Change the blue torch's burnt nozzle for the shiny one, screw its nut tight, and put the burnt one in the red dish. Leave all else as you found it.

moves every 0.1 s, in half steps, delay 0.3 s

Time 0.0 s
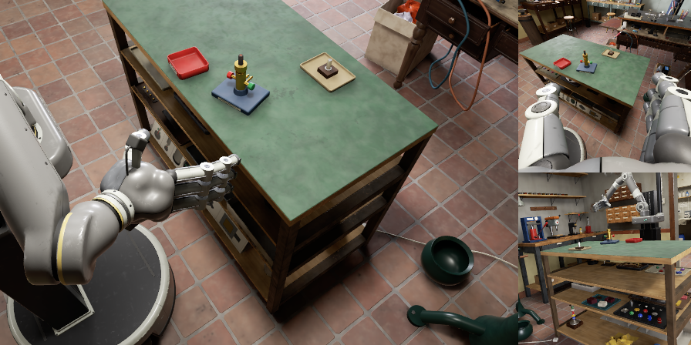C555 R471648361540539583590503456152t500408676i530590678m500590678r470590678e392570372

hold
Ri500503499r500503499
Ri500513494r500513494
Ri500520490r500520490
Ri500528482r500528482
Ri500522485r500522485
Ri500515489r500515489
Ri500507494r500507494
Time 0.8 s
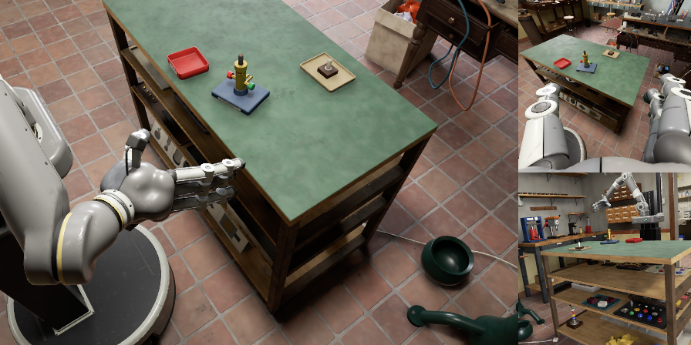C555 R471648361540539583590503456152t500408676i530609669m500590678r470609669e392570372

hold
Rt500501500i500501499m500499500r500501499
R501502511t500509500m500491500
R502506528t500512500m500488500
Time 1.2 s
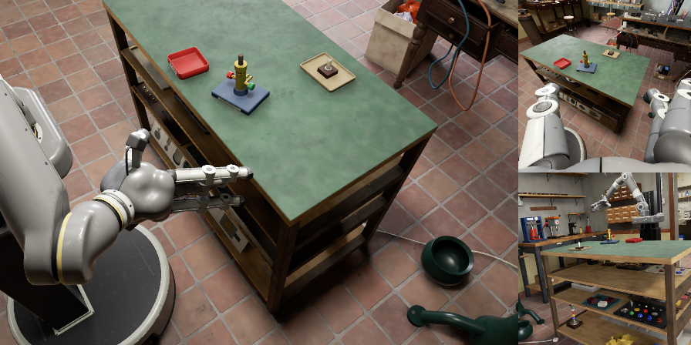C555 R471648361540540583590503456152t500407676i530623659m500590678r470623659e392570372

R505510552499502502500t500511500m500489500
R506514573496506505500t500509499m500490499
R508516588493510508500t500508499m500489499
R508518595491514514500t500507500m500489500
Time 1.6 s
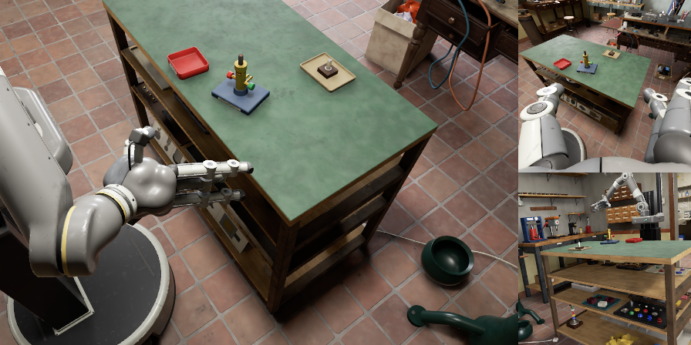C555 R471649368540540583589503455137t500418676i530622659m500578679r470622659e391569375

R507518597490518518500t500506500m500488500
R507516599490522520500t500507500m500487500
R506516600488524519500t500508500m500488500
R508516599486522519500t500508500m500488500
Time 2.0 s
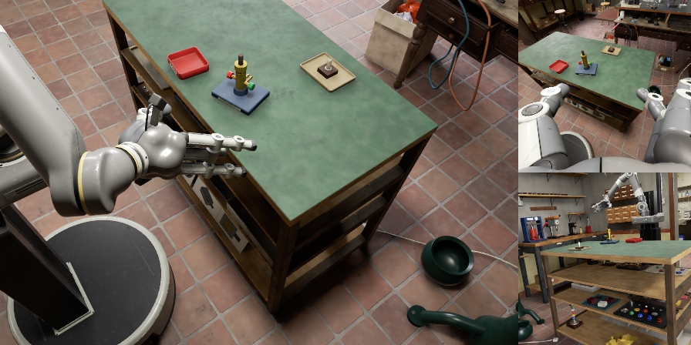C555 R474653388543548576584509446116t500426676i530623659m500566678r470623659e381564388

R509516597488522519500t500509500m500488500
R509518597488524519500t500509500m500488500
R508518599487522521500t500509500m500488500
R508516601487522521500t500510500m500489500
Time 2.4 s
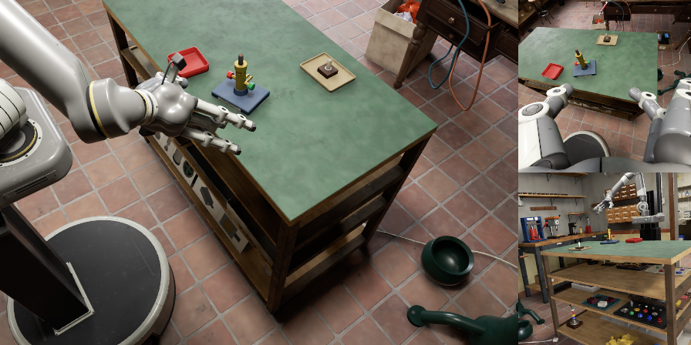C555 R475657407547560565573515434096t500433676i530623659m500553678r470623659e369562395

R510516595488522517500t500510500m500495500
R510514589489520515500t500510500m500496500
R508514582489518515500t500511500
R510512574491516514500t500511500
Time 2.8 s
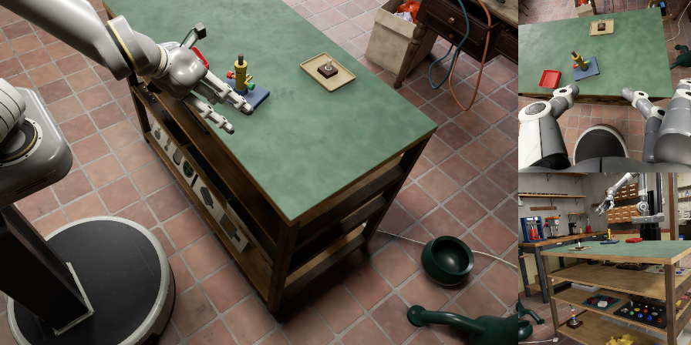C555 R478662432546574550555520419070t500445676i530623659m500538678r470623659e360562401

R507512569493514515500t500507500
R507512565493514515500t500508498i500500499m500486497r500500499
R509512566492514512500t500505500i500502498m500499500r500502498
R508510568492514512500t500509498i500501499m500489497r500501499
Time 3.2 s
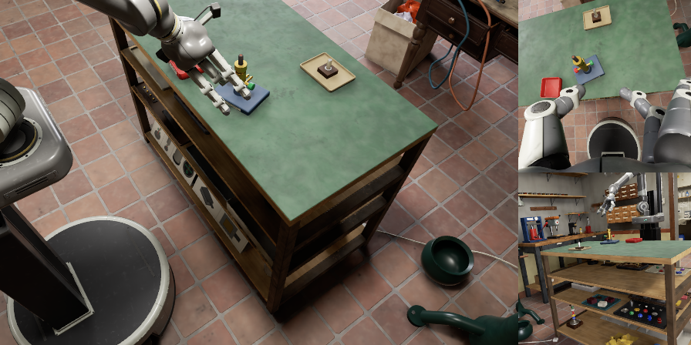C555 R480665447542581540544520412058t500455676i530623659m500537678r470623659e364562402

R507512571494516513500t500502500i500503497m500507501r500503497
R509516578494516511500i500505496r500505496
R509518583494512511500
R509516578496508507500m500503501
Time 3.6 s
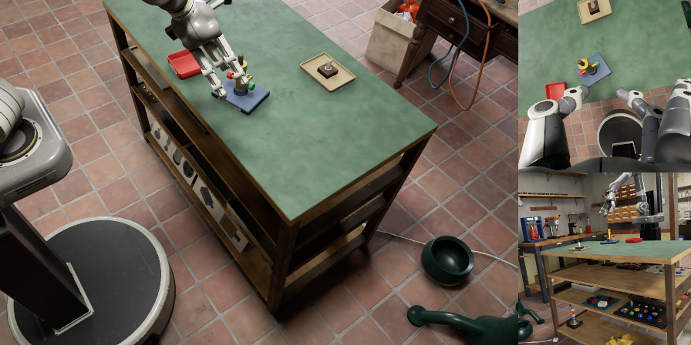C555 R481668461537588530532519407043t500462675i530620661m500529676r470620661e374563402

R507512563497506503500e551516516
R503508545
R502506528
R500502515
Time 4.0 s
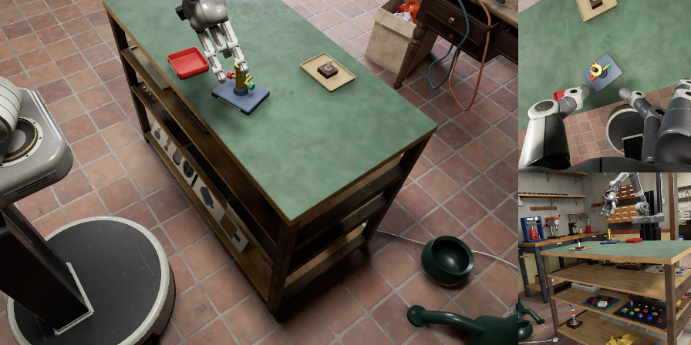C555 R483672480533591523523516404051t500462675i530623659m500536678r470623659e392567406

R501500503
hold
hold
R506502506503518509500
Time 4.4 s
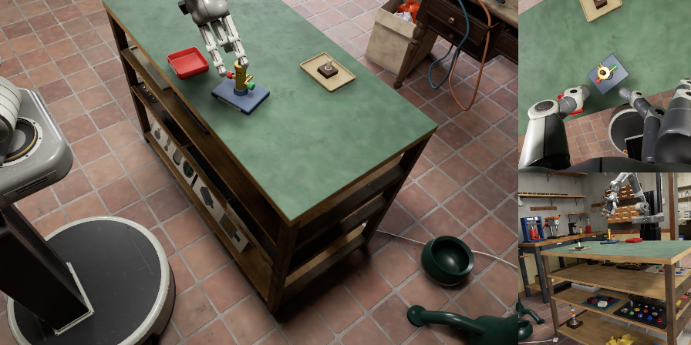C555 R484673484533591523522516404051t500462675i530623659m500536678r470623659e395567408

R515504513507538519500
R523512520509560526500
R526518523509576530500
R524520522509584532500
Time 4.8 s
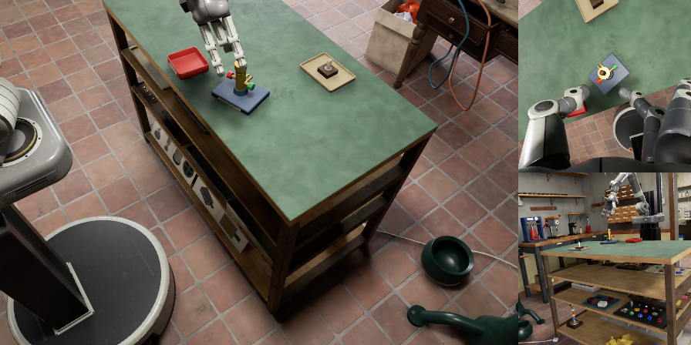C555 R485673485531593522512519403051t500462675i530623659m500536678r470623659e396568408

R521522519506586529500
R519524514504586527500e544534541
R515524513502582521500e535532541
R510520507500560515500e507520550
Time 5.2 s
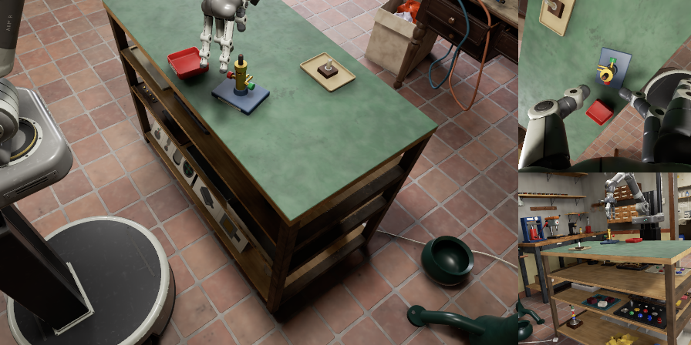C555 R490677490517598512443520420051t500462675i530623659m500536678r470623659e409576419

R503512505499538508500e481510559
R499506502498528506500e471508560
R502506501499526504500e471510560
R506508502499526504500e472514561
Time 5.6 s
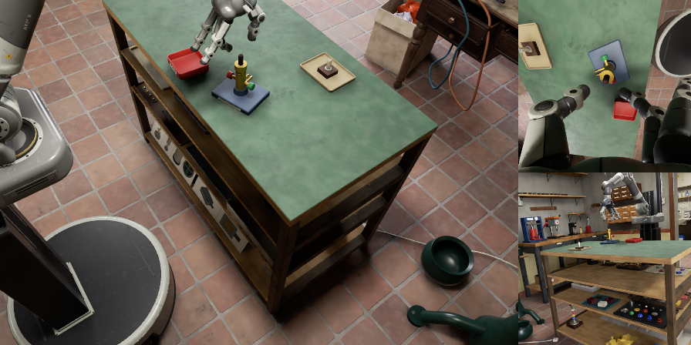C555 R492682492509599506411511456051t500462675i530623659m500536678r470623659e412581430

R503510503499526504500e477520560
R501510503498526506500e476526562
R502510501498530506500e474534569
R504512501499532504500e472540575
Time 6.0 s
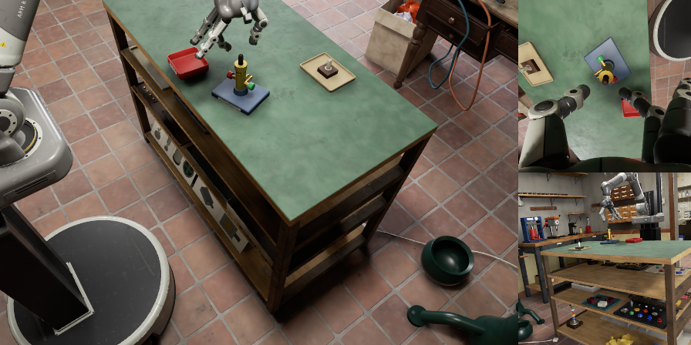C555 R493683492507600504404508473051t500462675i530623659m500536678r470623659e407583440

R504512501499534504500e474548576
R503512499496534505500e477556572
R503512499496536505500e480566571
R502514501497540503500e480582576
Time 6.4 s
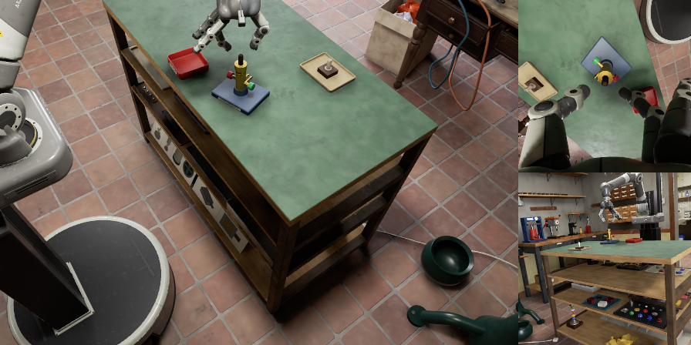C555 R493686492503600503400503497051t500462675i530623659m500536678r470623659e402590455

R502514501497536501500e483584568
R502508501499520502500e492550537
Re499516510
hold
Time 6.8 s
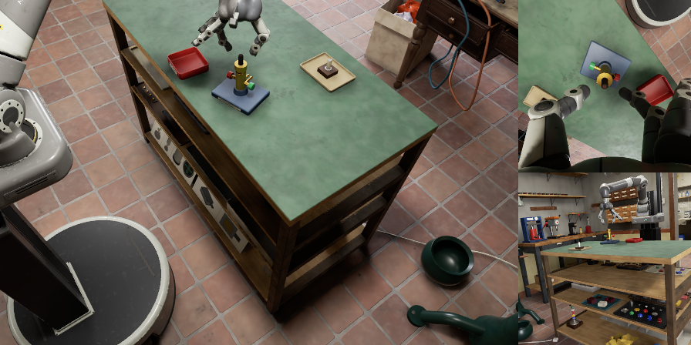C555 R493689493500600500404500529051t500462675i530623659m500536678r470623659e396610475

hold
R498516499m500498499e495516509
R499534497t500504499i500500499m500492498r500500499e493536521
R499546497t500501500i500502498m500499500r500502498e493548527
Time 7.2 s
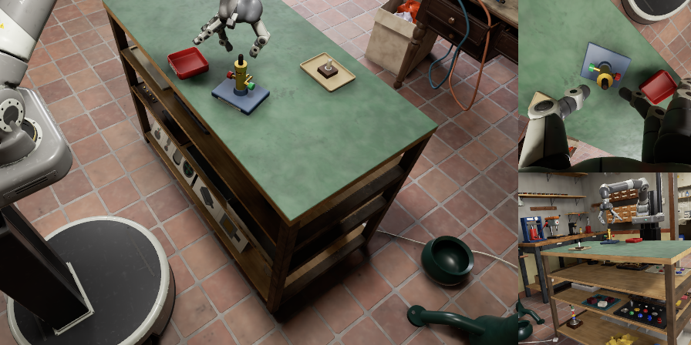C555 R493689493500600500405500531051t500462675i530623659m500536678r470623659e396612477

R501550498t500505499i500501499m500493499r500501499e496550526
R500546500t500500501i500503497m500503501r500503497e495550523
R500538500t500502501i500504496m500498501r500504496e493548521
R500526500t500510501m500497501
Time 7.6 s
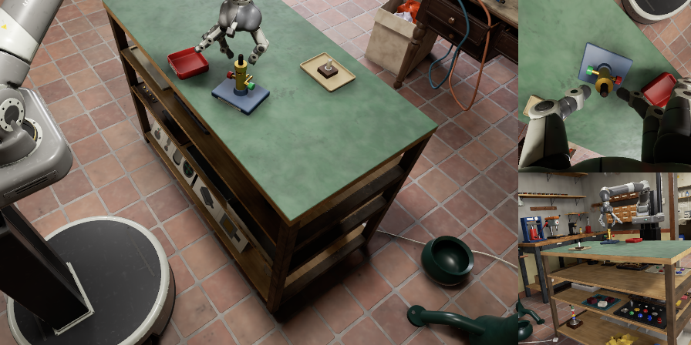C555 R493698492500600500405500531045t500464675i530621660m500532677r470621660e396621482

R500514500m500491500
R501504498t500505499i500503497m500492498r500503497
Rt500510496i500500499m500482494r500500499
Rt500517493i500497503m500472488r500497503
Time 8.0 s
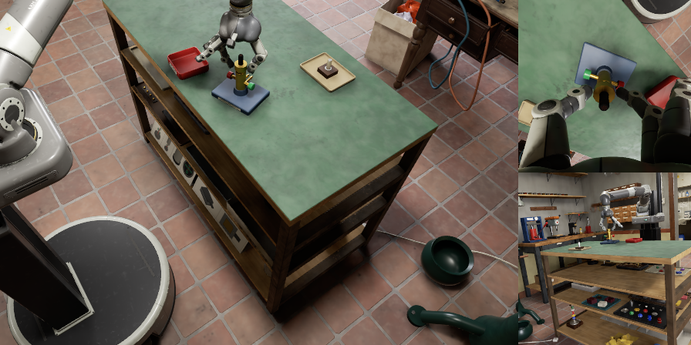C555 R493704492500600500405500531035t500470676i530620661m500528678r470620661e395628485

Rt500519493i500494504m500470488r500494504
Rt500520493i500494504m500470488r500494504
Ri500494505r500494505
Ri500492505r500492505
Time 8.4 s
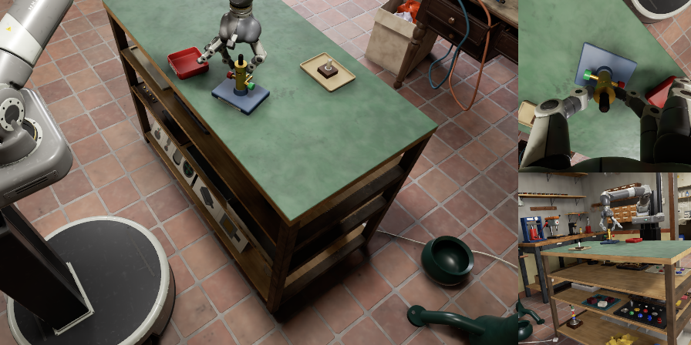C555 R493705492500600500405500531031t500472675i530616665m500525677r470616665e395628485

Ri500492505r500492505
Ri500493504r500493504
Ri500493504r500493504
R501496498
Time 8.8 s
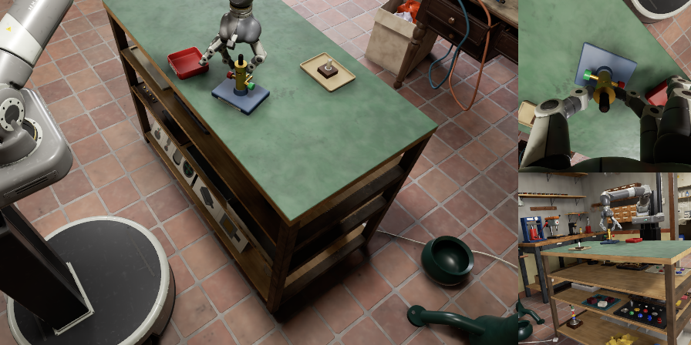C555 R493705492500600500405500531030t500472675i530608670m500525677r470608670e395628485

Ri500495502m500470488r500495502
hold
Ri500497501r500497501
R499498497501496498500i500496501r500496501
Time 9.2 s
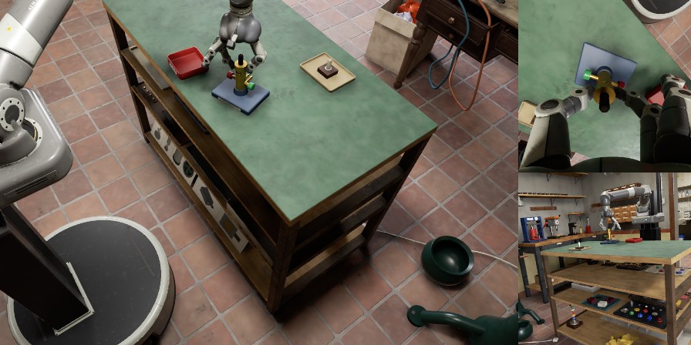C555 R493705492499600500405500531030t500472675i530599675m500525677r470599675e395628485

R499498497501490498500
R501498498500482500500
R501498498500470500500
R499498497500454500500
R499498497500436500500
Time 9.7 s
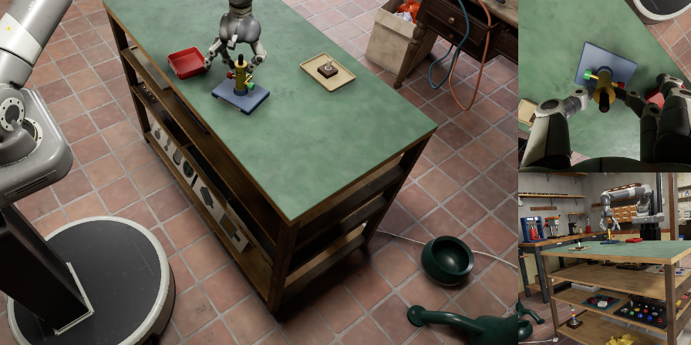C555 R493705492500600500404500528030t500472675i530595676m500525677r470595676e395628485

R501498498500420500500
R499496497500408500500
R499498496500402500500
R501498496501400498500
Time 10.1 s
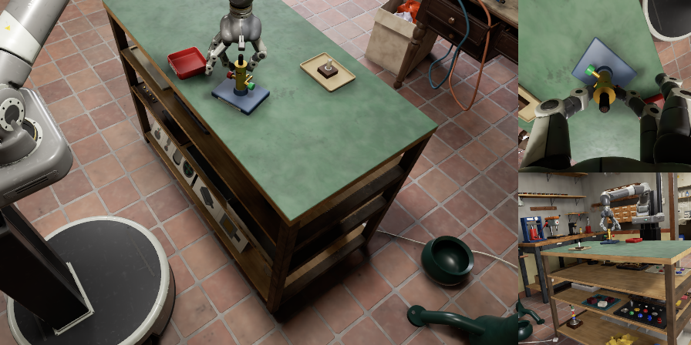C555 R493705492500600500400500493030t500472675i530594676m500525677r470594676e396623483

R501496496501400498500
R501498496500400500500
R501498496500400500500e515470473
R501496496500400500500
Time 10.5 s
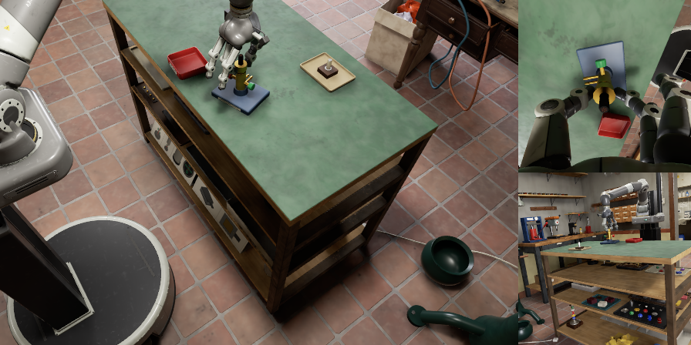C555 R493705492500600500439500421030t500471675i530594676m500525677r470594676e399611475

R501498496500400500500
R501498496500400500500
R501498498500400500500
R503498499500400500500
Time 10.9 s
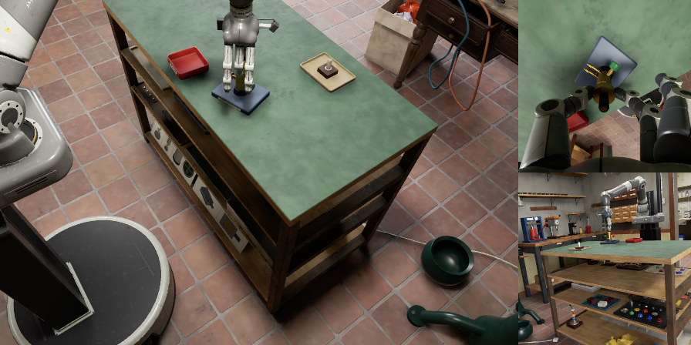C555 R493705492500600500513500401030t500471675i530594676m500525677r470594676e403604469

R503498499500400500500
R501498498500400500500
R501498498500400500500e517484474
R503498499500400500500
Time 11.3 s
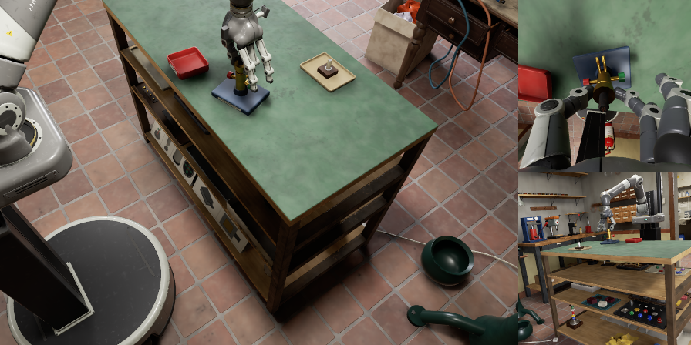C555 R494705492500600500579500439030t500471675i530594676m500525677r470594676e407599462

R501498498500400500500
R501498498500400500500
R501498498499400502500
R501498498499400502500
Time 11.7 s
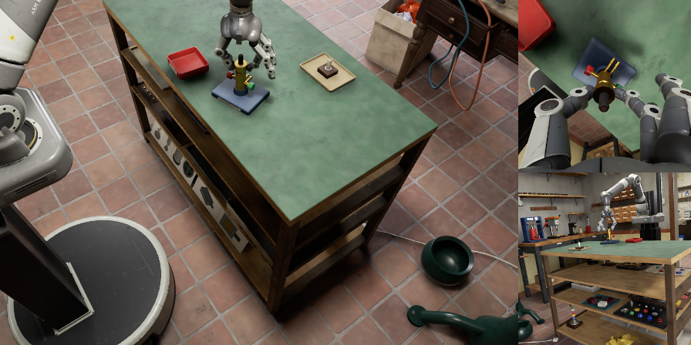C555 R494704492500600500599500513030t500471675i530594676m500525677r470594676e411596456

R501498498502402501500
R501498498500402500500e514494477
R501498498500400500500
R501498498500400500500
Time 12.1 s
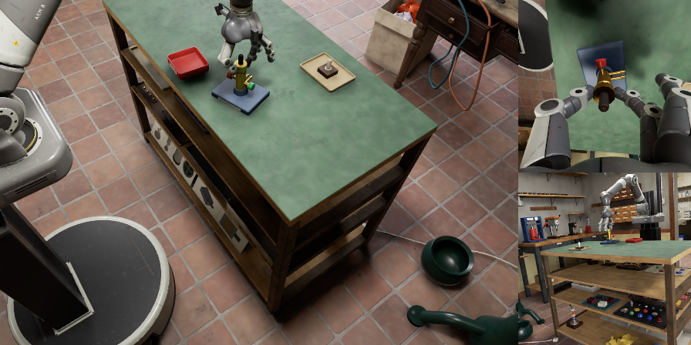C555 R493704493500600500569500573030t500471675i530594676m500525677r470594676e414594451

R501498498500400500500
R501498498500400500500
R501498498499400502500
R501498498500400500500
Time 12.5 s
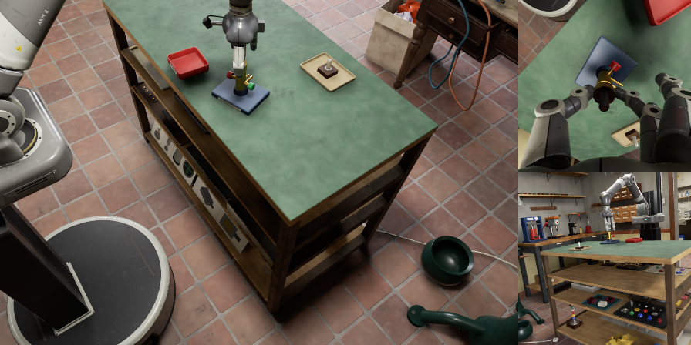C555 R493704493500600500488500599030t500471675i530594676m500525677r470594676e418593444

R501498498500400500500e512498483
R501498498500400500500
R501498498500400500500t500510497m500484495
R499498497500400500500t500501500m500499500
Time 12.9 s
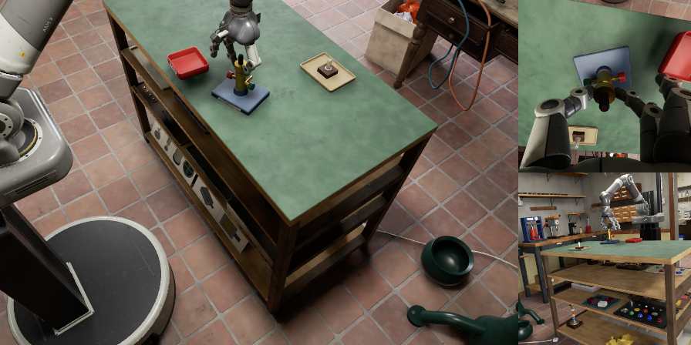C555 R493704492500600500421500562030t500472675i530594676m500525677r470594676e422592439

R501498498500424500500t500498500m500501500
R501498498500466500500t500497500m500502500
Rt500496500m500503500
R498500499500500500500t500495500i500509496m500504500r500509496
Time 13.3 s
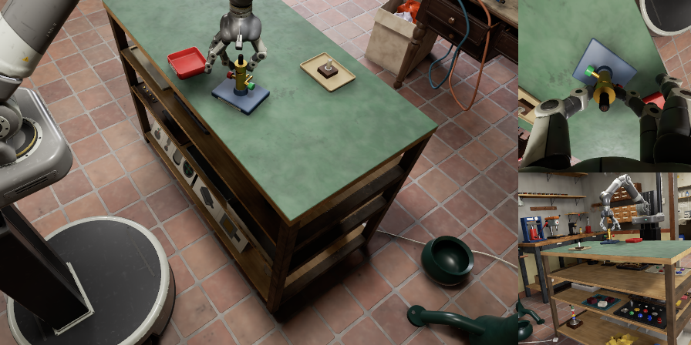C555 R493704492500600500400500491033t500470676i530594676m500526678r470594676e425593434

Rt500497500i500519490m500505500r500519490
Rm500503500r500518490
R500500500500512500500i500519488r500516490
R498500499500528500500i500513491r500513491
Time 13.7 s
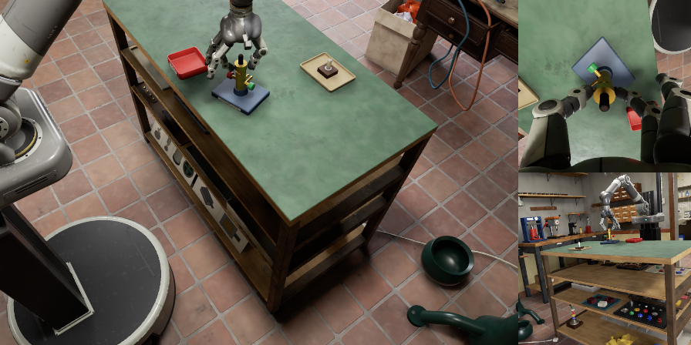C555 R493704492500600500402500482041t500466676i530598674m500530678r470598674e425593434

R498500499500556500500i500510492r500510492
R499500502500588500500i500505496r500507494
R499500502500604500500
R500498500498606499500i500503497
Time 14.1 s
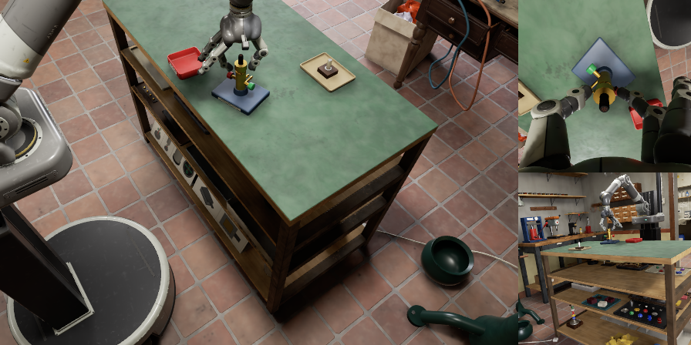C555 R493704492500600500400500499044t500465676i530621660m500533678r470620661e424592435

R500498500498606499500
R502500501500606500500e478502529
R502500501500606500500
R500500500500606500500
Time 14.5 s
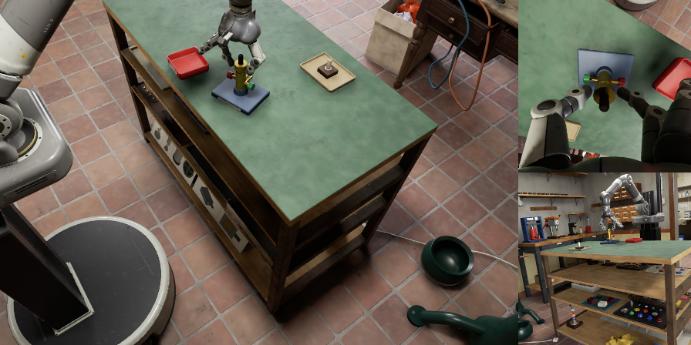C555 R493704492500600500422500563044t500465676i530624658m500533678r470624657e422592439

R500500500500606500500
R500498500500604500500
R500498500500606500500
R501500498500606500500
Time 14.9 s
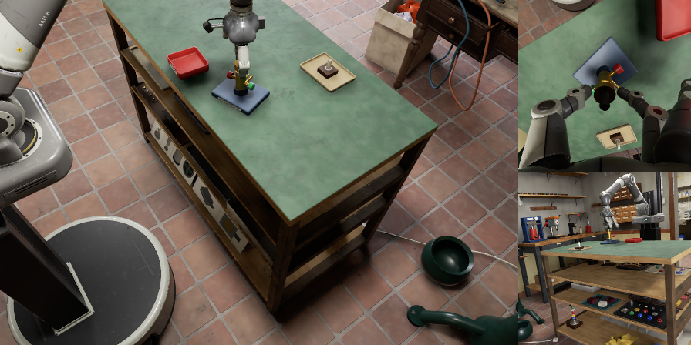C555 R493704492500600500505500600044t500465676i530625657m500533678r470624657e417593446

R501500498500606500500
R501500498500606500500e477512533
R501500498500606500500
R500500500500606500500
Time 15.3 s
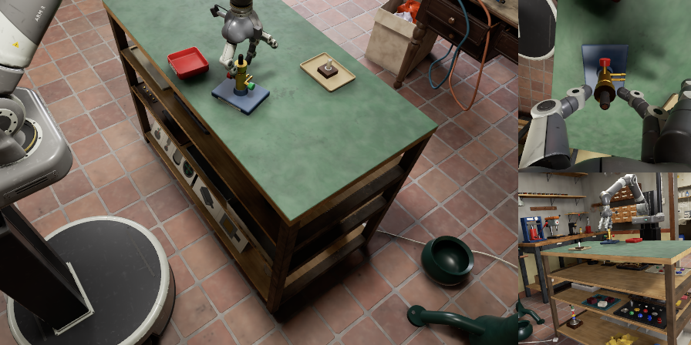C555 R494704492500600500577500564044t500465676i530625657m500533678r470624657e413594452

R501500498498606499500
R500500500498604499500
R498500499500606500500
R498500499500606500500
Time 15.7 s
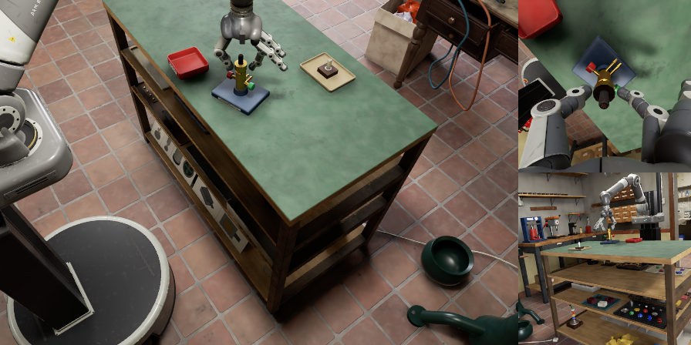C555 R494704492500600500599500485044t500465676i530625657m500533678r470624657e408598459

R501500498501606498500
R500500500500606500500e476526536
R498500499500606500500
R499500502500606500500
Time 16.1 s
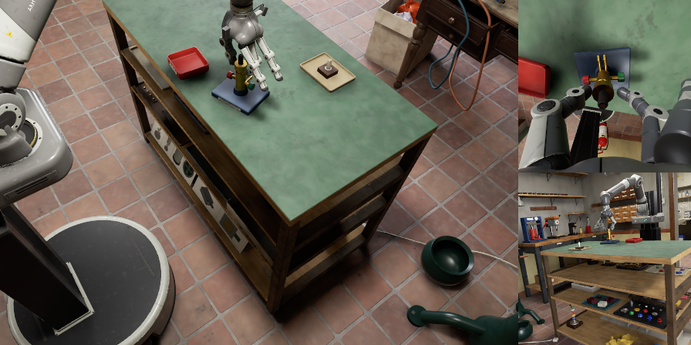C555 R493704492500600500564500423044t500465676i530625657m500533678r470624657e405601464

R498500499500604500500
R498500499498606499500
R500500500498606499500
R500500500500604500500
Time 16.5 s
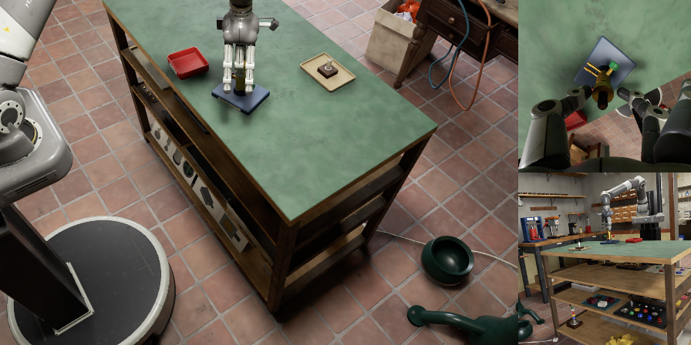C555 R493703492500600500476500403044t500465676i530625657m500533678r470624657e400608473

R500500500500606500500
R500500500500606500500t500501500m500498500
R499500502500600500500t500510500m500495500e490550526
R500500500500590500500m500495500
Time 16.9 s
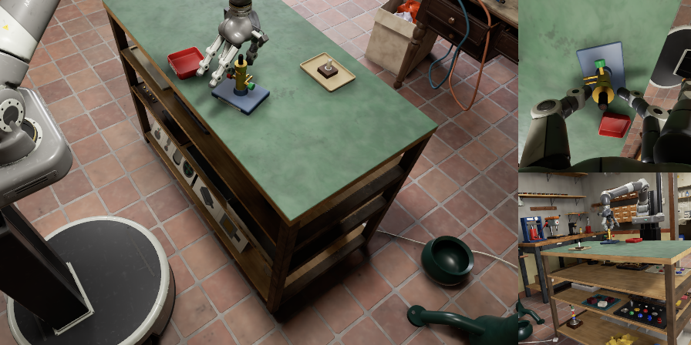C555 R493703492500600500418500443044t500465676i530625657m500533678r470624657e397615478

R500502500500564500500t500505500m500495500
R498502499500530500500t500499500m500495500
R498500499500494500500t500506498i500499501m500491497r500499501
R500500500500468500500t500515495i500493506m500481493r500494505
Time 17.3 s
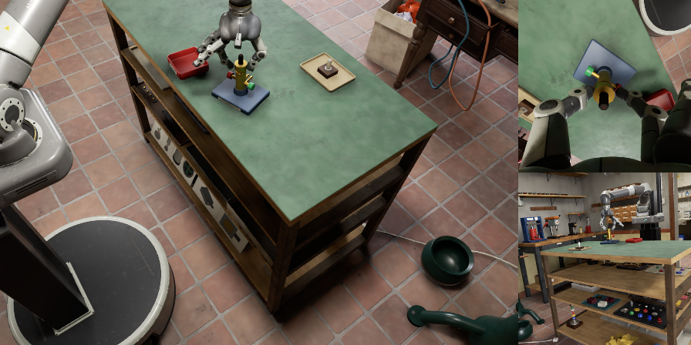C555 R493703492500600500403500524035t500470676i530625657m500529678r470624657e395627485

R501500498500438500500t500522492m500473489r500493506
R501498498500410500500t500523492i500492506m500470488r500492506
R501498498499396502500i500492506r500492506
R499498497499394502500i500492506m500470488r500492506
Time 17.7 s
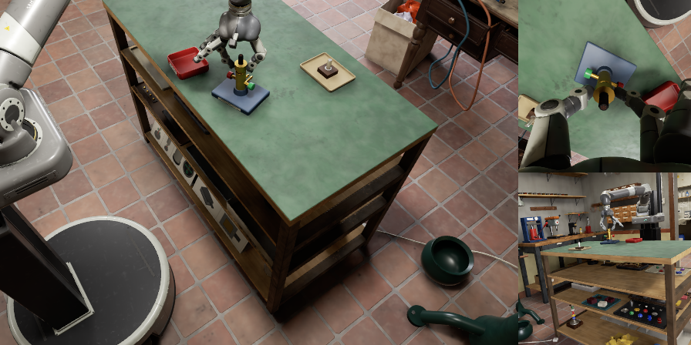C555 R493704492500600500401500513032t500471676i530622660m500526678r470621660e395623483

R499498497500394500500i500492505r500492505
R499498497500394500500i500492505r500492505
R499498497500394500500i500492505r500492505e513464473
R499498497500394500500i500492505m500471488r500492505
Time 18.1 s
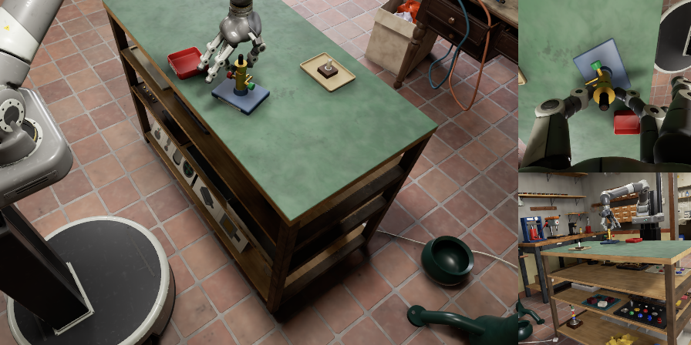C555 R493703492500600500421500439031t500471676i530612667m500525677r470612667e398613477

R497498497500394500500i500492505r500492505
R497498495500394500500i500493504r500493504
R499498496500394500500
R499498496500394500500
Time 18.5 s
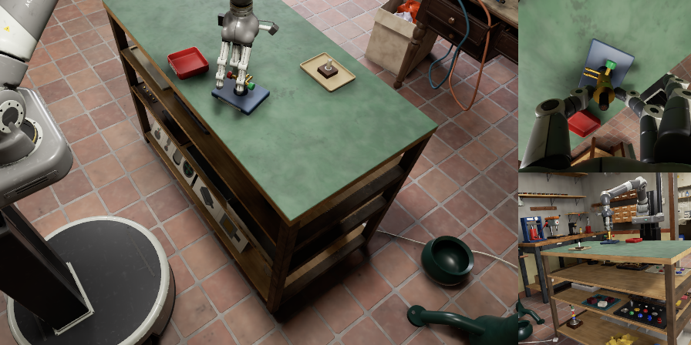C555 R494703492500600500491500400031t500471676i530603673m500525677r470603673e401605470

R499498496500394500500
R499498496499394502500
R499498496499394502500e517484472
R499498496500394500500
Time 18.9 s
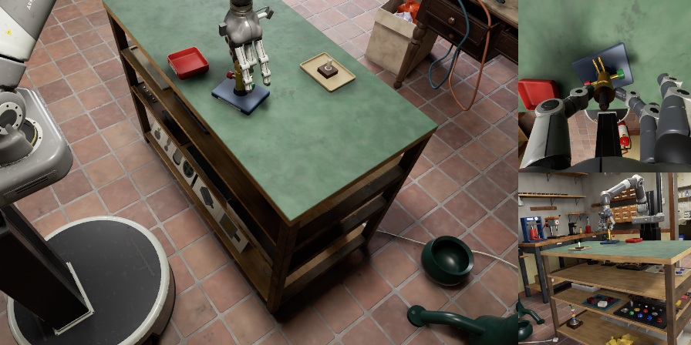C555 R494703493500600500567500426031t500471676i530597676m500525677r470597676e406599463

R500498494500394500500
R502498494500394500500
R501498496500394500500
R501498496500394500500
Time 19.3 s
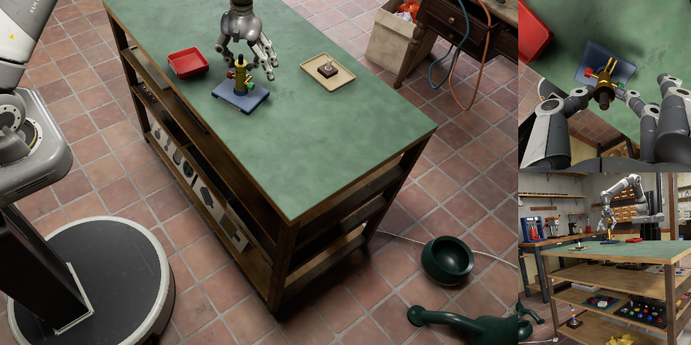C555 R493703493500600500600500499031t500472676i530597676m500526677r470597676e410596456

R501498496500394500500
R501498496500394500500
R503498497500394500500
R503498497500394500500e515498480
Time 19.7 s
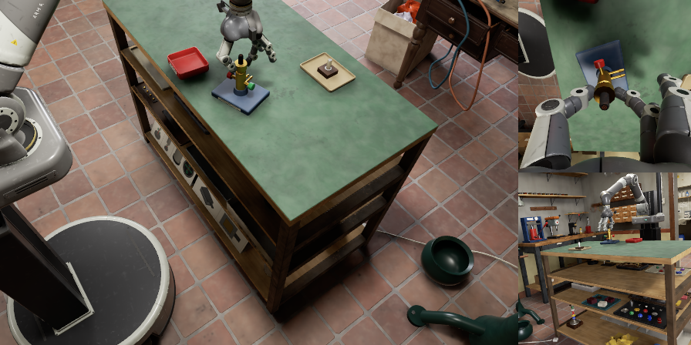C555 R493703493500600500568500573031t500472676i530597676m500526678r470597676e414593449

R503498497500394500500
R501498498500394500500
R501498498500396500500
R501498498500396500500
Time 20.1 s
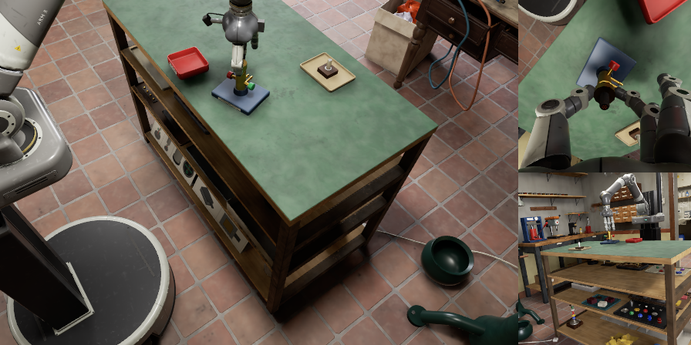C555 R493703492500600500503500600031t500472676i530597676m500526678r470597676e417592445

R501498498500394500500
R501498498500394500500t500520493m500473489
R500498500500396500500t500509497m500487496
R500498500500396500500t500499500m500500501
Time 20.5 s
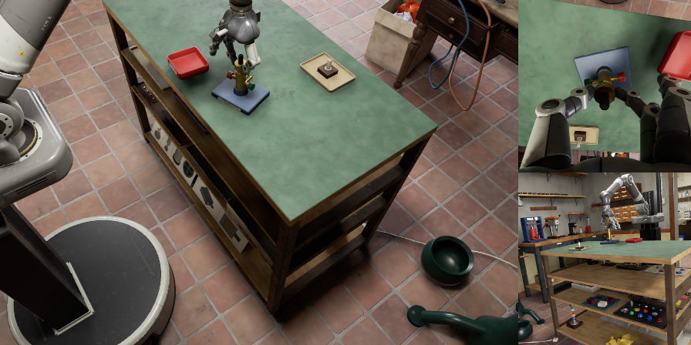C555 R493703492500600500422500562031t500472676i530597676m500526678r470597676e422592438

R498498499500426500500t500498500m500501500
R498500499500472500500t500497500m500503500
Rt500497500m500504500
Rt500496500i500510494m500505500r500510494
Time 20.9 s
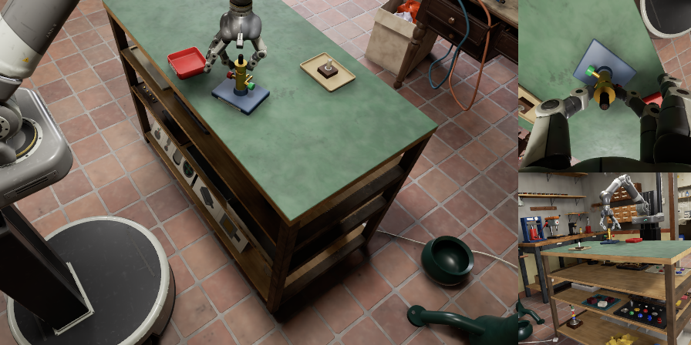C555 R493703492500600500401500489034t500470676i530597676m500527678r470597676e425592433

Rt500496500i500516490r500516490
Ri500520487r500520487
Rt500499500i500516489r500516489
Ri500512491r500512491
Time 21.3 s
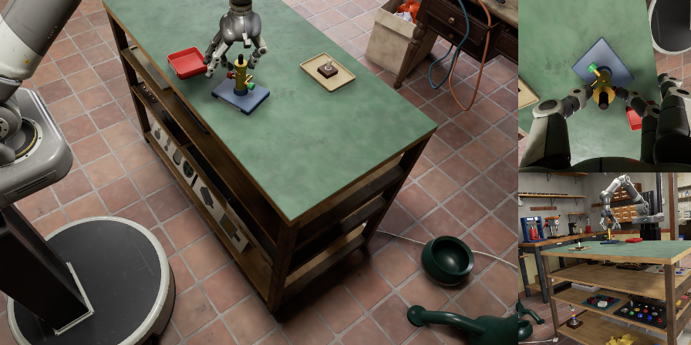C555 R493703492500600500401500483042t500466676i530601673m500531678r470601673e425592433

Ri500508494r500508494
Rr500505496
Ri500502498
hold
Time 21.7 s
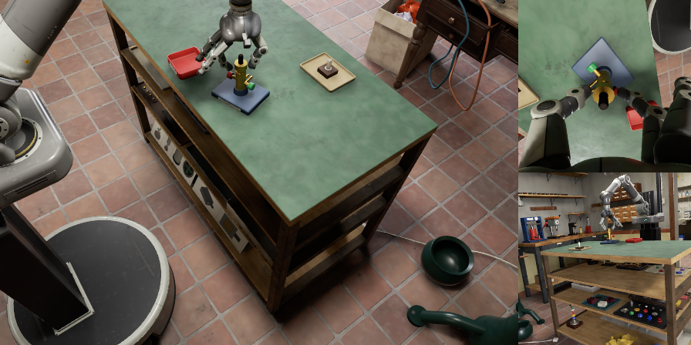C555 R493703492500600500401500483045t500464676i530620661m500533678r470619661e425592433

R500500500500504500500i500502498
R500500500500518500500i500504496
R500500500500540500500
R499500502500570500500e484496518
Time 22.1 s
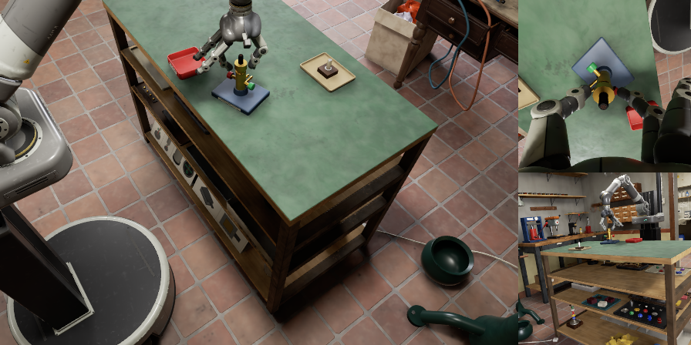C555 R493703492500600500401500484045t500464676i530622660m500533678r470625657e425592433

R499500502500592500500
R499500502500602500500
R500500500500606500500
R501500498500606500500
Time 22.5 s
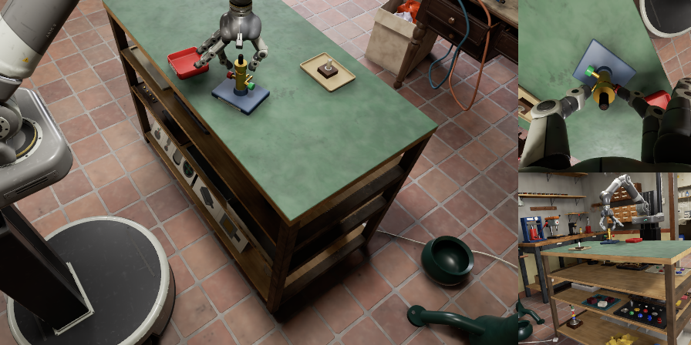C555 R493703492500600500401500515045t500464676i530622660m500533678r470624657e424592436

R500500500500606500500
R500500500500606500500
R502500501498606499500e478504531
R502500501498606499500
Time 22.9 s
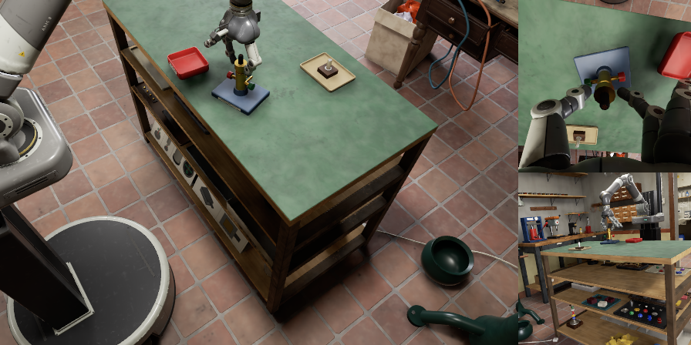C555 R493703492500600500444500583045t500464676i530622659m500533678r470624657e420592441

R500498500500606500500
R501498498500606500500
R501500498500606500500
R500502500500606500500
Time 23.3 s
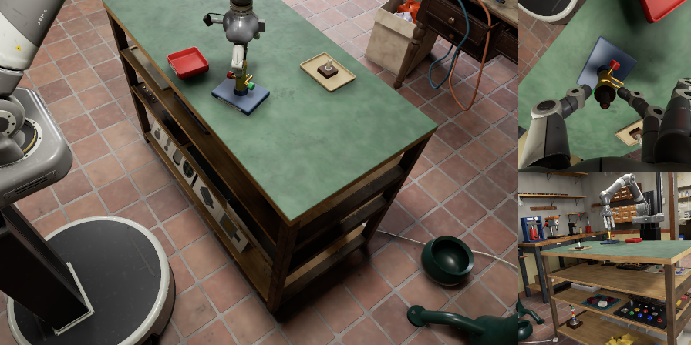C555 R493703492500600500533500594045t500464676i530622659m500533678r470624657e415593448

R500502500500606500500e478510531
R501500498500606500500
R501498498500606500500
R499500497500606500500
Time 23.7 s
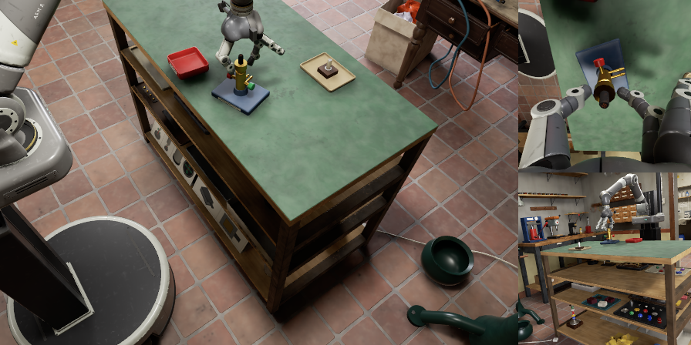C555 R493703492499600500592500539045t500464676i530622659m500533678r470624657e411595454

R498500499498604499500
R500500500498606499500
R500500500501606498500e476524535
R498500499501606498500
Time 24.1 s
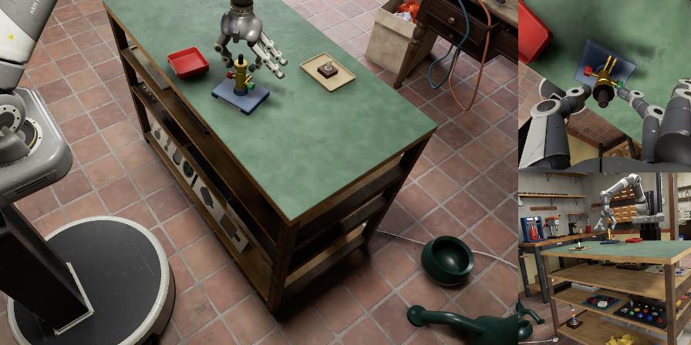C555 R494703492500600500594501467045t500464676i530622659m500533678r470624657e408597459

R498500499500606500500
R500500500500606500500
R500502500500606500500
R497500501500606500500
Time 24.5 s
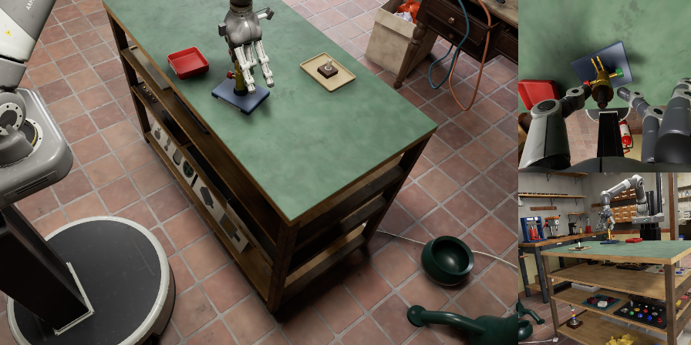C555 R493703492500600500529500404045t500464676i530622659m500533678r470624657e402604468

R497500501500606500500
R500502500500606500500e483544534
R500502500500604500500
R500500500500604500500
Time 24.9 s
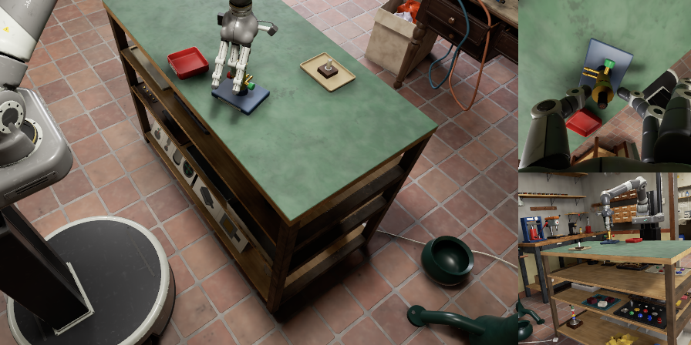C555 R493703492500600500458500409045t500464676i530622659m500533678r470624657e399609474

R500500500500604500500t500506500i500503497m500495500
R500500500500598500500t500504500m500497500
R499502502499582502500t500507499i500501499m500490498r500499501
R500500500499548502500t500504500i500503497m500496500r500500499
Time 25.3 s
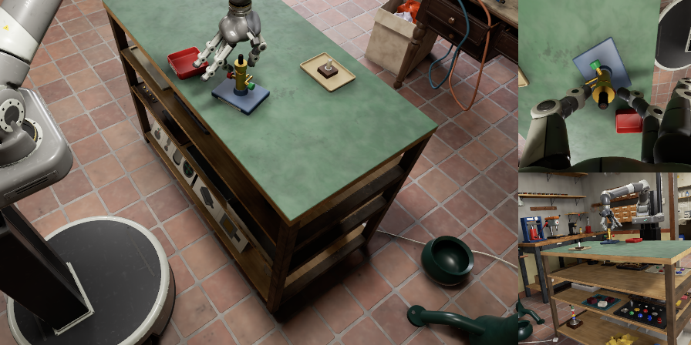C555 R493703492500600500402500479045t500465676i530622660m500533678r470624657e395621482

Rt500501500m500495500
R499500497500484500500t500505499m500494499r500500499
R498500499500458500500t500513496i500500499m500481493r500499501
R501500498500426500500t500521493i500497503m500471488r500497502
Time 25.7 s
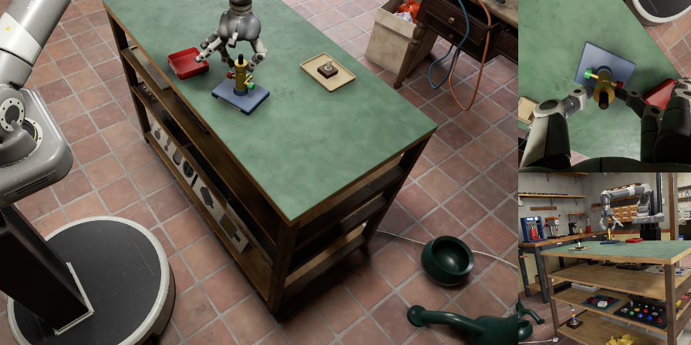C555 R493703492500600500404500529035t500469676i530620661m500528678r470623659e395626484

R501500498500402500500t500522492i500494505m500471487r500494504
R500498500500396500500t500522492i500494505m500470487r500493505e507458477
R500498500500396500500i500493505m500470488r500496503
R498498499500394500500i500494504r500499500
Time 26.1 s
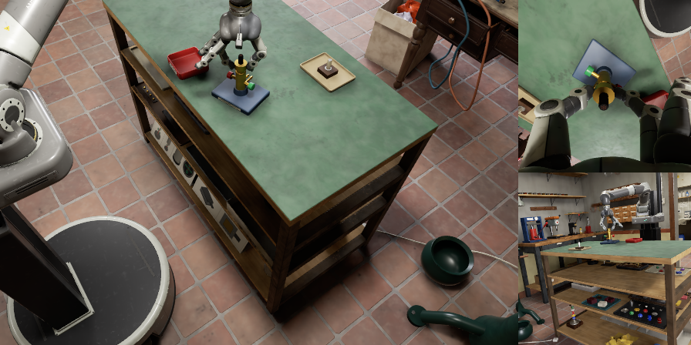C555 R493703492500600500400500497031t500470676i530617663m500525677r470618663e396622482

R498498499500394500500i500496503r500501499
R498498499500394500500i500495503r500501499
R497498497500394500500
R497498497500394500500i500498501
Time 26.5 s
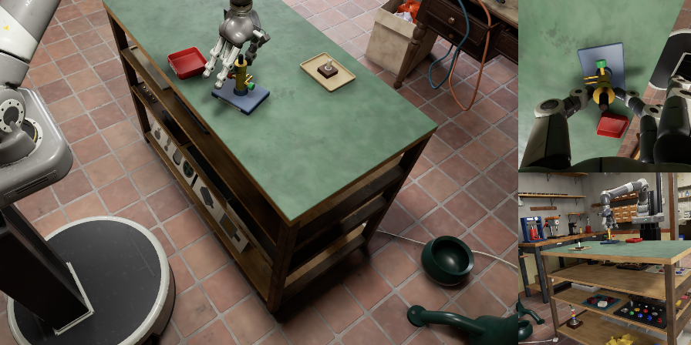C555 R493703492500600500442500419031t500470676i530609669m500524677r470606671e399610475

R497498497499396502500i500497501e518474470
R497498497499396502500
R497498497500394500500i500496502
R497498495500394500500i500494503
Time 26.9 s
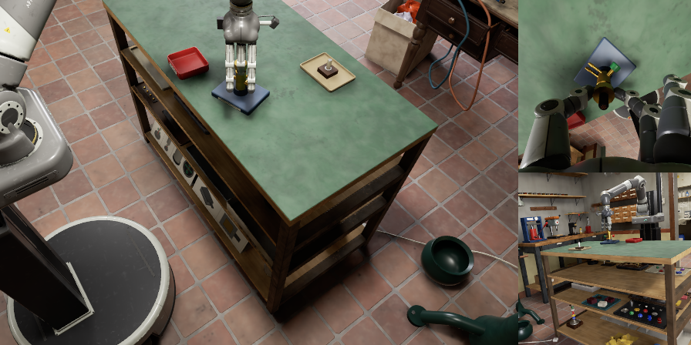C555 R494703492501600500521500402031t500470676i530606671m500524677r470603673e403603467

R497498495499396502500
R499498496499396502500
R500498494499394502500i500496501
R500498494500394500500e517486474
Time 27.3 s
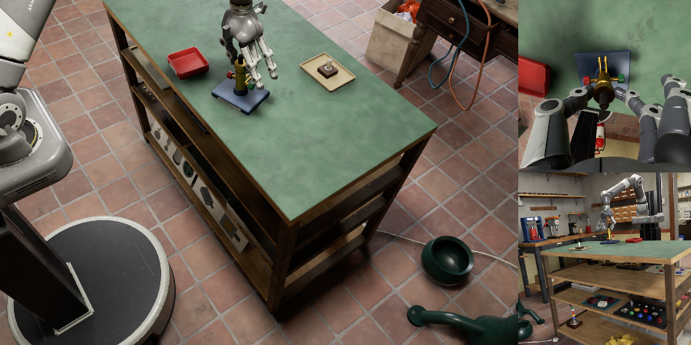C555 R494703493501600500580499440031t500471676i530601673m500525677r470603673e406599462

R500498494500396500500
R500498494499396502500
R502498494499394502500
R502498494500394500500
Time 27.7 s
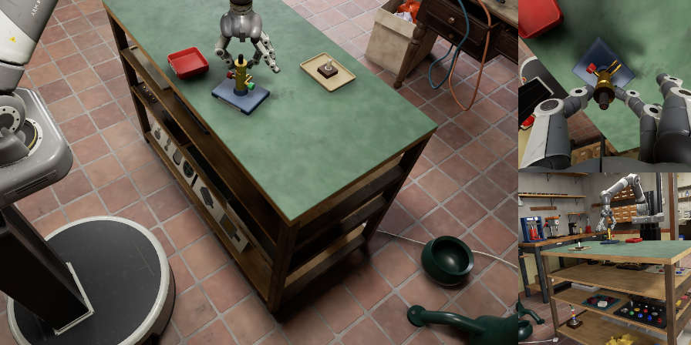C555 R493703493501600500596499528031t500471675i530595676m500525677r470603673e411595454

R501498496500396500500
R501498496500396500500
R503498497500396500500
R503498497498394499500
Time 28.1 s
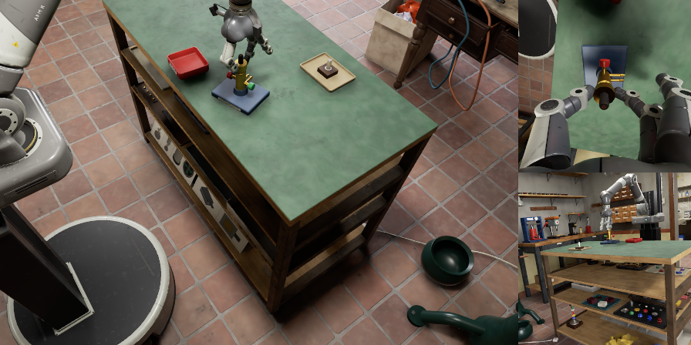C555 R493703493500600500544500590031t500471675i530595676m500525678r470603673e415593447

R503498497498394499500e514500481
R503498497500396500500
R503498499500396500500
R503498499498394499500
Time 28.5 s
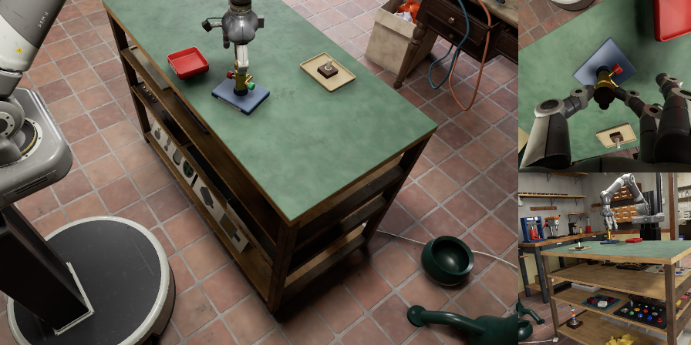C555 R493703492500600500464500593031t500471675i530595676m500525678r470603673e419592442

R501498498498394499500t500515496m500478492r500503498
R501498498500396500500t500504499m500493498r500501499
R500498500500406500500t500499500m500501500r500501500
R500500500500444500500t500498500m500502500
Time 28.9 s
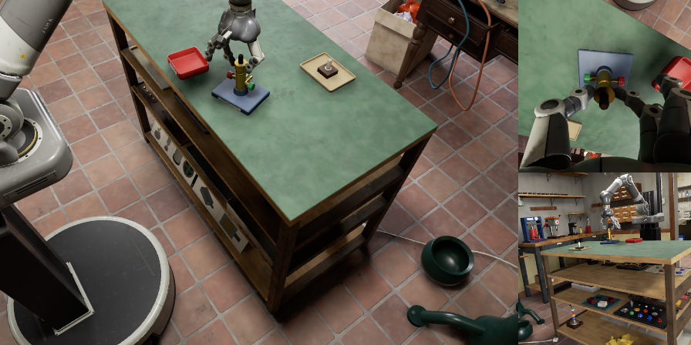C555 R493703492500600500412500547031t500471675i530595676m500525678r470603673e422592437

Rt500497500m500503500
Rt500496500i500502499m500505500r500503498
Rt500495500i500514493m500505500r500512492
Rt500497500i500517491m500504500r500513491
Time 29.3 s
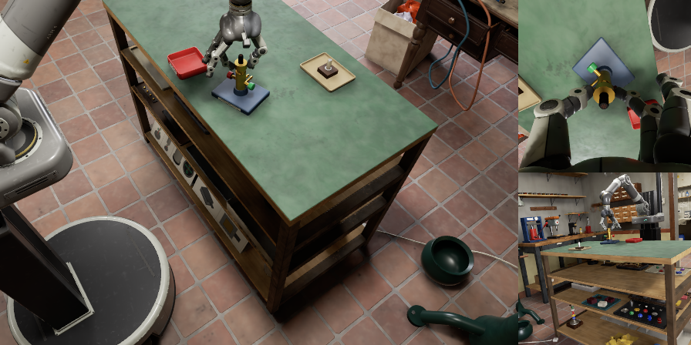C555 R493703492500600500401500483035t500469676i530595676m500527678r470602674e425592433

R500500500500506500500t500499500i500520488r500511492
R500500500500520500500i500517488r500507495
R500500500500542500500i500512491
R500498500500572500500i500508494r500505496
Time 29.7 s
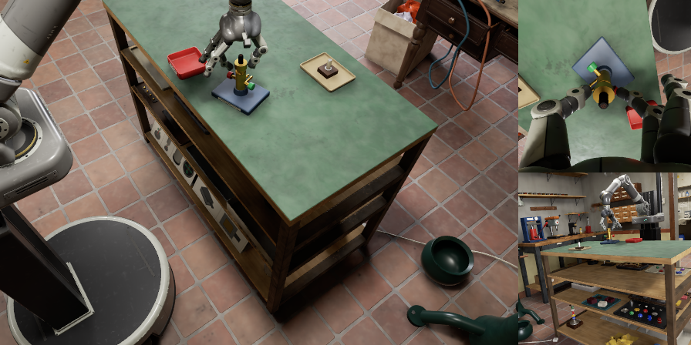C555 R493703492500600500401500484045t500464676i530608669m500532678r470614666e425592433

R499498502500594500500r500507494e481498526
R500500500500604500500i500502498r500506494
R500500500500606500500
R500498500500606500500r500503497
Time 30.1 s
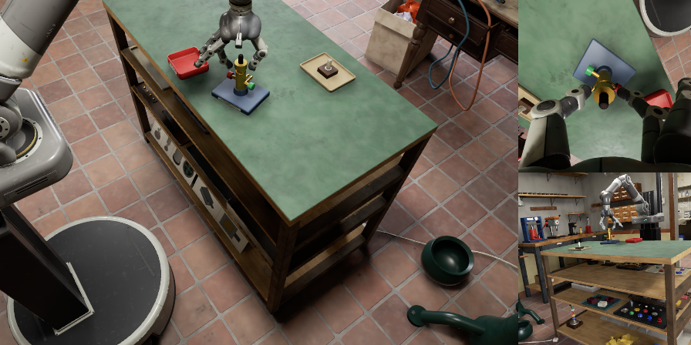C555 R493703492500600500404500526045t500464676i530624658m500533678r470619662e422592437

R502498501500606500500r500505496
R502500501500606500500r500505496
R500500500500606500500
R500500500500606500500
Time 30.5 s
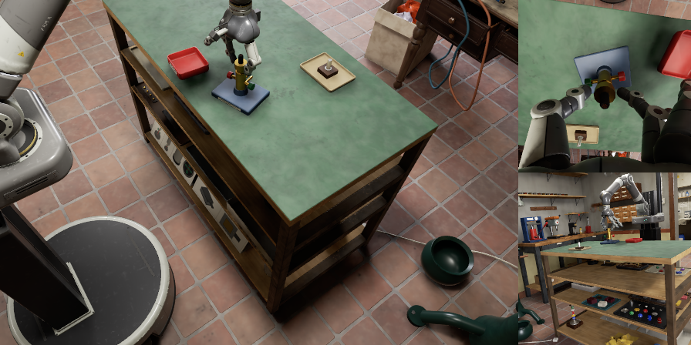C555 R493702492500600500454500589045t500464676i530624657m500533678r470620661e419592442

R500500500500606500500e480506531
R500498500500606500500
R500498500500606500500
R501500498500606500500
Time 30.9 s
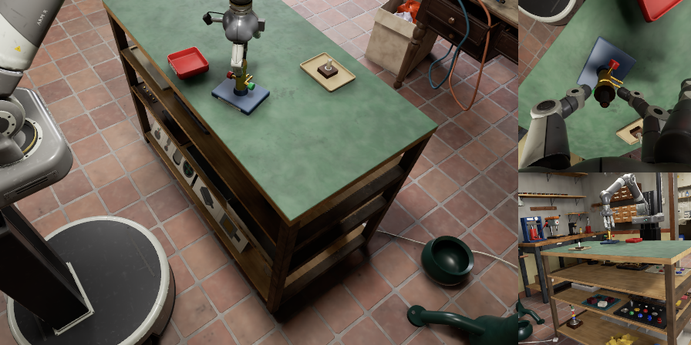C555 R493702492500600500525500597045t500464676i530625657m500533678r470624658e416592446

R501500498500606500500
R501500498500606500500
R501498498500606500500
R498500499500606500500e476516535
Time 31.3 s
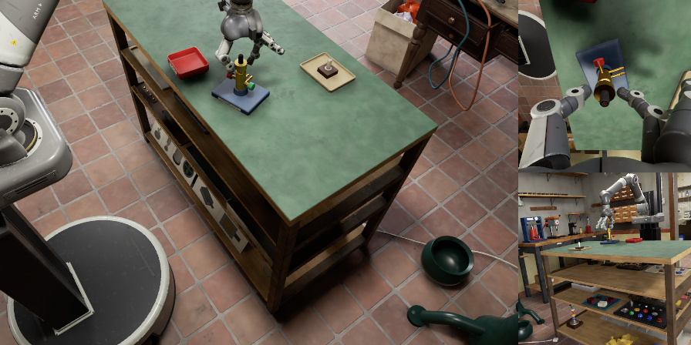C555 R493702492500600500593500537045t500464676i530625657m500533678r470623658e411595454

R498500499500606500500
R500500500500606500500
R501500498500606500500
R500500500500606500500
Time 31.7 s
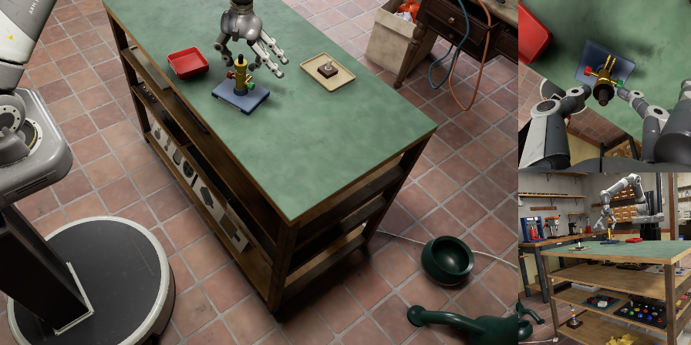C555 R493702492500600500590500456045t500464676i530625657m500533678r470623658e406598461

R497500501500606500500
R498500499498606499500
R501500498498606499500e478534537
R500500500500606500500
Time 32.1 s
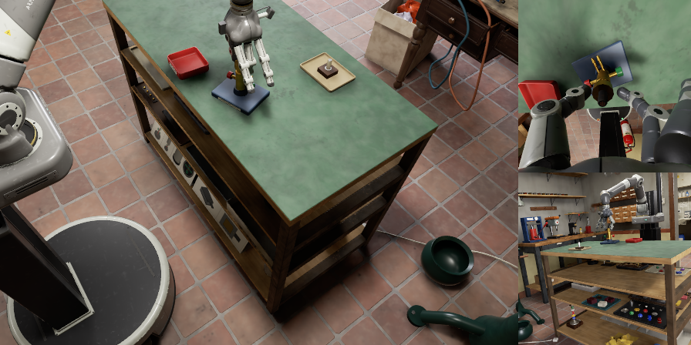C555 R493702492500600500527500404045t500464676i530625657m500533678r470623658e402603468

R497500501500604500500
R500500500500604500500
R500500500500606500500
R500500500498606499500
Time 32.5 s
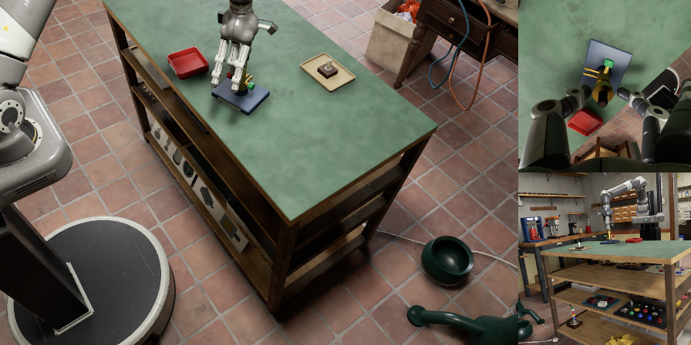C555 R493702492500600500456500410045t500464676i530625657m500533678r470623658e399608474

R500500500498604499500t500506500m500494500e488552530
R500500500500596500500t500502500m500499500
R499500502500578500500t500507498i500497503m500490497r500499500
R500500500500546500500t500505500i500501500m500496500r500501499
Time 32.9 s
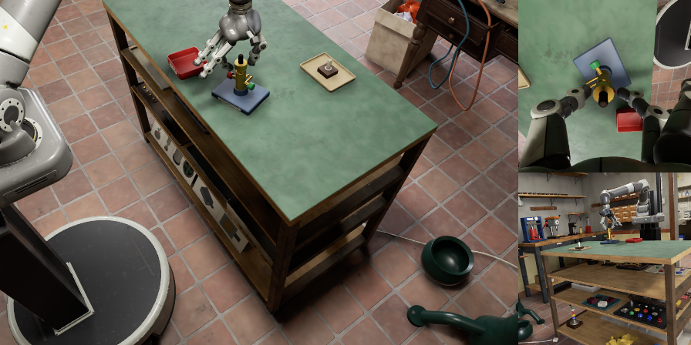C555 R493702492500600500402500482045t500464676i530625657m500533678r470623658e395620482

R501502498500512500500t500505500r500502498
R501500498500482500500t500504499i500499500m500496499r500504497
R501500498500454500500t500511496i500496504m500483494r500499500
R498500499500422500500t500518493i500493506m500472488r500495504
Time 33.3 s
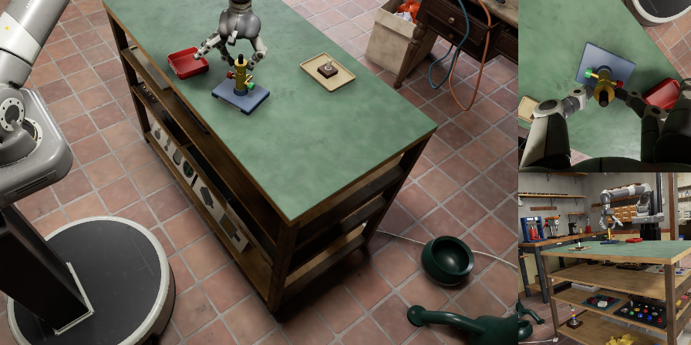C555 R493702492500600500404500529034t500469675i530624658m500526677r470621661e395626484

R498500499500402500500t500519493i500492506m500471488r500492506
R500498500500394500500t500520493i500491507m500471488r500492506
R500498500500394500500i500492506r500492506
R499498497499394502500i500492505r500492505
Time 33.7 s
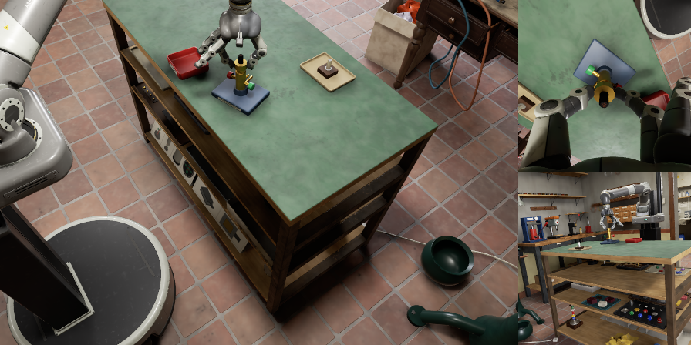C555 R493702492500600500401500485031t500471675i530619662m500525677r470619662e396618481

R499498497499394502500i500496503r500492505e513464471
R499498497500394500500i500497502r500492505
R499498497500394500500i500496502r500492505
R499498497500394500500i500499501r500492505
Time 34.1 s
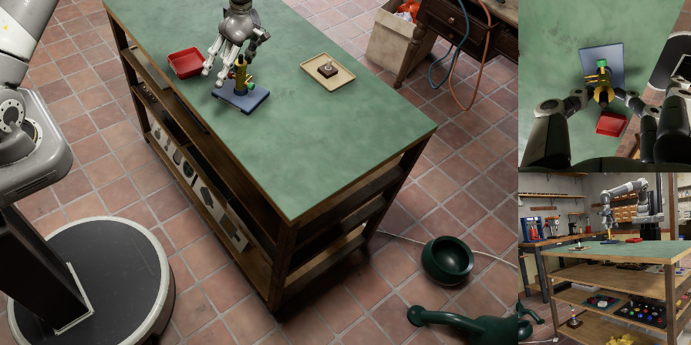C555 R493702492500600500444500417030t500471675i530608670m500524677r470609669e399609474

R497498497500394500500i500499500r500494503
R497498497500396500500i500498501
R499498497499394502500i500498501
R499498497499394502500i500496502r500498501
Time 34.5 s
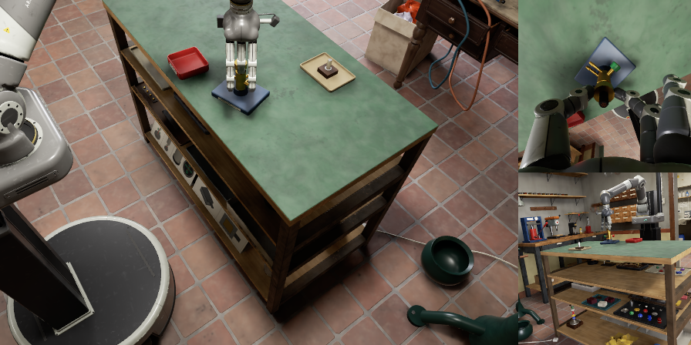C555 R494702492500600500513500401030t500471675i530605672m500524677r470601674e402603468

R497498495500396500500e515482473
R497498495500394500500
R499498496500394500500i500497502r500498500
R499498496500394500500
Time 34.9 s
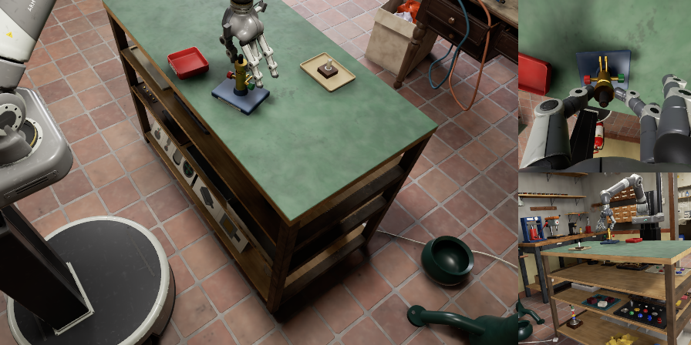C555 R494702493500600500581500442030t500471675i530604672m500525677r470598675e407598461

R499498496500394500500
R499498496500396500500i500500499m500471488
R501498496500396500500
R501498496498394499500
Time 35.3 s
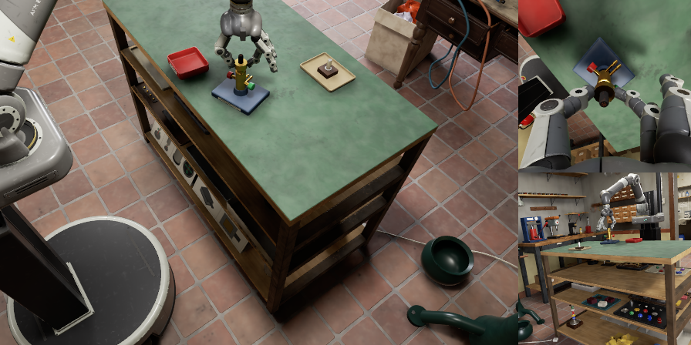C555 R493702493500600500595500530030t500471675i530600675m500525677r470594676e411594453

R501498496498394499500i500496502
R501498496500394500500
R501498496500394500500e515496478
R501498496500394500500
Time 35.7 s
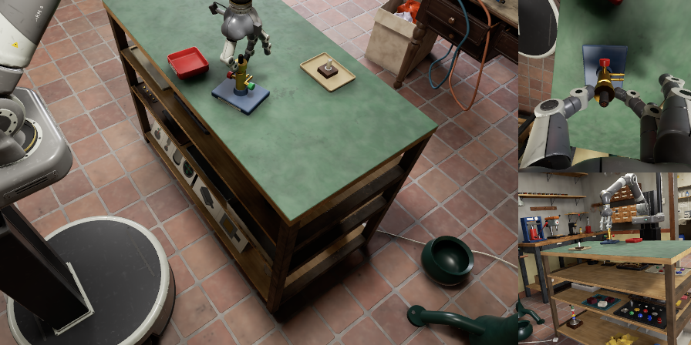C555 R493702493500600500552500586030t500471675i530600674m500525677r470595676e414593448

R503498497500396500500
R501498498499396502500
R501498498500396500500
R501498498500394500500
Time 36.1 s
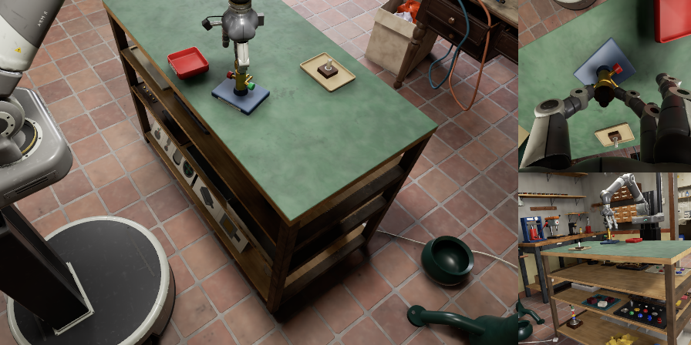C555 R493701492500600500472500596030t500471675i530595676m500525677r470595676e418591442

R501496498500394500500
R500496500500396500500
R500498500500410500500e509500486
R498498499500450500500
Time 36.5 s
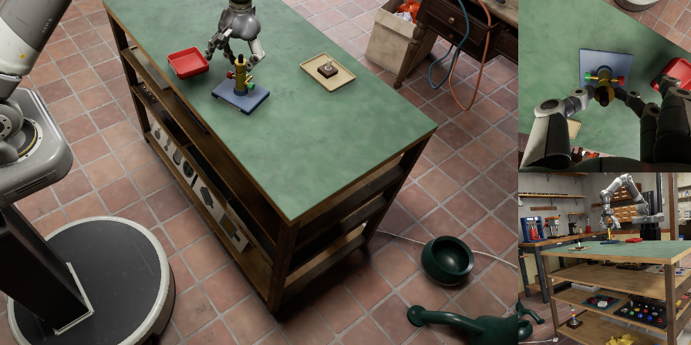C555 R493701492500600500411500545030t500471675i530595676m500525677r470595676e422591437

hold
R500500500500498500500
hold
hold
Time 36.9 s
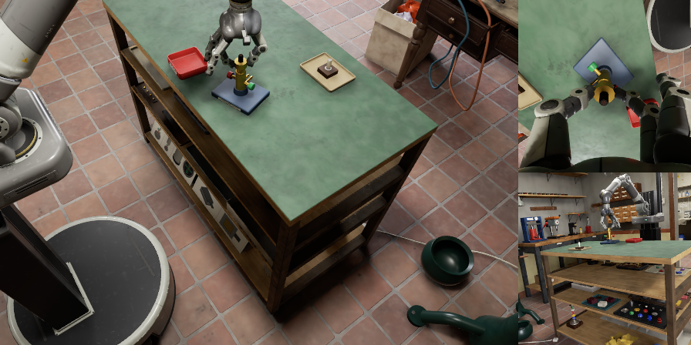C555 R493701492500600500401500483030t500471675i530595676m500525677r470595676e424591433

R500482500
R500464500
R498452499
R499454496
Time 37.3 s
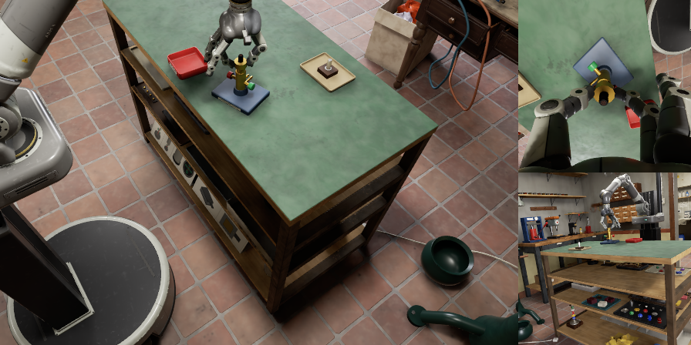C555 R493700492500600500402500482030t500471675i530595676m500525677r470595676e424591433

R502470480500502500500
R506492460500504500500
R508516435499510502500
R509536419499514502500
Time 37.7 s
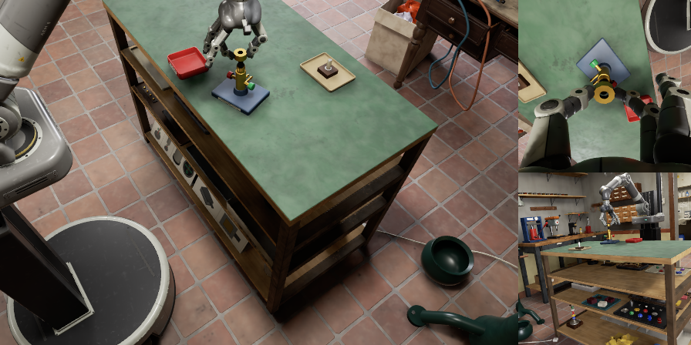C555 R493692492500600500402500482030t500471675i530595676m500525677r470595676e422589432

R510550415500518500500
R509562419500520500500
R508572427500520500500
R507580437500520500500
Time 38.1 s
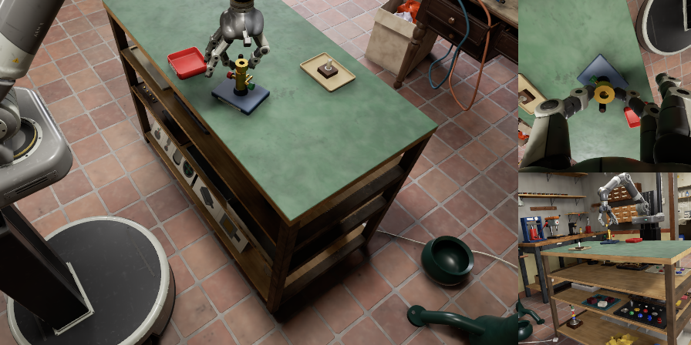C555 R495696476500600500400500491030t500471675i530595676m500525677r470595676e421585424

R504586453500520500500
R502586467500516500500
R502574480500510500500
R501556492501506498500
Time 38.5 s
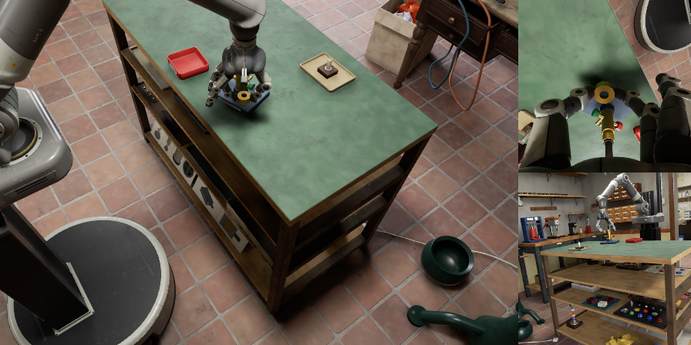C555 R496713461500600500400500507030t500471675i530595676m500525677r470595676e427588421

R499540497
R498530499t500515496m500477492
R500516500t500505499m500492498
R500506500t500499500m500501500
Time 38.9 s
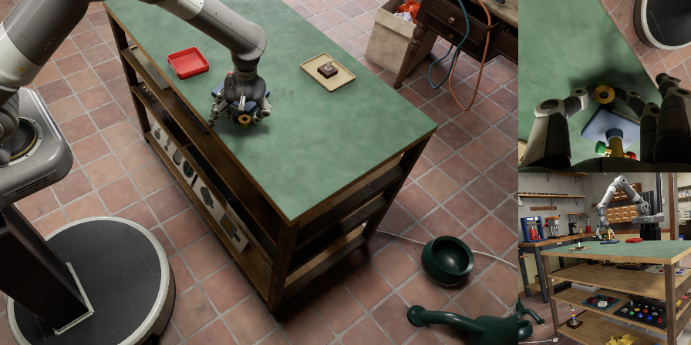C555 R497728457500600500401500514030t500471675i530595676m500525677r470595676e432594422

Rt500498500m500502500
Rt500496500m500502500
Rt500495500m500503500
Rt500493500i500514492m500506500r500514493
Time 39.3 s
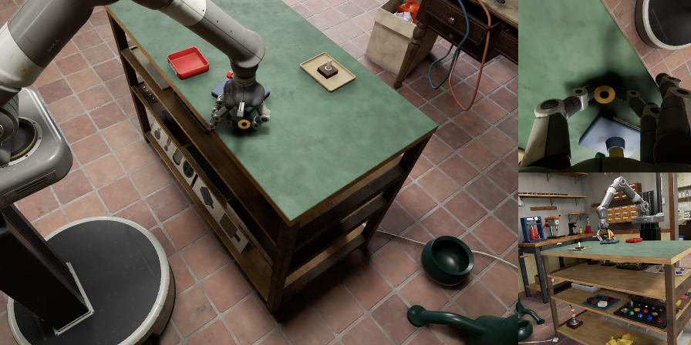C555 R497731457500600500401500514032t500471675i530595676m500527678r470595676e433595423

Rt500492501i500520488m500508501r500520489
Rt500493501i500521487m500508501r500517490
R500496500t500494501i500516489m500507501r500515490
R500482500i500511491m500506501r500511491e490492505
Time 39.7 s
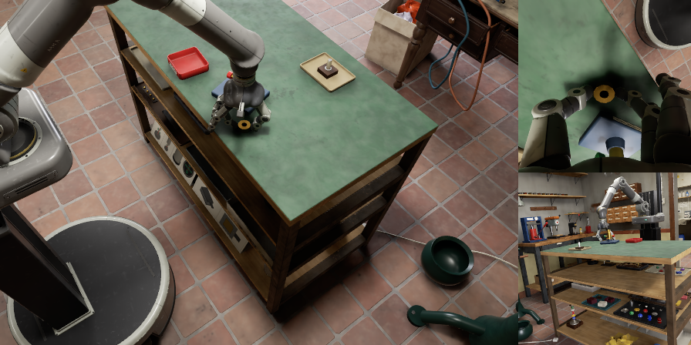C555 R497731457500600500401500514041t500466675i530601673m500530677r470601673e433595423

R500462500t500500501i500507494m500501500r500510493
R499440504505504497500t500502500m500498500r500506495
R498430506510508495500t500503500m500497500
R498432508517514493500i500501499
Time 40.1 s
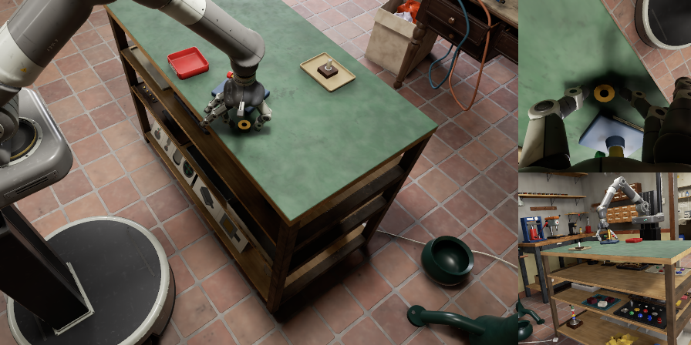C555 R497729457500600500401500514054t500460676i530621660m500538678r470620661e430593423

R495438515523516493500t500506500i500501499m500495500
R496444520526518491500t500504500m500497500
R495448523526518489500t500507498i500498502m500490497r500498502
R493450529527518488500t500505500i500501500m500496500r500501500
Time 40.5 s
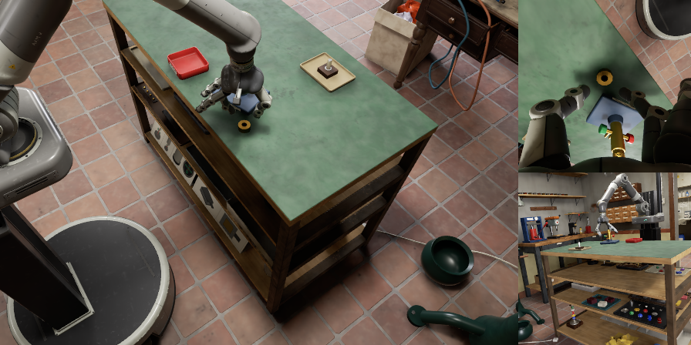C555 R496716459505600508402503521050t500462676i530624658m500535678r470624657e424586418

R494452532527518488500t500505500m500496501
R493456536526518489500t500504500m500498501
R492460539528518490500m500496499
R491462543528518490500t500511497i500498502m500483495r500497502
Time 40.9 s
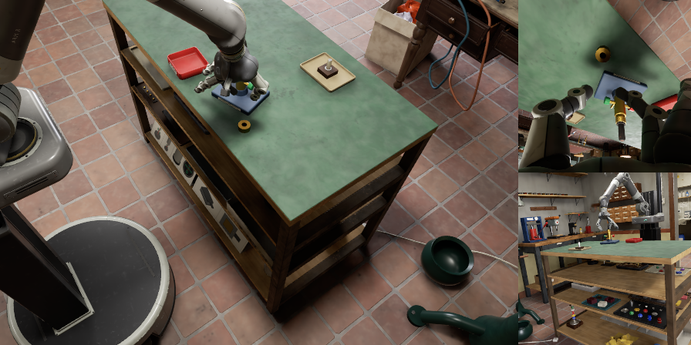C555 R495704465515595526406506535036t500468675i530624658m500528677r470624658e415578410

R492466544527518488500t500501500i500501499m500498500r500501499
R491472548527518488500t500508498i500499500m500489497r500499500
R492476552524518489500t500497502i500502498m500507503r500503497e506502462
R491480554521514492500t500497501i500504496m500506502r500505496
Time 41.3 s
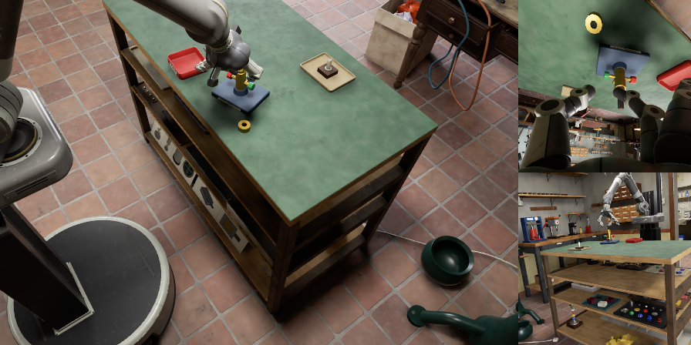C555 R494694474528587541413504550027t500473675i530623659m500523677r470623659e408573405

R494488553516508495500i500505496r500503497
R494504538509504497500i500505496r500503497
R497512524r500505496
Rr500505496
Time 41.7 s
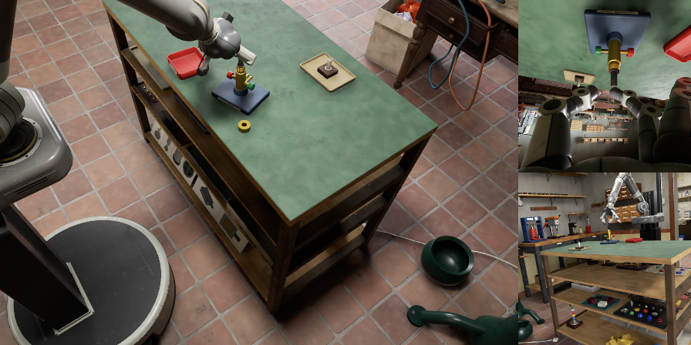C555 R492688486542575552422501562025t500474676i530621660m500523678r470620661e409573399

R499502502501500498500r500508493
Rr500504496
hold
R500504500
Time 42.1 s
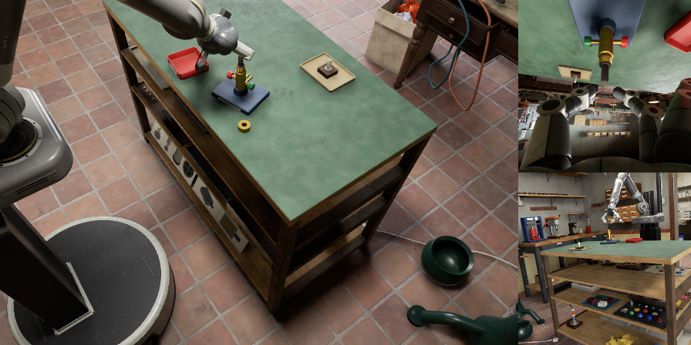C555 R492689491543573553422500563029t500473676i530623658m500525678r470622660e411574399

R500518500
R502530501
R502534501
R500530500t500505500m500495500
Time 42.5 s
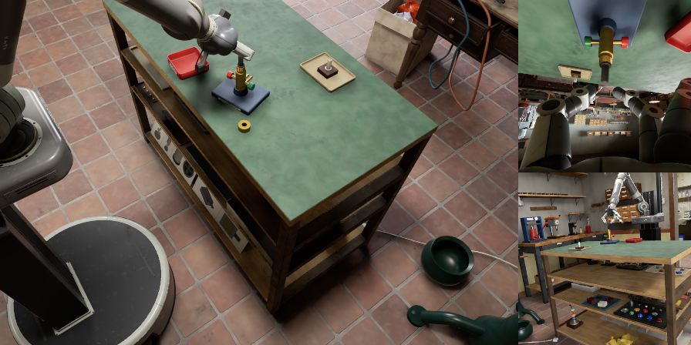C555 R492690491544572553422500563029t500473676i530623658m500525678r470625657e413575399

R498520499
R498512499m500495500
R500506500t500505500m500495500
Rt500504500m500495500
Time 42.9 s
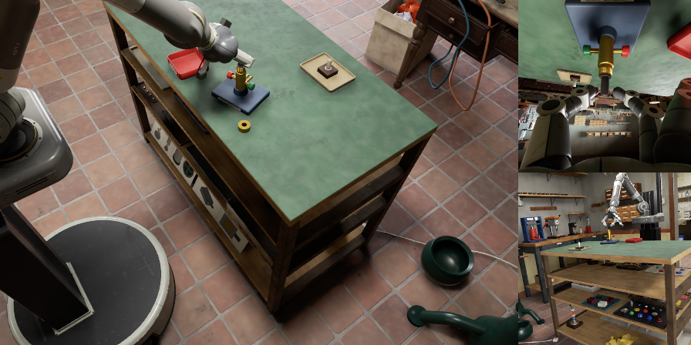C555 R492697491544572553422500563025t500474676i530623658m500523678r470625657e418579398

Rt500504500m500495500
Rt500504500m500495500
Rt500499500m500499500
Rt500503499i500500499m500494498r500498502
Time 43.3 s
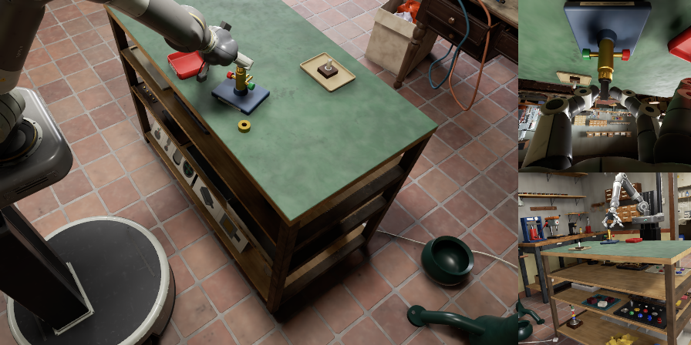C555 R492698491544572553422500563015t500479676i530623658m500518678r470625657e419579398

Rt500506497i500497503m500490495r500494505
Rt500509497i500493506m500487494r500493506
R500496500i500492506r500492506
R500484500i500491507r500492506
R500472500i500493505r500492506
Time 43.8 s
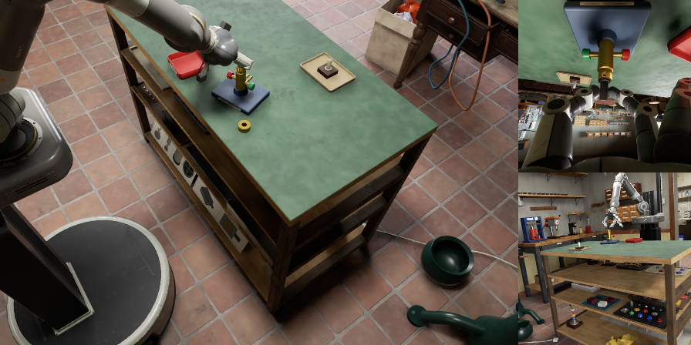C555 R492698491544572553422500563011t500480676i530621661m500515678r470623658e419579398

R499466502i500493505r500492505
R499470508i500496503r500492505
R502486528i500497502r500492505
R505502552t500508497i500499500r500492505
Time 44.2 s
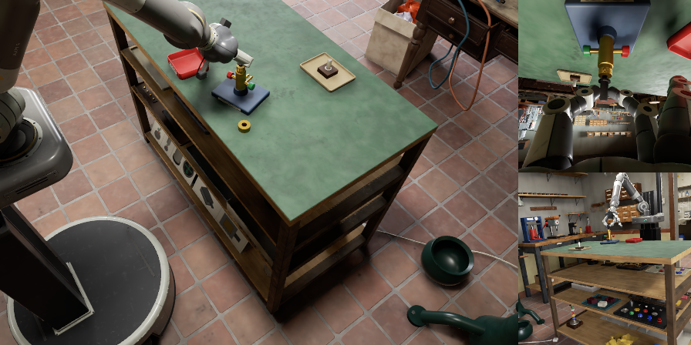C555 R492694491544572553422500563010t500481675i530611668m500514677r470612667e414576399

R506520573r500492505
R505532583500498500500r500492504
R504540585
R504544585
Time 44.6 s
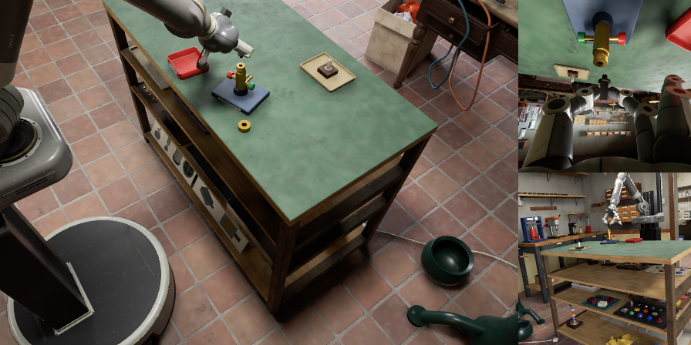C555 R493692500543572554422500563010t500481675i530605672m500514677r470603672e415577409

R504548585r500497501
R505550583500498500500
R504554579
R504558573
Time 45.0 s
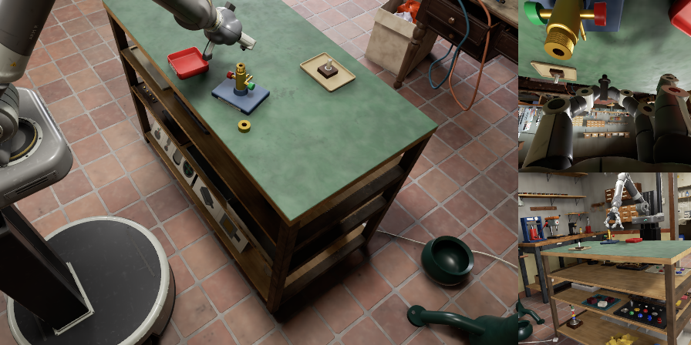C555 R494700516542573554422500562010t500481675i530602674m500514677r470596676e419583422

R504558566501498498500
R504556554e524554543
R504550535e525546527
R502542520
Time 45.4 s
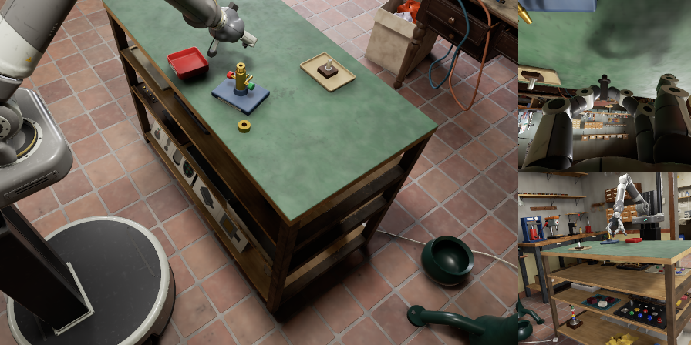C555 R495714536541573554421500561010t500481675i530602674m500514677r470594676e424597442

R500530506
R500520500
R501512498
R501506498t500505498i500504498m500492497
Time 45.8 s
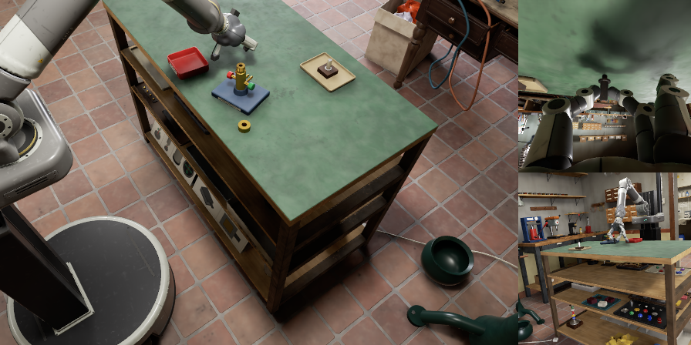C555 R496724543542573555420500561010t500481675i530602674m500514677r470594676e429605447

R500504500t500501500i500501499m500498500
Rt500499500i500501500m500501500
Rt500497500i500499501m500502500
Rt500496500i500496503m500503500
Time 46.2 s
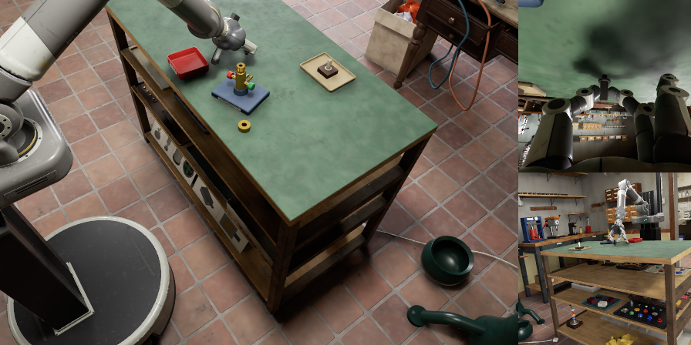C555 R496727543542573555420500561010t500481675i530602674m500514677r470594676e430606446

Rt500494500i500501500m500506500r500504498
Rt500494500i500510493m500508500r500515492
Rt500496500i500514491r500517491
Ri500518487r500516490
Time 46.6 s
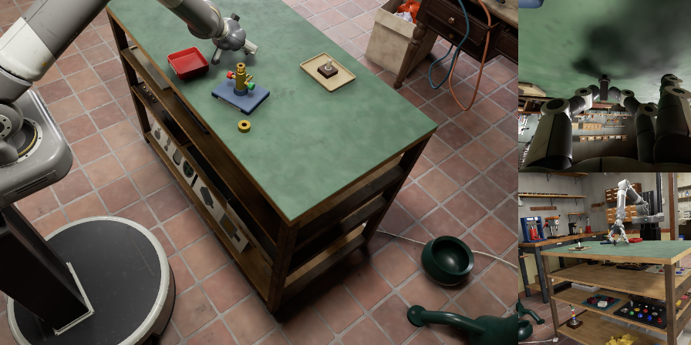C555 R496727543542573555420500561015t500479676i530602674m500517678r470594676e430607446

Ri500515488r500515490
Ri500508493r500513491
Ri500505496r500510493
Rr500505496
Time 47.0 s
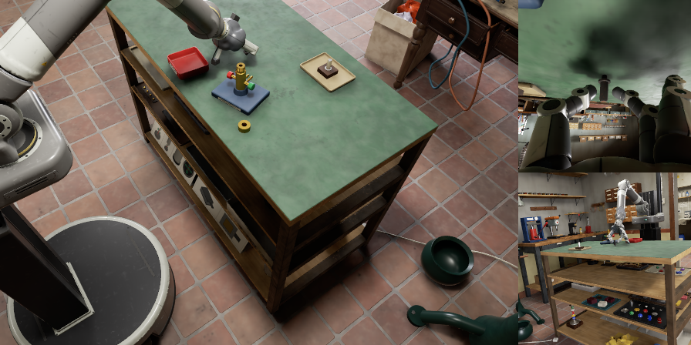C555 R496727543542573555420500561027t500474676i530611668m500524678r470610668e430607446

Ri500505496
Ri500505496
R500496500i500504496
R500480500r500501499
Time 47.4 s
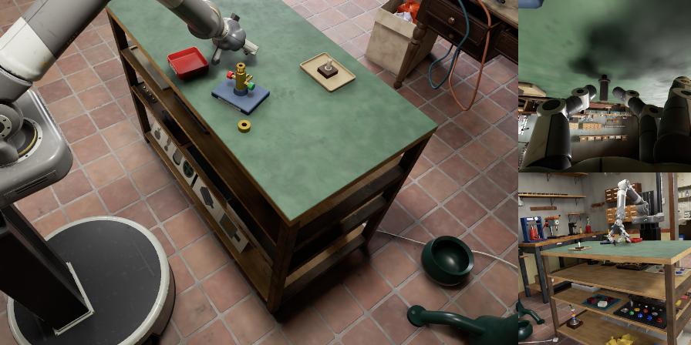C555 R496727543542573555420500561028t500473676i530620662m500525678r470624658e430607446

R500464500i500504496
R503454497i500503497
R517452493500502500500r500502498
R544456487500504500500
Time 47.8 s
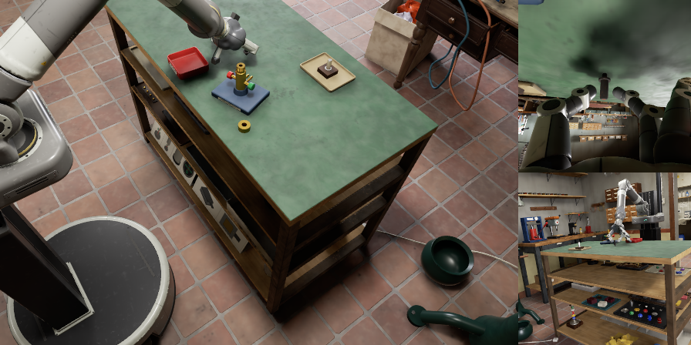C555 R496725543542572555420500561028t500473676i530621660m500525678r470624658e429605446

R567464481500506500500i500503497
R583474476500508500500
R588482473500512500500i500503497
R590486474500514500500i500503497
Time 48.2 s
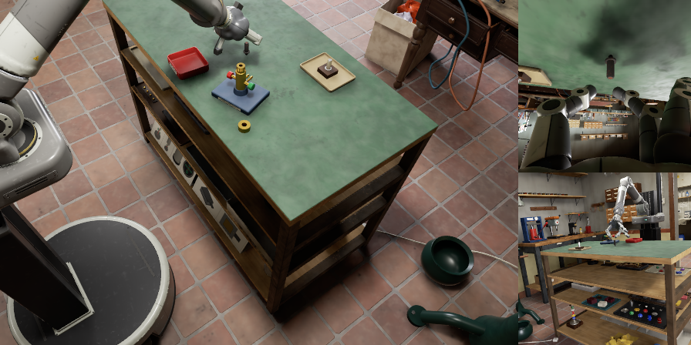C555 R502714541543572554422500562028t500473676i530620661m500525678r470623659e424600446

R590490474501512498500i500503497e507530523
R593492471501514498500i500503497e512536523
R591492472500514500500i500503497
R593494473501514498500i500504496
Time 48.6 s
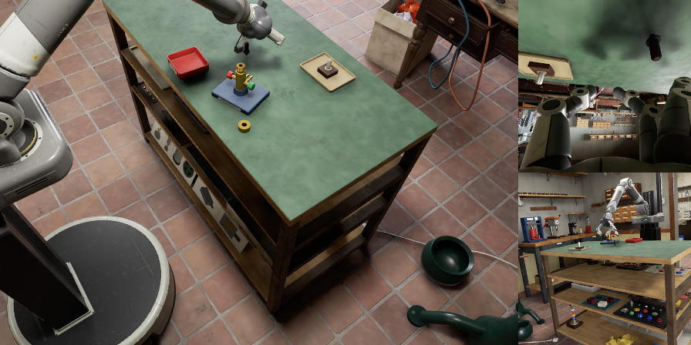C555 R522710535547573550427500569028t500473676i530618663m500525678r470623659e426605450

R591496472501512498500
R591498472501512498500i500506495
R586498475501512498500
R572500479501508498500
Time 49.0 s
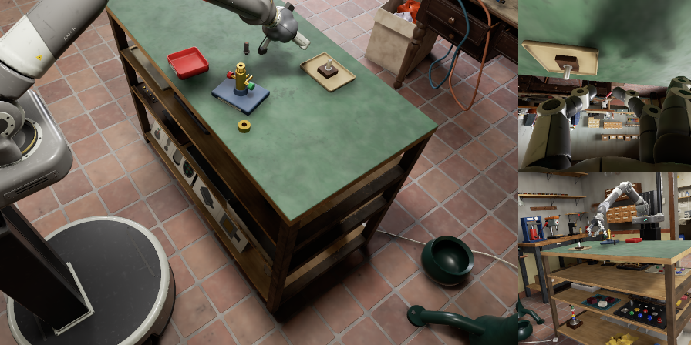C555 R543709529552572545435500576028t500473676i530615665m500525678r470623659e431616453

R558500483501504498500i500505496
R542500486i500505496
R528500490i500505496
Ri500505496
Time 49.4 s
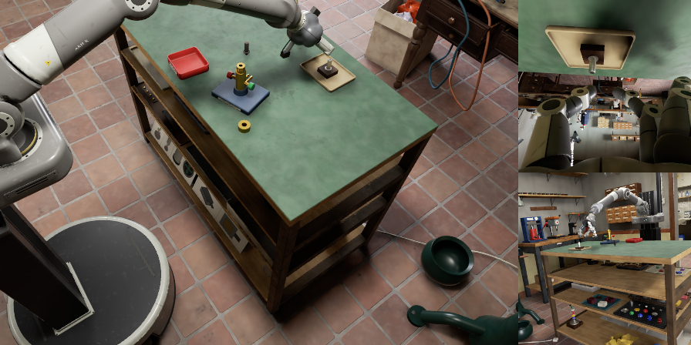C555 R560709523555572542440500580028t500473676i530618663m500525678r470623659e438630453

hold
hold
Ri500502498
R500506500
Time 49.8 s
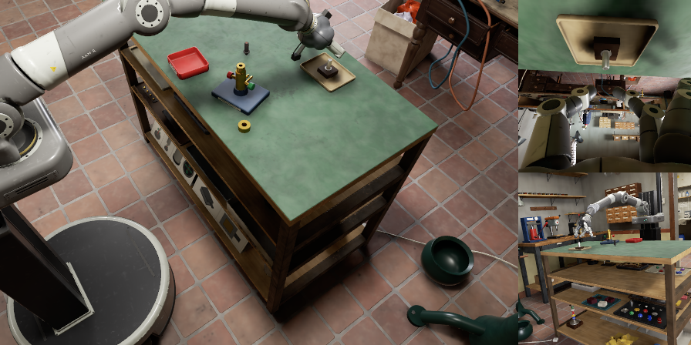C555 R565708522556572542440500580028t500473676i530623658m500525678r470623659e441633452

R502520501
R502536501
R502548501
R502548501
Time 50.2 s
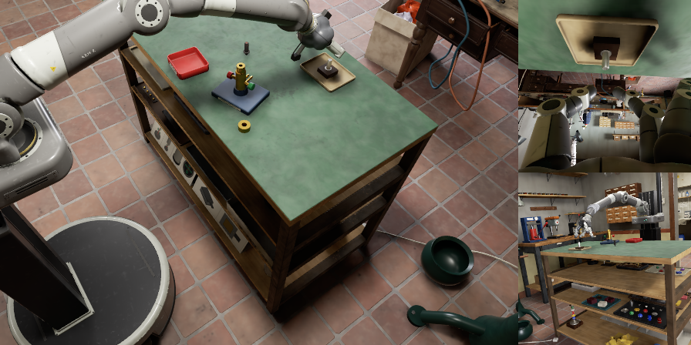C555 R565709522556572542440500580028t500473676i530623659m500525678r470623659e441633452

R500546500
R500536500t500505500i500502498m500495500r500502498
R498524499
R499512502
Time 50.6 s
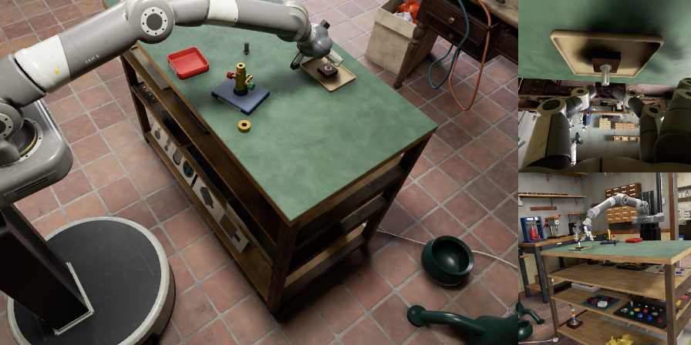C555 R566720522556572541440500580028t500473676i530623659m500525678r470623659e443641452

Rt500505500m500495500
Rt500505500m500495500
Rm500495500
Rt500505500m500495500
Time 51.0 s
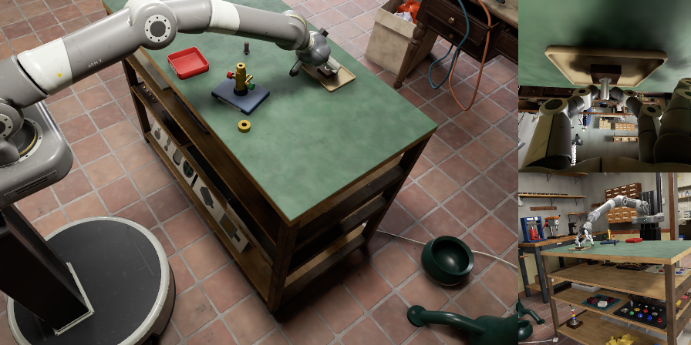C555 R566725522556572542440500580019t500478676i530622659m500520678r470622659e443643452

Rt500501499m500498499
Rt500503498i500501499m500493497r500501499
Rt500506497i500497503m500488495r500497503
Rt500508497i500493506m500487495r500493506
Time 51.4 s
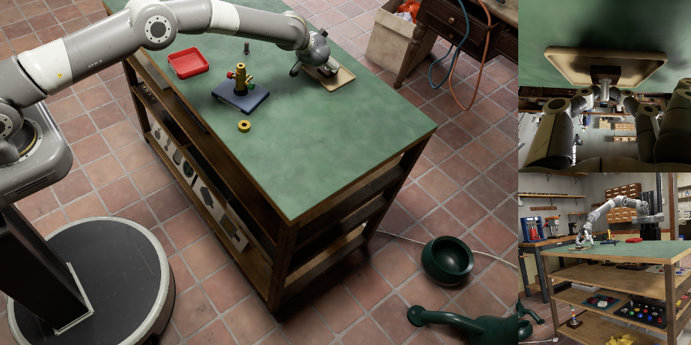C555 R566724522556572542440500580012t500481676i530622659m500517678r470622659e443643452

R500496500i500491507r500491507
R500482500i500491507r500491507
R498470499i500493505r500493505e491482510
R494464498i500495503r500495503e487472508
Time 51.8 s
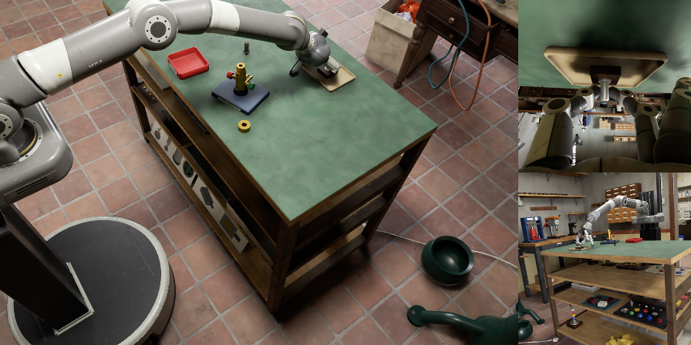C555 R566725522556572542440500580009t500482675i530618663m500515678r470618663e443643452

R487464494e485456502
R467464483i500496502r500496502e479424493
R445464474i500494503r500494503
R426462468499496502500i500493504r500493504
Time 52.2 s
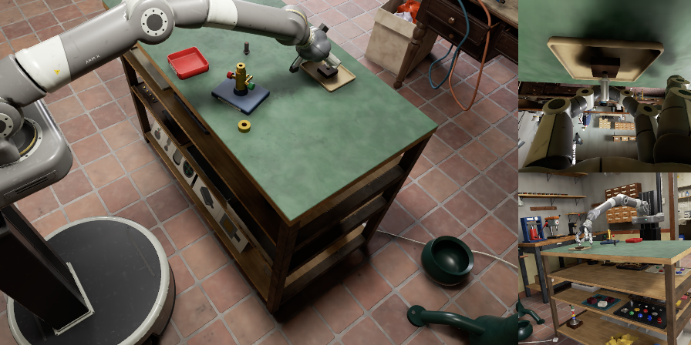C555 R565718522556572542440500580009t500482675i530608670m500515678r470608670e441636453

R419464464499494502500i500493504r500493504
R415464463499494502500i500494503r500494503
R411464463499492502500
R411464463499492502500
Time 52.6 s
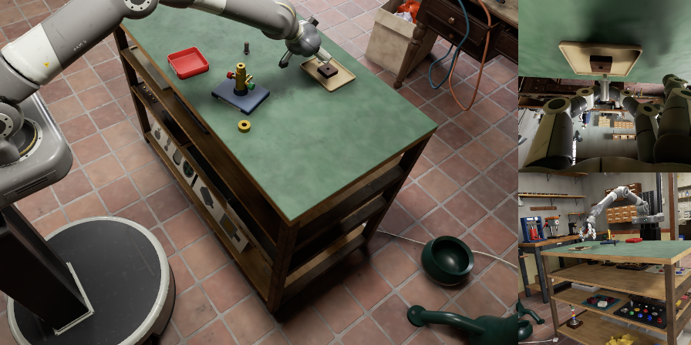C555 R552710516555571543439500579009t500482675i530602673m500515678r470602673e434612446

R414466460499492502500i500497501r500497501
R412468460499492502500
R411470462499492502500
R411470462499494502500
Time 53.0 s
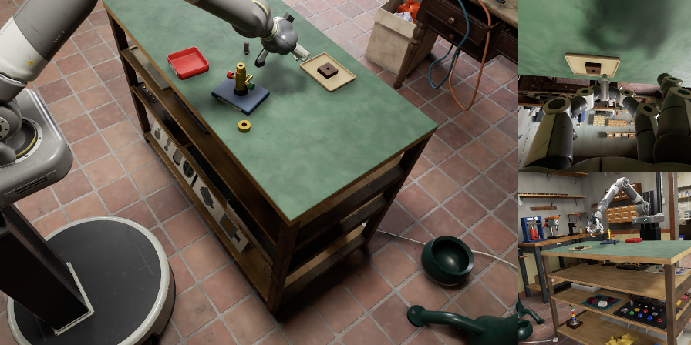C555 R532702508553571546435500576009t500482675i530597675m500515678r470597675e428593430

R412472460499494502500
R413476462499492502500
R419480464
R432488470499496502500
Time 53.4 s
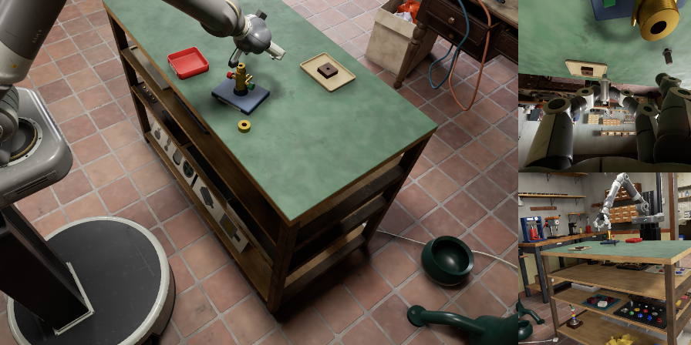C555 R515696501551571548431501573009t500482675i530595676m500515678r470595676e421583418

R447498477
R469512486e503500470
R489518494e519508479
R499514497e513506492
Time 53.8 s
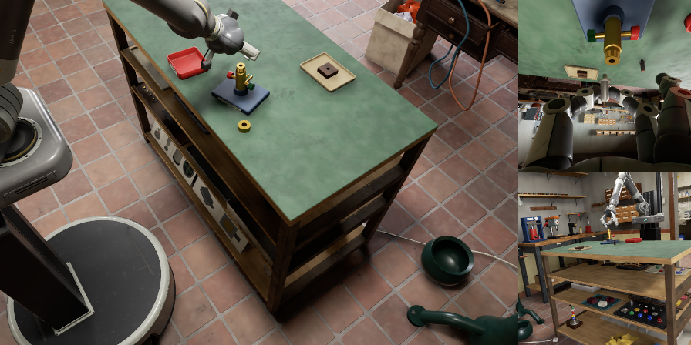C555 R496691493549572550428501570009t500482675i530595676m500515678r470595676e412575406

hold
hold
hold
hold
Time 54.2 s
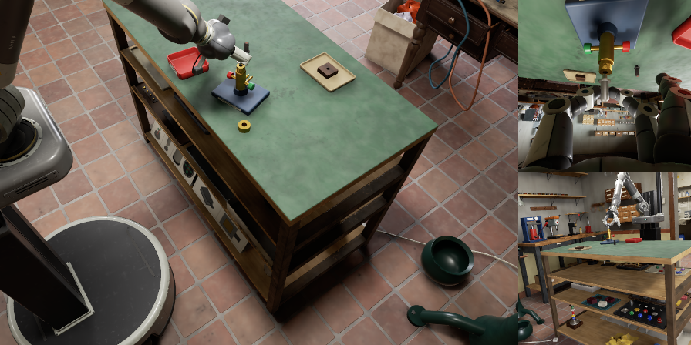C555 R492694491549572550428501569009t500482675i530595676m500515678r470595676e414576402

R499502502
R499504502
R499506502
R500508500
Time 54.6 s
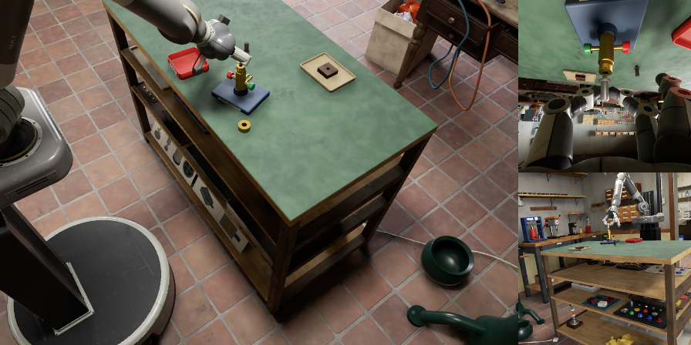C555 R492694491548572550428500569009t500482675i530595676m500515678r470595676e414576402

R500508500
R500508500
R500510500
R500500500
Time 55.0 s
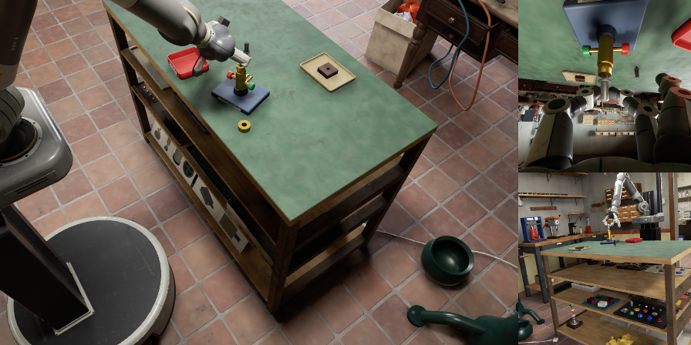C555 R492696492549572550428501570009t500482675i530595676m500515678r470595676e415577401

hold
hold
hold
hold
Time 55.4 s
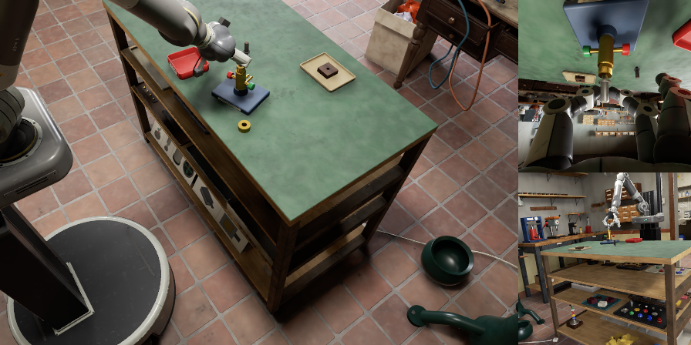C555 R492696492548572550428500569009t500482675i530595676m500514677r470595676e415577402

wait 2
R500496500
R500490500
hold
R499498502
R501502503
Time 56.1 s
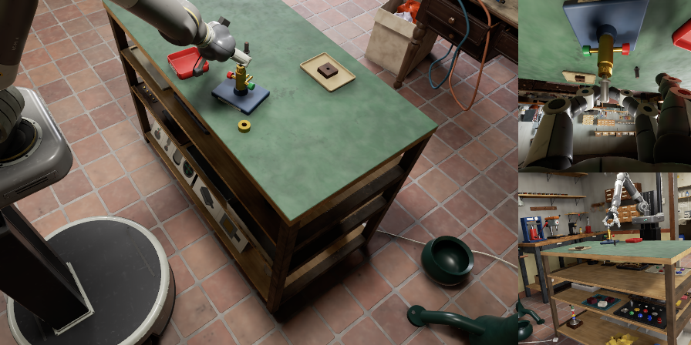C555 R492695492548572550428500569009t500482675i530595676m500514677r470595676e414576402

R500504500
R498506499
R500508500
R502510501
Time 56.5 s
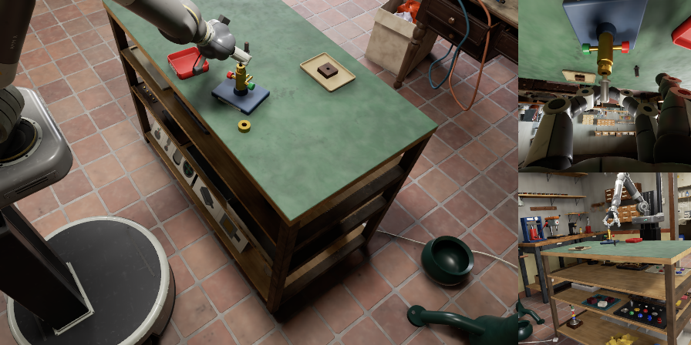C555 R492695492548572550428500569009t500482675i530595676m500514677r470595676e414576402

R500510500
R498512499
R500500500
R502492501t500506498m500493497
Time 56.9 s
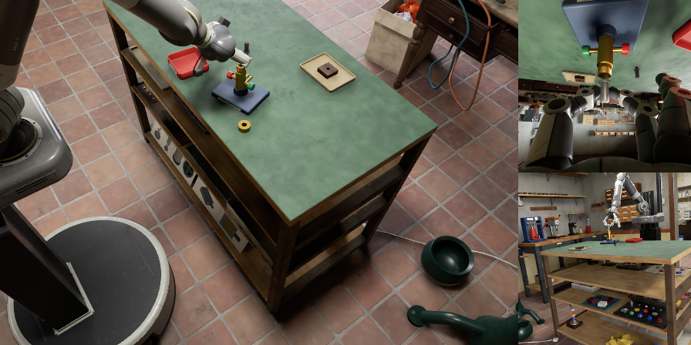C555 R492696492549572550428501569009t500482675i530595676m500514677r470595676e416577402

hold
hold
Rt500504499m500495498
hold
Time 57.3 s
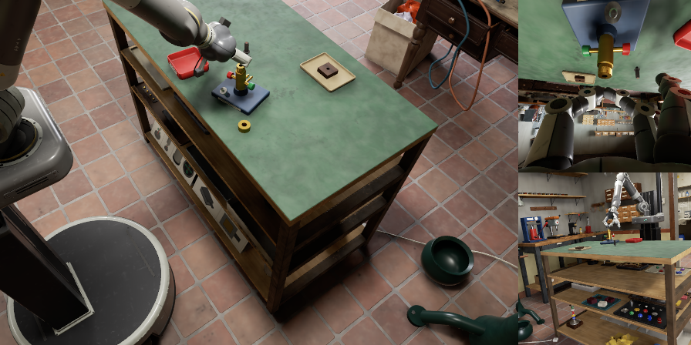C555 R492696492549572550428501569000t500487674i530595676m500507675r470595676e416577402

hold
Rt500503499i500498501m500496499r500498501
R500498500t500501502i500530481m500502503r500530481
R498492499
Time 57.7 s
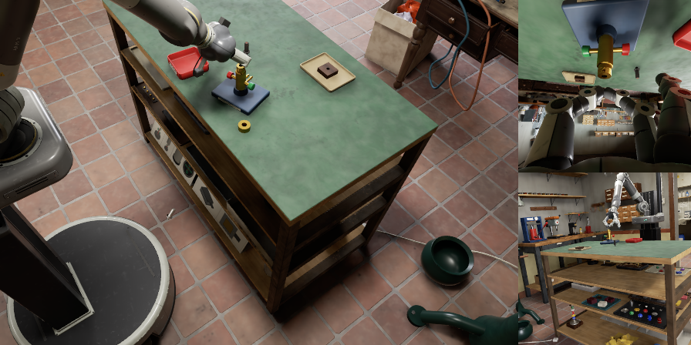C555 R492696492548572550428500569000t500488674i530595676m500507675r470595676e416577402

R498488499m500500502
R499492497t500504501m500497501
R495496494t500503499i500502498m500496499r500502498
R495502494t500507497i500498501m500491496r500498501
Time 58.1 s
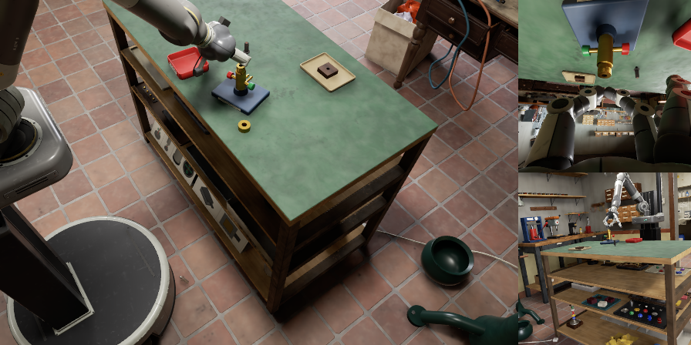C555 R492696492548572550428500569000t500487675i530616664m500509677r470616664e415577402

R499504497t500506497i500492507m500492496r500492507
R500508500t500504498m500495498
R500508500i500498502r500498502
R498508499t500503499
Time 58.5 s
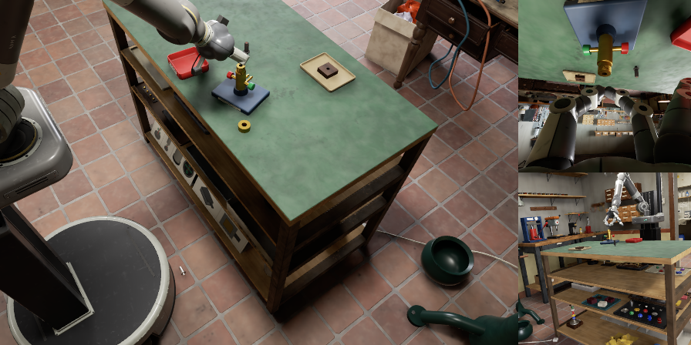C555 R491695491549572550428500569000t500489676i530622660m500508678r470622660e414576402

R498510499i500501499r500501499
R500510500
R500508500m500496498
R500506500
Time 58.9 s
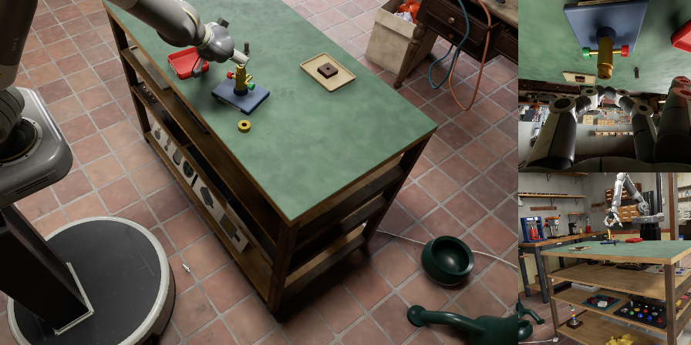C555 R491697491548572550428500569000t500489676i530615665m500508678r470615665e416577401

Rt500503498
hold
hold
Rt500502499
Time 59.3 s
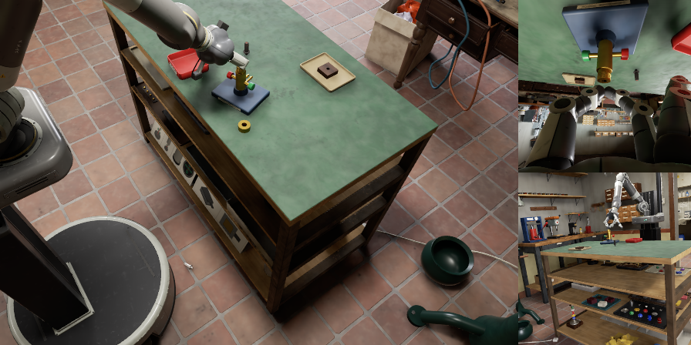C555 R491698491548572550428500569000t500489676i530613667m500508678r470613667e417578401

hold
Rm500497499
hold
R500492500t500500499i500505496m500499499r500505496
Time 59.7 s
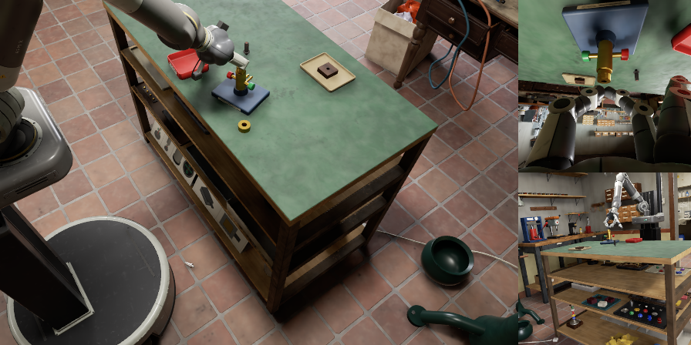C555 R491698491548572550428500569000t500489676i530613667m500508678r470613667e417578401

R500476500t500490500m500510500
R499466496499500502500t500478500m500523501
R497464491496502505500t500475500i500505496m500526501r500505496
R496466486494502506500i500505496r500505496
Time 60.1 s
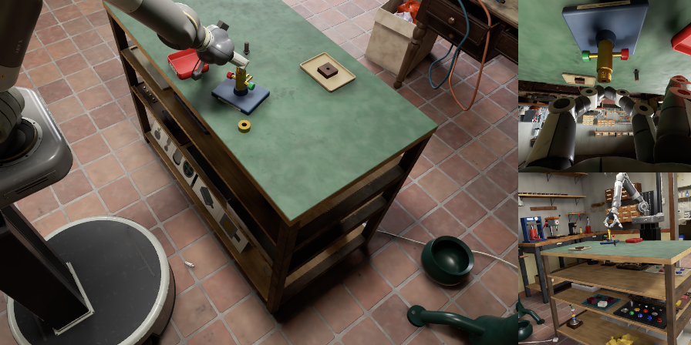C555 R491697491548572550428500569000t500488675i530614666m500509678r470614666e415577401

R494464486494500506500i500505496r500505496
R495468484493502508500t500496500i500505496r500505496
R495476482493502510500i500505496r500505496
R493482481490502512500i500505495r500505495
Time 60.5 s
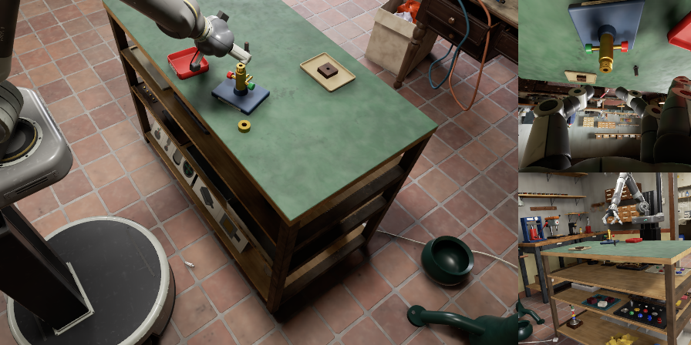C555 R491690489547574548429500570042t500467676i530617664m500532679r470617664e406572406

R495484477488504511500t500501500m500499499
R493486477488504511500i500504496r500504496
R491484468486504517500i500503497m500499500r500503497
R487482456480506523500i500503497r500503497
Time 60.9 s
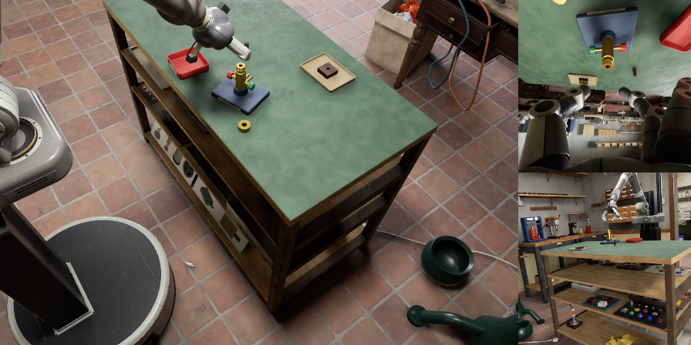C555 R489684485541581542429499571050t500463676i530621660m500536678r470621660e393568414

R485482449477506526500
R485484447475506526500i500503497r500503497
R486488445474506528500i500503497r500503497
R485492447474506528500i500503497r500503497
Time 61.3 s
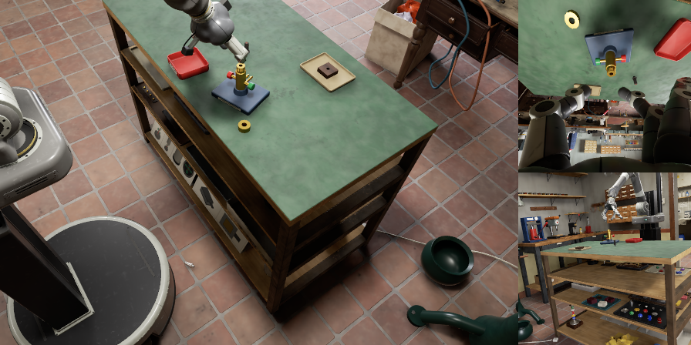C555 R486680476530590531432497574048t500463676i530619662m500535678r470619662e390567415

R485496447476506528500i500507494r500507494
R483498446476506528500
R483498446474506528500i500507494r500507494
R483500446475506526500
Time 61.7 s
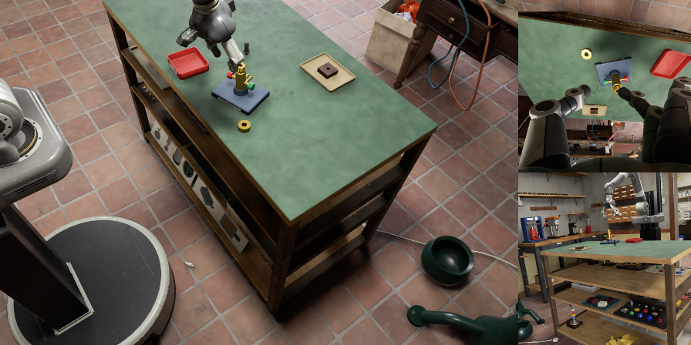C555 R482677464512598513436498577048t500463676i530617663m500534678r470617663e393568417

R483504446480506523500
R484504445484504518500
R485504453490502512500
R487504467496500507500
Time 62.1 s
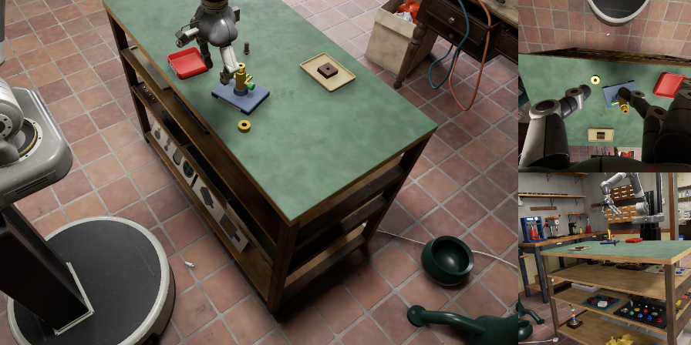C555 R478677451493600496440499580048t500463676i530625657m500534678r470625657e398571420

R493502483
R499502496497500501500
R500502500
hold
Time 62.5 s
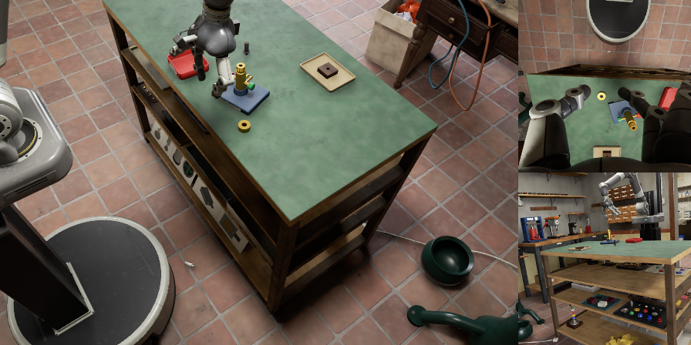C555 R474677442486599491441499581048t500463676i530625657m500534678r470625657e398570418

hold
E510502
E530506
E558512
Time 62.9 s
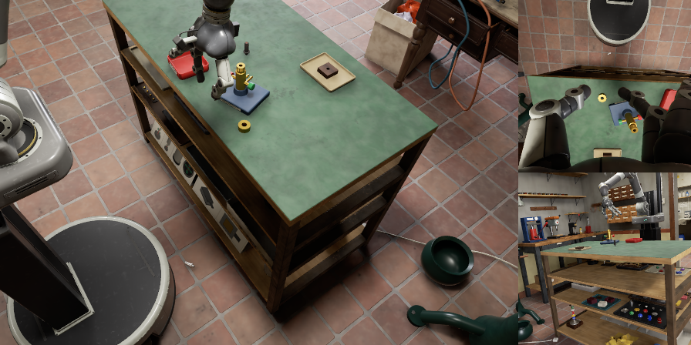C555 R474677442486598490441500581048t500463676i530625657m500534678r470625657e399571419

E587518
E614524
E636528
E652531
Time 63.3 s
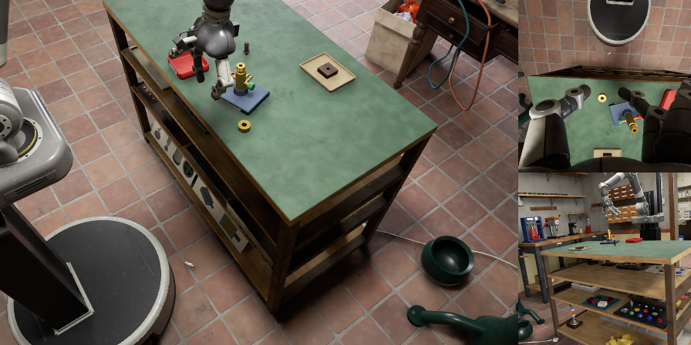C555 R474677442486598490441500581048t500463676i530625657m500534678r470625657e399571419

E661533
E662533
E655532
E641529
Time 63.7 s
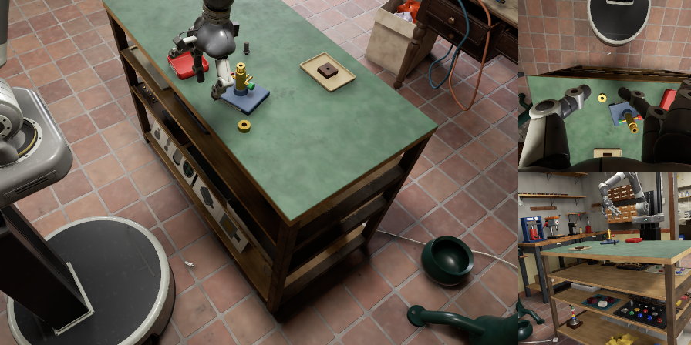C555 R474677442486598490441500581048t500463676i530625657m500534678r470625657e399571419

E621525
E595520
E565514
hold
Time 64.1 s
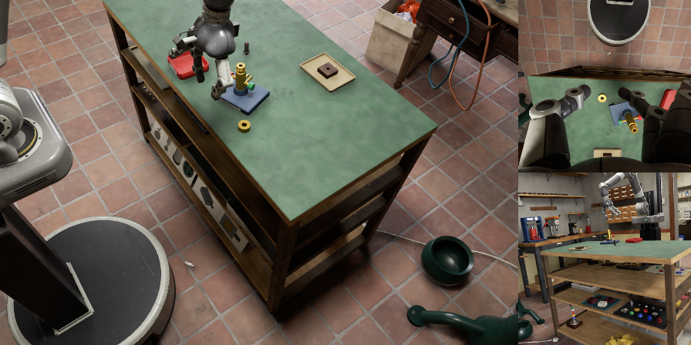C555 R474677442486598490441500581048t500463676i530625657m500534678r470625657e399571419

hold
hold
hold
hold
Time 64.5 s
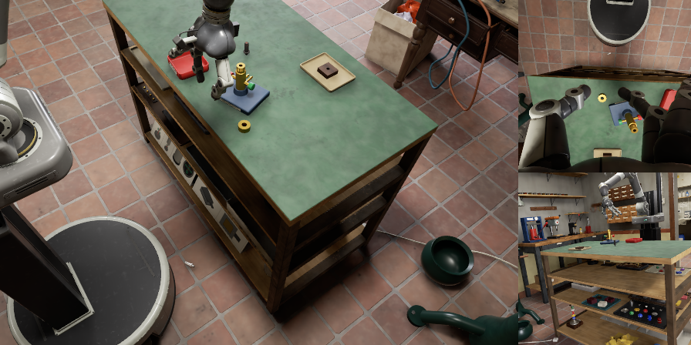C555 R474677442486598490441500581048t500463676i530625657m500534678r470625657e399571419

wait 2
E505500
E525500
E557500
E590500
E616500
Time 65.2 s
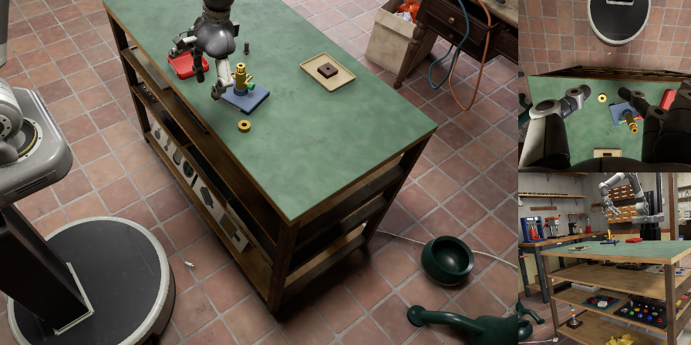C555 R474677442486598490441500581048t500463676i530625657m500534678r470625657e399571419

E627500
E624500
E605500
E572500
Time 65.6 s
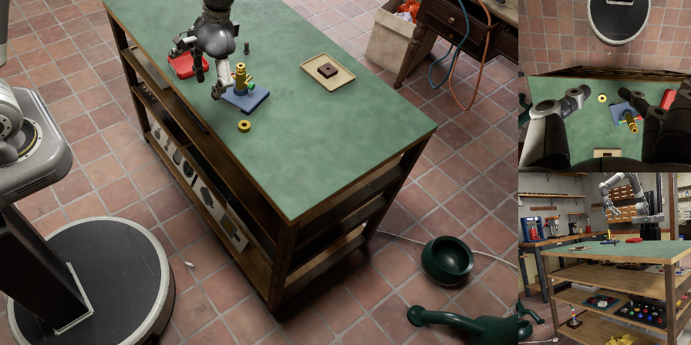C555 R474677442486598490441500581048t500463676i530625657m500534678r470625657e399571419

hold
hold
hold
hold
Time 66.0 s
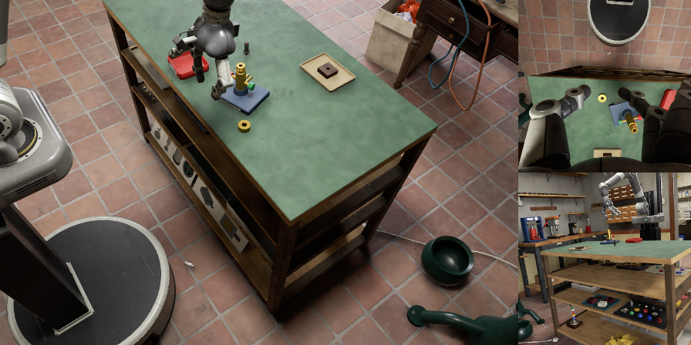C555 R474677442486598490441500581048t500463676i530625657m500534678r470625657e399571419

hold
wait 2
B497500500
B486500500
B472500500
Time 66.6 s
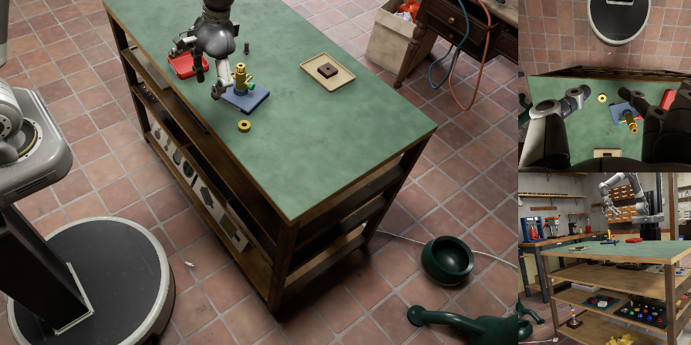C555 R474677442486598490441500581048t500463676i530625657m500534678r470625657e399571419

R495496495 B459500499
B450500499
B444500499
B442500499
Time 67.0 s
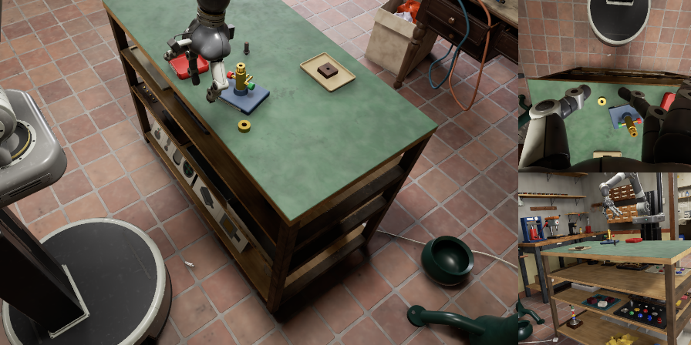C555 R468678437485598490441500581048t500463676i530625657m500534678r470625657e390571412

B445500499
B451500499
B460500499
B473500500
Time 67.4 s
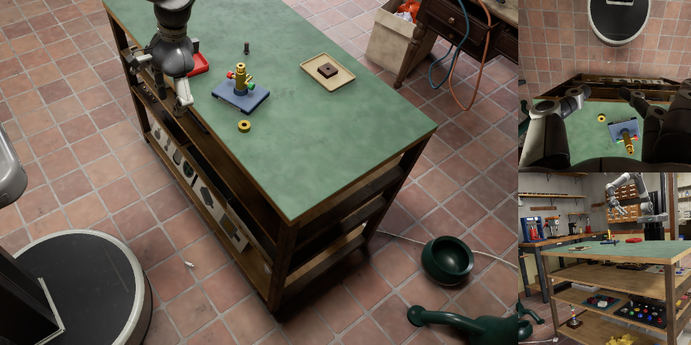C555 R447677422486598490441500581048t500463676i530625657m500534678r470625657e369571397

B488500500
hold
hold
hold
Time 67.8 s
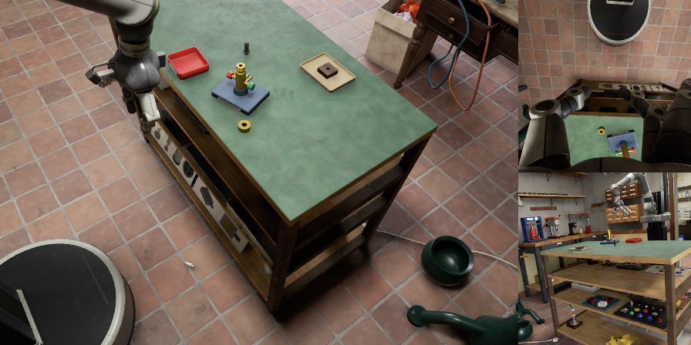C555 R435677413486599490442500581048t500463676i530625657m500534678r470625657e359571390

hold
hold
hold
hold
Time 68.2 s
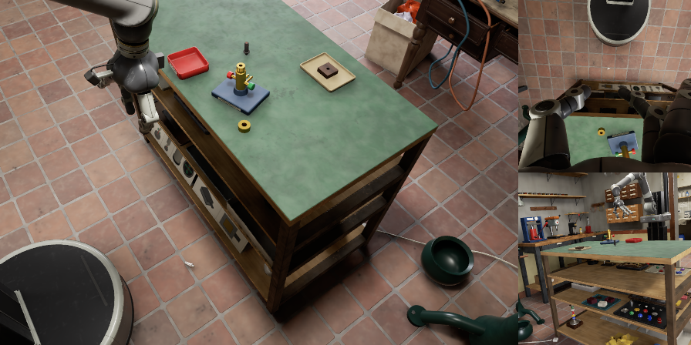C555 R435677413486598490442500581048t500463676i530625657m500534678r470625657e359571390

hold
E493499
E476497
E453495
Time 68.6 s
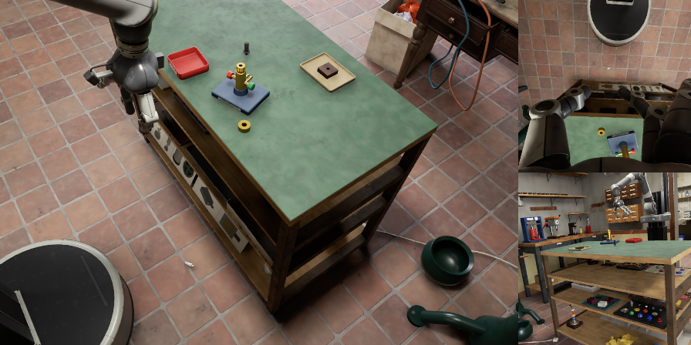C555 R435677413486598490442500581048t500463676i530625657m500534678r470625657e359571390

E428492
E404490
E382488
E362486
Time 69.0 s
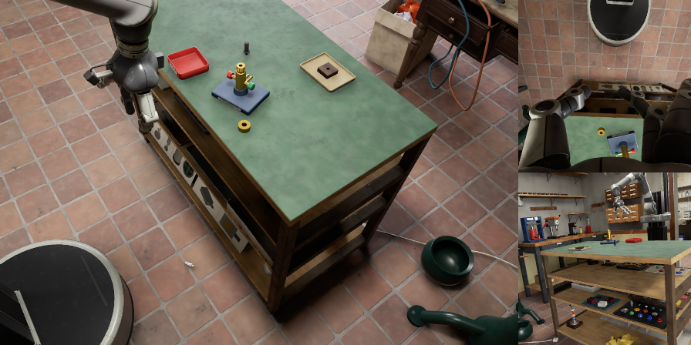C555 R435677413486598490442500581048t500463676i530625657m500534678r470625657e359571390

E346484
E335482
E328482
E325481
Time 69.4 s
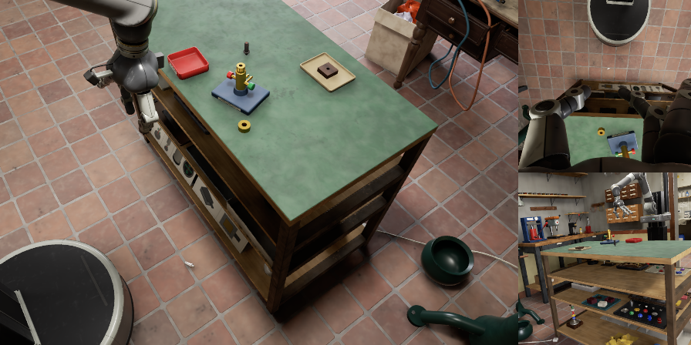C555 R435677413486598490442500581048t500463676i530625657m500534678r470625657e359571390

E326482
E332482
E342483
E357485
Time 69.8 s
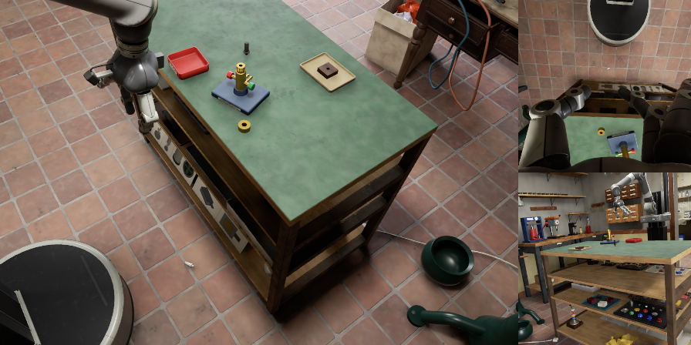C555 R435677413486598490442500581048t500463676i530625657m500534678r470625657e359571390

E375487
E397489
E421492
E447494
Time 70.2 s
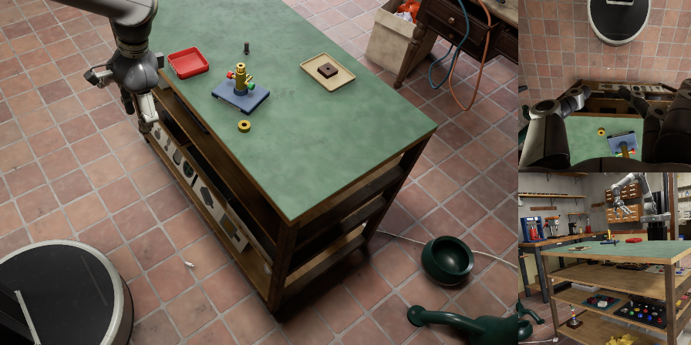C555 R435677413486598490442500581048t500463676i530625657m500534678r470625657e359571390

hold
hold
hold
hold
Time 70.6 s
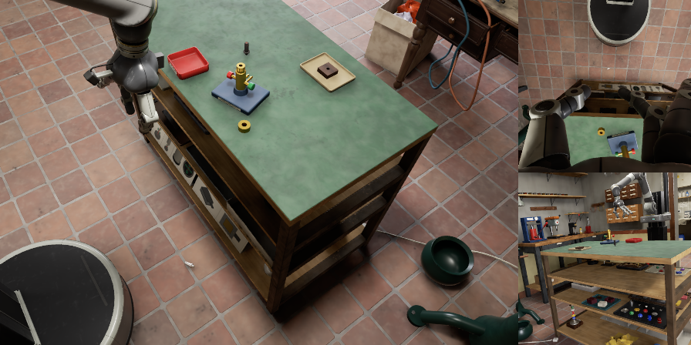C555 R435677413486598490442500581048t500463676i530625657m500534678r470625657e359571390

hold
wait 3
R500504500
R500512500e500512500
R500518500e498520499
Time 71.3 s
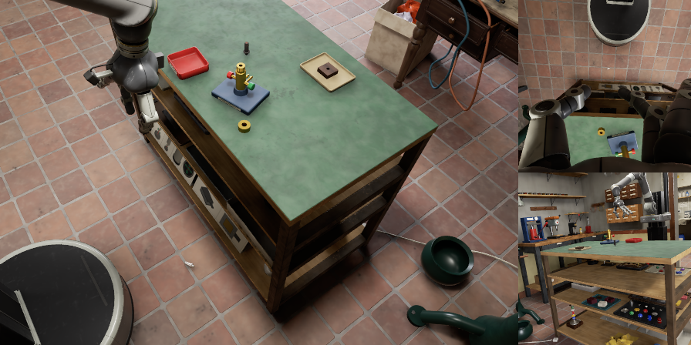C555 R435677413486598490442500581048t500463676i530625657m500534678r470625657e359571390

R500524500e498526499
R500528500e500530500
R500536500e500536500
R500540500e500540500
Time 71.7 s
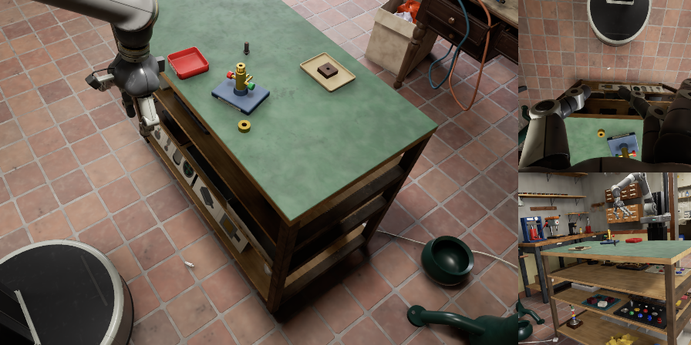C555 R435681413486598490442500581048t500463676i530625657m500534678r470625657e359573390

R500546500e502542501
R500552500e504542502
R500546500e502540501
R500540500e500540500
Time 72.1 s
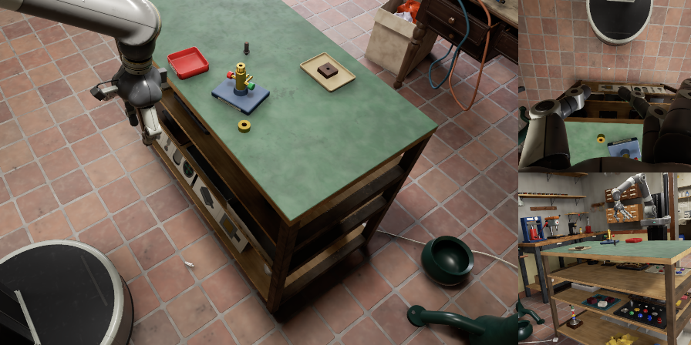C555 R435691413486598490442500581048t500463676i530625657m500534678r470625657e360583390

R500538500e498540499
R500538500e498540499
R500538500e498540499
R500540500e500540500
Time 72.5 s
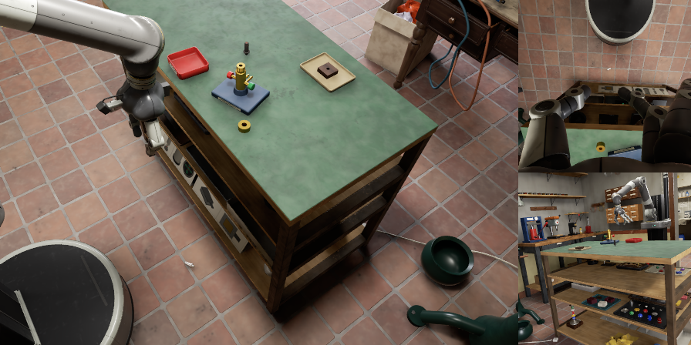C555 R435701413486598490442500581048t500463676i530625657m500534678r470625657e360592391

R500540500e500540500
R500540500e500540500
R499542497e500540500
R499540497e500540500
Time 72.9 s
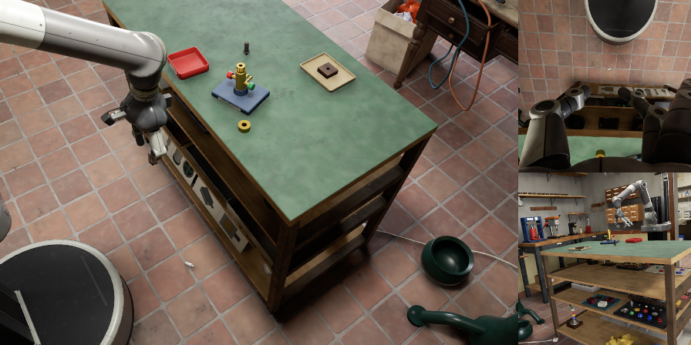C555 R435708413486598490442500581048t500463676i530625657m500534678r470625657e360599390

R500538500e500540500
R499536502e500540500
R500540500e500540500
R500542500e500540500
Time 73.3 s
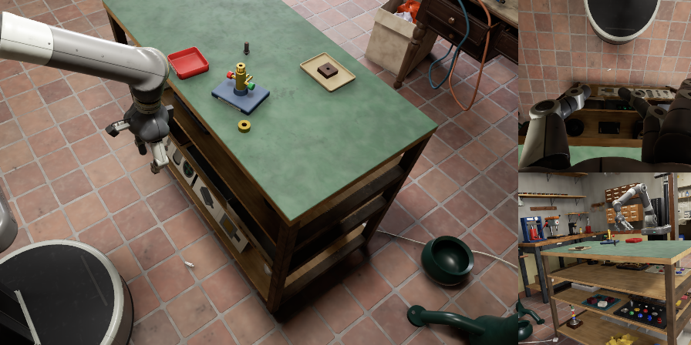C555 R435719413485598490442500581048t500463676i530625657m500534678r470625657e360610390

R500540500e500540500
R500538500e500540500
R500538500e500540500
R500542500e500540500
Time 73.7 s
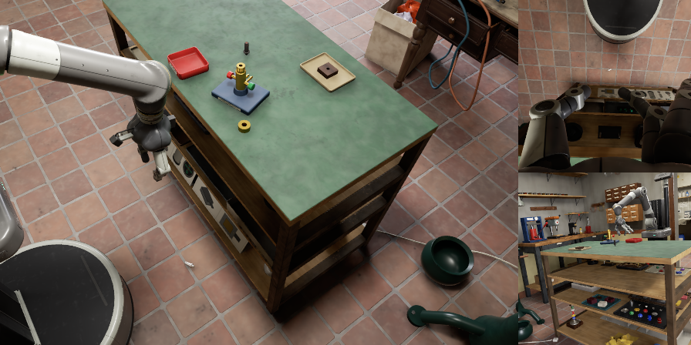C555 R435728413485598490442500581048t500463676i530625657m500534678r470625657e360619390

R500540500e500540500
R500538500e500540500
R500540500e500540500
R500540500e500540500
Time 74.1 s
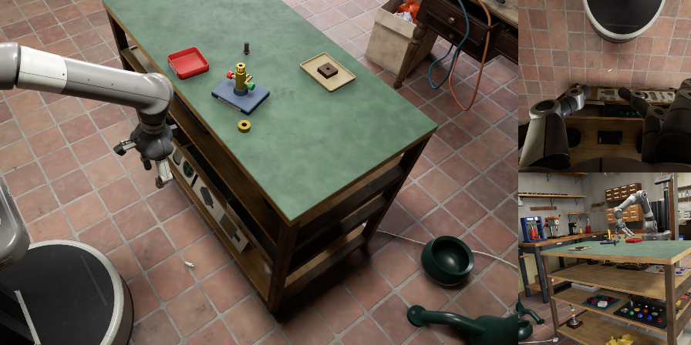C555 R435736413486598490442500581048t500463676i530625657m500534678r470625657e360626391

R500540500e500540500
R500538500e500540500
R500540500e500540500
R500540500e500540500
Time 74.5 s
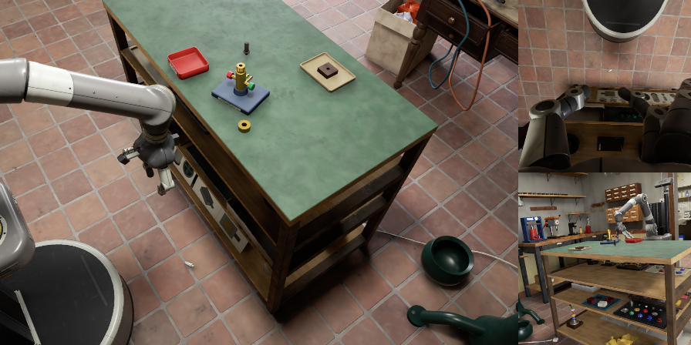C555 R435746413486598490442500581048t500463676i530625657m500534678r470625657e360637391

R500540500e500540500
R500538500e498540499
R500538500e498540499
R500540500e500540500
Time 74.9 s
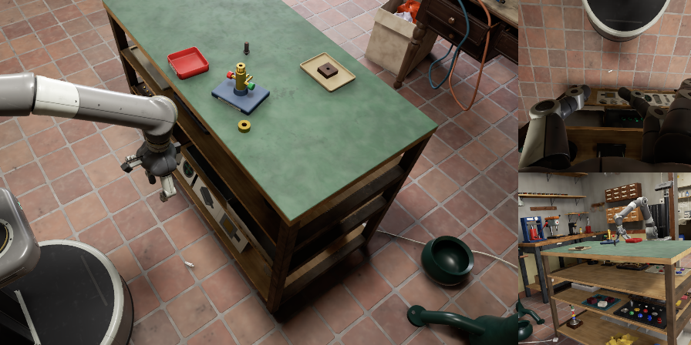C555 R435755413486598490442500581048t500463676i530625657m500534678r470625657e360646391

R500540500e500540500
R500540500e500540500
R500540500e500540500
R500540500e500540500
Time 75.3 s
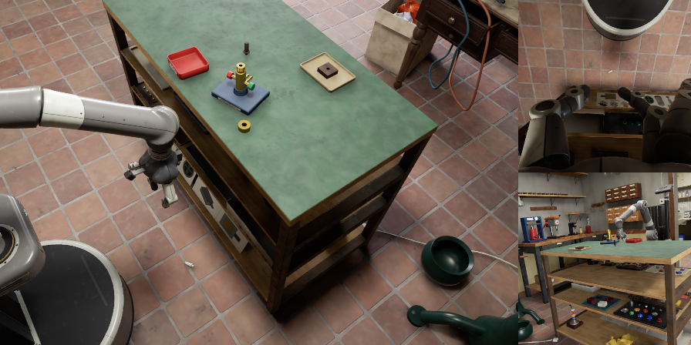C555 R435763413486598490442500581048t500463676i530625657m500534678r470625657e360655391

R500538500e498540499
R500534500e496540498
R501526498e497536497
R501520498e498526499
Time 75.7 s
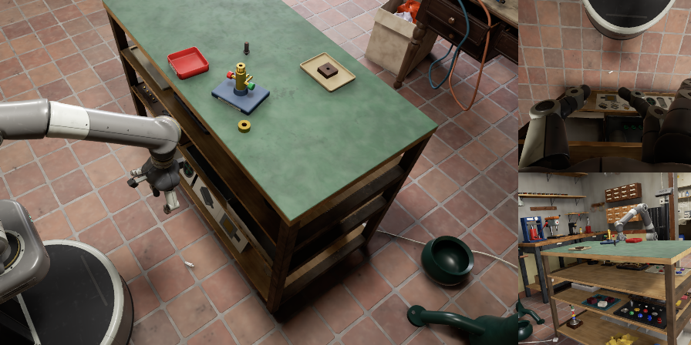C555 R435772413486598490442500581048t500463676i530625657m500534678r470625657e360664390

R500514500e500514500
R499508502e500506500
hold
hold
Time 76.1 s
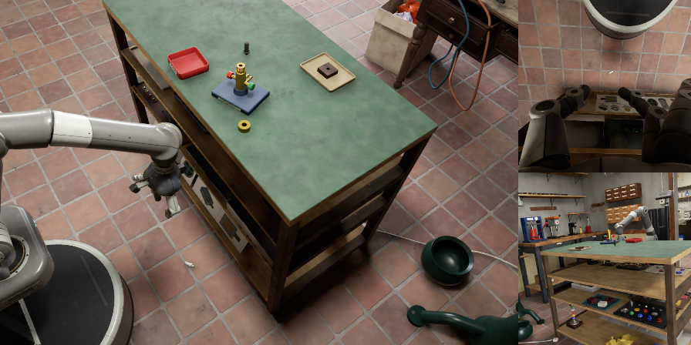C555 R435777413486598490442500581048t500463676i530625657m500534678r470625657e359670390

hold
Rt500497502m500503501
Rt500484505m500516504
Rt500464505m500535504
Rt500450500m500543501
Rt500456495m500541496
Rt500473494
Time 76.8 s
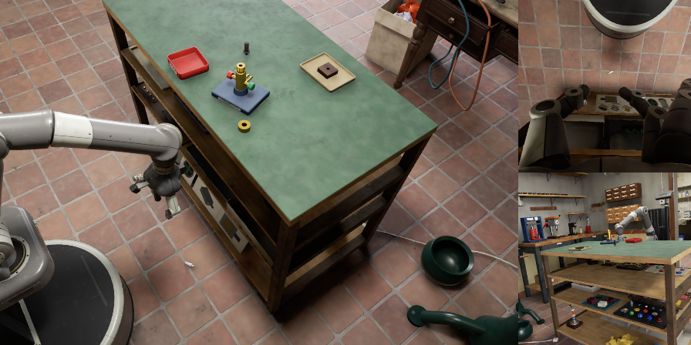C555 R435777413486598490442500581056t500460677i530625657m500539680r470625657e359671390

hold
hold
hold
R499518502t500507500m500492500
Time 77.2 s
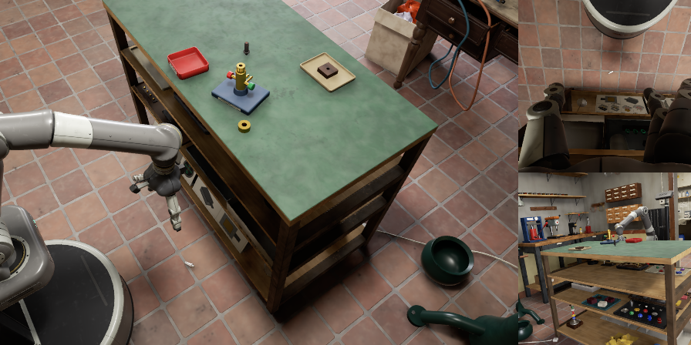C555 R435777413486598490442500581152t500411678i530625657m500587680r470625657e359671390

R500540504t500511500m500488500
R500564509501504498500t500511499
R499582513502506496500t500509499m500491499
R499594513502510496500t500507499m500490499
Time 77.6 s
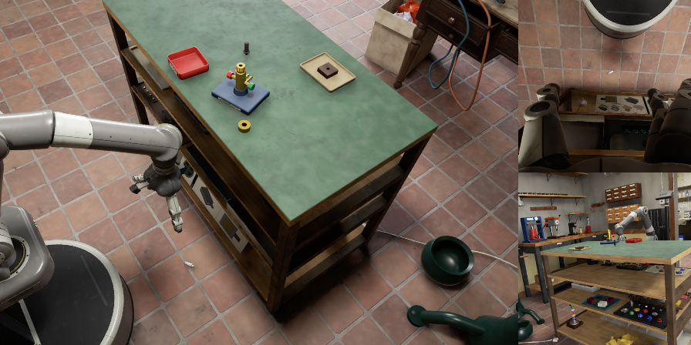C555 R435779413486598490442500581152t500409676i530625657m500588679r470625657e360671390

R498600514502514495500t500507500m500490500
R498600514504518491500t500507500m500489500
R498600514505520489500t500507500m500488500
R498600514505522489500t500507500m500489500
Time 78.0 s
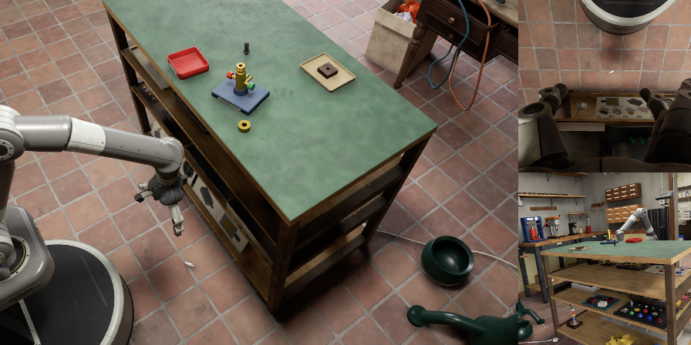C555 R435799416486599491447500585125t500423676i530625657m500572678r470625657e368676396

R498600514505524489500t500508500m500488500
R498598514505524489500t500508500m500488500e533538534
R498600514505524489500t500509500m500488498e535542535
R498600514505524489500t500509500m500488492e538546532
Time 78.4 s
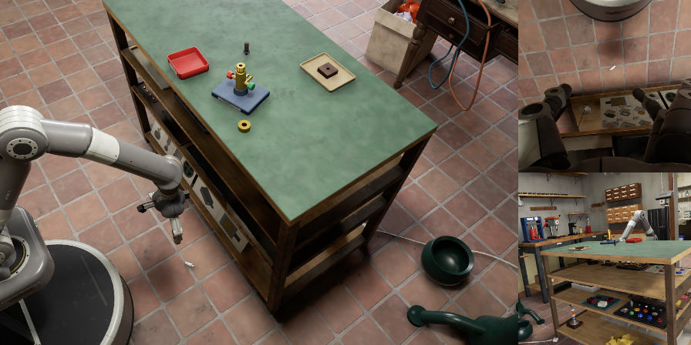C555 R435822419492600495462501592104t500431676i530625657m500559678r470625657e376683402

R496600514505524489500t500509499m500488486e540550529
R498600514505522489500t500509500m500488485e540556527
R498600514505522489500t500509500m500489489e540560527
R498600514505524489500t500511496m500490495e541564525
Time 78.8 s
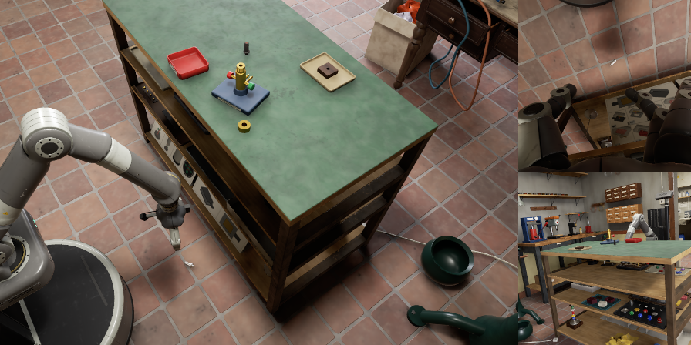C555 R435844422498600498480501598079t500440676i530625657m500543673r470625657e385694410

R498600514505524489500t500512490m500498498e541570521
R498600514505524489500t500512486m500496500e541574516
R497600516505524489500t500512485e539578515
R500600515505522489500t500510490m500497500e535580514
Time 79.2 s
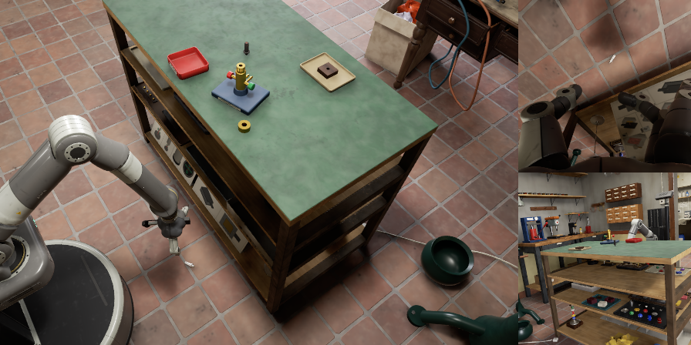C555 R434867426505600501499499600055t500451674i530625657m500529660r470625657e394709417

R500602515505522489500t500508495
R498602514505524489500t500506499
R497600516505524489500t500495505i500499501m500497499r500499501
R498600514505522489500t500494503i500500499m500500499r500500499
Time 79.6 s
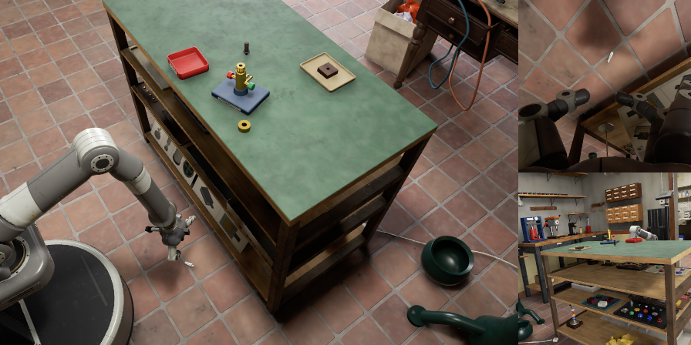C555 R434889429512599501517497599037t500466658i530625657m500527660r470625657e401728421

R498600514504520491500t500502500
R500598515503516493500m500501500
R500596515503512493500i500505496r500505496
R499584513502508495500i500505496r500505496e502588496
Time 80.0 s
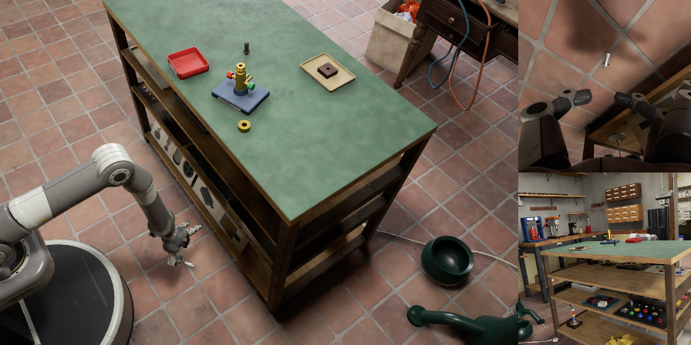C555 R434912432519598501534492594037t500465661i530623658m500526660r470623658e404749425

R500570511502504496500t500502499e498570495
R501550507e494550499
R498532505e496534498
R501516503e500516496
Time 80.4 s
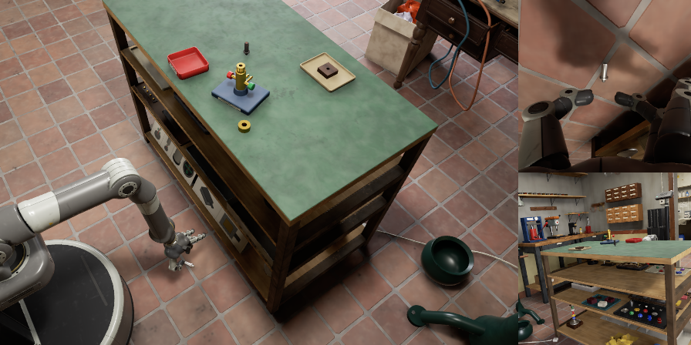C555 R434930434522598500541490591033t500470659i530623659m500526660r470623659e403765427

Re502506496
hold
hold
R504498500i500499501m500499500r500499501
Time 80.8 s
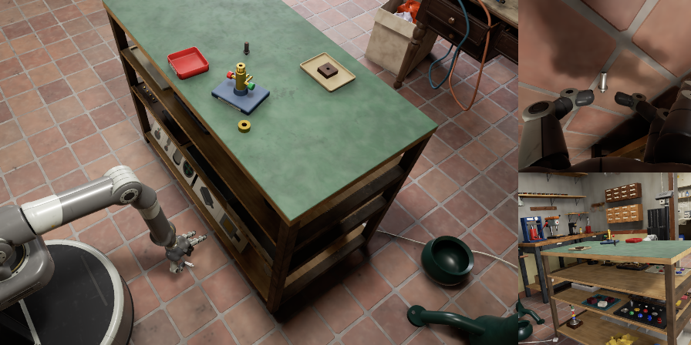C555 R434938436523597501541490590032t500471658i530625657m500526660r470625657e402773427

R509502500t500502499i500497502m500496499r500497502
R506514501t500501500i500499500m500499500r500499500
R502526501t500503499i500498501m500496499r500498501
R500534500t500501500i500502498m500499500r500502498
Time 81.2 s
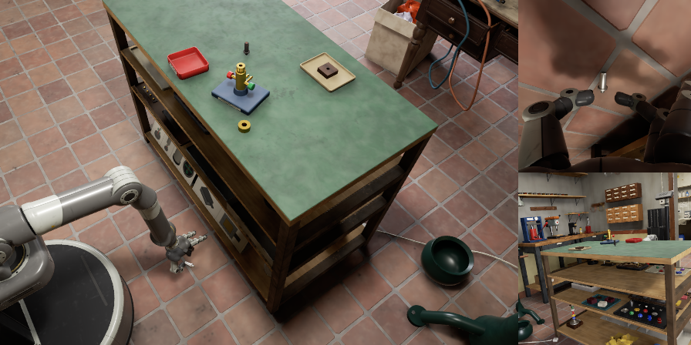C555 R435938435523597501541489590031t500471658i530625657m500526660r470625657e402774427

R500540500t500502499i500499502m500496499r500499502
R499538502t500500501i500502499m500500501r500502499
R499530502m500501501
R500520500
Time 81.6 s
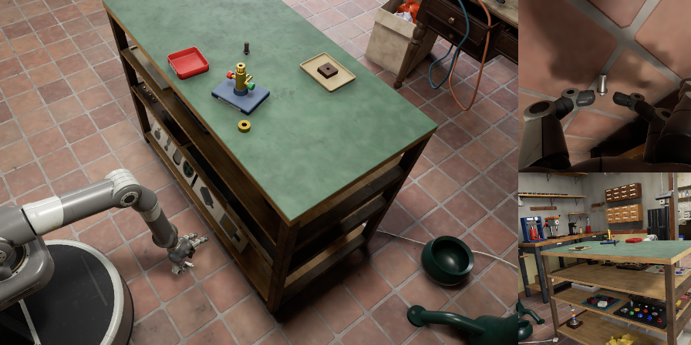C555 R435944435523597501541490590027t500473657i530623658m500523659r470623658e400782427

R500512500
Rt500501500
hold
hold
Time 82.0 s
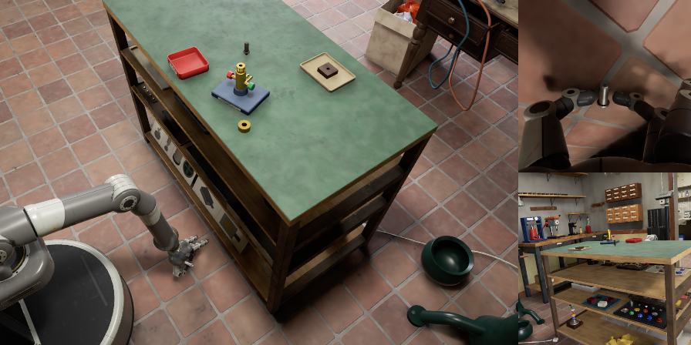C555 R435950435523597501541490590027t500473658i530625657m500523660r470625657e398787428

hold
R502504501
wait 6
Rt500500501
Rt500500502
hold
hold
hold
Rt500504501m500496500
Rt500505500m500495500
R501504503
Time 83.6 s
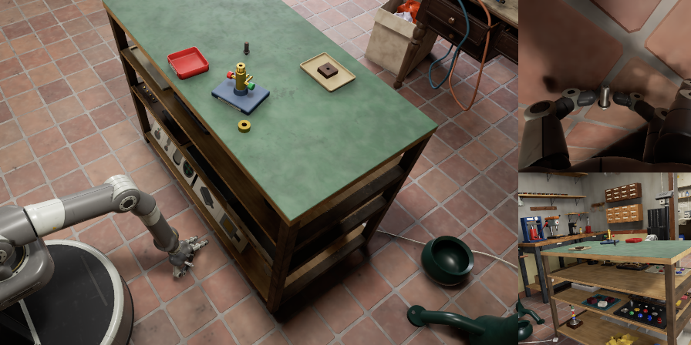C555 R435950435523597500541490590026t500474658i530625657m500523660r470625657e397787428

Rt500504500m500495500
Rm500495500
Rt500503500m500495500
Rt500503500m500495500
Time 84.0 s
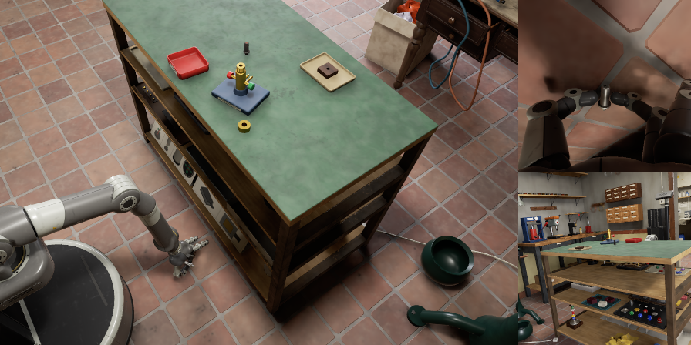C555 R435950435523597500541490590019t500477657i530625657m500519660r470625657e397787428

Rt500504500m500495500
Rt500500501m500499500
Rt500501499i500499501m500497498r500499501
Rt500503498i500495505m500495496r500495505
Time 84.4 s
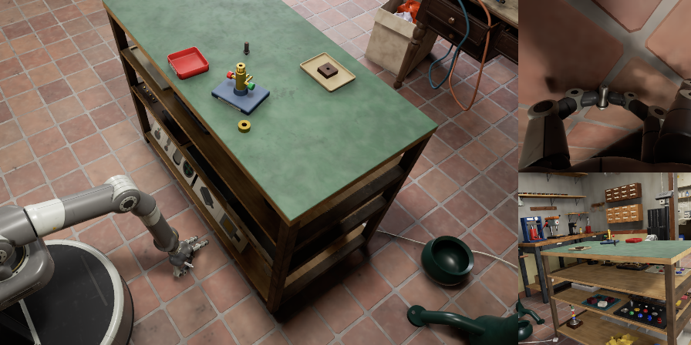C555 R435951435523597500541490591011t500479657i530625657m500513660r470625657e398787428

Rt500504498i500491508m500493496r500491508
Ri500491507m500494497r500491507
Rt500505499i500492506m500493497r500492506
Ri500492506r500492506
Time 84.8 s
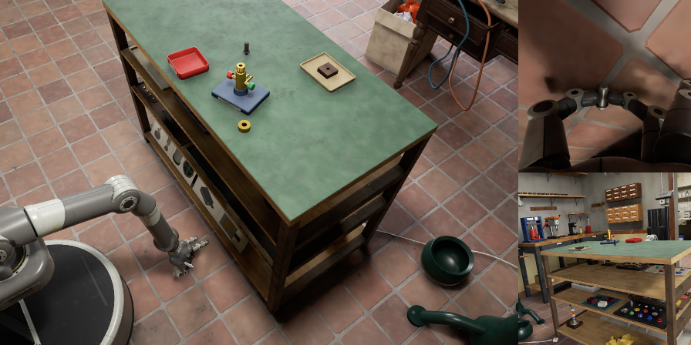C555 R435951435523597501541490591010t500479657i530621661m500513659r470621661e398787427

Ri500492505r500492505
Ri500492505r500492505
hold
Ri500492505r500493504
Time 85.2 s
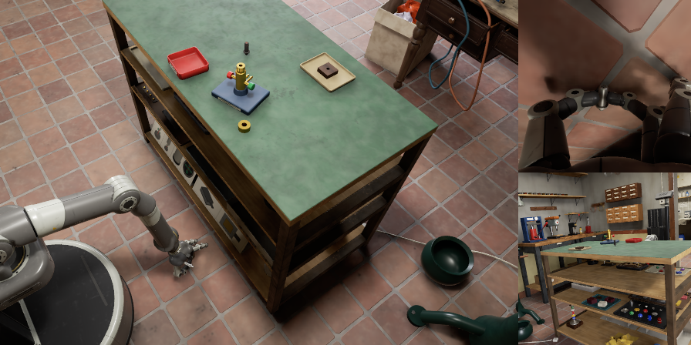C555 R435951435523597501541490591009t500480657i530612667m500512659r470612667e398787427

hold
R498496499i500492505r500494503
R499492497500500500500
R499486497r500496502
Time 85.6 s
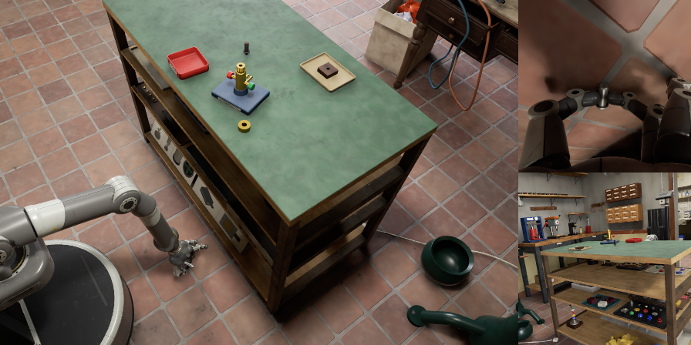C555 R435951436523597501541489590009t500480657i530608670m500512659r470602673e398787427

R500480500m500494497r500496501
R498474499t500502499m500496498r500497501
R497470497i500502498m500497499r500503498
R490462493i500504497r500508496
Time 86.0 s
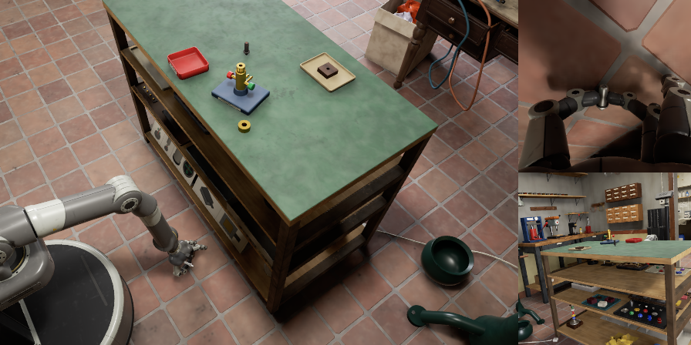C555 R435948436523597501541489590009t500480657i530602674m500513660r470597675e400784426

R483454488r500509496
R479450484m500496498r500506497
R476452480i500500499m500495497r500502499
R475462482t500503499i500497502m500494497r500497501
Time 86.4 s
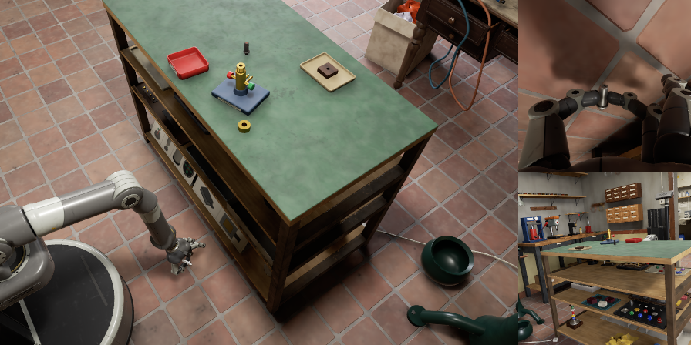C555 R433939434524597502541489590010t500480657i530604672m500513660r470602673e403774424

R481474485i500494503r500495503
R490486493i500494504r500494503
Rt500502499i500498501m500497498r500498501
Ri500503499r500502499
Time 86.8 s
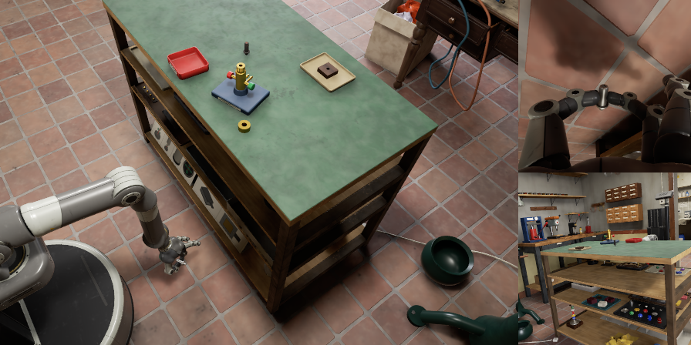C555 R428931430524597502541489590010t500480657i530603672m500513660r470603672e407766421

Ri500505497r500506497
Ri500505497m500496498r500506497
R498496499
R500490500i500503498r500503498
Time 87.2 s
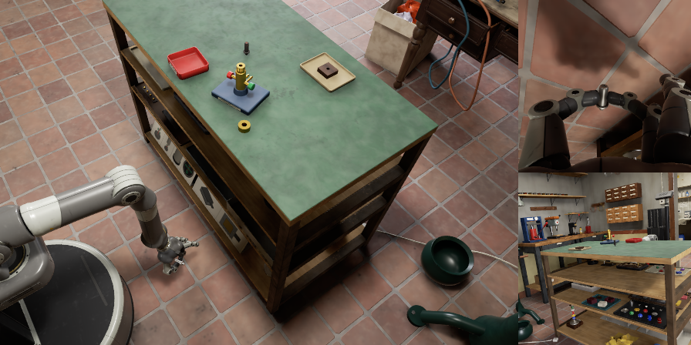C555 R428930430523597501541489590010t500480657i530602673m500513660r470602673e407764421

R500484500e502484495
R500478500e502478496
R502472501e501472498
R500468500e501468498
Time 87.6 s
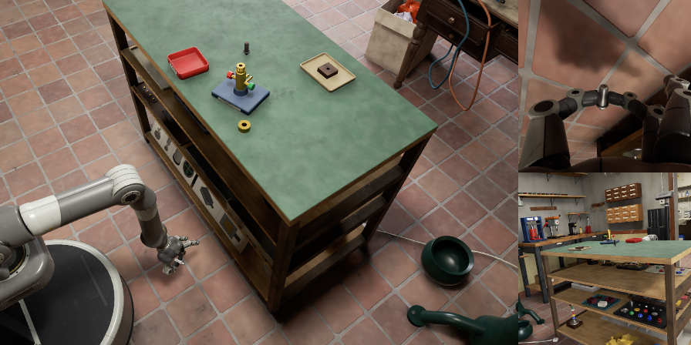C555 R428928430523597501541489590010t500480657i530606671m500513660r470606671e407763421

R501460498e500460500
R501454498e500454500
R498450499e500450500
R500444500e500446500
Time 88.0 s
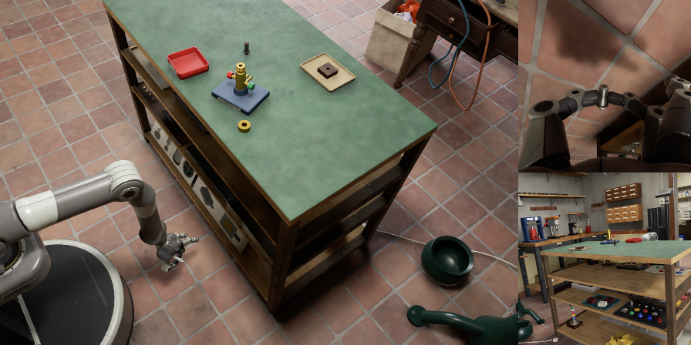C555 R428920430523597501541489590010t500480657i530606670m500513660r470607670e407754420

R502450501e499450502
R502458501e500458500
R500462500e500462500
R500462500e500462500
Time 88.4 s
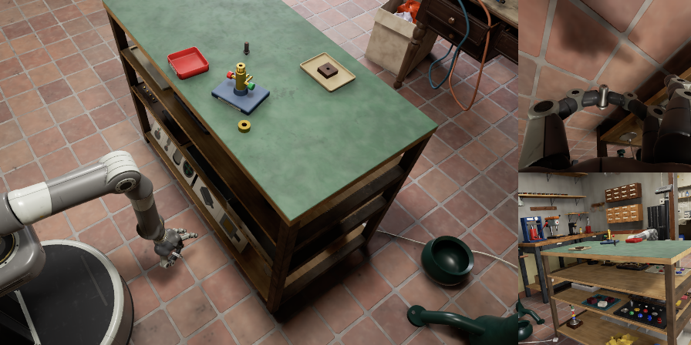C555 R428909430523597501541489590010t500480657i530606670m500513660r470607670e407743420

R500460500e499460502
R500462500e499462502
R500468500e497466501
R498464499e500464500
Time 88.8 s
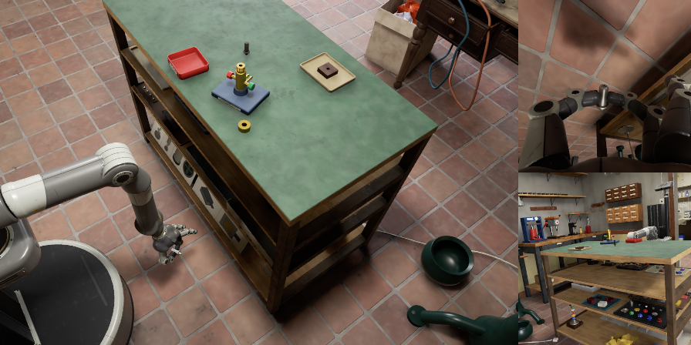C555 R428900430523597501541489590010t500480657i530606670m500513660r470607670e407734420

R500460500e500460500
R500464500e500466500
R500464500e500464500
R500460500e500460500
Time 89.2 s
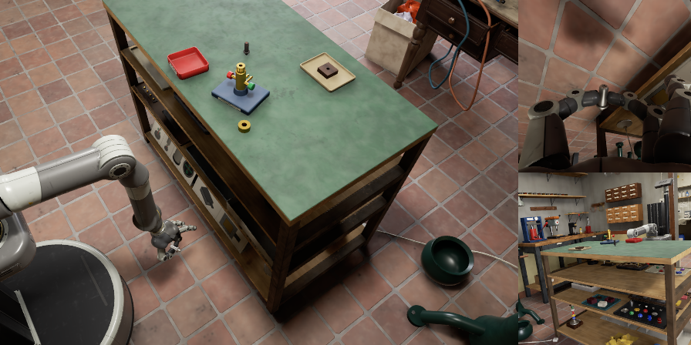C555 R428892430523597501541489590010t500480657i530606670m500513660r470607670e407726420

R500460500e500460500
R500462500e500462500
R500462500e500462500
R500460500e500460500
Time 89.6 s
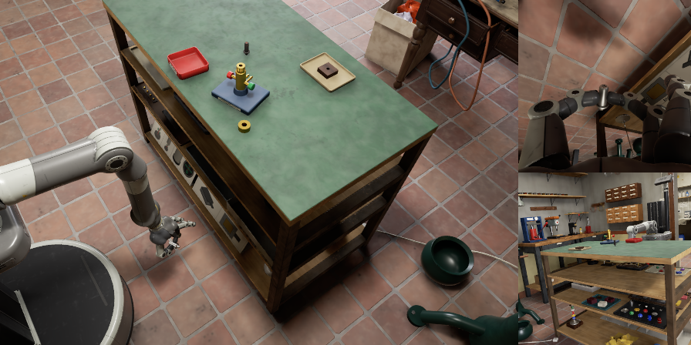C555 R428883430523597501541489590010t500480657i530606670m500513660r470607670e407717420

R500460500e499462502
R500466500e497464501
R500466500e500466500
R500464500e500464500
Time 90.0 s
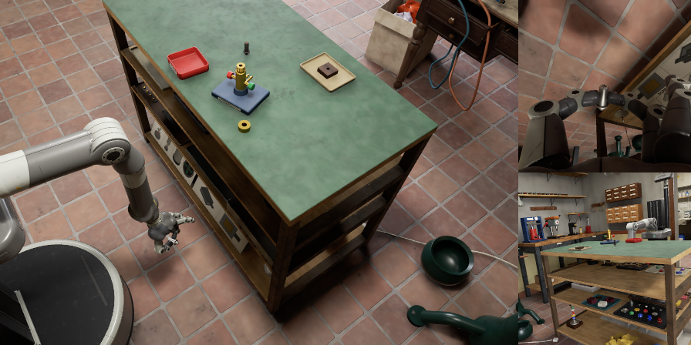C555 R428874430523597501541489590010t500480657i530606670m500513660r470607670e407709420

R500466500e500466500
R500466500e500466500
R500468500e500468500
R500468500e500470500
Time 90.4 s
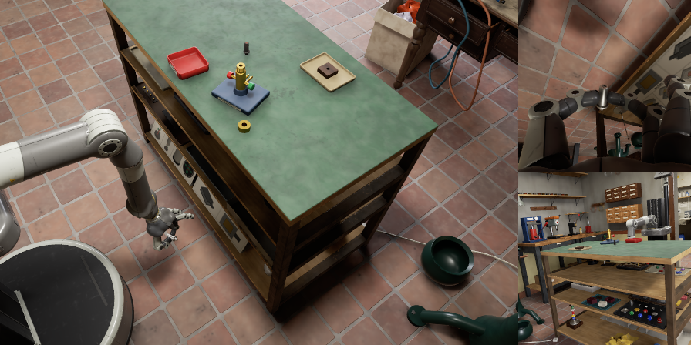C555 R428868430523597501541489590010t500480657i530606670m500513660r470607670e407703420

R500464500e500464500
R500462500e500462500
R500462500e500462500
R500460500e500460500
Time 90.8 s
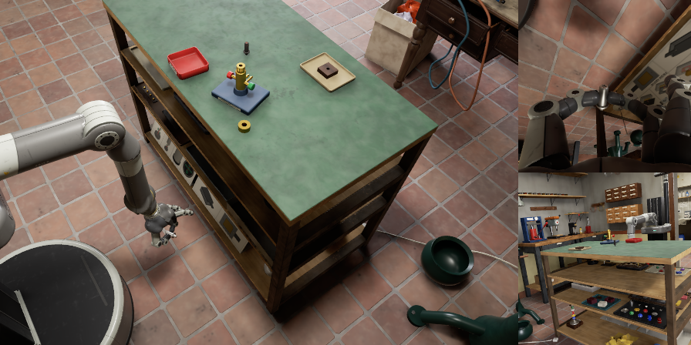C555 R428859430523597501541489590010t500480657i530606670m500513660r470607670e407694420

R500460500e500460500
R500464500e497462501
R500460500e499460502
R500464500e500464500
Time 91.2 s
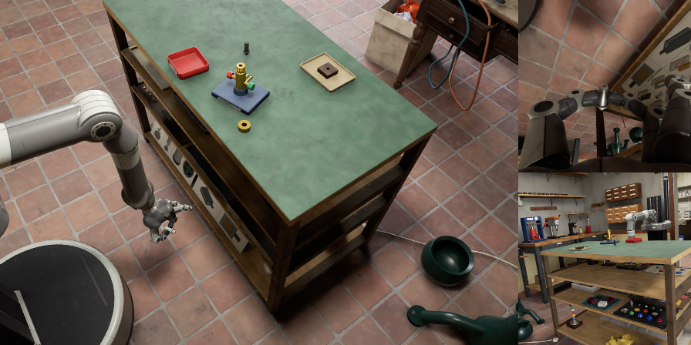C555 R428851430523597501541489590010t500480657i530606670m500513660r470607670e408687420

R500466500e500466500
R500468500e500468500
R500468500e500468500
R501468498e500468500
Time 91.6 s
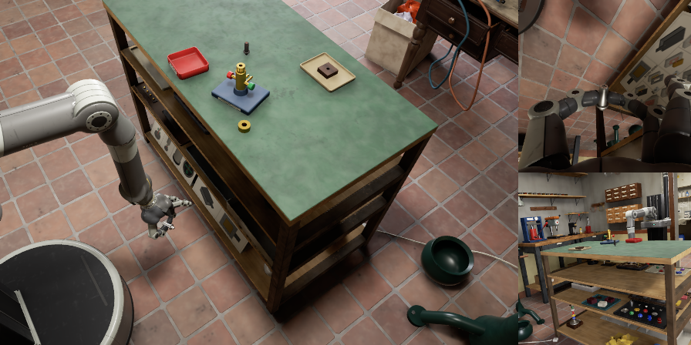C555 R427843430523597501541489590010t500480657i530606670m500513660r470607670e407679420

R501468498e500468500
R500468500e500468500
R500472500e497470501
R500478500e497476501
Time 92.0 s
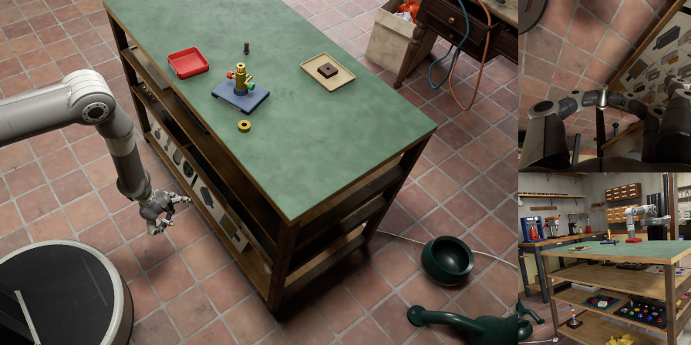C555 R428836430523597501541489590010t500480657i530606670m500513660r470607670e407672420

R500484500e501486498
R500490500
R498496499
hold
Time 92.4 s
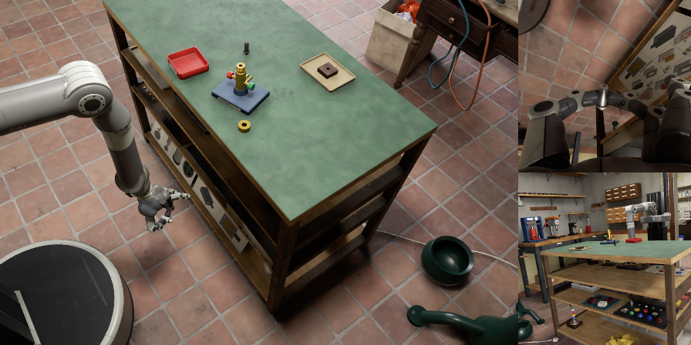C555 R428830430523597501541489590010t500480657i530606670m500513660r470607670e407665420

hold
R500478500
R500456500502500501500
R502432501505502504500
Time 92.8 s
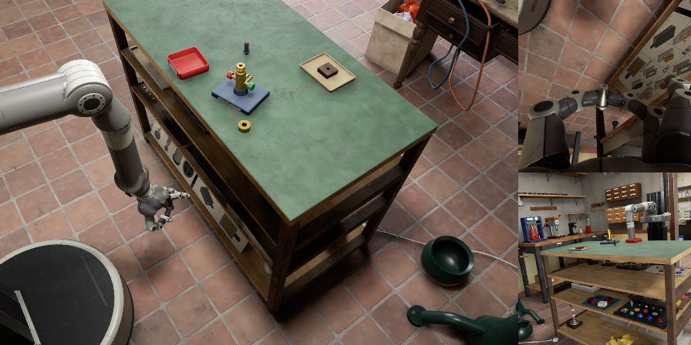C555 R428830430523597501541489590010t500480657i530606670m500513660r470607670e407664420

R501414498507506508500
R503402499514508513500i500499501m500495497r500498501
R502398496520510518500t500503499i500496502m500494497r500496503
R503402497524512520500i500493504m500493497r500493504
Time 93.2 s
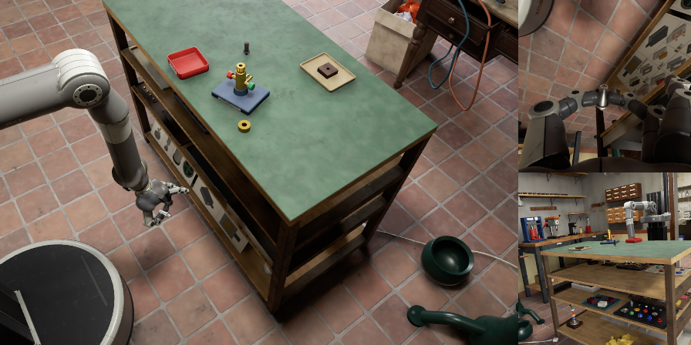C555 R428816430521598504543487589010t500480657i530606670m500513660r470607670e410650416

R503408497528512521500t500504498i500492504r500493504
R503412497529512524500i500493504m500492496
R503412497529512524500r500496502
R503414499529512524500t500505498i500496502r500496502
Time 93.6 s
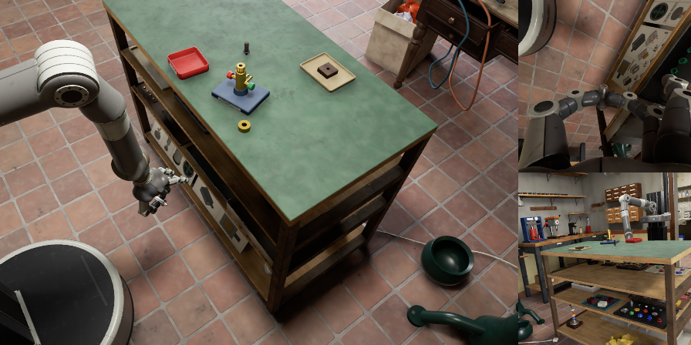C555 R428797430511598517551479583009t500480658i530602673m500512660r470602673e414635399

R504414500529514524500
R504414500529514524500e484468403
R504414500529514524500e482472413
R504416502530512522500e480480418
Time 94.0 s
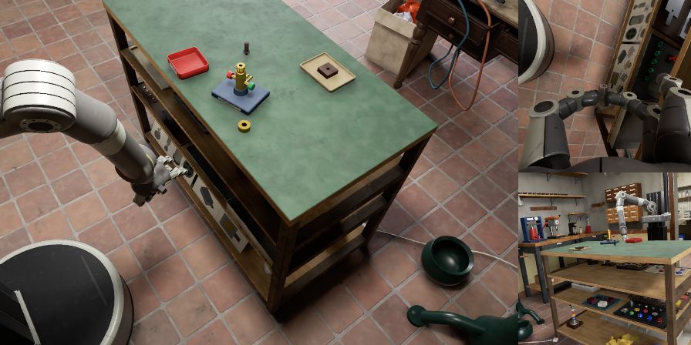C555 R428775430496592539565472571009t500480657i530595676m500512660r470597676e414621366

R504416502531512523500
R505414502531514525500
R507416503529514524500
R506416505530514522500
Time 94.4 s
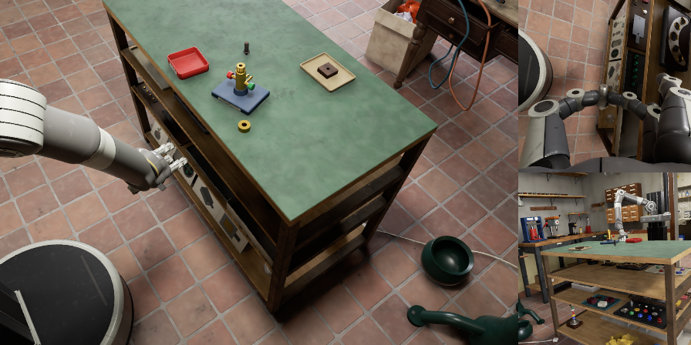C555 R428758430488582556574470560009t500480657i530595676m500512660r470596676e410616353

R506416505531512523500
R507416508531512523500
R509418509529514524500
R510418511529514524500
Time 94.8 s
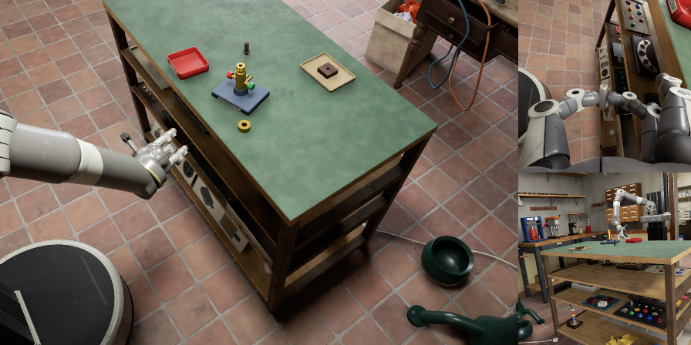C555 R429737431482563575586473543009t500480657i530595676m500512660r470596676e403613337

R511418514531512523500
R513420515531512523500
R517420516531514523500
R520416520530514522500
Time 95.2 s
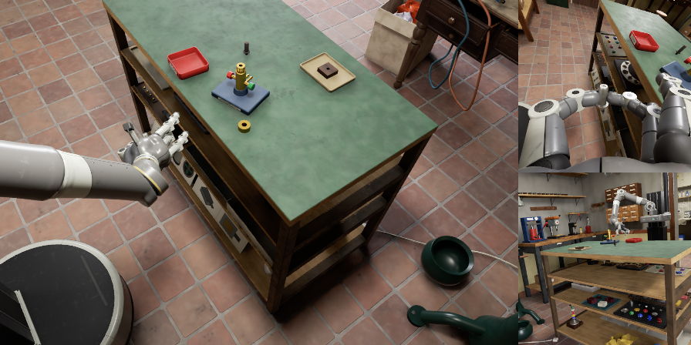C555 R431718434482543588594480529009t500480657i530595676m500512660r470596676e399613328

R524416524528512521500
R531416534525510518500
R537418539521510516500
R539432540515508511500
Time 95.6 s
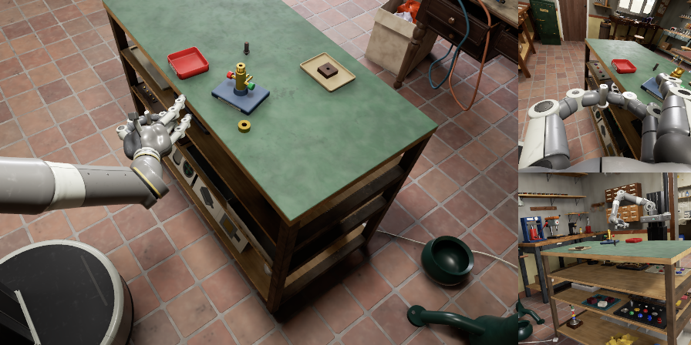C555 R436699438486521597598491517009t500480657i530595676m500512660r470596676e397614323

R539450535510504507500
R533468528m500493497r500499500
R521482521t500504498m500494497
R511492509t500503499m500495498
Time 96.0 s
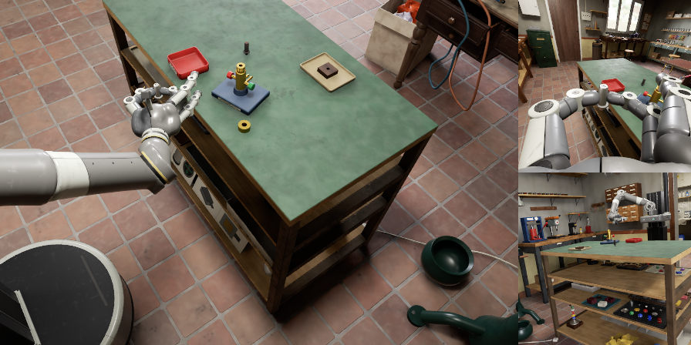C555 R444684446489509599599498511009t500480657i530595676m500512660r470596676e398613326

Ri500504498m500496498r500504498
R500500500i500508496r500508496
Ri500509495r500509495
Ri500508496r500508496
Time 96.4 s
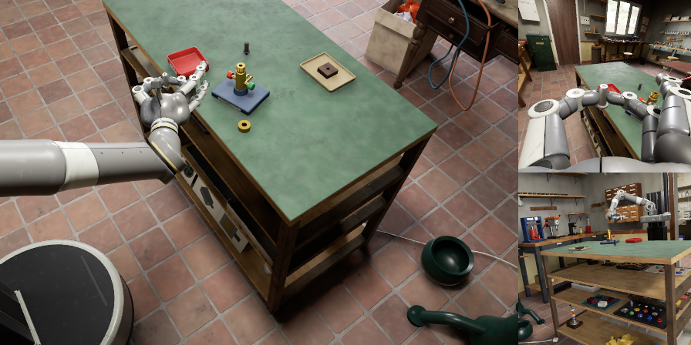C555 R447682449489509599599498511009t500480658i530595676m500513660r470595676e399614328

hold
B503500500
B514500500
Ri500501499r500501499 B528500500
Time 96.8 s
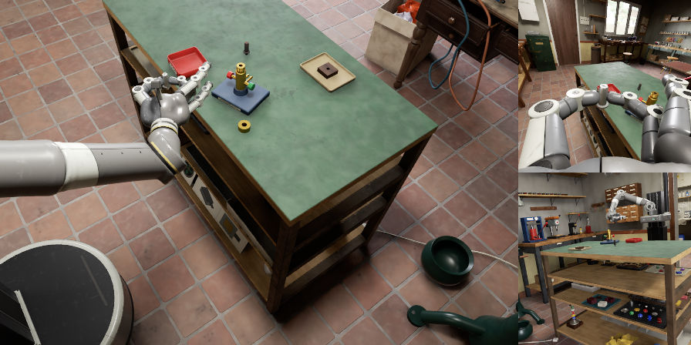C555 R447682449489508599599498511009t500480658i530605671m500513660r470605671e399614328

B541500500
R503502503500500500500 B550500501
B556500501
B558500500
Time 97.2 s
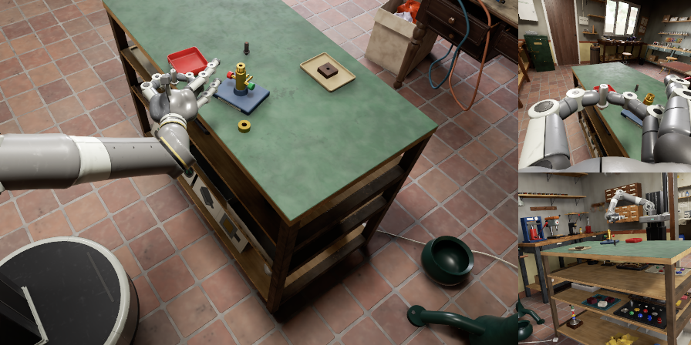C555 R456682456490508599599498511009t500480658i530606670m500513660r470606670e408614334

B555500500
B547500501
B537500501
B524500500
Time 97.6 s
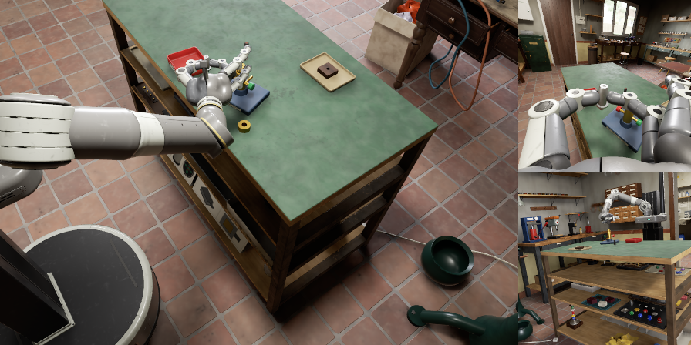C555 R477682471489508599599498511009t500480658i530607670m500513660r470607670e429614349

B510500500
hold
hold
hold
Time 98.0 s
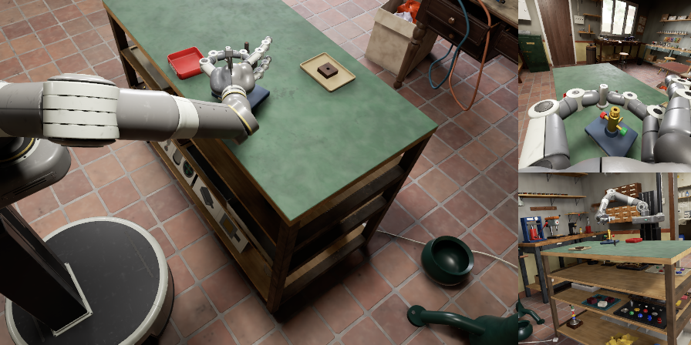C555 R486682478489508599599498511009t500480658i530607670m500513660r470607670e438614356

hold
hold
hold
hold
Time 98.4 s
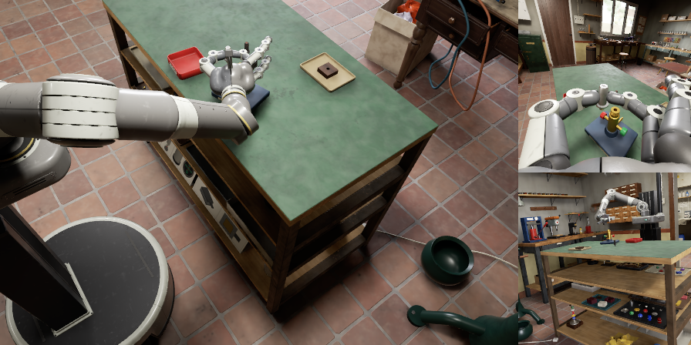C555 R486682477489508599599498511009t500480658i530607670m500513660r470607670e438614356

R506504511
R513510525
R518516537498500499500
R521518540496500498500
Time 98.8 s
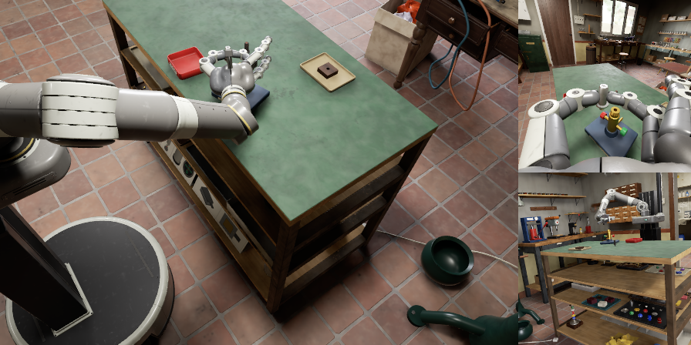C555 R486682478489508599599498511009t500480658i530607670m500513660r470607670e438614356

R519522540494500499500
R519526540i500498501m500494497r500498501
R517530536496502498500i500495503r500496503
R514532528t500504498i500493504m500493496r500493504
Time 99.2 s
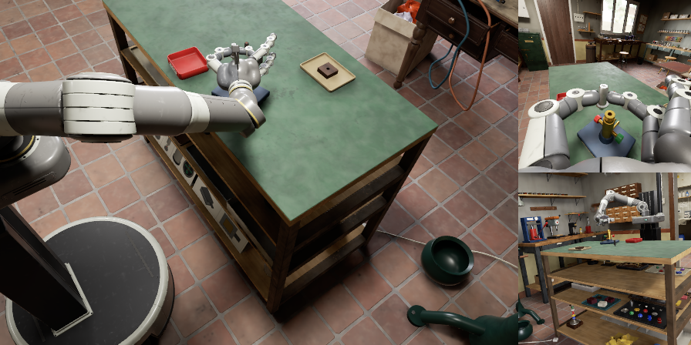C555 R490686486489510599599498512009t500480658i530607670m500513660r470607670e443617361

R508528517t500505498i500493504m500492496r500492504
R504524506t500504498i500493504m500493496
R502512501t500503499i500497502m500495498
R500502500t500502499i500502499m500496498r500503499
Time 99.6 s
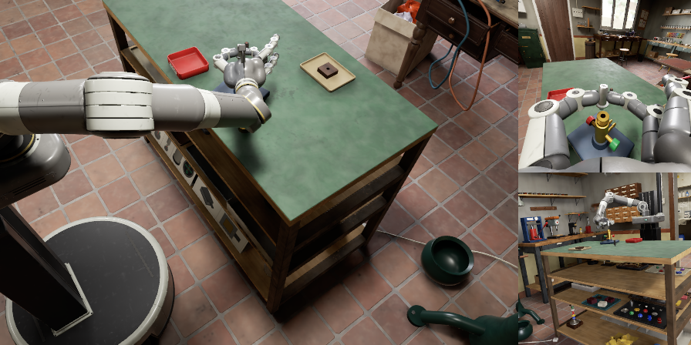C555 R493693493489512599599497511009t500480658i530601673m500512660r470601673e448624368

Ri500506497r500506497
Ri500507496r500507497
R500500500i500506497r500505497
R500502500
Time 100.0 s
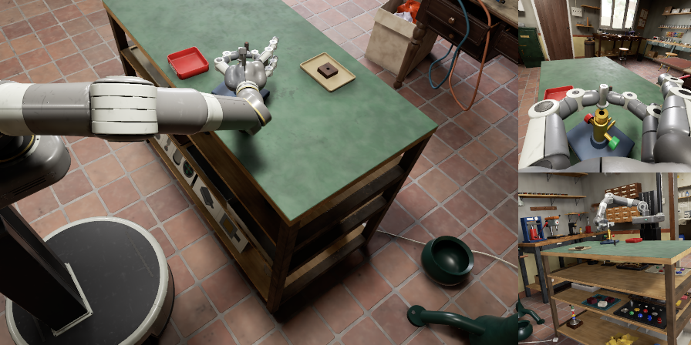C555 R494695493489512599599497511009t500480658i530599674m500513660r470600674e449625368

R500506500
R500510500
R499512502i500501499r500502499
R499510502
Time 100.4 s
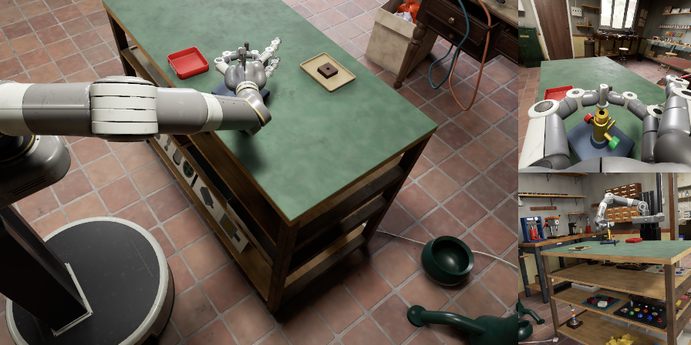C555 R494696493489512599599497511009t500480658i530606671m500513660r470606671e449625368

R500506500
R501506498
R500506500
R500506500
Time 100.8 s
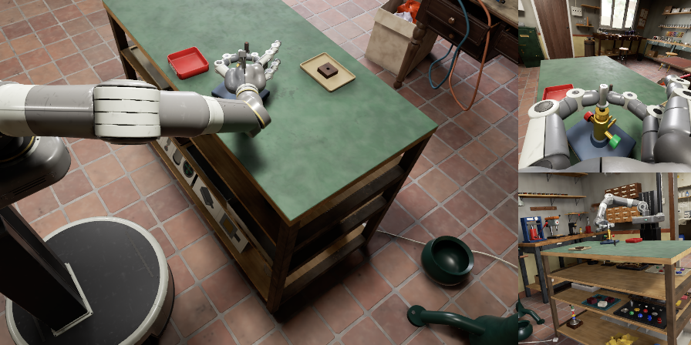C555 R494698494489512599599497511009t500480658i530607670m500513660r470607670e450627368

R500506500
hold
hold
hold
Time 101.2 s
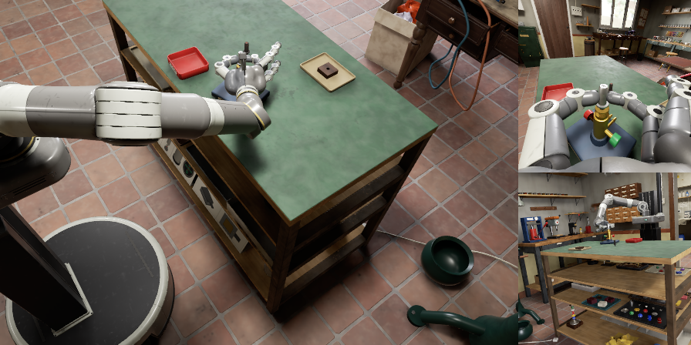C555 R494699493489512599599497511009t500480658i530607670m500513660r470608670e450628368

R498502499
R498506499
R500508500
R500506500
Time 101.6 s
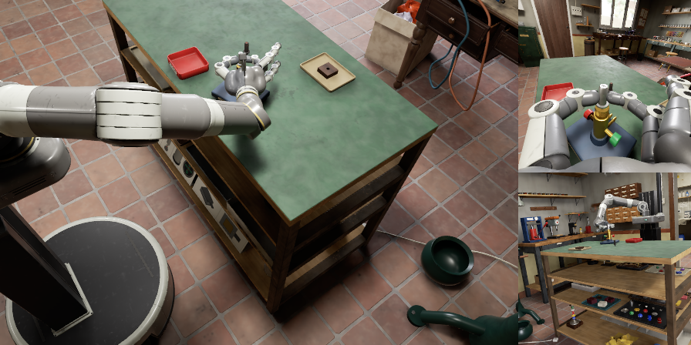C555 R494699493489512599599497511009t500480658i530607670m500513660r470608670e450628368

R500506500
R500506500
hold
Rm500495497r500499500
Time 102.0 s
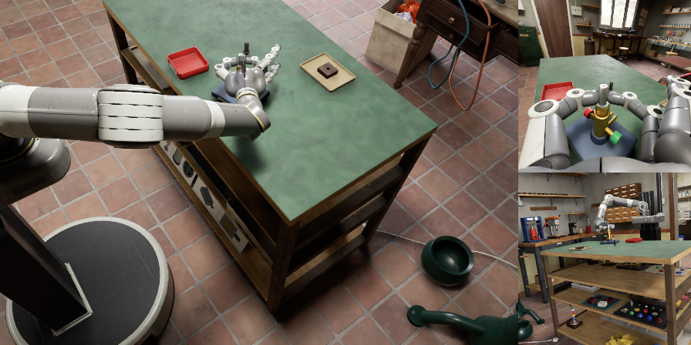C555 R494701493489512599599497511009t500480658i530607670m500513660r470608670e451630368

Rt500503499i500498501m500494497r500498501
Rt500504499i500495503r500495503
Rt500503499m500495498
Rt500501499i500501500m500498499r500499500
R500500500t500499500i500503498m500501500r500503498
Rt500497500m500502500
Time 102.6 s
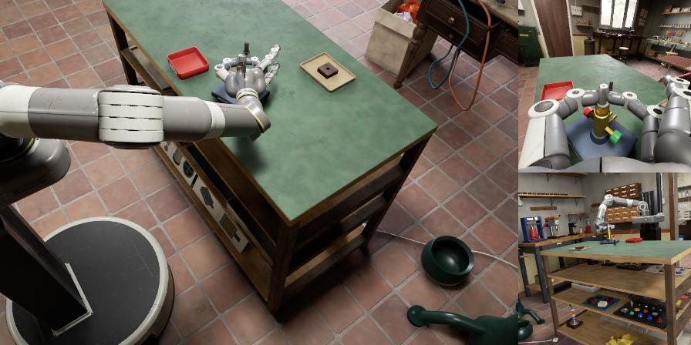C555 R494701493489512599599497511009t500480658i530604672m500513660r470604672e451630368

R500498500t500496500i500502499m500503500
R500486500t500495500m500504500
R499470502t500489500i500509494m500514500r500509494
R497452501t500493500i500512491r500512492
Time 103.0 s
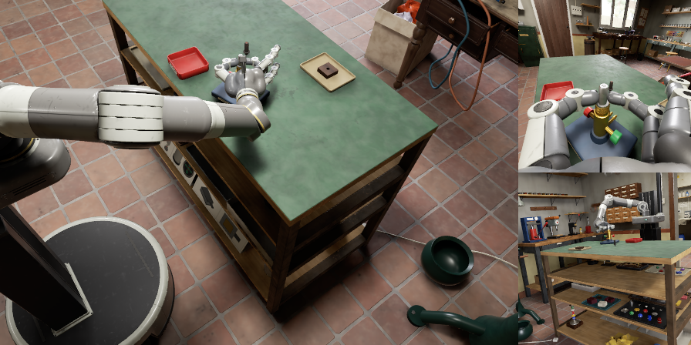C555 R494701493489512599599497511014t500478658i530607670m500515660r470606670e451630368

R500442500i500513490r500512492
R500448500i500510492m500504500r500509493
R500462500i500506495r500507494
R500480500i500504497r500505496
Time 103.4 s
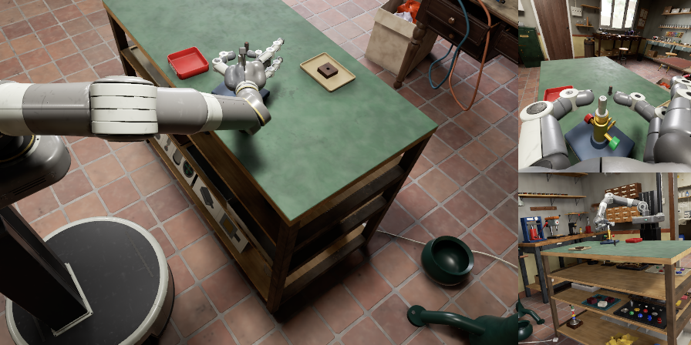C555 R494692493490513599599497511034t500470658i530618663m500527661r470617663e448622368

Rr500504497
Ri500501499
hold
hold
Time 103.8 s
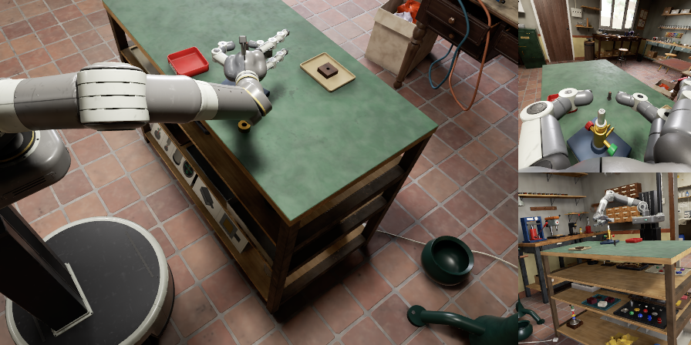C555 R494686493490513599599497511036t500469658i530625657m500528661r470624657e446619368

Rt500493508i500503497m500507507
Rt500477518m500526517
Rt500456520m500548518
Rt500447511m500552510
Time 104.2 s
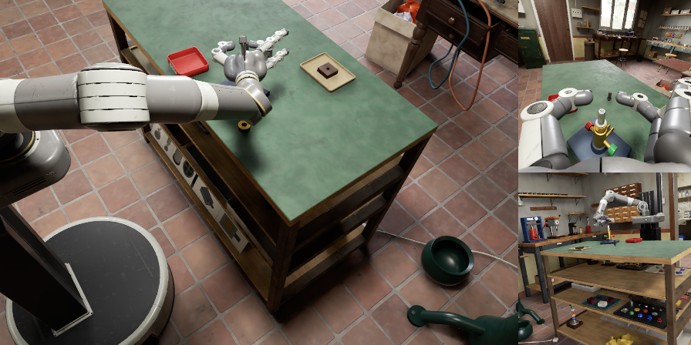C555 R494687493489512599599497511036t500469658i530621660m500529661r470625657e446619368

Rt500463503
Rt500479498i500504496m500518498
Rt500489497
Rt500494498
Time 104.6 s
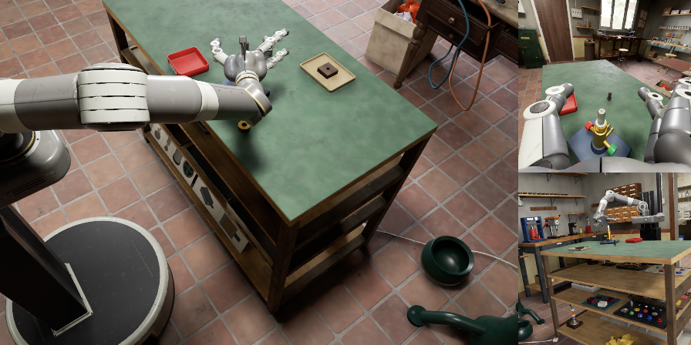C555 R494687493489512599599497511144t500418679i530622660m500585679r470625657e446619368

R501500498t500501499i500503497m500496500
R502500481499500493500t500511500m500488500
R503500464496498485500i500503497
R503500460491496476500t500510499m500490499
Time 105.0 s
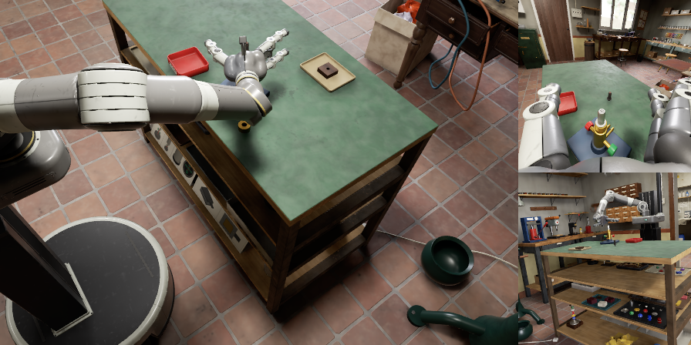C555 R494687493489512599599497511152t500409676i530622660m500591678r470625657e446619368

R503502464487492466500t500508499m500490499
R502504470484490462500t500507499m500489499
R503502475482490461500t500506500m500488500
R502502477483488459500t500506500m500488500
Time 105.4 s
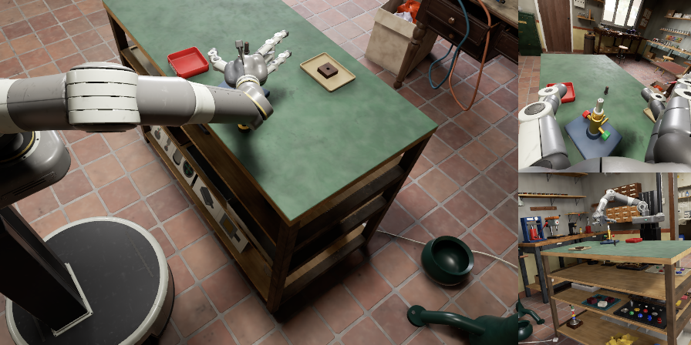C555 R494687486490519598598483513132t500421676i530621660m500577678r470625657e444616365

R502502477483486459500t500507500m500487500
R503504479483486459500t500508500m500488500
R502506481484484462500t500508500m500488500
R500506480483482464500t500509499m500488500
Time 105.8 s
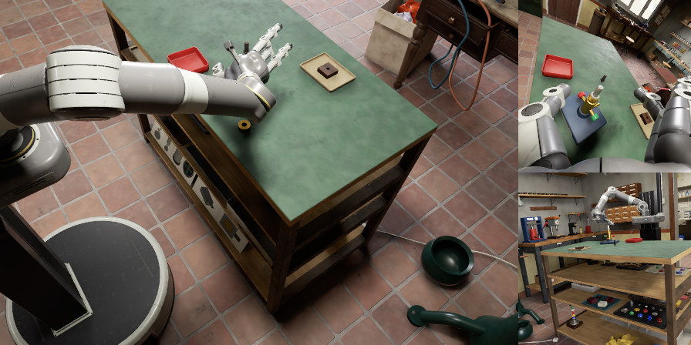C555 R495688479490536593585454527108t500429676i530621660m500560678r470625657e438607365

R503506479482480461500t500509500m500488500
R502508481482478463500t500510500m500488500
R501508483483478466500t500510500m500495500
R501510483483478466500t500510500m500495500
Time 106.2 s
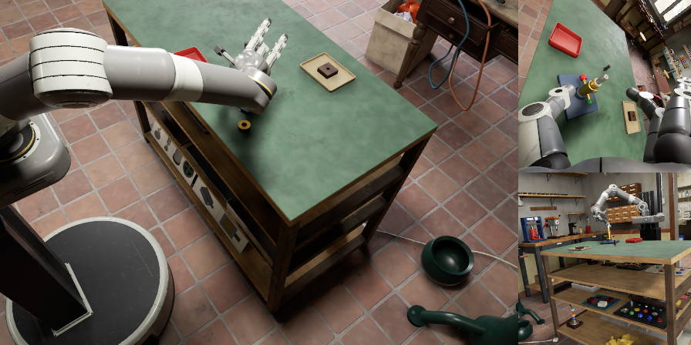C555 R495690475491550586563436544084t500438676i530621660m500546678r470625657e435601366

R501510483483476466500t500510500m500496500
R501510483483474466500t500512500
R503512484484472468500t500512500
R500514485483472470500t500501500m500497500
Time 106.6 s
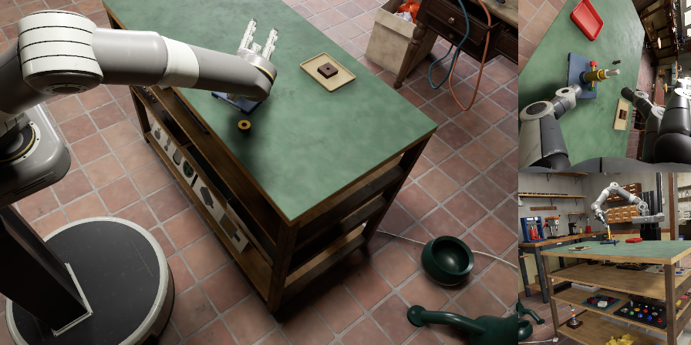C555 R496692471492562578538430560068t500448676i530621660m500539678r470625657e433598369

R499514487481472469500t500503499i500502499m500492498r500496504
R499514487482470472500t500501500i500504496m500499500r500499500
R501514487481468474500t500505499i500503497m500497499r500499501
R501516487481468474500t500503500i500503497m500504501r500502498
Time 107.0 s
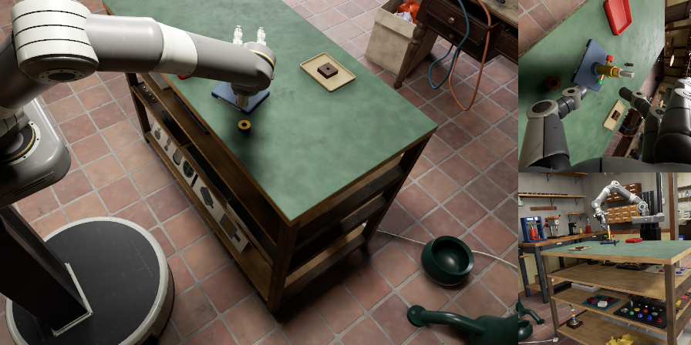C555 R496696467493575566502434575055t500456676i530621660m500534678r470624657e430594373

R500518489481468474500i500501499m500500501
R500518491482466477500t500502501i500501499m500503501
R500518491481464478500t500502500
R500520491480464480500m500502500
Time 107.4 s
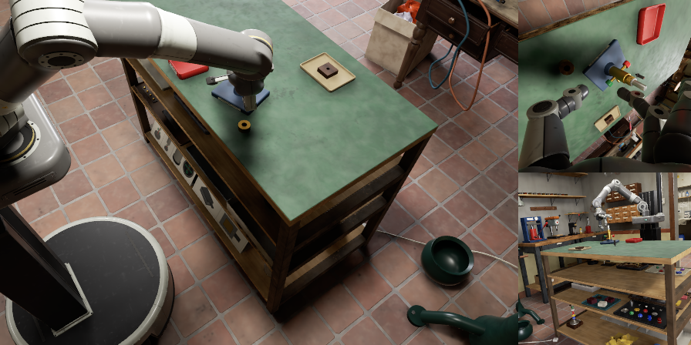C555 R496700464494584553469448580051t500460675i530624657m500534678r470624657e430592378

R500518491480464480500t500501500
R501518494480464482500
R501520494479464484500
R500522496481462485500
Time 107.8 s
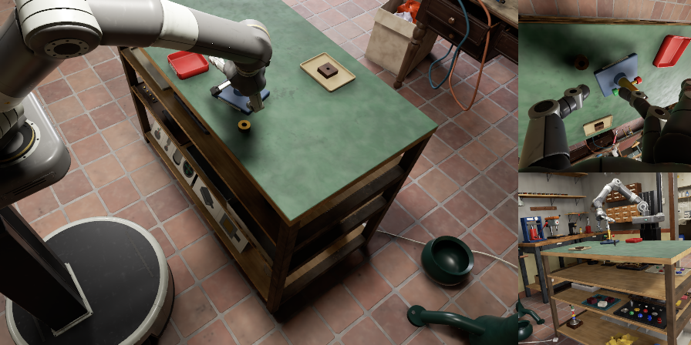C555 R496704461495592539440466573051t500461676i530625657m500536678r470624657e431591383

R500522496482462487500
R500522496481462489500
R501524498479460488500
R500526500480462491500
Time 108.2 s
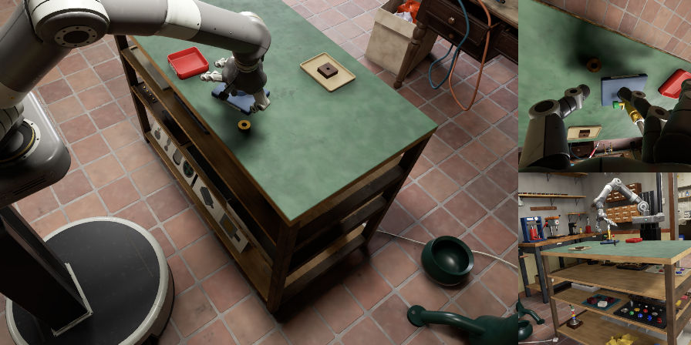C555 R496709459497597524418484555051t500462676i530625657m500536678r470625657e432592389

R498528499481464494500
R499532497483468494500
R499536497485472495500
R500534500488480497500
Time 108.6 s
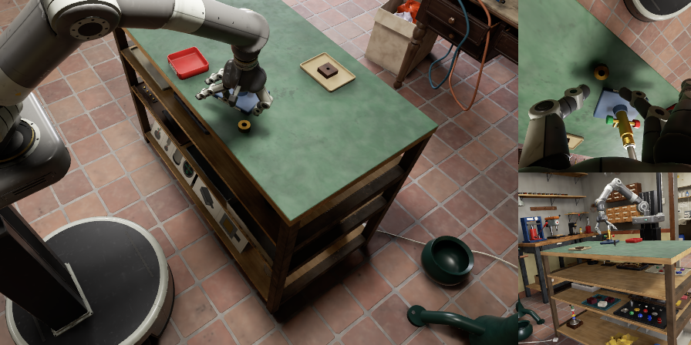C555 R496714459498599511406495533051t500462676i530625657m500536678r470625657e434593395

R500530500494488499500
R500516500
hold
hold
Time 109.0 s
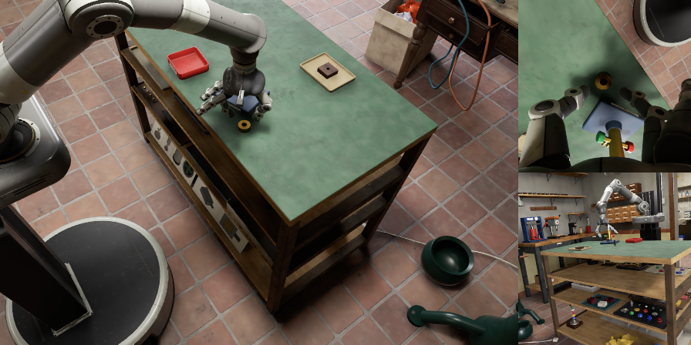C555 R496722458500600501401500514051t500462676i530625657m500536678r470625657e437597401

hold
hold
R502514496t500502499i500499501m500496499
R502528496t500507499i500495504m500490498r500496504
R502534496t500503499i500499501m500495499r500499501
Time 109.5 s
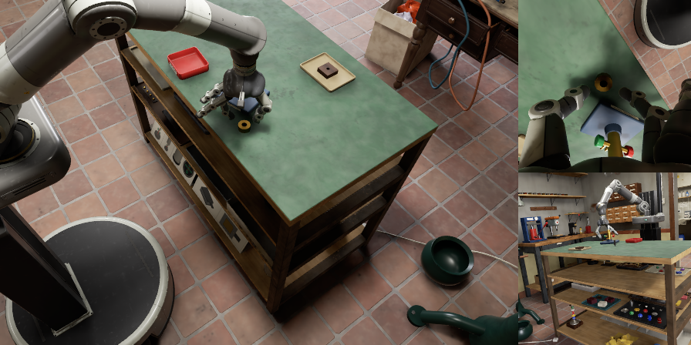C555 R496723458500600500401500513051t500462676i530625657m500536678r470625657e438598401

R501530498t500507499i500495504m500490498r500494505
R498522499t500505501i500503498m500498501r500501498
R500514500t500509501m500498501
Rt500500501i500503498m500500501r500507494
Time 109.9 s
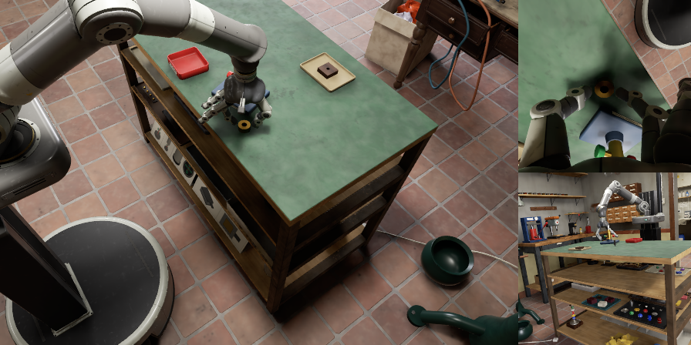C555 R497730458499600500401499513040t500466675i530622659m500529677r470621660e441601402

Rt500506498i500497502m500488496r500504497
Rt500512495i500493506m500476491r500499501
Rt500516494i500493506m500473490r500493505
Rt500518494i500492506m500473490r500491507
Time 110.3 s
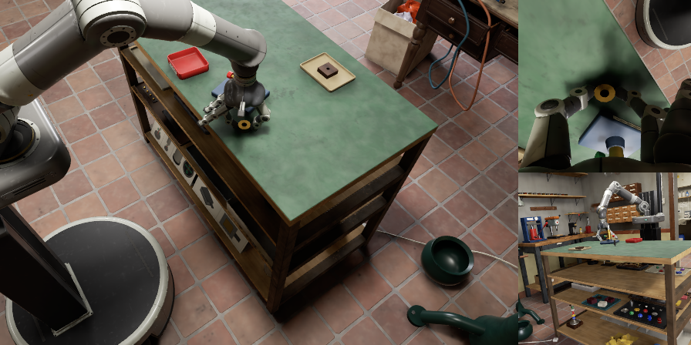C555 R497731458500600500401500513034t500470676i530624658m500527677r470621660e441602402

Ri500492506r500492506
Ri500492506r500492505
Ri500492505r500492505
R500498500i500492505r500493504
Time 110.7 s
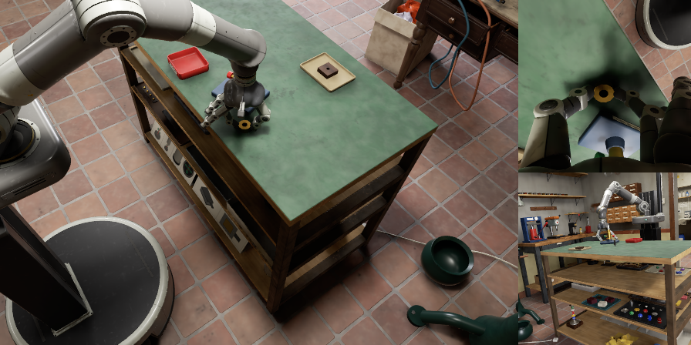C555 R497731458500600500401500513030t500470675i530614665m500524677r470613666e441602402

R500484500i500493504r500492504
R499464502i500493504m500474490r500493504
R498440504500496500500i500493503r500493503
R499422506500494500500i500495503r500494503
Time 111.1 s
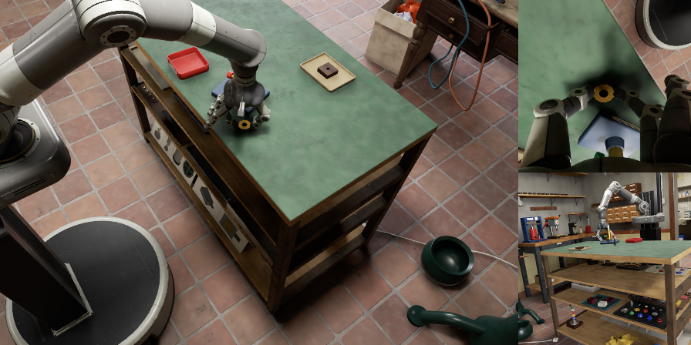C555 R497731457500600500401500513030t500470675i530606671m500524677r470605671e441602402

R500410515500490500500i500495502
R497408527500484500500i500495502r500497501
R496412538497482501500i500497501
R495420550499482502500
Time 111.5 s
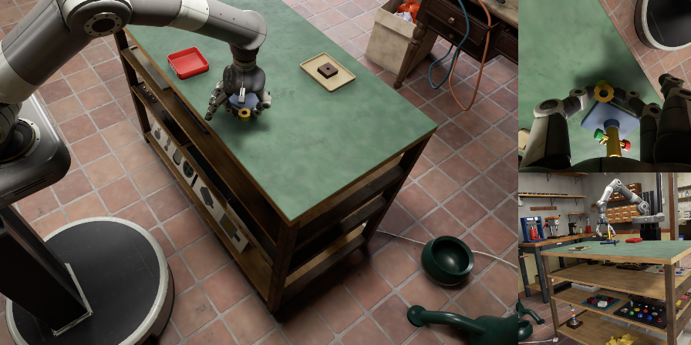C555 R496716459500600501400500510030t500471675i530599675m500524677r470597675e436596401

R493428563499482502500
R492438571500482500500
R490450579500484500500
R490464579500486500500
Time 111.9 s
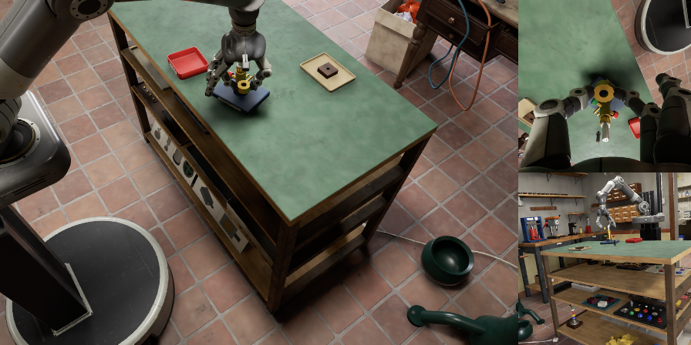C555 R495695470500600500400500494030t500471675i530595676m500524677r470594676e430590405

R492482571500490500500
R493494558500494500500
R496506538
R498514519
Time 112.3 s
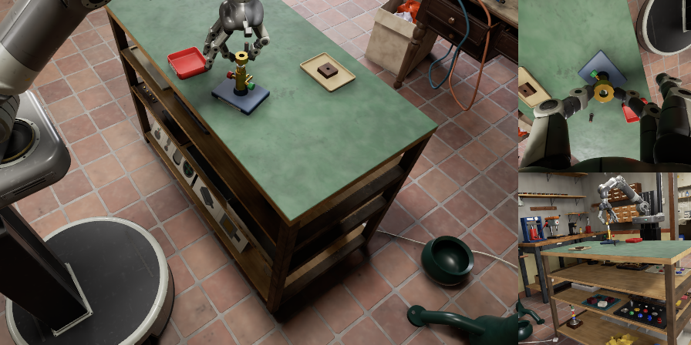C555 R493687485500600500401500484030t500471675i530595676m500524677r470594676e431591412

R500510504
hold
R498500499
hold
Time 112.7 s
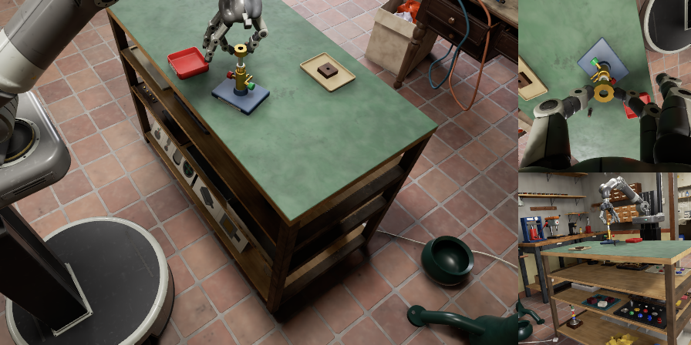C555 R493689493500600500402499482030t500471675i530595676m500524677r470594676e432595419

hold
hold
R500506500
R502514501
R500518500
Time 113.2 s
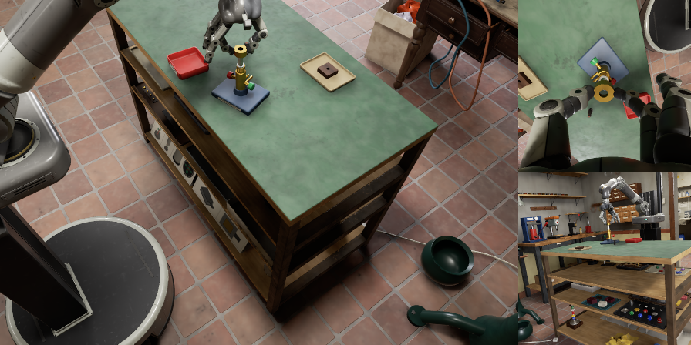C555 R493689492500600500402500482030t500471675i530595676m500524677r470594676e433595418

R500518500
R500514500
R500510500
R500512500
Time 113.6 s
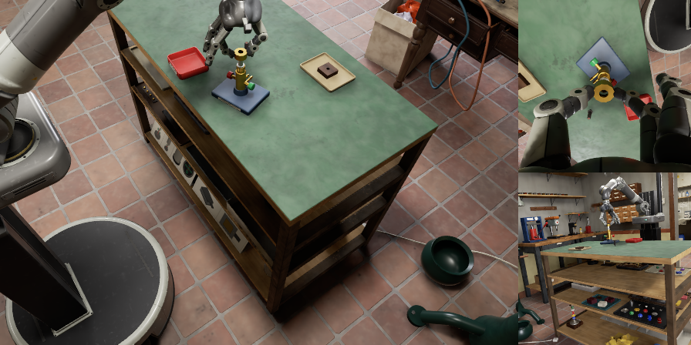C555 R493693493500600500402500482030t500471675i530595676m500524677r470594676e434596419

R500516500
R500520500
R500522500
R498520499
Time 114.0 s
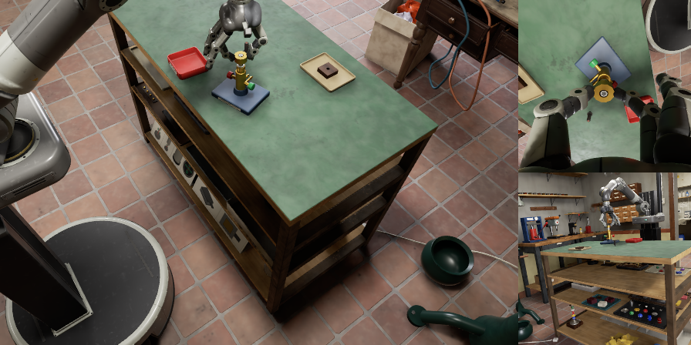C555 R493696493500600500402500482030t500471675i530595676m500524677r470594676e434597419

R498514499e509508495
R500508500
R500506500
hold
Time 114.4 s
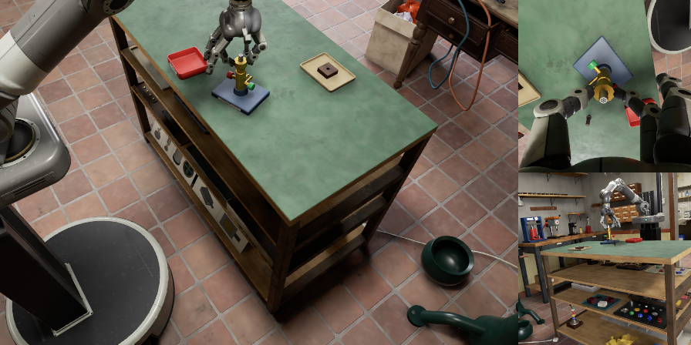C555 R493701493500600500402500482030t500471675i530595676m500524677r470594676e436599419

R499502502
hold
hold
R499502502500510500500
R497502501500526500500
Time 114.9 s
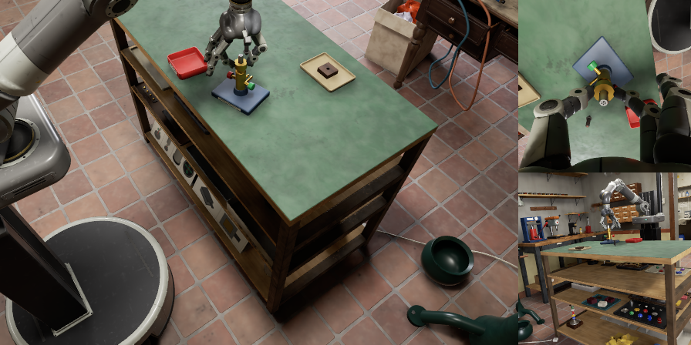C555 R493701492500600500402500482030t500470675i530595676m500524677r470594676e436599418

R497502501500546500500
R497502501500566500500
R498502504500584500500
R498502504500596500500
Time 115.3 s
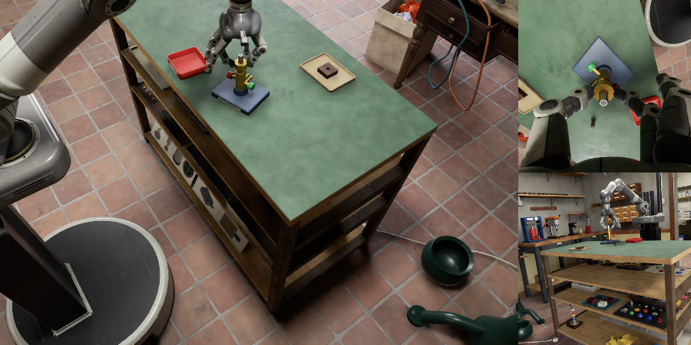C555 R493701492500600500400500502030t500470675i530595676m500524677r470594676e436598419

R498502504500602500500
R498502504500602500500
R499502502499602502500
R499502502499602502500
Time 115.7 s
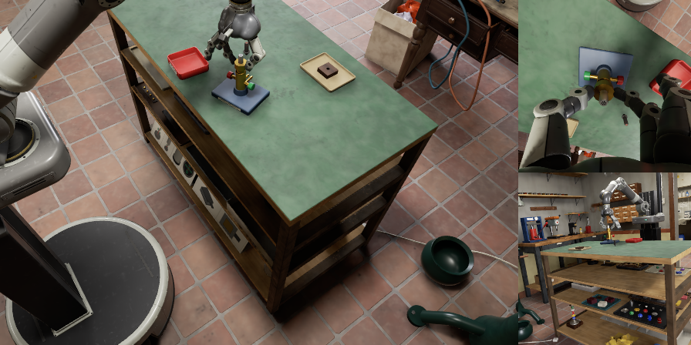C555 R493701493500600500426500567030t500470675i530595676m500524677r470594676e433596423

R499502502500602500500
R499500502500602500500e488496517
R499502502500602500500
R499502502500602500500
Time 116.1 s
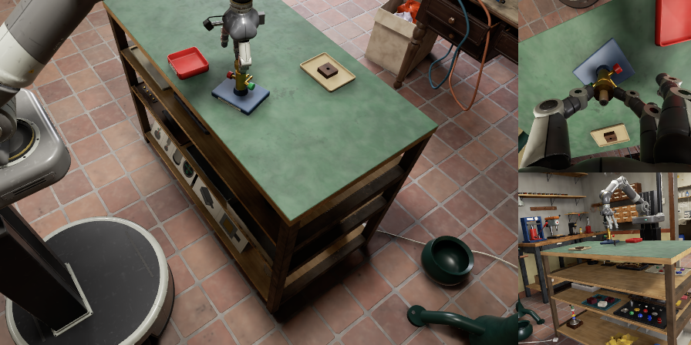C555 R493701493500600500496500600030t500470675i530595676m500524677r470594676e429595427

R499500502500602500500
R499502502499602502500
R500502500499602502500
R498500499500602500500
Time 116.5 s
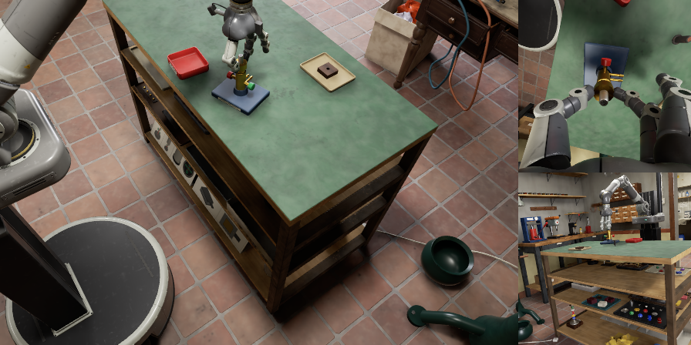C555 R493701493500600500568500573030t500470675i530595676m500524677r470594676e426594432

R497500501500602500500
R497502501500604500500e487498518
R498502499500606500500
R498500499500608500500
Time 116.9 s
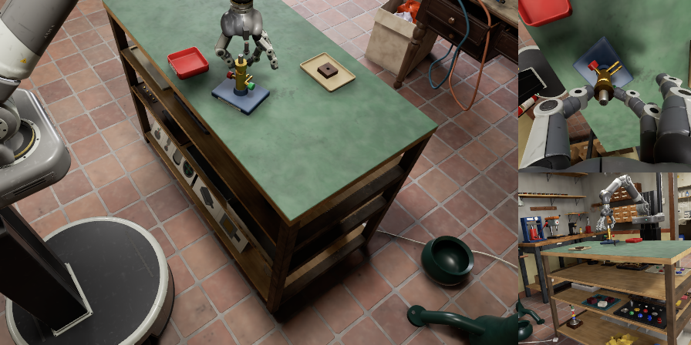C555 R494701493500600500599500512030t500471675i530595676m500524677r470594676e423593435

R497500501500608500500
R497500501500606500500
R497500501500606500500
R497500501500606500500
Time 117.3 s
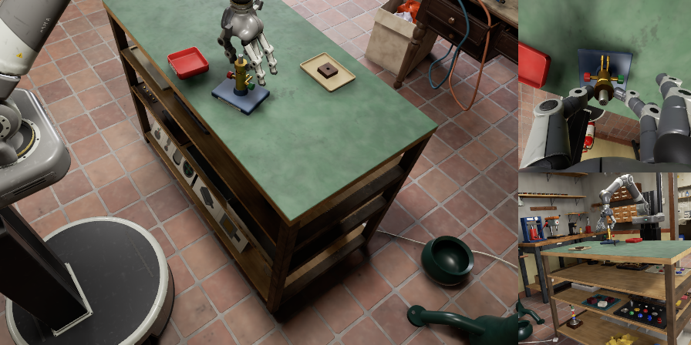C555 R494701492500600500576500435030t500471675i530595676m500524677r470594676e420593440

R497500501500606500500
R497500501500608500500
R497500501500606500500e486506522
R497500503500606500500
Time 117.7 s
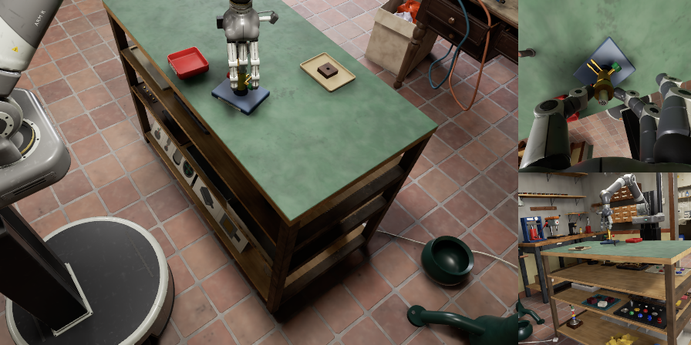C555 R493701492500600500503500400030t500471675i530595676m500524677r470594676e416593445

R497500503500606500500
R497500503500606500500
R497500503500596500500
R497500501500568500500
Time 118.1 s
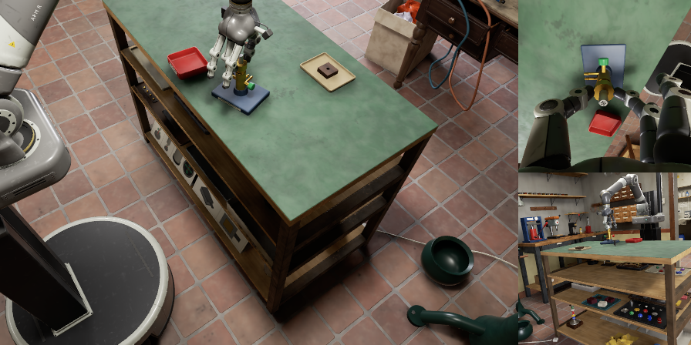C555 R493701492500600500421500438030t500470675i530595676m500524677r470594676e411595452

R497502501500546500500e483514527
R497502501500538500500e471530550
R497502501498536499500e460546568
R497502501498536499500i500499500m500476491e461558572
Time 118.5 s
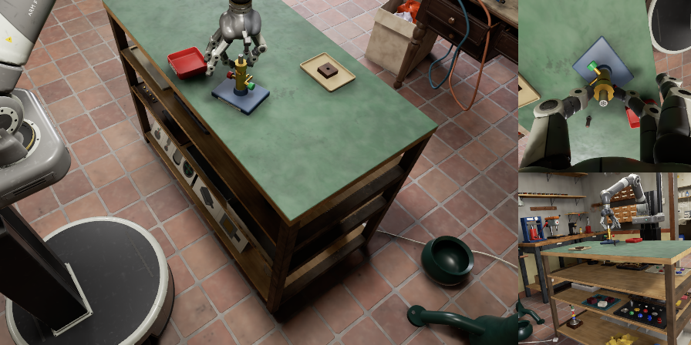C555 R493701492500600500400500491030t500470675i530595676m500524677r470594676e407597458

R498502499500536500500t500508498m500488497e463570571
R498502499500534500500t500499500i500501500m500500501e468580567
R499502502500524500500t500498500i500501500m500501500e479562546
R499502502t500498500m500503500
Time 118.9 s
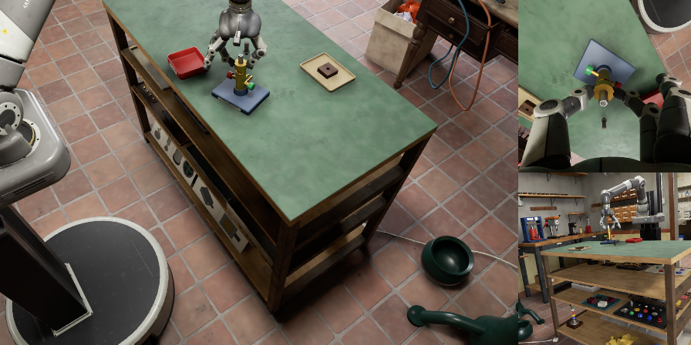C555 R493701492500600500401500516030t500470675i530595676m500524677r470594676e401605469

Rt500498500m500504500
Rt500498500m500503500
hold
R501500498498490499500t500498499e498506504
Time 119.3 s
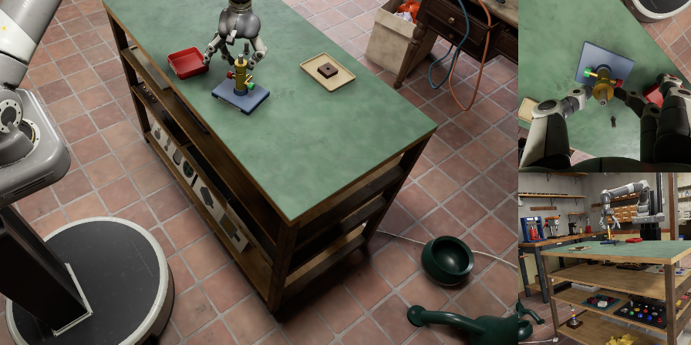C555 R493701493500600501405500530037t500467676i530596676m500527677r470594676e396617479

R502500496500476500500t500499500e499512506
R502500496500448500500t500501500i500512494m500503500r500513494
R502500496500416500500t500500501i500517491r500517491
R502498496500400500500i500517490m500503500r500517490
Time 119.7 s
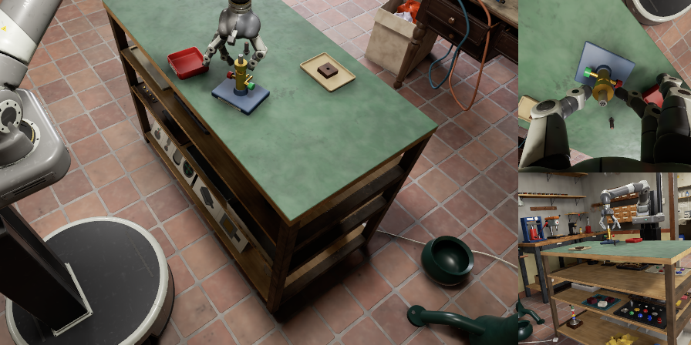C555 R493702493500600500403500524040t500465675i530596676m500529677r470594676e396618479

R501500498500400500500i500514490m500502500r500516489
R500500500500400500500i500510492r500514490
R500500500500396500500i500510492r500511492
R501500498500394500500i500507494
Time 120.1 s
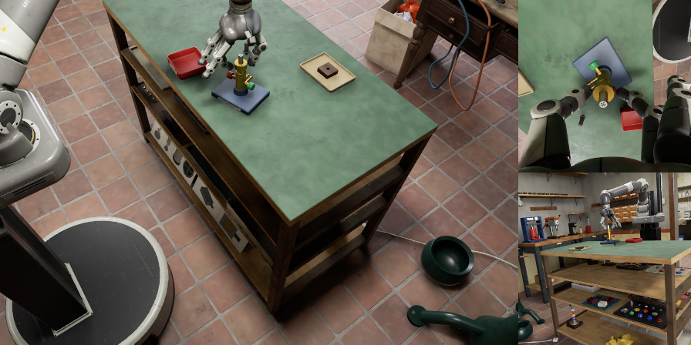C555 R493702492500600500412500452043t500465676i530614666m500532678r470613666e398611474

R501500498502394501500r500502498
R500500500502396501500
R502498501500394500500i500501499r500502498
R502498501500394500500r500503497
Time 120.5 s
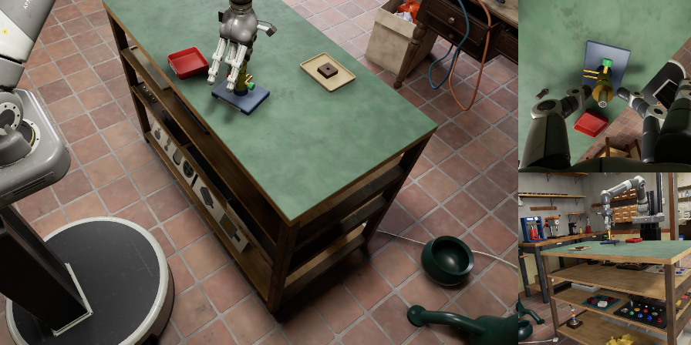C555 R493702492500600500465500406044t500465676i530623658m500532678r470623659e401605469

R500500500500394500500
R500500500500394500500
R500500500500394500500r500504496
R502500501502394501500
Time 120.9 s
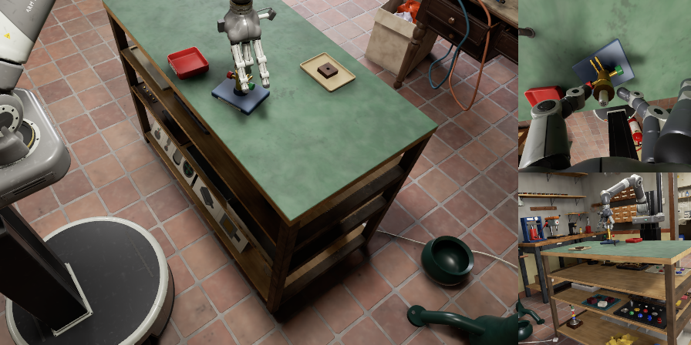C555 R493702492500600500555500417044t500465676i530624657m500532678r470622659e407598460

R502500501502396501500
R500500500500396500500
R498500499500394500500
R500500500500392500500
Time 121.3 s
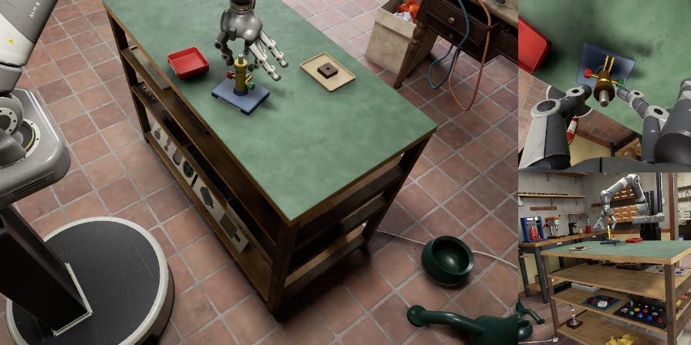C555 R494702492500600500599500484044t500465676i530624657m500532678r470622659e411595453

R500500500500394500500
R499502502500396500500
R499500502500394500500
R500500500499394502500
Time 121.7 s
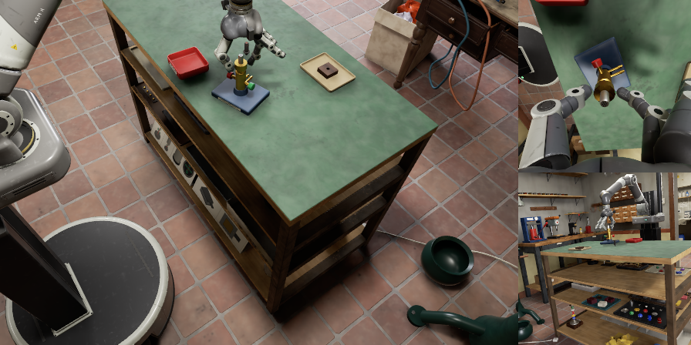C555 R493702492500600500584500554044t500465676i530624657m500532678r470622659e414594448

R501500498500394500500
R498502499500394500500
R498500499500394500500
R500500500500394500500
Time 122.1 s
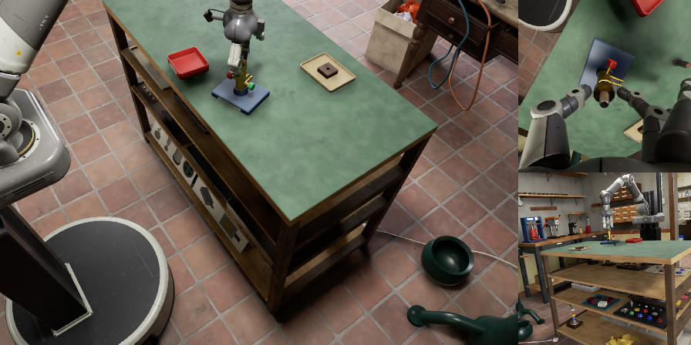C555 R493703493500600500506500600044t500465676i530624657m500532678r470622659e420593441

R500500500500394500500e512502483
R499500497500396500500
R498500499500398500500
R501500498500400500500t500507500m500494501r500503498
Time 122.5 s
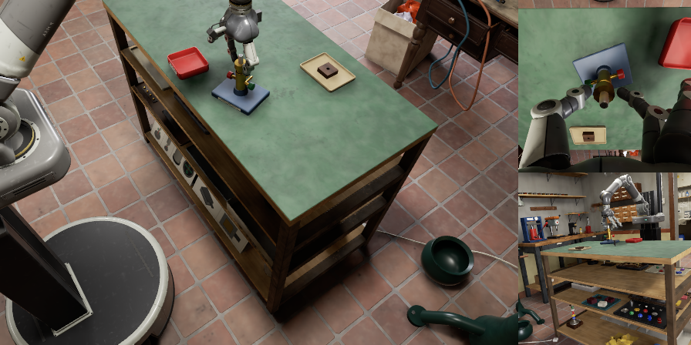C555 R493703493500600500430500571044t500465676i530624657m500532678r470622659e423593436

R501502498499406502500t500502499m500499500
R500502500499424502500t500508498i500497503m500490498r500500499
R500500500500458500500t500501500i500501500m500495500r500501499
R498500499500492500500t500499500
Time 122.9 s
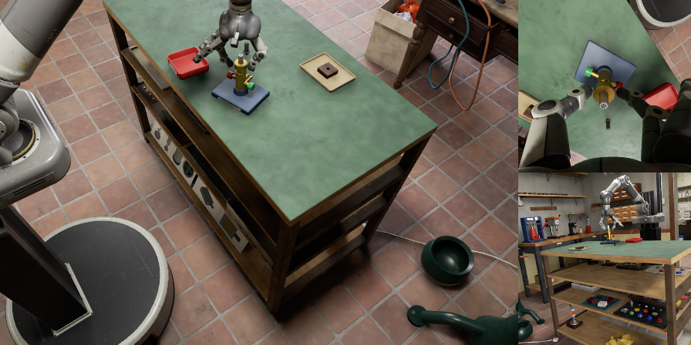C555 R493703492500600500401500510040t500467676i530624657m500530678r470623658e425593432

R497500501500522500500t500503499i500501499m500496499r500501500
R499500502500550500500t500511497i500497503m500486495r500494505
R500500500500580500500t500519494i500493506m500476490r500493506
R500500500500600500500t500519494i500490508m500474490r500490508
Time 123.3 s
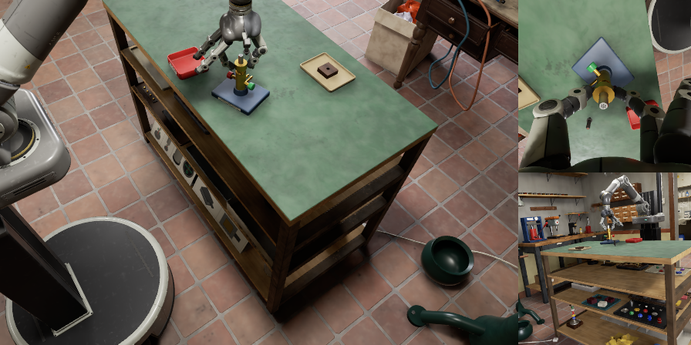C555 R493703492500600500401500486035t500468676i530624658m500526678r470625657e427594430

R500500500500604500500t500520494i500491507m500473490r500493505
R500498500500606500500t500519494i500492506r500495503
R500498500500606500500i500492505r500498501
R500500500500606500500i500493505m500473489r500501499
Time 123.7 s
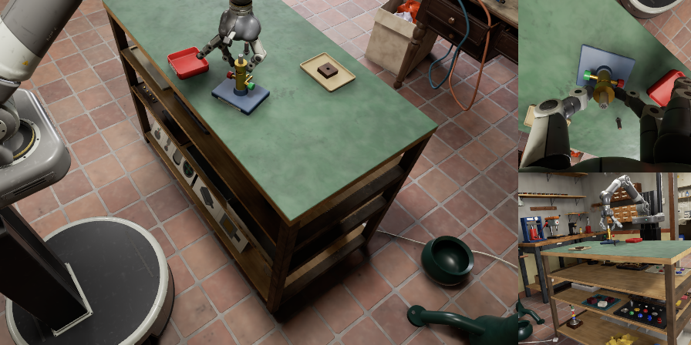C555 R493703492500600500418500557031t500471675i530615665m500525677r470611668e424593434

R500500500498606499500
R500500500498604499500i500495503r500504497
R500500500500604500500i500500499m500472489e479500528
R501498498500606500500
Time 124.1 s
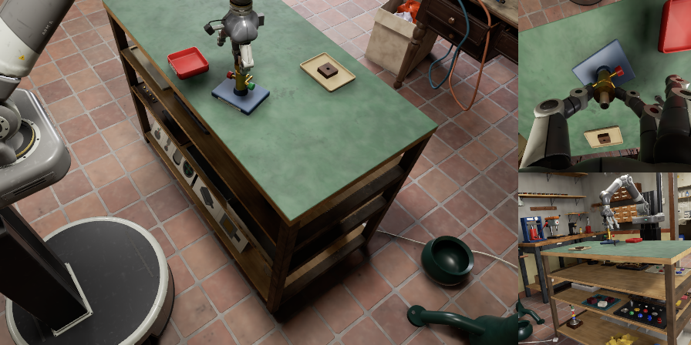C555 R493703493499600500477500597031t500471675i530608670m500525677r470603673e422593438

R501500498498606499500i500498501
R501500498498604499500i500493504
R501500498500604500500
R501500498500606500500
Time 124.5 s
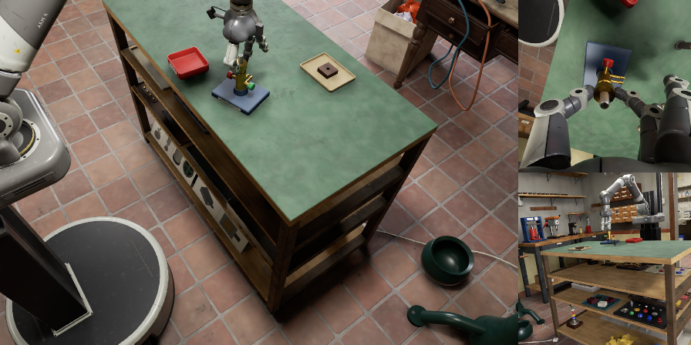C555 R493703493500600500564500577031t500471675i530606671m500525677r470602674e416594446

R501500498500606500500
R499500497500606500500
R499500497500606500500
R499500497500604500500
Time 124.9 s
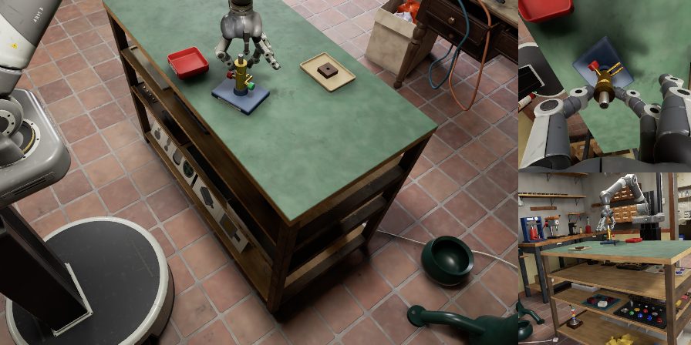C555 R493703493500600500600500506031t500471675i530599675m500525677r470602674e413595451

R499500497500604500500
R499500497499606502500e478518534
R499500497499606502500
R497500497498604499500
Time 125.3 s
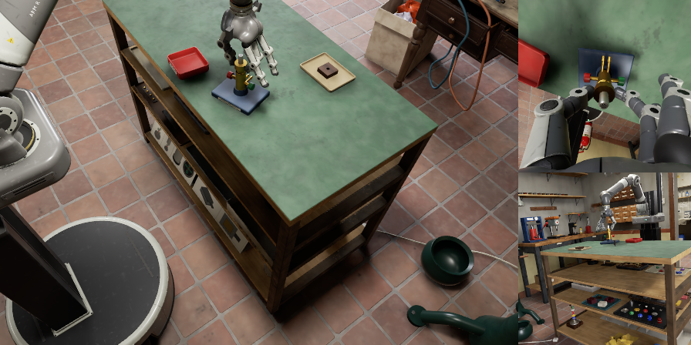C555 R493703492500600500572500431031t500471675i530599675m500525677r470602674e408597457

R497500497498604499500
R498500499500606500500
R498500499500606500500
R498500499500606500500
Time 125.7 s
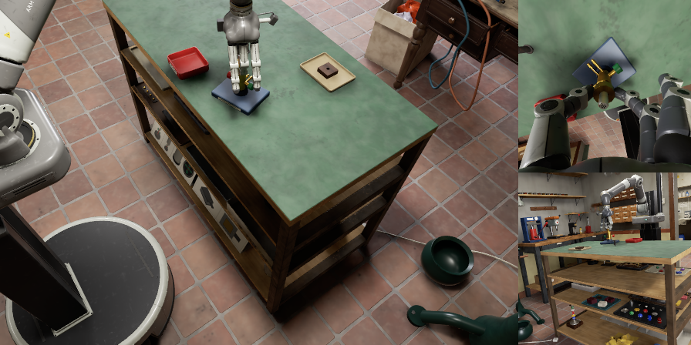C555 R493703492500600500508500400031t500471675i530599675m500525677r470602674e405601463

R498500499500604500500
R498500499500604500500
R498500499500606500500
R498500499500606500500t500511497i500499500m500483494r500504498
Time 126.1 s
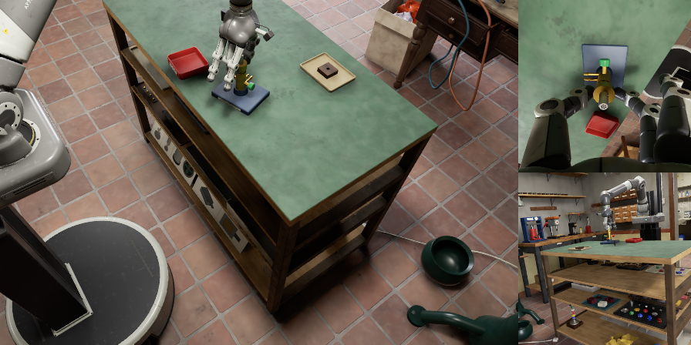C555 R493703492500600500425500434031t500471675i530599675m500525677r470602674e400608471

R498500499500606500500t500502499i500499500m500497499r500501500
R500500500499588502500t500499500i500501500m500501500
R500500500499544502500t500498500i500501500m500502500
R500500500498510499500t500497500m500503500
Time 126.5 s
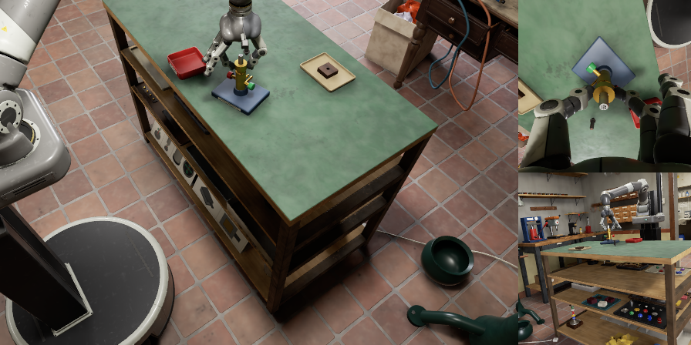C555 R493703492500600501401500511032t500470675i530598675m500525677r470604673e397616478

Rt500496500m500503500
R498500499500500500500i500504497m500505500r500506497
Rt500498500i500508495m500503500r500509494
R500500500500490500500i500515491m500503500r500513491e498508504
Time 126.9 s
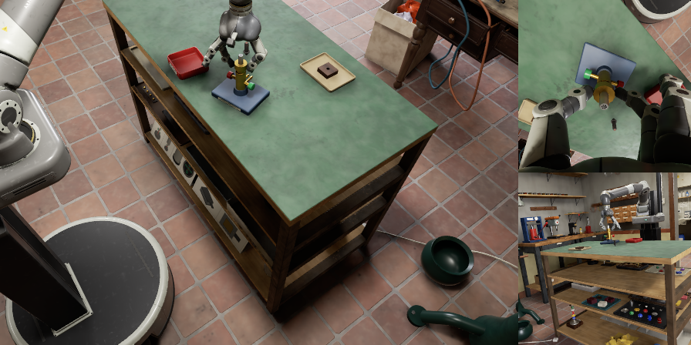C555 R493703492500600500405500530038t500467676i530599675m500529678r470601675e396619480

R500500500500476500500i500516489r500512492e499514508
R500500500500450500500i500515489r500512491
R501500498500418500500i500511491r500511491e507476485
R502500496500402500500i500508494
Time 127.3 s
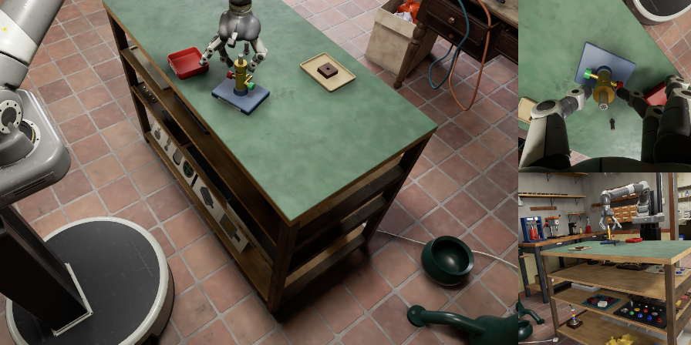C555 R493703492500600500402500522044t500465676i530612667m500532678r470612667e396620480

R500500500500400500500r500506495e515452467
R500498500500400500500
R501496498502398501500
R500498500502396501500i500502498
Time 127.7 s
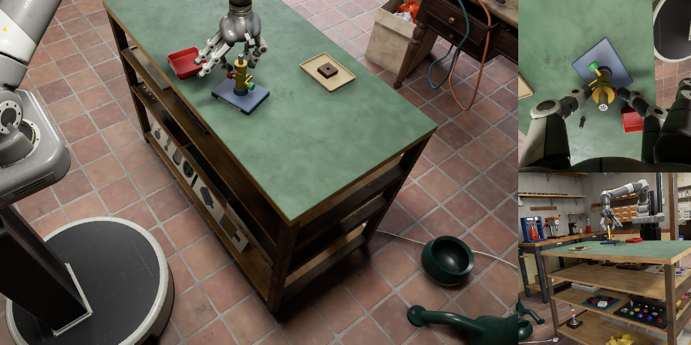C555 R493704492500600500411500454044t500465676i530624657m500533678r470623658e398613475

R502500501500394500500
R500500500500394500500
R500498500500394500500
R501498498500394500500
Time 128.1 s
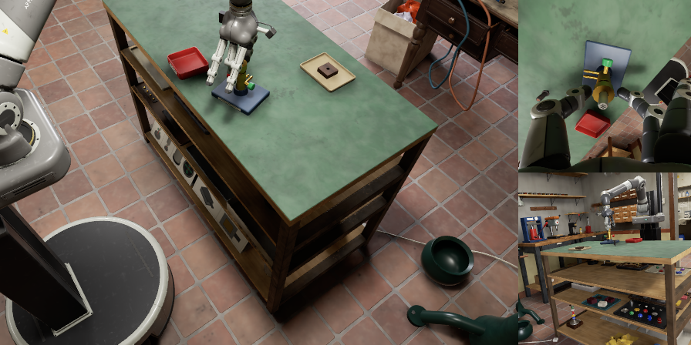C555 R493703492500600500463500407044t500465676i530623659m500533678r470625657e401606470

R502500501500394500500
R502500501502394501500
R500500500502394501500
R500498500500396500500
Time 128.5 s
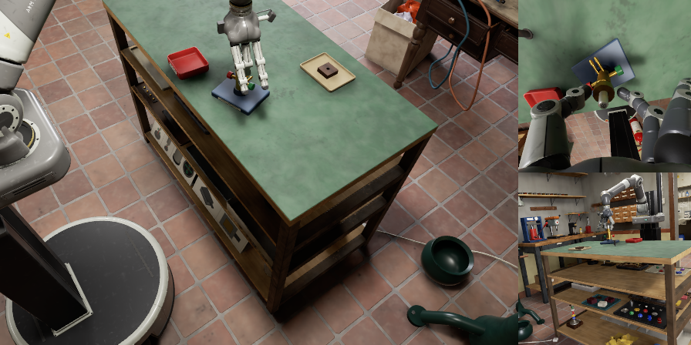C555 R493703492500600500553500415044t500465676i530623659m500533678r470625657e407599460

R500500500500394500500
R499500502500394500500
R500500500500394500500e516494479
R500498500500394500500
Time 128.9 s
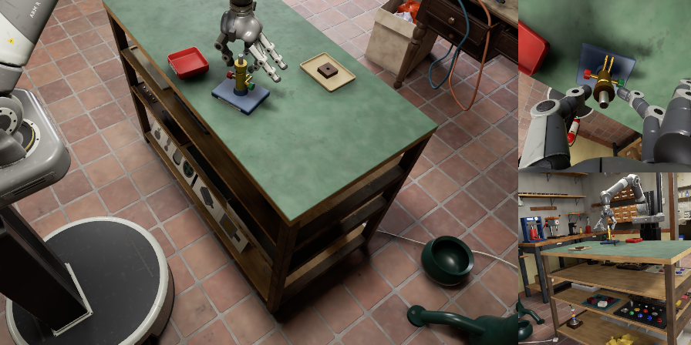C555 R493703492500600500598500483044t500465676i530623659m500533678r470625657e411596453

R499498502500394500500
R500500500499394502500
R500500500499394502500
R500500500500396500500
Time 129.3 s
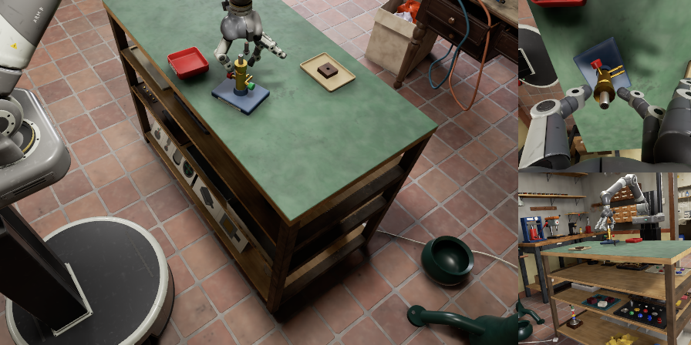C555 R493703493500600500579500561044t500465676i530623659m500533678r470625657e415594448

R498500499500394500500
R498500499500394500500
R500500500502394501500
R500500500500394500500
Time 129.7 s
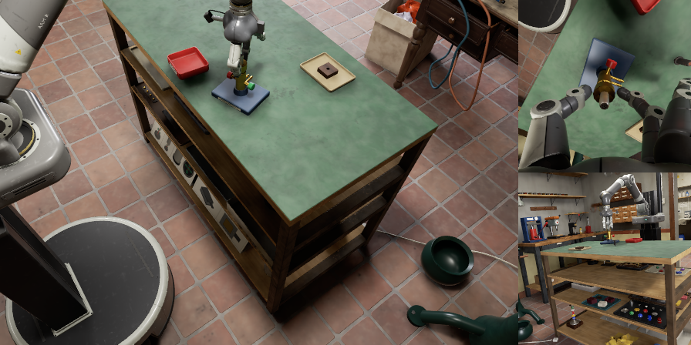C555 R493703493500600500508500600044t500465676i530623659m500533678r470625657e419593442

R498500499500394500500
R498500499499396502500
R501500498500398500500
R501500498500400500500t500505500i500502498m500495500e511502485
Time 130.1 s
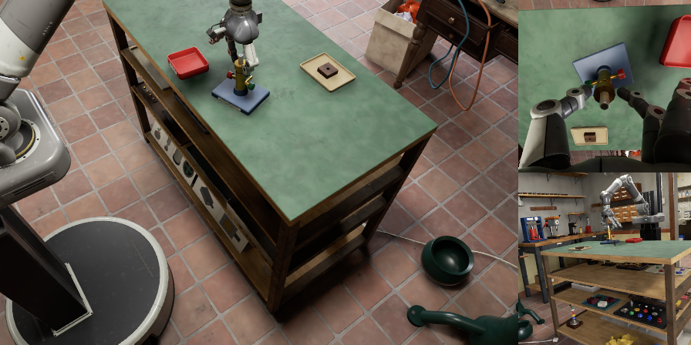C555 R493703493500600500439500580044t500465676i530623659m500533678r470625657e422593438

R498500499500406500500t500501500m500499500
R499500502500422500500t500506499i500500499m500491498r500498501
R501500498500454500500t500499500i500502498m500496500r500500499
R501500498500488500500i500503497r500501499
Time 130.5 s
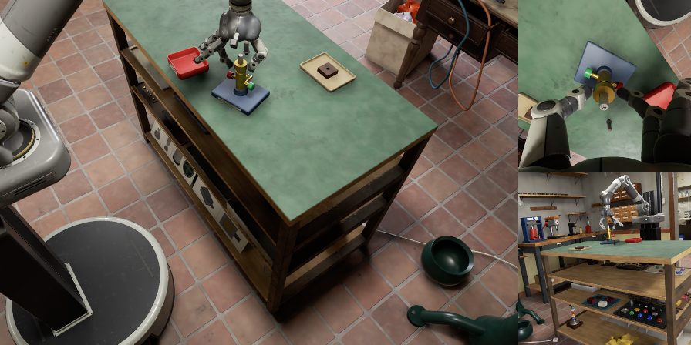C555 R493703492500600500400500504040t500467676i530622659m500530678r470625657e426594432

R499500502500518500500t500502500m500499500r500502499
R499500502500546500500t500510498i500502499m500487496r500497503
R500500500500578500500t500517495i500498502m500477491r500493506
R500500500500598500500t500519494i500493505m500474490r500490509
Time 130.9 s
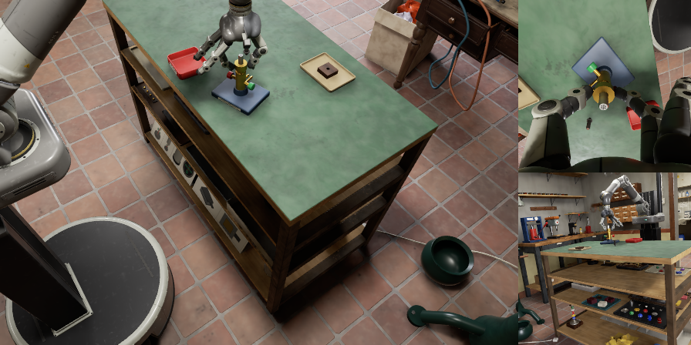C555 R493703492500600500401500489037t500467675i530620661m500527678r470625656e426594431

R500500500500604500500t500519494i500492506m500474490r500492506
R500498500500606500500i500492506r500494505
R500498500500606500500i500492505r500494504
R500500500500606500500i500492505m500474490r500494504
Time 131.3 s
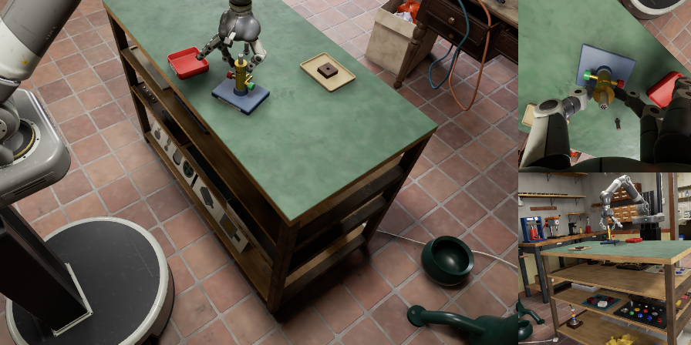C555 R493703493500600500417500555031t500470675i530615665m500525677r470614666e424593435

R500500500500606500500i500492505r500497502
R500498500500604500500i500492505
R500498500500604500500
R501500498498606499500e480504530
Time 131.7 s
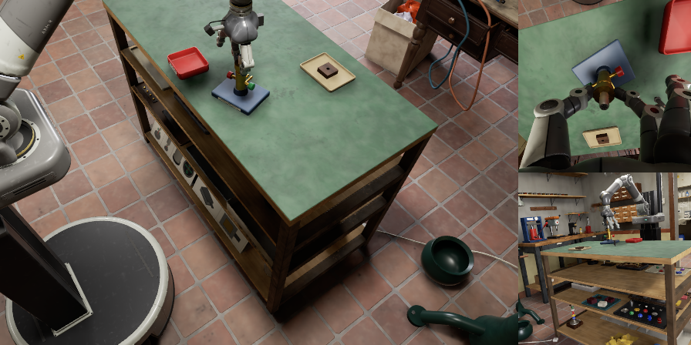C555 R493703493500600500475500597031t500471675i530607670m500525677r470605672e421593439

R501500498498606499500
R501500498500604500500
R501500498500606500500
R501500498500606500500
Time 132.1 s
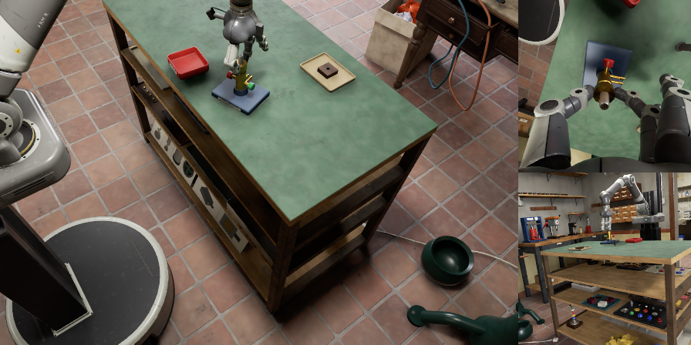C555 R493703493500600500554500584031t500471675i530600674m500525677r470606672e417594445

R499500497500606500500
R499500497500604500500
R499500497498604499500
R499500497498606499500e478514534
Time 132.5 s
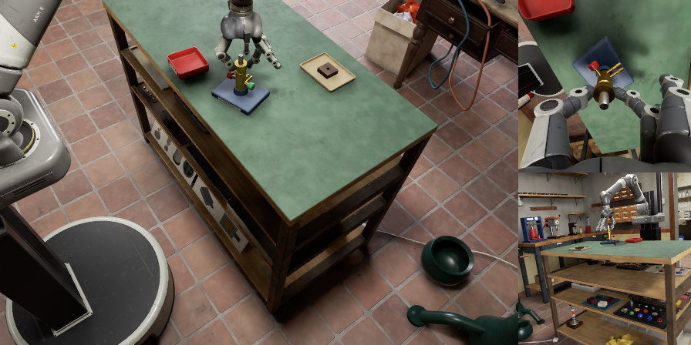C555 R493703492500600500600500507031t500471675i530600675m500525677r470606672e412595451

R499500497500606500500
R499500497500604500500
R499500497500604500500
R498500499500606500500
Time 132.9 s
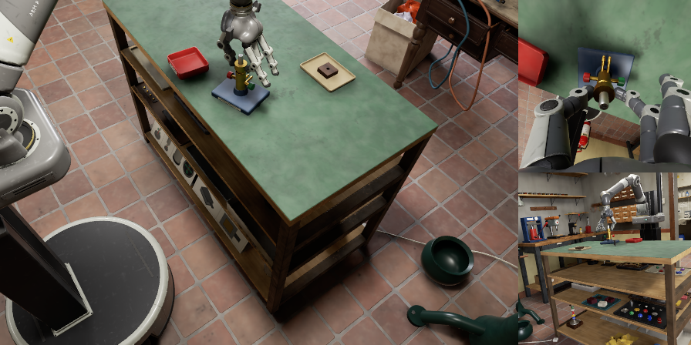C555 R493704492500600500573500432031t500471675i530600675m500525677r470606672e408598458

R496500498500606500500
R496500498500604500500e477528536
R498500499500604500500
R498500499500606500500
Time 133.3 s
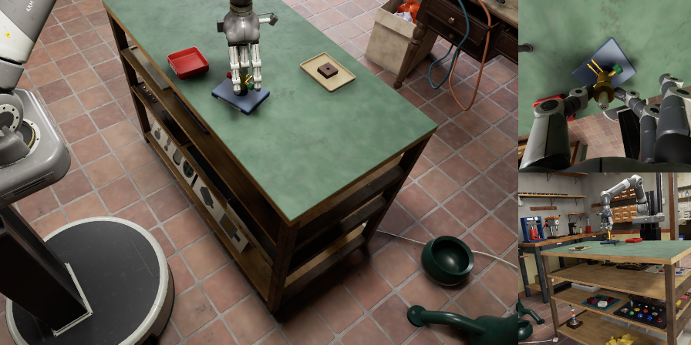C555 R493704492500600500500500400031t500471675i530600675m500525677r470606672e404602465

R498500499500606500500
R497500501499604502500
R497500501500604500500
R497500501500606500500t500512496m500483494r500501499
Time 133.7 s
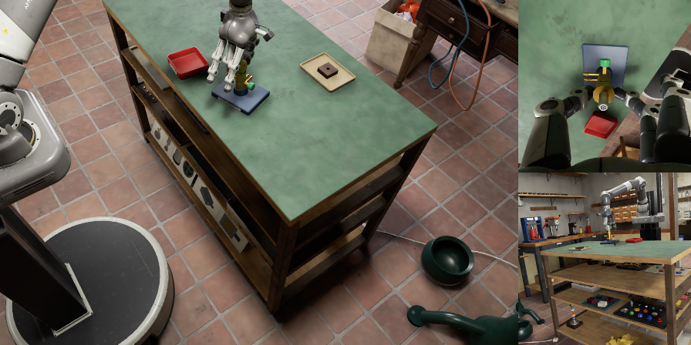C555 R493704492500600500426500433031t500471675i530600675m500525677r470606672e399609473

R497500501500606500500t500503499m500496499
R500500500500590500500t500499500m500501500r500501500
R500500500500550500500t500498500m500502500
R500500500t500497500m500503500r500503498
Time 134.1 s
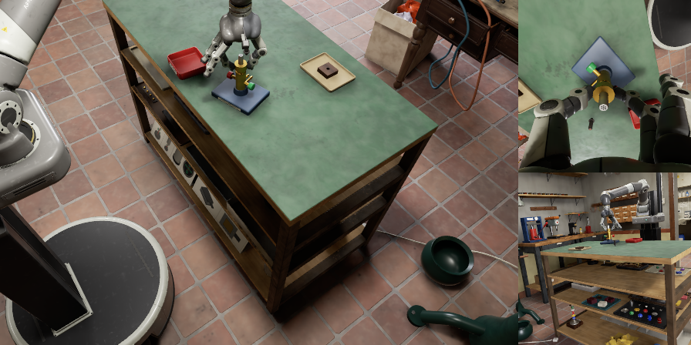C555 R493704492500600500400500498031t500470675i530600675m500525677r470604673e397616477

Rt500497500m500503500
Rr500499501
R500500500500494500500t500499500i500506497m500503500r500505497e501504503
R501500498500482500500t500499500i500514491m500503500r500511492e499510506
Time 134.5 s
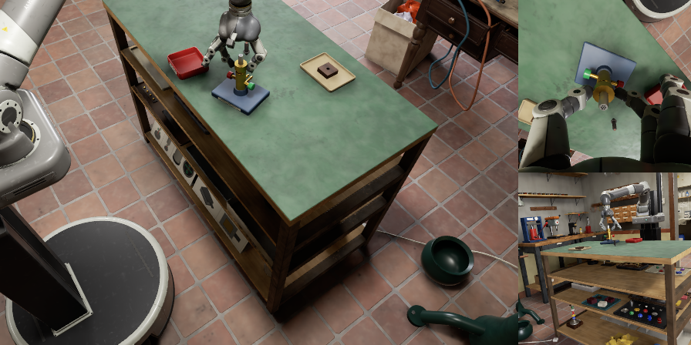C555 R493704493500600500405500530038t500467676i530600675m500528677r470606672e396621481

R501500498500460500500i500513491r500509494e501506503
R500500500500428500500i500511492m500502501r500512490
R501500498500406500500i500512490
R501498498500400500500i500511492r500508493e515450467
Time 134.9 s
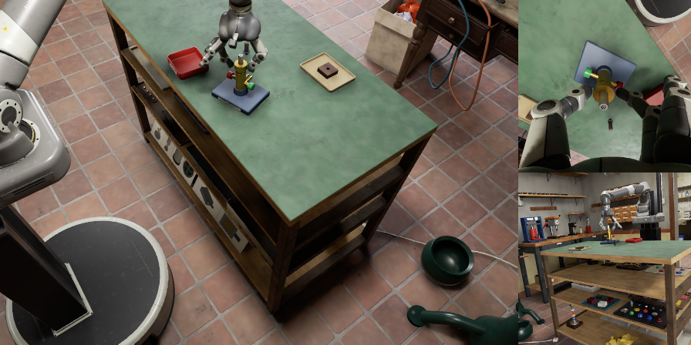C555 R493704492500600500401500515042t500466676i530611668m500531677r470612667e396622481

R500500500500400500500r500506495
R500498500500398500500i500504497
R500498500500396500500
R501498498500396500500
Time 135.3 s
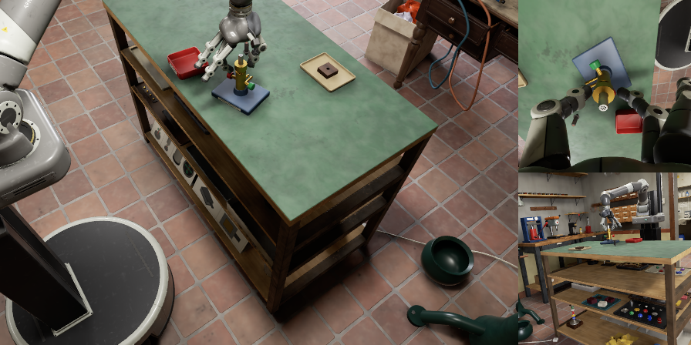C555 R493704492500600500418500443044t500465676i530623658m500533678r470622659e399612475

R501500498500398500500
R500500500502398501500
R500498500502396501500
R503498499500396500500
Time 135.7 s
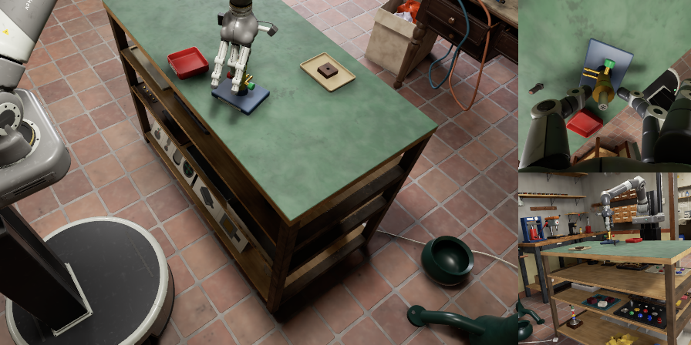C555 R493704492500600500485499401044t500465676i530624657m500533678r470624657e402605468

R502500501500396500500
R499500502500398500500
R500500500500398500500
R500498500502396501500
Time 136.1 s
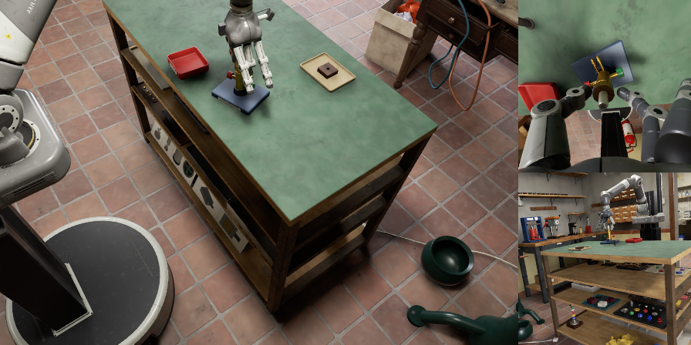C555 R493704492500600500562500422044t500465676i530624657m500533678r470624657e407600460

R502500501502396501500e517488477
R500500500500398500500
R499500502500398500500
R500498500500396500500
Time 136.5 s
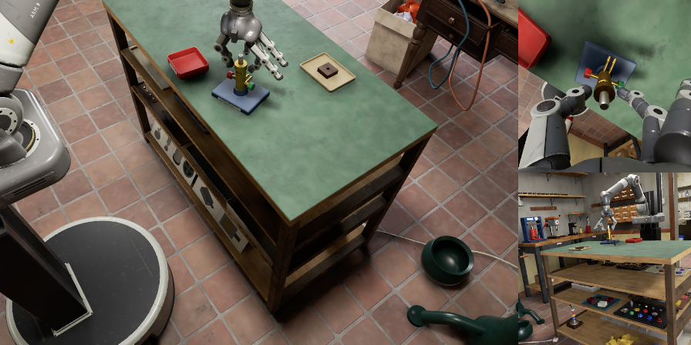C555 R494704492500600500600500492044t500465676i530624657m500533678r470624657e411596454

R500498500500396500500
R498500499500396500500
R498500499500396500500
R500500500499398502500
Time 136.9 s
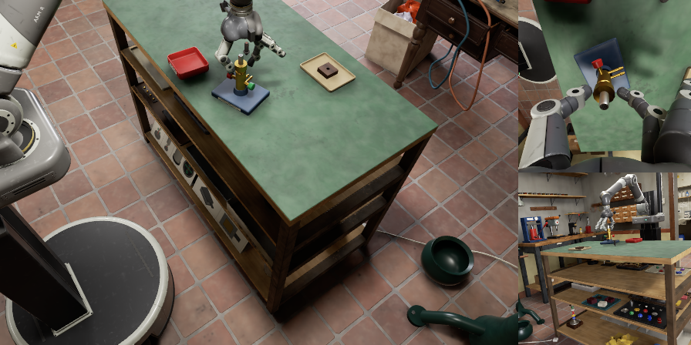C555 R493703493500600500575500567044t500465676i530624657m500533678r470624657e415594448

R500500500499398502500
R500500500500396500500
R498500499500396500500
R498500499500396500500
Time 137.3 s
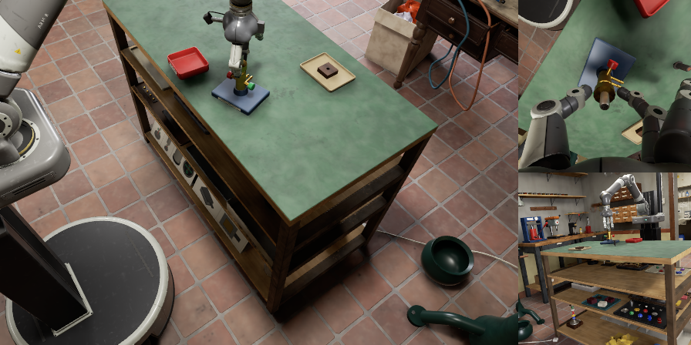C555 R493704493500600500503500600044t500465676i530624657m500533678r470624657e419593442

R500500500502398501500t500504500m500495500
R500500500502406501500t500510500
R499500497500420500500m500495500e508502488
R498500499500450500500t500499500m500495500
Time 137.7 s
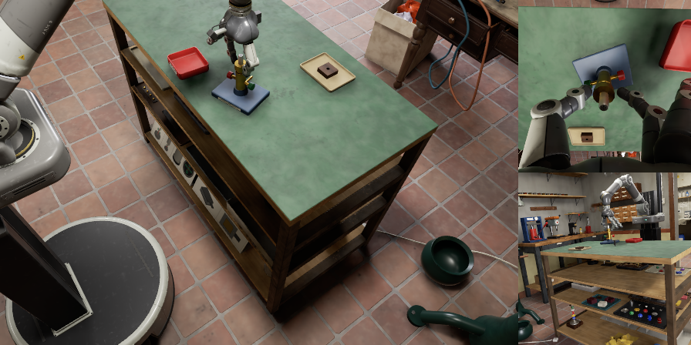C555 R493704493500600500429500571043t500466676i530624657m500532678r470624657e423593437

Rt500501500m500499500
R498500504500508500500t500509497i500498501m500486496r500497503
R499500502500530500500t500519494i500495505m500476491r500493506
R499500502500564500500t500524492i500493506m500468486r500493506
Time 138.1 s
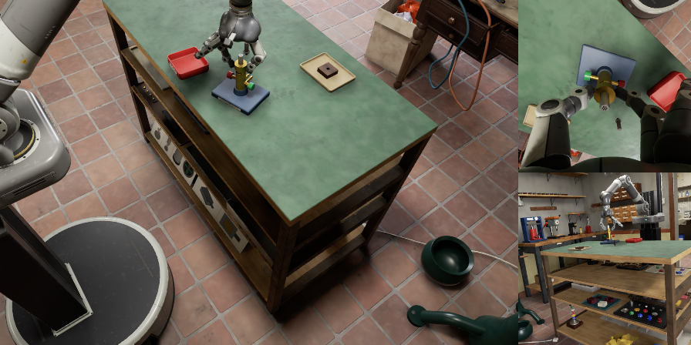C555 R493704492500600500407500537035t500469676i530624657m500527678r470624657e424593435

R499498502500592500500i500492506r500492506
R499498502500604500500i500492506m500468486r500492506
R499498502500606500500i500492506r500492506
R502498501500604500500i500492505r500492505
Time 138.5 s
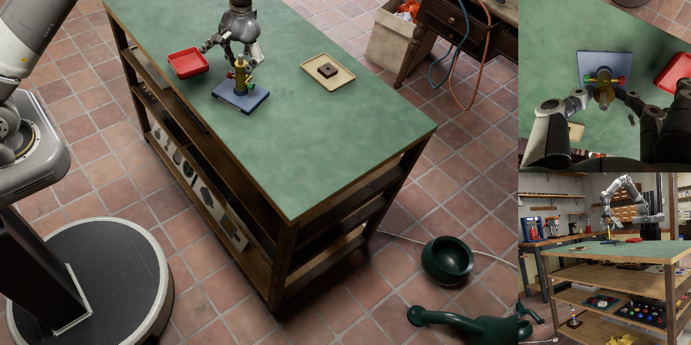C555 R493704492500600500426500567030t500471676i530619662m500525678r470618663e423593436

R502498501500604500500i500492505r500492505
R502498501500604500500i500492505r500493504
R502498501500604500500i500492505r500493504
R501498498500604500500i500492504r500494503
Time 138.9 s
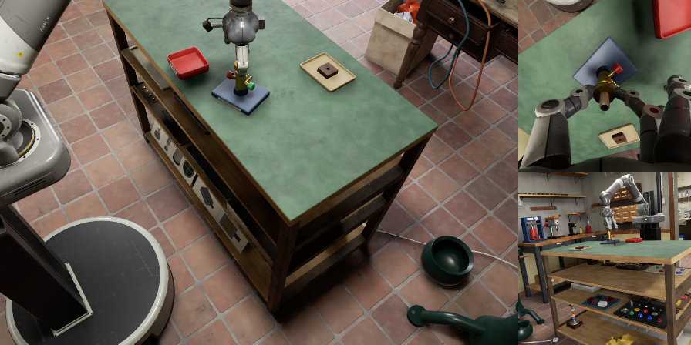C555 R493704493500600500498500600030t500472676i530609669m500525678r470608670e420593441

R501498498498604499500i500495502r500495503e480506530
R501498498498604499500i500497501r500496502
R501498498500604500500i500496501r500496502
R501498498500604500500
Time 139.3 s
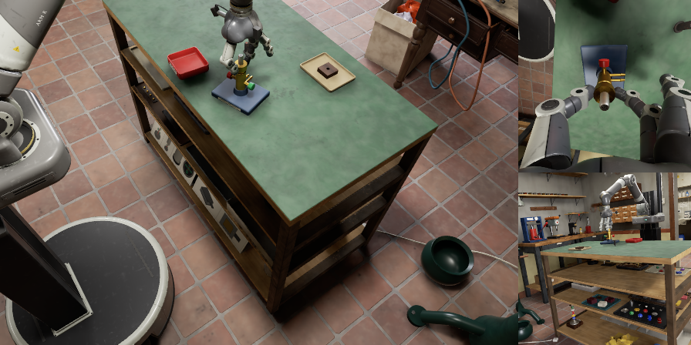C555 R493704493500600500572500570030t500472676i530599675m500525678r470601674e416594446

R501498498500604500500
R499498497500604500500
R499498497500604500500e479514532
R499500497498604499500
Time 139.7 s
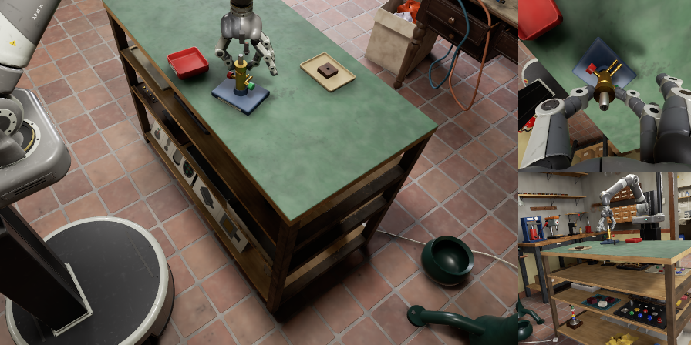C555 R493704493500600500599500485030t500472676i530594676m500525678r470597676e411596454

R499500497498604499500
R499498497500604500500
R497500497500604500500
R497500497500604500500
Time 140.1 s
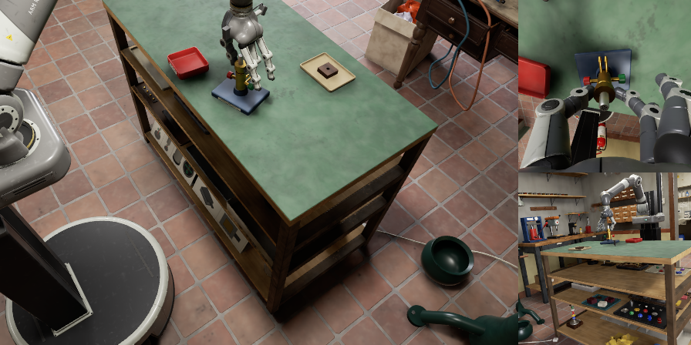C555 R493704492500600500557500418030t500472676i530594676m500525678r470597676e406600461

R497500497500604500500
R496498498500604500500
R496498498499604502500
R496500498499604502500e482538536
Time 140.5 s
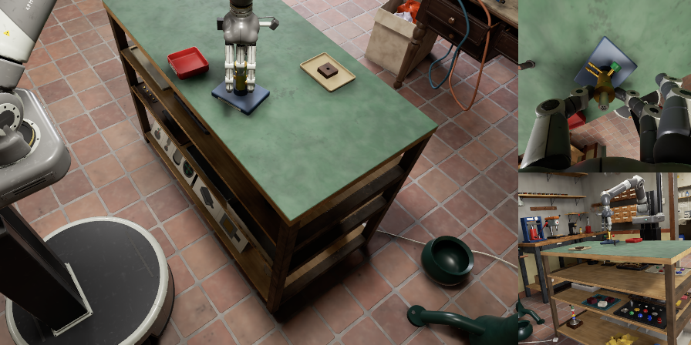C555 R493704492500600500490500401030t500472676i530594676m500525678r470597676e403603466

R496500498498600499500
R497500501498590499500
R497500501500578500500
R498498499500568500500
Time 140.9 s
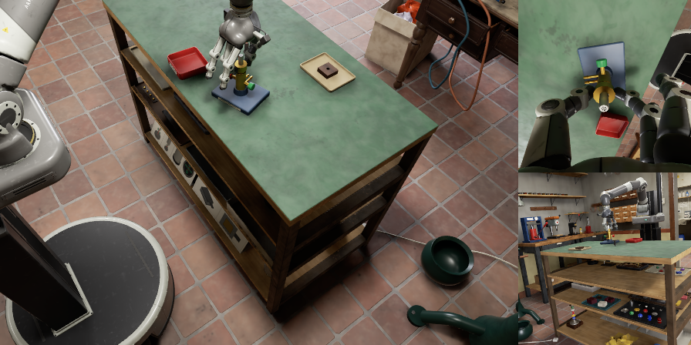C555 R493704492500600500415500447030t500472676i530594676m500525678r470597676e398612475

R498498499500560500500
R497500501500552500500
R497500501500544500500
R498500499499538502500e495532515
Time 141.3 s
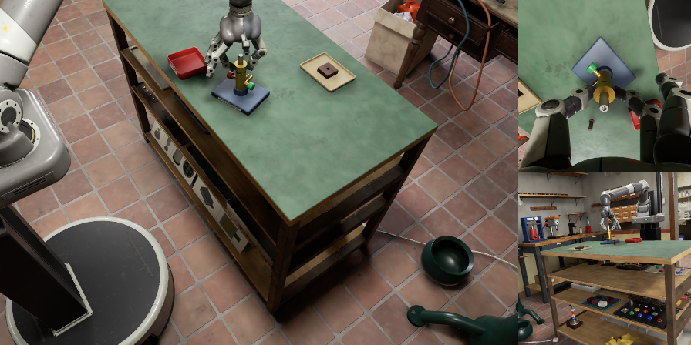C555 R493704492500600500400500493030t500472676i530594676m500525678r470597676e397617479

R498498499500532500500e496538518
R497498501500518500500
hold
Rt500523491m500469487r500499500
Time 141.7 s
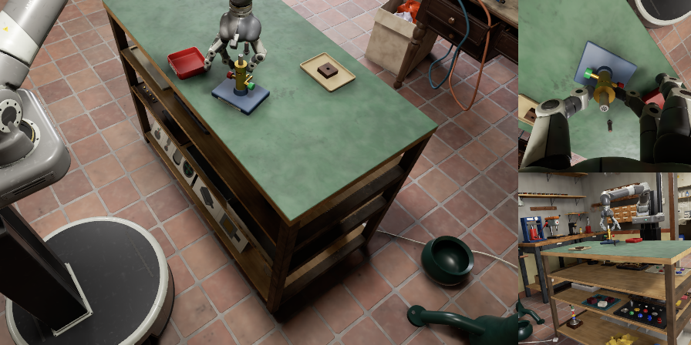C555 R493704492500600500403500525030t500472676i530594676m500525678r470597676e396623482

hold
Rt500517495m500477492
Rt500505499m500493498r500501500e500510504
Rt500499500m500501500
R498498499t500498500m500502500
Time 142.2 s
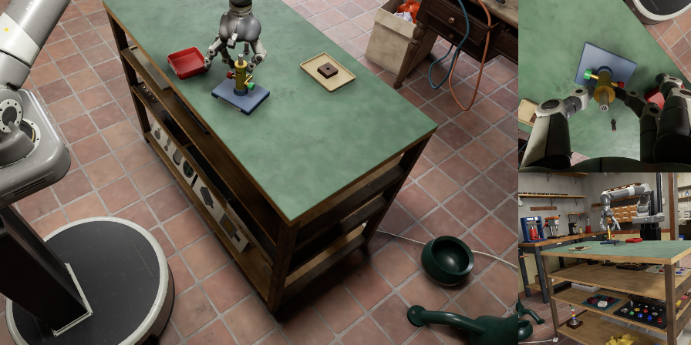C555 R493704492500600500404500529030t500471676i530594676m500525678r470595676e395625483

R498494499t500497500m500503500e501506503
R499480497t500497500i500502499m500504500r500502499e498506504
R500462500t500492499i500514493m500508500r500514492e499492497
R499438502i500517491r500517490e500472489
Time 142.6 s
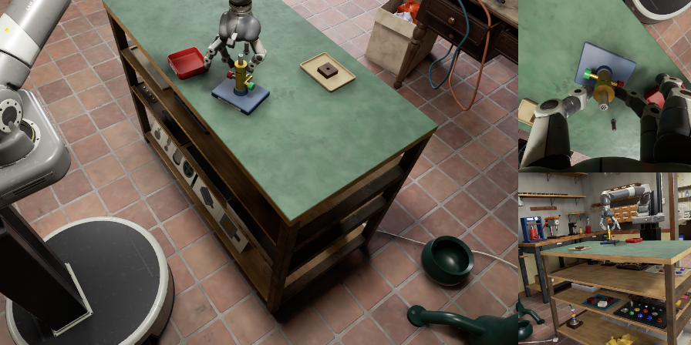C555 R493703493500600500405500530036t500468677i530594676m500527678r470597676e395627483

R502422505503494499500t500506499i500527482m500495500r500525482e501462483
R503420521504480495500t500505500i500520486m500495500
R501428538505464494500t500510500
R500446544507452490500t500505500m500495500
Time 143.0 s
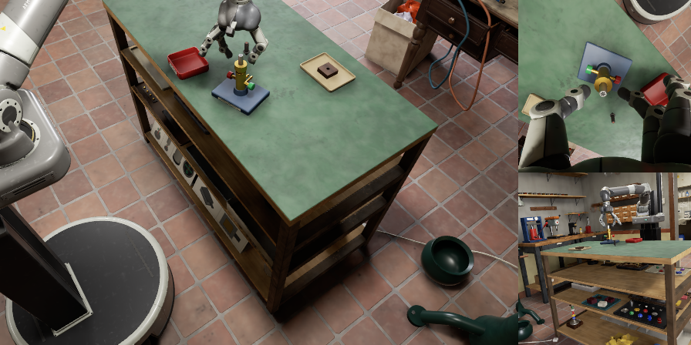C555 R493693493500600500404500529049t500462676i530608669m500534678r470610668e394625483

R502462545508446488500t500505500m500496500
R503472546508444486500t500505499i500498501m500491498r500498502
R503478547507444484500t500501500i500499500m500499500r500500501
R500484548506444481500t500501500i500500499
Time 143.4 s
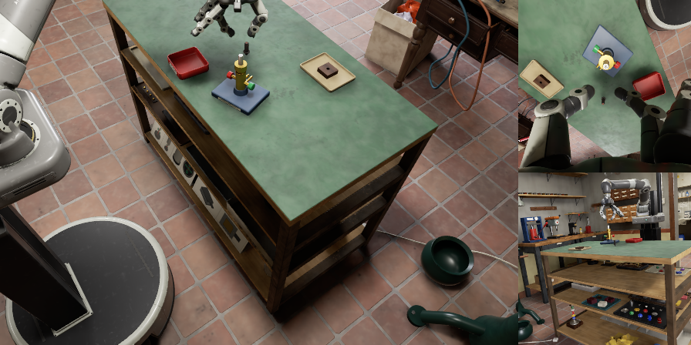C555 R493679501506600506400506500033t500471676i530625657m500527678r470624657e393615479

R501490551506446481500i500502499r500501499
R501496551505446480500
R504502550504446477500
R502508549502446477500
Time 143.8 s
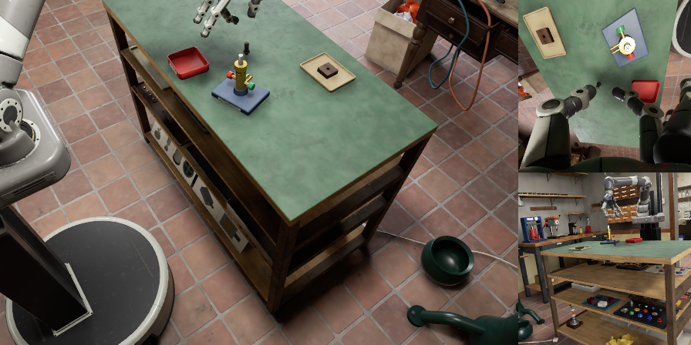C555 R494674512514598515411519458028t500473676i530624657m500524678r470624657e389609477

R502514549500446476500
R502522545501446474500
R501528542499448473500e483498503
R500532539497450472500e484500506
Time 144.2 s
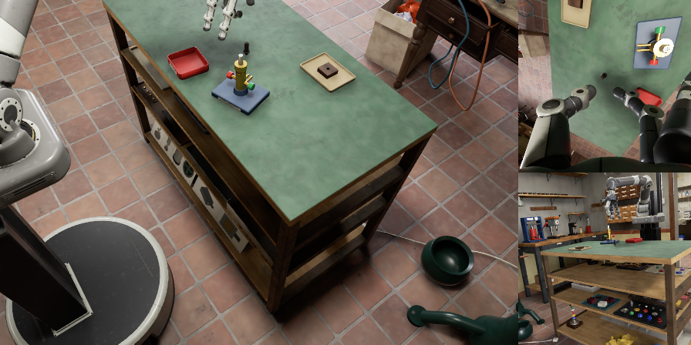C555 R495675524522595524441532426028t500473676i530625657m500525678r470625657e387607476

R501540538496450470500e488498503
R502544529496450470500e491496500
R502546525494450469500
R501548522493452466500
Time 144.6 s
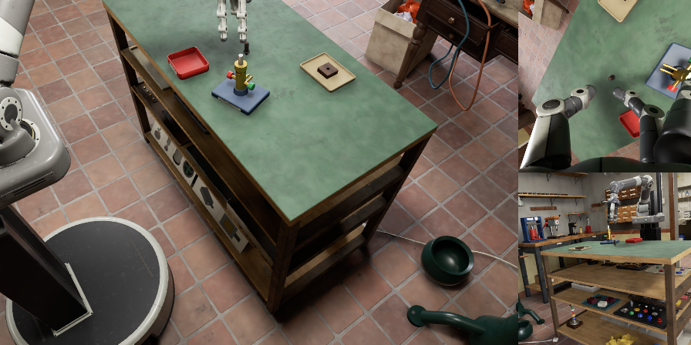C555 R496683535530589533489538408028t500473676i530625657m500525678r470625657e384606476

R501552518493452466500
R499552513492454465500
R500554509492456465500
R499558508492460465500
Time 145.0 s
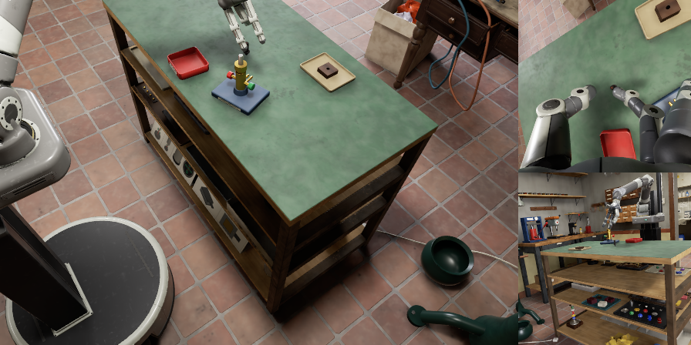C555 R496692540536584540529531409028t500473676i530625657m500525678r470625657e383605476

R499562506491464467500
R500562504492472474500
R499560502493480481500
R498552499496488489500e527514499
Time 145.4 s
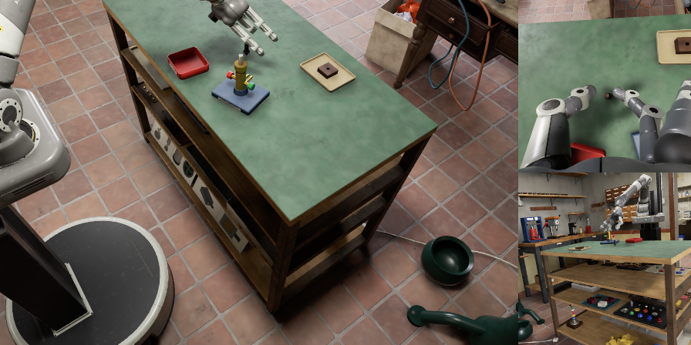C555 R496706543544576548566510426028t500473676i530625657m500525678r470625657e390603472

R501538498500494496500
R501518498
hold
hold
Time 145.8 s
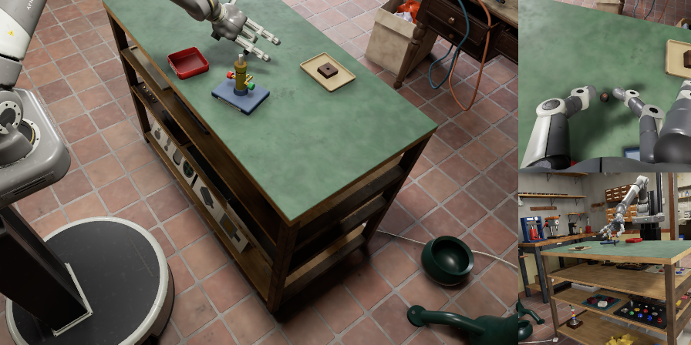C555 R496717544545573551574500433028t500473676i530625657m500525678r470625657e395606472

R500500500
R500504500
R499514497
R500526496
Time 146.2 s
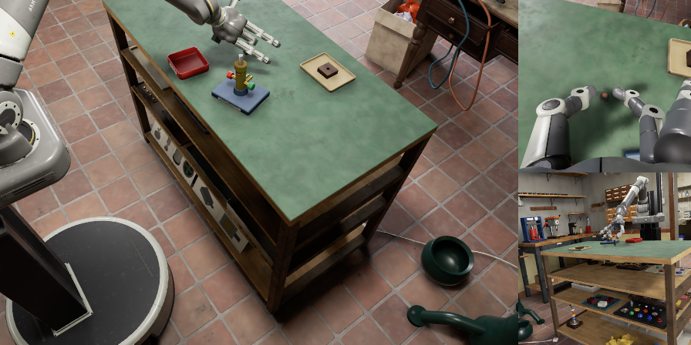C555 R496718543545573551574500433028t500473676i530625657m500525678r470625657e396606472

R501534498
R500534500t500504500m500496500
R500524500m500495500
R501514498t500504500m500495500
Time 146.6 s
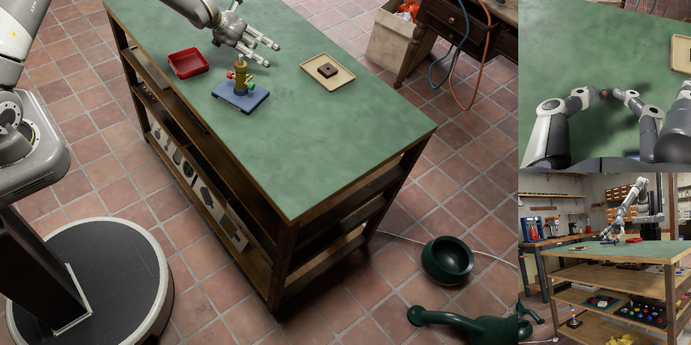C555 R496723543545573551574501433028t500473676i530625657m500525678r470625657e396609474

Rt500504500m500495500
Rt500504500m500495500
Rt500504500m500495500
Rt500504500m500495500
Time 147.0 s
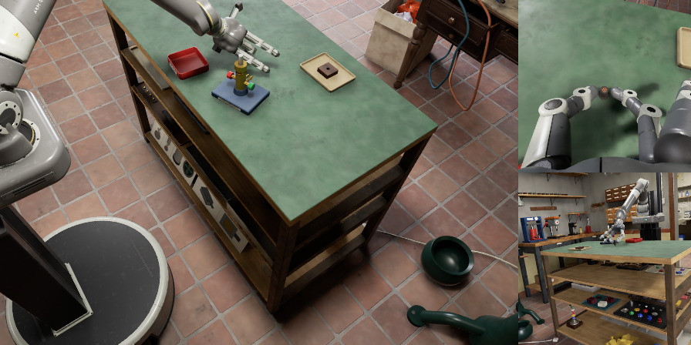C555 R496727543545573551574501433020t500477676i530625657m500520678r470625657e396612476

Rt500504500m500495500
Rt500501499m500496498r500499501
Rt500504498i500497503m500491496r500495504
Rt500507497i500493506m500487494r500493506
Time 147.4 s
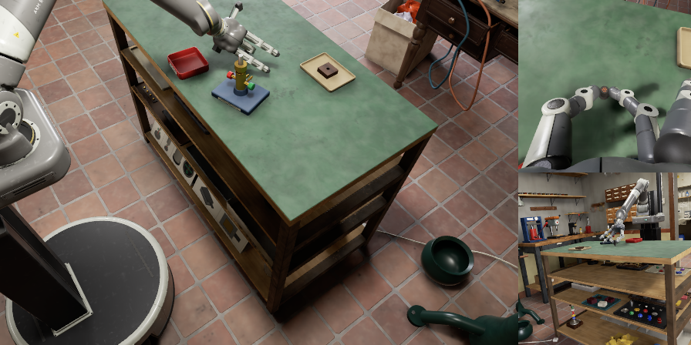C555 R496726543545573551574501433012t500481676i530625657m500516679r470625657e396612476

R500498500t500508497i500492506r500492506
R498482499t500508497i500492506r500492506
R496460498t500508497i500492506r500492506
R485436493i500492505r500492505
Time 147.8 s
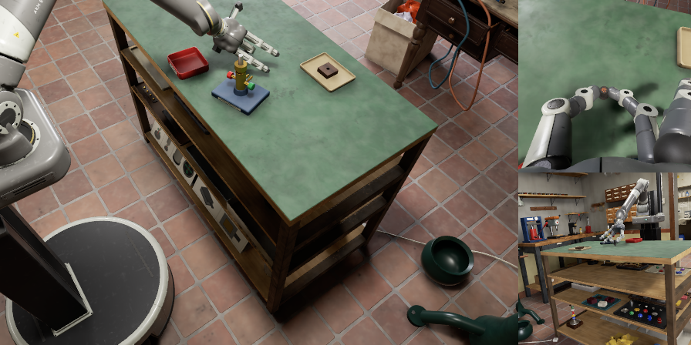C555 R496727543545573551574501433010t500481675i530621661m500514678r470620661e396612476

R471420487i500492505r500492505
R449420481498502499500i500492505r500492505
R430432475i500492505r500492505
R416452468i500492505r500492504
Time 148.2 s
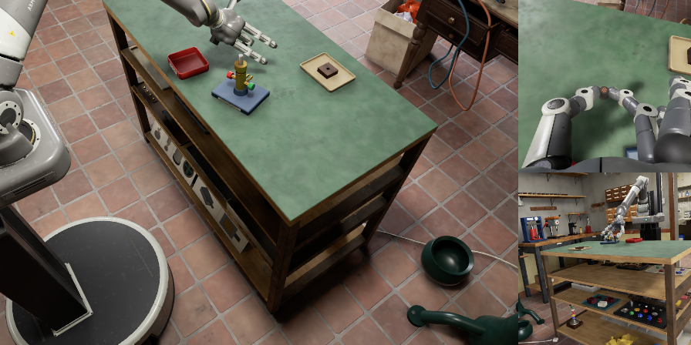C555 R494716542545573551574501433010t500481675i530610668m500514678r470610668e395606472

R406468464i500492504r500492504
R403486462r500493504
R400502463499502502500
R406520466i500497501r500497502
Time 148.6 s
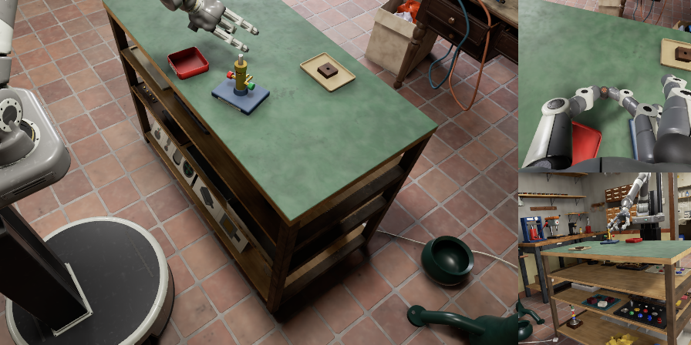C555 R478702536546573550574500432010t500481675i530601673m500514678r470601673e383590463

R414534467
R433546474
R451550482
R474546490
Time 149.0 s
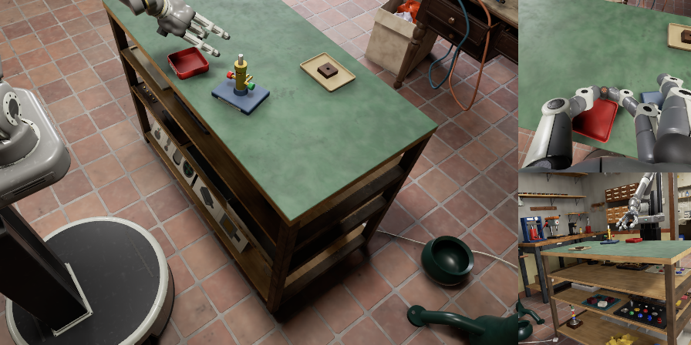C555 R454705528546573550573501432010t500481675i530595676m500514678r470595676e360585460

R489534495
R497518497
hold
hold
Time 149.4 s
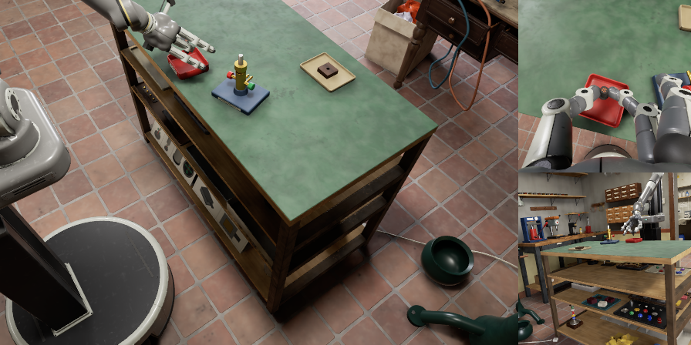C555 R447714525546573550573500432010t500481675i530595676m500514678r470595676e351593467

hold
R500514500
R500528500
R500534500
R499534502
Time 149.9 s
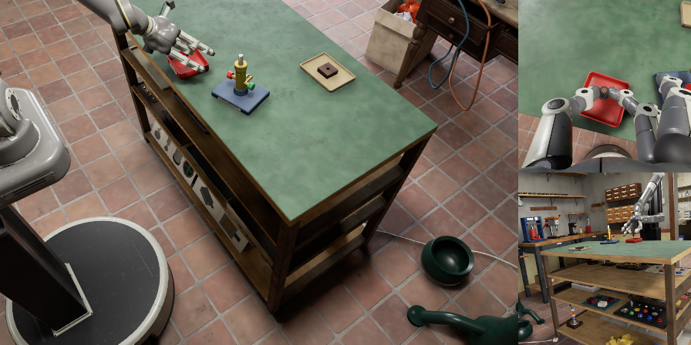C555 R447715525546573550573500432010t500481675i530595676m500514678r470595676e350594469

R500528500
R500520500
R501514498
R501508498t500506498m500491497
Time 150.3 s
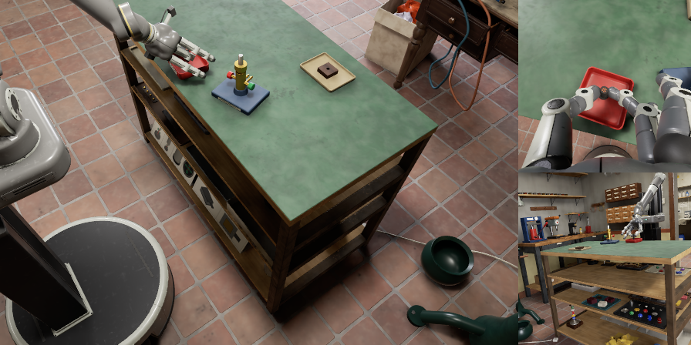C555 R447723525546573550573500432010t500481675i530595676m500514678r470595676e349601475

R500504500t500502499m500497499
R500502500t500499500m500501500
Rt500498500m500502500
Rt500496500m500503500
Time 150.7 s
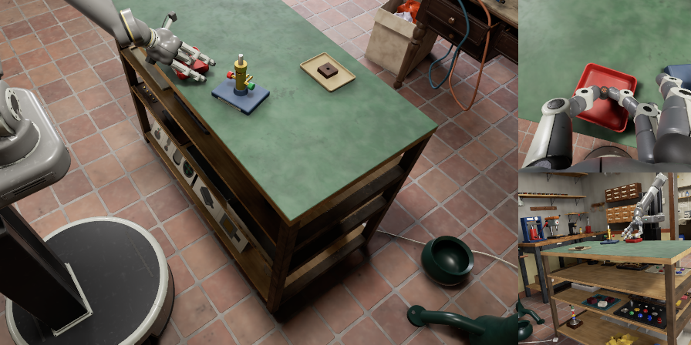C555 R447726525546573550573500432010t500481675i530595676m500514678r470595676e348604476

Rt500495500m500504500
Rt500493500i500514493m500508500r500514492
Rt500496500i500520489r500517491
Ri500520488r500517490
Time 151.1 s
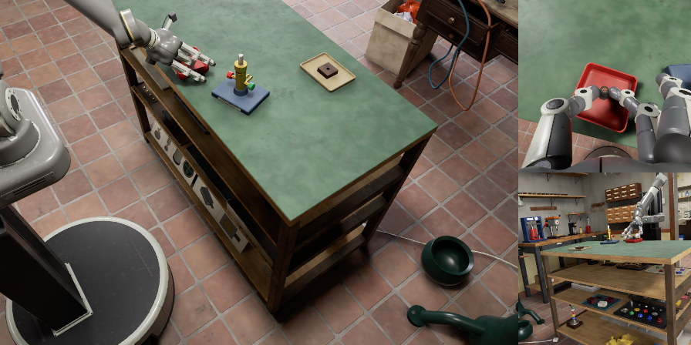C555 R447726525546573550573500432015t500478675i530595676m500517678r470595676e348604476

R500496500t500499500i500516489r500516489
R500484500i500511491r500513490
R499468497t500495500i500508494m500505500r500510492
R498452495t500487500m500513500r500506495
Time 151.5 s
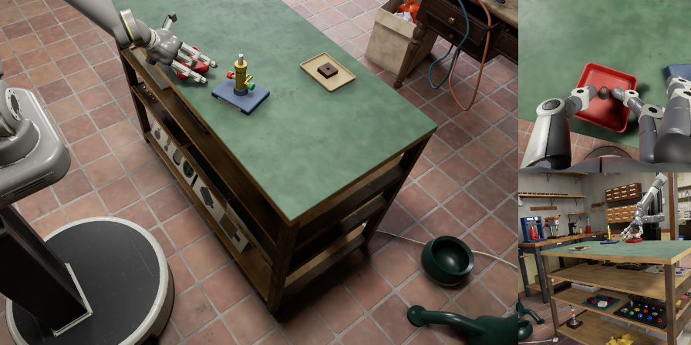C555 R447726525546573550573500432027t500474675i530614665m500524678r470612667e348604476

R495440491t500483500i500504496m500517500
R485434476i500502498e501430435
R474434460t500491500e494428422
R472444456e490440425
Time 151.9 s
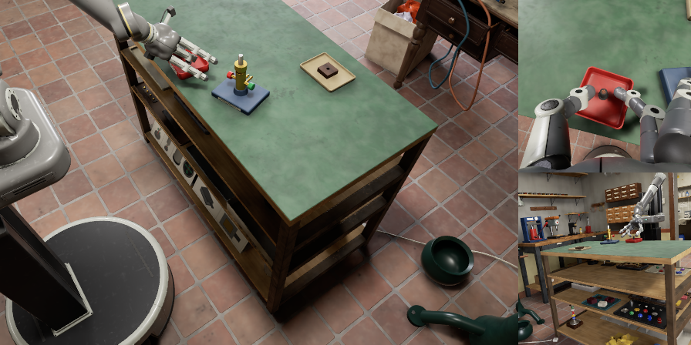C555 R447719525546573550573500432036t500470675i530622659m500529678r470623658e349597471

R474458460e491454437
R482472472e492468455
R489482482e496480470
R496492489e499490484
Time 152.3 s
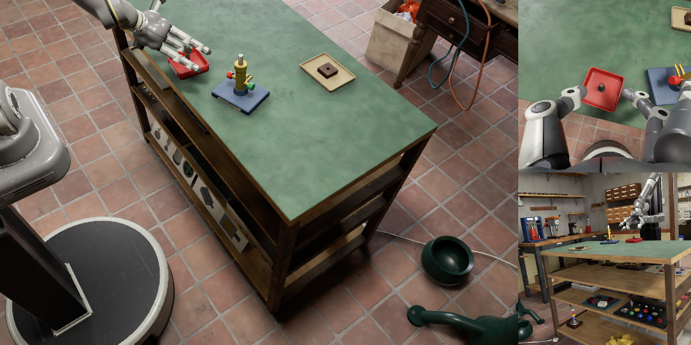C555 R441704516546573550573500432063t500456676i530625657m500542678r470625657e347581452

Re500498496
R500500500
hold
hold
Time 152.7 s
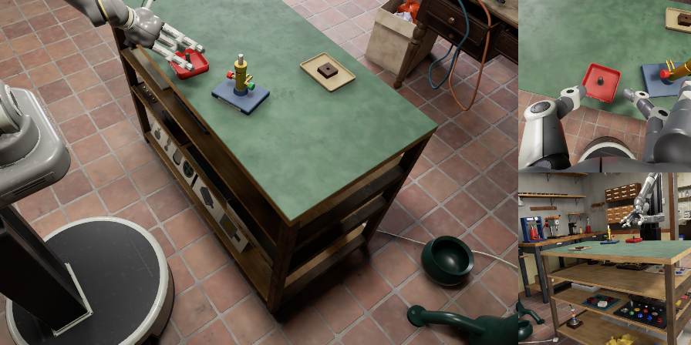C555 R439701512546573550573500432063t500456676i530625657m500542678r470625657e346578448

hold
hold
hold
hold
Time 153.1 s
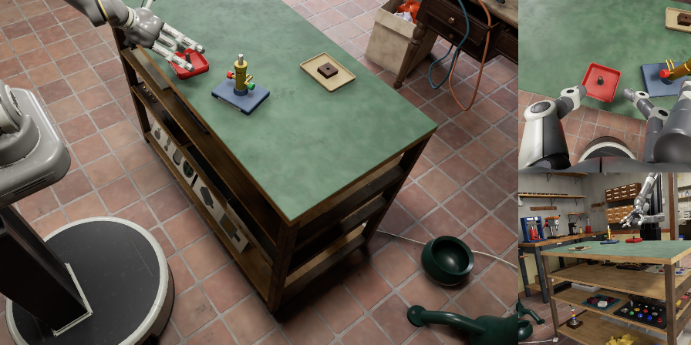C555 R439701512546573550573500432063t500456676i530625657m500542678r470625657e346578448

hold
hold
hold
hold
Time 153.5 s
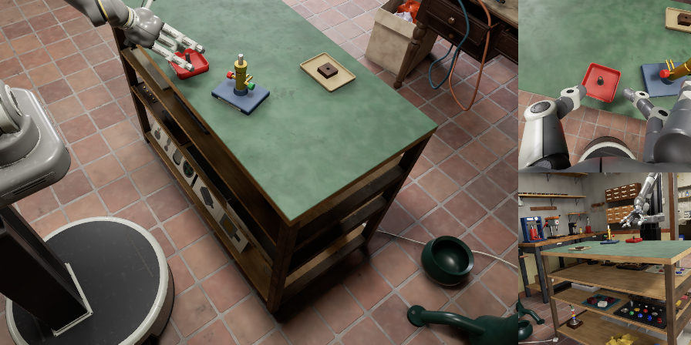C555 R439701512546573550573500432063t500456676i530625657m500542678r470625657e346578448

done
